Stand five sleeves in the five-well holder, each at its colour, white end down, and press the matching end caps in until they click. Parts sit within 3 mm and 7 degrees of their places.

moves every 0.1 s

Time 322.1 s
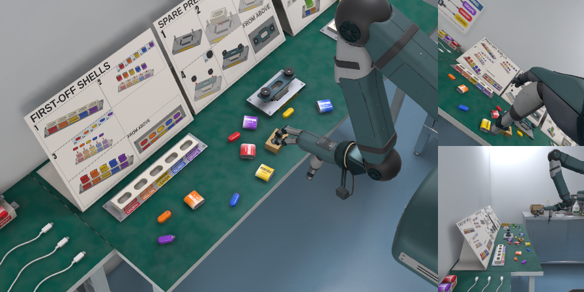C553 R544810479460588527432452556096t515488623i521606624m504606625e563694470

hold
Rm500498500
Ri498500500m500481499
Ri496500500m500456485
Ri495500500m501444462
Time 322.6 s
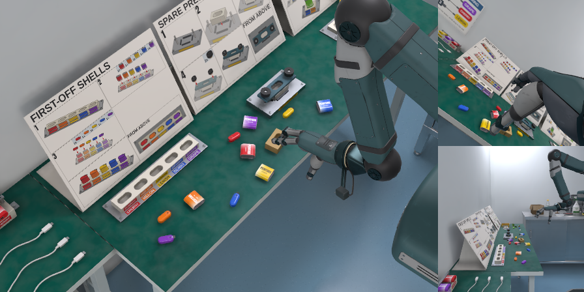C553 R544810479460588527432452556087t515488623i519605624m504575619e563694470

Ri496500500m502456456
Rm502480467
Rm501495485
Rm501498493
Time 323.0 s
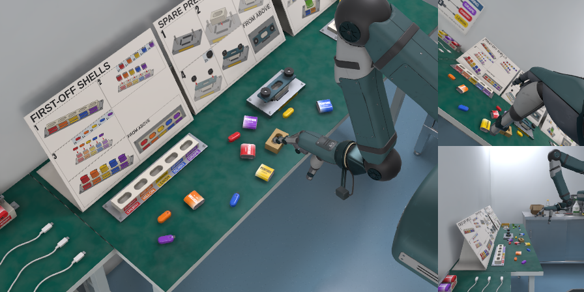C553 R544810479460588527432452556072t515488623i516605624m506544579e563694470

Rt500501501i500498501m500500495
R498499502497501500500t500511501i500483501m500500496
R495498506492503499500t500512501i500484501
R490496511485507499500t500513501i500487500
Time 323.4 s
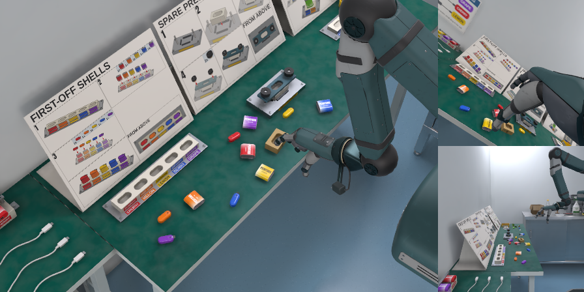C553 R543810480462590521434458562055t515496624i516590625m506544574e565691469

R486494515479511500500t500509501i500489500
R485493517476514501500i499494500
R485494517476517503500t500503498i500494500
R487494516477518505500t500507499i500496500
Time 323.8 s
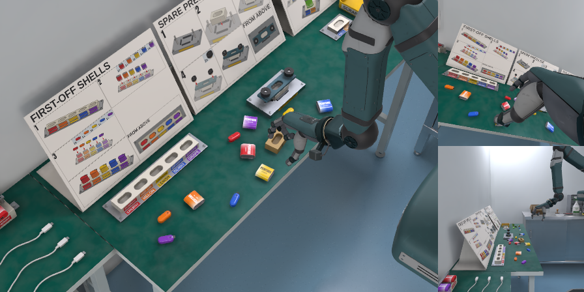C553 R536808486461592497452482586043t515505625i515582625m506544574e572678466

R488495515479518506500t500510500i500497500
R491496512484515505500t500503500i500495500
R495498508489511504500t500513499i501484498m500500498
R498499504494506503500t500499500i500499500m500499500
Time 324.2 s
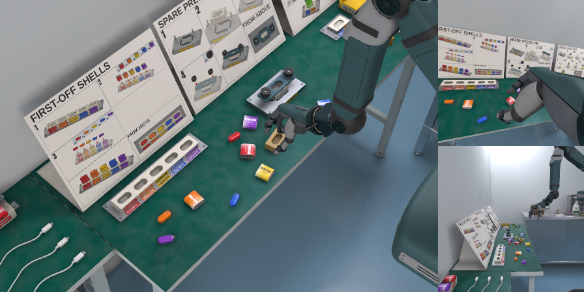C553 R532806490453587486471500596028t515515624i516572625m506544573e575675465

R499499502t500511499i500493499m500500499
Rt500498500i499509501m500500501
R500500501500500500500
hold
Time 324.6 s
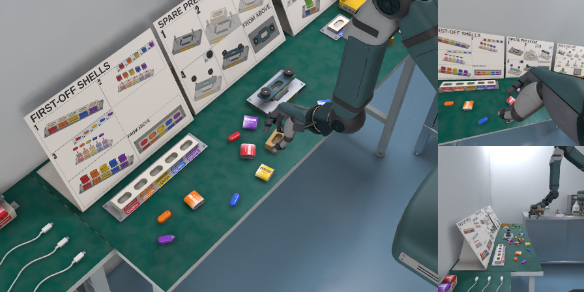C553 R532806490452587486472500596030t515516624i515578626m506544574e575674465

hold
R501502500
R501508500e500508500
R500515500e501516499
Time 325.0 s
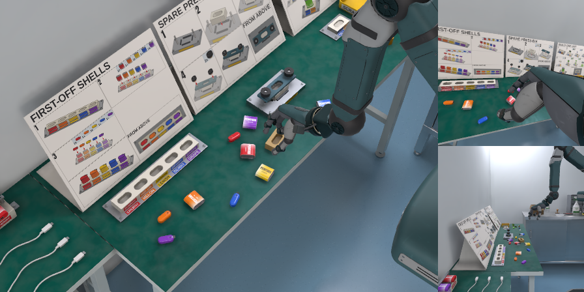C553 R532809490452587486472500596032t515515624i515579626m506544574e575676465

R500521500e500522500
R500526500e497526503
R500526500e497526503
R500522500e499522501
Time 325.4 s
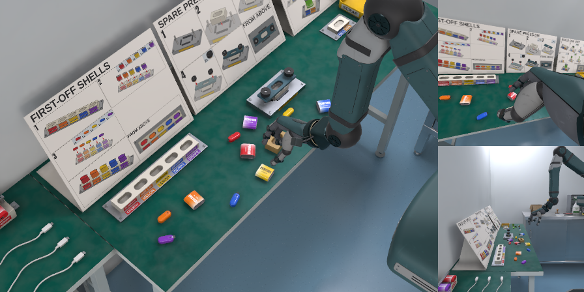C553 R532819490452587486472500596032t515515624i515579626m506544574e574687466

R500519500e500519500
R500517500e501518499
R500519500e501519500
R500521500e500521500
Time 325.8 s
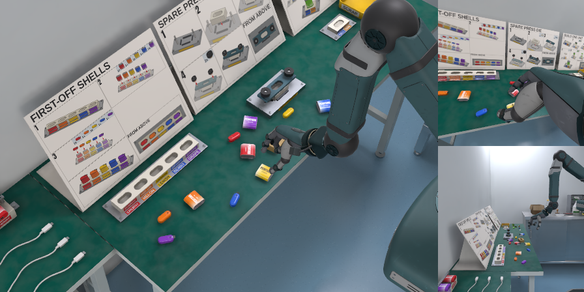C553 R532828490452587486472500596032t515515624i515579626m506544574e574695466

R500521500e500521500
R500520500e500520500
R501518500e501519499
R501513500e504514497
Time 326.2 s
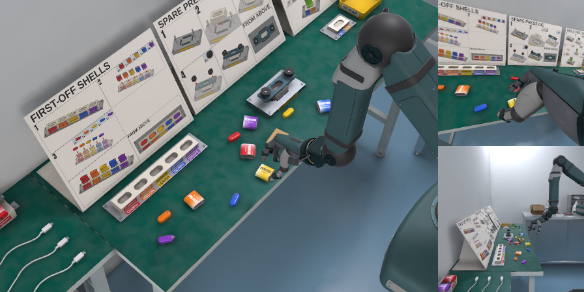C553 R532835490452587486472500596032t515515624i515579626m506544574e574704465

R500506500e504507497
hold
hold
hold
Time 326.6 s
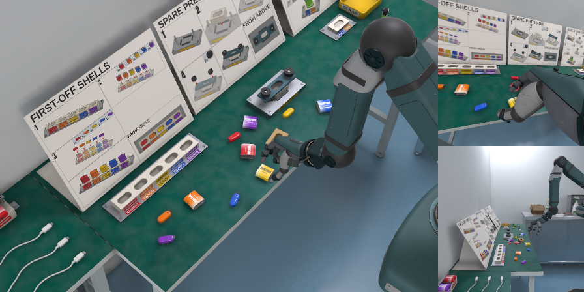C553 R532837490452587486472500596032t515515624i515579626m506544574e575705465

hold
R500504508500503502500t500501500i500499500
R500508517499506504500
R499514527499510507500
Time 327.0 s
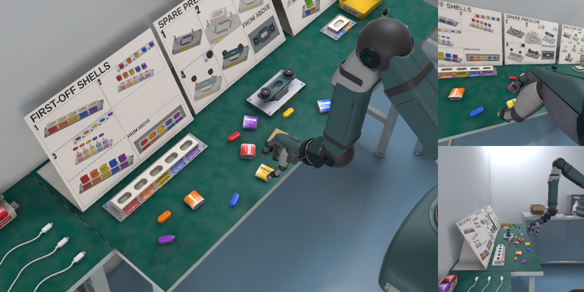C553 R531839495448584488478500598031t515515624i515579626m506544574e575708467

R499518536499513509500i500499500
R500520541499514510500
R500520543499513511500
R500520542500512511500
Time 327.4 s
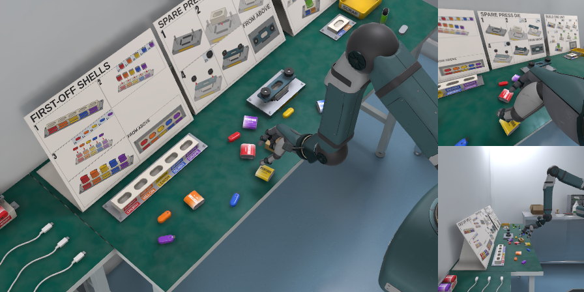C553 R529847513434575498498500600030t515515624i515578626m506544574e573720477

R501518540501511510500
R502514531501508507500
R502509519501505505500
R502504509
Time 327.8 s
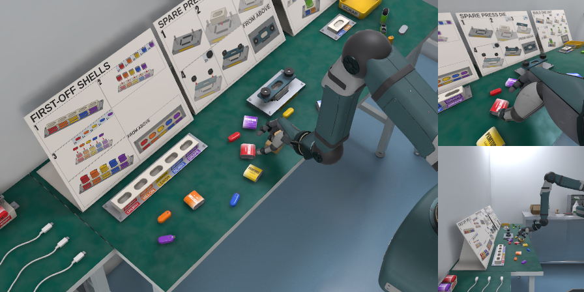C553 R529852524427568506508500600030t515515624i515578626m506544574e574731484

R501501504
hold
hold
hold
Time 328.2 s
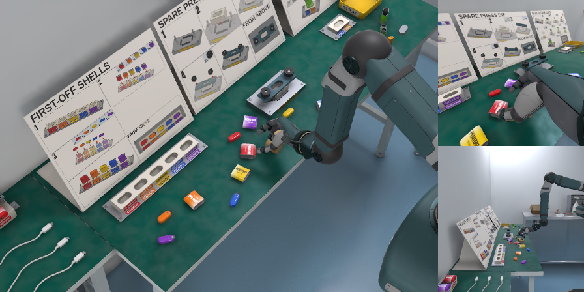C553 R529853524427568506508499600030t515515624i515578626m506544574e574732485

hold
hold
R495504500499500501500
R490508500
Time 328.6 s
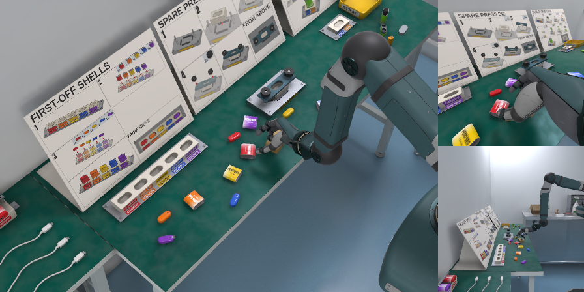C553 R528854524426567506508500600030t515515624i515578626m506544574e573732485

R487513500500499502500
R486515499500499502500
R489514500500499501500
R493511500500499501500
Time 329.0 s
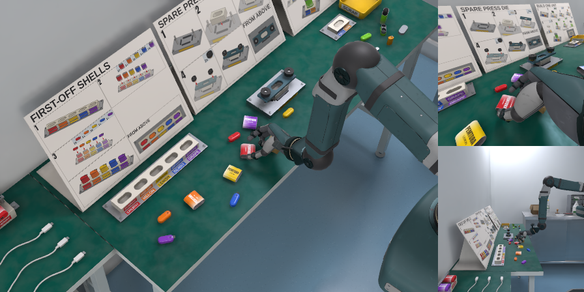C553 R523860524425566504506500600030t515515624i515578626m506544574e570739485

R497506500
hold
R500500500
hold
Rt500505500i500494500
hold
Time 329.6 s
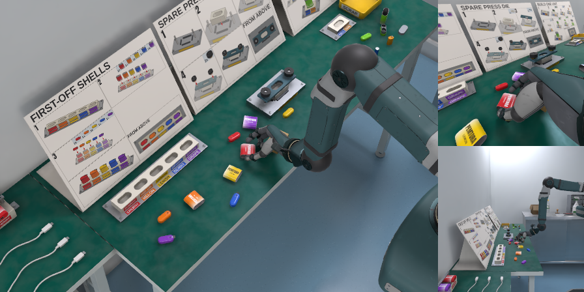C553 R522861524425566504506501600029t515516624i515577626m506544574e570741485

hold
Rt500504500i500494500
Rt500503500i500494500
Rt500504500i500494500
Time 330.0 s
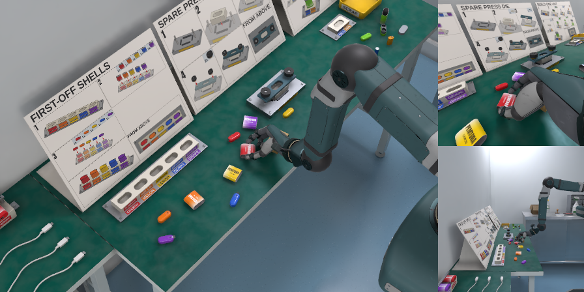C553 R522861524425566504506501600022t515520624i515571626m506544574e570741485

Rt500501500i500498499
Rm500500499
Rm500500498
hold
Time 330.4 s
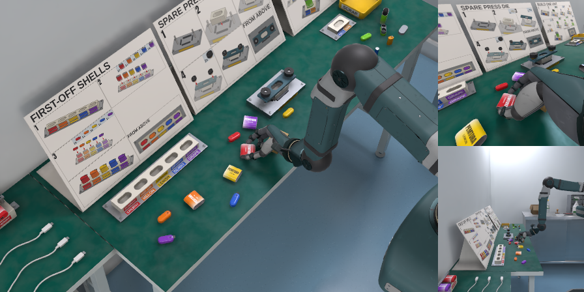C553 R522861524425566504506501600022t515520625i515570625m506544573e570741485

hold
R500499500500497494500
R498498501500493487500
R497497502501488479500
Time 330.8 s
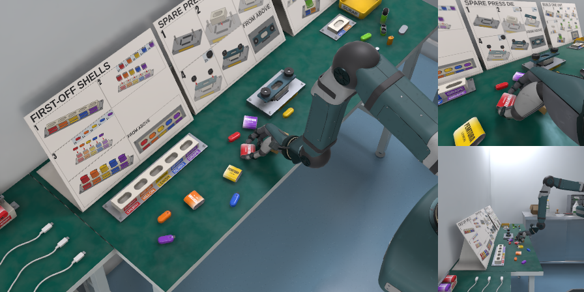C553 R522861524431572501501500600022t515520625i515570625m506544572e570738484

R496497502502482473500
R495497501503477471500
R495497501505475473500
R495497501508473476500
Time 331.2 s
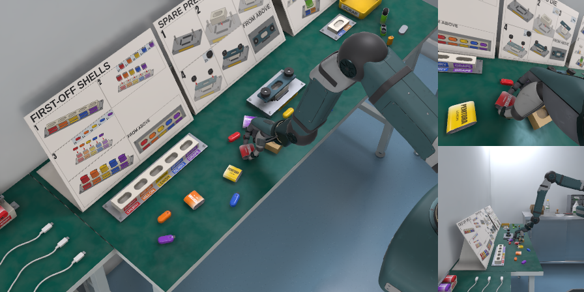C553 R521860524467594490470500595022t515520625i515570625m506544572e571730481

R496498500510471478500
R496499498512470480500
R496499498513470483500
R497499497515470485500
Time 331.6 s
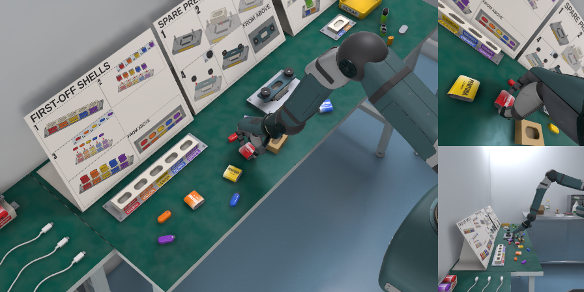C553 R521860524499600500431500573022t515520625i515570625m506544572e570728479

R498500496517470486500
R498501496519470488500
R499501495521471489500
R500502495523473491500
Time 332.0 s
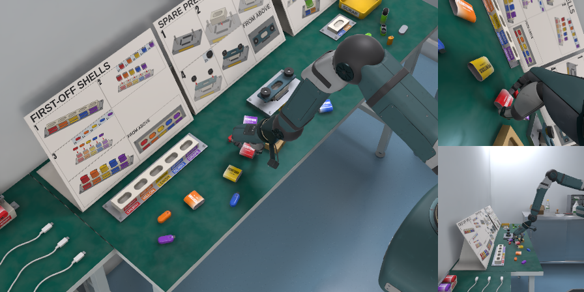C553 R521860524511595531406500535022t515520625i515570625m506544572e568728477

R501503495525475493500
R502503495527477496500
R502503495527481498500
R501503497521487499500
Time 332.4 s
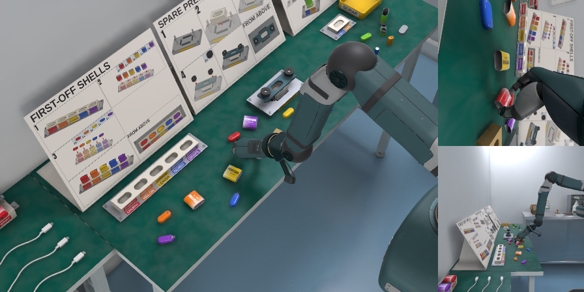C553 R521860523500574567400499501022t515520625i515570625m506544572e565733477

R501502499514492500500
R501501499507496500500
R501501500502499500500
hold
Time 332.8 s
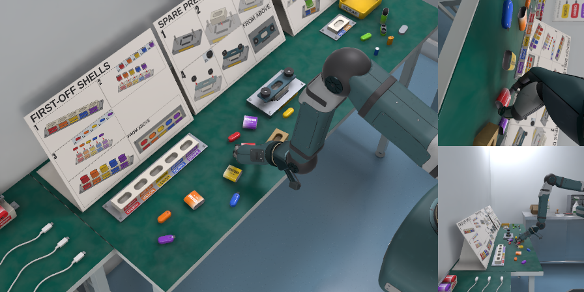C553 R521861523495565576400500494022t515520625i515570625m506544572e564736477

hold
Rm500500499
Rt500501500i500499500m500500499
Rt500499500i500501500m500500501
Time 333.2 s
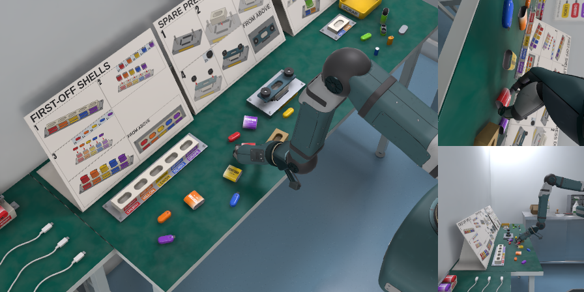C553 R521861523496565576400500494022t515520625i515571625m506544571e564736477

Rt500496500i500504500m500500501
Rt500494500i500506500
Rt500495500i500507500m500500501
Rt500498500
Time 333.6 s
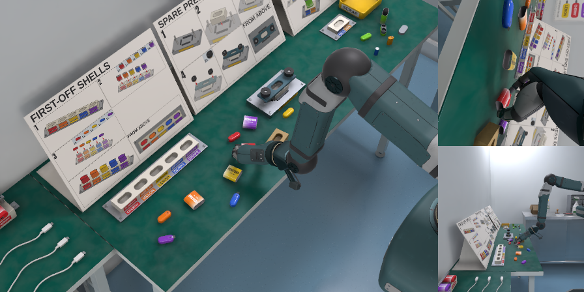C553 R521861523496565576400500494031t515515625i515577625m506544573e564736477

Rm500500502
R500498500
R500490500498501500500
R501483501495503500500
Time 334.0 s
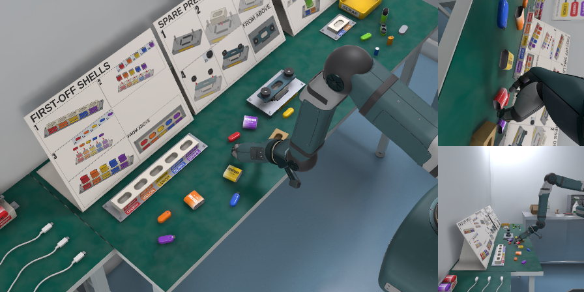C553 R521858523496567574400500495031t515515625i515578625m506544574e564734477

R502484503486509501500
R503489504477515501500
R504493505473520502500
R504496506474523504500
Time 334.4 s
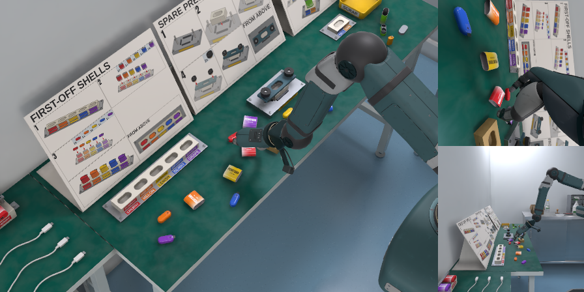C553 R523855524509587548402499519031t515515625i515579625m506544574e569725476

R504497506476525507500
R505498505478527508500
R505498504480527510500
R506498505483528511500
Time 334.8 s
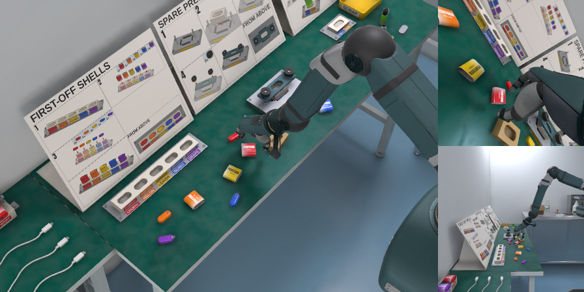C553 R525854525509599513418500557031t515515625i515579625m506544574e572722477

R507499504485528513500
R507500503486528514500
R508500503487529515500
R508500503489529517500
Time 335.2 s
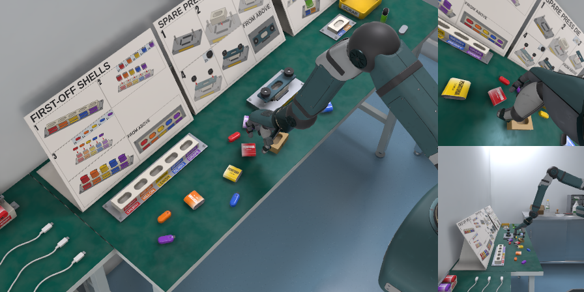C553 R527854525488599493449500586031t515515625i515579625m506544574e575722479

R508501502491528519500
R510502501493527521500
R510502501495525522500
R509502500496521522500
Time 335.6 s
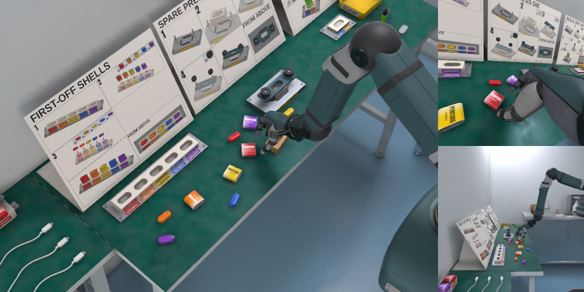C553 R530854526454589494486500599031t515515625i515579625m506544574e576724482

R507501500498515517500
R505501500499509511500
R502501500500504506500
R501501500
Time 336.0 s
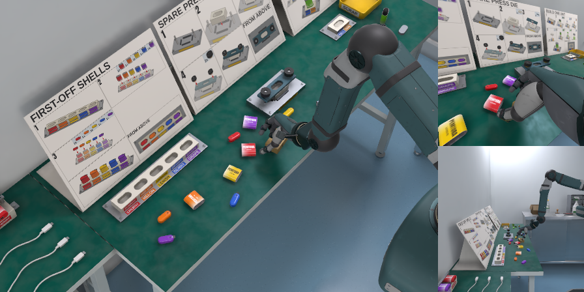C553 R531854526442581499498500600031t515515625i515579625m506544574e576727484

R501500500500500500500
hold
R499500500
R495504500500500501500
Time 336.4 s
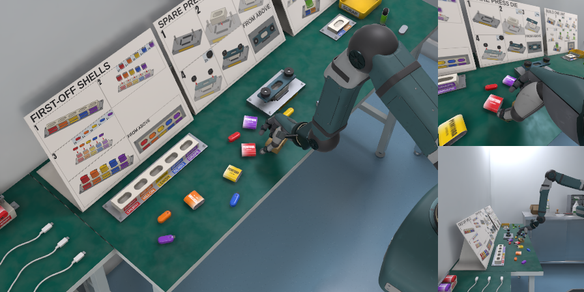C553 R531854526442581499498500600031t515515625i515579625m506544574e576727484

R491508499500500502500
R487513499500499502500
R486515499500499502500
R489514499
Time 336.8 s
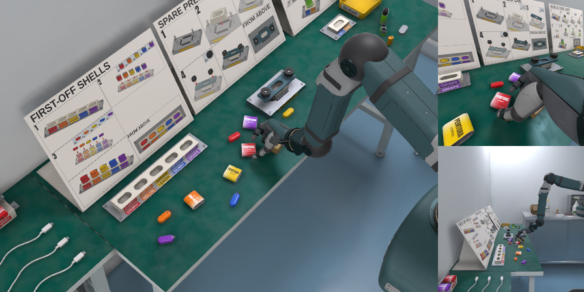C553 R525860525439579498497500600031t515515625i515579625m506544574e573733484

R493511499500499501500
R497506499
hold
hold
Rt500506500i500495500
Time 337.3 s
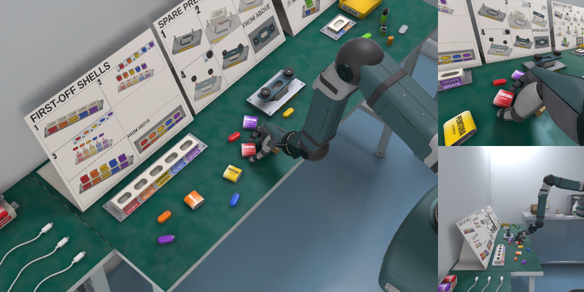C553 R524862525439579498497500600031t515515625i515578625m506544574e571736484

hold
Ri500495500
Rt500505500i500495500
Rt500504500i500495500
Rt500501500i500499500
Rt500504499i501496499m500500499
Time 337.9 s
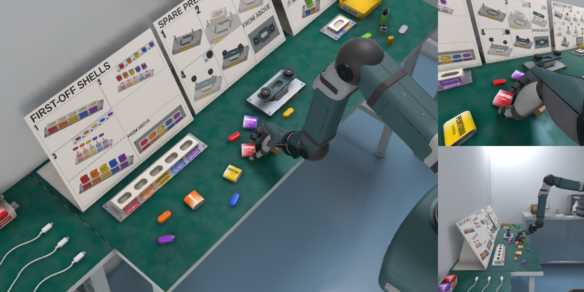C553 R524862525439579498497500600023t515521625i515573626m506544574e571736484

Rt500506499i501494499m500500497
Rt501508499i501492499
Rt500508499m500500497
Rm500500497
Rm500500497
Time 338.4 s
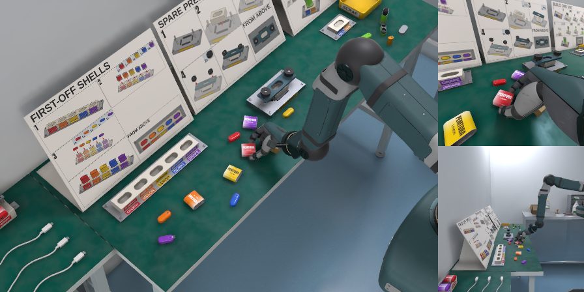C553 R524862525439579498497500600022t515522625i515572626m506544571e571736484

Rm500500497
R500494501
R500483501t501507499i500493499m500500497
R500468500
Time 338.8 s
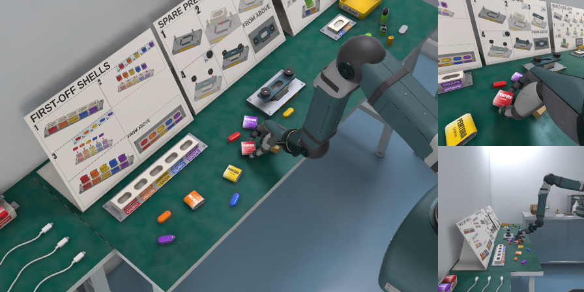C553 R524859525439579498497500600022t515522625i515572626m506544567e572733484

R500454499
R500454499
R500467500
R499482500
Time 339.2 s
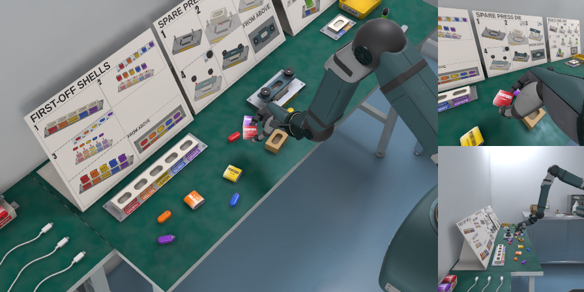C553 R524841525439579498497500600022t515521625i515572626m506544566e577718478

R499493500
hold
hold
B500500498
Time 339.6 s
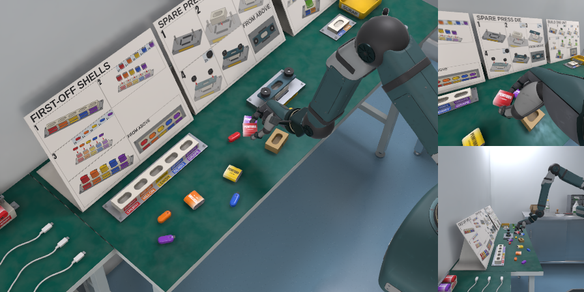C553 R524840525439579498497500600022t515521625i515572626m506544566e577716478

B500500492
B500500483
B500500473
B500500465
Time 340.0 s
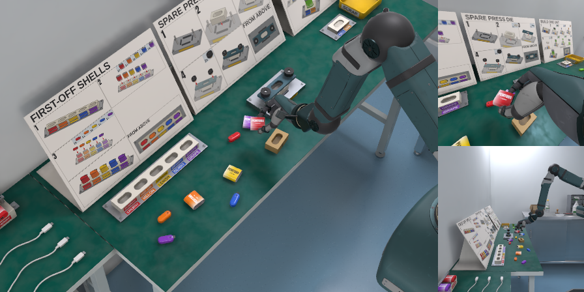C553 R531840532439579502503500600022t515521625i515572626m506544566e580716480

R501500501 B500500457
B500500450
B500500442
B500500437
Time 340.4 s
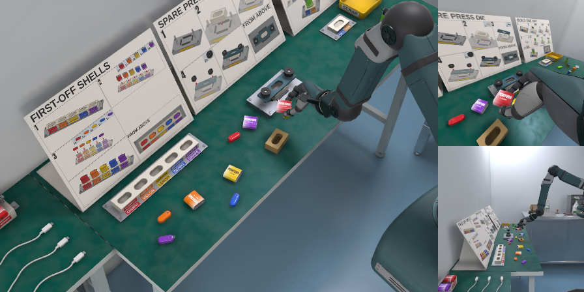C553 R551840547440579512519500598022t515521625i515572626m506544566e591716488

R500499500500500500500 B500500431
R501499500 B500500427
B500500423
B500500420
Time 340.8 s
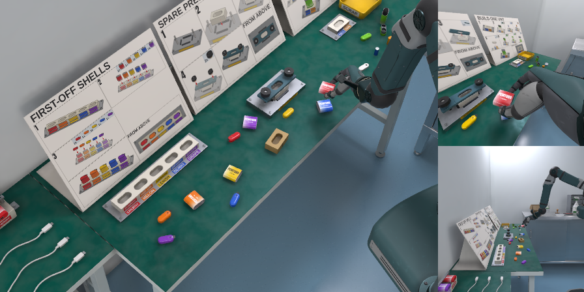C553 R584840563444579525540500592022t515521625i515572626m506544566e608716496

B500500419
B500500418
B500500419
B500500420
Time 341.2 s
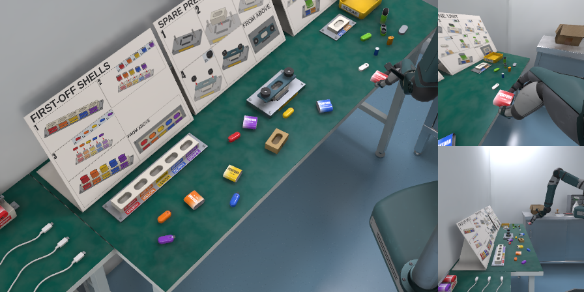C553 R622840571452579538561500579022t515521625i515572626m506544566e630716500

B500500423
B500500426
B500500430
B500500435
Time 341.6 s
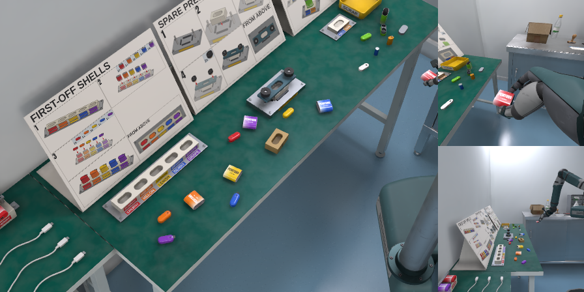C553 R657840570461579547577500563022t515521625i515572626m506544566e649716500

B500500441
R500500500t500506499i501494499 B500500449
B500500456
B500500464
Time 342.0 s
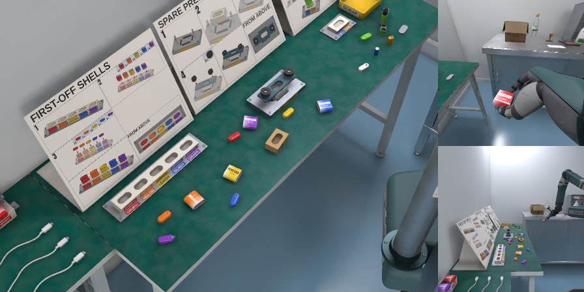C553 R680840566469579553586500551022t515521625i515572626m506544566e663716497

R500500500 B500500472
B500500481
B500500490
R499500501 B503500498
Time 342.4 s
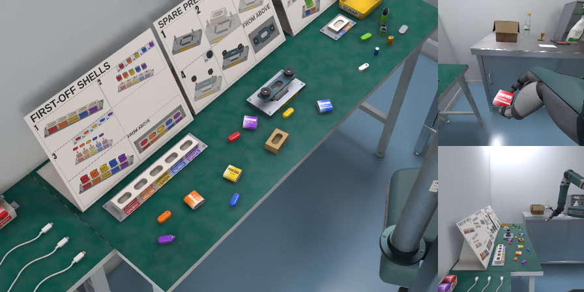C553 R688840563471579554588500547022t515521625i515572626m506544566e668716495

B511500506
B523500513
B535501518
B545501523
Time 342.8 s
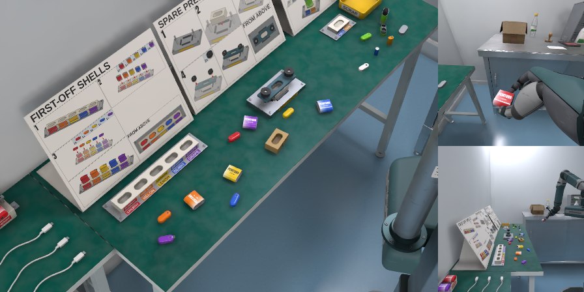C553 R683840577469579553586500551022t515521625i515572626m506544566e667716505

B553501526
R499500500 B560502529
B564502532
B565502531
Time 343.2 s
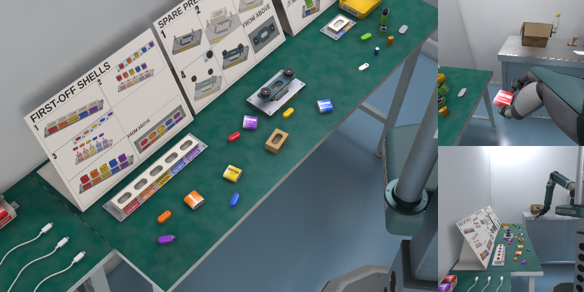C553 R673840606464579550581500558022t515521625i515572626m506544566e664716532

B563502531
R500500500500500500500 B559502529
B553501526
B545501521
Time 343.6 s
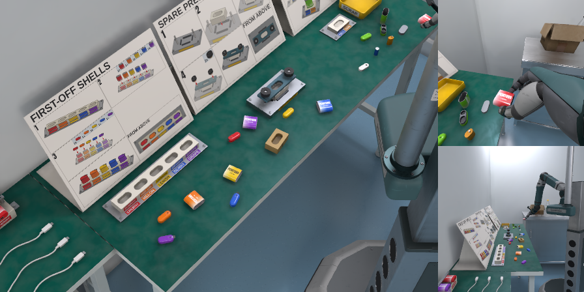C553 R661840633460579546576500565022t515521625i515572626m506544566e658716559

B535501518
R501498498 B524501512
B512500505
hold
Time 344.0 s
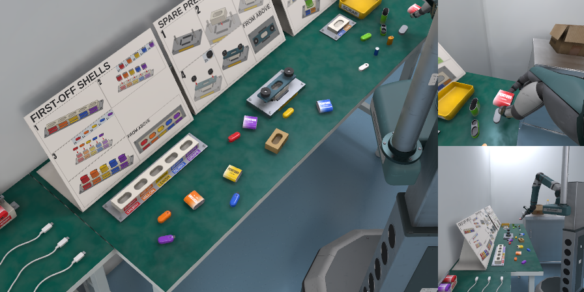C553 R656840643459579545574500567022t515521625i515572626m506544566e654716571

R500499499
hold
hold
hold
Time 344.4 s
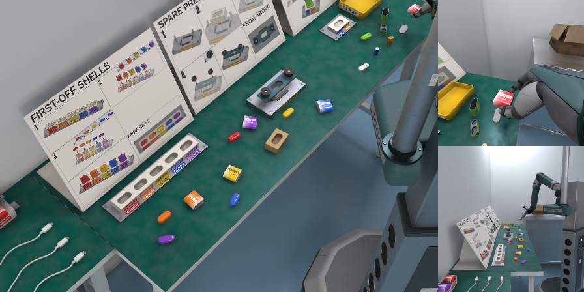C553 R656840642459579545574500567022t515521625i515572626m506544566e654716571

hold
R492499494499498499500
R483498488498495498500
R470498480496490496500
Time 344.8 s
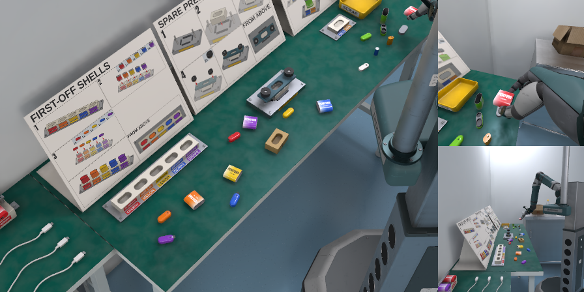C553 R651839638458581541570500571022t515521625i515572626m506544566e653714570

R460499473495486494500
R455499470495484493500
R454499469495483493500
R454500469496483493500
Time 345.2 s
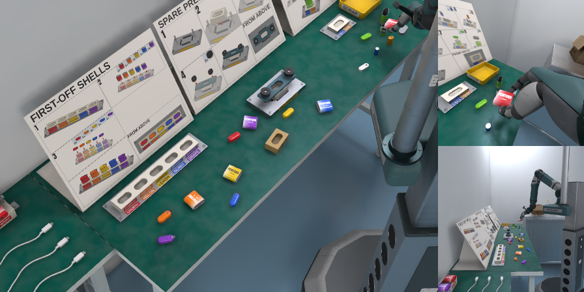C553 R633839625460588526551499586022t515521625i515572626m506544566e644709567

R454500470496482493500
R454500471496481493500
R454499471497481493500
R454499470498480493500
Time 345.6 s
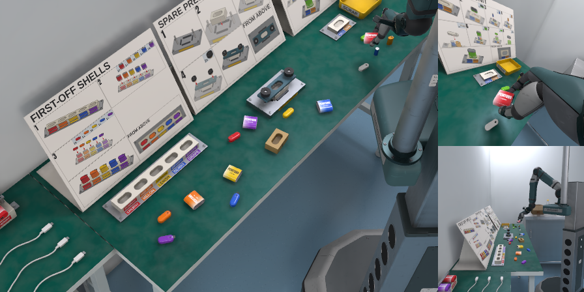C553 R615839611465593511526498597022t515521625i515572626m506544566e633705563

R454499471499479492500
R454500471499479492500
R455500471499479493500
R455499471500478493500
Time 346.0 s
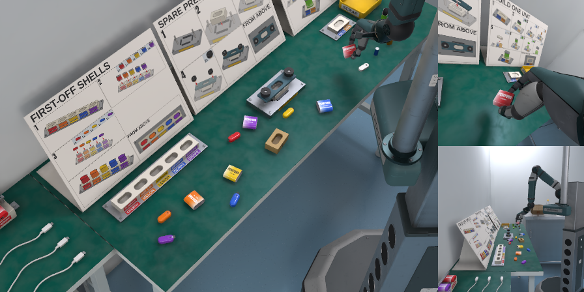C553 R597839598475597501494497600022t515521625i515572626m506544566e622703558

R455499470501477493500
R456500470502477493500
R456500470502478494500
R456500470502477494500
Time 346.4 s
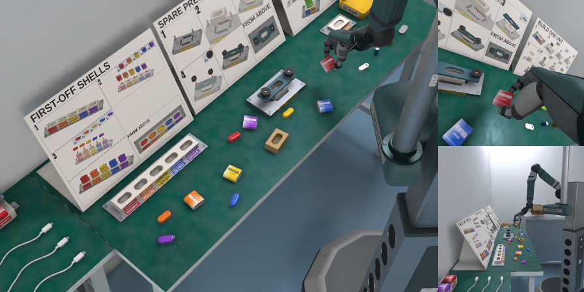C553 R580839586486599497461497592022t515521625i515572626m506544566e611702551

R456499470503477494500
R457499470504477494500
R457500469505477495500
R457500468505477496500
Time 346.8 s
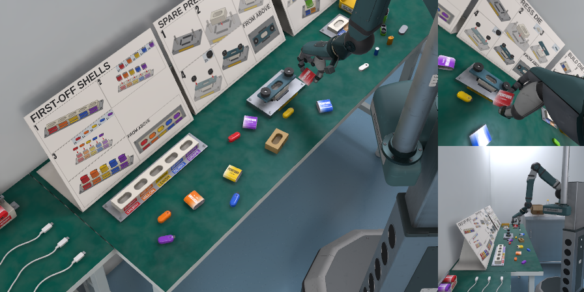C553 R563839573496600501431496573022t515521625i515572626m506544566e601701543

R457500468505477496500
R457499468505478496500
R457499467506478496500
R457500467507478497500
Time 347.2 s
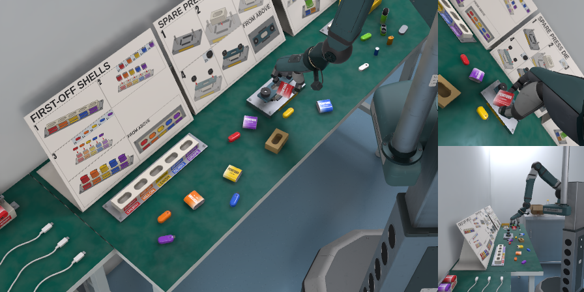C553 R546839561501600510411496546022t515521625i515572626m506544566e593702534

R457500466507478498500
R457500466507479499500
R457500466507480499500
R457500465507480499500
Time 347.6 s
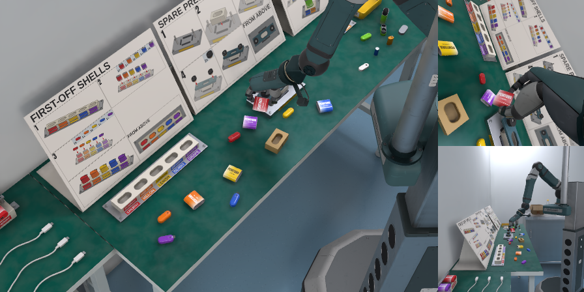C553 R528839547499598521401496515022t515521625i515572626m506544566e585704525

R457500465508480500500
R457500465508481501500
R458500465508482501500
R458500464508483502500
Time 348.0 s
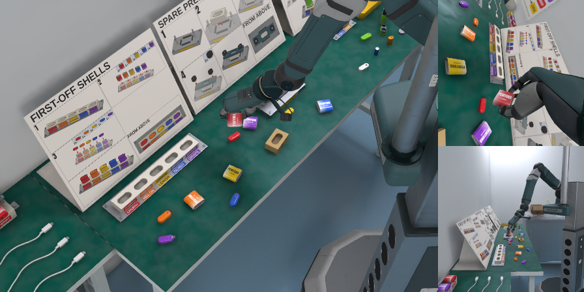C553 R509839533491595531401495486022t515521625i515572626m506544566e578709517

R457501464508483503500
R456500464508484503500
R456500463507485503500
R457501463507485504500
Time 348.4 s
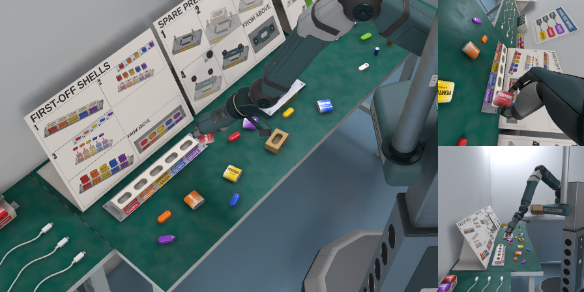C553 R490839518479590538407494463022t515521625i515572626m506544566e572715508

R456502463508486505500
R456504464507486505500
R456506464507487506500
R455507463507488506500
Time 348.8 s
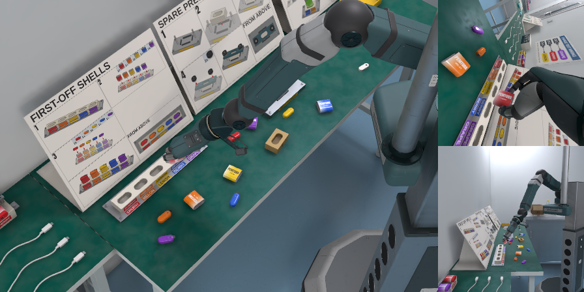C553 R470841504465583543417494444022t515521625i515572626m506544566e566725500

R455508463507489506500
R455507464506489507500
R456508464506490507500
R457508465506491507500
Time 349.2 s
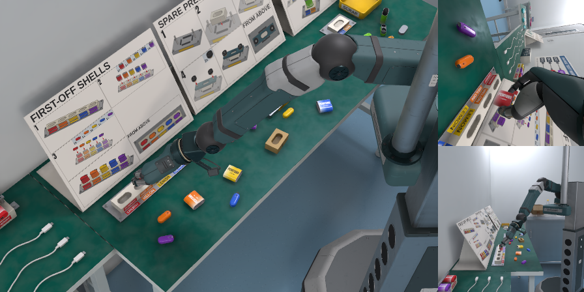C553 R450844488451575544428493431022t515521625i515572626m506544566e560742493

R461510468505492507500
R475513478503495505500
R489515490501498503500
R497510497
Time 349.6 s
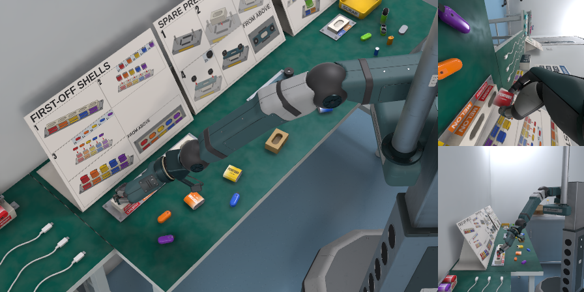C553 R441850481444571543433492426022t515521625i515572626m506544566e559759489

hold
R501500499500500501500
R501500499
hold
hold
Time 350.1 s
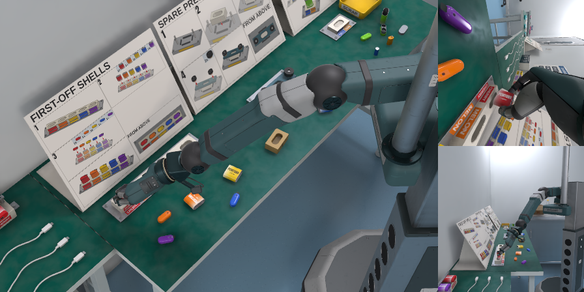C553 R441850480443570543433492426022t515521625i515572626m506544566e559761489

hold
R500500501
hold
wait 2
R499501502501500497500
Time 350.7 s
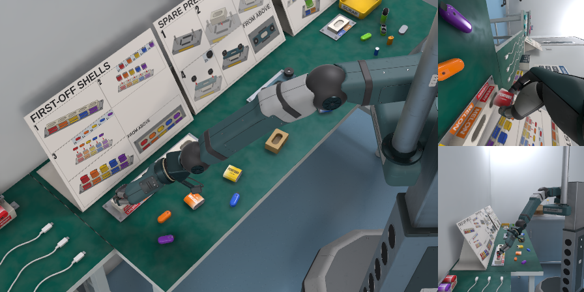C553 R441850481444570543433492426022t515521625i515572626m506544566e559761489

R499503503502500495500
R499504503
R499502501
R499501501
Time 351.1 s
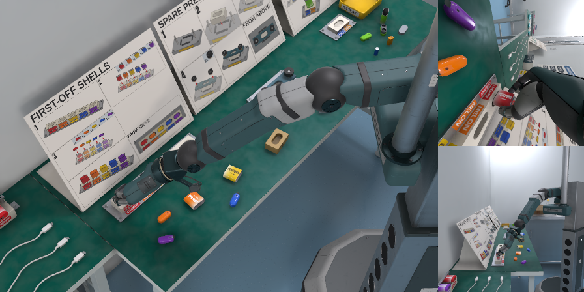C553 R440852482447572544433496426022t515521625i515572626m506544566e559763490

R498501502
R499501503
R502501503
hold
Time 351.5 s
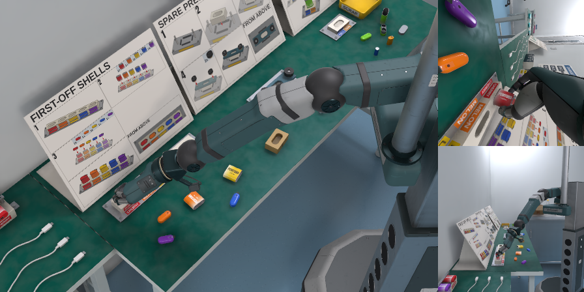C553 R440852483447572545433496426022t515521625i515572626m506544566e559764490

R501501501
R500502499
R501502499
R501502499
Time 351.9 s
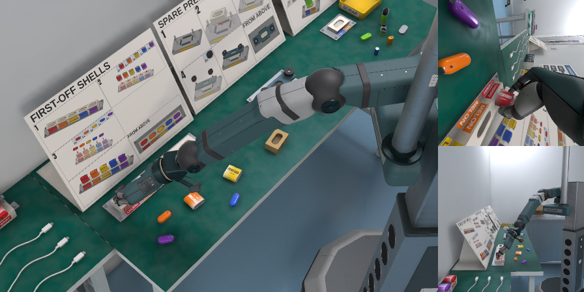C553 R440853483447572545433496426022t515521625i515572626m506544566e559764490

R501503500
hold
hold
hold
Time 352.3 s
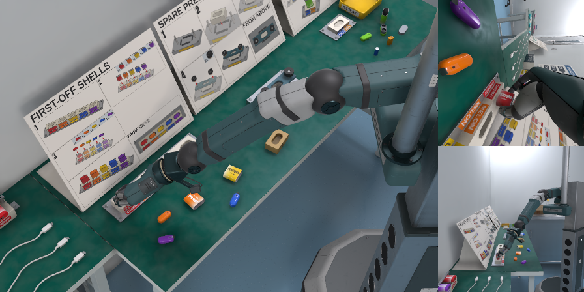C553 R441854483447572545433496426022t515522625i515573626m506544566e559765490

R500501499500500498500
R500502499501500496500
R500502499501499495500
R500502499501500495500
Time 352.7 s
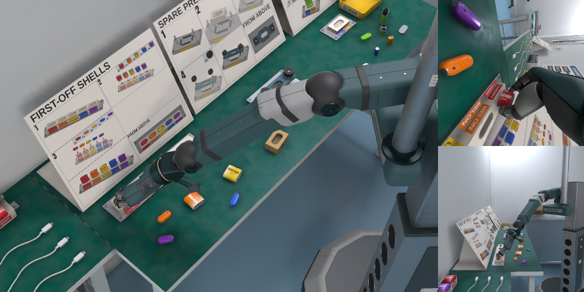C553 R441855482451574545433500426022t515522625i515573626m506544566e559767490

R501501499500500496500
hold
R500500500500500500500
hold
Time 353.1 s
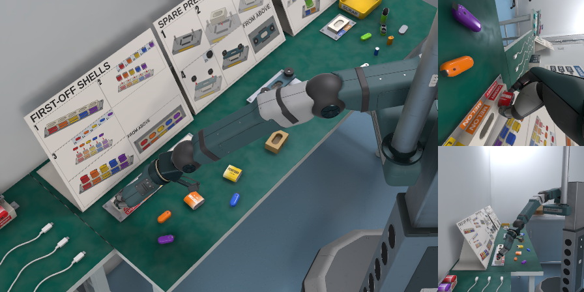C553 R441855482452575545433502426022t515522625i515573626m506544566e559768490

hold
R501499499t501504499i501495499
Rt500501500i500498500
Rt500499500i500501500
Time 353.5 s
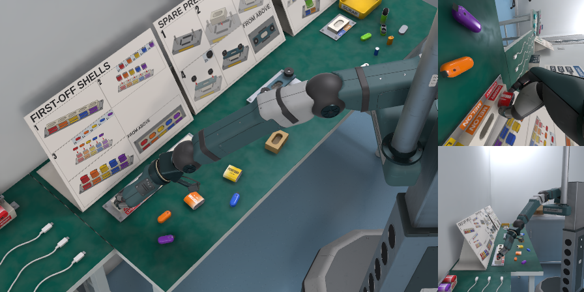C553 R441855482452575545433502426023t515521625i515573626m506544566e559768490

Rt500497500i500504500
Rt500496500i500505500
Rt500496500
Ri500502500m500500503
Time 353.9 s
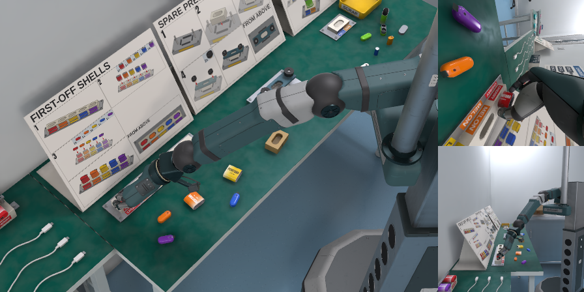C553 R441855482452575545433502426029t515517625i515578626m506544566e559768490

Rm500500506
R500498500i500499500m500500506
R502489501m500500505
R508479501m500500503
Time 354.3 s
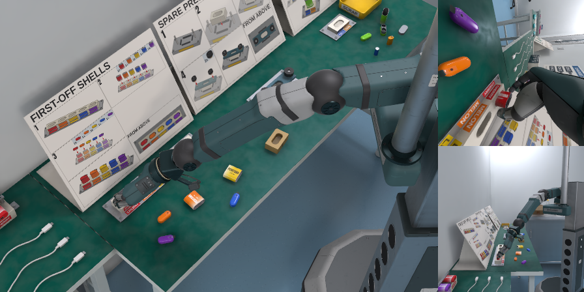C553 R441852482452575545433502426029t515516625i515577626m506543572e559765490

R526478501498501499500
R544482502497502497500m500500501
R556488504496503496500
R563496505496504496500
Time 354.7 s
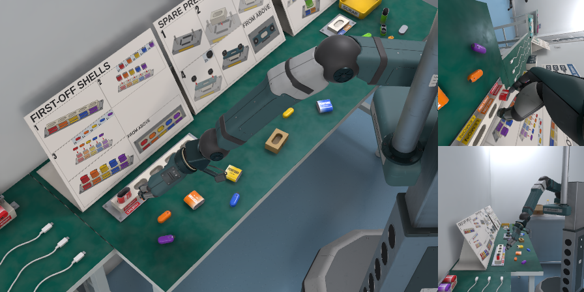C553 R461845483456579543430501428029t515516625i515577626m506543574e561740490

R562507506496504496500
R556518505496504496500
R542522504497503497500
R525519503
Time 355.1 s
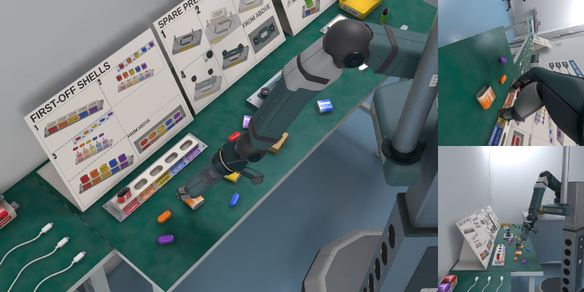C553 R483852484461582541427500431029t515516625i515577626m506543574e565729490

R512512502499501498500
R504505501
hold
R500500500
Rt500499500i500502500
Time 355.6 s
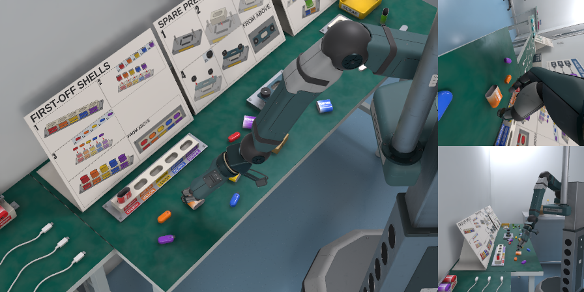C553 R484854485462583541427500432029t515516625i515577626m506543574e564730490

R500506499
R500514499
R500518500
R501518500
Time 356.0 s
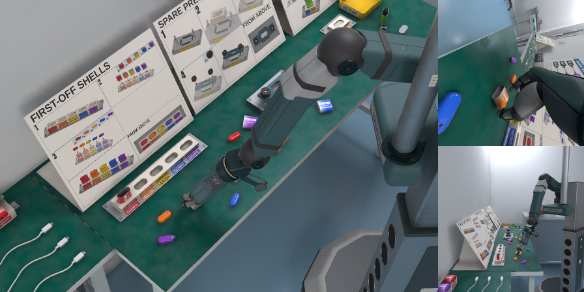C553 R484860484462583541427500432031t515516625i515579626m506543574e563734490

R501511500
R500504499
hold
hold
Rt500503500i500497500
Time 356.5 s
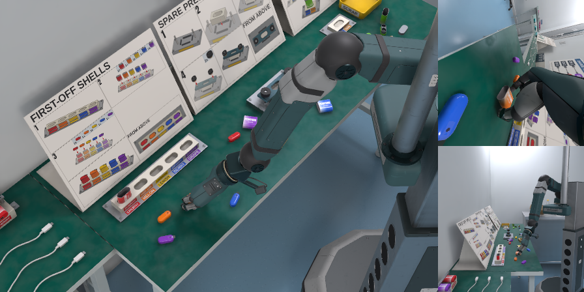C553 R484862484462583541427500432031t515516625i515579626m506543574e562737490

Rt500506500i500495500
Ri500494500
Rt500505500i500494500
Rt500505500i500494500
Rt500502499i500497499
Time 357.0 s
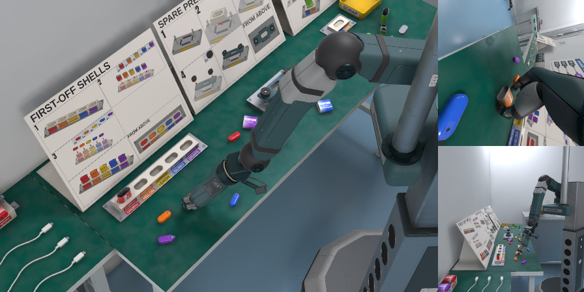C553 R484862484462583541427500432023t515521625i515573626m506543574e562737490

Rt500502499m500500499
Rm500500498
Rm500500497
Rt500503500
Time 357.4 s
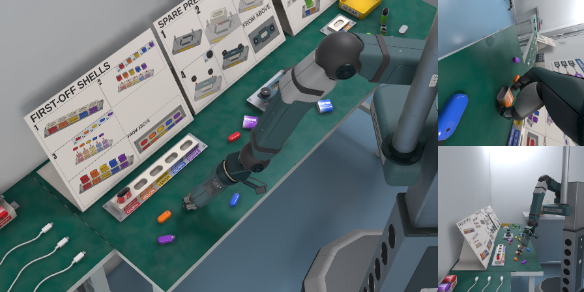C553 R484862484462583541427500432023t515520624i515573625m507543572e562737490

hold
hold
R500499501498503498500
R499499501494507495500
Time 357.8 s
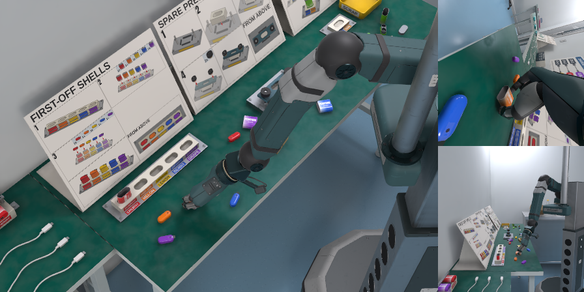C553 R484862484466585539425500434023t515521625i515573625m507543571e562737490

R497498501488514492500
R496498502483520489500
R497498503480525489500
R498498503479527490500
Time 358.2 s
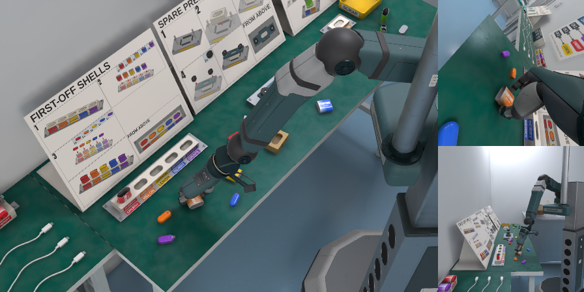C553 R484862485490597522408499461022t515521625i515573625m507543571e562736492

R498498503479528493500
R498499504480528496500
R499500504480528498500
R501500504479529500500
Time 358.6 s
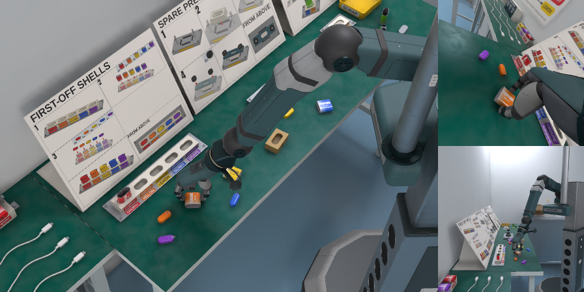C553 R484862485499600493400499503022t515521625i515573625m507543571e562736494

R502500504479529502500
R502500504479528505500
R503502504478526508500
R504502504478525510500
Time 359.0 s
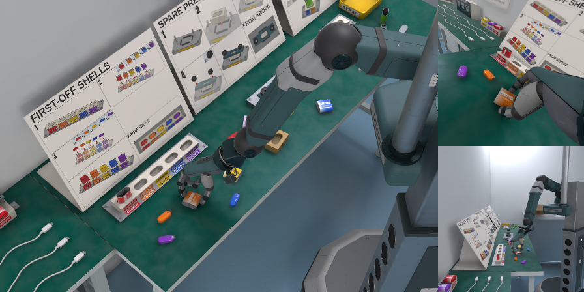C553 R484862485482592464410499543022t515521625i515573625m507543571e562737496

R504502503478523512500
R504503503478520514500
R503503502482515513500
R503503501488509510500
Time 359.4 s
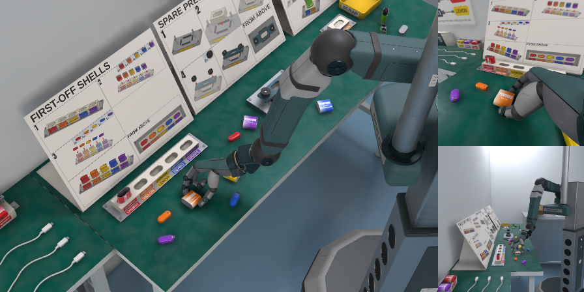C553 R484862486456573448424500565022t515521625i515573625m507543571e560742497

R502501501494504506500
hold
R500500500
hold
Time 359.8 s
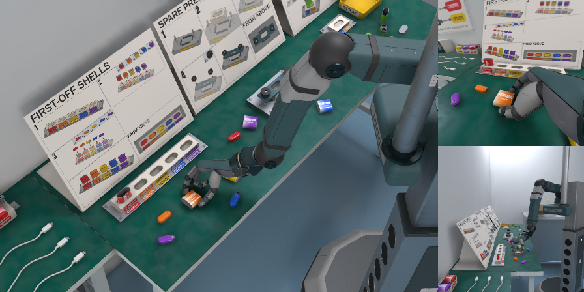C553 R485862486452570447426500567022t515521625i515573625m507543571e560744497

hold
hold
R500489500t501504499i501496500m500500499
R498478500502499499500t501505499i501494500m500500498
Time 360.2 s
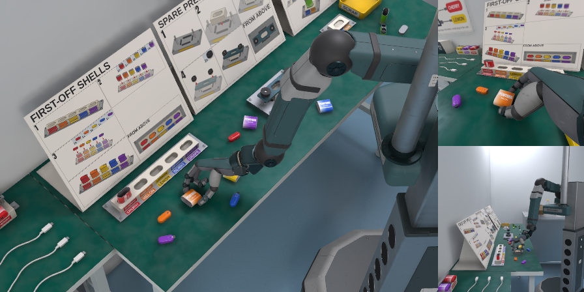C553 R484859486452570447426500567022t515521624i515573625m507543570e560743497

R491475501509494494500m500500497
R483479502516488488500t500506499m500500497
R479484501521483486500i501494499m500500497
R479489501523480487500m500501498
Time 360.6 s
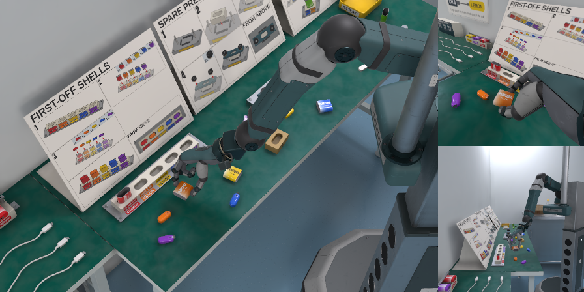C553 R478852487474588460414498550022t515521624i515572626m507544567e563733497

R480492501523477490500
R481494501522476492500
R483495500522475494500
R484495500522473497500
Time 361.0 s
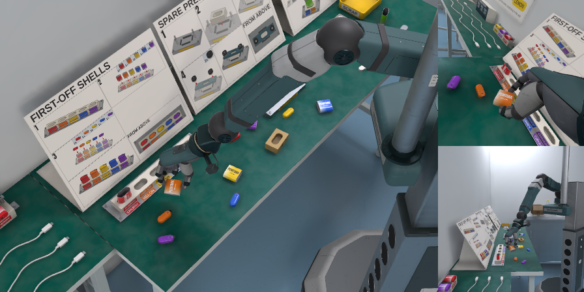C553 R471850488495599487401496514022t515521624i516572626m507544566e562734497

R485496500522473499500
R486497500521473501500
R486496500521474504500
R487497499521474507500
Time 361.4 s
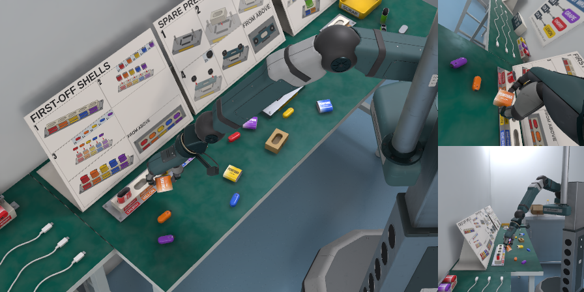C553 R464849489490598517404495473022t515521624i516572626m507544566e561738495

R487497500521475509500
R487497500522476511500
R486498501522478514500
R486499502521480517500
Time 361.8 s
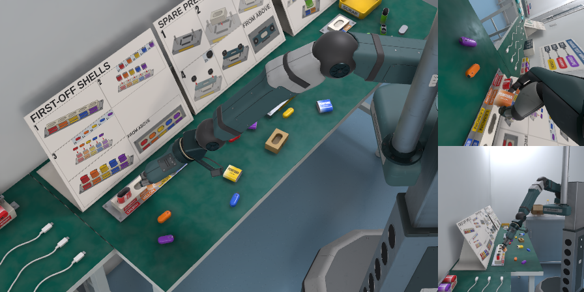C553 R457847490463584539420494440022t515521624i516572626m507544566e561741494

R486500503521483519500
R487502503519487518500
R491509502512492513500
R496513501505497506500
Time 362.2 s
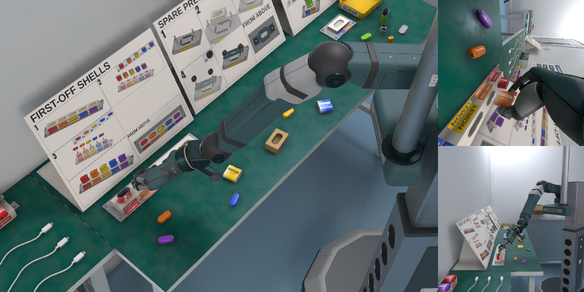C553 R451849492440564548433493426022t515521624i516572626m507544566e559747493

R499509500
R500503500500500501500
hold
hold
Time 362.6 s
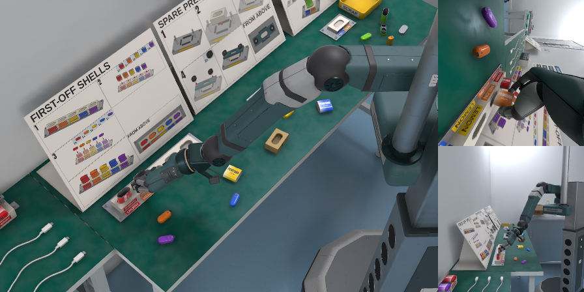C553 R451850492439563548433492426022t515521624i516572626m507544566e559750493

R500500501501500496500
R498499501501500492500
R497498501501500491500t502506499i500494499m500500499
R498499501500500492500
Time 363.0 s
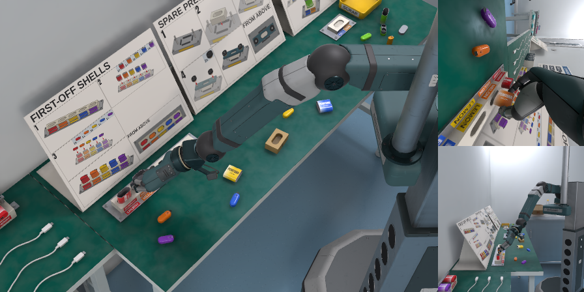C553 R450850492446568549433500426022t516521624i515572626m507544566e559750494

R500500501500500495500
hold
R500499500
hold
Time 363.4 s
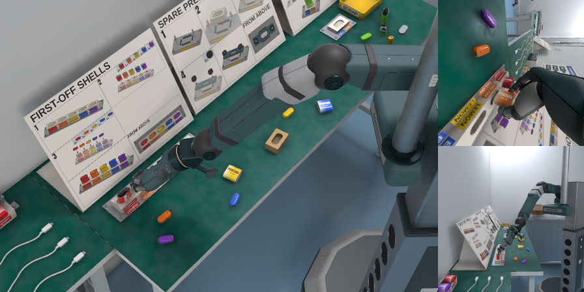C553 R450850492448570549433503426022t517521624i515572626m507544565e559750494

R500500500
R499501502t499506499
R498503503500501499500
R498504502
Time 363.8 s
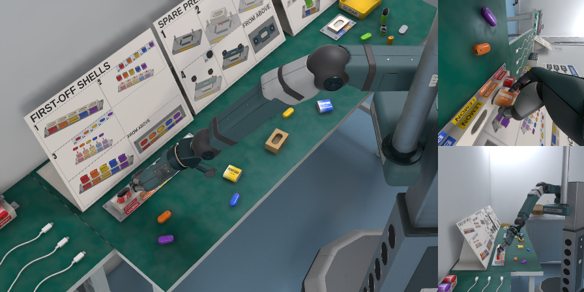C553 R450851493449570550433503426022t516521624i515572626m507544565e559751494

R499503501500500500500
R499501502
R498500502
R497500500
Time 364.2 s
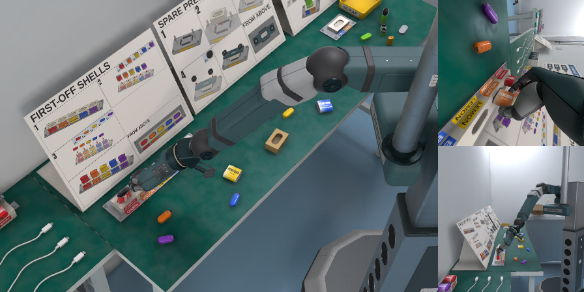C553 R449852494449570550433503426022t516521624i515572626m507544565e559752494

R497501498
R499502498
hold
R501502500
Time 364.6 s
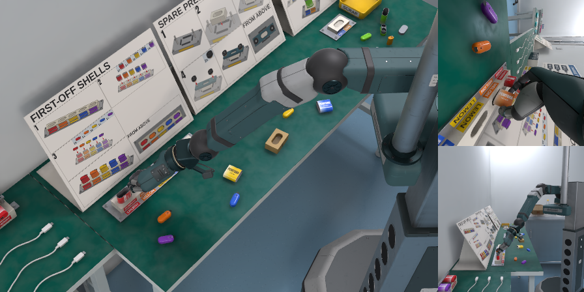C553 R449852493449570550433503426022t515521624i515572626m507544565e559753494

R502503500
R502504499
R502505499
hold
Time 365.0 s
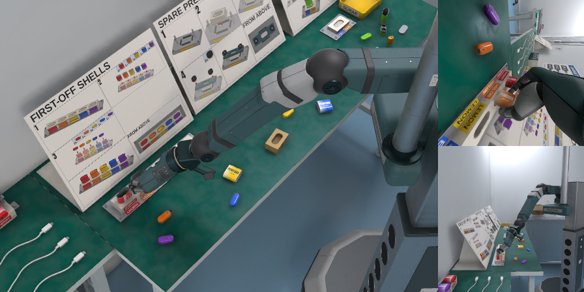C553 R449854493449570549433503426022t515521624i515572625m507544565e559754494

hold
hold
hold
R501501500498501501500
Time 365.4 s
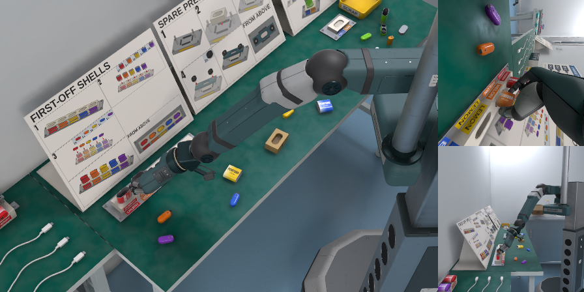C553 R449854493449570549433503426022t514521624i515572625m507544565e559754494

R502502499497502502500
R502503500496503502500
R501503500496503501500
R501502500
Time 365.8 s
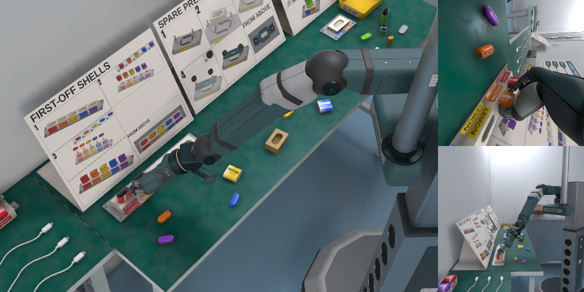C553 R450855492449572547430497429022t514521624i515572625m507544565e558754494

hold
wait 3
Rt501503500i500497500
R500500499t500499500i500499500
Rt500498500i500502500
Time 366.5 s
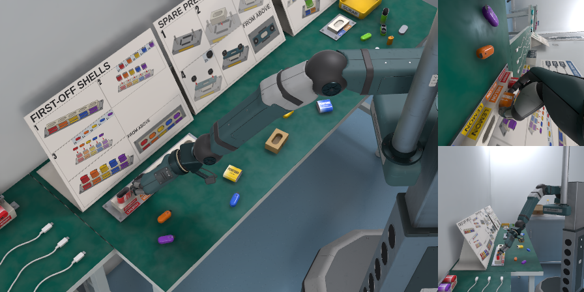C553 R450856492449572547430497429024t514519624i515572626m507544565e558754494

R500500500t500496500i500504500
Ri500504500
Ri500503500
Rt500499500
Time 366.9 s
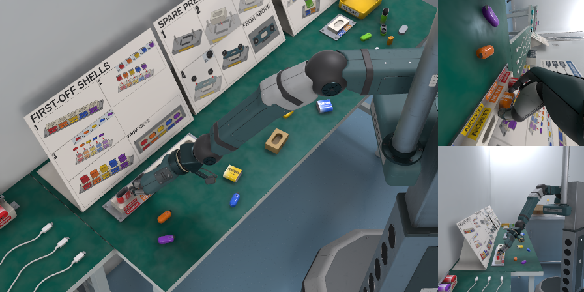C553 R450856492449572547430497429029t514516624i515576626m507544565e558755494

hold
R501494501
R503483502499501500500i500501500
R512473503496503497500m500499503
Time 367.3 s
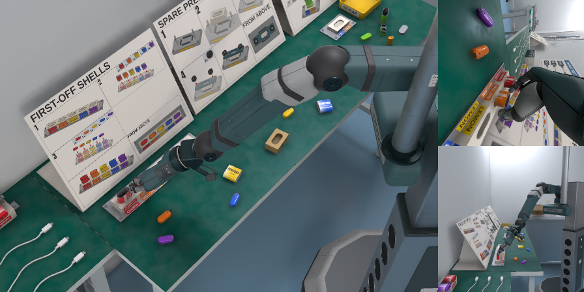C553 R451851493450573547429497430029t514516624i515577626m507544565e559751494

R526467506492507493500t501500500m500499505
R537466508489510490500m500500506
R542470510488512489500m500500506
R544480511487514489500
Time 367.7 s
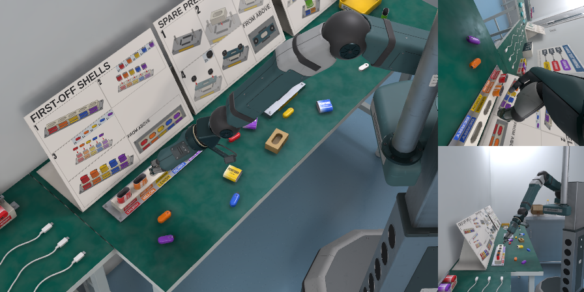C553 R468838496467585541419496442029t515516624i515577626m507544572e564729496

R544489511485516489500
R544496511484518490500m500500501
R544498512484520491500
R544499512484521492500m500500501
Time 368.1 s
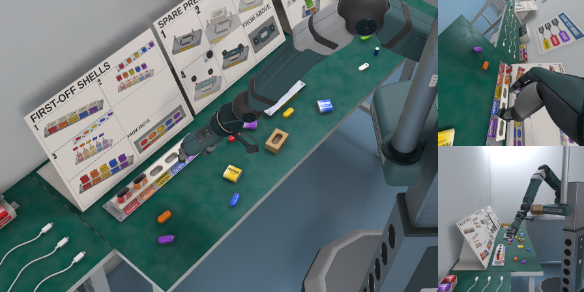C553 R487836500488596525406497467029t515516624i515577626m507543574e571716499

R543500512484521494500
R542500512485522496500
R541500512484523497500
R541501512484524499500
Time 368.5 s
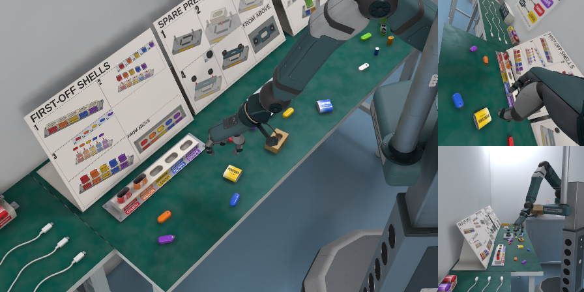C553 R506837504498600504400498501029t515516624i515577626m507543574e577708502

R542503511485523500500
R541509511486523501500
R539518511486522502500
R538525511487521503500
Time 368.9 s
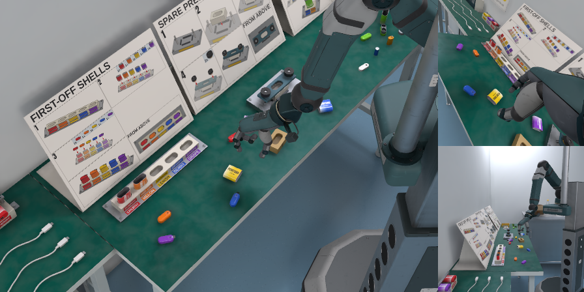C553 R523842507493598483406499535029t515516624i515577626m507543574e579705506

R536528509488519505500
R531526508491516504500
R522518505494510503500
R512510503497506502500
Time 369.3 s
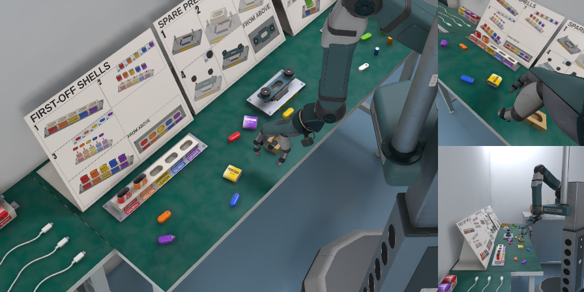C553 R534851510483595473415500553029t515516624i515577626m507543574e573714510

hold
R501501501
hold
hold
R489500500500499500500i500501500
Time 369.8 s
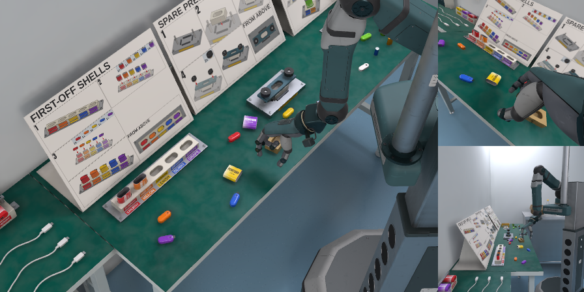C553 R534852510482595473416500554029t515516624i515577626m507543574e572715511

R476500499
R462500499500498499500
R453500499500498499500
R460499500500498500500
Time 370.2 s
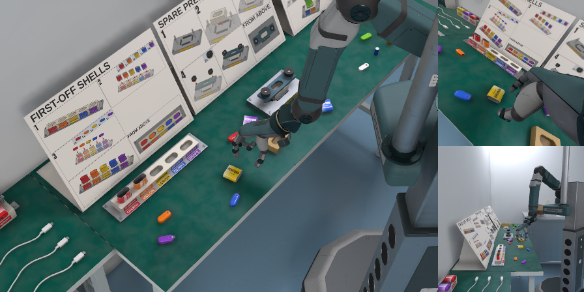C553 R517852509484595472414501552029t515516624i515578626m507543574e571717509

R475499500
R489499500
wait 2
R500500500
hold
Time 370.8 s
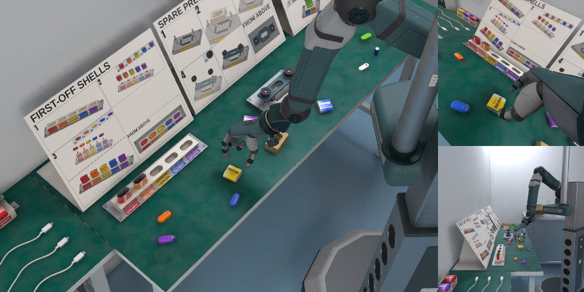C553 R513852509484595472414500551029t515516624i515578626m507543574e570718509

R499504497500499500500
R497509495
R496513493500498500500
R496515493
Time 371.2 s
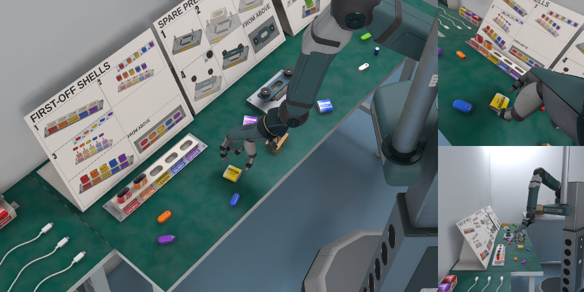C553 R512855507485595472413500550029t515516624i515578626m507543574e568721508

R497513495500499501500
R498510497
R499505498
hold
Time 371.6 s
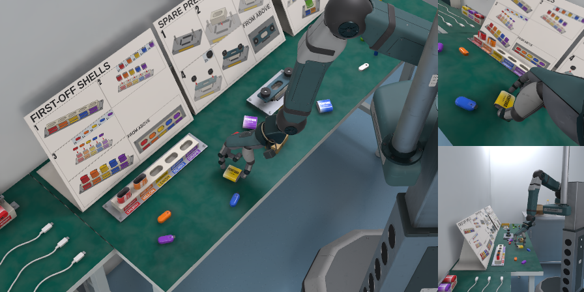C553 R511860506484595472413500549029t515516624i515578626m507543574e566725507

hold
hold
Rt500505500i500494500
hold
Rt500505500i500494500
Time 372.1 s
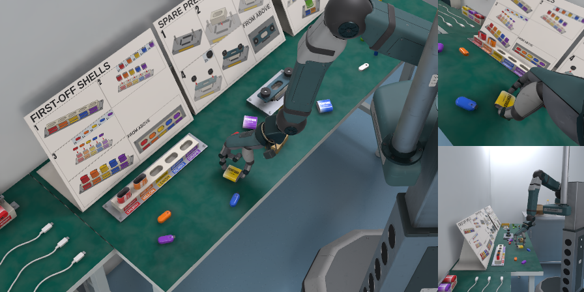C553 R511860506484595472413500549023t515520624i515573626m507543574e566725507

Rt500504500i500494500
Rt500504500i500494500
Rt500499500i500498500
Rt500501499i500497499m500500499
Rm500500498
Rt500504499i500496499
Rt500504500m500500498
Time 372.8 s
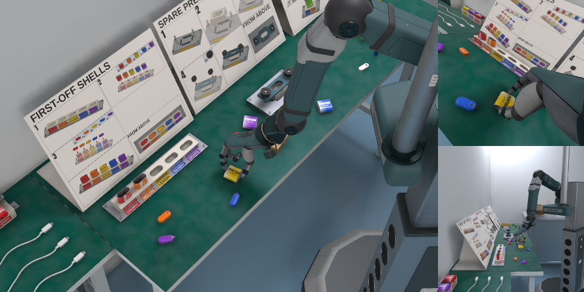C553 R511860506484595472413500549020t515521624i515570625m507544572e566725507

hold
Rt500503500
hold
R500500499502497499500
R499500499506492497500
R499500498511486495500
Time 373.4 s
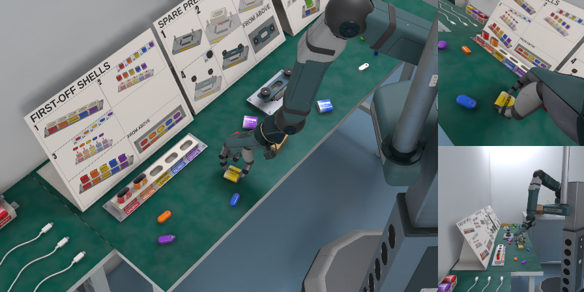C553 R511860505487596475410500544020t515521624i515570625m507544572e566725507

R498500497516479494500
R498500497519474495500
R499500496520471496500
R500500495520471498500
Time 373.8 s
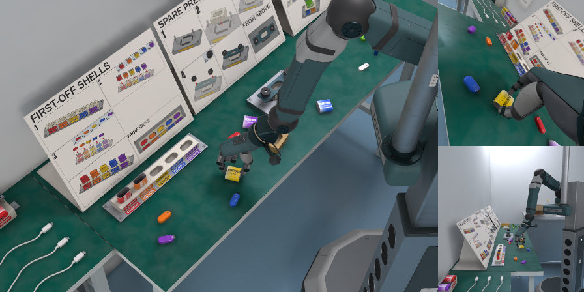C553 R510860505499600500400499508021t516521624i515570625m507544572e567723505

R501500496521471500500
R502501497521472503500
R502502496521472506500
R503502495522473508500
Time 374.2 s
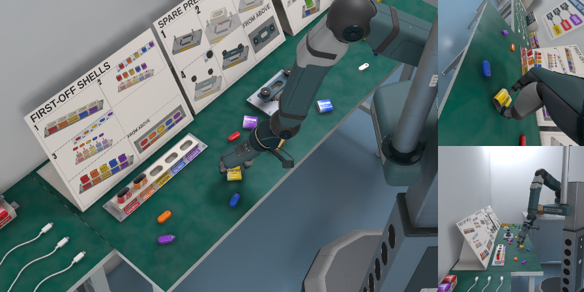C553 R511859505489595529406500466021t516521624i515570625m507544572e567724502

R504503496522475511500
R505504497522477514500
R505505498522480516500
R504505498518485514500
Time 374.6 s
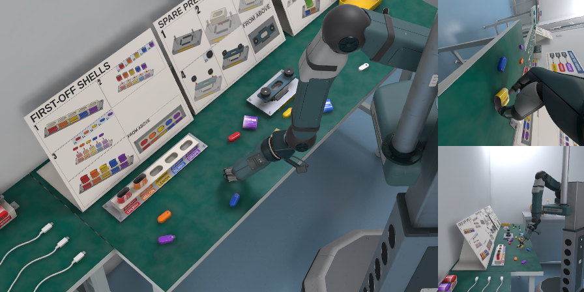C553 R511860505458576549424500435020t515521624i514570625m507543572e564730500

R503504498513490511500
R502503499507495507500
R501502500503498503500
hold
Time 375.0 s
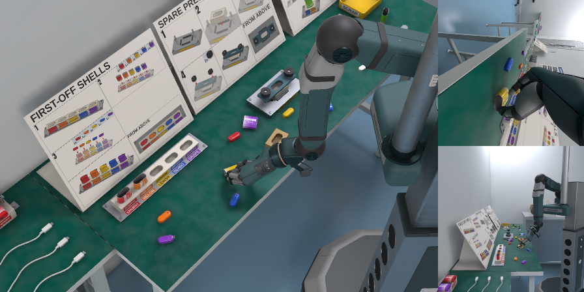C553 R511860504445564554430500428020t514521624i514570625m507543572e562735499

hold
R500500500500500500500
hold
hold
hold
R500500500
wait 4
Rt501501500i501499500
Rt501497500i501504500m500500501
Rt501494500i501509500m500500502
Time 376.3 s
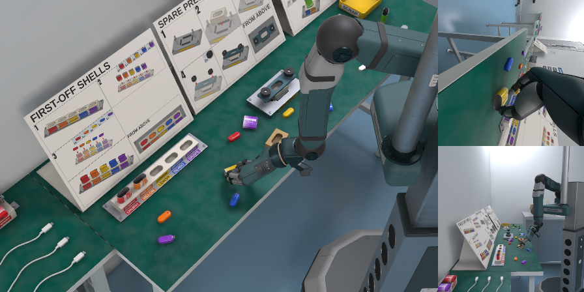C553 R511859504445564554430500428020t515522624i515570625m507543572e562734499

Rt500493500i500509500
Rt500494500i500507500m500500502
Rt500497500
Ri500501500
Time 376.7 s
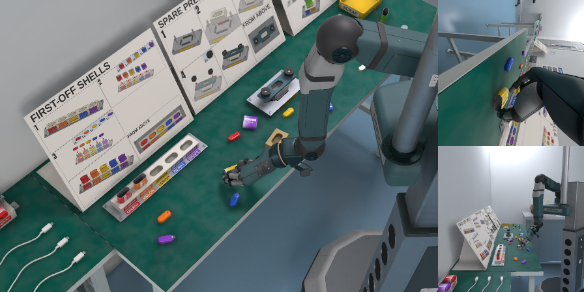C553 R511860504445564554430500428032t515515624i515579625m507543574e562735499

hold
R501494500499501499500
R501486501497502497500
R501485502491507492500
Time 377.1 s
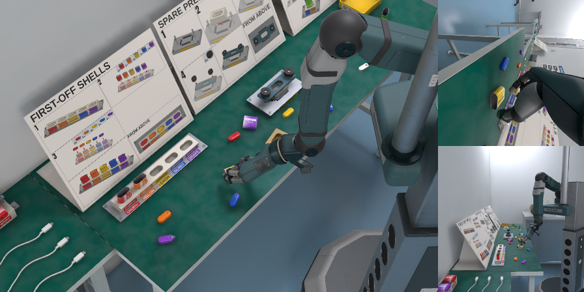C553 R511856505449568553429500430032t515514624i515579625m507543574e563731499

R500489504483514486500
R500493505479519484500
R500496505477522485500
R500497505477525488500
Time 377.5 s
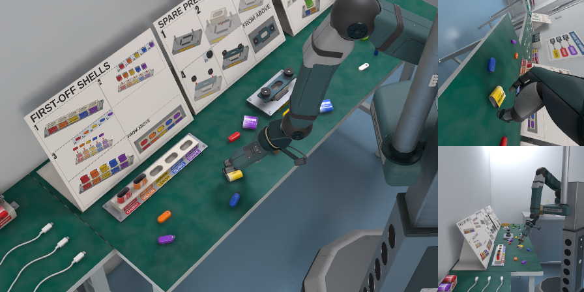C553 R513855506480590538411499454032t515514624i515579625m507543574e568721501

R500497506478526490500
R500498506478527493500
R501499506479529496500
R502499506479529498500
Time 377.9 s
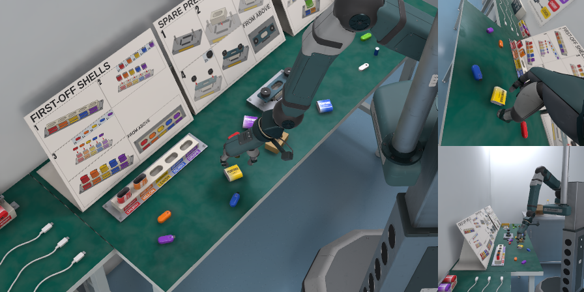C553 R514854507499599510400500495032t515514624i515579625m507543574e570718505

R503499506480529501500
R504500506480530503500
R505500506480530505500
R506501506480529508500
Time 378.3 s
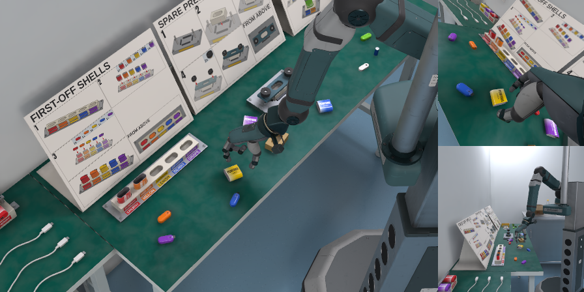C553 R515854509492598480408500539032t515514624i515579625m507543574e570718508

R507501506480528511500
R508502506480526513500
R509503505480524516500
R509503505481522519500
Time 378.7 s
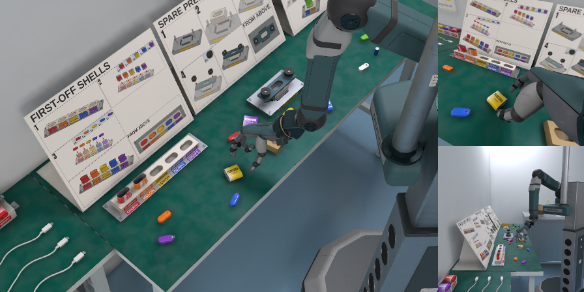C553 R517854510461583461429500571032t515514624i515579625m507543574e568723511

R509503505482519521500
R508503504485514519500
R505503502490509514500
R503502501495504508500
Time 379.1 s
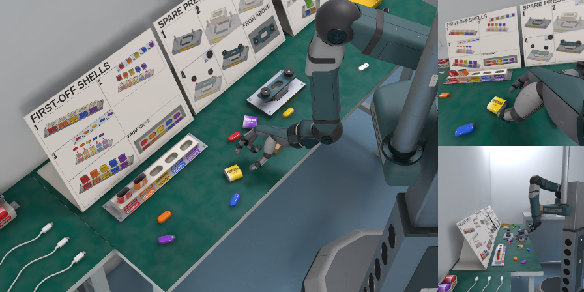C553 R519855511437564456443500582032t515514624i515579625m507543574e563735513

R501501500498502503500
R500500500
R500500500500500500500
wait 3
R500500499
hold
hold
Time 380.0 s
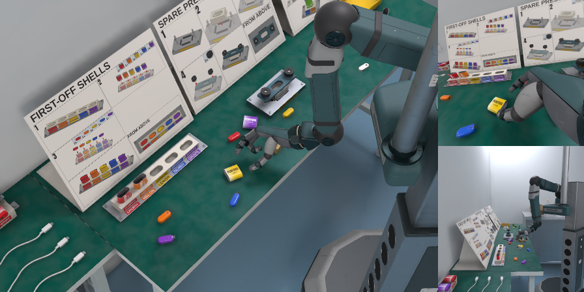C553 R519855511435562456444500583032t515514624i515579625m507543574e563737513

R500501500
R496504497500499500500
R492507495500498500500
R490512493500498500500
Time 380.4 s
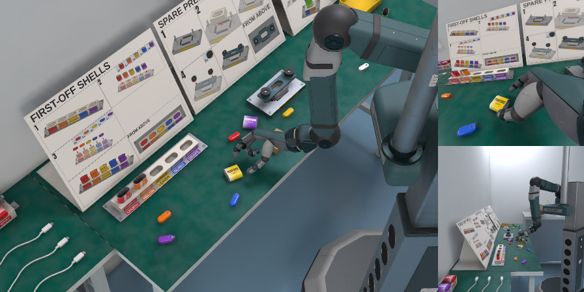C553 R517857509435562455443500582032t515514624i515579625m507543574e562739512

R489515492500498500500
R491514494500498500500
R494510496
R498505498
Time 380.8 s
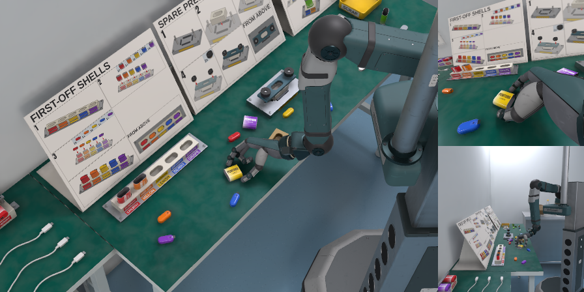C553 R513862507436561453441500581032t515514624i515579625m507543574e560744510

hold
R500500500
hold
Rt500505500i500495500
hold
Rt500505500i500495500
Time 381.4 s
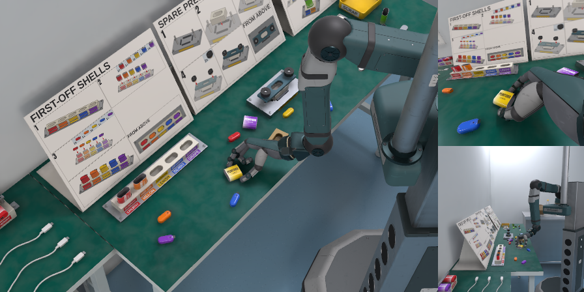C553 R513863507436561453441500581026t515518624i515575625m507543574e560745510

Rt500504500i500495500
Rt500504500i500495500
Rt500499500i500499500
Rt500502500i500498500m500500499
Rm500500497
Rt500504499i500497499
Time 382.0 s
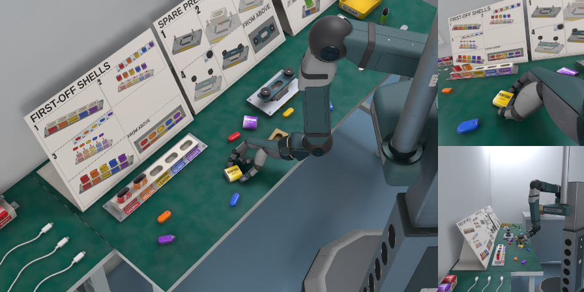C553 R513863507436561453441500581024t515519625i515573626m507543573e560745510

Ri500496499
Rm500500499
R500500500501499499500t500503500m500500499
R499499500505497494500
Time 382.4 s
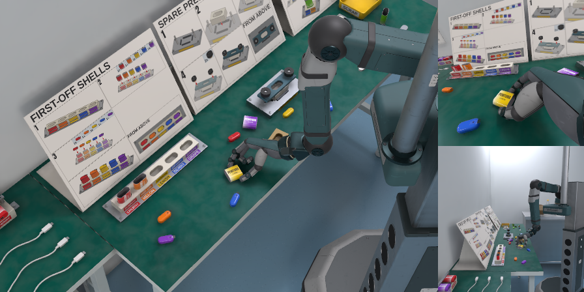C553 R513863507438563454440500580023t515520624i515572625m507543571e560744510

R498498499509493489500
R496497499515487483500
R496496499519482479500
R497497499516484483500
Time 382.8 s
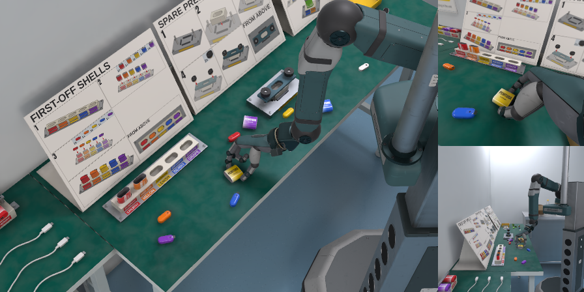C553 R513862507465585462425499566023t516520624i515572625m507543571e563733509

R498498499510489490500
R499499499505494495500
R500499500
hold
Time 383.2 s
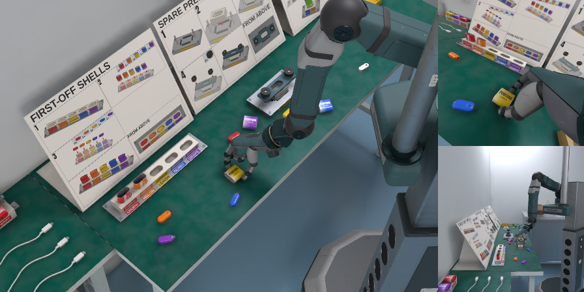C553 R513862507474590465420500560023t515520624i515572625m507543571e565729509

hold
R500490500t500505499i501495499
R498479500501498499500t500507499i501494499m500500498
R488476499507492496500m500500497
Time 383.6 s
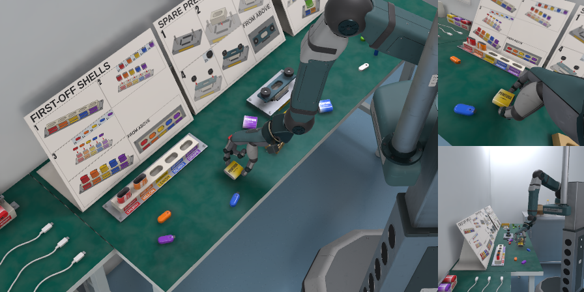C553 R512857507476591466419500558023t515520624i515572625m507543570e566725508

R477480497512484492500
R471486496515479490500m500500497
R471491496516477490500m500501498
R473494496516476492500
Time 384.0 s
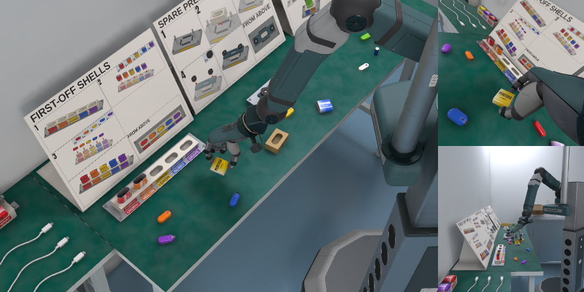C553 R501852506497599484405502530023t515520624i515572625m507544566e569720506

R474495496517475495500
R475495495517474497500
R476496495517474498500
R477496495517474500500
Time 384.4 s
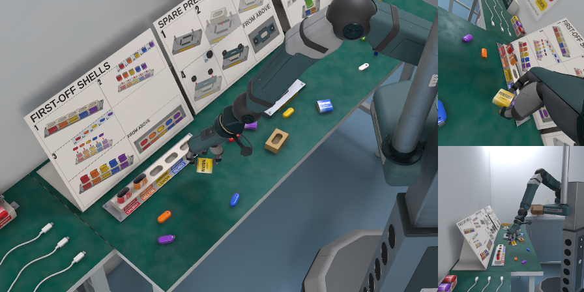C553 R490850505503599510400504492023t515520624i515572625m507544566e567723504

R477496496517474501500
R477497495517474503500
R477497495518475505500
R476496496518476507500
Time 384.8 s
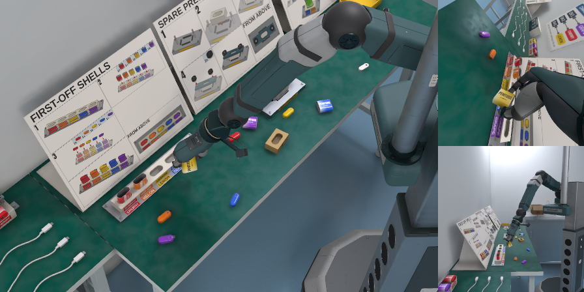C553 R479848504489593535410506456023t515520624i515572625m507544566e565727501

R476497496518477509500
R474497496518479511500
R474498497518481512500
R474499497517483513500
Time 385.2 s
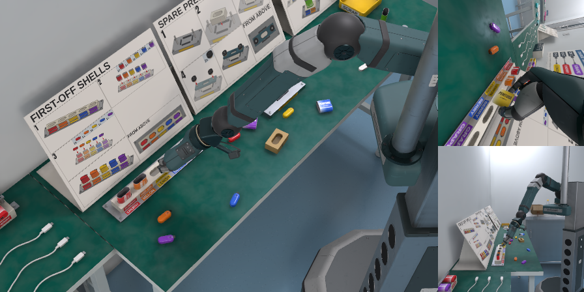C553 R467847503462577551427508432023t515520624i515572625m507544566e563733499

R475502497516486513500
R483508498510491510500
R493513499505496505500
R499509500
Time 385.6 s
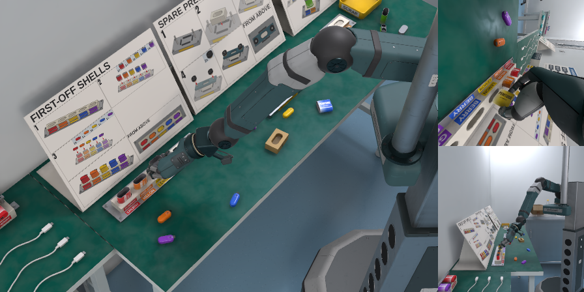C553 R460850503447565555434510425023t515520624i515572625m507544566e560741498

hold
R501500499
hold
hold
hold
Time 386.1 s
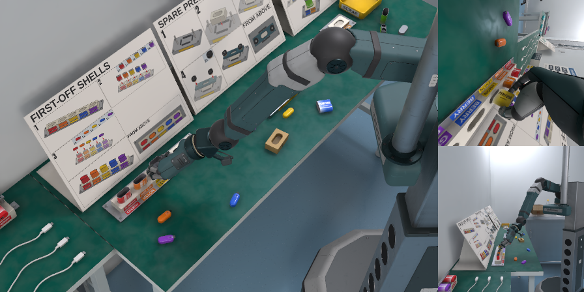C553 R460850503447565555434509425023t515520624i515572625m507544566e560742498

R499502501498501500500
R498504501498502500500
R499504501
R499502500
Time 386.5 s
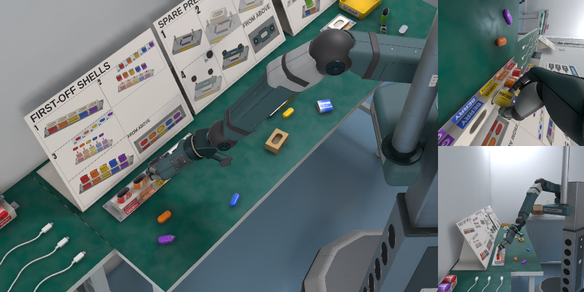C553 R460852503448566554433508426023t515520624i515572625m507544566e560743498

R498501501
R498501502499501500500
R500501503
R502500503
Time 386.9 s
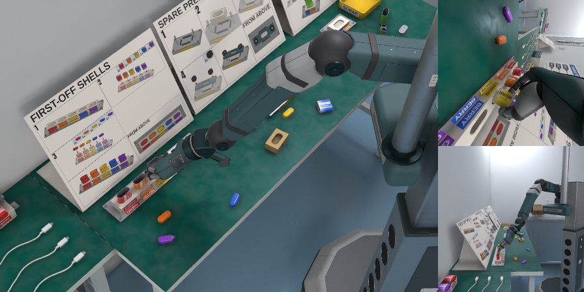C553 R459852504449567554432507427023t515520624i515572625m507544566e560744498

R502501502
hold
R501502499t502506499m500500499
R501503499
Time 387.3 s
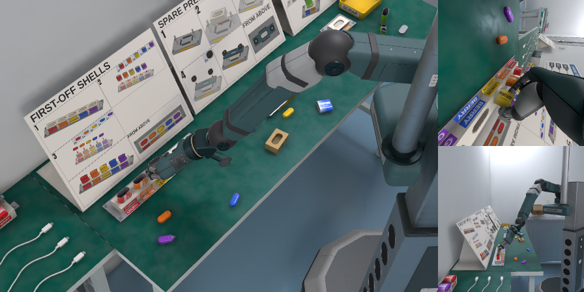C553 R460853504449566554432507427023t515520624i515572625m507544566e560744498

R501503499
R500503499
hold
hold
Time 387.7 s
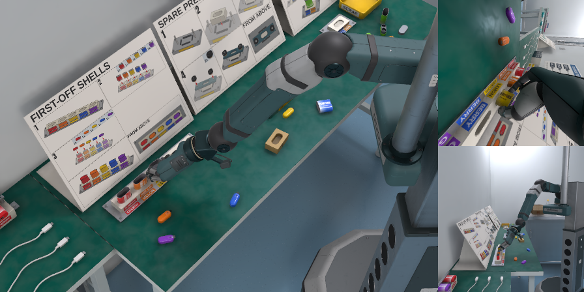C553 R460854504449567554432507427023t516520624i515572625m507544565e559745498

hold
R500500500500500497500
R500501499500500493500
R500501499500500492500
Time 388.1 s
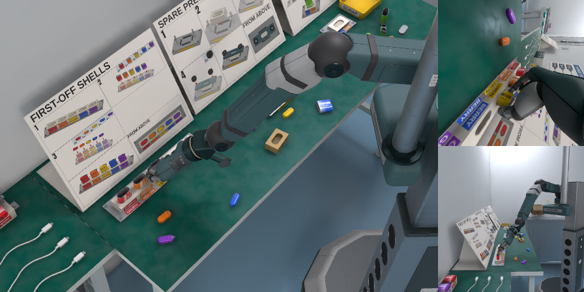C553 R460854503452569554433511427023t516520624i515572625m507544565e559745498

R500501499499500492500
hold
Rt499506499
hold
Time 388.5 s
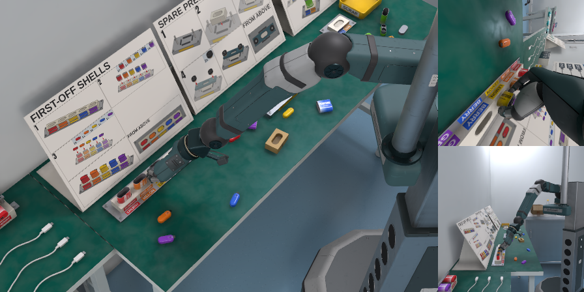C553 R460855503457572554433515427023t516521624i515572625m507544565e559745498

R500500500500500500500
Rt500505500i500495500
Rt500501500i500498500
Rt501499500i500501500
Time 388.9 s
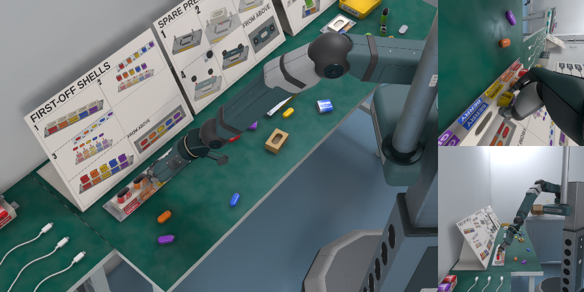C553 R460855503457572554433515427023t515520624i515572626m507544565e559746498

Rt501497500i501503500
Ri500503500
Rt500498500
hold
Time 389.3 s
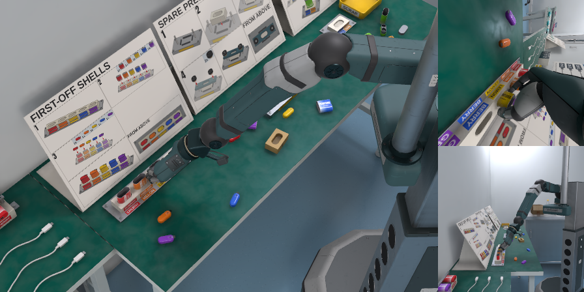C553 R460855503457572554433515427027t516518624i515575625m507544565e559746498

hold
R500498500
R501489500
R505480500
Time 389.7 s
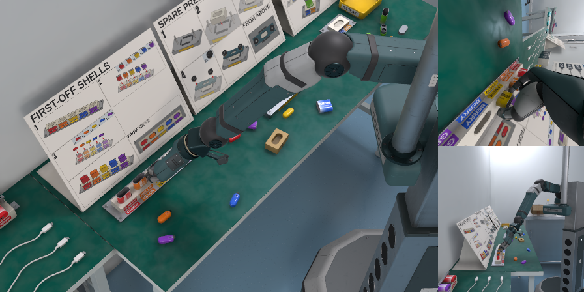C553 R460853503457572554433515427028t515517624i515576625m507544565e560744498

R521476500i500501500m500499503
R538476500m500500506
R547479501m500499507
R547484501i500501500m499500506
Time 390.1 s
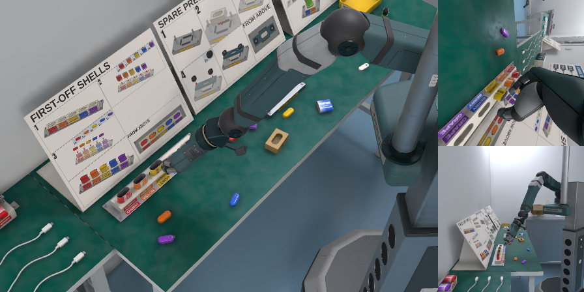C553 R474843503457572554433515427028t515517624i515576625m507544570e565727498

R536490502
R523494502
R511497502m500500501
R504499501
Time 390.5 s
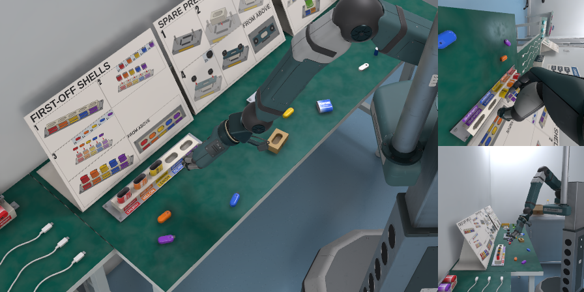C553 R485840503457572554433515427028t515517624i515577625m506544574e569719498

hold
hold
hold
B500500494
B500500483
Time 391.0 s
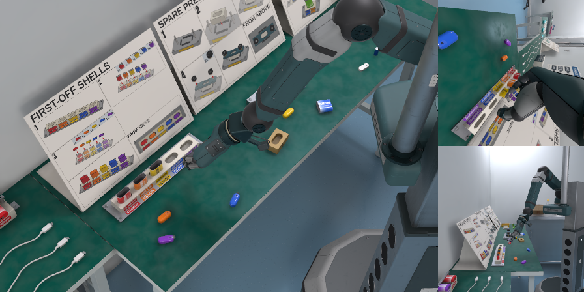C553 R485840504457572554433515427028t515517624i515577625m506543574e569719499

B500500471
R500500502 B500500460
B500500449
B500500441
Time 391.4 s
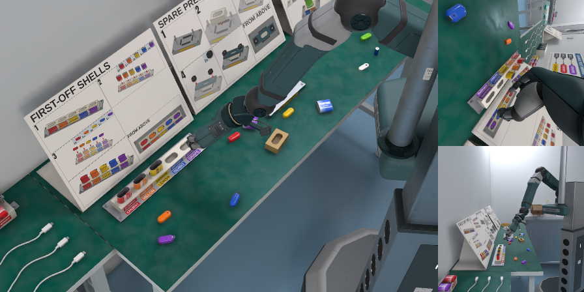C553 R488840523464572559425515436028t515517624i515577625m506543574e571719507

R501500500 B500500434
B500500428
R501500501 B500500424
B500500423
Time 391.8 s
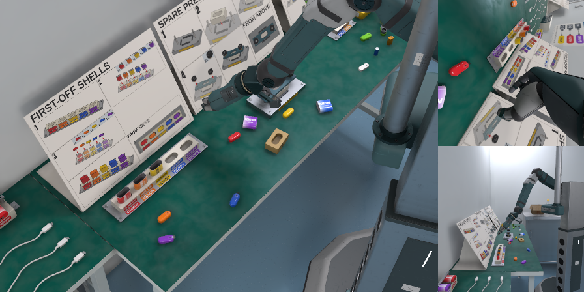C553 R500840555477572565413515453028t515517624i515577625m506543574e578719522

B500500423
B500500424
B500500428
B500500435
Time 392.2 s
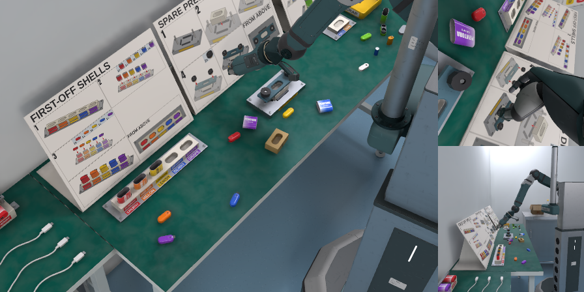C553 R520840586493572569405515474028t515517624i515577625m506543574e588719536

R500499500 B500500442
B500500451
B500500461
R500500499 B500500472
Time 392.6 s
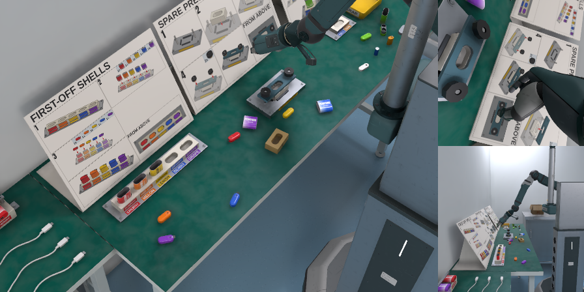C553 R537840604503572569402515489028t515517624i515577625m506543574e597719544

R499500499 B500500484
R499500499 B502500495
B513500500
B529500501
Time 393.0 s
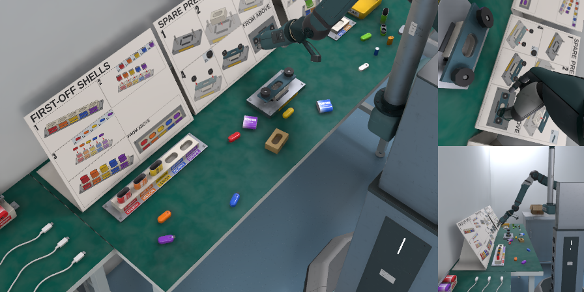C553 R541840607505572569402515492028t515517624i515577625m506543574e600719547

B543500500
B548500500
B544500500
B533500501
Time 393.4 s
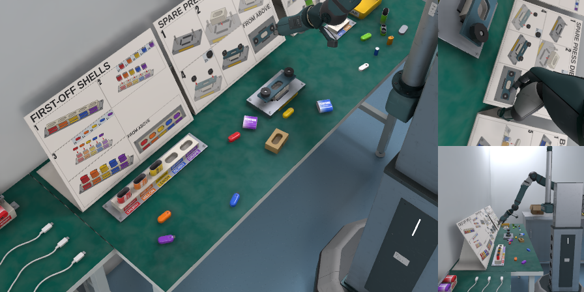C553 R555840623505573569401515492028t515517624i515577625m506543574e613719561

B517500501
B504500505
B499500513
B499500525
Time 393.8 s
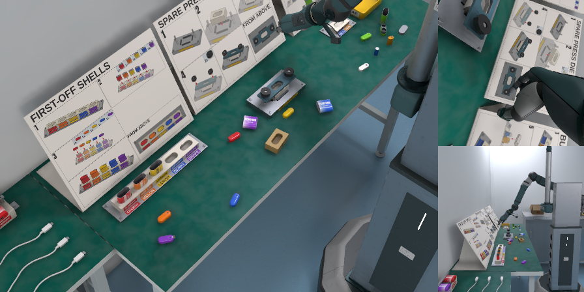C553 R555840623504572569402515490028t515517624i515577625m506543574e614719563

R501500501 B500500537
R500500500 B500500548
B500500557
R499499499 B500500565
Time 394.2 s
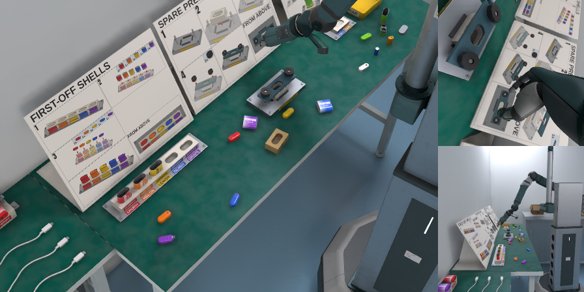C553 R539840608495572569404515476028t515517624i515577625m506543574e606719557

R500499499 B500500571
B500500575
R500500499 B500500577
B500500577
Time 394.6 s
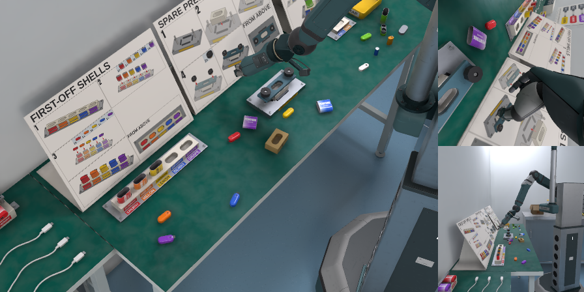C553 R519840578479573566412515455028t515517624i515577625m506543574e596719543

B500500576
B500500573
B500500568
B500500561
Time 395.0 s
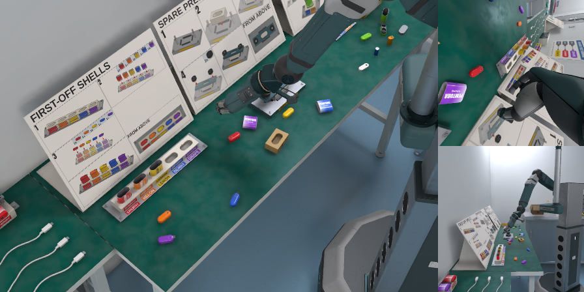C553 R506840545465572560424515437028t515517624i515577625m506543574e589719528

B500500552
B500500543
R500500501 B500500532
B500500520
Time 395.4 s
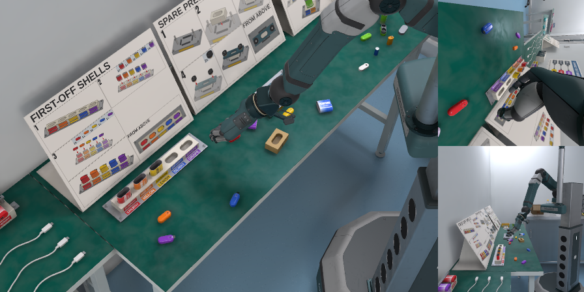C553 R502840524458572554433515428028t515517624i515577625m506543574e586719518

B500500509
R501500501
hold
hold
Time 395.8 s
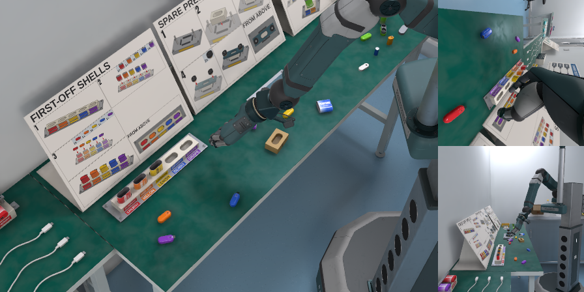C553 R501840521457572554434515426028t515517624i515577625m506543574e586719517

hold
R507500504497503498500t500498500i500501500
R514501508494507495500
R522502514490513492500
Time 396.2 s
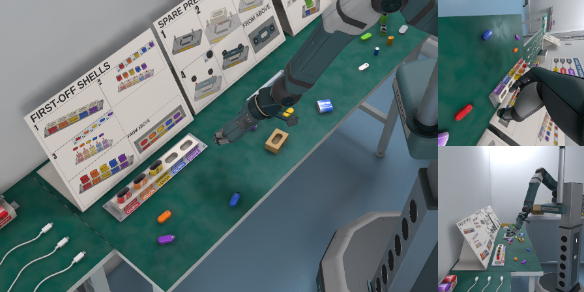C553 R506841524465578552429514431030t515516624i515578625m506543574e587718518

R529503518486518491500
R532504519485522491500
R531504520484523491500
R529504519485524493500
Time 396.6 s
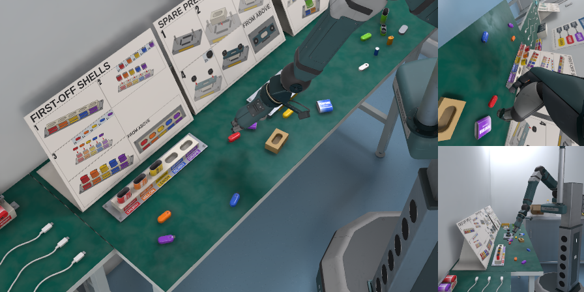C553 R520843531491591540412511455030t515515624i515578625m506543574e590713523

R529504519485526495500
R529504520485527496500
R528504519485527498500
R528504519486528500500
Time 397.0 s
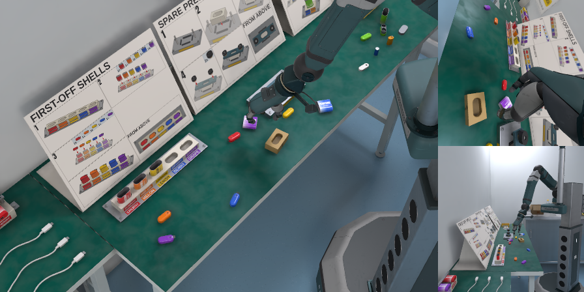C553 R533845538507598518401509491030t515515624i515578625m506543574e592710529

R528504519486528501500
R528504519486529502500
R528505518487529504500
R529505518487528505500
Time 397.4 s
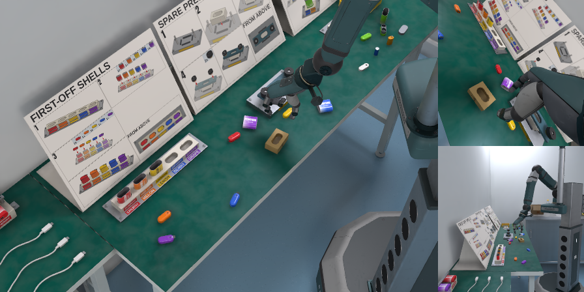C553 R545847545505600494406507532030t515515624i515578625m506543574e595708535

R530505518488528506500
R531505518488528508500
R532505518489527510500
R533506518490526511500
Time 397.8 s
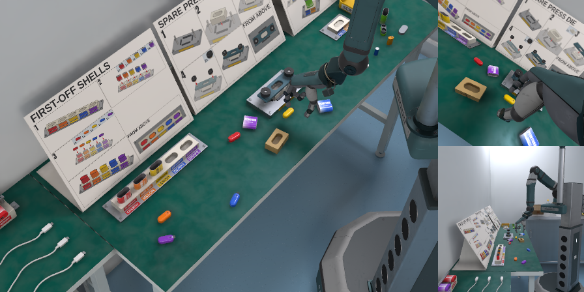C553 R558849551486596477426505567031t515515624i515578625m506543574e596709542

R534506518491525511500
R525505513494518509500
R511502506
R503501502500502501500
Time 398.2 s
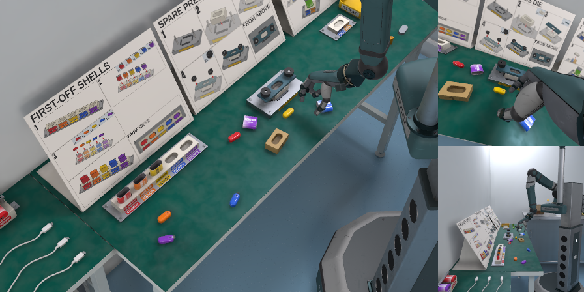C553 R565850556471592475441504581031t515515624i515578625m506543574e596714549

hold
hold
hold
hold
hold
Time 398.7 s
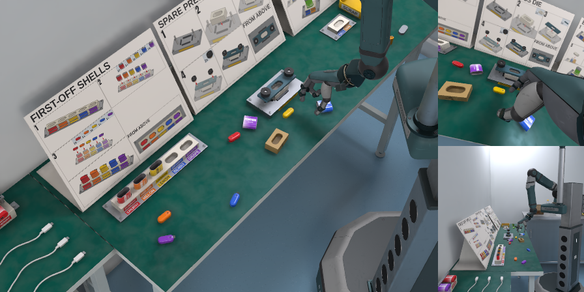C553 R565850556471592475442503581031t515515624i515578625m506543574e596714550

R500500500e497500501
Re494500503
R500501500e493501503
Re490502504
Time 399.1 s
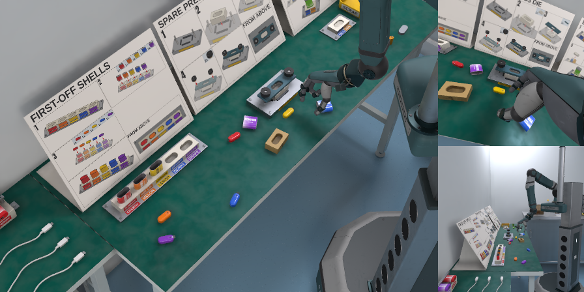C553 R565850556471592475442503581031t515515624i515578625m506543574e595714550

Re489501506
Re491502505
Re493500503
Re493499503
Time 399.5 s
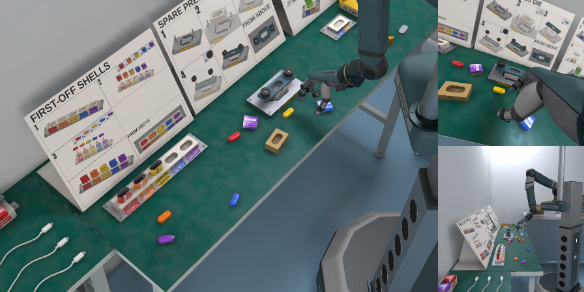C553 R565851556471592475442503581031t515515624i515578625m506543574e593715551

Re493500504
Re493500504
Re493500504
Re493500504
Re493500504
Re493500504
Re493500504
Re493500504
Re493500504
Re492501504
Re493500504
Re493500504
Re493500504
Re493500504
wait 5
R500498500
R500492500e500492500
R500484500e500484500
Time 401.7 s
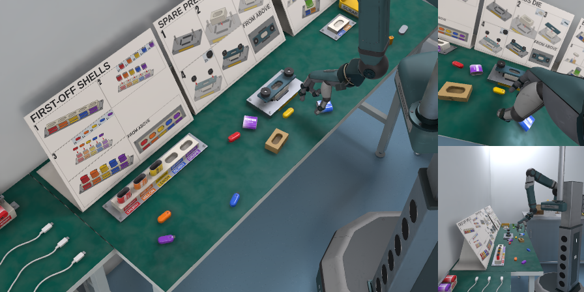C553 R565849556471592475442504581031t515515624i515578625m506543574e593713551

R500477500e501477499
R501474500e503474499
R500476500e502476499
R500480500e500480500
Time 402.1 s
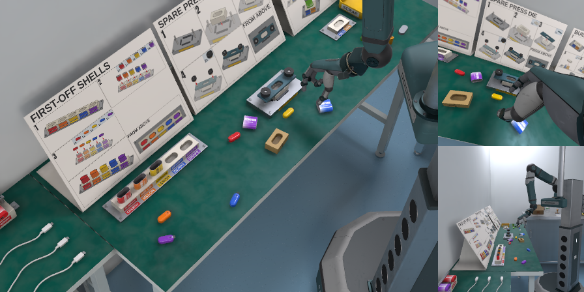C553 R565839556471592475442503581031t515515624i515578625m506543574e594702551

R500481500e499481500
R500482500e499482501
R500486500e497486501
R500493500e497493501
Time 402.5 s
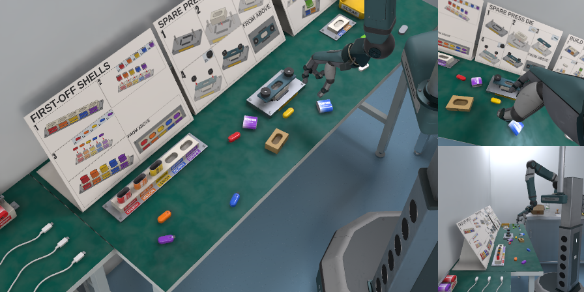C553 R565831556471592475442504581031t515515624i515578625m506543574e593695551

R500498500e498498501
hold
hold
hold
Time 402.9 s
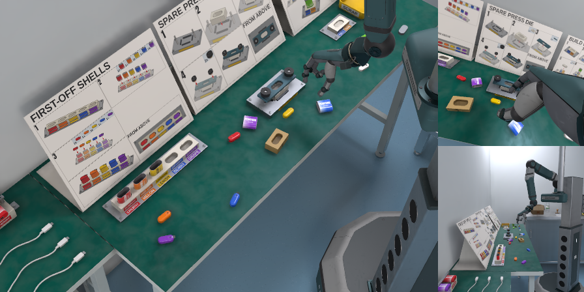C553 R565831556471592475442503581031t515515624i515578625m506543574e593695551

R492501506500501501500
R484504513499503502500
R487511520497508505500
R497518523496513508500
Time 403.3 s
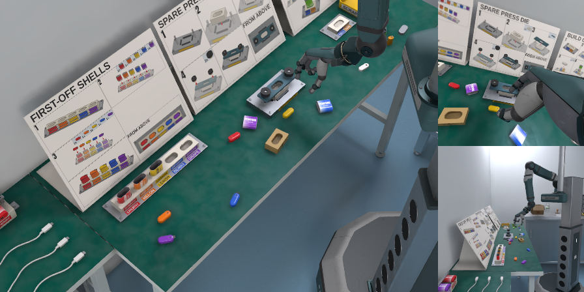C553 R560834562464590475449503586031t515515624i515578625m506543574e592698554

R519522515496515510500
R540522504496515511500
R550523498497515511500
R549525498497515512500
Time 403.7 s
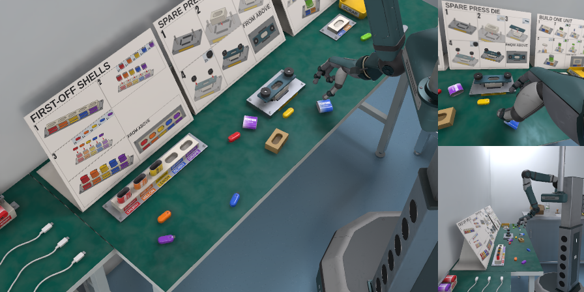C553 R576844564445581481469502595031t515515624i515578625m506543574e590716563

R543527503498516513500
R535527507499515513500
R525521507499512510500
R516513505499508506500
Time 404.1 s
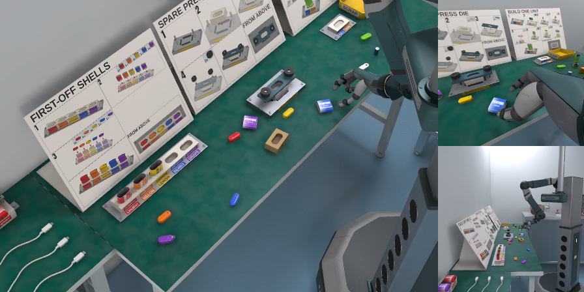C553 R588853567430571491488500599031t515515624i515578625m506543574e594741572

R508506503500504503500
hold
hold
hold
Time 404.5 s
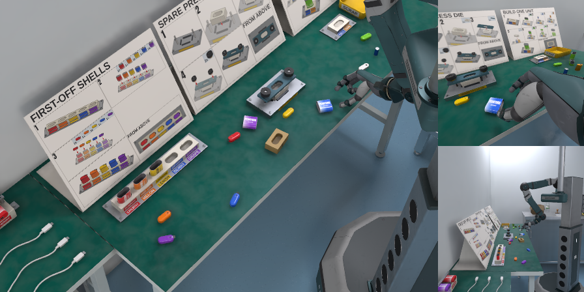C553 R589854567428570493490500600031t515515624i515578625m506543574e596745573

R495504500500499500500
R490509499500498501500
R486513498500497501500
R485516497500496501500
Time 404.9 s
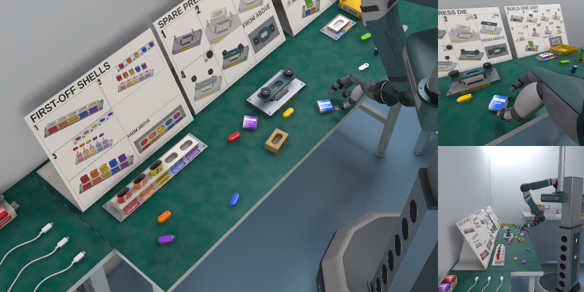C553 R584859567428569491487500599031t515515624i515578625m506543574e594747571

R488514498
R493511499500498500500
R497506500
hold
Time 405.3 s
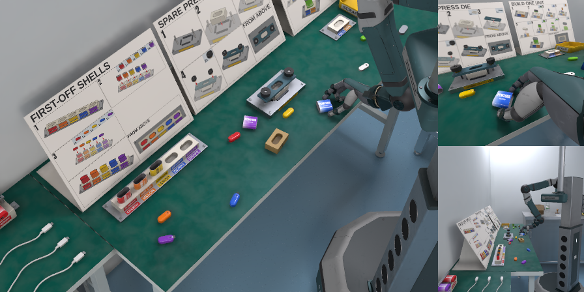C553 R581863566428569489485500599031t515515624i515578625m506543574e593751569

hold
Rt500506500i500495500
hold
Ri500495500
Rt500504500i500495500
Rt500504500i500495500
Rt500502499i501497499
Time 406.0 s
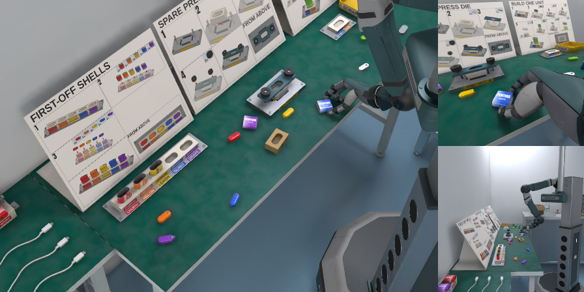C553 R582863566428569489485500599023t515521625i515573626m506543574e593751569

Rt500506499i501494499m500500497
hold
Rt500507499i500493499m500500497
Rm500500497
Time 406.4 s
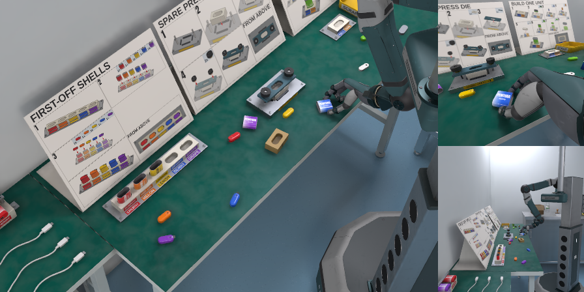C553 R582863566428569489485500599022t515521624i515572625m506543571e593751569

Rm500500497
Rm500500497
hold
R500498500m500500497
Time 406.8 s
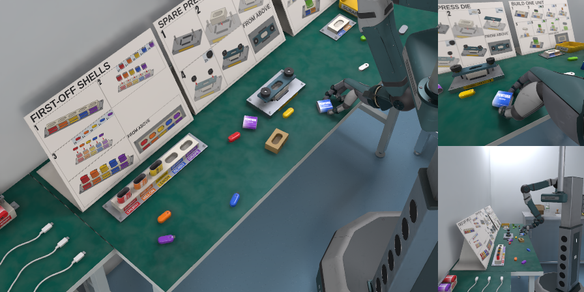C553 R582863566428569489485500599022t515521624i515572625m506543568e593751569

R500489500
R497479499500499499500
R485475494502492494500
R472476489504485488500
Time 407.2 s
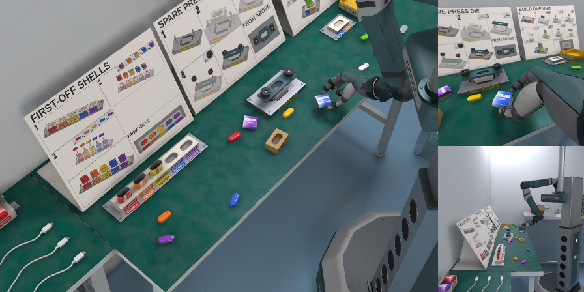C553 R578854564434573485477499597022t515521624i515572625m506544566e591741568

R464481485505481486500
R461485483506479485500
R462488483507478485500
R462490482508478486500
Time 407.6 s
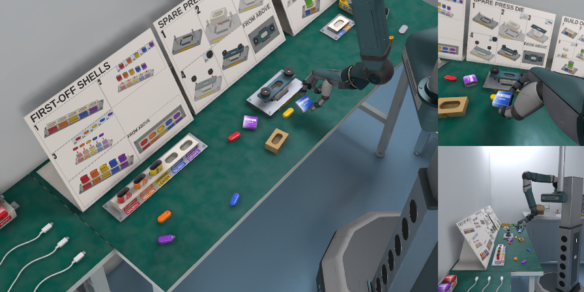C553 R562849557458588476448498585022t515521624i515572625m506544566e586721557

R462493482509477488500
R462495482511477489500
R463496482511476490500
R464497482512476490500
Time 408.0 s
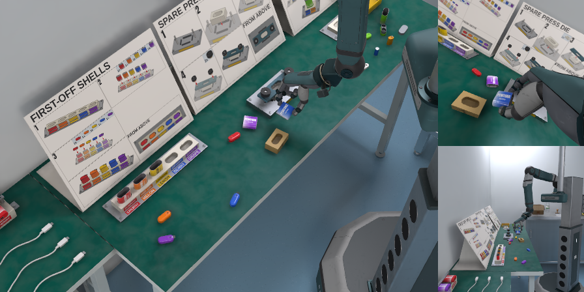C553 R547847550481596481421496561022t515521624i515572625m506544566e583711546

R465498481513476492500
R466498481513475494500
R467499481514475495500
R466499481514475496500
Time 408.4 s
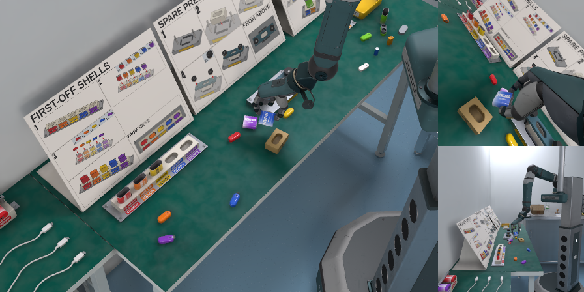C553 R535847544494600495405495531022t515521624i515572625m506544566e581709537

R467499481514476498500
R467499480515476499500
R467499480515476501500
R467499480515477502500
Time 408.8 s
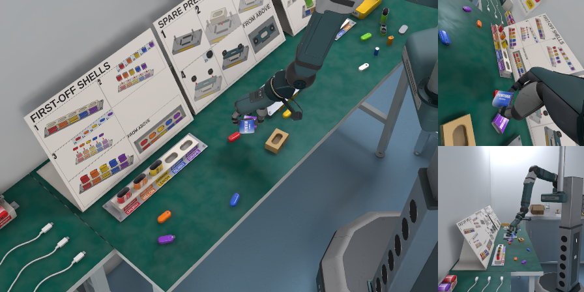C553 R518847536493598519401495490022t515521624i515572625m506544566e579712530

R467500479515478504500
R466500479516478506500
R467500479516479507500
R466500479515481508500
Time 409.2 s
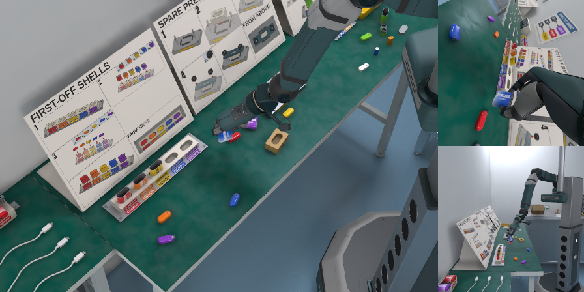C553 R503847527476590537410493457022t515521624i515572625m506543566e577718523

R464500478515482510500
R463501478515483511500
R463500478514485512500
R463499478514486513500
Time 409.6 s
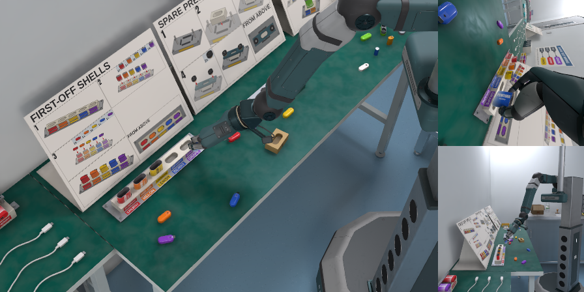C553 R486846519452574547424492435022t515521624i515572625m506543566e575729517

R463500479513488514500
R466503480511490514500
R478509486507494510500
R491513493503497505500
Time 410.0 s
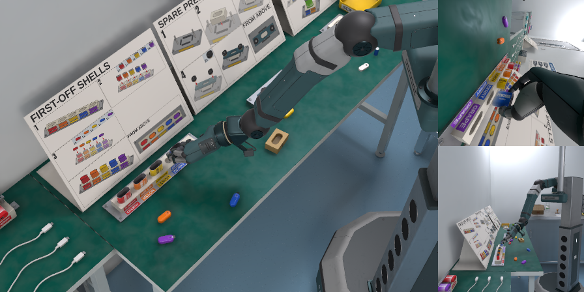C553 R473848512436559549434491425022t515521624i515572625m506543566e575744513

R498509497
hold
hold
hold
R495502504499501499500
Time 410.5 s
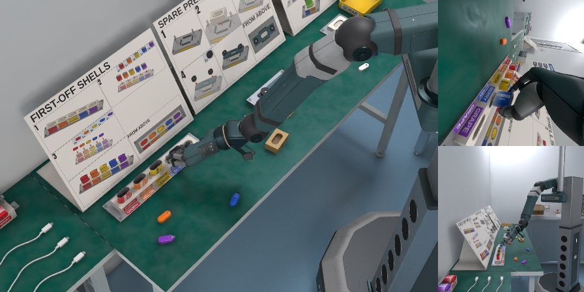C553 R473850512435558549435490425022t515521624i515572625m506543566e576747513

R491504507498502497500
R493505505
R498504501
R502501498
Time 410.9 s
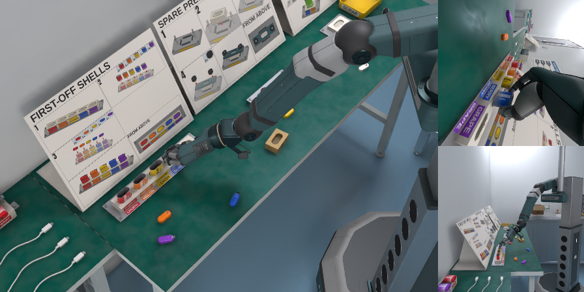C553 R470852514437560550433491426022t515521624i515572625m506543566e576751514

R504501497
R503501499
R503500502
R502501502
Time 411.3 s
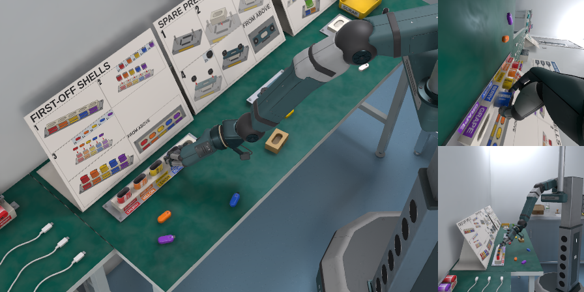C553 R471852513437560549433491426022t515521624i515572625m506543566e576750513

R500502501
R499502501
R499502501
R499503501
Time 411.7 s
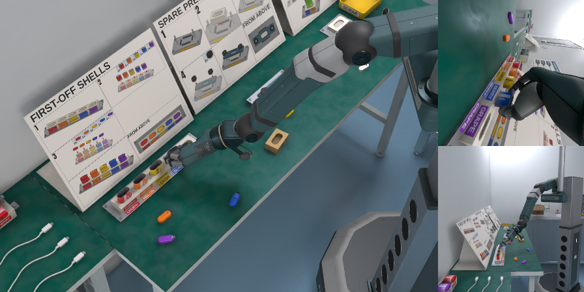C553 R471853514437560549433491426022t515521624i515572625m506543566e576752514

R499503501500500500500
hold
hold
R500500500t502506499i501494499m500501500
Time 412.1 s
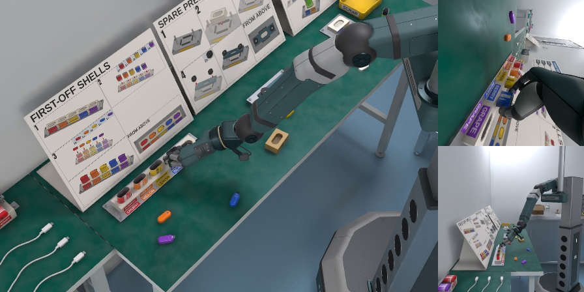C553 R470854514437560550433491426022t515521624i515572625m506544566e577753514

hold
hold
R499501501500500498500
R498502501500500497500
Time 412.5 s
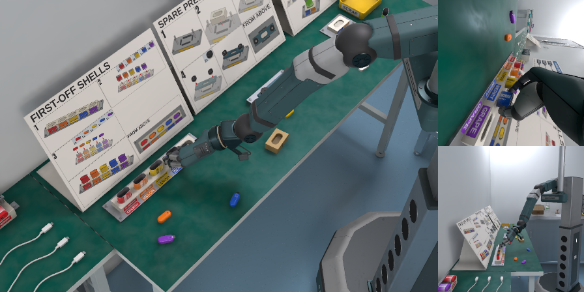C553 R470854514439561550433492426022t516521624i515572625m506544566e577753514

R497502501500500496500
R498502501500500496500
R499501500500500497500
R500500500
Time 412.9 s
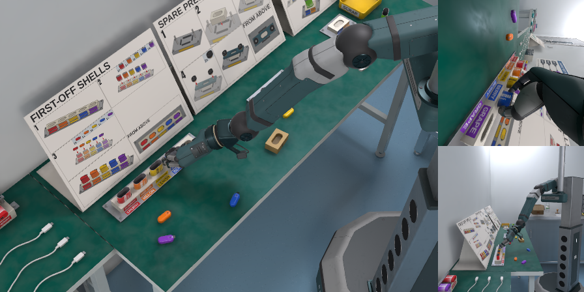C553 R469855514442564550432496427022t516521624i515572625m506544566e577754514

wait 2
Rt500504499i500495499
Rt500501500i500498500
Rt500499500i500501500
Rt500497500i500504500
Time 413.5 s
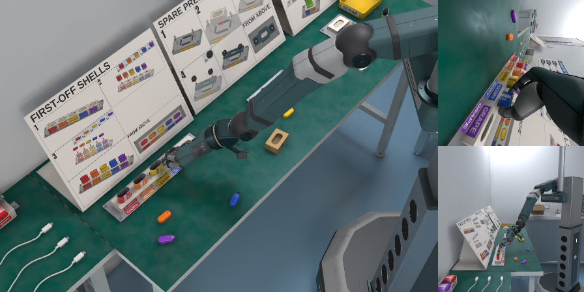C553 R469855514442564550432496427023t515520624i515573625m506544566e577754514

Rt500497500i500504500
Rt500497500
Rm500500503
Rm500499503
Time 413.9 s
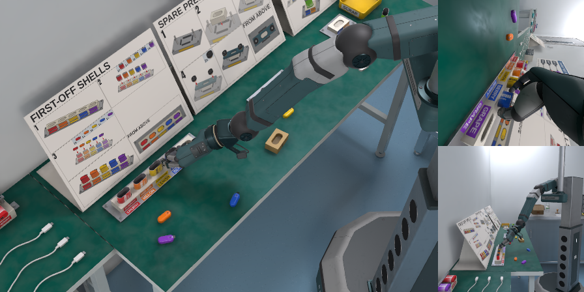C553 R469855514442564550432496427028t515517624i515576625m506544566e577754514

R500498500
R502490501
R505481503499501499500m500500502
R516476511495505494500m500500503
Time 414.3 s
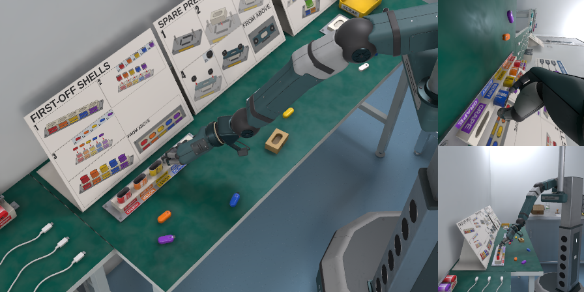C553 R470851515442565550432496427028t515517624i515576625m506543569e576748514

R527476520491509490500m500500504
R533481525489512489500m500500504
R536489527488514489500
R536494527487515489500
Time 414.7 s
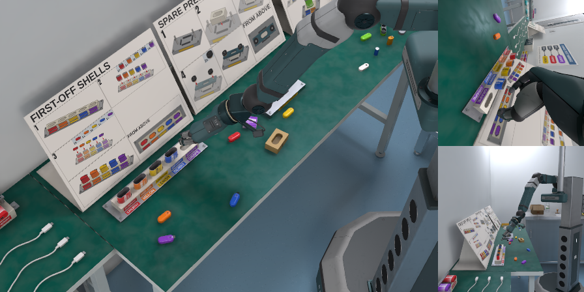C553 R484844524461579547421496439028t515517624i515577625m506543573e575727519

R535497527487516490500
R535499528487517491500
R535499527486519492500
R534499527486520493500
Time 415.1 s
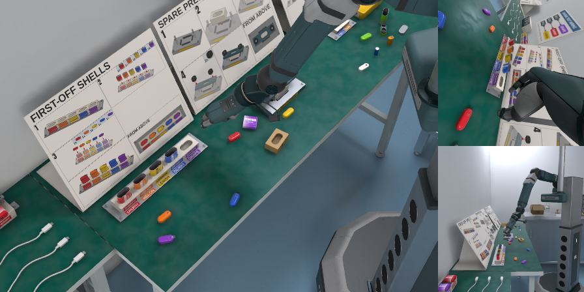C553 R500843534482591536407497462028t515517624i515577625m506543574e577717526

R533501526486520494500
R531505525486521496500
R531510524487521497500
R529515523488521498500
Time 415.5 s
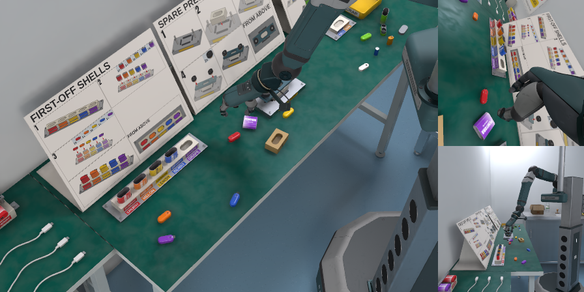C553 R514845544497598520400498493028t515517624i515577625m506543574e579713533

R526518521489519499500
R519514515492514500500
R513509510495509500500
R506504505
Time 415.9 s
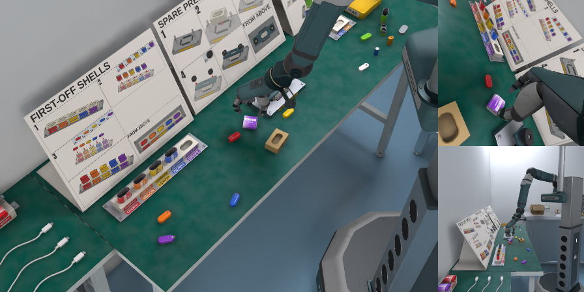C553 R523851549501600508401500514028t515517624i515577625m506543574e580715538

hold
R500500501500500500500
hold
R500501500t500499500i500501500
R500508500
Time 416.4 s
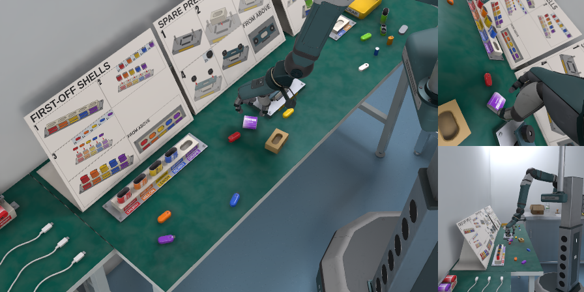C553 R523852550501600507401500516029t515516624i515577625m506543574e580716539

R500516499
R500519499
R500516499
R501509500
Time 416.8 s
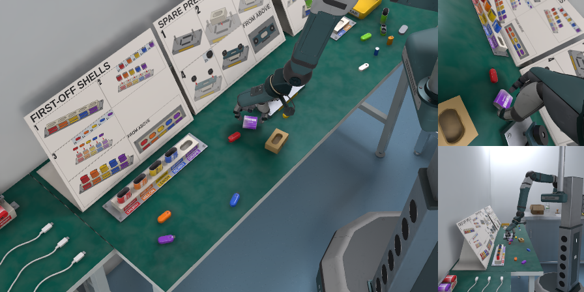C553 R523860550501600506401500516029t515516624i515577625m506543574e578723539

hold
R500500500
hold
Rt500505500i500495500
hold
Rt500505500i500495500
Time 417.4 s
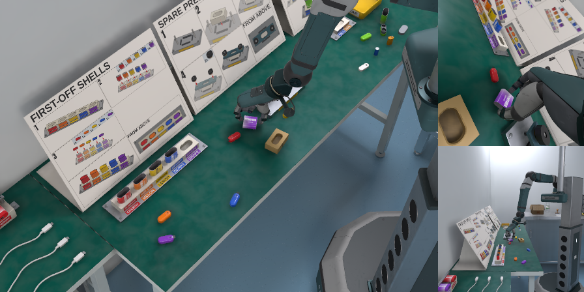C553 R523860550501600507401500516025t515519624i515574625m506543574e578723539

Rt500504500i500495500
Rt500504500i500495500
Ri500497500
Rt500501500
Rm500500499
Rm500500498
hold
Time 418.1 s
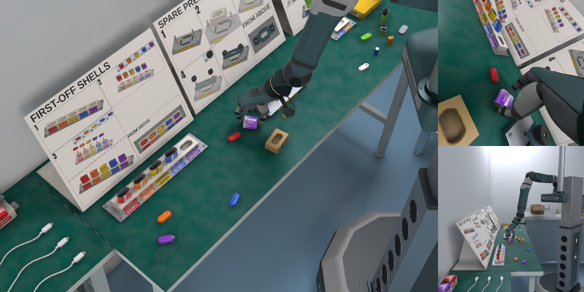C553 R523860550501600507401500516022t515521625i515572626m506543573e578723539

hold
R500500499503495499500
R500500499507490499500
R501500498512483500500
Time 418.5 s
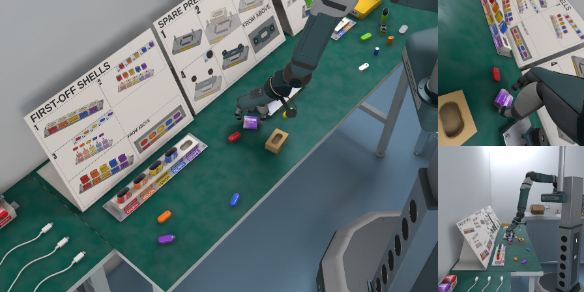C553 R523860550501599514400500506022t515521625i515571626m506543572e578723538

R501501497517478500500
R501501497519476502500
R502501496521476504500
R504502496522477506500
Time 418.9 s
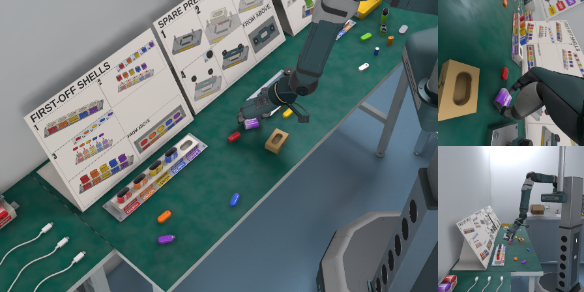C553 R523860549487590541405500470022t515521625i515571626m506543572e577725536

R504503497522479508500
R504503498522481510500
R503503498521484511500
R502502498516489509500
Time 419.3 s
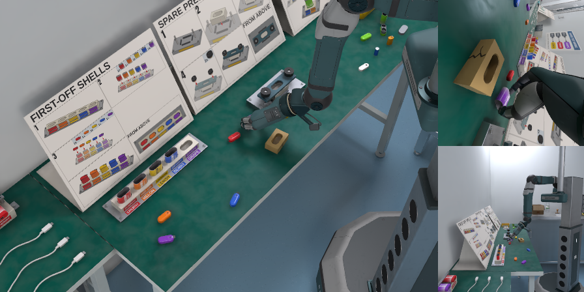C553 R524860549462570560416500446022t515521625i515571626m506543572e576732534

R502502499510494506500
R502501500505497503500
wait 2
Rt500503500i500497500
R500500500t500501500i500499500
Rt500499500i500501500
Rt500496500i500504500
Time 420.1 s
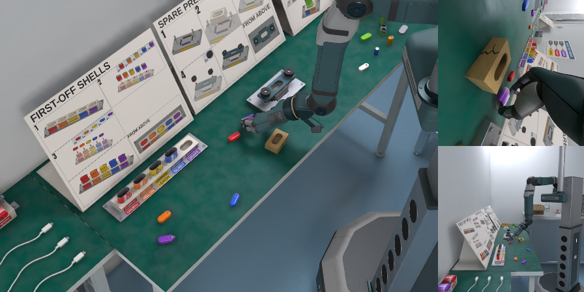C553 R524860549456565563418500443022t515521625i515571626m506543572e576735534

Rt500494500i500506500
Rt500494500i500507500m500500501
Rt500498500i500504500m500500502
hold
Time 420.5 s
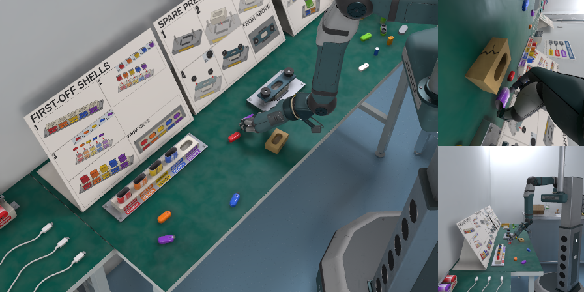C553 R524860549456565563418500443031t515515625i515579626m506543573e576735534

hold
R500500500498501499500
R500499501496502498500i500499500
R500499501496503498500
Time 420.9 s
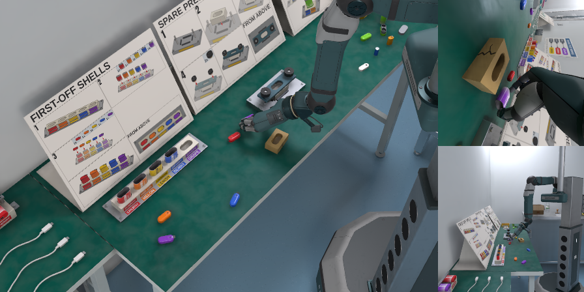C553 R524860549459568561417500445030t515516625i515578626m506543574e576734534

R500499500496502498500
R499499500
hold
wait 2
Rt500505500i500493500
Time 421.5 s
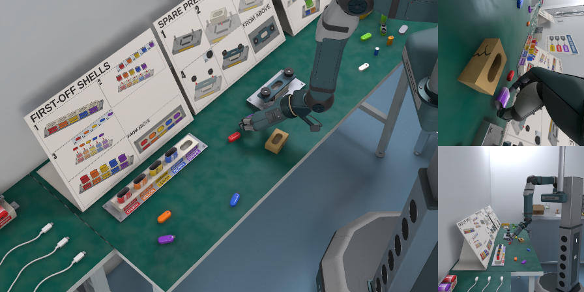C553 R524860549461570560416500446030t515516625i515578626m506543574e576733534

hold
Rt500505500i500492500
Rt500505499i500492499
Rt500505499i500495499
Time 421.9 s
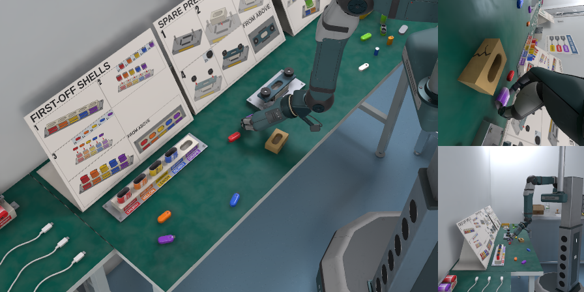C553 R524860549461570560416500446021t515520625i515570626m506543574e576733534

Rt500502499
Rm500500499
Rm500500498
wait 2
R501500500503498502500
R502501500506496504500
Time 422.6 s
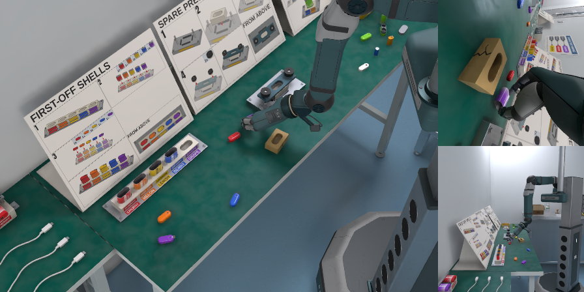C553 R524860549460568561417500445022t515520624i515570626m506543572e576734534

R501501500505497503500
R500500500
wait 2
Rt500501500i500498500
Rt501500500i500499500
Rt500498500i500502500
Rt500496500i500504500
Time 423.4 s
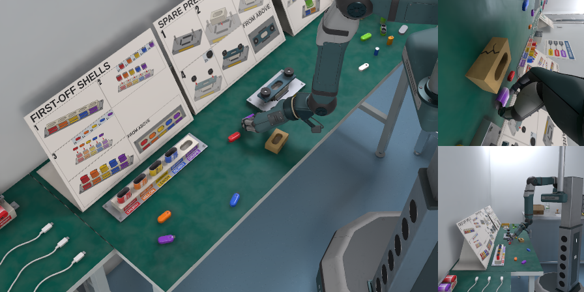C553 R524860549456564563418500443023t515519624i515571626m506543572e576735534

Rt500494500i500509500m500500501
Rt500496500
Rt500499500i500504499m500500502
Rt500501500
hold
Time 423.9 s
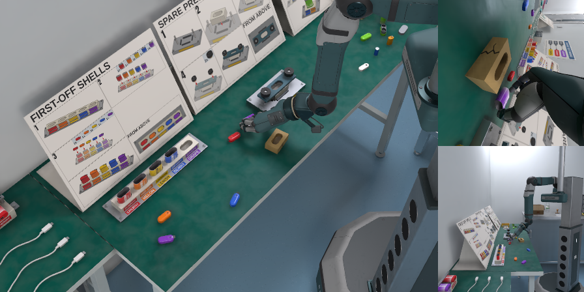C553 R524860549456564563418500443031t515515624i515578625m506543574e576735534

R502500501499501499500
R502500501498501499500
hold
hold
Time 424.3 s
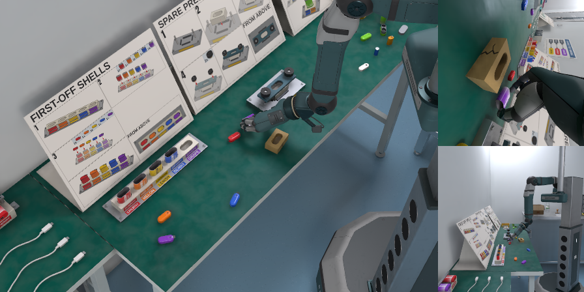C553 R525861549458566562417500444030t515515624i515578625m506543574e576735534

R500499500500500500500t500505500i500496500
hold
hold
Rt500504500i500496500
Rt500504500
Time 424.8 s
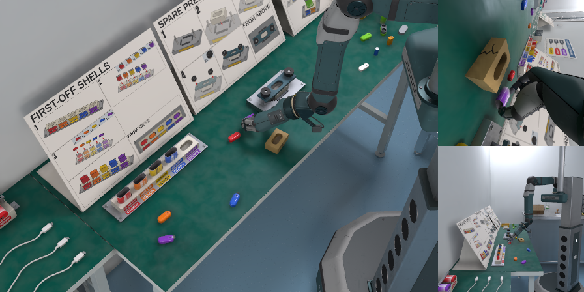C553 R525860549458566562417500444022t515521624i515573625m506543574e576735534

Ri500496500
Rt500499500i500501500
Rt500501500i500499500m500500499
hold
Rm500500498
hold
Rt500502500i500498500
Rm500500499
hold
R500500500501499501500
R500500500502499501500
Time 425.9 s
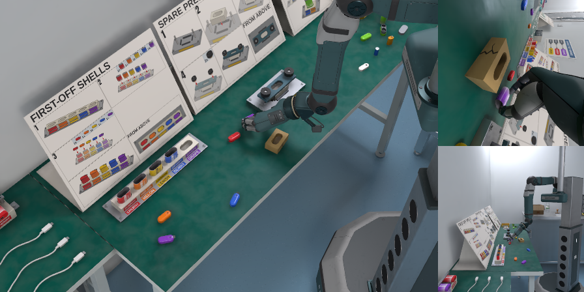C553 R525860549457565563418500443021t515522625i515572625m506543571e576735534

R501501500
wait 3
Rt500501500i500499500
Rt501500500i500499500
Rt500498500i500502500
Rt500495500i500504500
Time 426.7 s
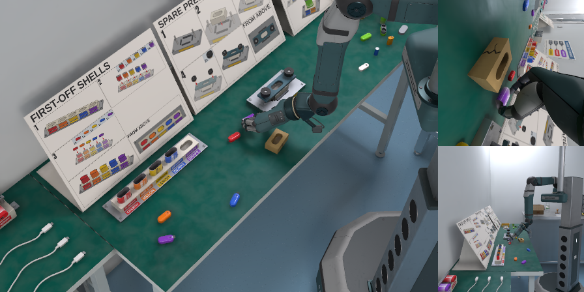C553 R525860550456564563418500443023t515521625i515573625m506543571e576735534

Rt500493500i500507500m500500501
Rt500495500i500505500m500500502
hold
Rm500500502
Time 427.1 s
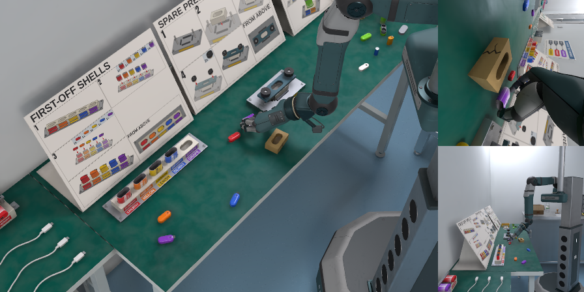C553 R525861550456564563418500443031t515515625i515579625m506543573e576735534

R500494500499501500500
R500485500498501499500
R499482502492505495500
R499487504483512490500
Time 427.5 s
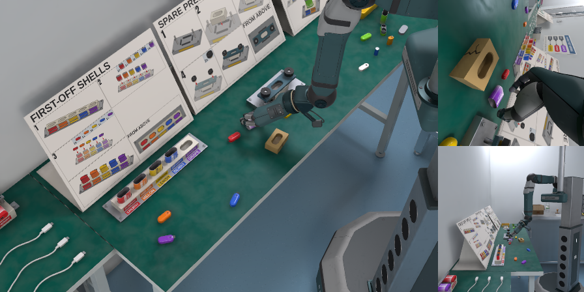C553 R525855550464572559415500448031t515515625i515579625m506543574e577729534

R499492506477518488500
R500495506475522489500
R500496506475524491500
R500497506476526494500
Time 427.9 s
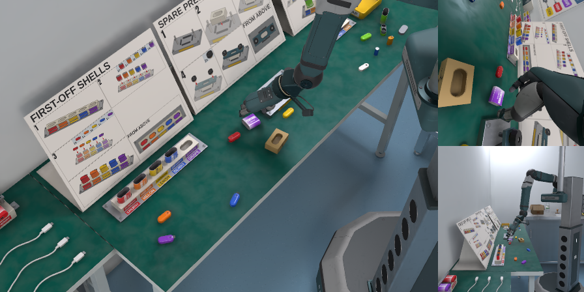C553 R526854551492593535402500479031t515515625i515579625m506543574e579719537

R500498505478527497500
R501499506479527499500
R502499506480528501500
R503499506480529504500
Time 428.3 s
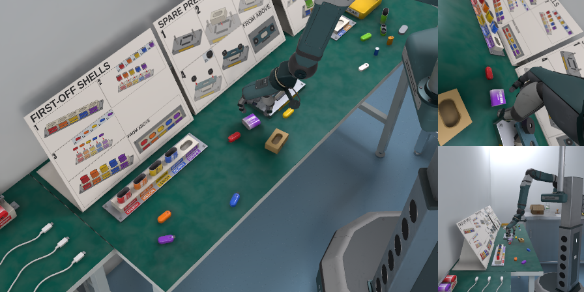C553 R527854553501600505402500521031t515515625i515579625m506543574e580717540

R503499506481529506500
R504500505481529508500
R505501505482528510500
R506501505484526512500
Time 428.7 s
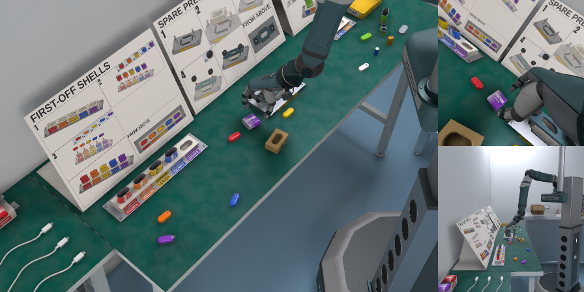C553 R528854554485597479420500560031t515515625i515579625m506543574e581718543

R506501504487521511500
R504501503491514509500
R502501501495508505500
R501500501498503502500
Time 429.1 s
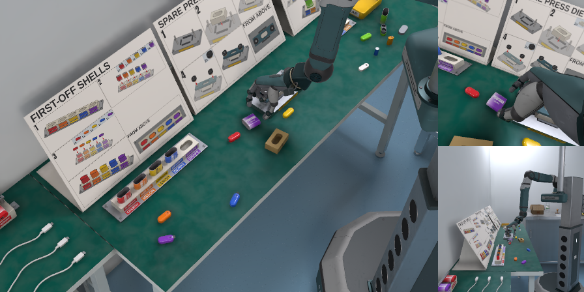C553 R528854554470591472433500574031t515515625i515579625m506543574e581721545

hold
hold
hold
R499499499503496497500t500501500i500499500
R497498498507490494500
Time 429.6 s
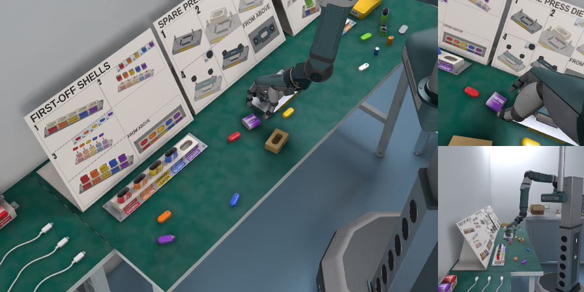C553 R529854554472592473431500572031t515515625i515579625m506543574e581720545

R496498497511483490500
R495498496515477488500
R495498495517474489500
R495497495517473491500
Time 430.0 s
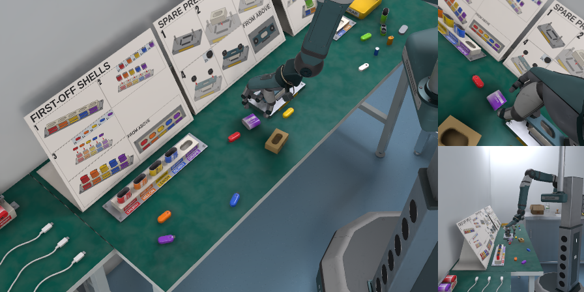C553 R527854553493599488412499547030t515516625i515578625m506543574e580717543

R497498495518473493500
R497499494518472495500
R498499494519472496500
R499499494520473498500
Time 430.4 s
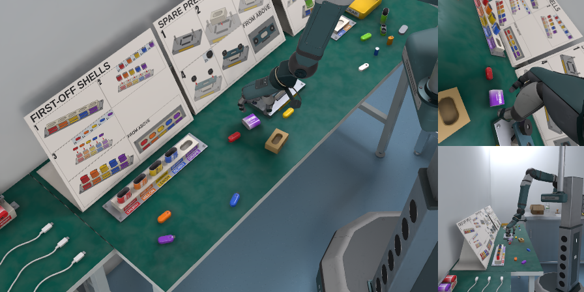C553 R526853552501599515400500507030t515516625i515578625m506543574e580716540

R499499494520473501500
R500500494521474503500
R501501494522476506500
R501501494523477508500
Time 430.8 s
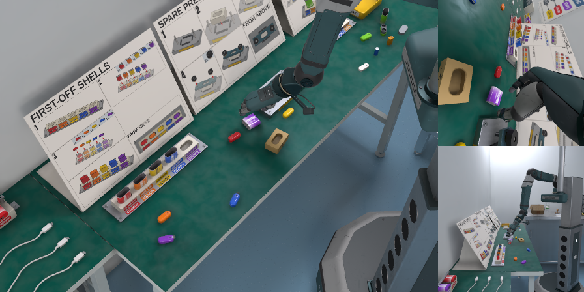C553 R526853551485589543405500468030t515516625i515578625m506543574e579718536

R501501495523480510500
R501502495522483511500
R501502496517488510500
R501501498511493507500
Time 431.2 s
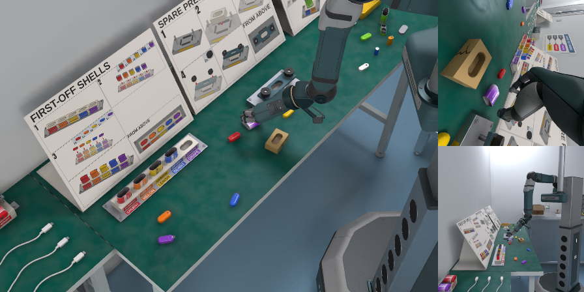C553 R525852550460568561416500445030t515516625i515578625m506543574e577726534

hold
R500500500
R500500500500500500500
hold
R500502500
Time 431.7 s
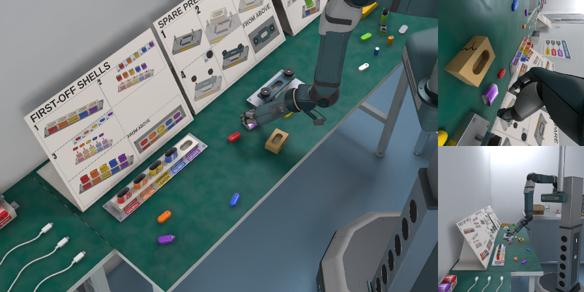C553 R525852550456564563418500443030t515516625i515578625m506543574e577727534

R501509500
R501516500
R500518500
R500516500
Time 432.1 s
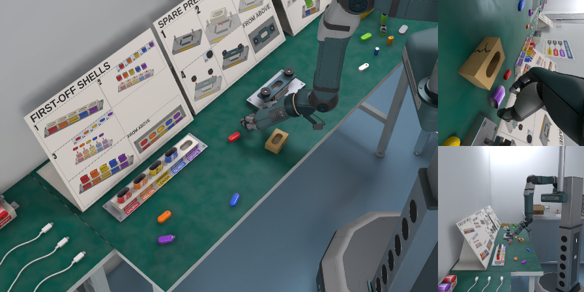C553 R525858550457564563418500443030t515516625i515578625m506543574e576733534

R500509500
hold
R501500499
hold
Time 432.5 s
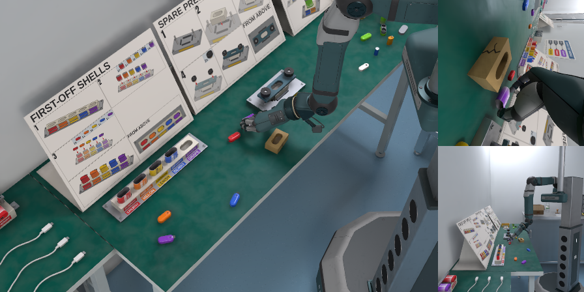C553 R525860550456564563418500443030t515516625i515578625m506543574e576735534

hold
R500500500
Rt500505500i500495500
hold
Rt500505500i500495500
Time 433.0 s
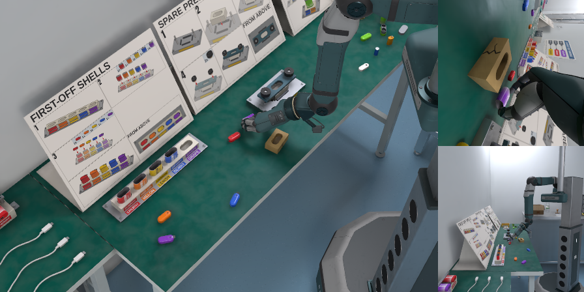C553 R525860549456564563418500443024t515520625i515574625m506543574e576735534

Rt500505500i500494500
Rt500505500
Ri500497500
Rt500501499
Rm500500499
Rm500500498
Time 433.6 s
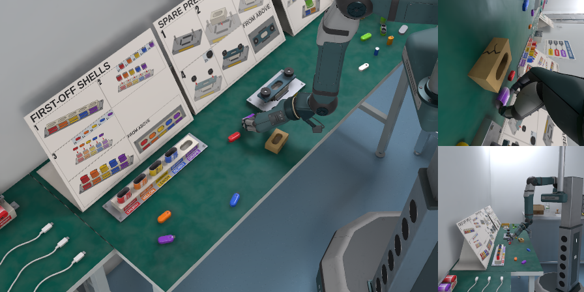C553 R525860549456564563418500443021t515521624i515572626m507543573e576735534

hold
hold
R500500500500500501500m500500499
hold
hold
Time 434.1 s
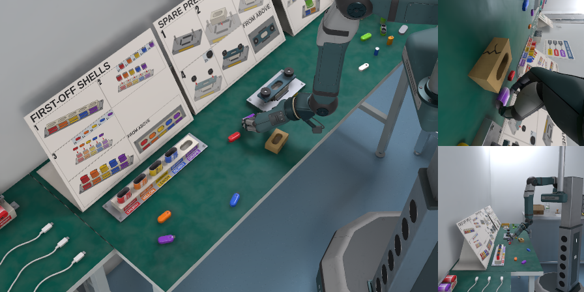C553 R525860549456564563418499443022t515521624i515572626m507543571e576736534

hold
Rt500501500i500499500
Rt500499500i500501500
Rt500496500i500504500
Rt500494500i500506500
Ri500507500m500500501
Rt500498500i500504499m500500502
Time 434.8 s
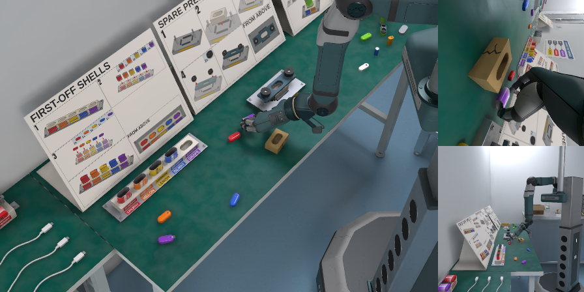C553 R525860549456564563418499443030t515516624i515578626m507543572e576736534

hold
Ri500499500m500500502
R500499500498501499500
R500499501497502498500
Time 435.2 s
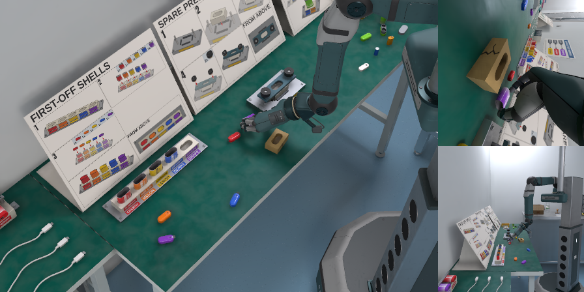C553 R525860549457566562417499444030t515516624i515578626m507543574e576735534

R500499501498501498500
hold
R500500500
hold
Rt500505501i500494500
hold
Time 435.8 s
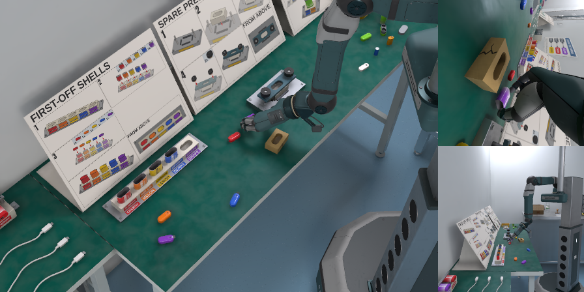C553 R525860550459567562417500444028t515517624i515577626m507543574e576734534

Rt500505500i500494500
Rt500505500i500493500
Rt500505500i500494500
Rt500502499i500497499
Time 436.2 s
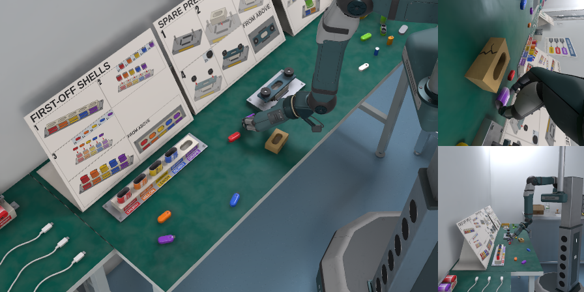C553 R525860550459567562417500444021t515521625i515571626m507543574e576734534

Rm500500499
Ri501498499m500500498
hold
hold
R501500500501499501500
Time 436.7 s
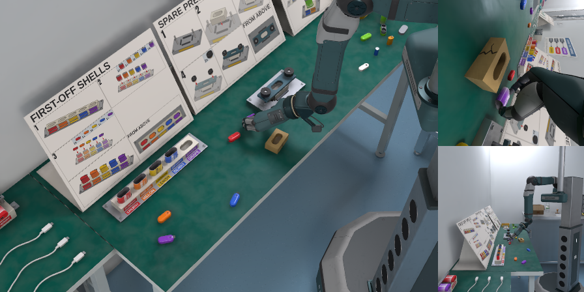C553 R525860550458567562417500444021t515521624i515571625m507543572e576734534

R501500500503499502500
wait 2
R500500500500500500500
hold
Rm500500499
Rt500501500i500499500
Rt500499500i500501500m500500501
Rt500496500i500503500m500500501
Rt500495500i500505500
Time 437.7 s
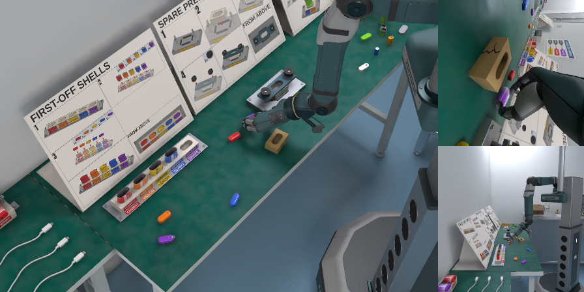C553 R525860550457565563418500443023t515520624i515572625m507543572e576735534

hold
Rt500498500i500504500m500500501
hold
hold
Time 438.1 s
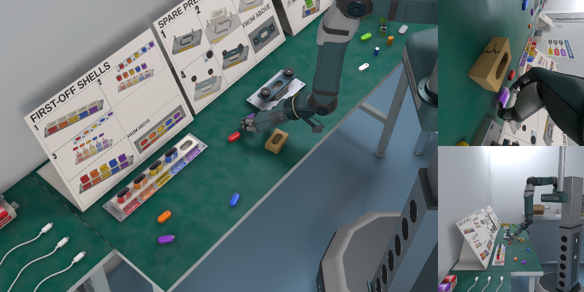C553 R525860550457565563418500443029t515516624i515577625m507543573e576735534

R501499500498501499500m500500501
R501499501496503497500
hold
R500499500498501499500
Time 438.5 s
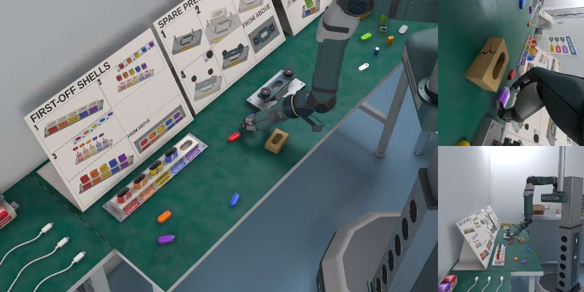C553 R525860550460568561416500445030t515516624i515577625m507543574e576734534

hold
R500500500500500500500
Rt501505500i500495500
hold
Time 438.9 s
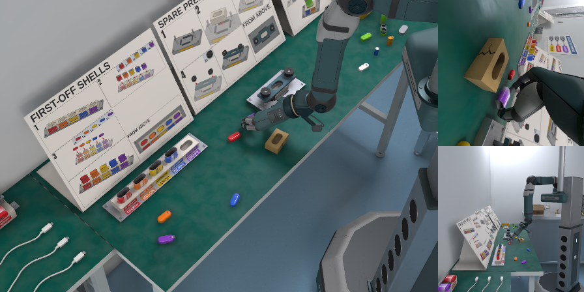C553 R525860550460569561416500446027t515518624i515575626m507543574e576734534

Ri500495500
Rt500504500i500495500
Rt500503500i500495500
Rt500503500i500497500
Rt500501500m500500499
hold
Rm500500498
hold
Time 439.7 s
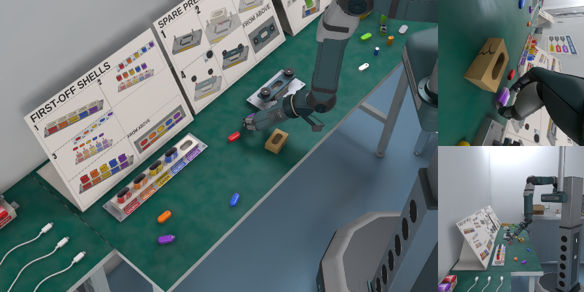C553 R525860550460569561416500446022t515520624i515571626m507543573e576733534

hold
R501500500503498502500
R501500500505497503500
R501500500504498502500
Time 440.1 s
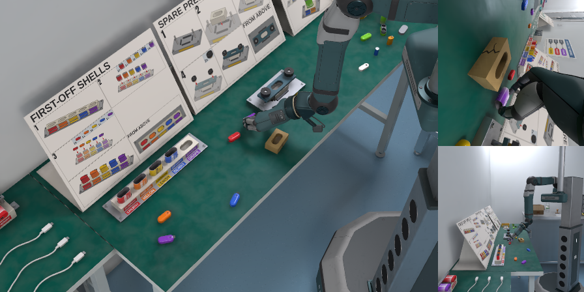C553 R525860550457565563418500443022t515520624i515571626m507543572e576735534

Rt500503499i500497499m500500499
hold
Rt500503500
Rt500502500i500498500
Rt500501500i500499500
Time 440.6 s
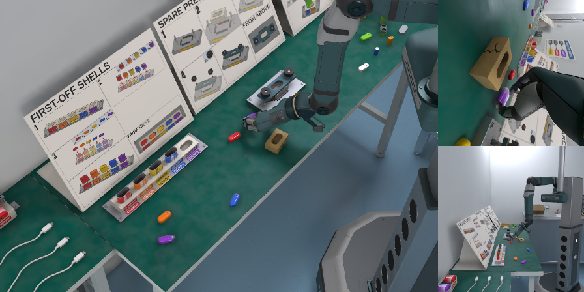C553 R525860550456564563418500443021t515521624i515570625m507543571e576735534

Rt500499500i500501500
Rt500496500i500503500
Rt500494500i500505500
Ri500507500m500500502
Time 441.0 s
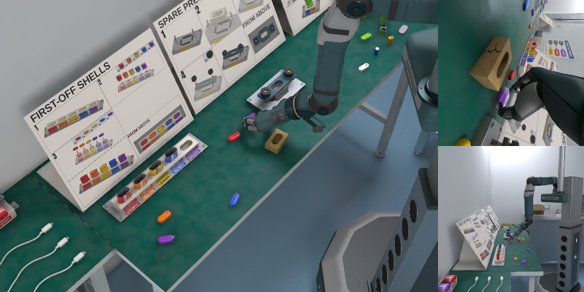C553 R525860550457564563418500443025t515518624i515573626m507543571e576735534

Rt500498500i500505500
Rm500500502
Rm499500502
R499500500497502499500
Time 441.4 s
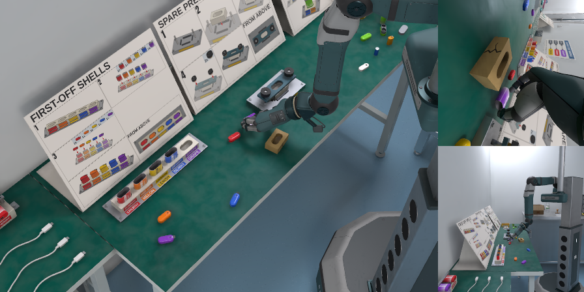C553 R525860550457564563418500443030t515516624i515578626m507543573e576735534

R499499501495503497500
R500499502494504496500
R500499502495503497500
R500499501497502498500
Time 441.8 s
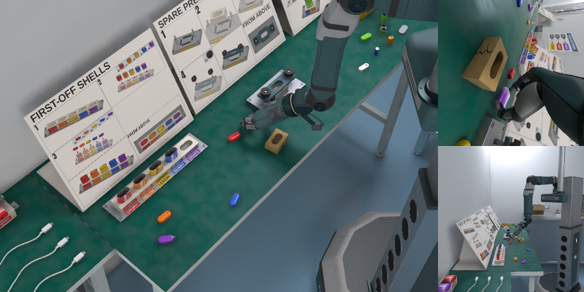C553 R525860551463571560415500447030t515516624i515578626m506543574e577732535

hold
hold
Rt500505500i500495500
hold
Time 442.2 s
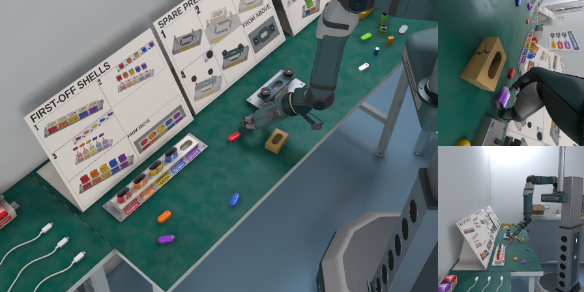C553 R525860551464572560415500448027t515518624i515576626m506543574e577732535

Ri500495500
Rt500504500i500494500
Rt500504500i500494500
Ri500494500
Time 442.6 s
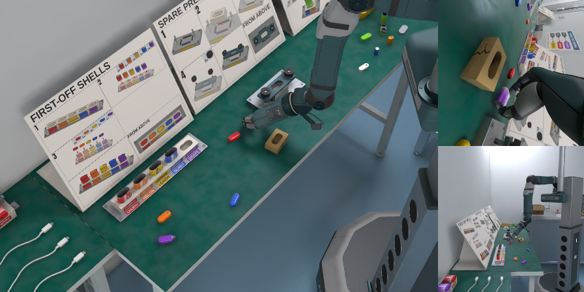C553 R525860551464572560415500448021t515521624i515572626m506543574e577732535

R500500500t500501500i500497500
Ri500498499m500500498
hold
R500500500
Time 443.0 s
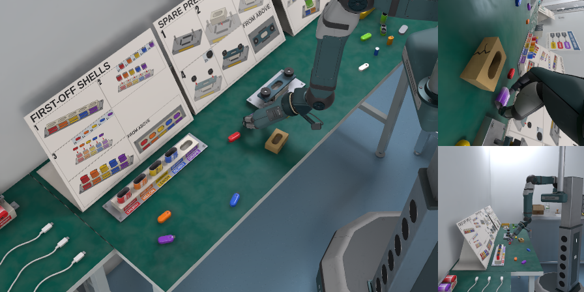C553 R525860551464572560415500448021t515521625i515571625m506543573e577732535

hold
hold
R497500499503498502500
R493501499505496503500
R492501499506496504500t501502500m500501499
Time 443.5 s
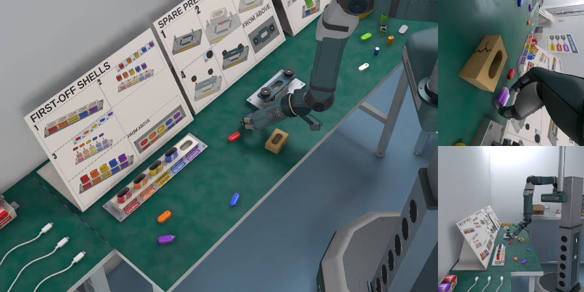C553 R524860550460568561416500446021t515521625i515571625m506543572e576734534

R494501499505497503500
R496500499503498502500
hold
hold
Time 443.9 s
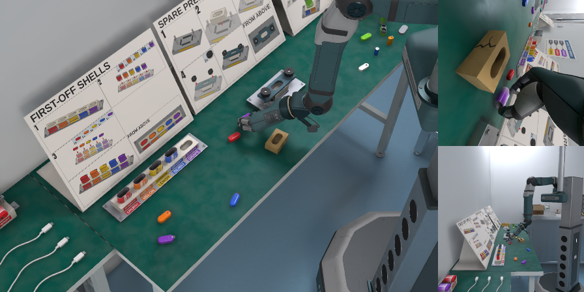C553 R522860550456564563418500443023t515520625i515571625m506544571e576736534

hold
Rt500501500i500499500
Rt500499500i500499500
Rt500498500i500502500
Rt500496500i500504500
Rt500494500i500507500m500500501
Rt500496500m500500502
hold
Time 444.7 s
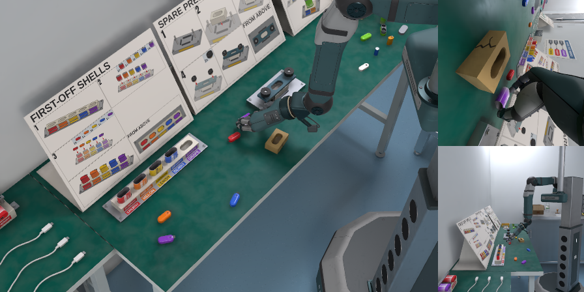C553 R522860550456564563418500443031t515515625i515578625m506544573e576736534

Rm500500502
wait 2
R500495500499501500500
R500486500498502499500
R500483502492505495500
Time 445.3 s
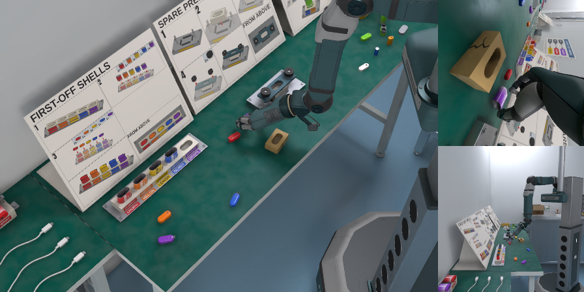C553 R522858550457565562417500444031t515515625i515578625m506544574e576733534

R499487504482512490500
R499492506476518488500
R500495506475522488500
R500496506475524491500
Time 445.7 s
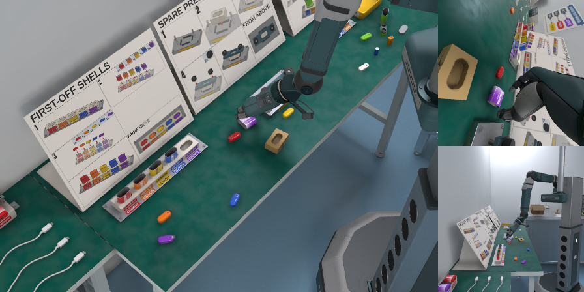C553 R522855552483587545406499466031t515515625i515578625m506544574e578721536

R500497506476526494500
R501498506477527497500
R501499506478528500500
R502499506479529502500
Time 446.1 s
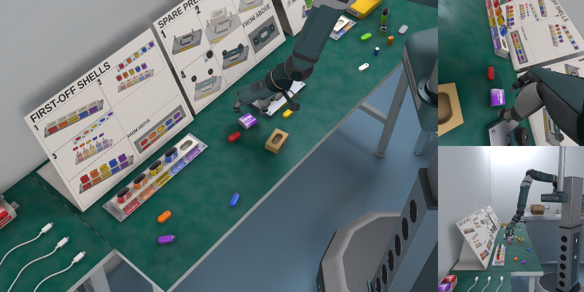C553 R523854553500599515400499506031t515515625i515578625m506544574e579718540

R503499506480529504500
R504499506481529506500
R505500506481529508500
R506501505482528510500
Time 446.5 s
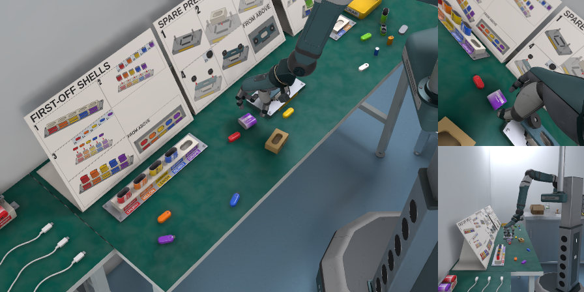C553 R525854554492599486413500549031t515515625i515578625m506544574e580719543

R506501505484526513500
R506501504487521512500
R504501502491514509500
R502500501495508505500
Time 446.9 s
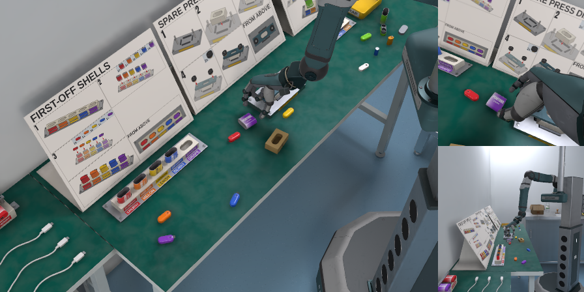C553 R526854555470591472432500573031t515515625i515578625m506544574e580721545

R501500501498503502500
hold
hold
hold
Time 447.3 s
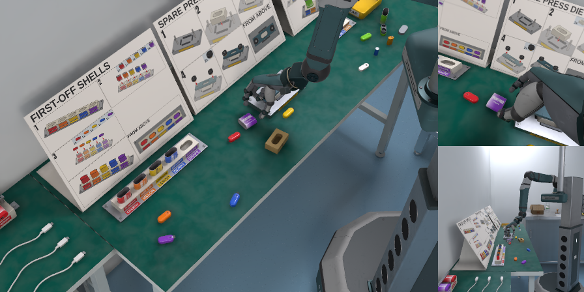C553 R526854555468590471434500575031t515515625i515578625m506544574e580722545

R498504498501499500500
R497509496501498499500
R496513495501497499500
R495515496501497499500
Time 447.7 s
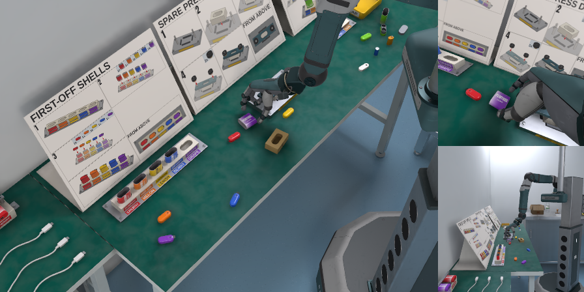C553 R524859554470591472431500573031t515515625i515578625m506544574e580725544

R497514497
R498509498501499500500
R500505499
R500501500500500500500
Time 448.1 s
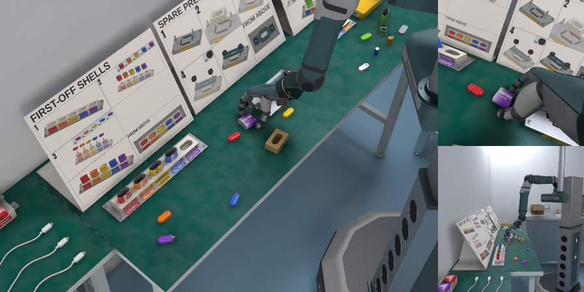C553 R524862553471591472430500572031t515515625i515578625m506544574e579729544

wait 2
Rt500506500i500495500
hold
Ri500495500
Rt500505500i500495500
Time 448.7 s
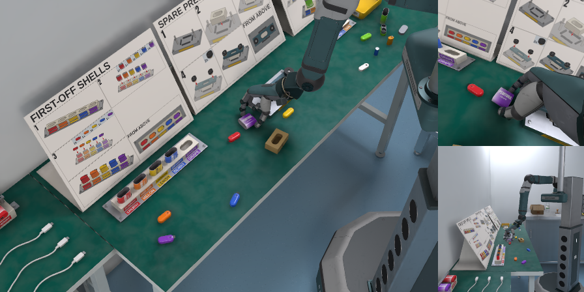C553 R524862553471591472430500572024t515520625i515574625m506544574e579729544

Rt500505500i500495500
Rt500502500i500499500
Rt500505499i500495499m500500499
Rt501507498i501494498m500500497
Rt501508498i501491498
Ri501492499m500500497
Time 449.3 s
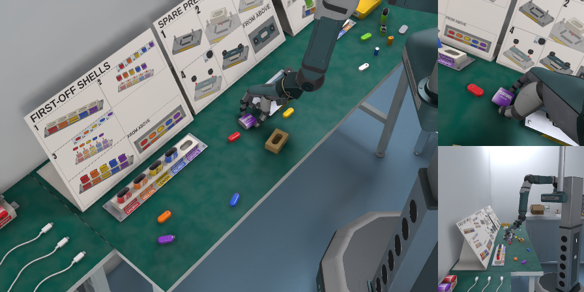C553 R524862553471591472430500572022t515521624i516572625m506544572e579729544

Rm500500497
Rm500500497
Rm500500497
R500494500
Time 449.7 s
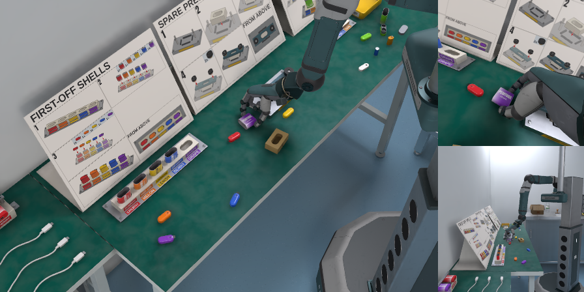C553 R524862553471591472430500572022t515521624i515572625m506544568e579729544

R500483500t500507499m500500497
R494477497504494497500
R486478491509485492500
R479483486513478489500
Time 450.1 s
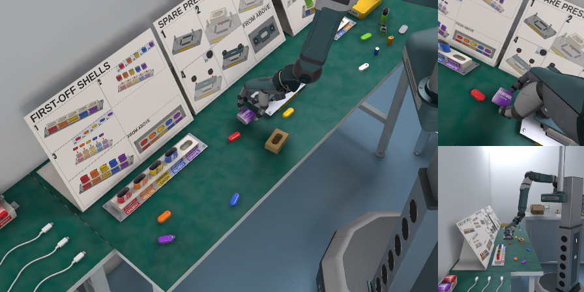C553 R521854551478594475423499564022t515521624i515572625m506544566e579721542

R476490484515474489500
R477494485516472491500
R479495484517472493500
R480495484517472495500
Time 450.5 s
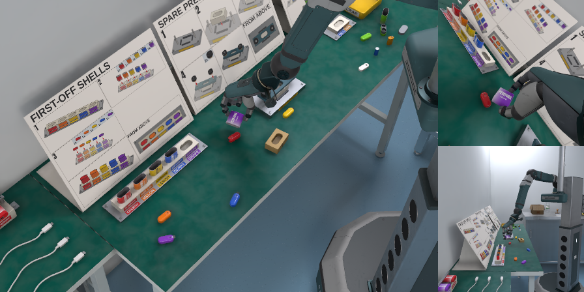C553 R512851546498600495404500528022t515521624i515572625m506544565e578719536

R480496484517472496500
R481497483518472498500
R481497483519472501500
R481496483519472503500
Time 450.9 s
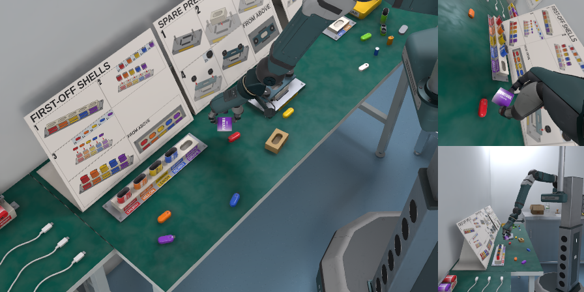C553 R504850540498598522401501486022t515521624i515572625m506544565e577721530

R481496483519473505500
R481497482519475507500
R480497482520476509500
R480497482520477511500
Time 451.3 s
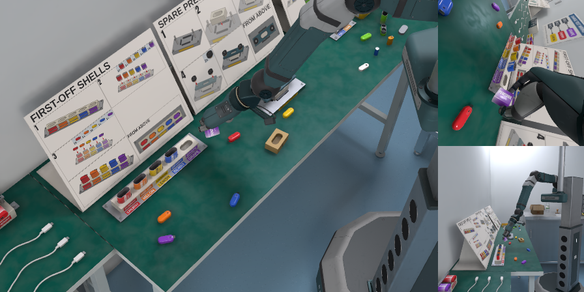C553 R494848533475586545414502449022t515521624i515572625m506544565e576725524

R479498482520480514500
R478499482519482516500
R478500482518484516500
R483505486514489513500
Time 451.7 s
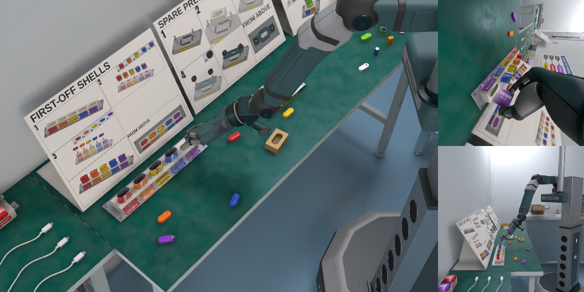C553 R483846526445562555431503428022t515521624i515572625m506544565e575733519

R491511492508494508500
R497512496503498504500
hold
hold
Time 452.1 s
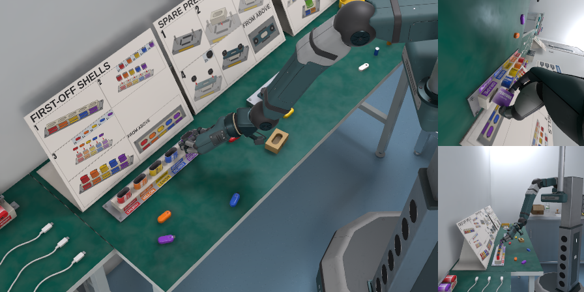C553 R480850524437554556434503425022t515521624i515572625m506544565e575741518

R500500499500500500500
hold
hold
R498501502
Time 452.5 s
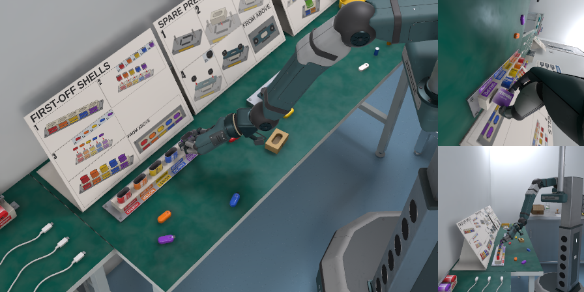C553 R480850524437554556434503425022t515521624i515572625m506544565e575741518

R496503503499501501500
R497504502
R498503501
R498502502
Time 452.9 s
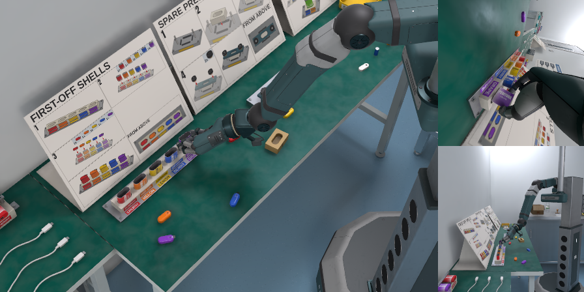C553 R479851525437554557434502425022t515521624i515572625m506544565e575744518

R498501503
R500500503500501500500
R502500502
R502501501
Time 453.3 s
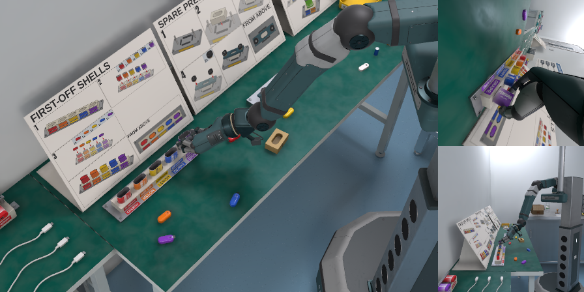C553 R479852526438554557433502426022t515521624i515572625m506544565e575744519

R501502500t502507499i500493499
R501502499500500500500
R501502498
R501503498
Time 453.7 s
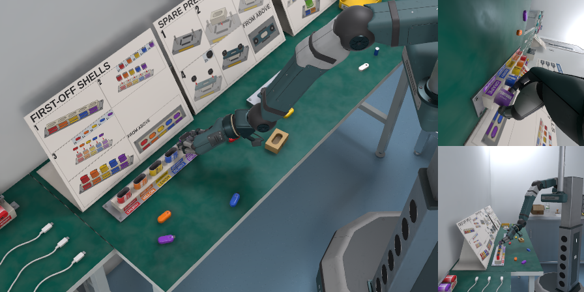C553 R479853526438554557433501426022t516521624i515572625m506544565e575745519

R501503499
hold
hold
hold
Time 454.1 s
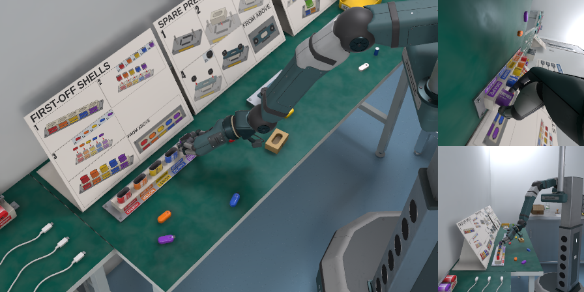C553 R479854525438554557433501425022t516521624i515572625m506544565e575746518

R500501499499500497500t499507499
R500501499499500494500
R500501499499501493500
R499501499498501493500
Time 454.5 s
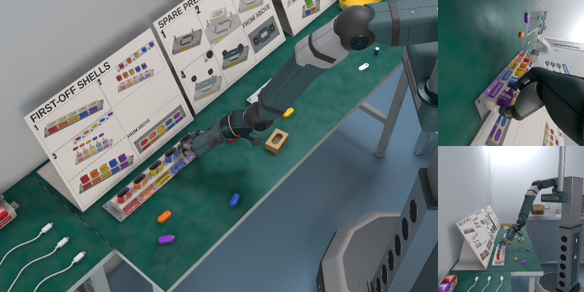C553 R479855525443560556433506426022t515521624i515572626m506544565e575745518

hold
hold
hold
Rt501505499i501495499
Rt500502500i500498500
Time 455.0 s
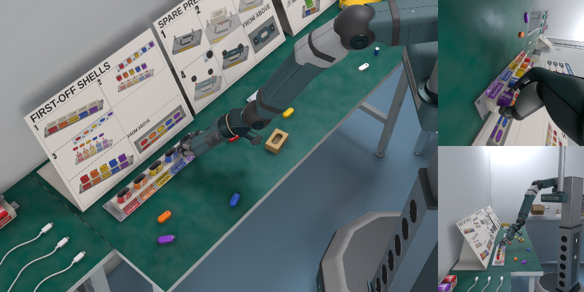C553 R479855525444561556433507426022t514521624i515572626m506544565e575744518

Rt500499500i500501500
Rt500497500i500503500
Rt500495500i500505500
Rt500496500
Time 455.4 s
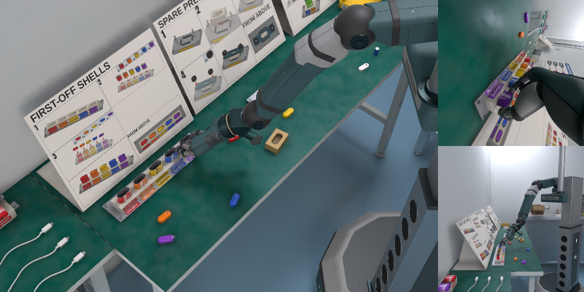C553 R479855525444561556433507426028t514518624i515576626m506544565e575744518

Rt500498500m500500502
Rm500500503
R501498500
R501490500
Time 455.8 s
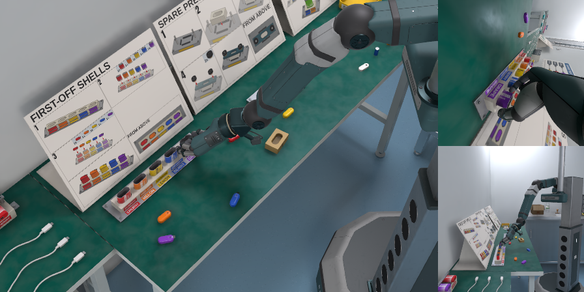C553 R479854525444561556433507426029t514516624i515578626m506544568e575744518

R504481500m500500503
R521477500i500499500m500500503
R539476500t501500500m500500504
R547480500m500500503
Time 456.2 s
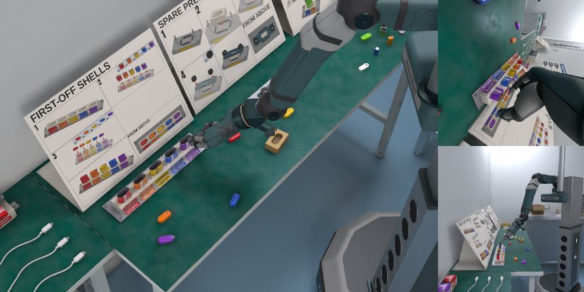C553 R491844524444561556433506426029t515516624i515577626m506544572e575729518

R547485501m500500503
R536490502
R523494502
R511498502
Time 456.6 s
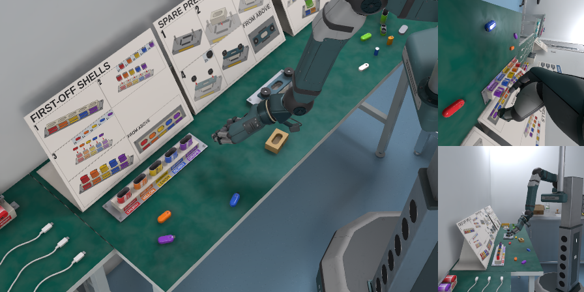C553 R504840524444561556433507426029t515516624i515577626m506544574e576719518

hold
hold
hold
B500500499
B500500493
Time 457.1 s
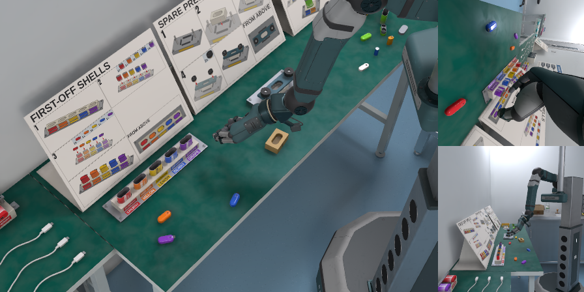C553 R504840525444561556433507426029t515516624i515577626m506544574e577718518

B500500481
R500500501 B500500468
B500500455
R501499501 B500500445
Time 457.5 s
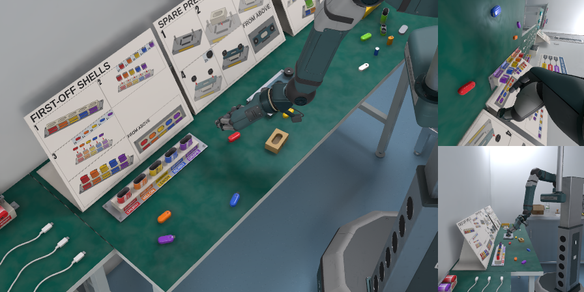C553 R507840539450561561427507432029t515516624i515577626m506544574e578718526

R501499501 B500500436
B500500430
B500500426
R500500500500500500500 B500500424
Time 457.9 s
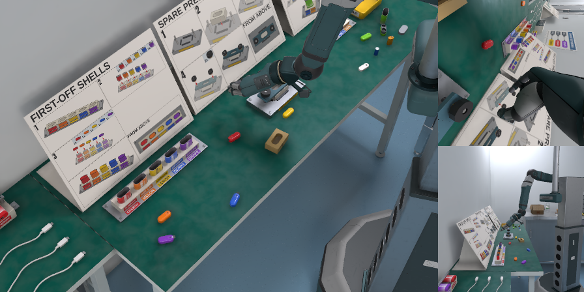C553 R518840570463561570414507449029t515516624i515577626m506544574e585718542

B500500426
R501500500 B500500430
B500500436
B500500444
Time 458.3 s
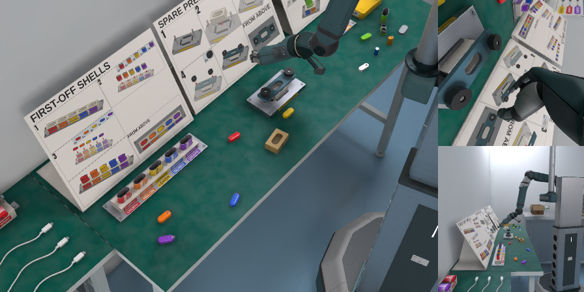C553 R535840599479561576405507468029t515516624i515577626m506544574e595718558

B500500454
B500500466
R499499499 B500500479
B499500492
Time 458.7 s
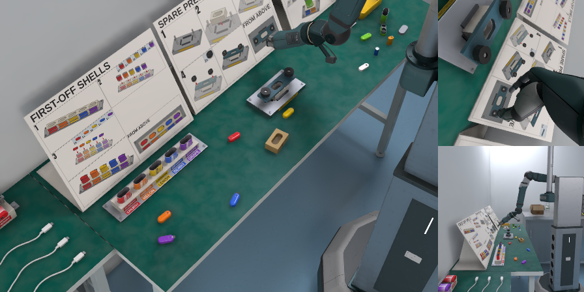C553 R546840612487561578402507479029t515516624i515577626m506544574e601718564

R499500499 B491500500
B476500502
B461500501
B451500501
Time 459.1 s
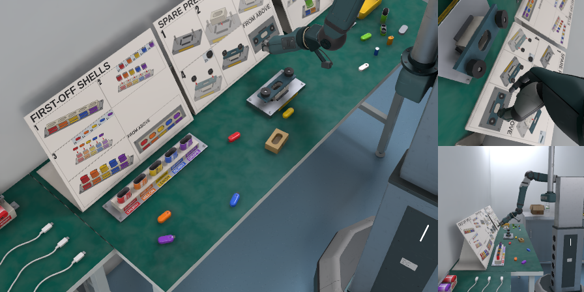C553 R541840604487562578402507479029t515516624i515577626m506544574e596718556

B445500501
B444500501
B449500501
B458500500
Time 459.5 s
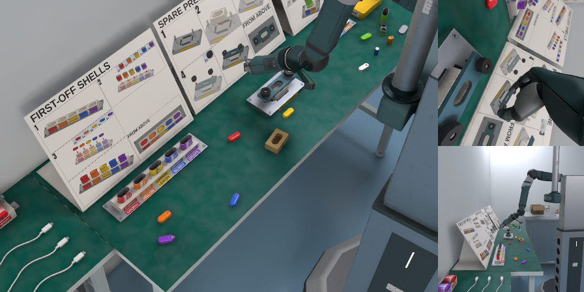C553 R527840584487561578403507479029t515516624i515577626m506544574e583718537

R501500501500500500500 B471500500
B487500501
B498500506
B501500516
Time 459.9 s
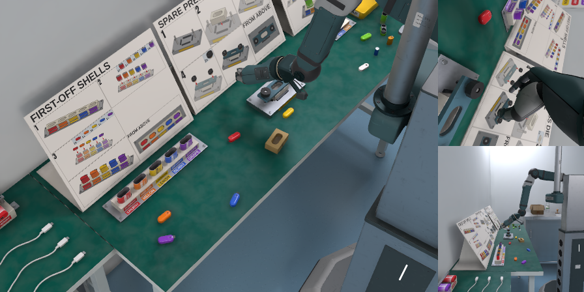C553 R523840577487561578403507478029t515516624i515577626m506544574e578718530

B501500530
R498499497 B500500543
B500500553
B500500561
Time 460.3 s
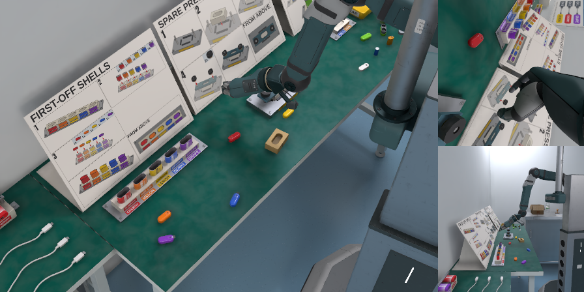C553 R512840565479561576405507468029t515516624i515577626m506544574e571718523

R500500500 B500500568
B500500573
B500500576
R501500499500500500500 B500500576
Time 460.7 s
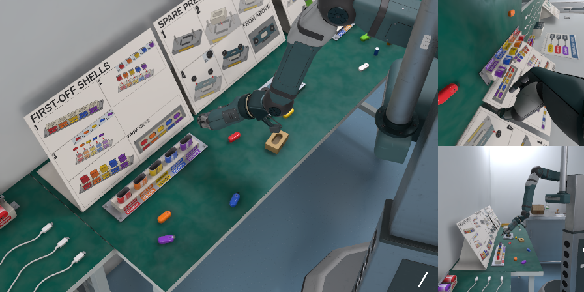C553 R493840533462561569416507447029t515516624i515577626m506544574e561718507

B500500573
R500499500 B500500568
B500500561
B500500552
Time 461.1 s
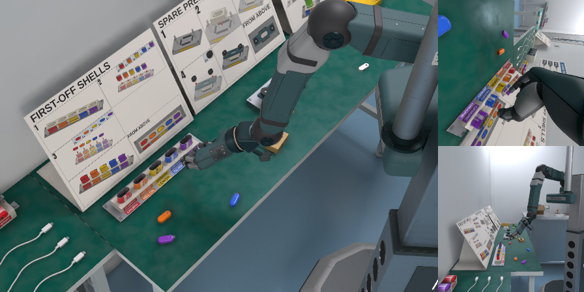C553 R483840501448562559428507430029t515516624i515577626m506544574e555718490

B500500542
R501500501 B500500530
B500500518
hold
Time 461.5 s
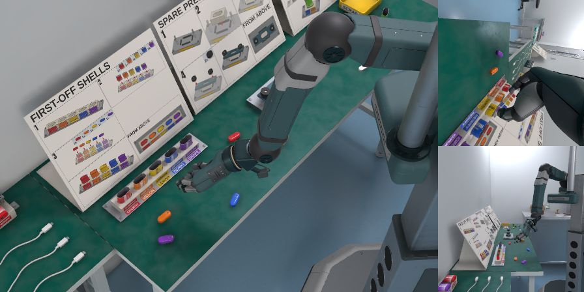C553 R481840486443561554435507424029t515516624i515577626m506544574e554718482

R500500501
hold
hold
hold
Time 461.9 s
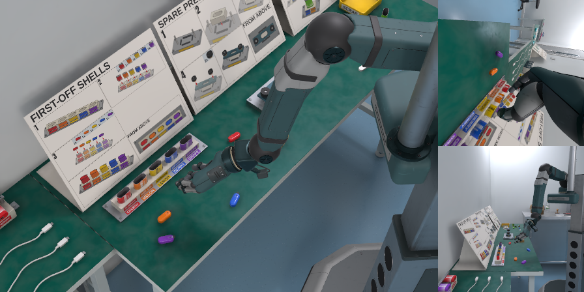C553 R481840486443561554435507424029t515516624i515577626m506544574e554718482

R504501506497503497500t500505500i500494500
R507502513494507494500
R511503521489512491500t500505500i500494500
R515505527486517488500t500504500i500495500
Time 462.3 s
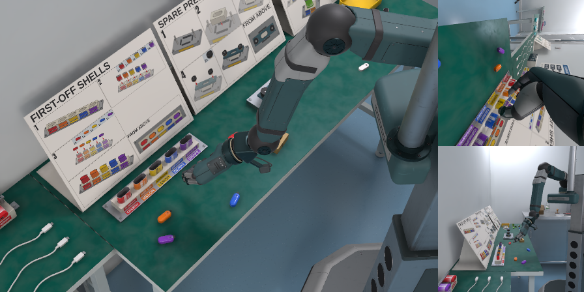C553 R485842493457573553426506433022t515521624i515572626m506544574e554716485

R517505530484520488500t500501500i500498500
R516505530483522490500t500504499i501494499m500500499
R515505530483523491500t500503500i500499500m500500501
R515505529483524493500t500503499i500495499m500500499
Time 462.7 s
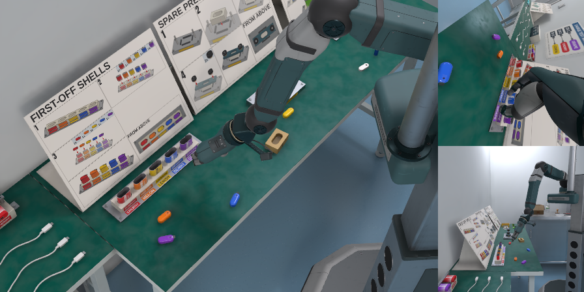C553 R493845505485590541409504459016t515525624i515568625m506544574e556712494

R515505528483525495500t500504499i500495499m500500497
R515505527483526496500t500500501i500501500m500500501
R514505527484526498500t500499501
R514505527485527500500m500500502
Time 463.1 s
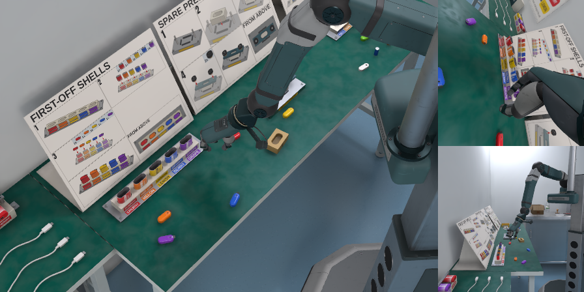C553 R500848516502598520400502497016t515525625i515568625m506543574e557712502

R515506527485528501500
R516506527485528503500
R517506527486528505500
R517506526486528506500
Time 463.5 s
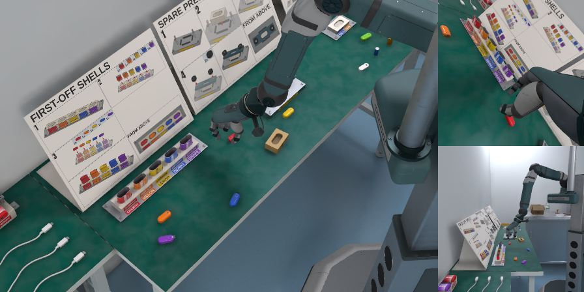C553 R507850526500600496408501538016t515525625i515569625m506544574e559713511

R518506526487527508500
R518506526488527509500
R519507525488526510500
R518507523490523511500
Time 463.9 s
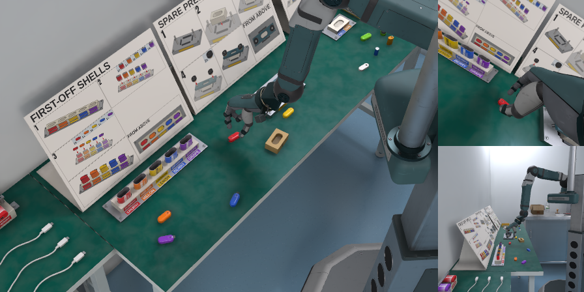C553 R513853536481596481430500571016t515525625i515569625m506544574e562716519

R515505518493517509500
R510503512496511505500
R504501506498505503500
R502501502
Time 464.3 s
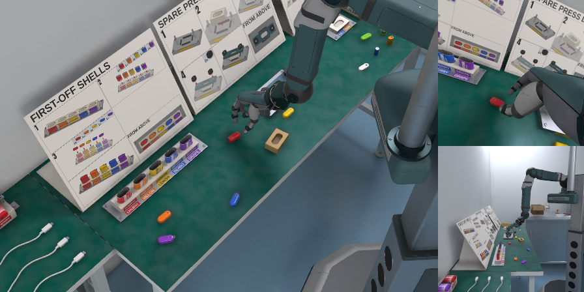C553 R516854540471593479440500580016t515525625i515569625m506544574e563719524

hold
hold
R497504499500499500500
R494508497500498500500
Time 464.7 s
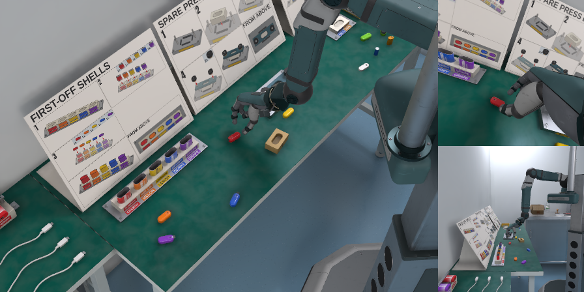C553 R515855540471593479440500580016t515525625i515569625m506544574e563720524

R493513495
R493515494500498500500
R494514496
R496510498500499500500
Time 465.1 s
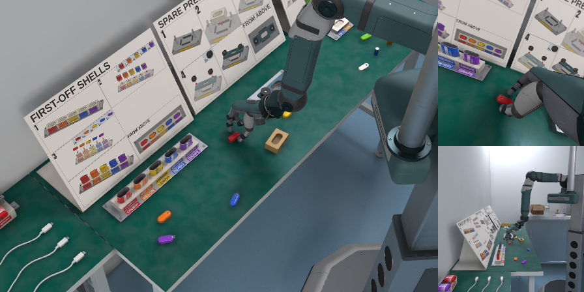C553 R513861538472593478438500578016t515525625i515569625m506544574e561726522

R498505498
hold
R501500500
hold
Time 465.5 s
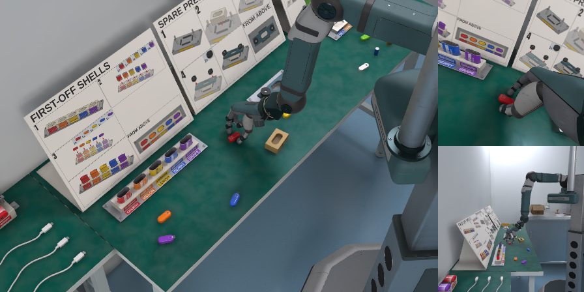C553 R512862537472593478438500578016t515525625i515569625m506544574e561727522

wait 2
Rt500506500i500495500
hold
Rt500506500i500495500
Rt500505500i500494500
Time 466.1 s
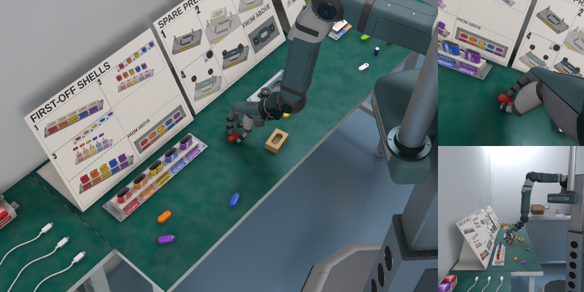C553 R512862537472593478438500578009t515530625i516564626m506543574e561727522

Rt500505500i500495500
Rt499505500i500494500
Rt500502499i500497499
Rt500504498i501495498m500500498
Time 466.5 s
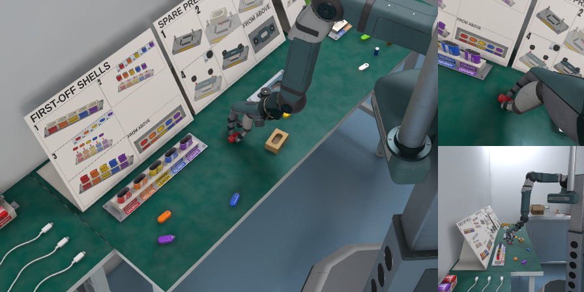C553 R512862537472593478438500578004t515533625i515561626m506543574e561727522

Rm500500497
Rt501507499i501494499
Rt501507499m500500497
hold
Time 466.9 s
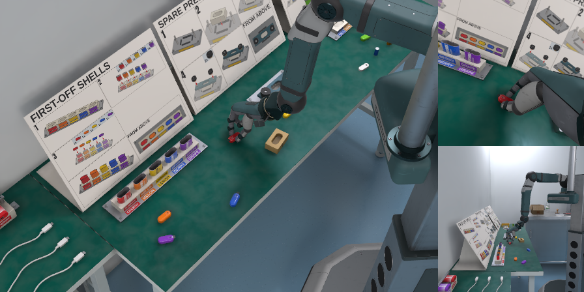C553 R512862537472593478438500578004t515533625i516560626m506544571e561727522

Rm500500497
R500500501499502502500
R501501500496507505500
R503501500492513511500
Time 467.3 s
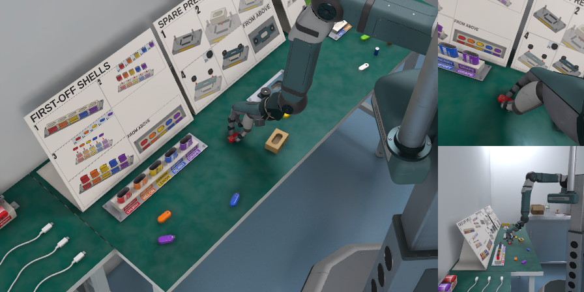C553 R512862537468592477441500581004t515533625i516560626m506544568e561728522

R504502500490518518500
R504503500490517519500
R504503500493512515500
R502501500496507509500
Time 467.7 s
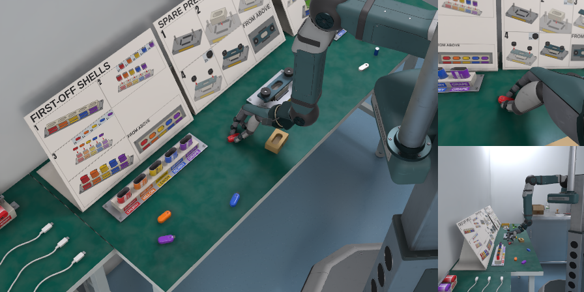C553 R513862537442577475461500592003t515533625i516560626m506544568e561735523

R501501500498503504500
hold
hold
R500489500
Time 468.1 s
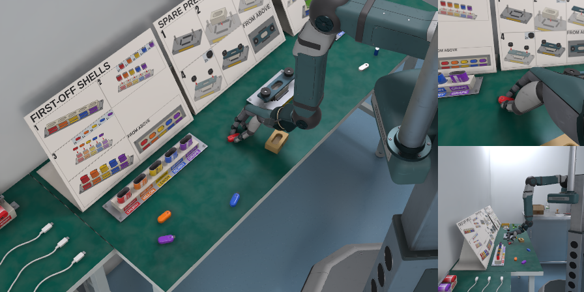C553 R513862537439575475463500593003t515533625i516560626m506544568e561737523

R496477498500499500500
R483467489500496500500
R470464478500493499500
R460468471501491499500
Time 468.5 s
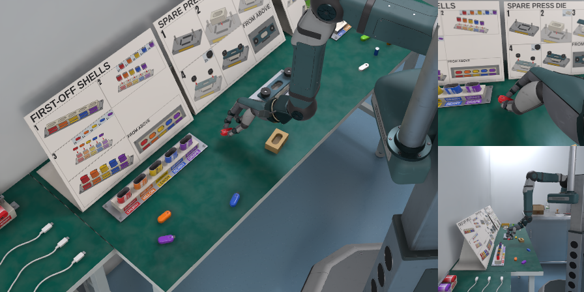C553 R506850533440575472458501591003t515534625i516560626m506544568e560724519

R455475468501490499500
R452485466500490499500
R451494464500490499500
R450499463500490499500
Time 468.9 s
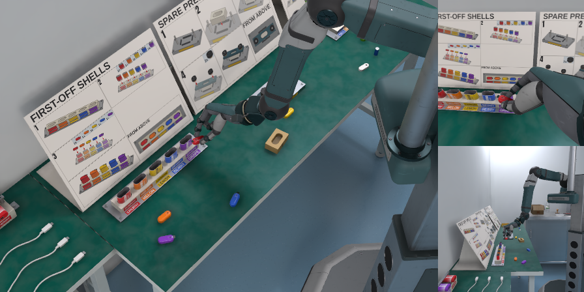C553 R486843518446576464445501583003t515534625i516560626m506544568e556720508

R450500462501491499500
R450500463501491500500
R450500463501492500500
R450500463500492499500
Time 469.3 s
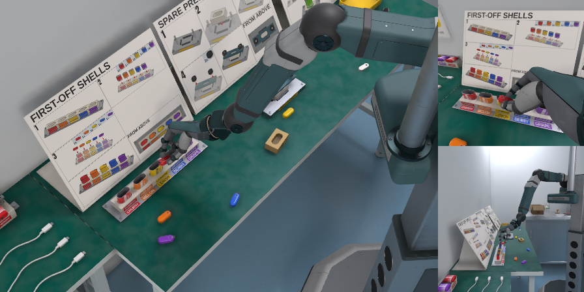C553 R464843502453577458434500575003t515534625i516560626m506544568e553727497

R450500464501493499500
R452502466501493499500
R456505469501494500500
R471509479500496500500
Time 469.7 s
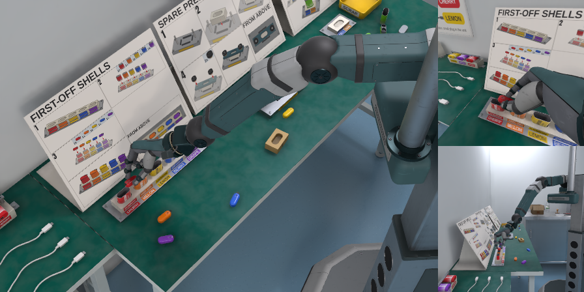C553 R444844486459579454426501568003t515534625i516560626m506544568e552744489

R487512491
R496508499500500501500
R500503501
hold
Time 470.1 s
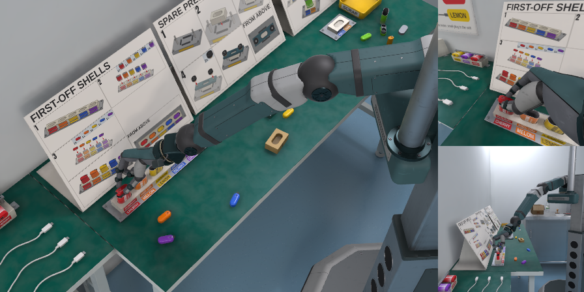C553 R440847484460579454426501567003t515534625i516560626m506544568e554752488

R500500499
hold
hold
R501500501
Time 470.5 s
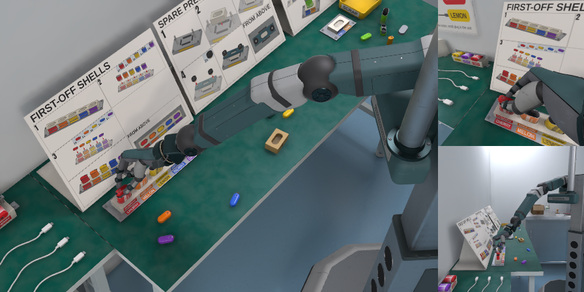C553 R440847483459579453426501567003t515534625i516560626m506544568e554752488

hold
R500501501
R500503501
R500504501
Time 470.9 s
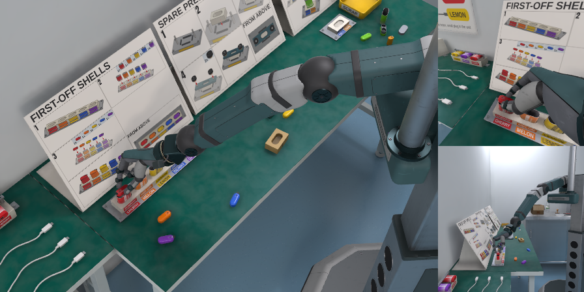C553 R440848484459579454426501567003t515534625i516560626m506544568e554753488

R500504501
R501503501
R502502501
R502500502
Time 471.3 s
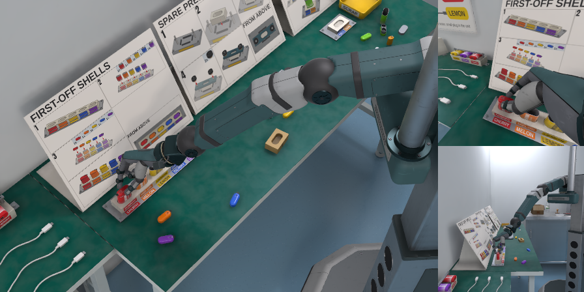C553 R441849484459579454426501567003t515534625i516560626m506544568e554755488

R502500502
hold
R501501501
R500502500
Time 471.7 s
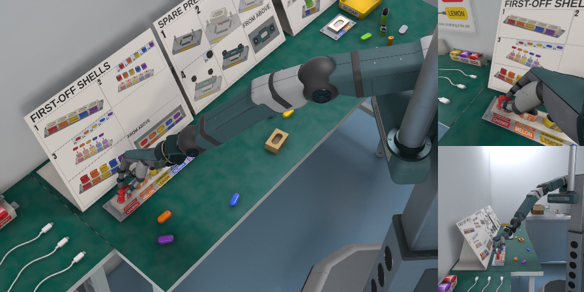C553 R441849485459579454426501567004t516533625i516560626m506544568e554754488

R500503500
hold
R500502500
hold
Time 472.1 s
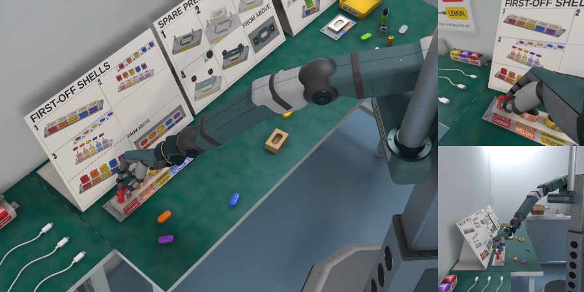C553 R441850484459579454426501567004t517533625i516560626m506544568e554755488

hold
R501502500
hold
hold
R500500500
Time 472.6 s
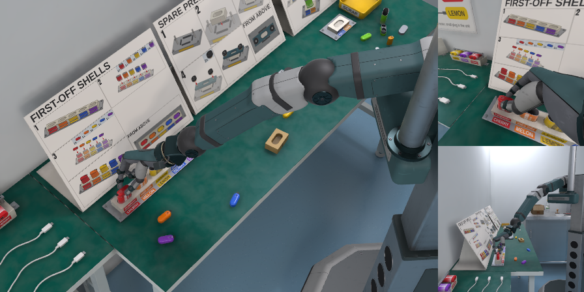C553 R441850484459579454426501567004t517533625i516560626m506544568e554755488

hold
hold
hold
R500500500
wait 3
Rt499504499i500496499
Rt500501500i500499500
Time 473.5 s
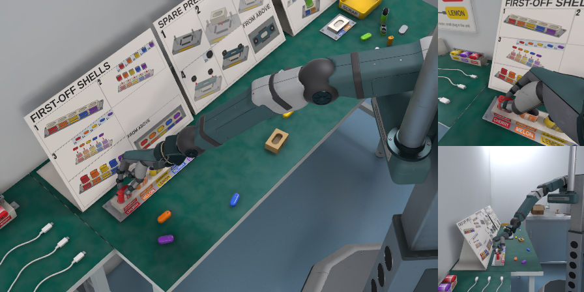C553 R441850484459579454426501567004t516533625i516560626m506544568e554755488

Rt500499500i500501500
Rt500497500i500503500
Rt500495500i500506500
Rt499492499i499508499m500500502
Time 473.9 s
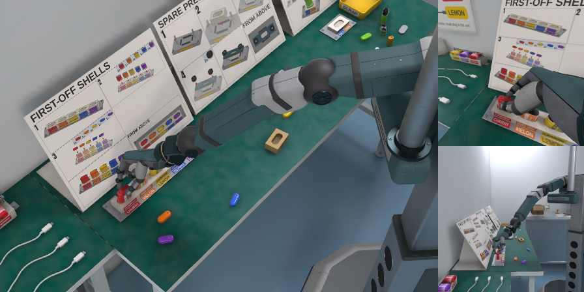C553 R441850484459579454426501567007t516531625i516562626m506544568e554755488

Rt499495499i499505499m500499503
Rt499498499m500499504
R500498500i500499500m500499503
R501493498i500499500m500500502
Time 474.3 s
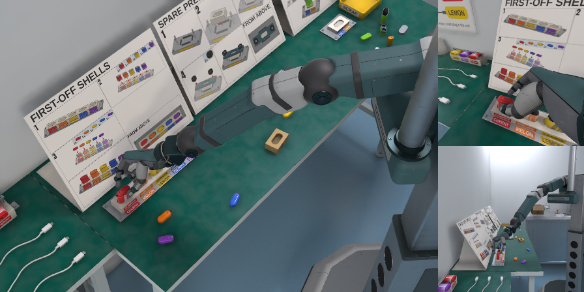C553 R441850484459579454426501567014t515526624i515568625m506543572e554755488

R503489494500499500500t500501500m500501502
R509491490500498500500
R512496488
R509503492500499500500
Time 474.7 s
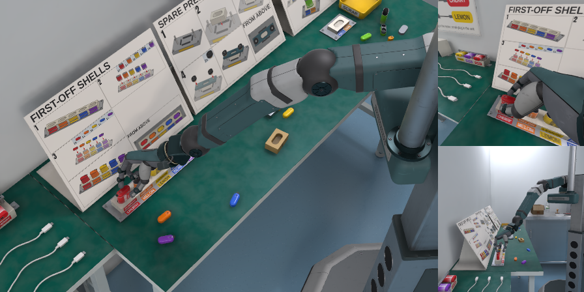C553 R444846481460579453425501566014t515527624i515567625m506543573e553746487

R504507496m500500501
R501508499
R501507499
hold
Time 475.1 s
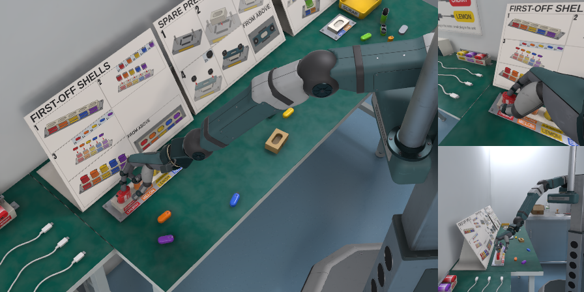C553 R444848480459578453424500565013t515527624i516566625m507543574e553748487

R501505499
R501500499
R501496499
R500496499
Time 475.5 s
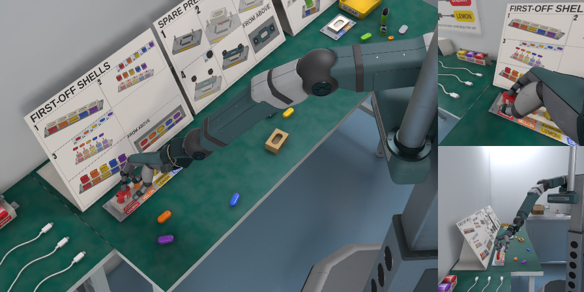C553 R445847480460579453424500565013t515527624i515567625m507543574e553746487

hold
hold
hold
R508497499499501501500t500498500i500502500
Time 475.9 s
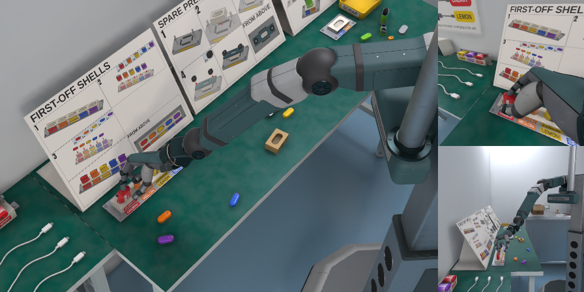C553 R445847480460579453424501565013t515527624i515567625m507543574e552746486

R519495498497502503500
R534497497495504505500
R547502496493505507500
R550512496493505508500
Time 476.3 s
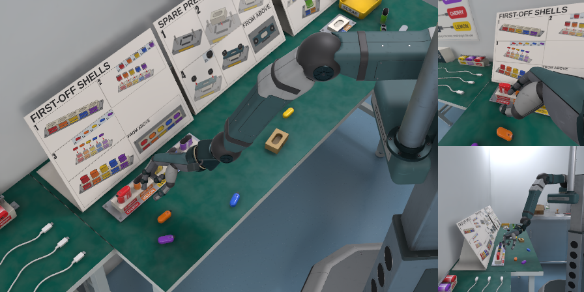C553 R461846479450571449428500570016t515525624i515568625m507543574e552735486

R545521495493504507500
R530523496495503504500
R516519497497501502500
R507510498
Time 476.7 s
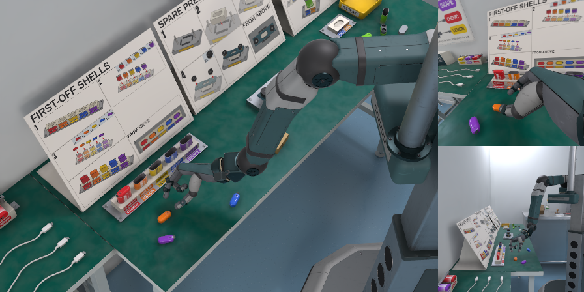C553 R472854478445565447431500572016t515525624i515569625m507543574e552739486

hold
hold
hold
R496504496
R493509493500499500500
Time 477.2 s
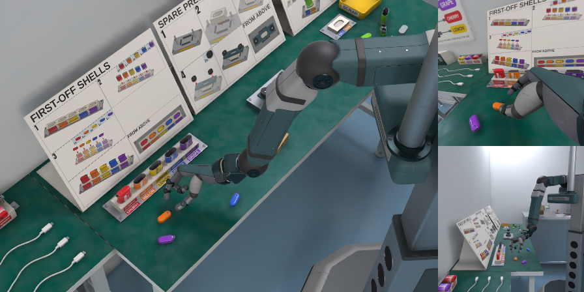C553 R471855477445564447431500572016t515525624i515569625m507543574e552741485

R491513490500498501500
R489515489500498501500
R492515492
R495511496500499500500
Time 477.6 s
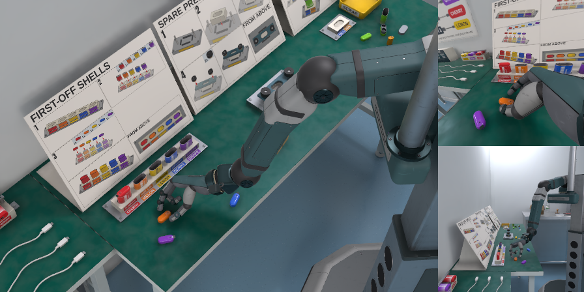C553 R467861473446564445429500570016t515525624i515569625m507543574e553749483

hold
R500501500
hold
hold
Rt500505500i500495500
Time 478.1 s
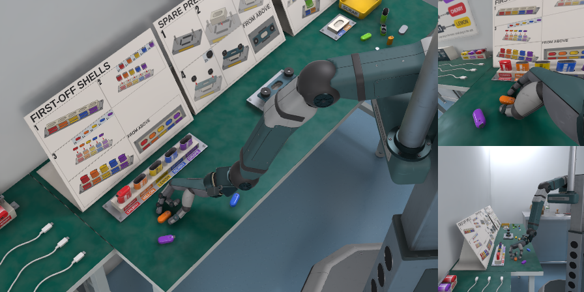C553 R467863472446564445429500570016t515525624i515568625m507543574e553751483

hold
hold
Rt500504500i500495500
Ri500495500
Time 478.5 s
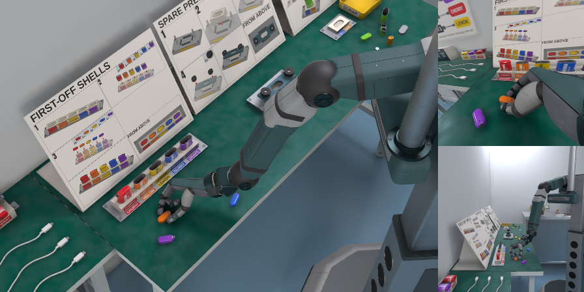C553 R467863472446564445429500570009t515530624i515563625m507543574e553751483

Rt499503500i500495500
Rt500503500i501495500
Rt500502499i501497499m500500499
Rt500503499i500496498m500500497
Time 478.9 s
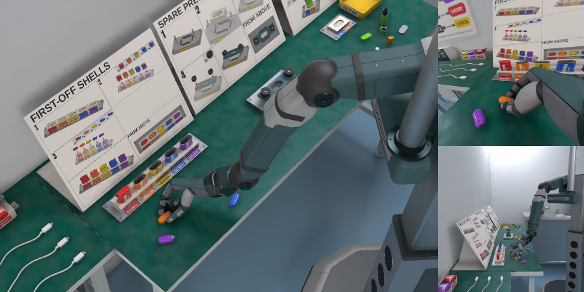C553 R467863472446564445429500570006t515531624i516560626m507543574e553751483

Rt500505499i500495498
Rm500500497
Rm500500497
hold
R500500500501499499500
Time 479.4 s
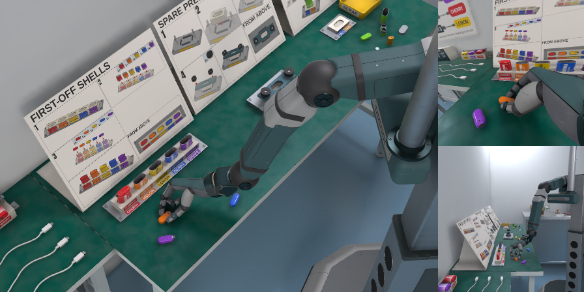C553 R467863472446564445429500570005t515532624i516560625m507544570e553751483

R499499500505497496500
R498498499509494492500
R497497498515489487500
R496497498519485485500
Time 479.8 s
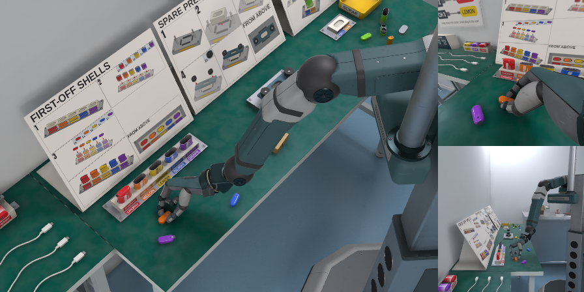C553 R467863472459577451422499563005t516532624i516560625m507544569e553746483

R497498499516487488500
R499498499510491493500
R500499499505495497500
hold
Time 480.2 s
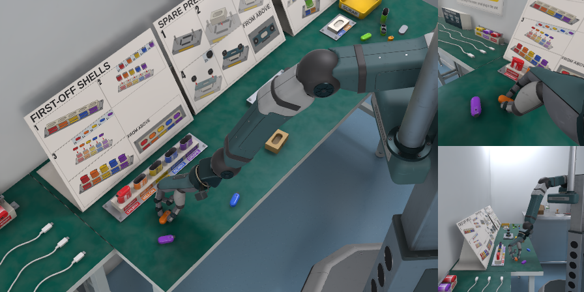C553 R466862472476588460414499551005t516532624i516560625m507544569e552743483

R500500500
hold
R500498500
R500490500
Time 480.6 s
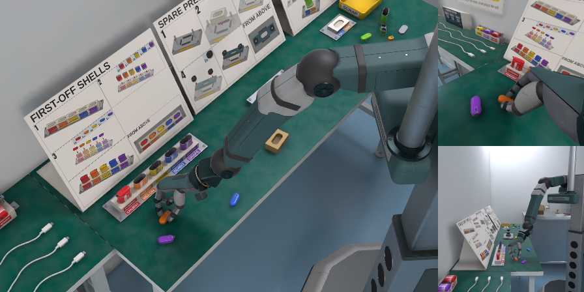C553 R466862472476588460414499550005t516532624i516560625m507544569e552743483

R499479502
R494464508500502500500
R489456515499504500500
R481465527498506501500
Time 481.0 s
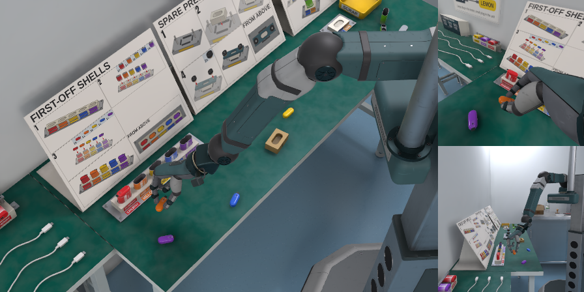C553 R464848475474588460415499553005t515532624i516559625m507544569e552730484

R474480537498508501500
R471494540498508502500
R474503539498508502500
R483509527
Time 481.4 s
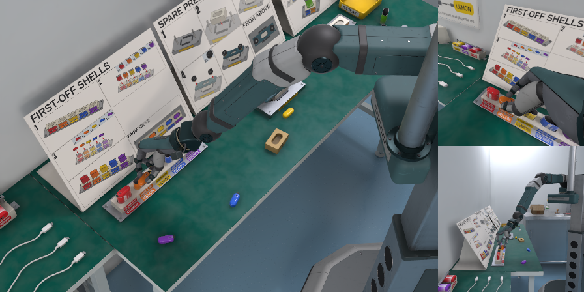C553 R452844491468586460422500562005t515532624i516559625m507544569e552735492

R493512513500502501500t501505499m500500499
R498509505500501501500
hold
hold
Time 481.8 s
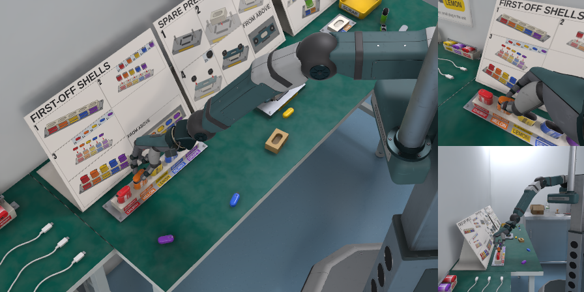C553 R450847494467586461423499564005t515532625i516559625m507544569e552741493

hold
R501502501499501501500
R502504501499502502500
R501504500499501501500
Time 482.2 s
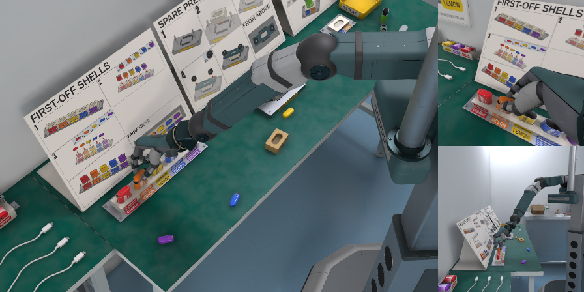C553 R450848495465585460424499565005t515532625i516559625m507544569e552742493

R500503499
R499502499
R499501499
R499500498
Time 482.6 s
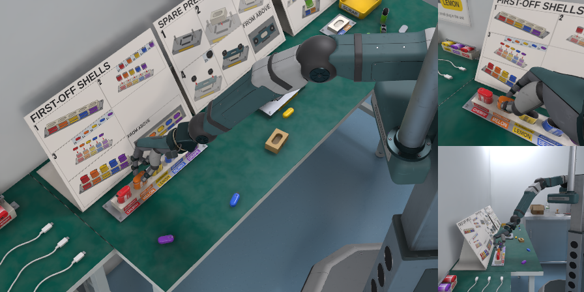C553 R450849494465585460424499565005t516532625i516559625m507544569e553743493

R499500498
R499501499
hold
R501501500
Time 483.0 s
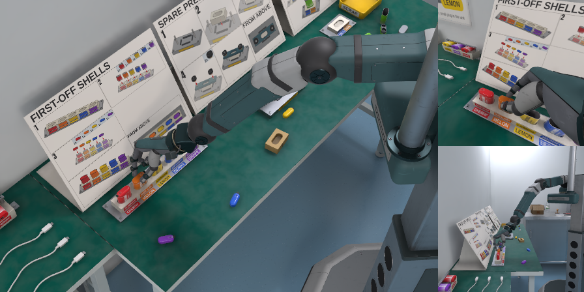C553 R449850494465585460424499565005t516532625i516559625m507544569e553744493

R501502501
hold
hold
R501501500
hold
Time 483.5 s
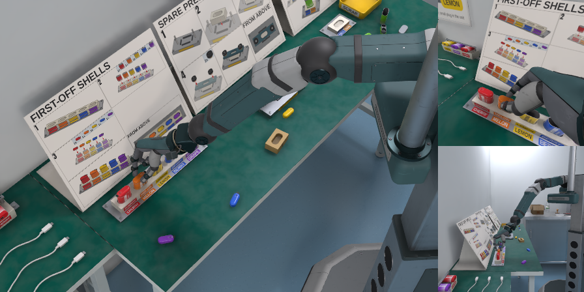C553 R450850494465585460424499565005t516532625i516560625m507544569e553744493

hold
Rt500504499i500497500m500500499
Rt500501500i500499500m500500499
R500501500t500499500i500501500m500500501
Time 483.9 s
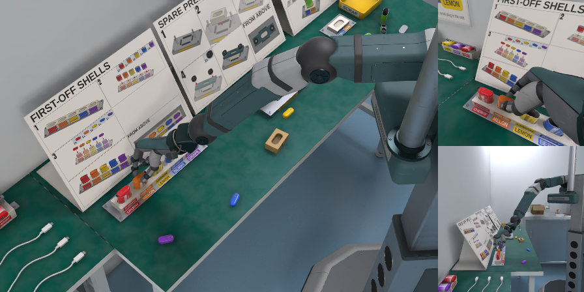C553 R450850494465585460424499565005t516532625i515560626m507544568e553744493

Rt500497500i500503499m500500501
Rt500495500i500505500
Rt499494500i499507500m500500502
Rt499497500m500499503
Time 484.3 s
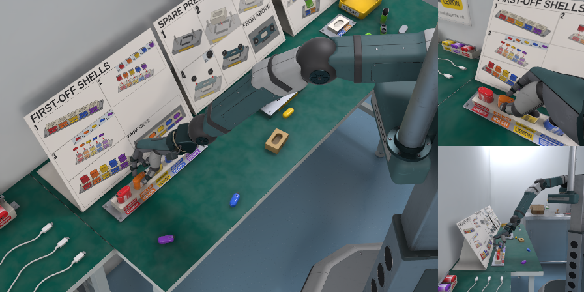C553 R450850494465585460424499565012t516527625i515564625m507544569e553744493

Ri500502500m500499503
R500498500m499500502
R502492499t500501500m499500502
R505487498
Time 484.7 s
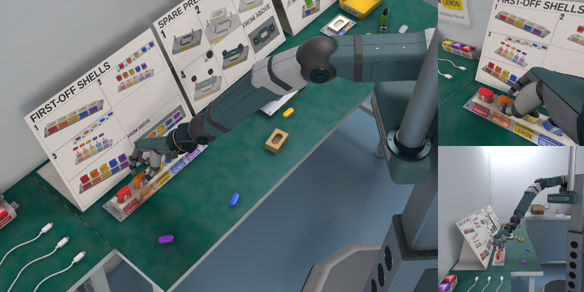C553 R450849494465585460424499565014t515526625i515567626m506543572e553742493

R510489493500499500500m500500502
R513495489500498500500
R509502491
R504508496
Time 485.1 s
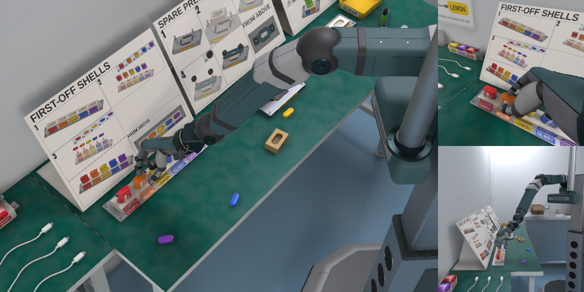C553 R454847491465584459423499564013t515527625i516567626m506543574e552736492

R501509499
R501507499
hold
R501505499i499502501
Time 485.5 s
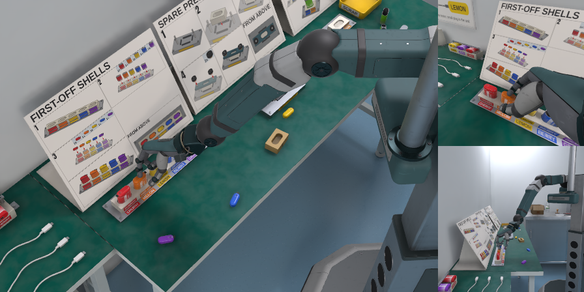C553 R454848491464584460423498564012t515527625i516565625m506543574e552738492

R501501499
R501497499i498503501
R501496499i498502500
hold
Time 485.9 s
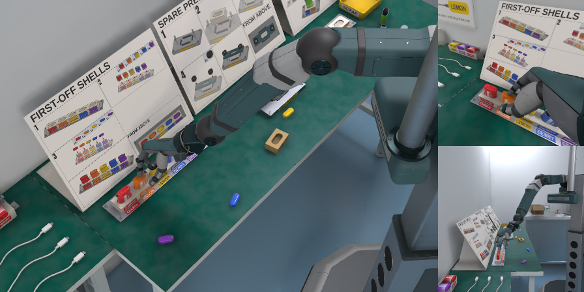C553 R454847491465584459423499564014t515527625i515568626m506543574e552736491

Ri500499500
Ri501499500
R501500501t500499500i501500500
R507497504501500499500
R515494510502500498500
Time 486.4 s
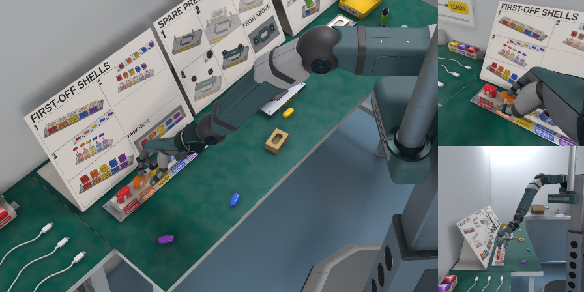C553 R456846491466585460423499564014t515526625i516567626m506543574e552734492

R528496519504500497500
R540501527505500496500
R545503530506500495500
R547504531506500494500
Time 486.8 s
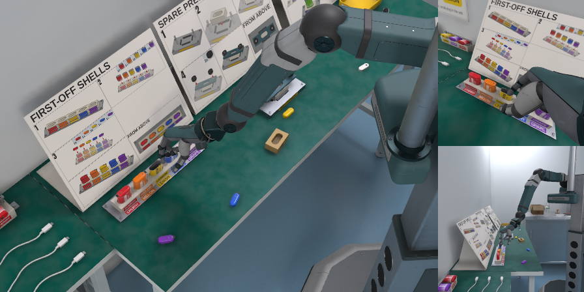C553 R471846502470589466423499564014t515526625i516567626m506543574e554724498

R547505532506500494500
R547505532506500494500
R547504532506500494500
R547504532506500494500
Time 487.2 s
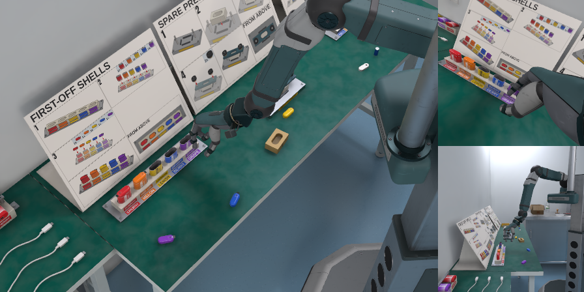C553 R492848516478594474423499564014t515526625i516567626m506543574e557717506

R547504532506500494500
R547505532506500494500
R547505532506500495500
R547505533506500495500
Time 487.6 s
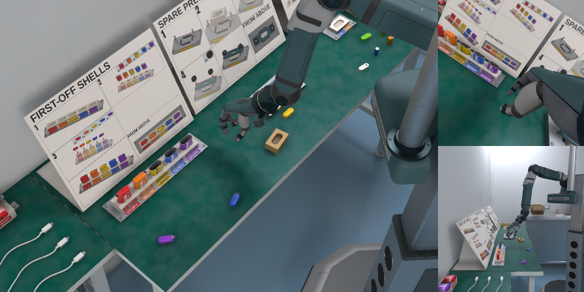C553 R512850530485597483423499564014t515526625i516567626m506543574e561714517

R547504533506501494500
R547504533506501494500
R547505533506501494500
R547505532506502494500
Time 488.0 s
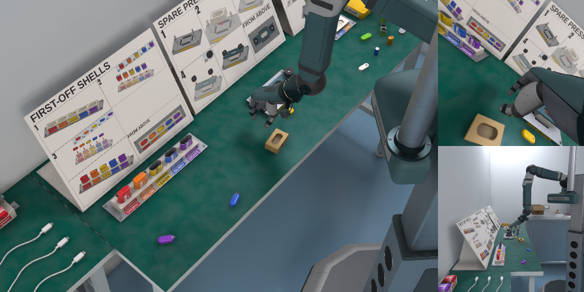C553 R532852544493599492424500565014t515526625i516567626m506543574e568712528

R546504531506502495500
R543504530506502495500
R533503523504502496500
R521502515502501497500
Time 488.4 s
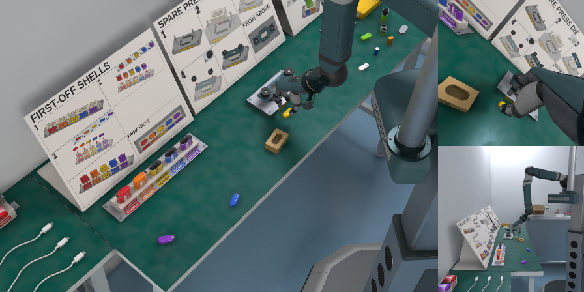C553 R550854556499600499426500567014t515526625i516567626m506543574e575713539

R511501508
hold
hold
R500500501500500500500
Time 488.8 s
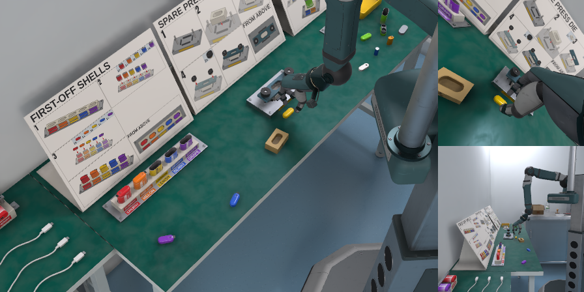C553 R552854558501600500426500567014t515526625i516567626m506543574e577713541

hold
R500503500
R500506501
R500509502500501501500
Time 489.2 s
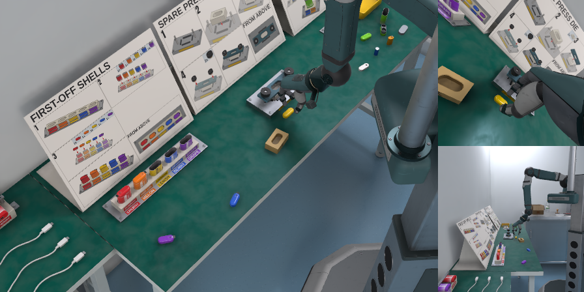C553 R552856559501600500426500567014t515526625i516567626m506543574e577714541

R500511501
R500511501
R500511500
R500509500
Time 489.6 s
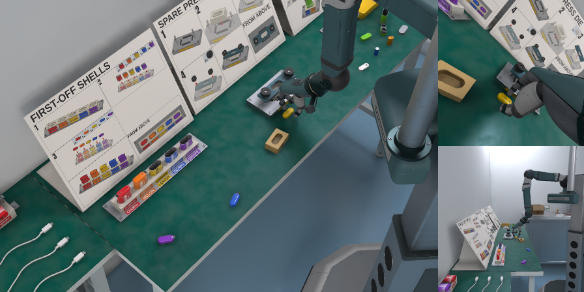C553 R552861559500600500427500568014t515526625i516567626m506543574e576719542

R501506500
R501503500
hold
hold
Rt500506500i500494500
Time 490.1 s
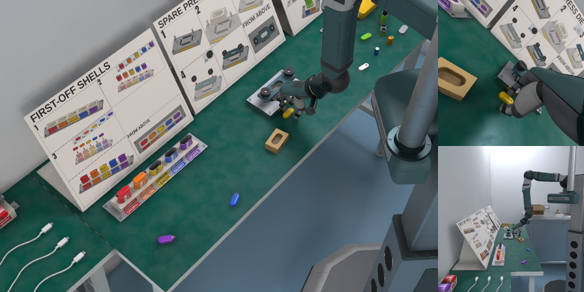C553 R552862559500600501427500568014t515526625i516567626m506543574e576721542

hold
Rt500506500i500494500
Rt500506500i500493500
Rt500505500i500493500
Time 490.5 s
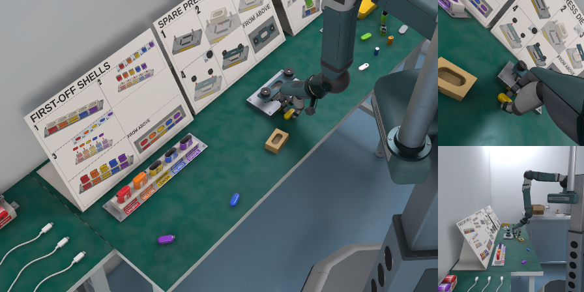C553 R552862559500600501427500568006t515532625i516561626m506543574e576721542

Rt500503499i500496499
Rt500505498i501495498m500500497
hold
Rm500500497
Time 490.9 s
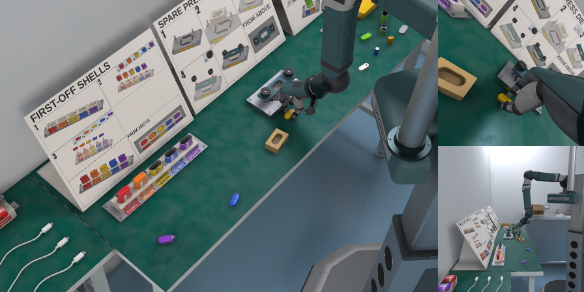C553 R552862559500600500427500568004t515532625i516560626m506543572e576721542

Rm500500497
hold
hold
R500500500498504502500t501504499m500500498
R501500500495510505500
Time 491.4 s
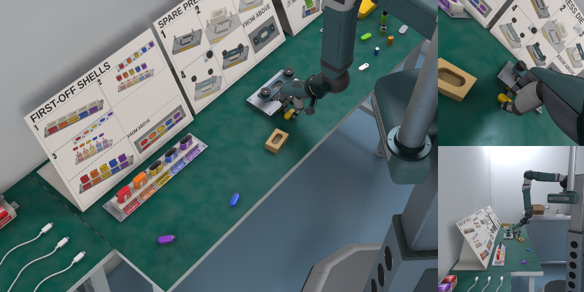C553 R552862559499600499428500570005t515532625i516560626m506544570e576721542

R502500501492517509500
R503500502491522513500
R504501501491524515500
R504501501491524517500
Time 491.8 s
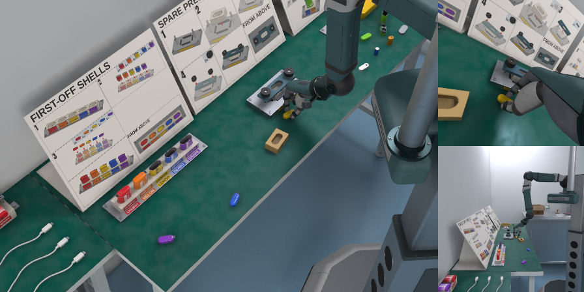C553 R553862559480597489452500588005t515532625i516560626m506544568e577724544

R504501501493522518500
R504502500494520518500
R504502499496515514500t500506499i500495499
R503501499498509509500
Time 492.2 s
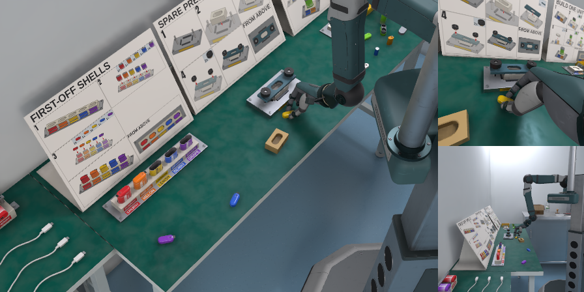C553 R553862559453588490480500598004t515532625i516559626m506544568e578730546

R501501500499504505500
hold
hold
R500490500
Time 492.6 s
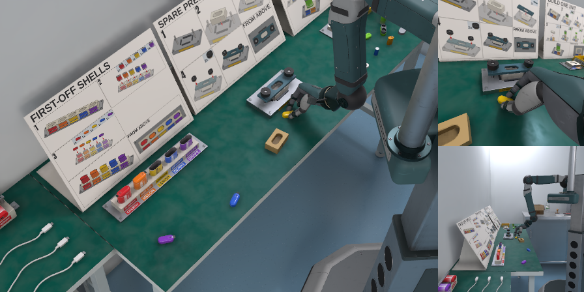C553 R553862559449586491483500599004t515533625i516559626m506543568e578731546

R497479498500499500500
R483471491500495500500
R469468483500491499500
R460470479500489499500
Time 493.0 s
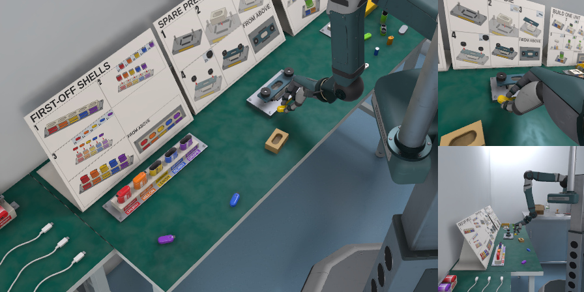C553 R546851555450586488477500597004t515533625i515559626m506543568e575719541

R456474476500488500500
R454483474500488500500
R452491473500488500500
R450496472500489500500
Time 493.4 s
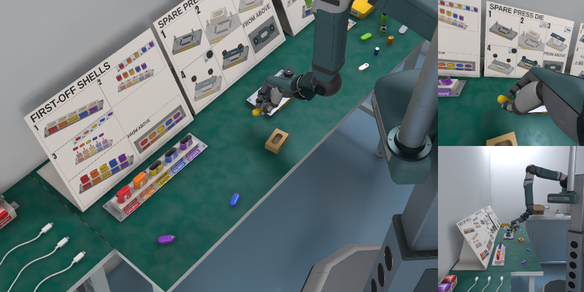C553 R527843544454586480460500592004t515533625i515559626m506543568e568711529

R449499471500489500500
R450500471500489500500
R450499471500490500500
R450499471500490500500
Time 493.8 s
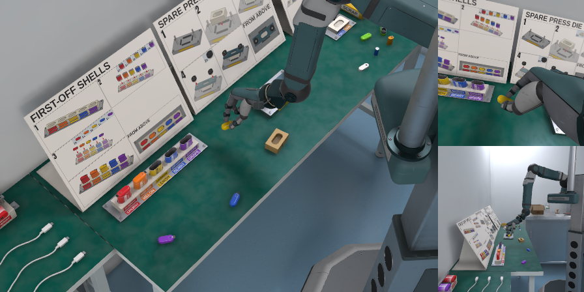C553 R505843532458586472446500584004t515533625i515559626m506543568e562713517

R450499471500491500500
R450499471500492500500
R450500471500492500500
R449500472500492500500
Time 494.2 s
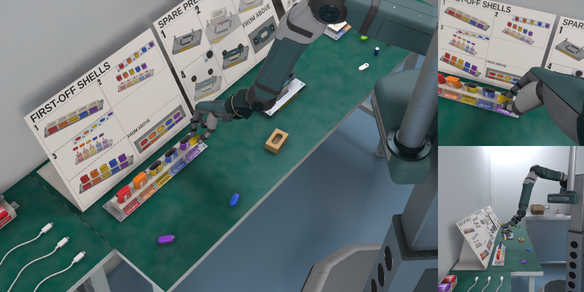C553 R484843519463587467435501576004t515533625i515559626m506543568e557717507

R450501472500493500500
R452502473500493500500
R456503475500494500500
R471507484500496500500
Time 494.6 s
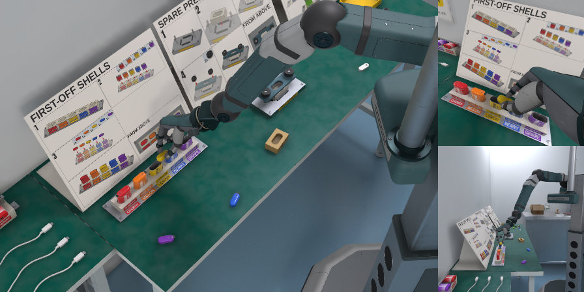C553 R463844507467587464428501569004t515533625i515559626m506543568e553728500

R487511493
R496508498
R499503500500500501500
hold
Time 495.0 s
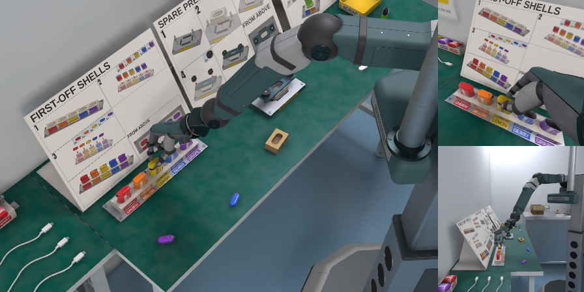C553 R459847505468587463427501568004t515533625i515559626m506543568e553733498

hold
R501501501500500501500
R501502501500500502500
R501503500
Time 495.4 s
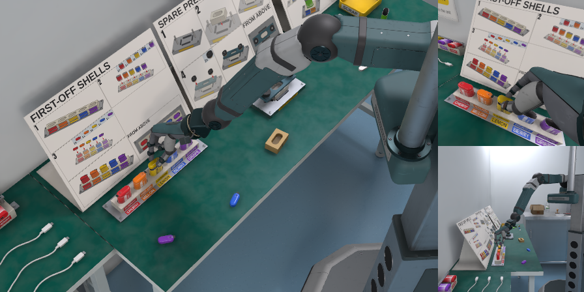C553 R459848505466587463427500568004t515533625i515559626m506543568e553734498

R501504500
R501502501
R502500502500501500500
R502500502
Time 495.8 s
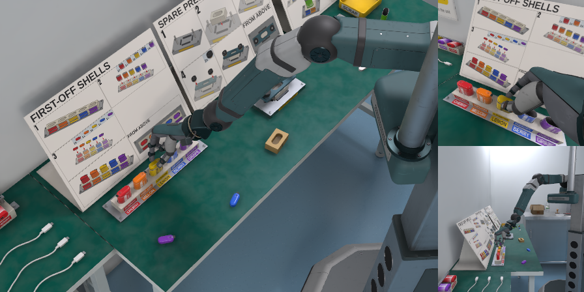C553 R460849505466587463427500568004t515533625i515559626m506543568e553734499

R502500502
R501501501
hold
R500501499
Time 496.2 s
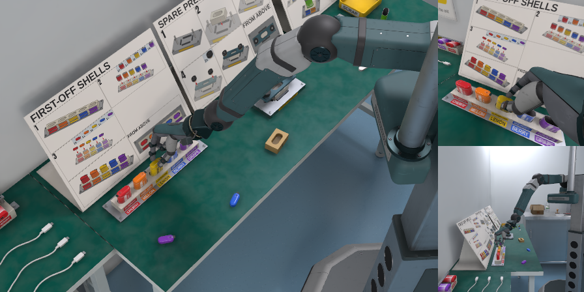C553 R460849506466587464427500568004t515533625i515559626m506543568e553734499

R500501499
hold
R500501500500500500500
hold
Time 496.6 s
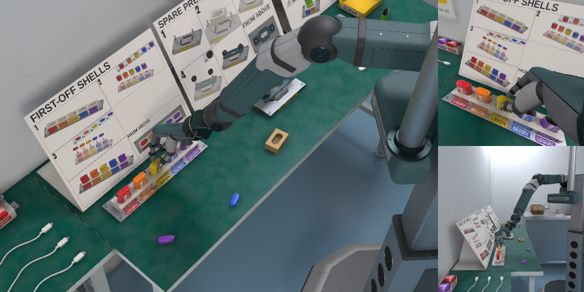C553 R460849506466586463427500568004t515533625i515559626m506543568e553735499

R500501500
hold
hold
Rt500502499i500497499
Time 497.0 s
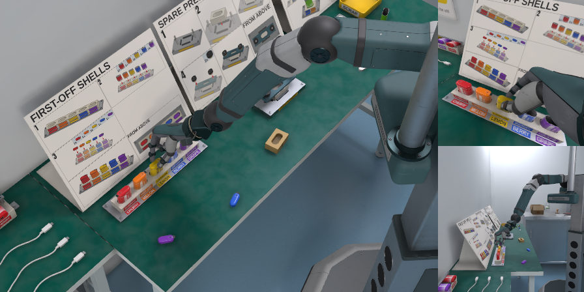C553 R460849506466586463427500568004t515533625i515559626m506543568e553735499

Rt499500500i500499500
Rt500498500i500502500
Rt500496500i499505500
Rt500492499i499510499m500500502
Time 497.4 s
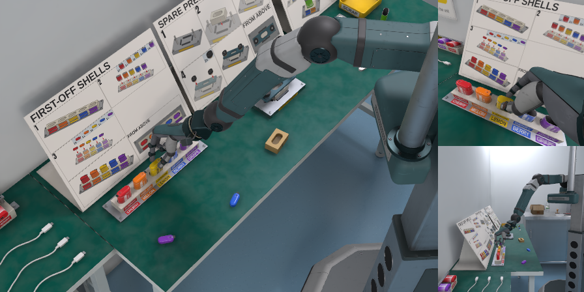C553 R460849506466587463427500568006t515531625i516560626m506543568e553735499

hold
Rt500497500i500504500m500499503
Rt500501500m500499503
R500496498i500498500m500500502
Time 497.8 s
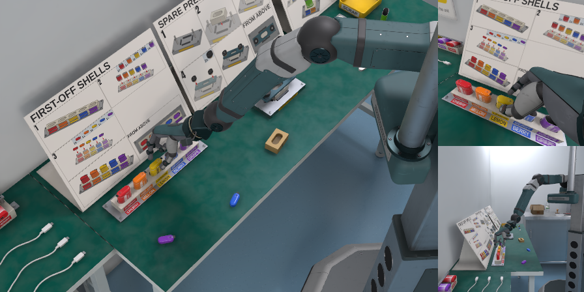C553 R460850506466587463427500568016t515525624i515569626m506543571e553735499

R500490497m500500502
R504488493500499500500m500501502
R510492489500498500500
R511499489
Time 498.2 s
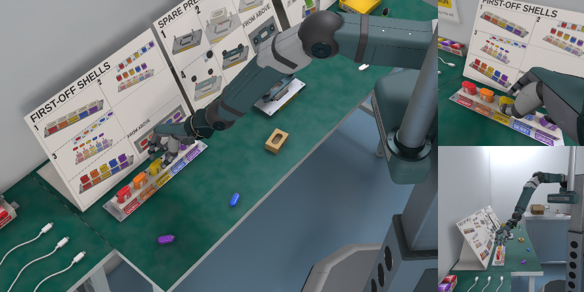C553 R462846503466586463426500567014t515527624i515567626m507543573e553730498

R506506494
R502508498
R501507499
hold
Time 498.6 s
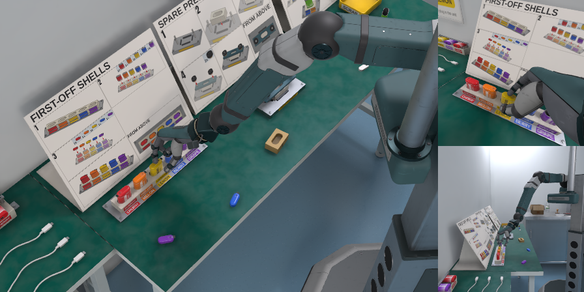C553 R463847501466586463426499567013t515527624i515567625m507543574e553731497

hold
R501503499
R501498499
R501495499
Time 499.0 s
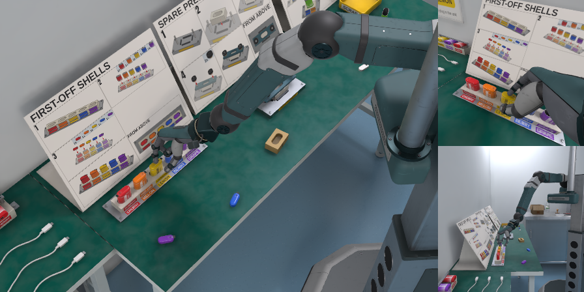C553 R464847501466586463426500567014t515527624i515567626m506543574e553730497

hold
hold
hold
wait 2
R507497498501499499500t500498500i500502500
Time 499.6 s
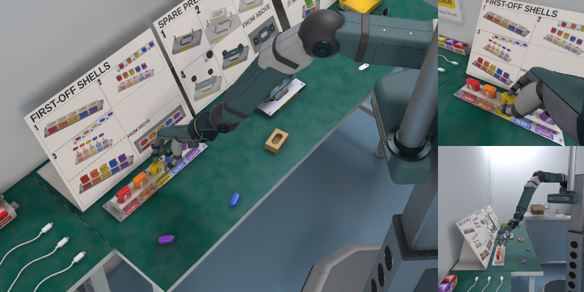C553 R464846501466586463426500567014t515527624i515567626m507543574e553729497

R516495495502497498500
R530500491504495497500
R543506488505494496500
R549509486505493496500
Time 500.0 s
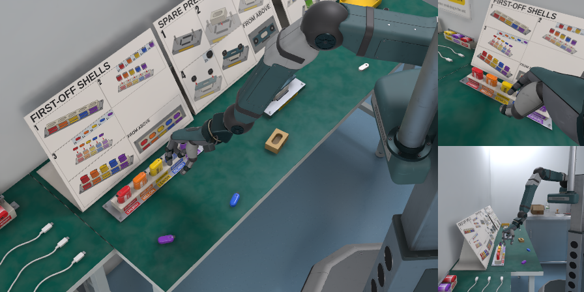C553 R476847498472590465422500562016t515525624i515569626m506543574e554722496

R549510485505492496500
R548510485506491495500
R548510485506491495500
R547509485505491496500
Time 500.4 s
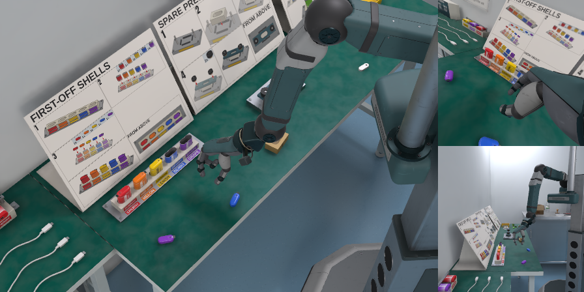C553 R498851493482594471414500552017t515525624i515569626m506544574e554717494

R543508486505492497500
R532506490504493497500
R520504493503496498500
R510502496501498499500
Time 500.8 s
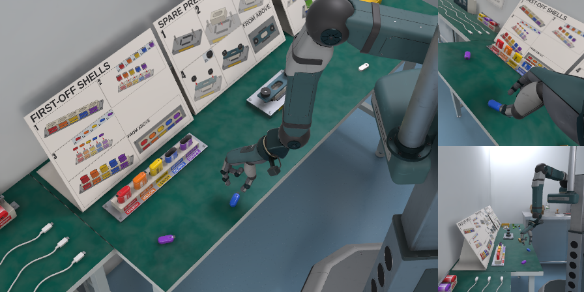C553 R512853489488596475410500543017t515525624i515569626m506544574e554716492

R503501498
hold
hold
R499504498500499500500
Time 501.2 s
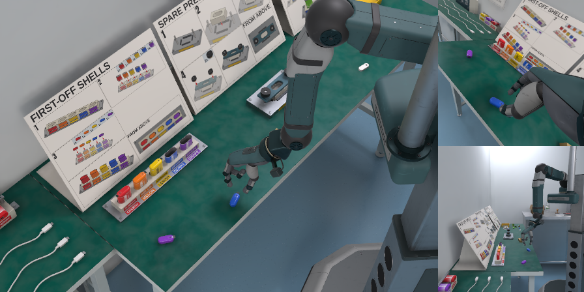C553 R513854488488596475409500542017t515525624i515569626m506544574e554716492

R498509495
R497514493500498499500
R496515493
R497514494500498500500
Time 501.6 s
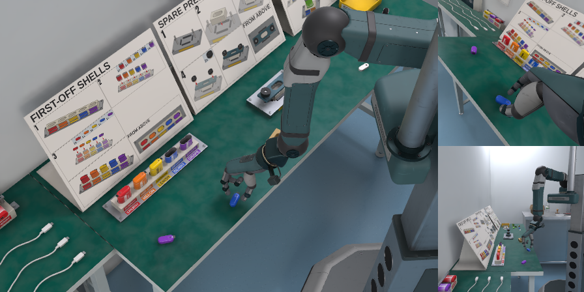C553 R512860486490596475408501540017t515525624i515569626m506544574e553722490

R499510496
R500505499
hold
R500500500
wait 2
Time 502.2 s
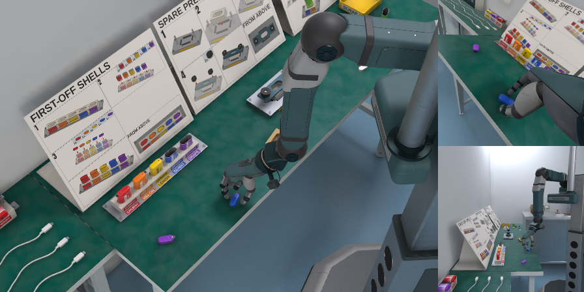C553 R511862485490596475408500539017t515525624i515569626m506543574e553724489

hold
Rt500505500i500494500
hold
Ri500494500
Rt500504500i501494500
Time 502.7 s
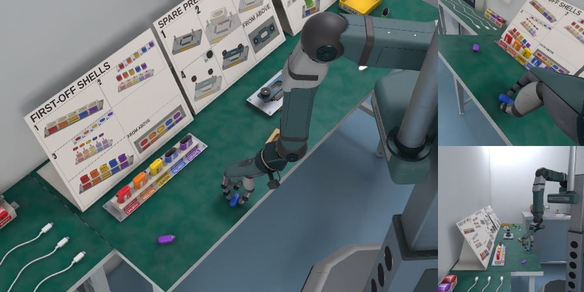C553 R511862485490596475408500539009t515529624i515563626m506543574e553724489

Rt500504500i501494500
Ri501494500
Rt500501500i500497500
Rt500503499i500495498m500500499
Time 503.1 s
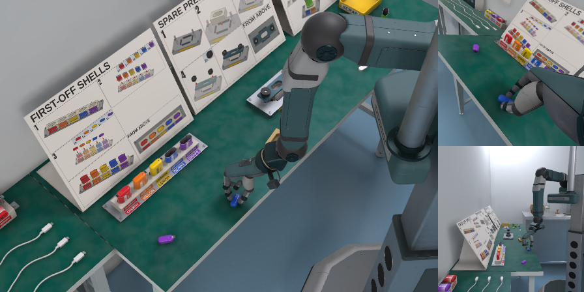C553 R511862485490596475408500539006t515531625i516559626m506543574e553724489

Rt500504499m500500497
Rt500506498i501494498
Rm500500497
Rm500500497
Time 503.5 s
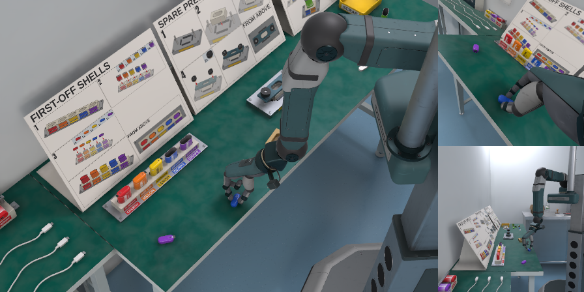C553 R512862485490596475408500539005t515531624i516558626m507544571e553724489

Rt501505499m500500497
R500494501
R499483501
R489477509499503500500
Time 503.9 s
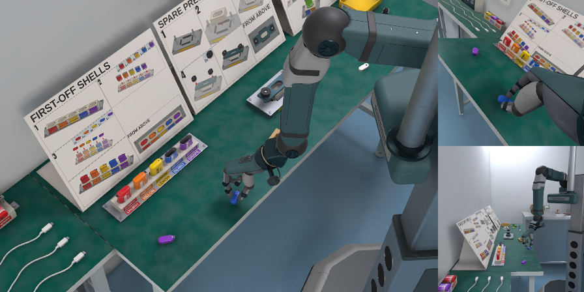C553 R511857485489596475408500540005t515531624i516558626m507544568e553721490

R472478521497508501500
R459482530496510502500
R453485535496511502500
R453486537496511503500
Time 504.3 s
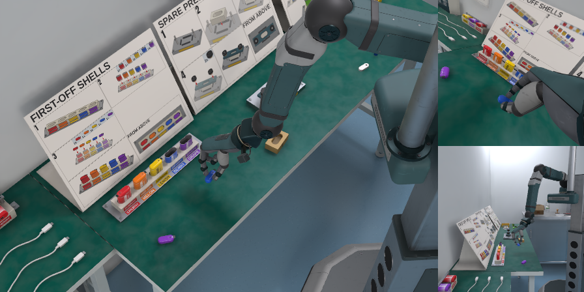C553 R492850498483594471415501553005t515531624i516558626m507544568e555717496

R453487537496511503500
R454488537496510503500
R455489536497509504500
R465495529497507503500
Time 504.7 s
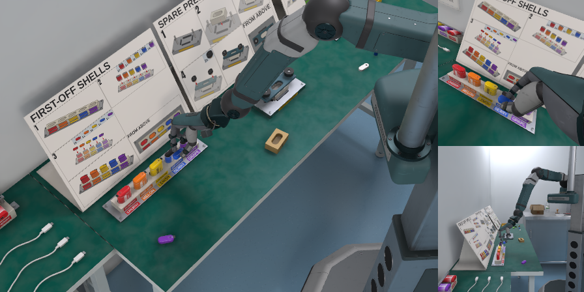C553 R472845512475592469424501565005t515531624i516558626m507544568e555722502

R480503518498504502500
R492507509500502502500
R498505503500501501500
R500501501
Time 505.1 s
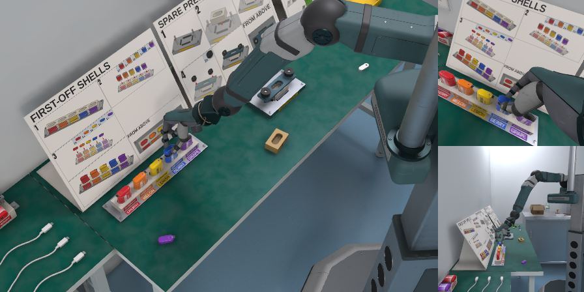C553 R468847516473591469426501567005t515531624i516558626m507544568e554727504

hold
hold
R501502500
R501503500500500501500
R501504501
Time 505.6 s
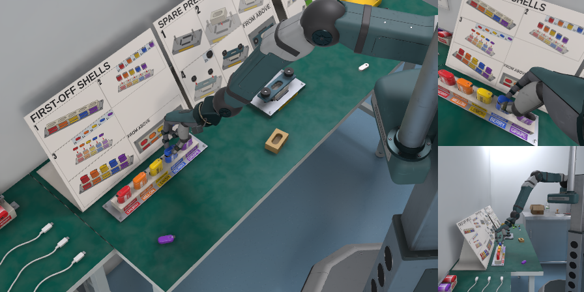C553 R469848516472591469426500567005t515531624i516558626m507544568e554728504

R500504501
R501502501
R502500501
R502500502
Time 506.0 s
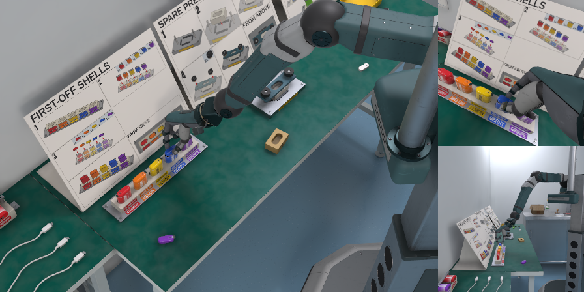C553 R469849516472591469426500567005t515531624i516558626m507544568e554729504

R501500502500500500500
R501501501
hold
R500502500
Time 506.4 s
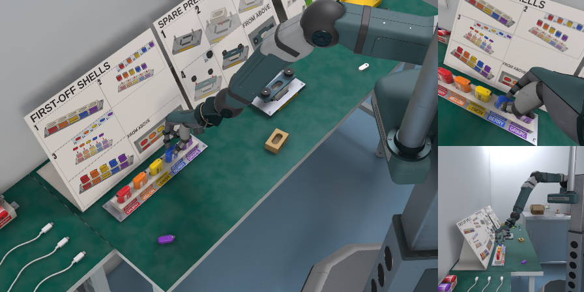C553 R469849517472591469426500567005t515531624i516558626m507544568e554729504

hold
R500502499
hold
hold
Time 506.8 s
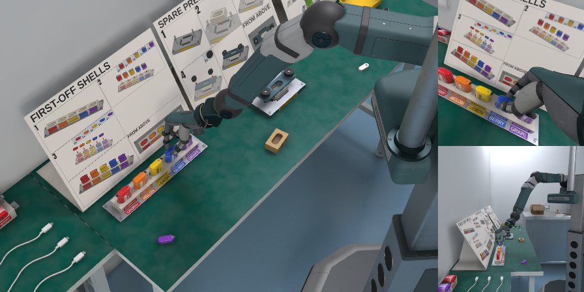C553 R469850516472591469426500567005t516531624i516558626m507544568e554730504

hold
Rt499503499i500498499
Rt499500500i500499500
Rt500498500i500502500
Rt500496500i500504500
Rt500494500i499509500m500500502
Rt499494500i499509500
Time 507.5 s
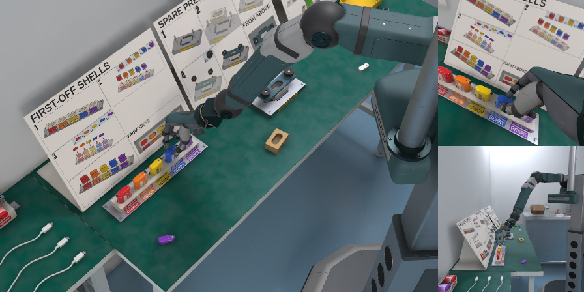C553 R469850516472591469426500567011t516527624i516562626m507544569e554730504

Rt499499500i499505500
Rm500500502
R500496499m500500502
R501489497i500499500
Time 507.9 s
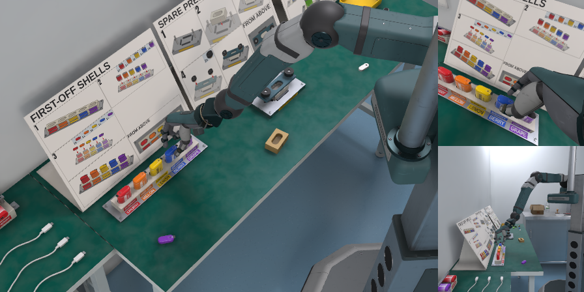C553 R469849516472591469426500567015t515526624i515568626m507544571e554729504

R505487493500499500500m500500502
R511491489m499500502
R512499489500499500500
R507506493m500500502
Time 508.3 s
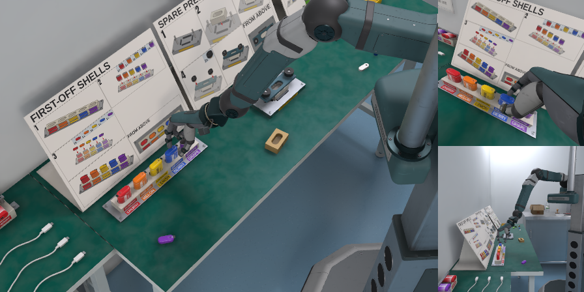C553 R473846513472591469425500566014t515526624i515567626m506543573e555724503

R502508497m500500501
R500507499
hold
R501506499
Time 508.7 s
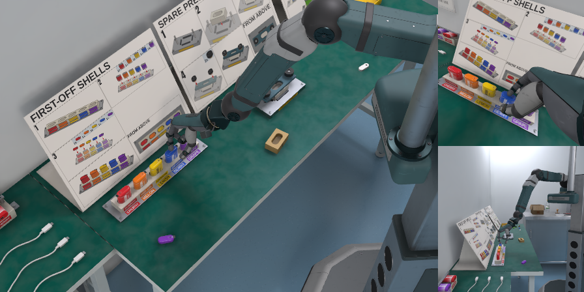C553 R473847512471591469425499566013t515526624i515566625m506543574e554725503

R501503499
R501498499i499502500
R501495499i499502500
hold
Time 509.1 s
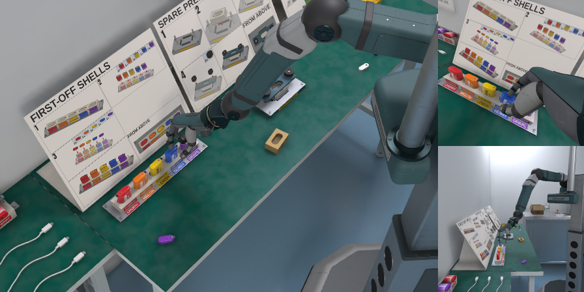C553 R473846512472591469425500566014t515526624i515567625m506543574e555724503

hold
Ri500499500
hold
R500498496499500501500t500493500i500507500
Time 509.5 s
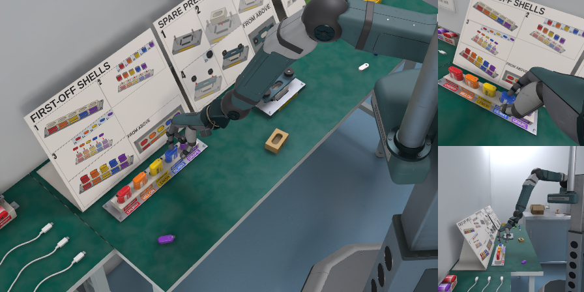C553 R473846512472591468425500566014t515526624i515567625m506543574e555724503

R500496489498500502500
R500499477496501504500
R500505463493502506500
R501510453491501508500
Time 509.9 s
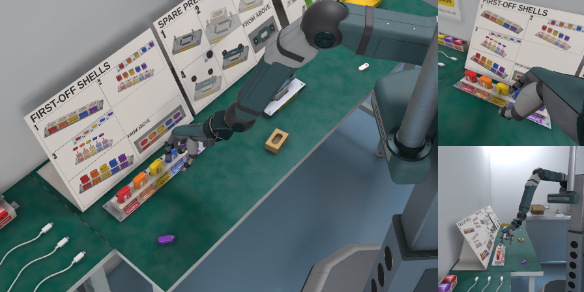C553 R473847500465586462426500568024t515520624i515574625m506543574e554724498

R501511450491501509500
R501511449491500509500
R500511449491499509500
R500511450491499508500
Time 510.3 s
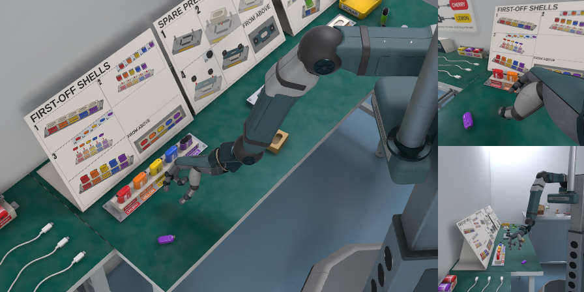C553 R473851478455575451426500567024t515519624i515574625m506543574e552731487

R500511451491498508500
R500509459492498507500
R500506472494499505500
R500503484497499503500
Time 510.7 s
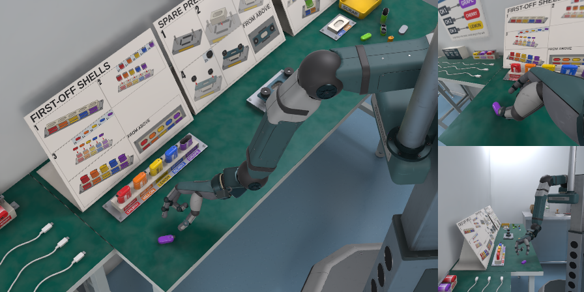C553 R473854462451565442424500565024t515519624i515574625m506543574e552739478

hold
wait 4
R500500499
hold
hold
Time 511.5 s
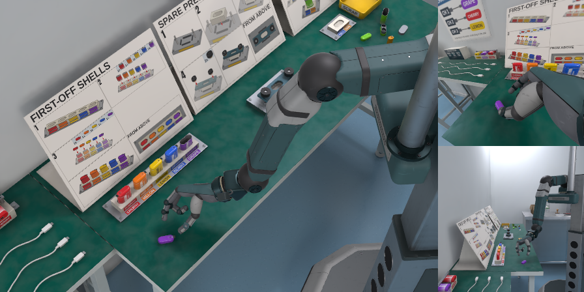C553 R473854461450565442424500565024t515519624i515574625m506543574e552740477

hold
R498503497
R495508493500499500500
R492513490500499500500
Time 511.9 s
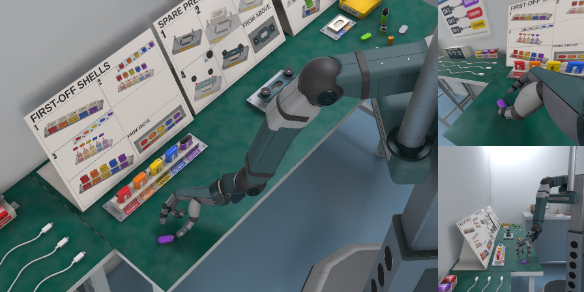C553 R471857459451565441423500564024t515519624i515574625m506543574e553743477

R491515490500499500500
R494514492500499501500
R496511495
R498505498500500500500
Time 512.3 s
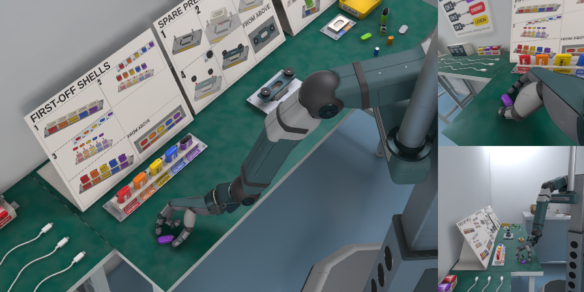C553 R468862456452564440422500563024t515519624i515574625m506543574e554751475

R500501500
hold
hold
Rt500506500i500495500
hold
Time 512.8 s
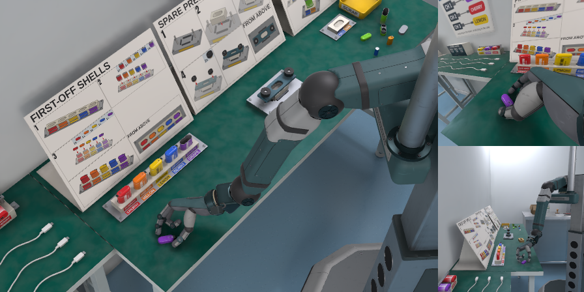C553 R469862456452564440422500563023t515520624i515574625m506543574e554751475

Ri500495500
Rt500505500i500495500
Rt500504500i500495500
Rt500504500i500495500
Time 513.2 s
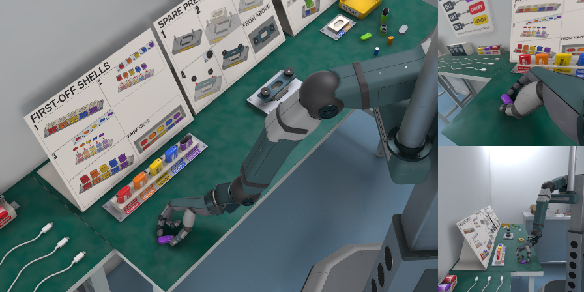C553 R469862456452564440422500563013t515527624i515567626m506543574e554751475

Rt500504500i500494500
Rt500504500i500494500
Rt500504500i500494500
Rt500505500i500499500
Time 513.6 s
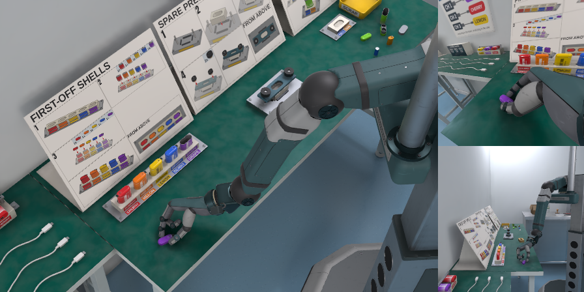C553 R469862456452564440422500563007t515530625i515562626m506543574e554751475

Rt500503499i501496499m500500499
Ri501495498m500500497
Rt500505498i501492498
Rt500505499i500494499m500500497
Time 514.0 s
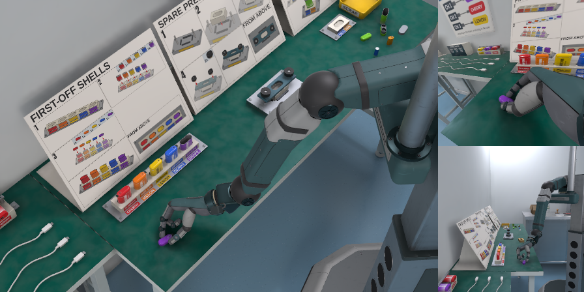C553 R469862456452564440422500563005t515531624i516560625m506544572e554751475

Rm500500497
hold
hold
R499499499505497496500
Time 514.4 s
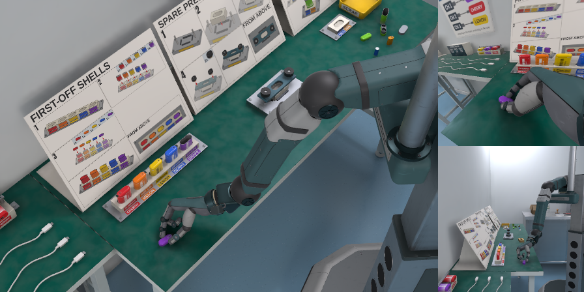C553 R469862456452564440422500563005t515532624i516559626m506544569e554751475

R498498499511493492500
R497497498519487488500
R496497497525481485500
R496497496526477486500
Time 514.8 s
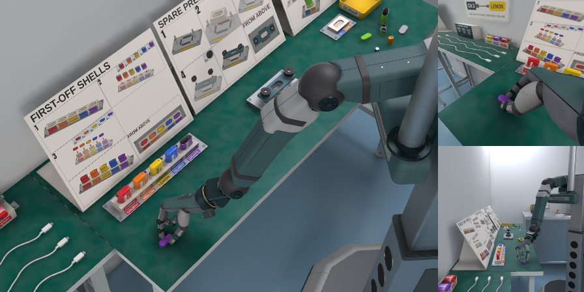C553 R468862456474584453412499547005t515532625i516559626m506544569e553744475

R497498496524476489500
R498499497518481493500
R499499498511487497500
R500500499505494499500
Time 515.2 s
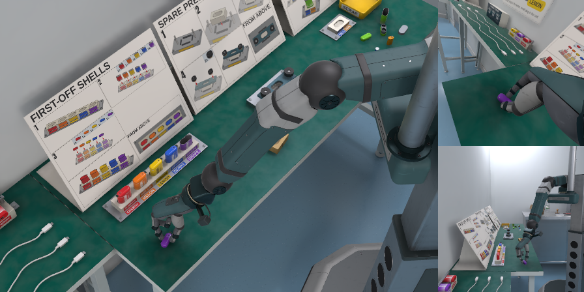C553 R468862455494596474402499520005t515532625i516559626m506544569e553742474

hold
hold
R500500500500500500500t500502499i500498499
Rt501500500i500501500
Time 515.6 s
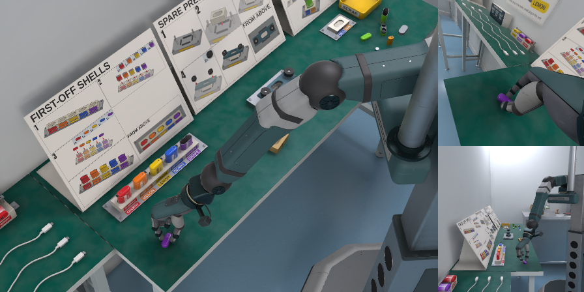C553 R468862455495597475402500519005t515532624i516559626m506544569e553742473

Rt500498500i500502500
Rt500496500i499504500
Rt500491500i499510500m500500501
Rm500500502
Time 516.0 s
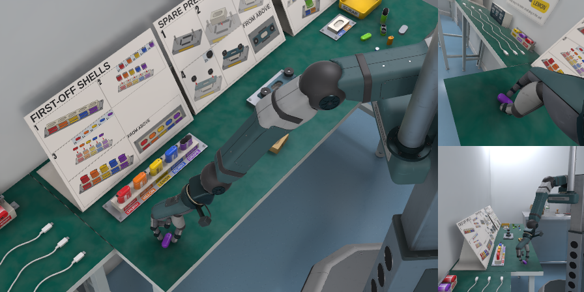C553 R468862455495597475402500519014t515526625i515565626m506544570e553742473

Rt500497500i500506500m500499503
Rm500499503
Rm500500502
Rm500501502
R500500500499502500500
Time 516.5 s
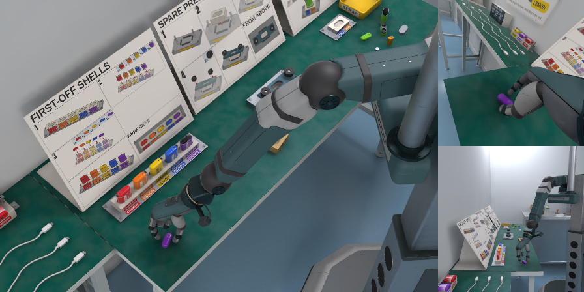C553 R468862455495597475402500519017t515524624i515569626m506543573e553742473

R500500500496505501500
R501500501493508502500
R502501501491510503500
R502501500491510503500
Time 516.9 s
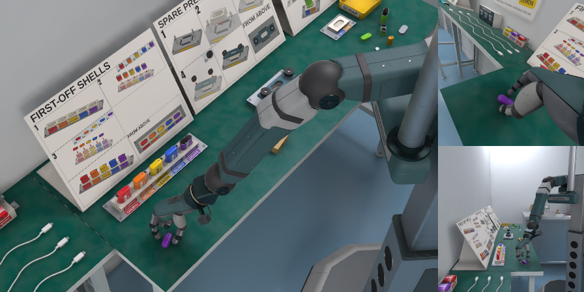C553 R468862455488593466405499531017t515524625i515569626m506544574e553742474

R502501500492508503500
R501501500495505502500
hold
R500500500499501500500
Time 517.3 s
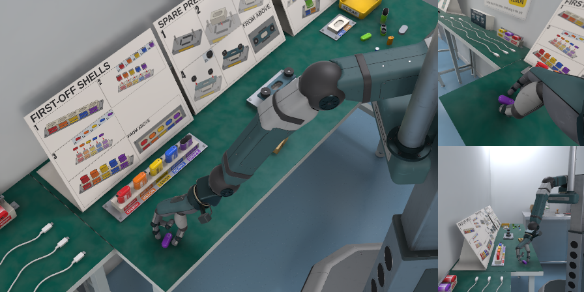C553 R468862455484591461407499537017t515524625i515569626m506544574e553743474

hold
hold
Rt500505500i500494500
hold
Rt500505500i500493500
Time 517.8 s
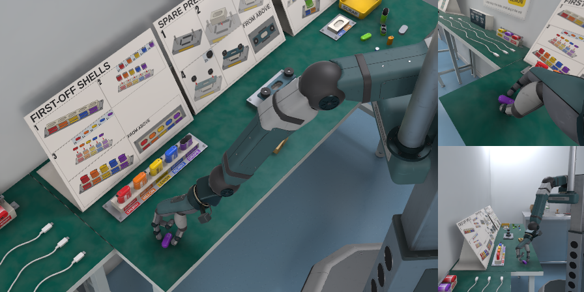C553 R468862455484590461407500538012t515528625i515566626m506544574e553743474

Rt500505500i501493500
Rt500504500i501493500
Rt500505500i501493500
Rt500502499i500496499
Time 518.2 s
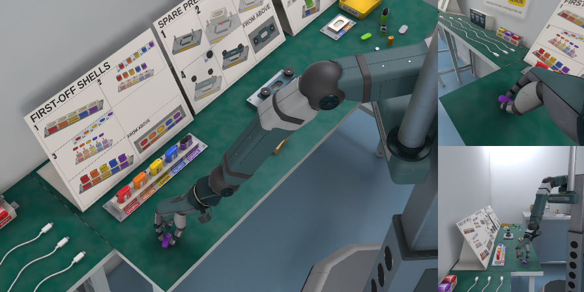C553 R468862455484590461407500538006t515531625i516560627m506544574e553743474

Rt500504499i500495498m500500498
Rm500500497
Rt500507498i501494498
Rm500500497
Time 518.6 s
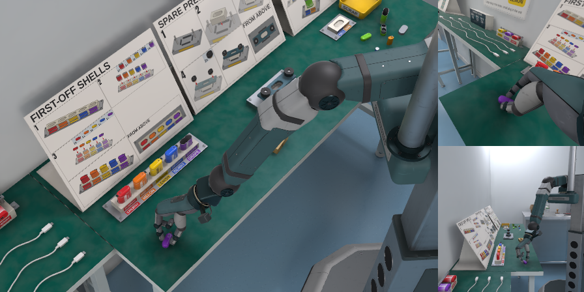C553 R468862455484590461407500538006t515531625i516559626m506544571e553743474

hold
Rt500506499m500500497
R500494500
R501483501
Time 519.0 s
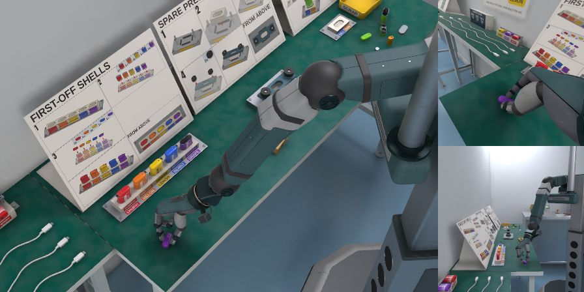C553 R468861455484590461407500538005t515531625i516559626m506544569e553742474

R502471510500501500500
R504463525501504499500
R506464539501506498500
R508471548501508498500
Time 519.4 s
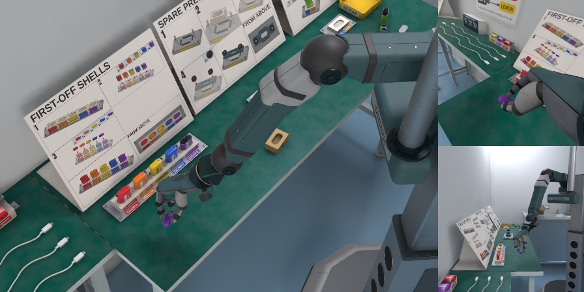C553 R470847465482591462409500542005t515531625i516559626m506544568e553726479

R509482553500509498500
R510492557501509497500
R510498559501509497500
R509500559500510497500
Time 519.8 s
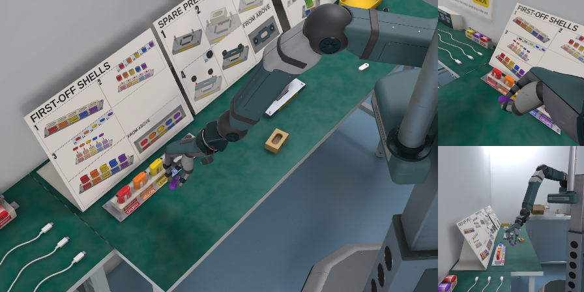C553 R473843489481592465416503554005t515531625i516559626m506544568e554719491

R509500559500510498500
R510500559501509498500
R510502559501509498500
R509504557500509498500
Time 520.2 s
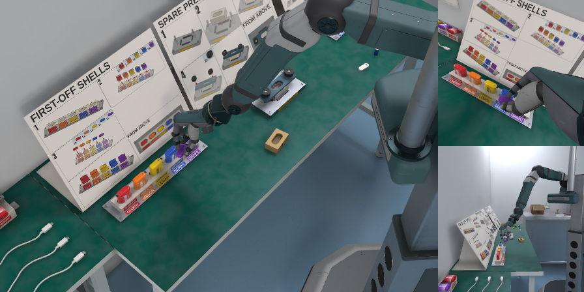C553 R477843514479592469425505566005t515531625i516559626m506544568e556718504

R508508545500507498500
R505512526500504499500
R502510512
R501505505
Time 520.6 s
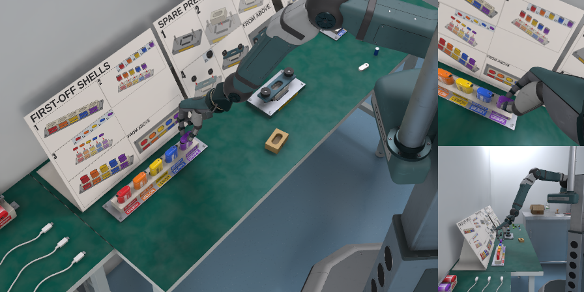C553 R479847526478593470430506571005t515531625i516559626m506544568e557722510

hold
R501500501500500500500
hold
R500500500
R500502500
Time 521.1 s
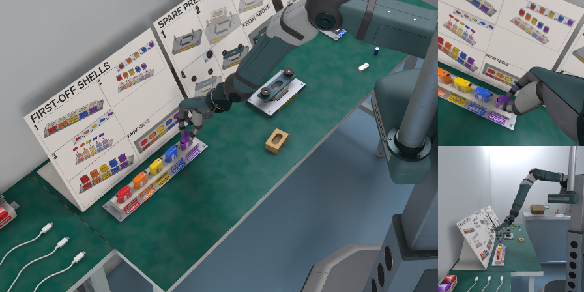C553 R479848527478593470430506571005t515531625i516559626m506544568e557723510

R500504500500501500500t502507498
R500504500
R499503501
R498501502
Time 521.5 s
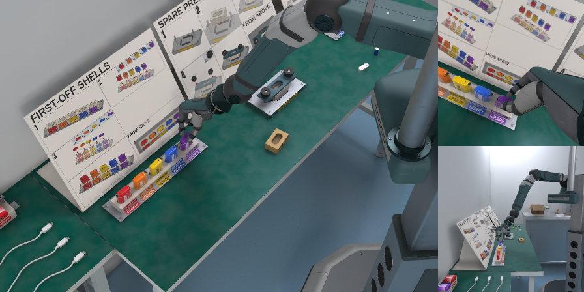C553 R479849527478593470430507572005t516532625i516559626m506544568e557725510

R498500501500500500500
R498501499
R498501498
R499501499
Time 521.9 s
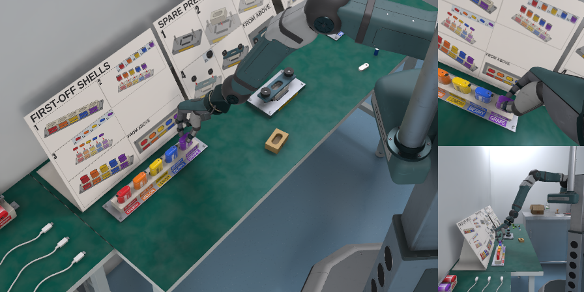C553 R478849527478593470430507571005t516532625i516559626m506544568e556725510

R501501500
hold
R501501501
R501501500
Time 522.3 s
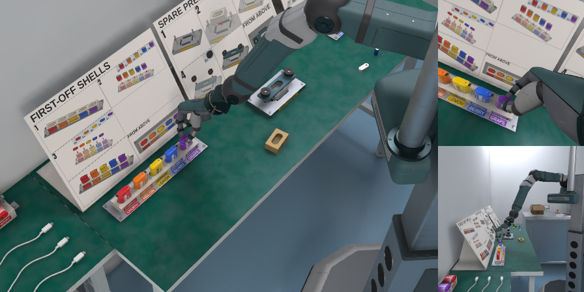C553 R478850527478593470430507571005t516532625i516559626m506544568e556725510

R501501500t500506499
hold
hold
Rt500504499i500497499
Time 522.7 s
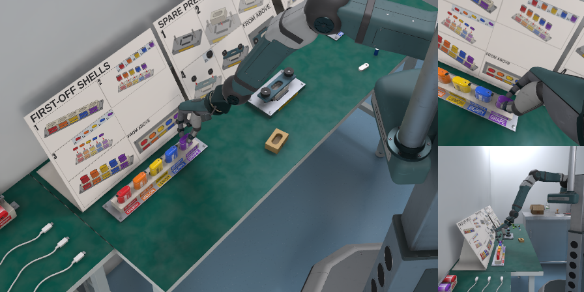C553 R478850527478593470430507571005t516531625i516558626m506544568e556725510

Rt500501500i500501500
Rt500498500i500503500
Rt500496500i499504500
Rt500493499i499508499m500500502
Ri499507500
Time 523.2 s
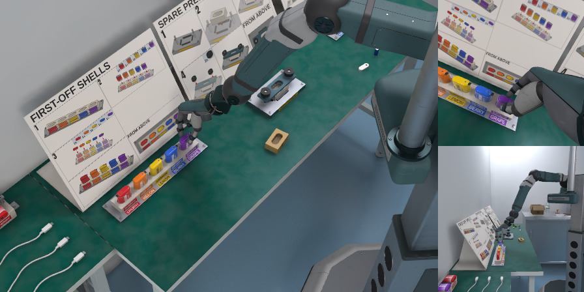C553 R478850527478593470430507571011t516527625i515563626m507544568e556726510

Rt500499500i500505500m500500502
Ri500501500m500500502
R501496499m500500502
R503489498m500500502
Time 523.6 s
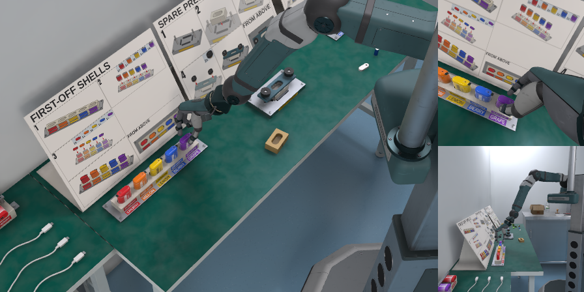C553 R478849527478593470430507571015t516526625i515567625m507544571e556725510

R507486494500499500500m500500502
R511490489
R511498489500499500500m500500502
R506505493
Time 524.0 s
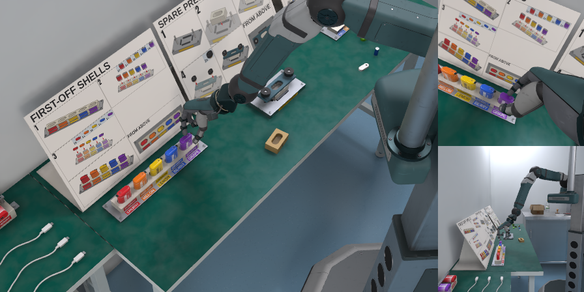C553 R482846523478593470429506571014t516526625i515567625m507544573e557719509

R502508497
R500507499
R501506499
hold
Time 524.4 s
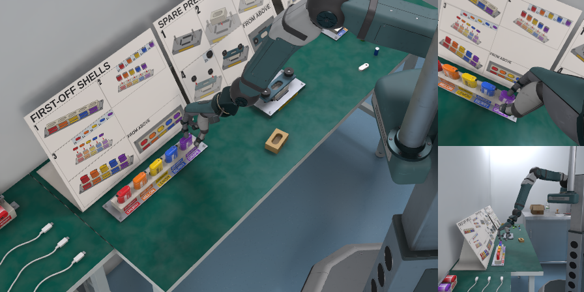C553 R482847523477593470429506570013t516526625i516565625m507544574e557721509

R501502499i499502501
R501497498
R500495498i499503501
R500496499i499501500
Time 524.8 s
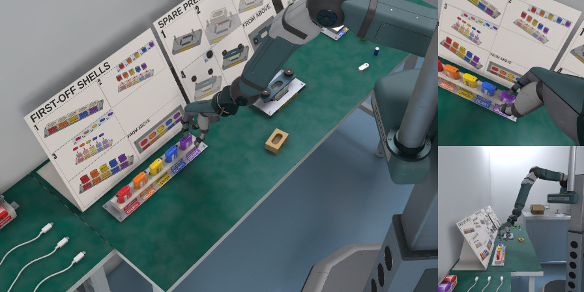C553 R483846523478593470429506570014t516526625i515567626m507544574e557719509

Ri500499500
hold
hold
R500491500t499490500i500511500
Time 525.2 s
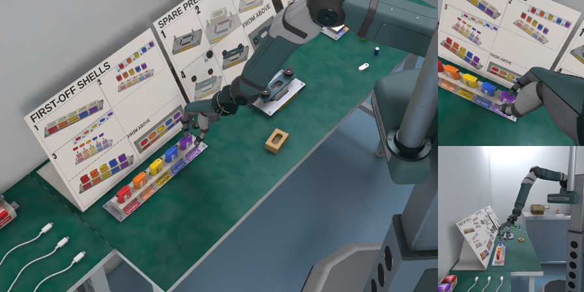C553 R483846522478593469429507570014t516526625i515567626m507544574e557719509

R502481499t499482500i500519500
R513472496
R525468492t500489499
R531468490
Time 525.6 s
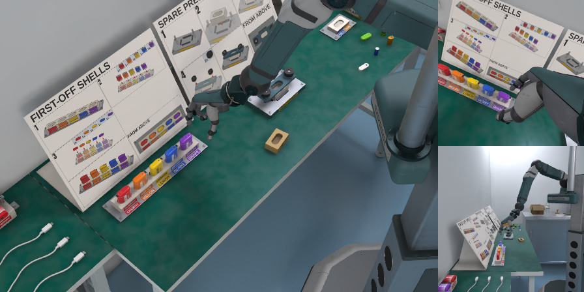C553 R490833520478593470429506570041t515509625i515585626m507544574e560707508

R532473490
R525481492
R516488494
R507495496
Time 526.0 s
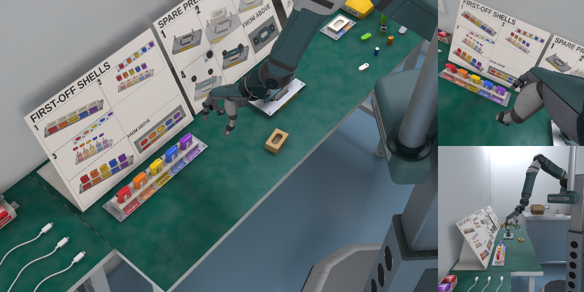C553 R499826518478593470429506570042t515508624i515585626m507544574e565695506

hold
hold
R500500500
hold
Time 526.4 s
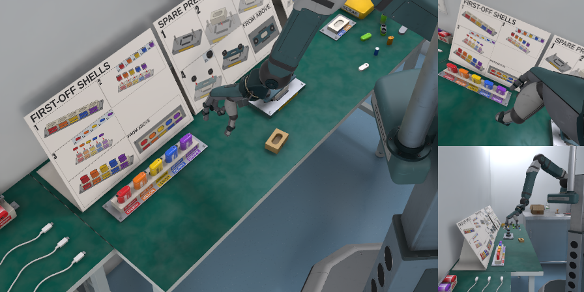C553 R499826518478593469429507570042t515508624i515585626m507544574e565695506

hold
hold
hold
hold
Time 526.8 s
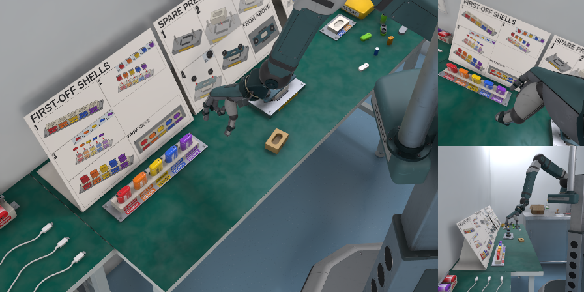C553 R499826518478593469429507570042t515508624i515585626m507544574e565695506

done
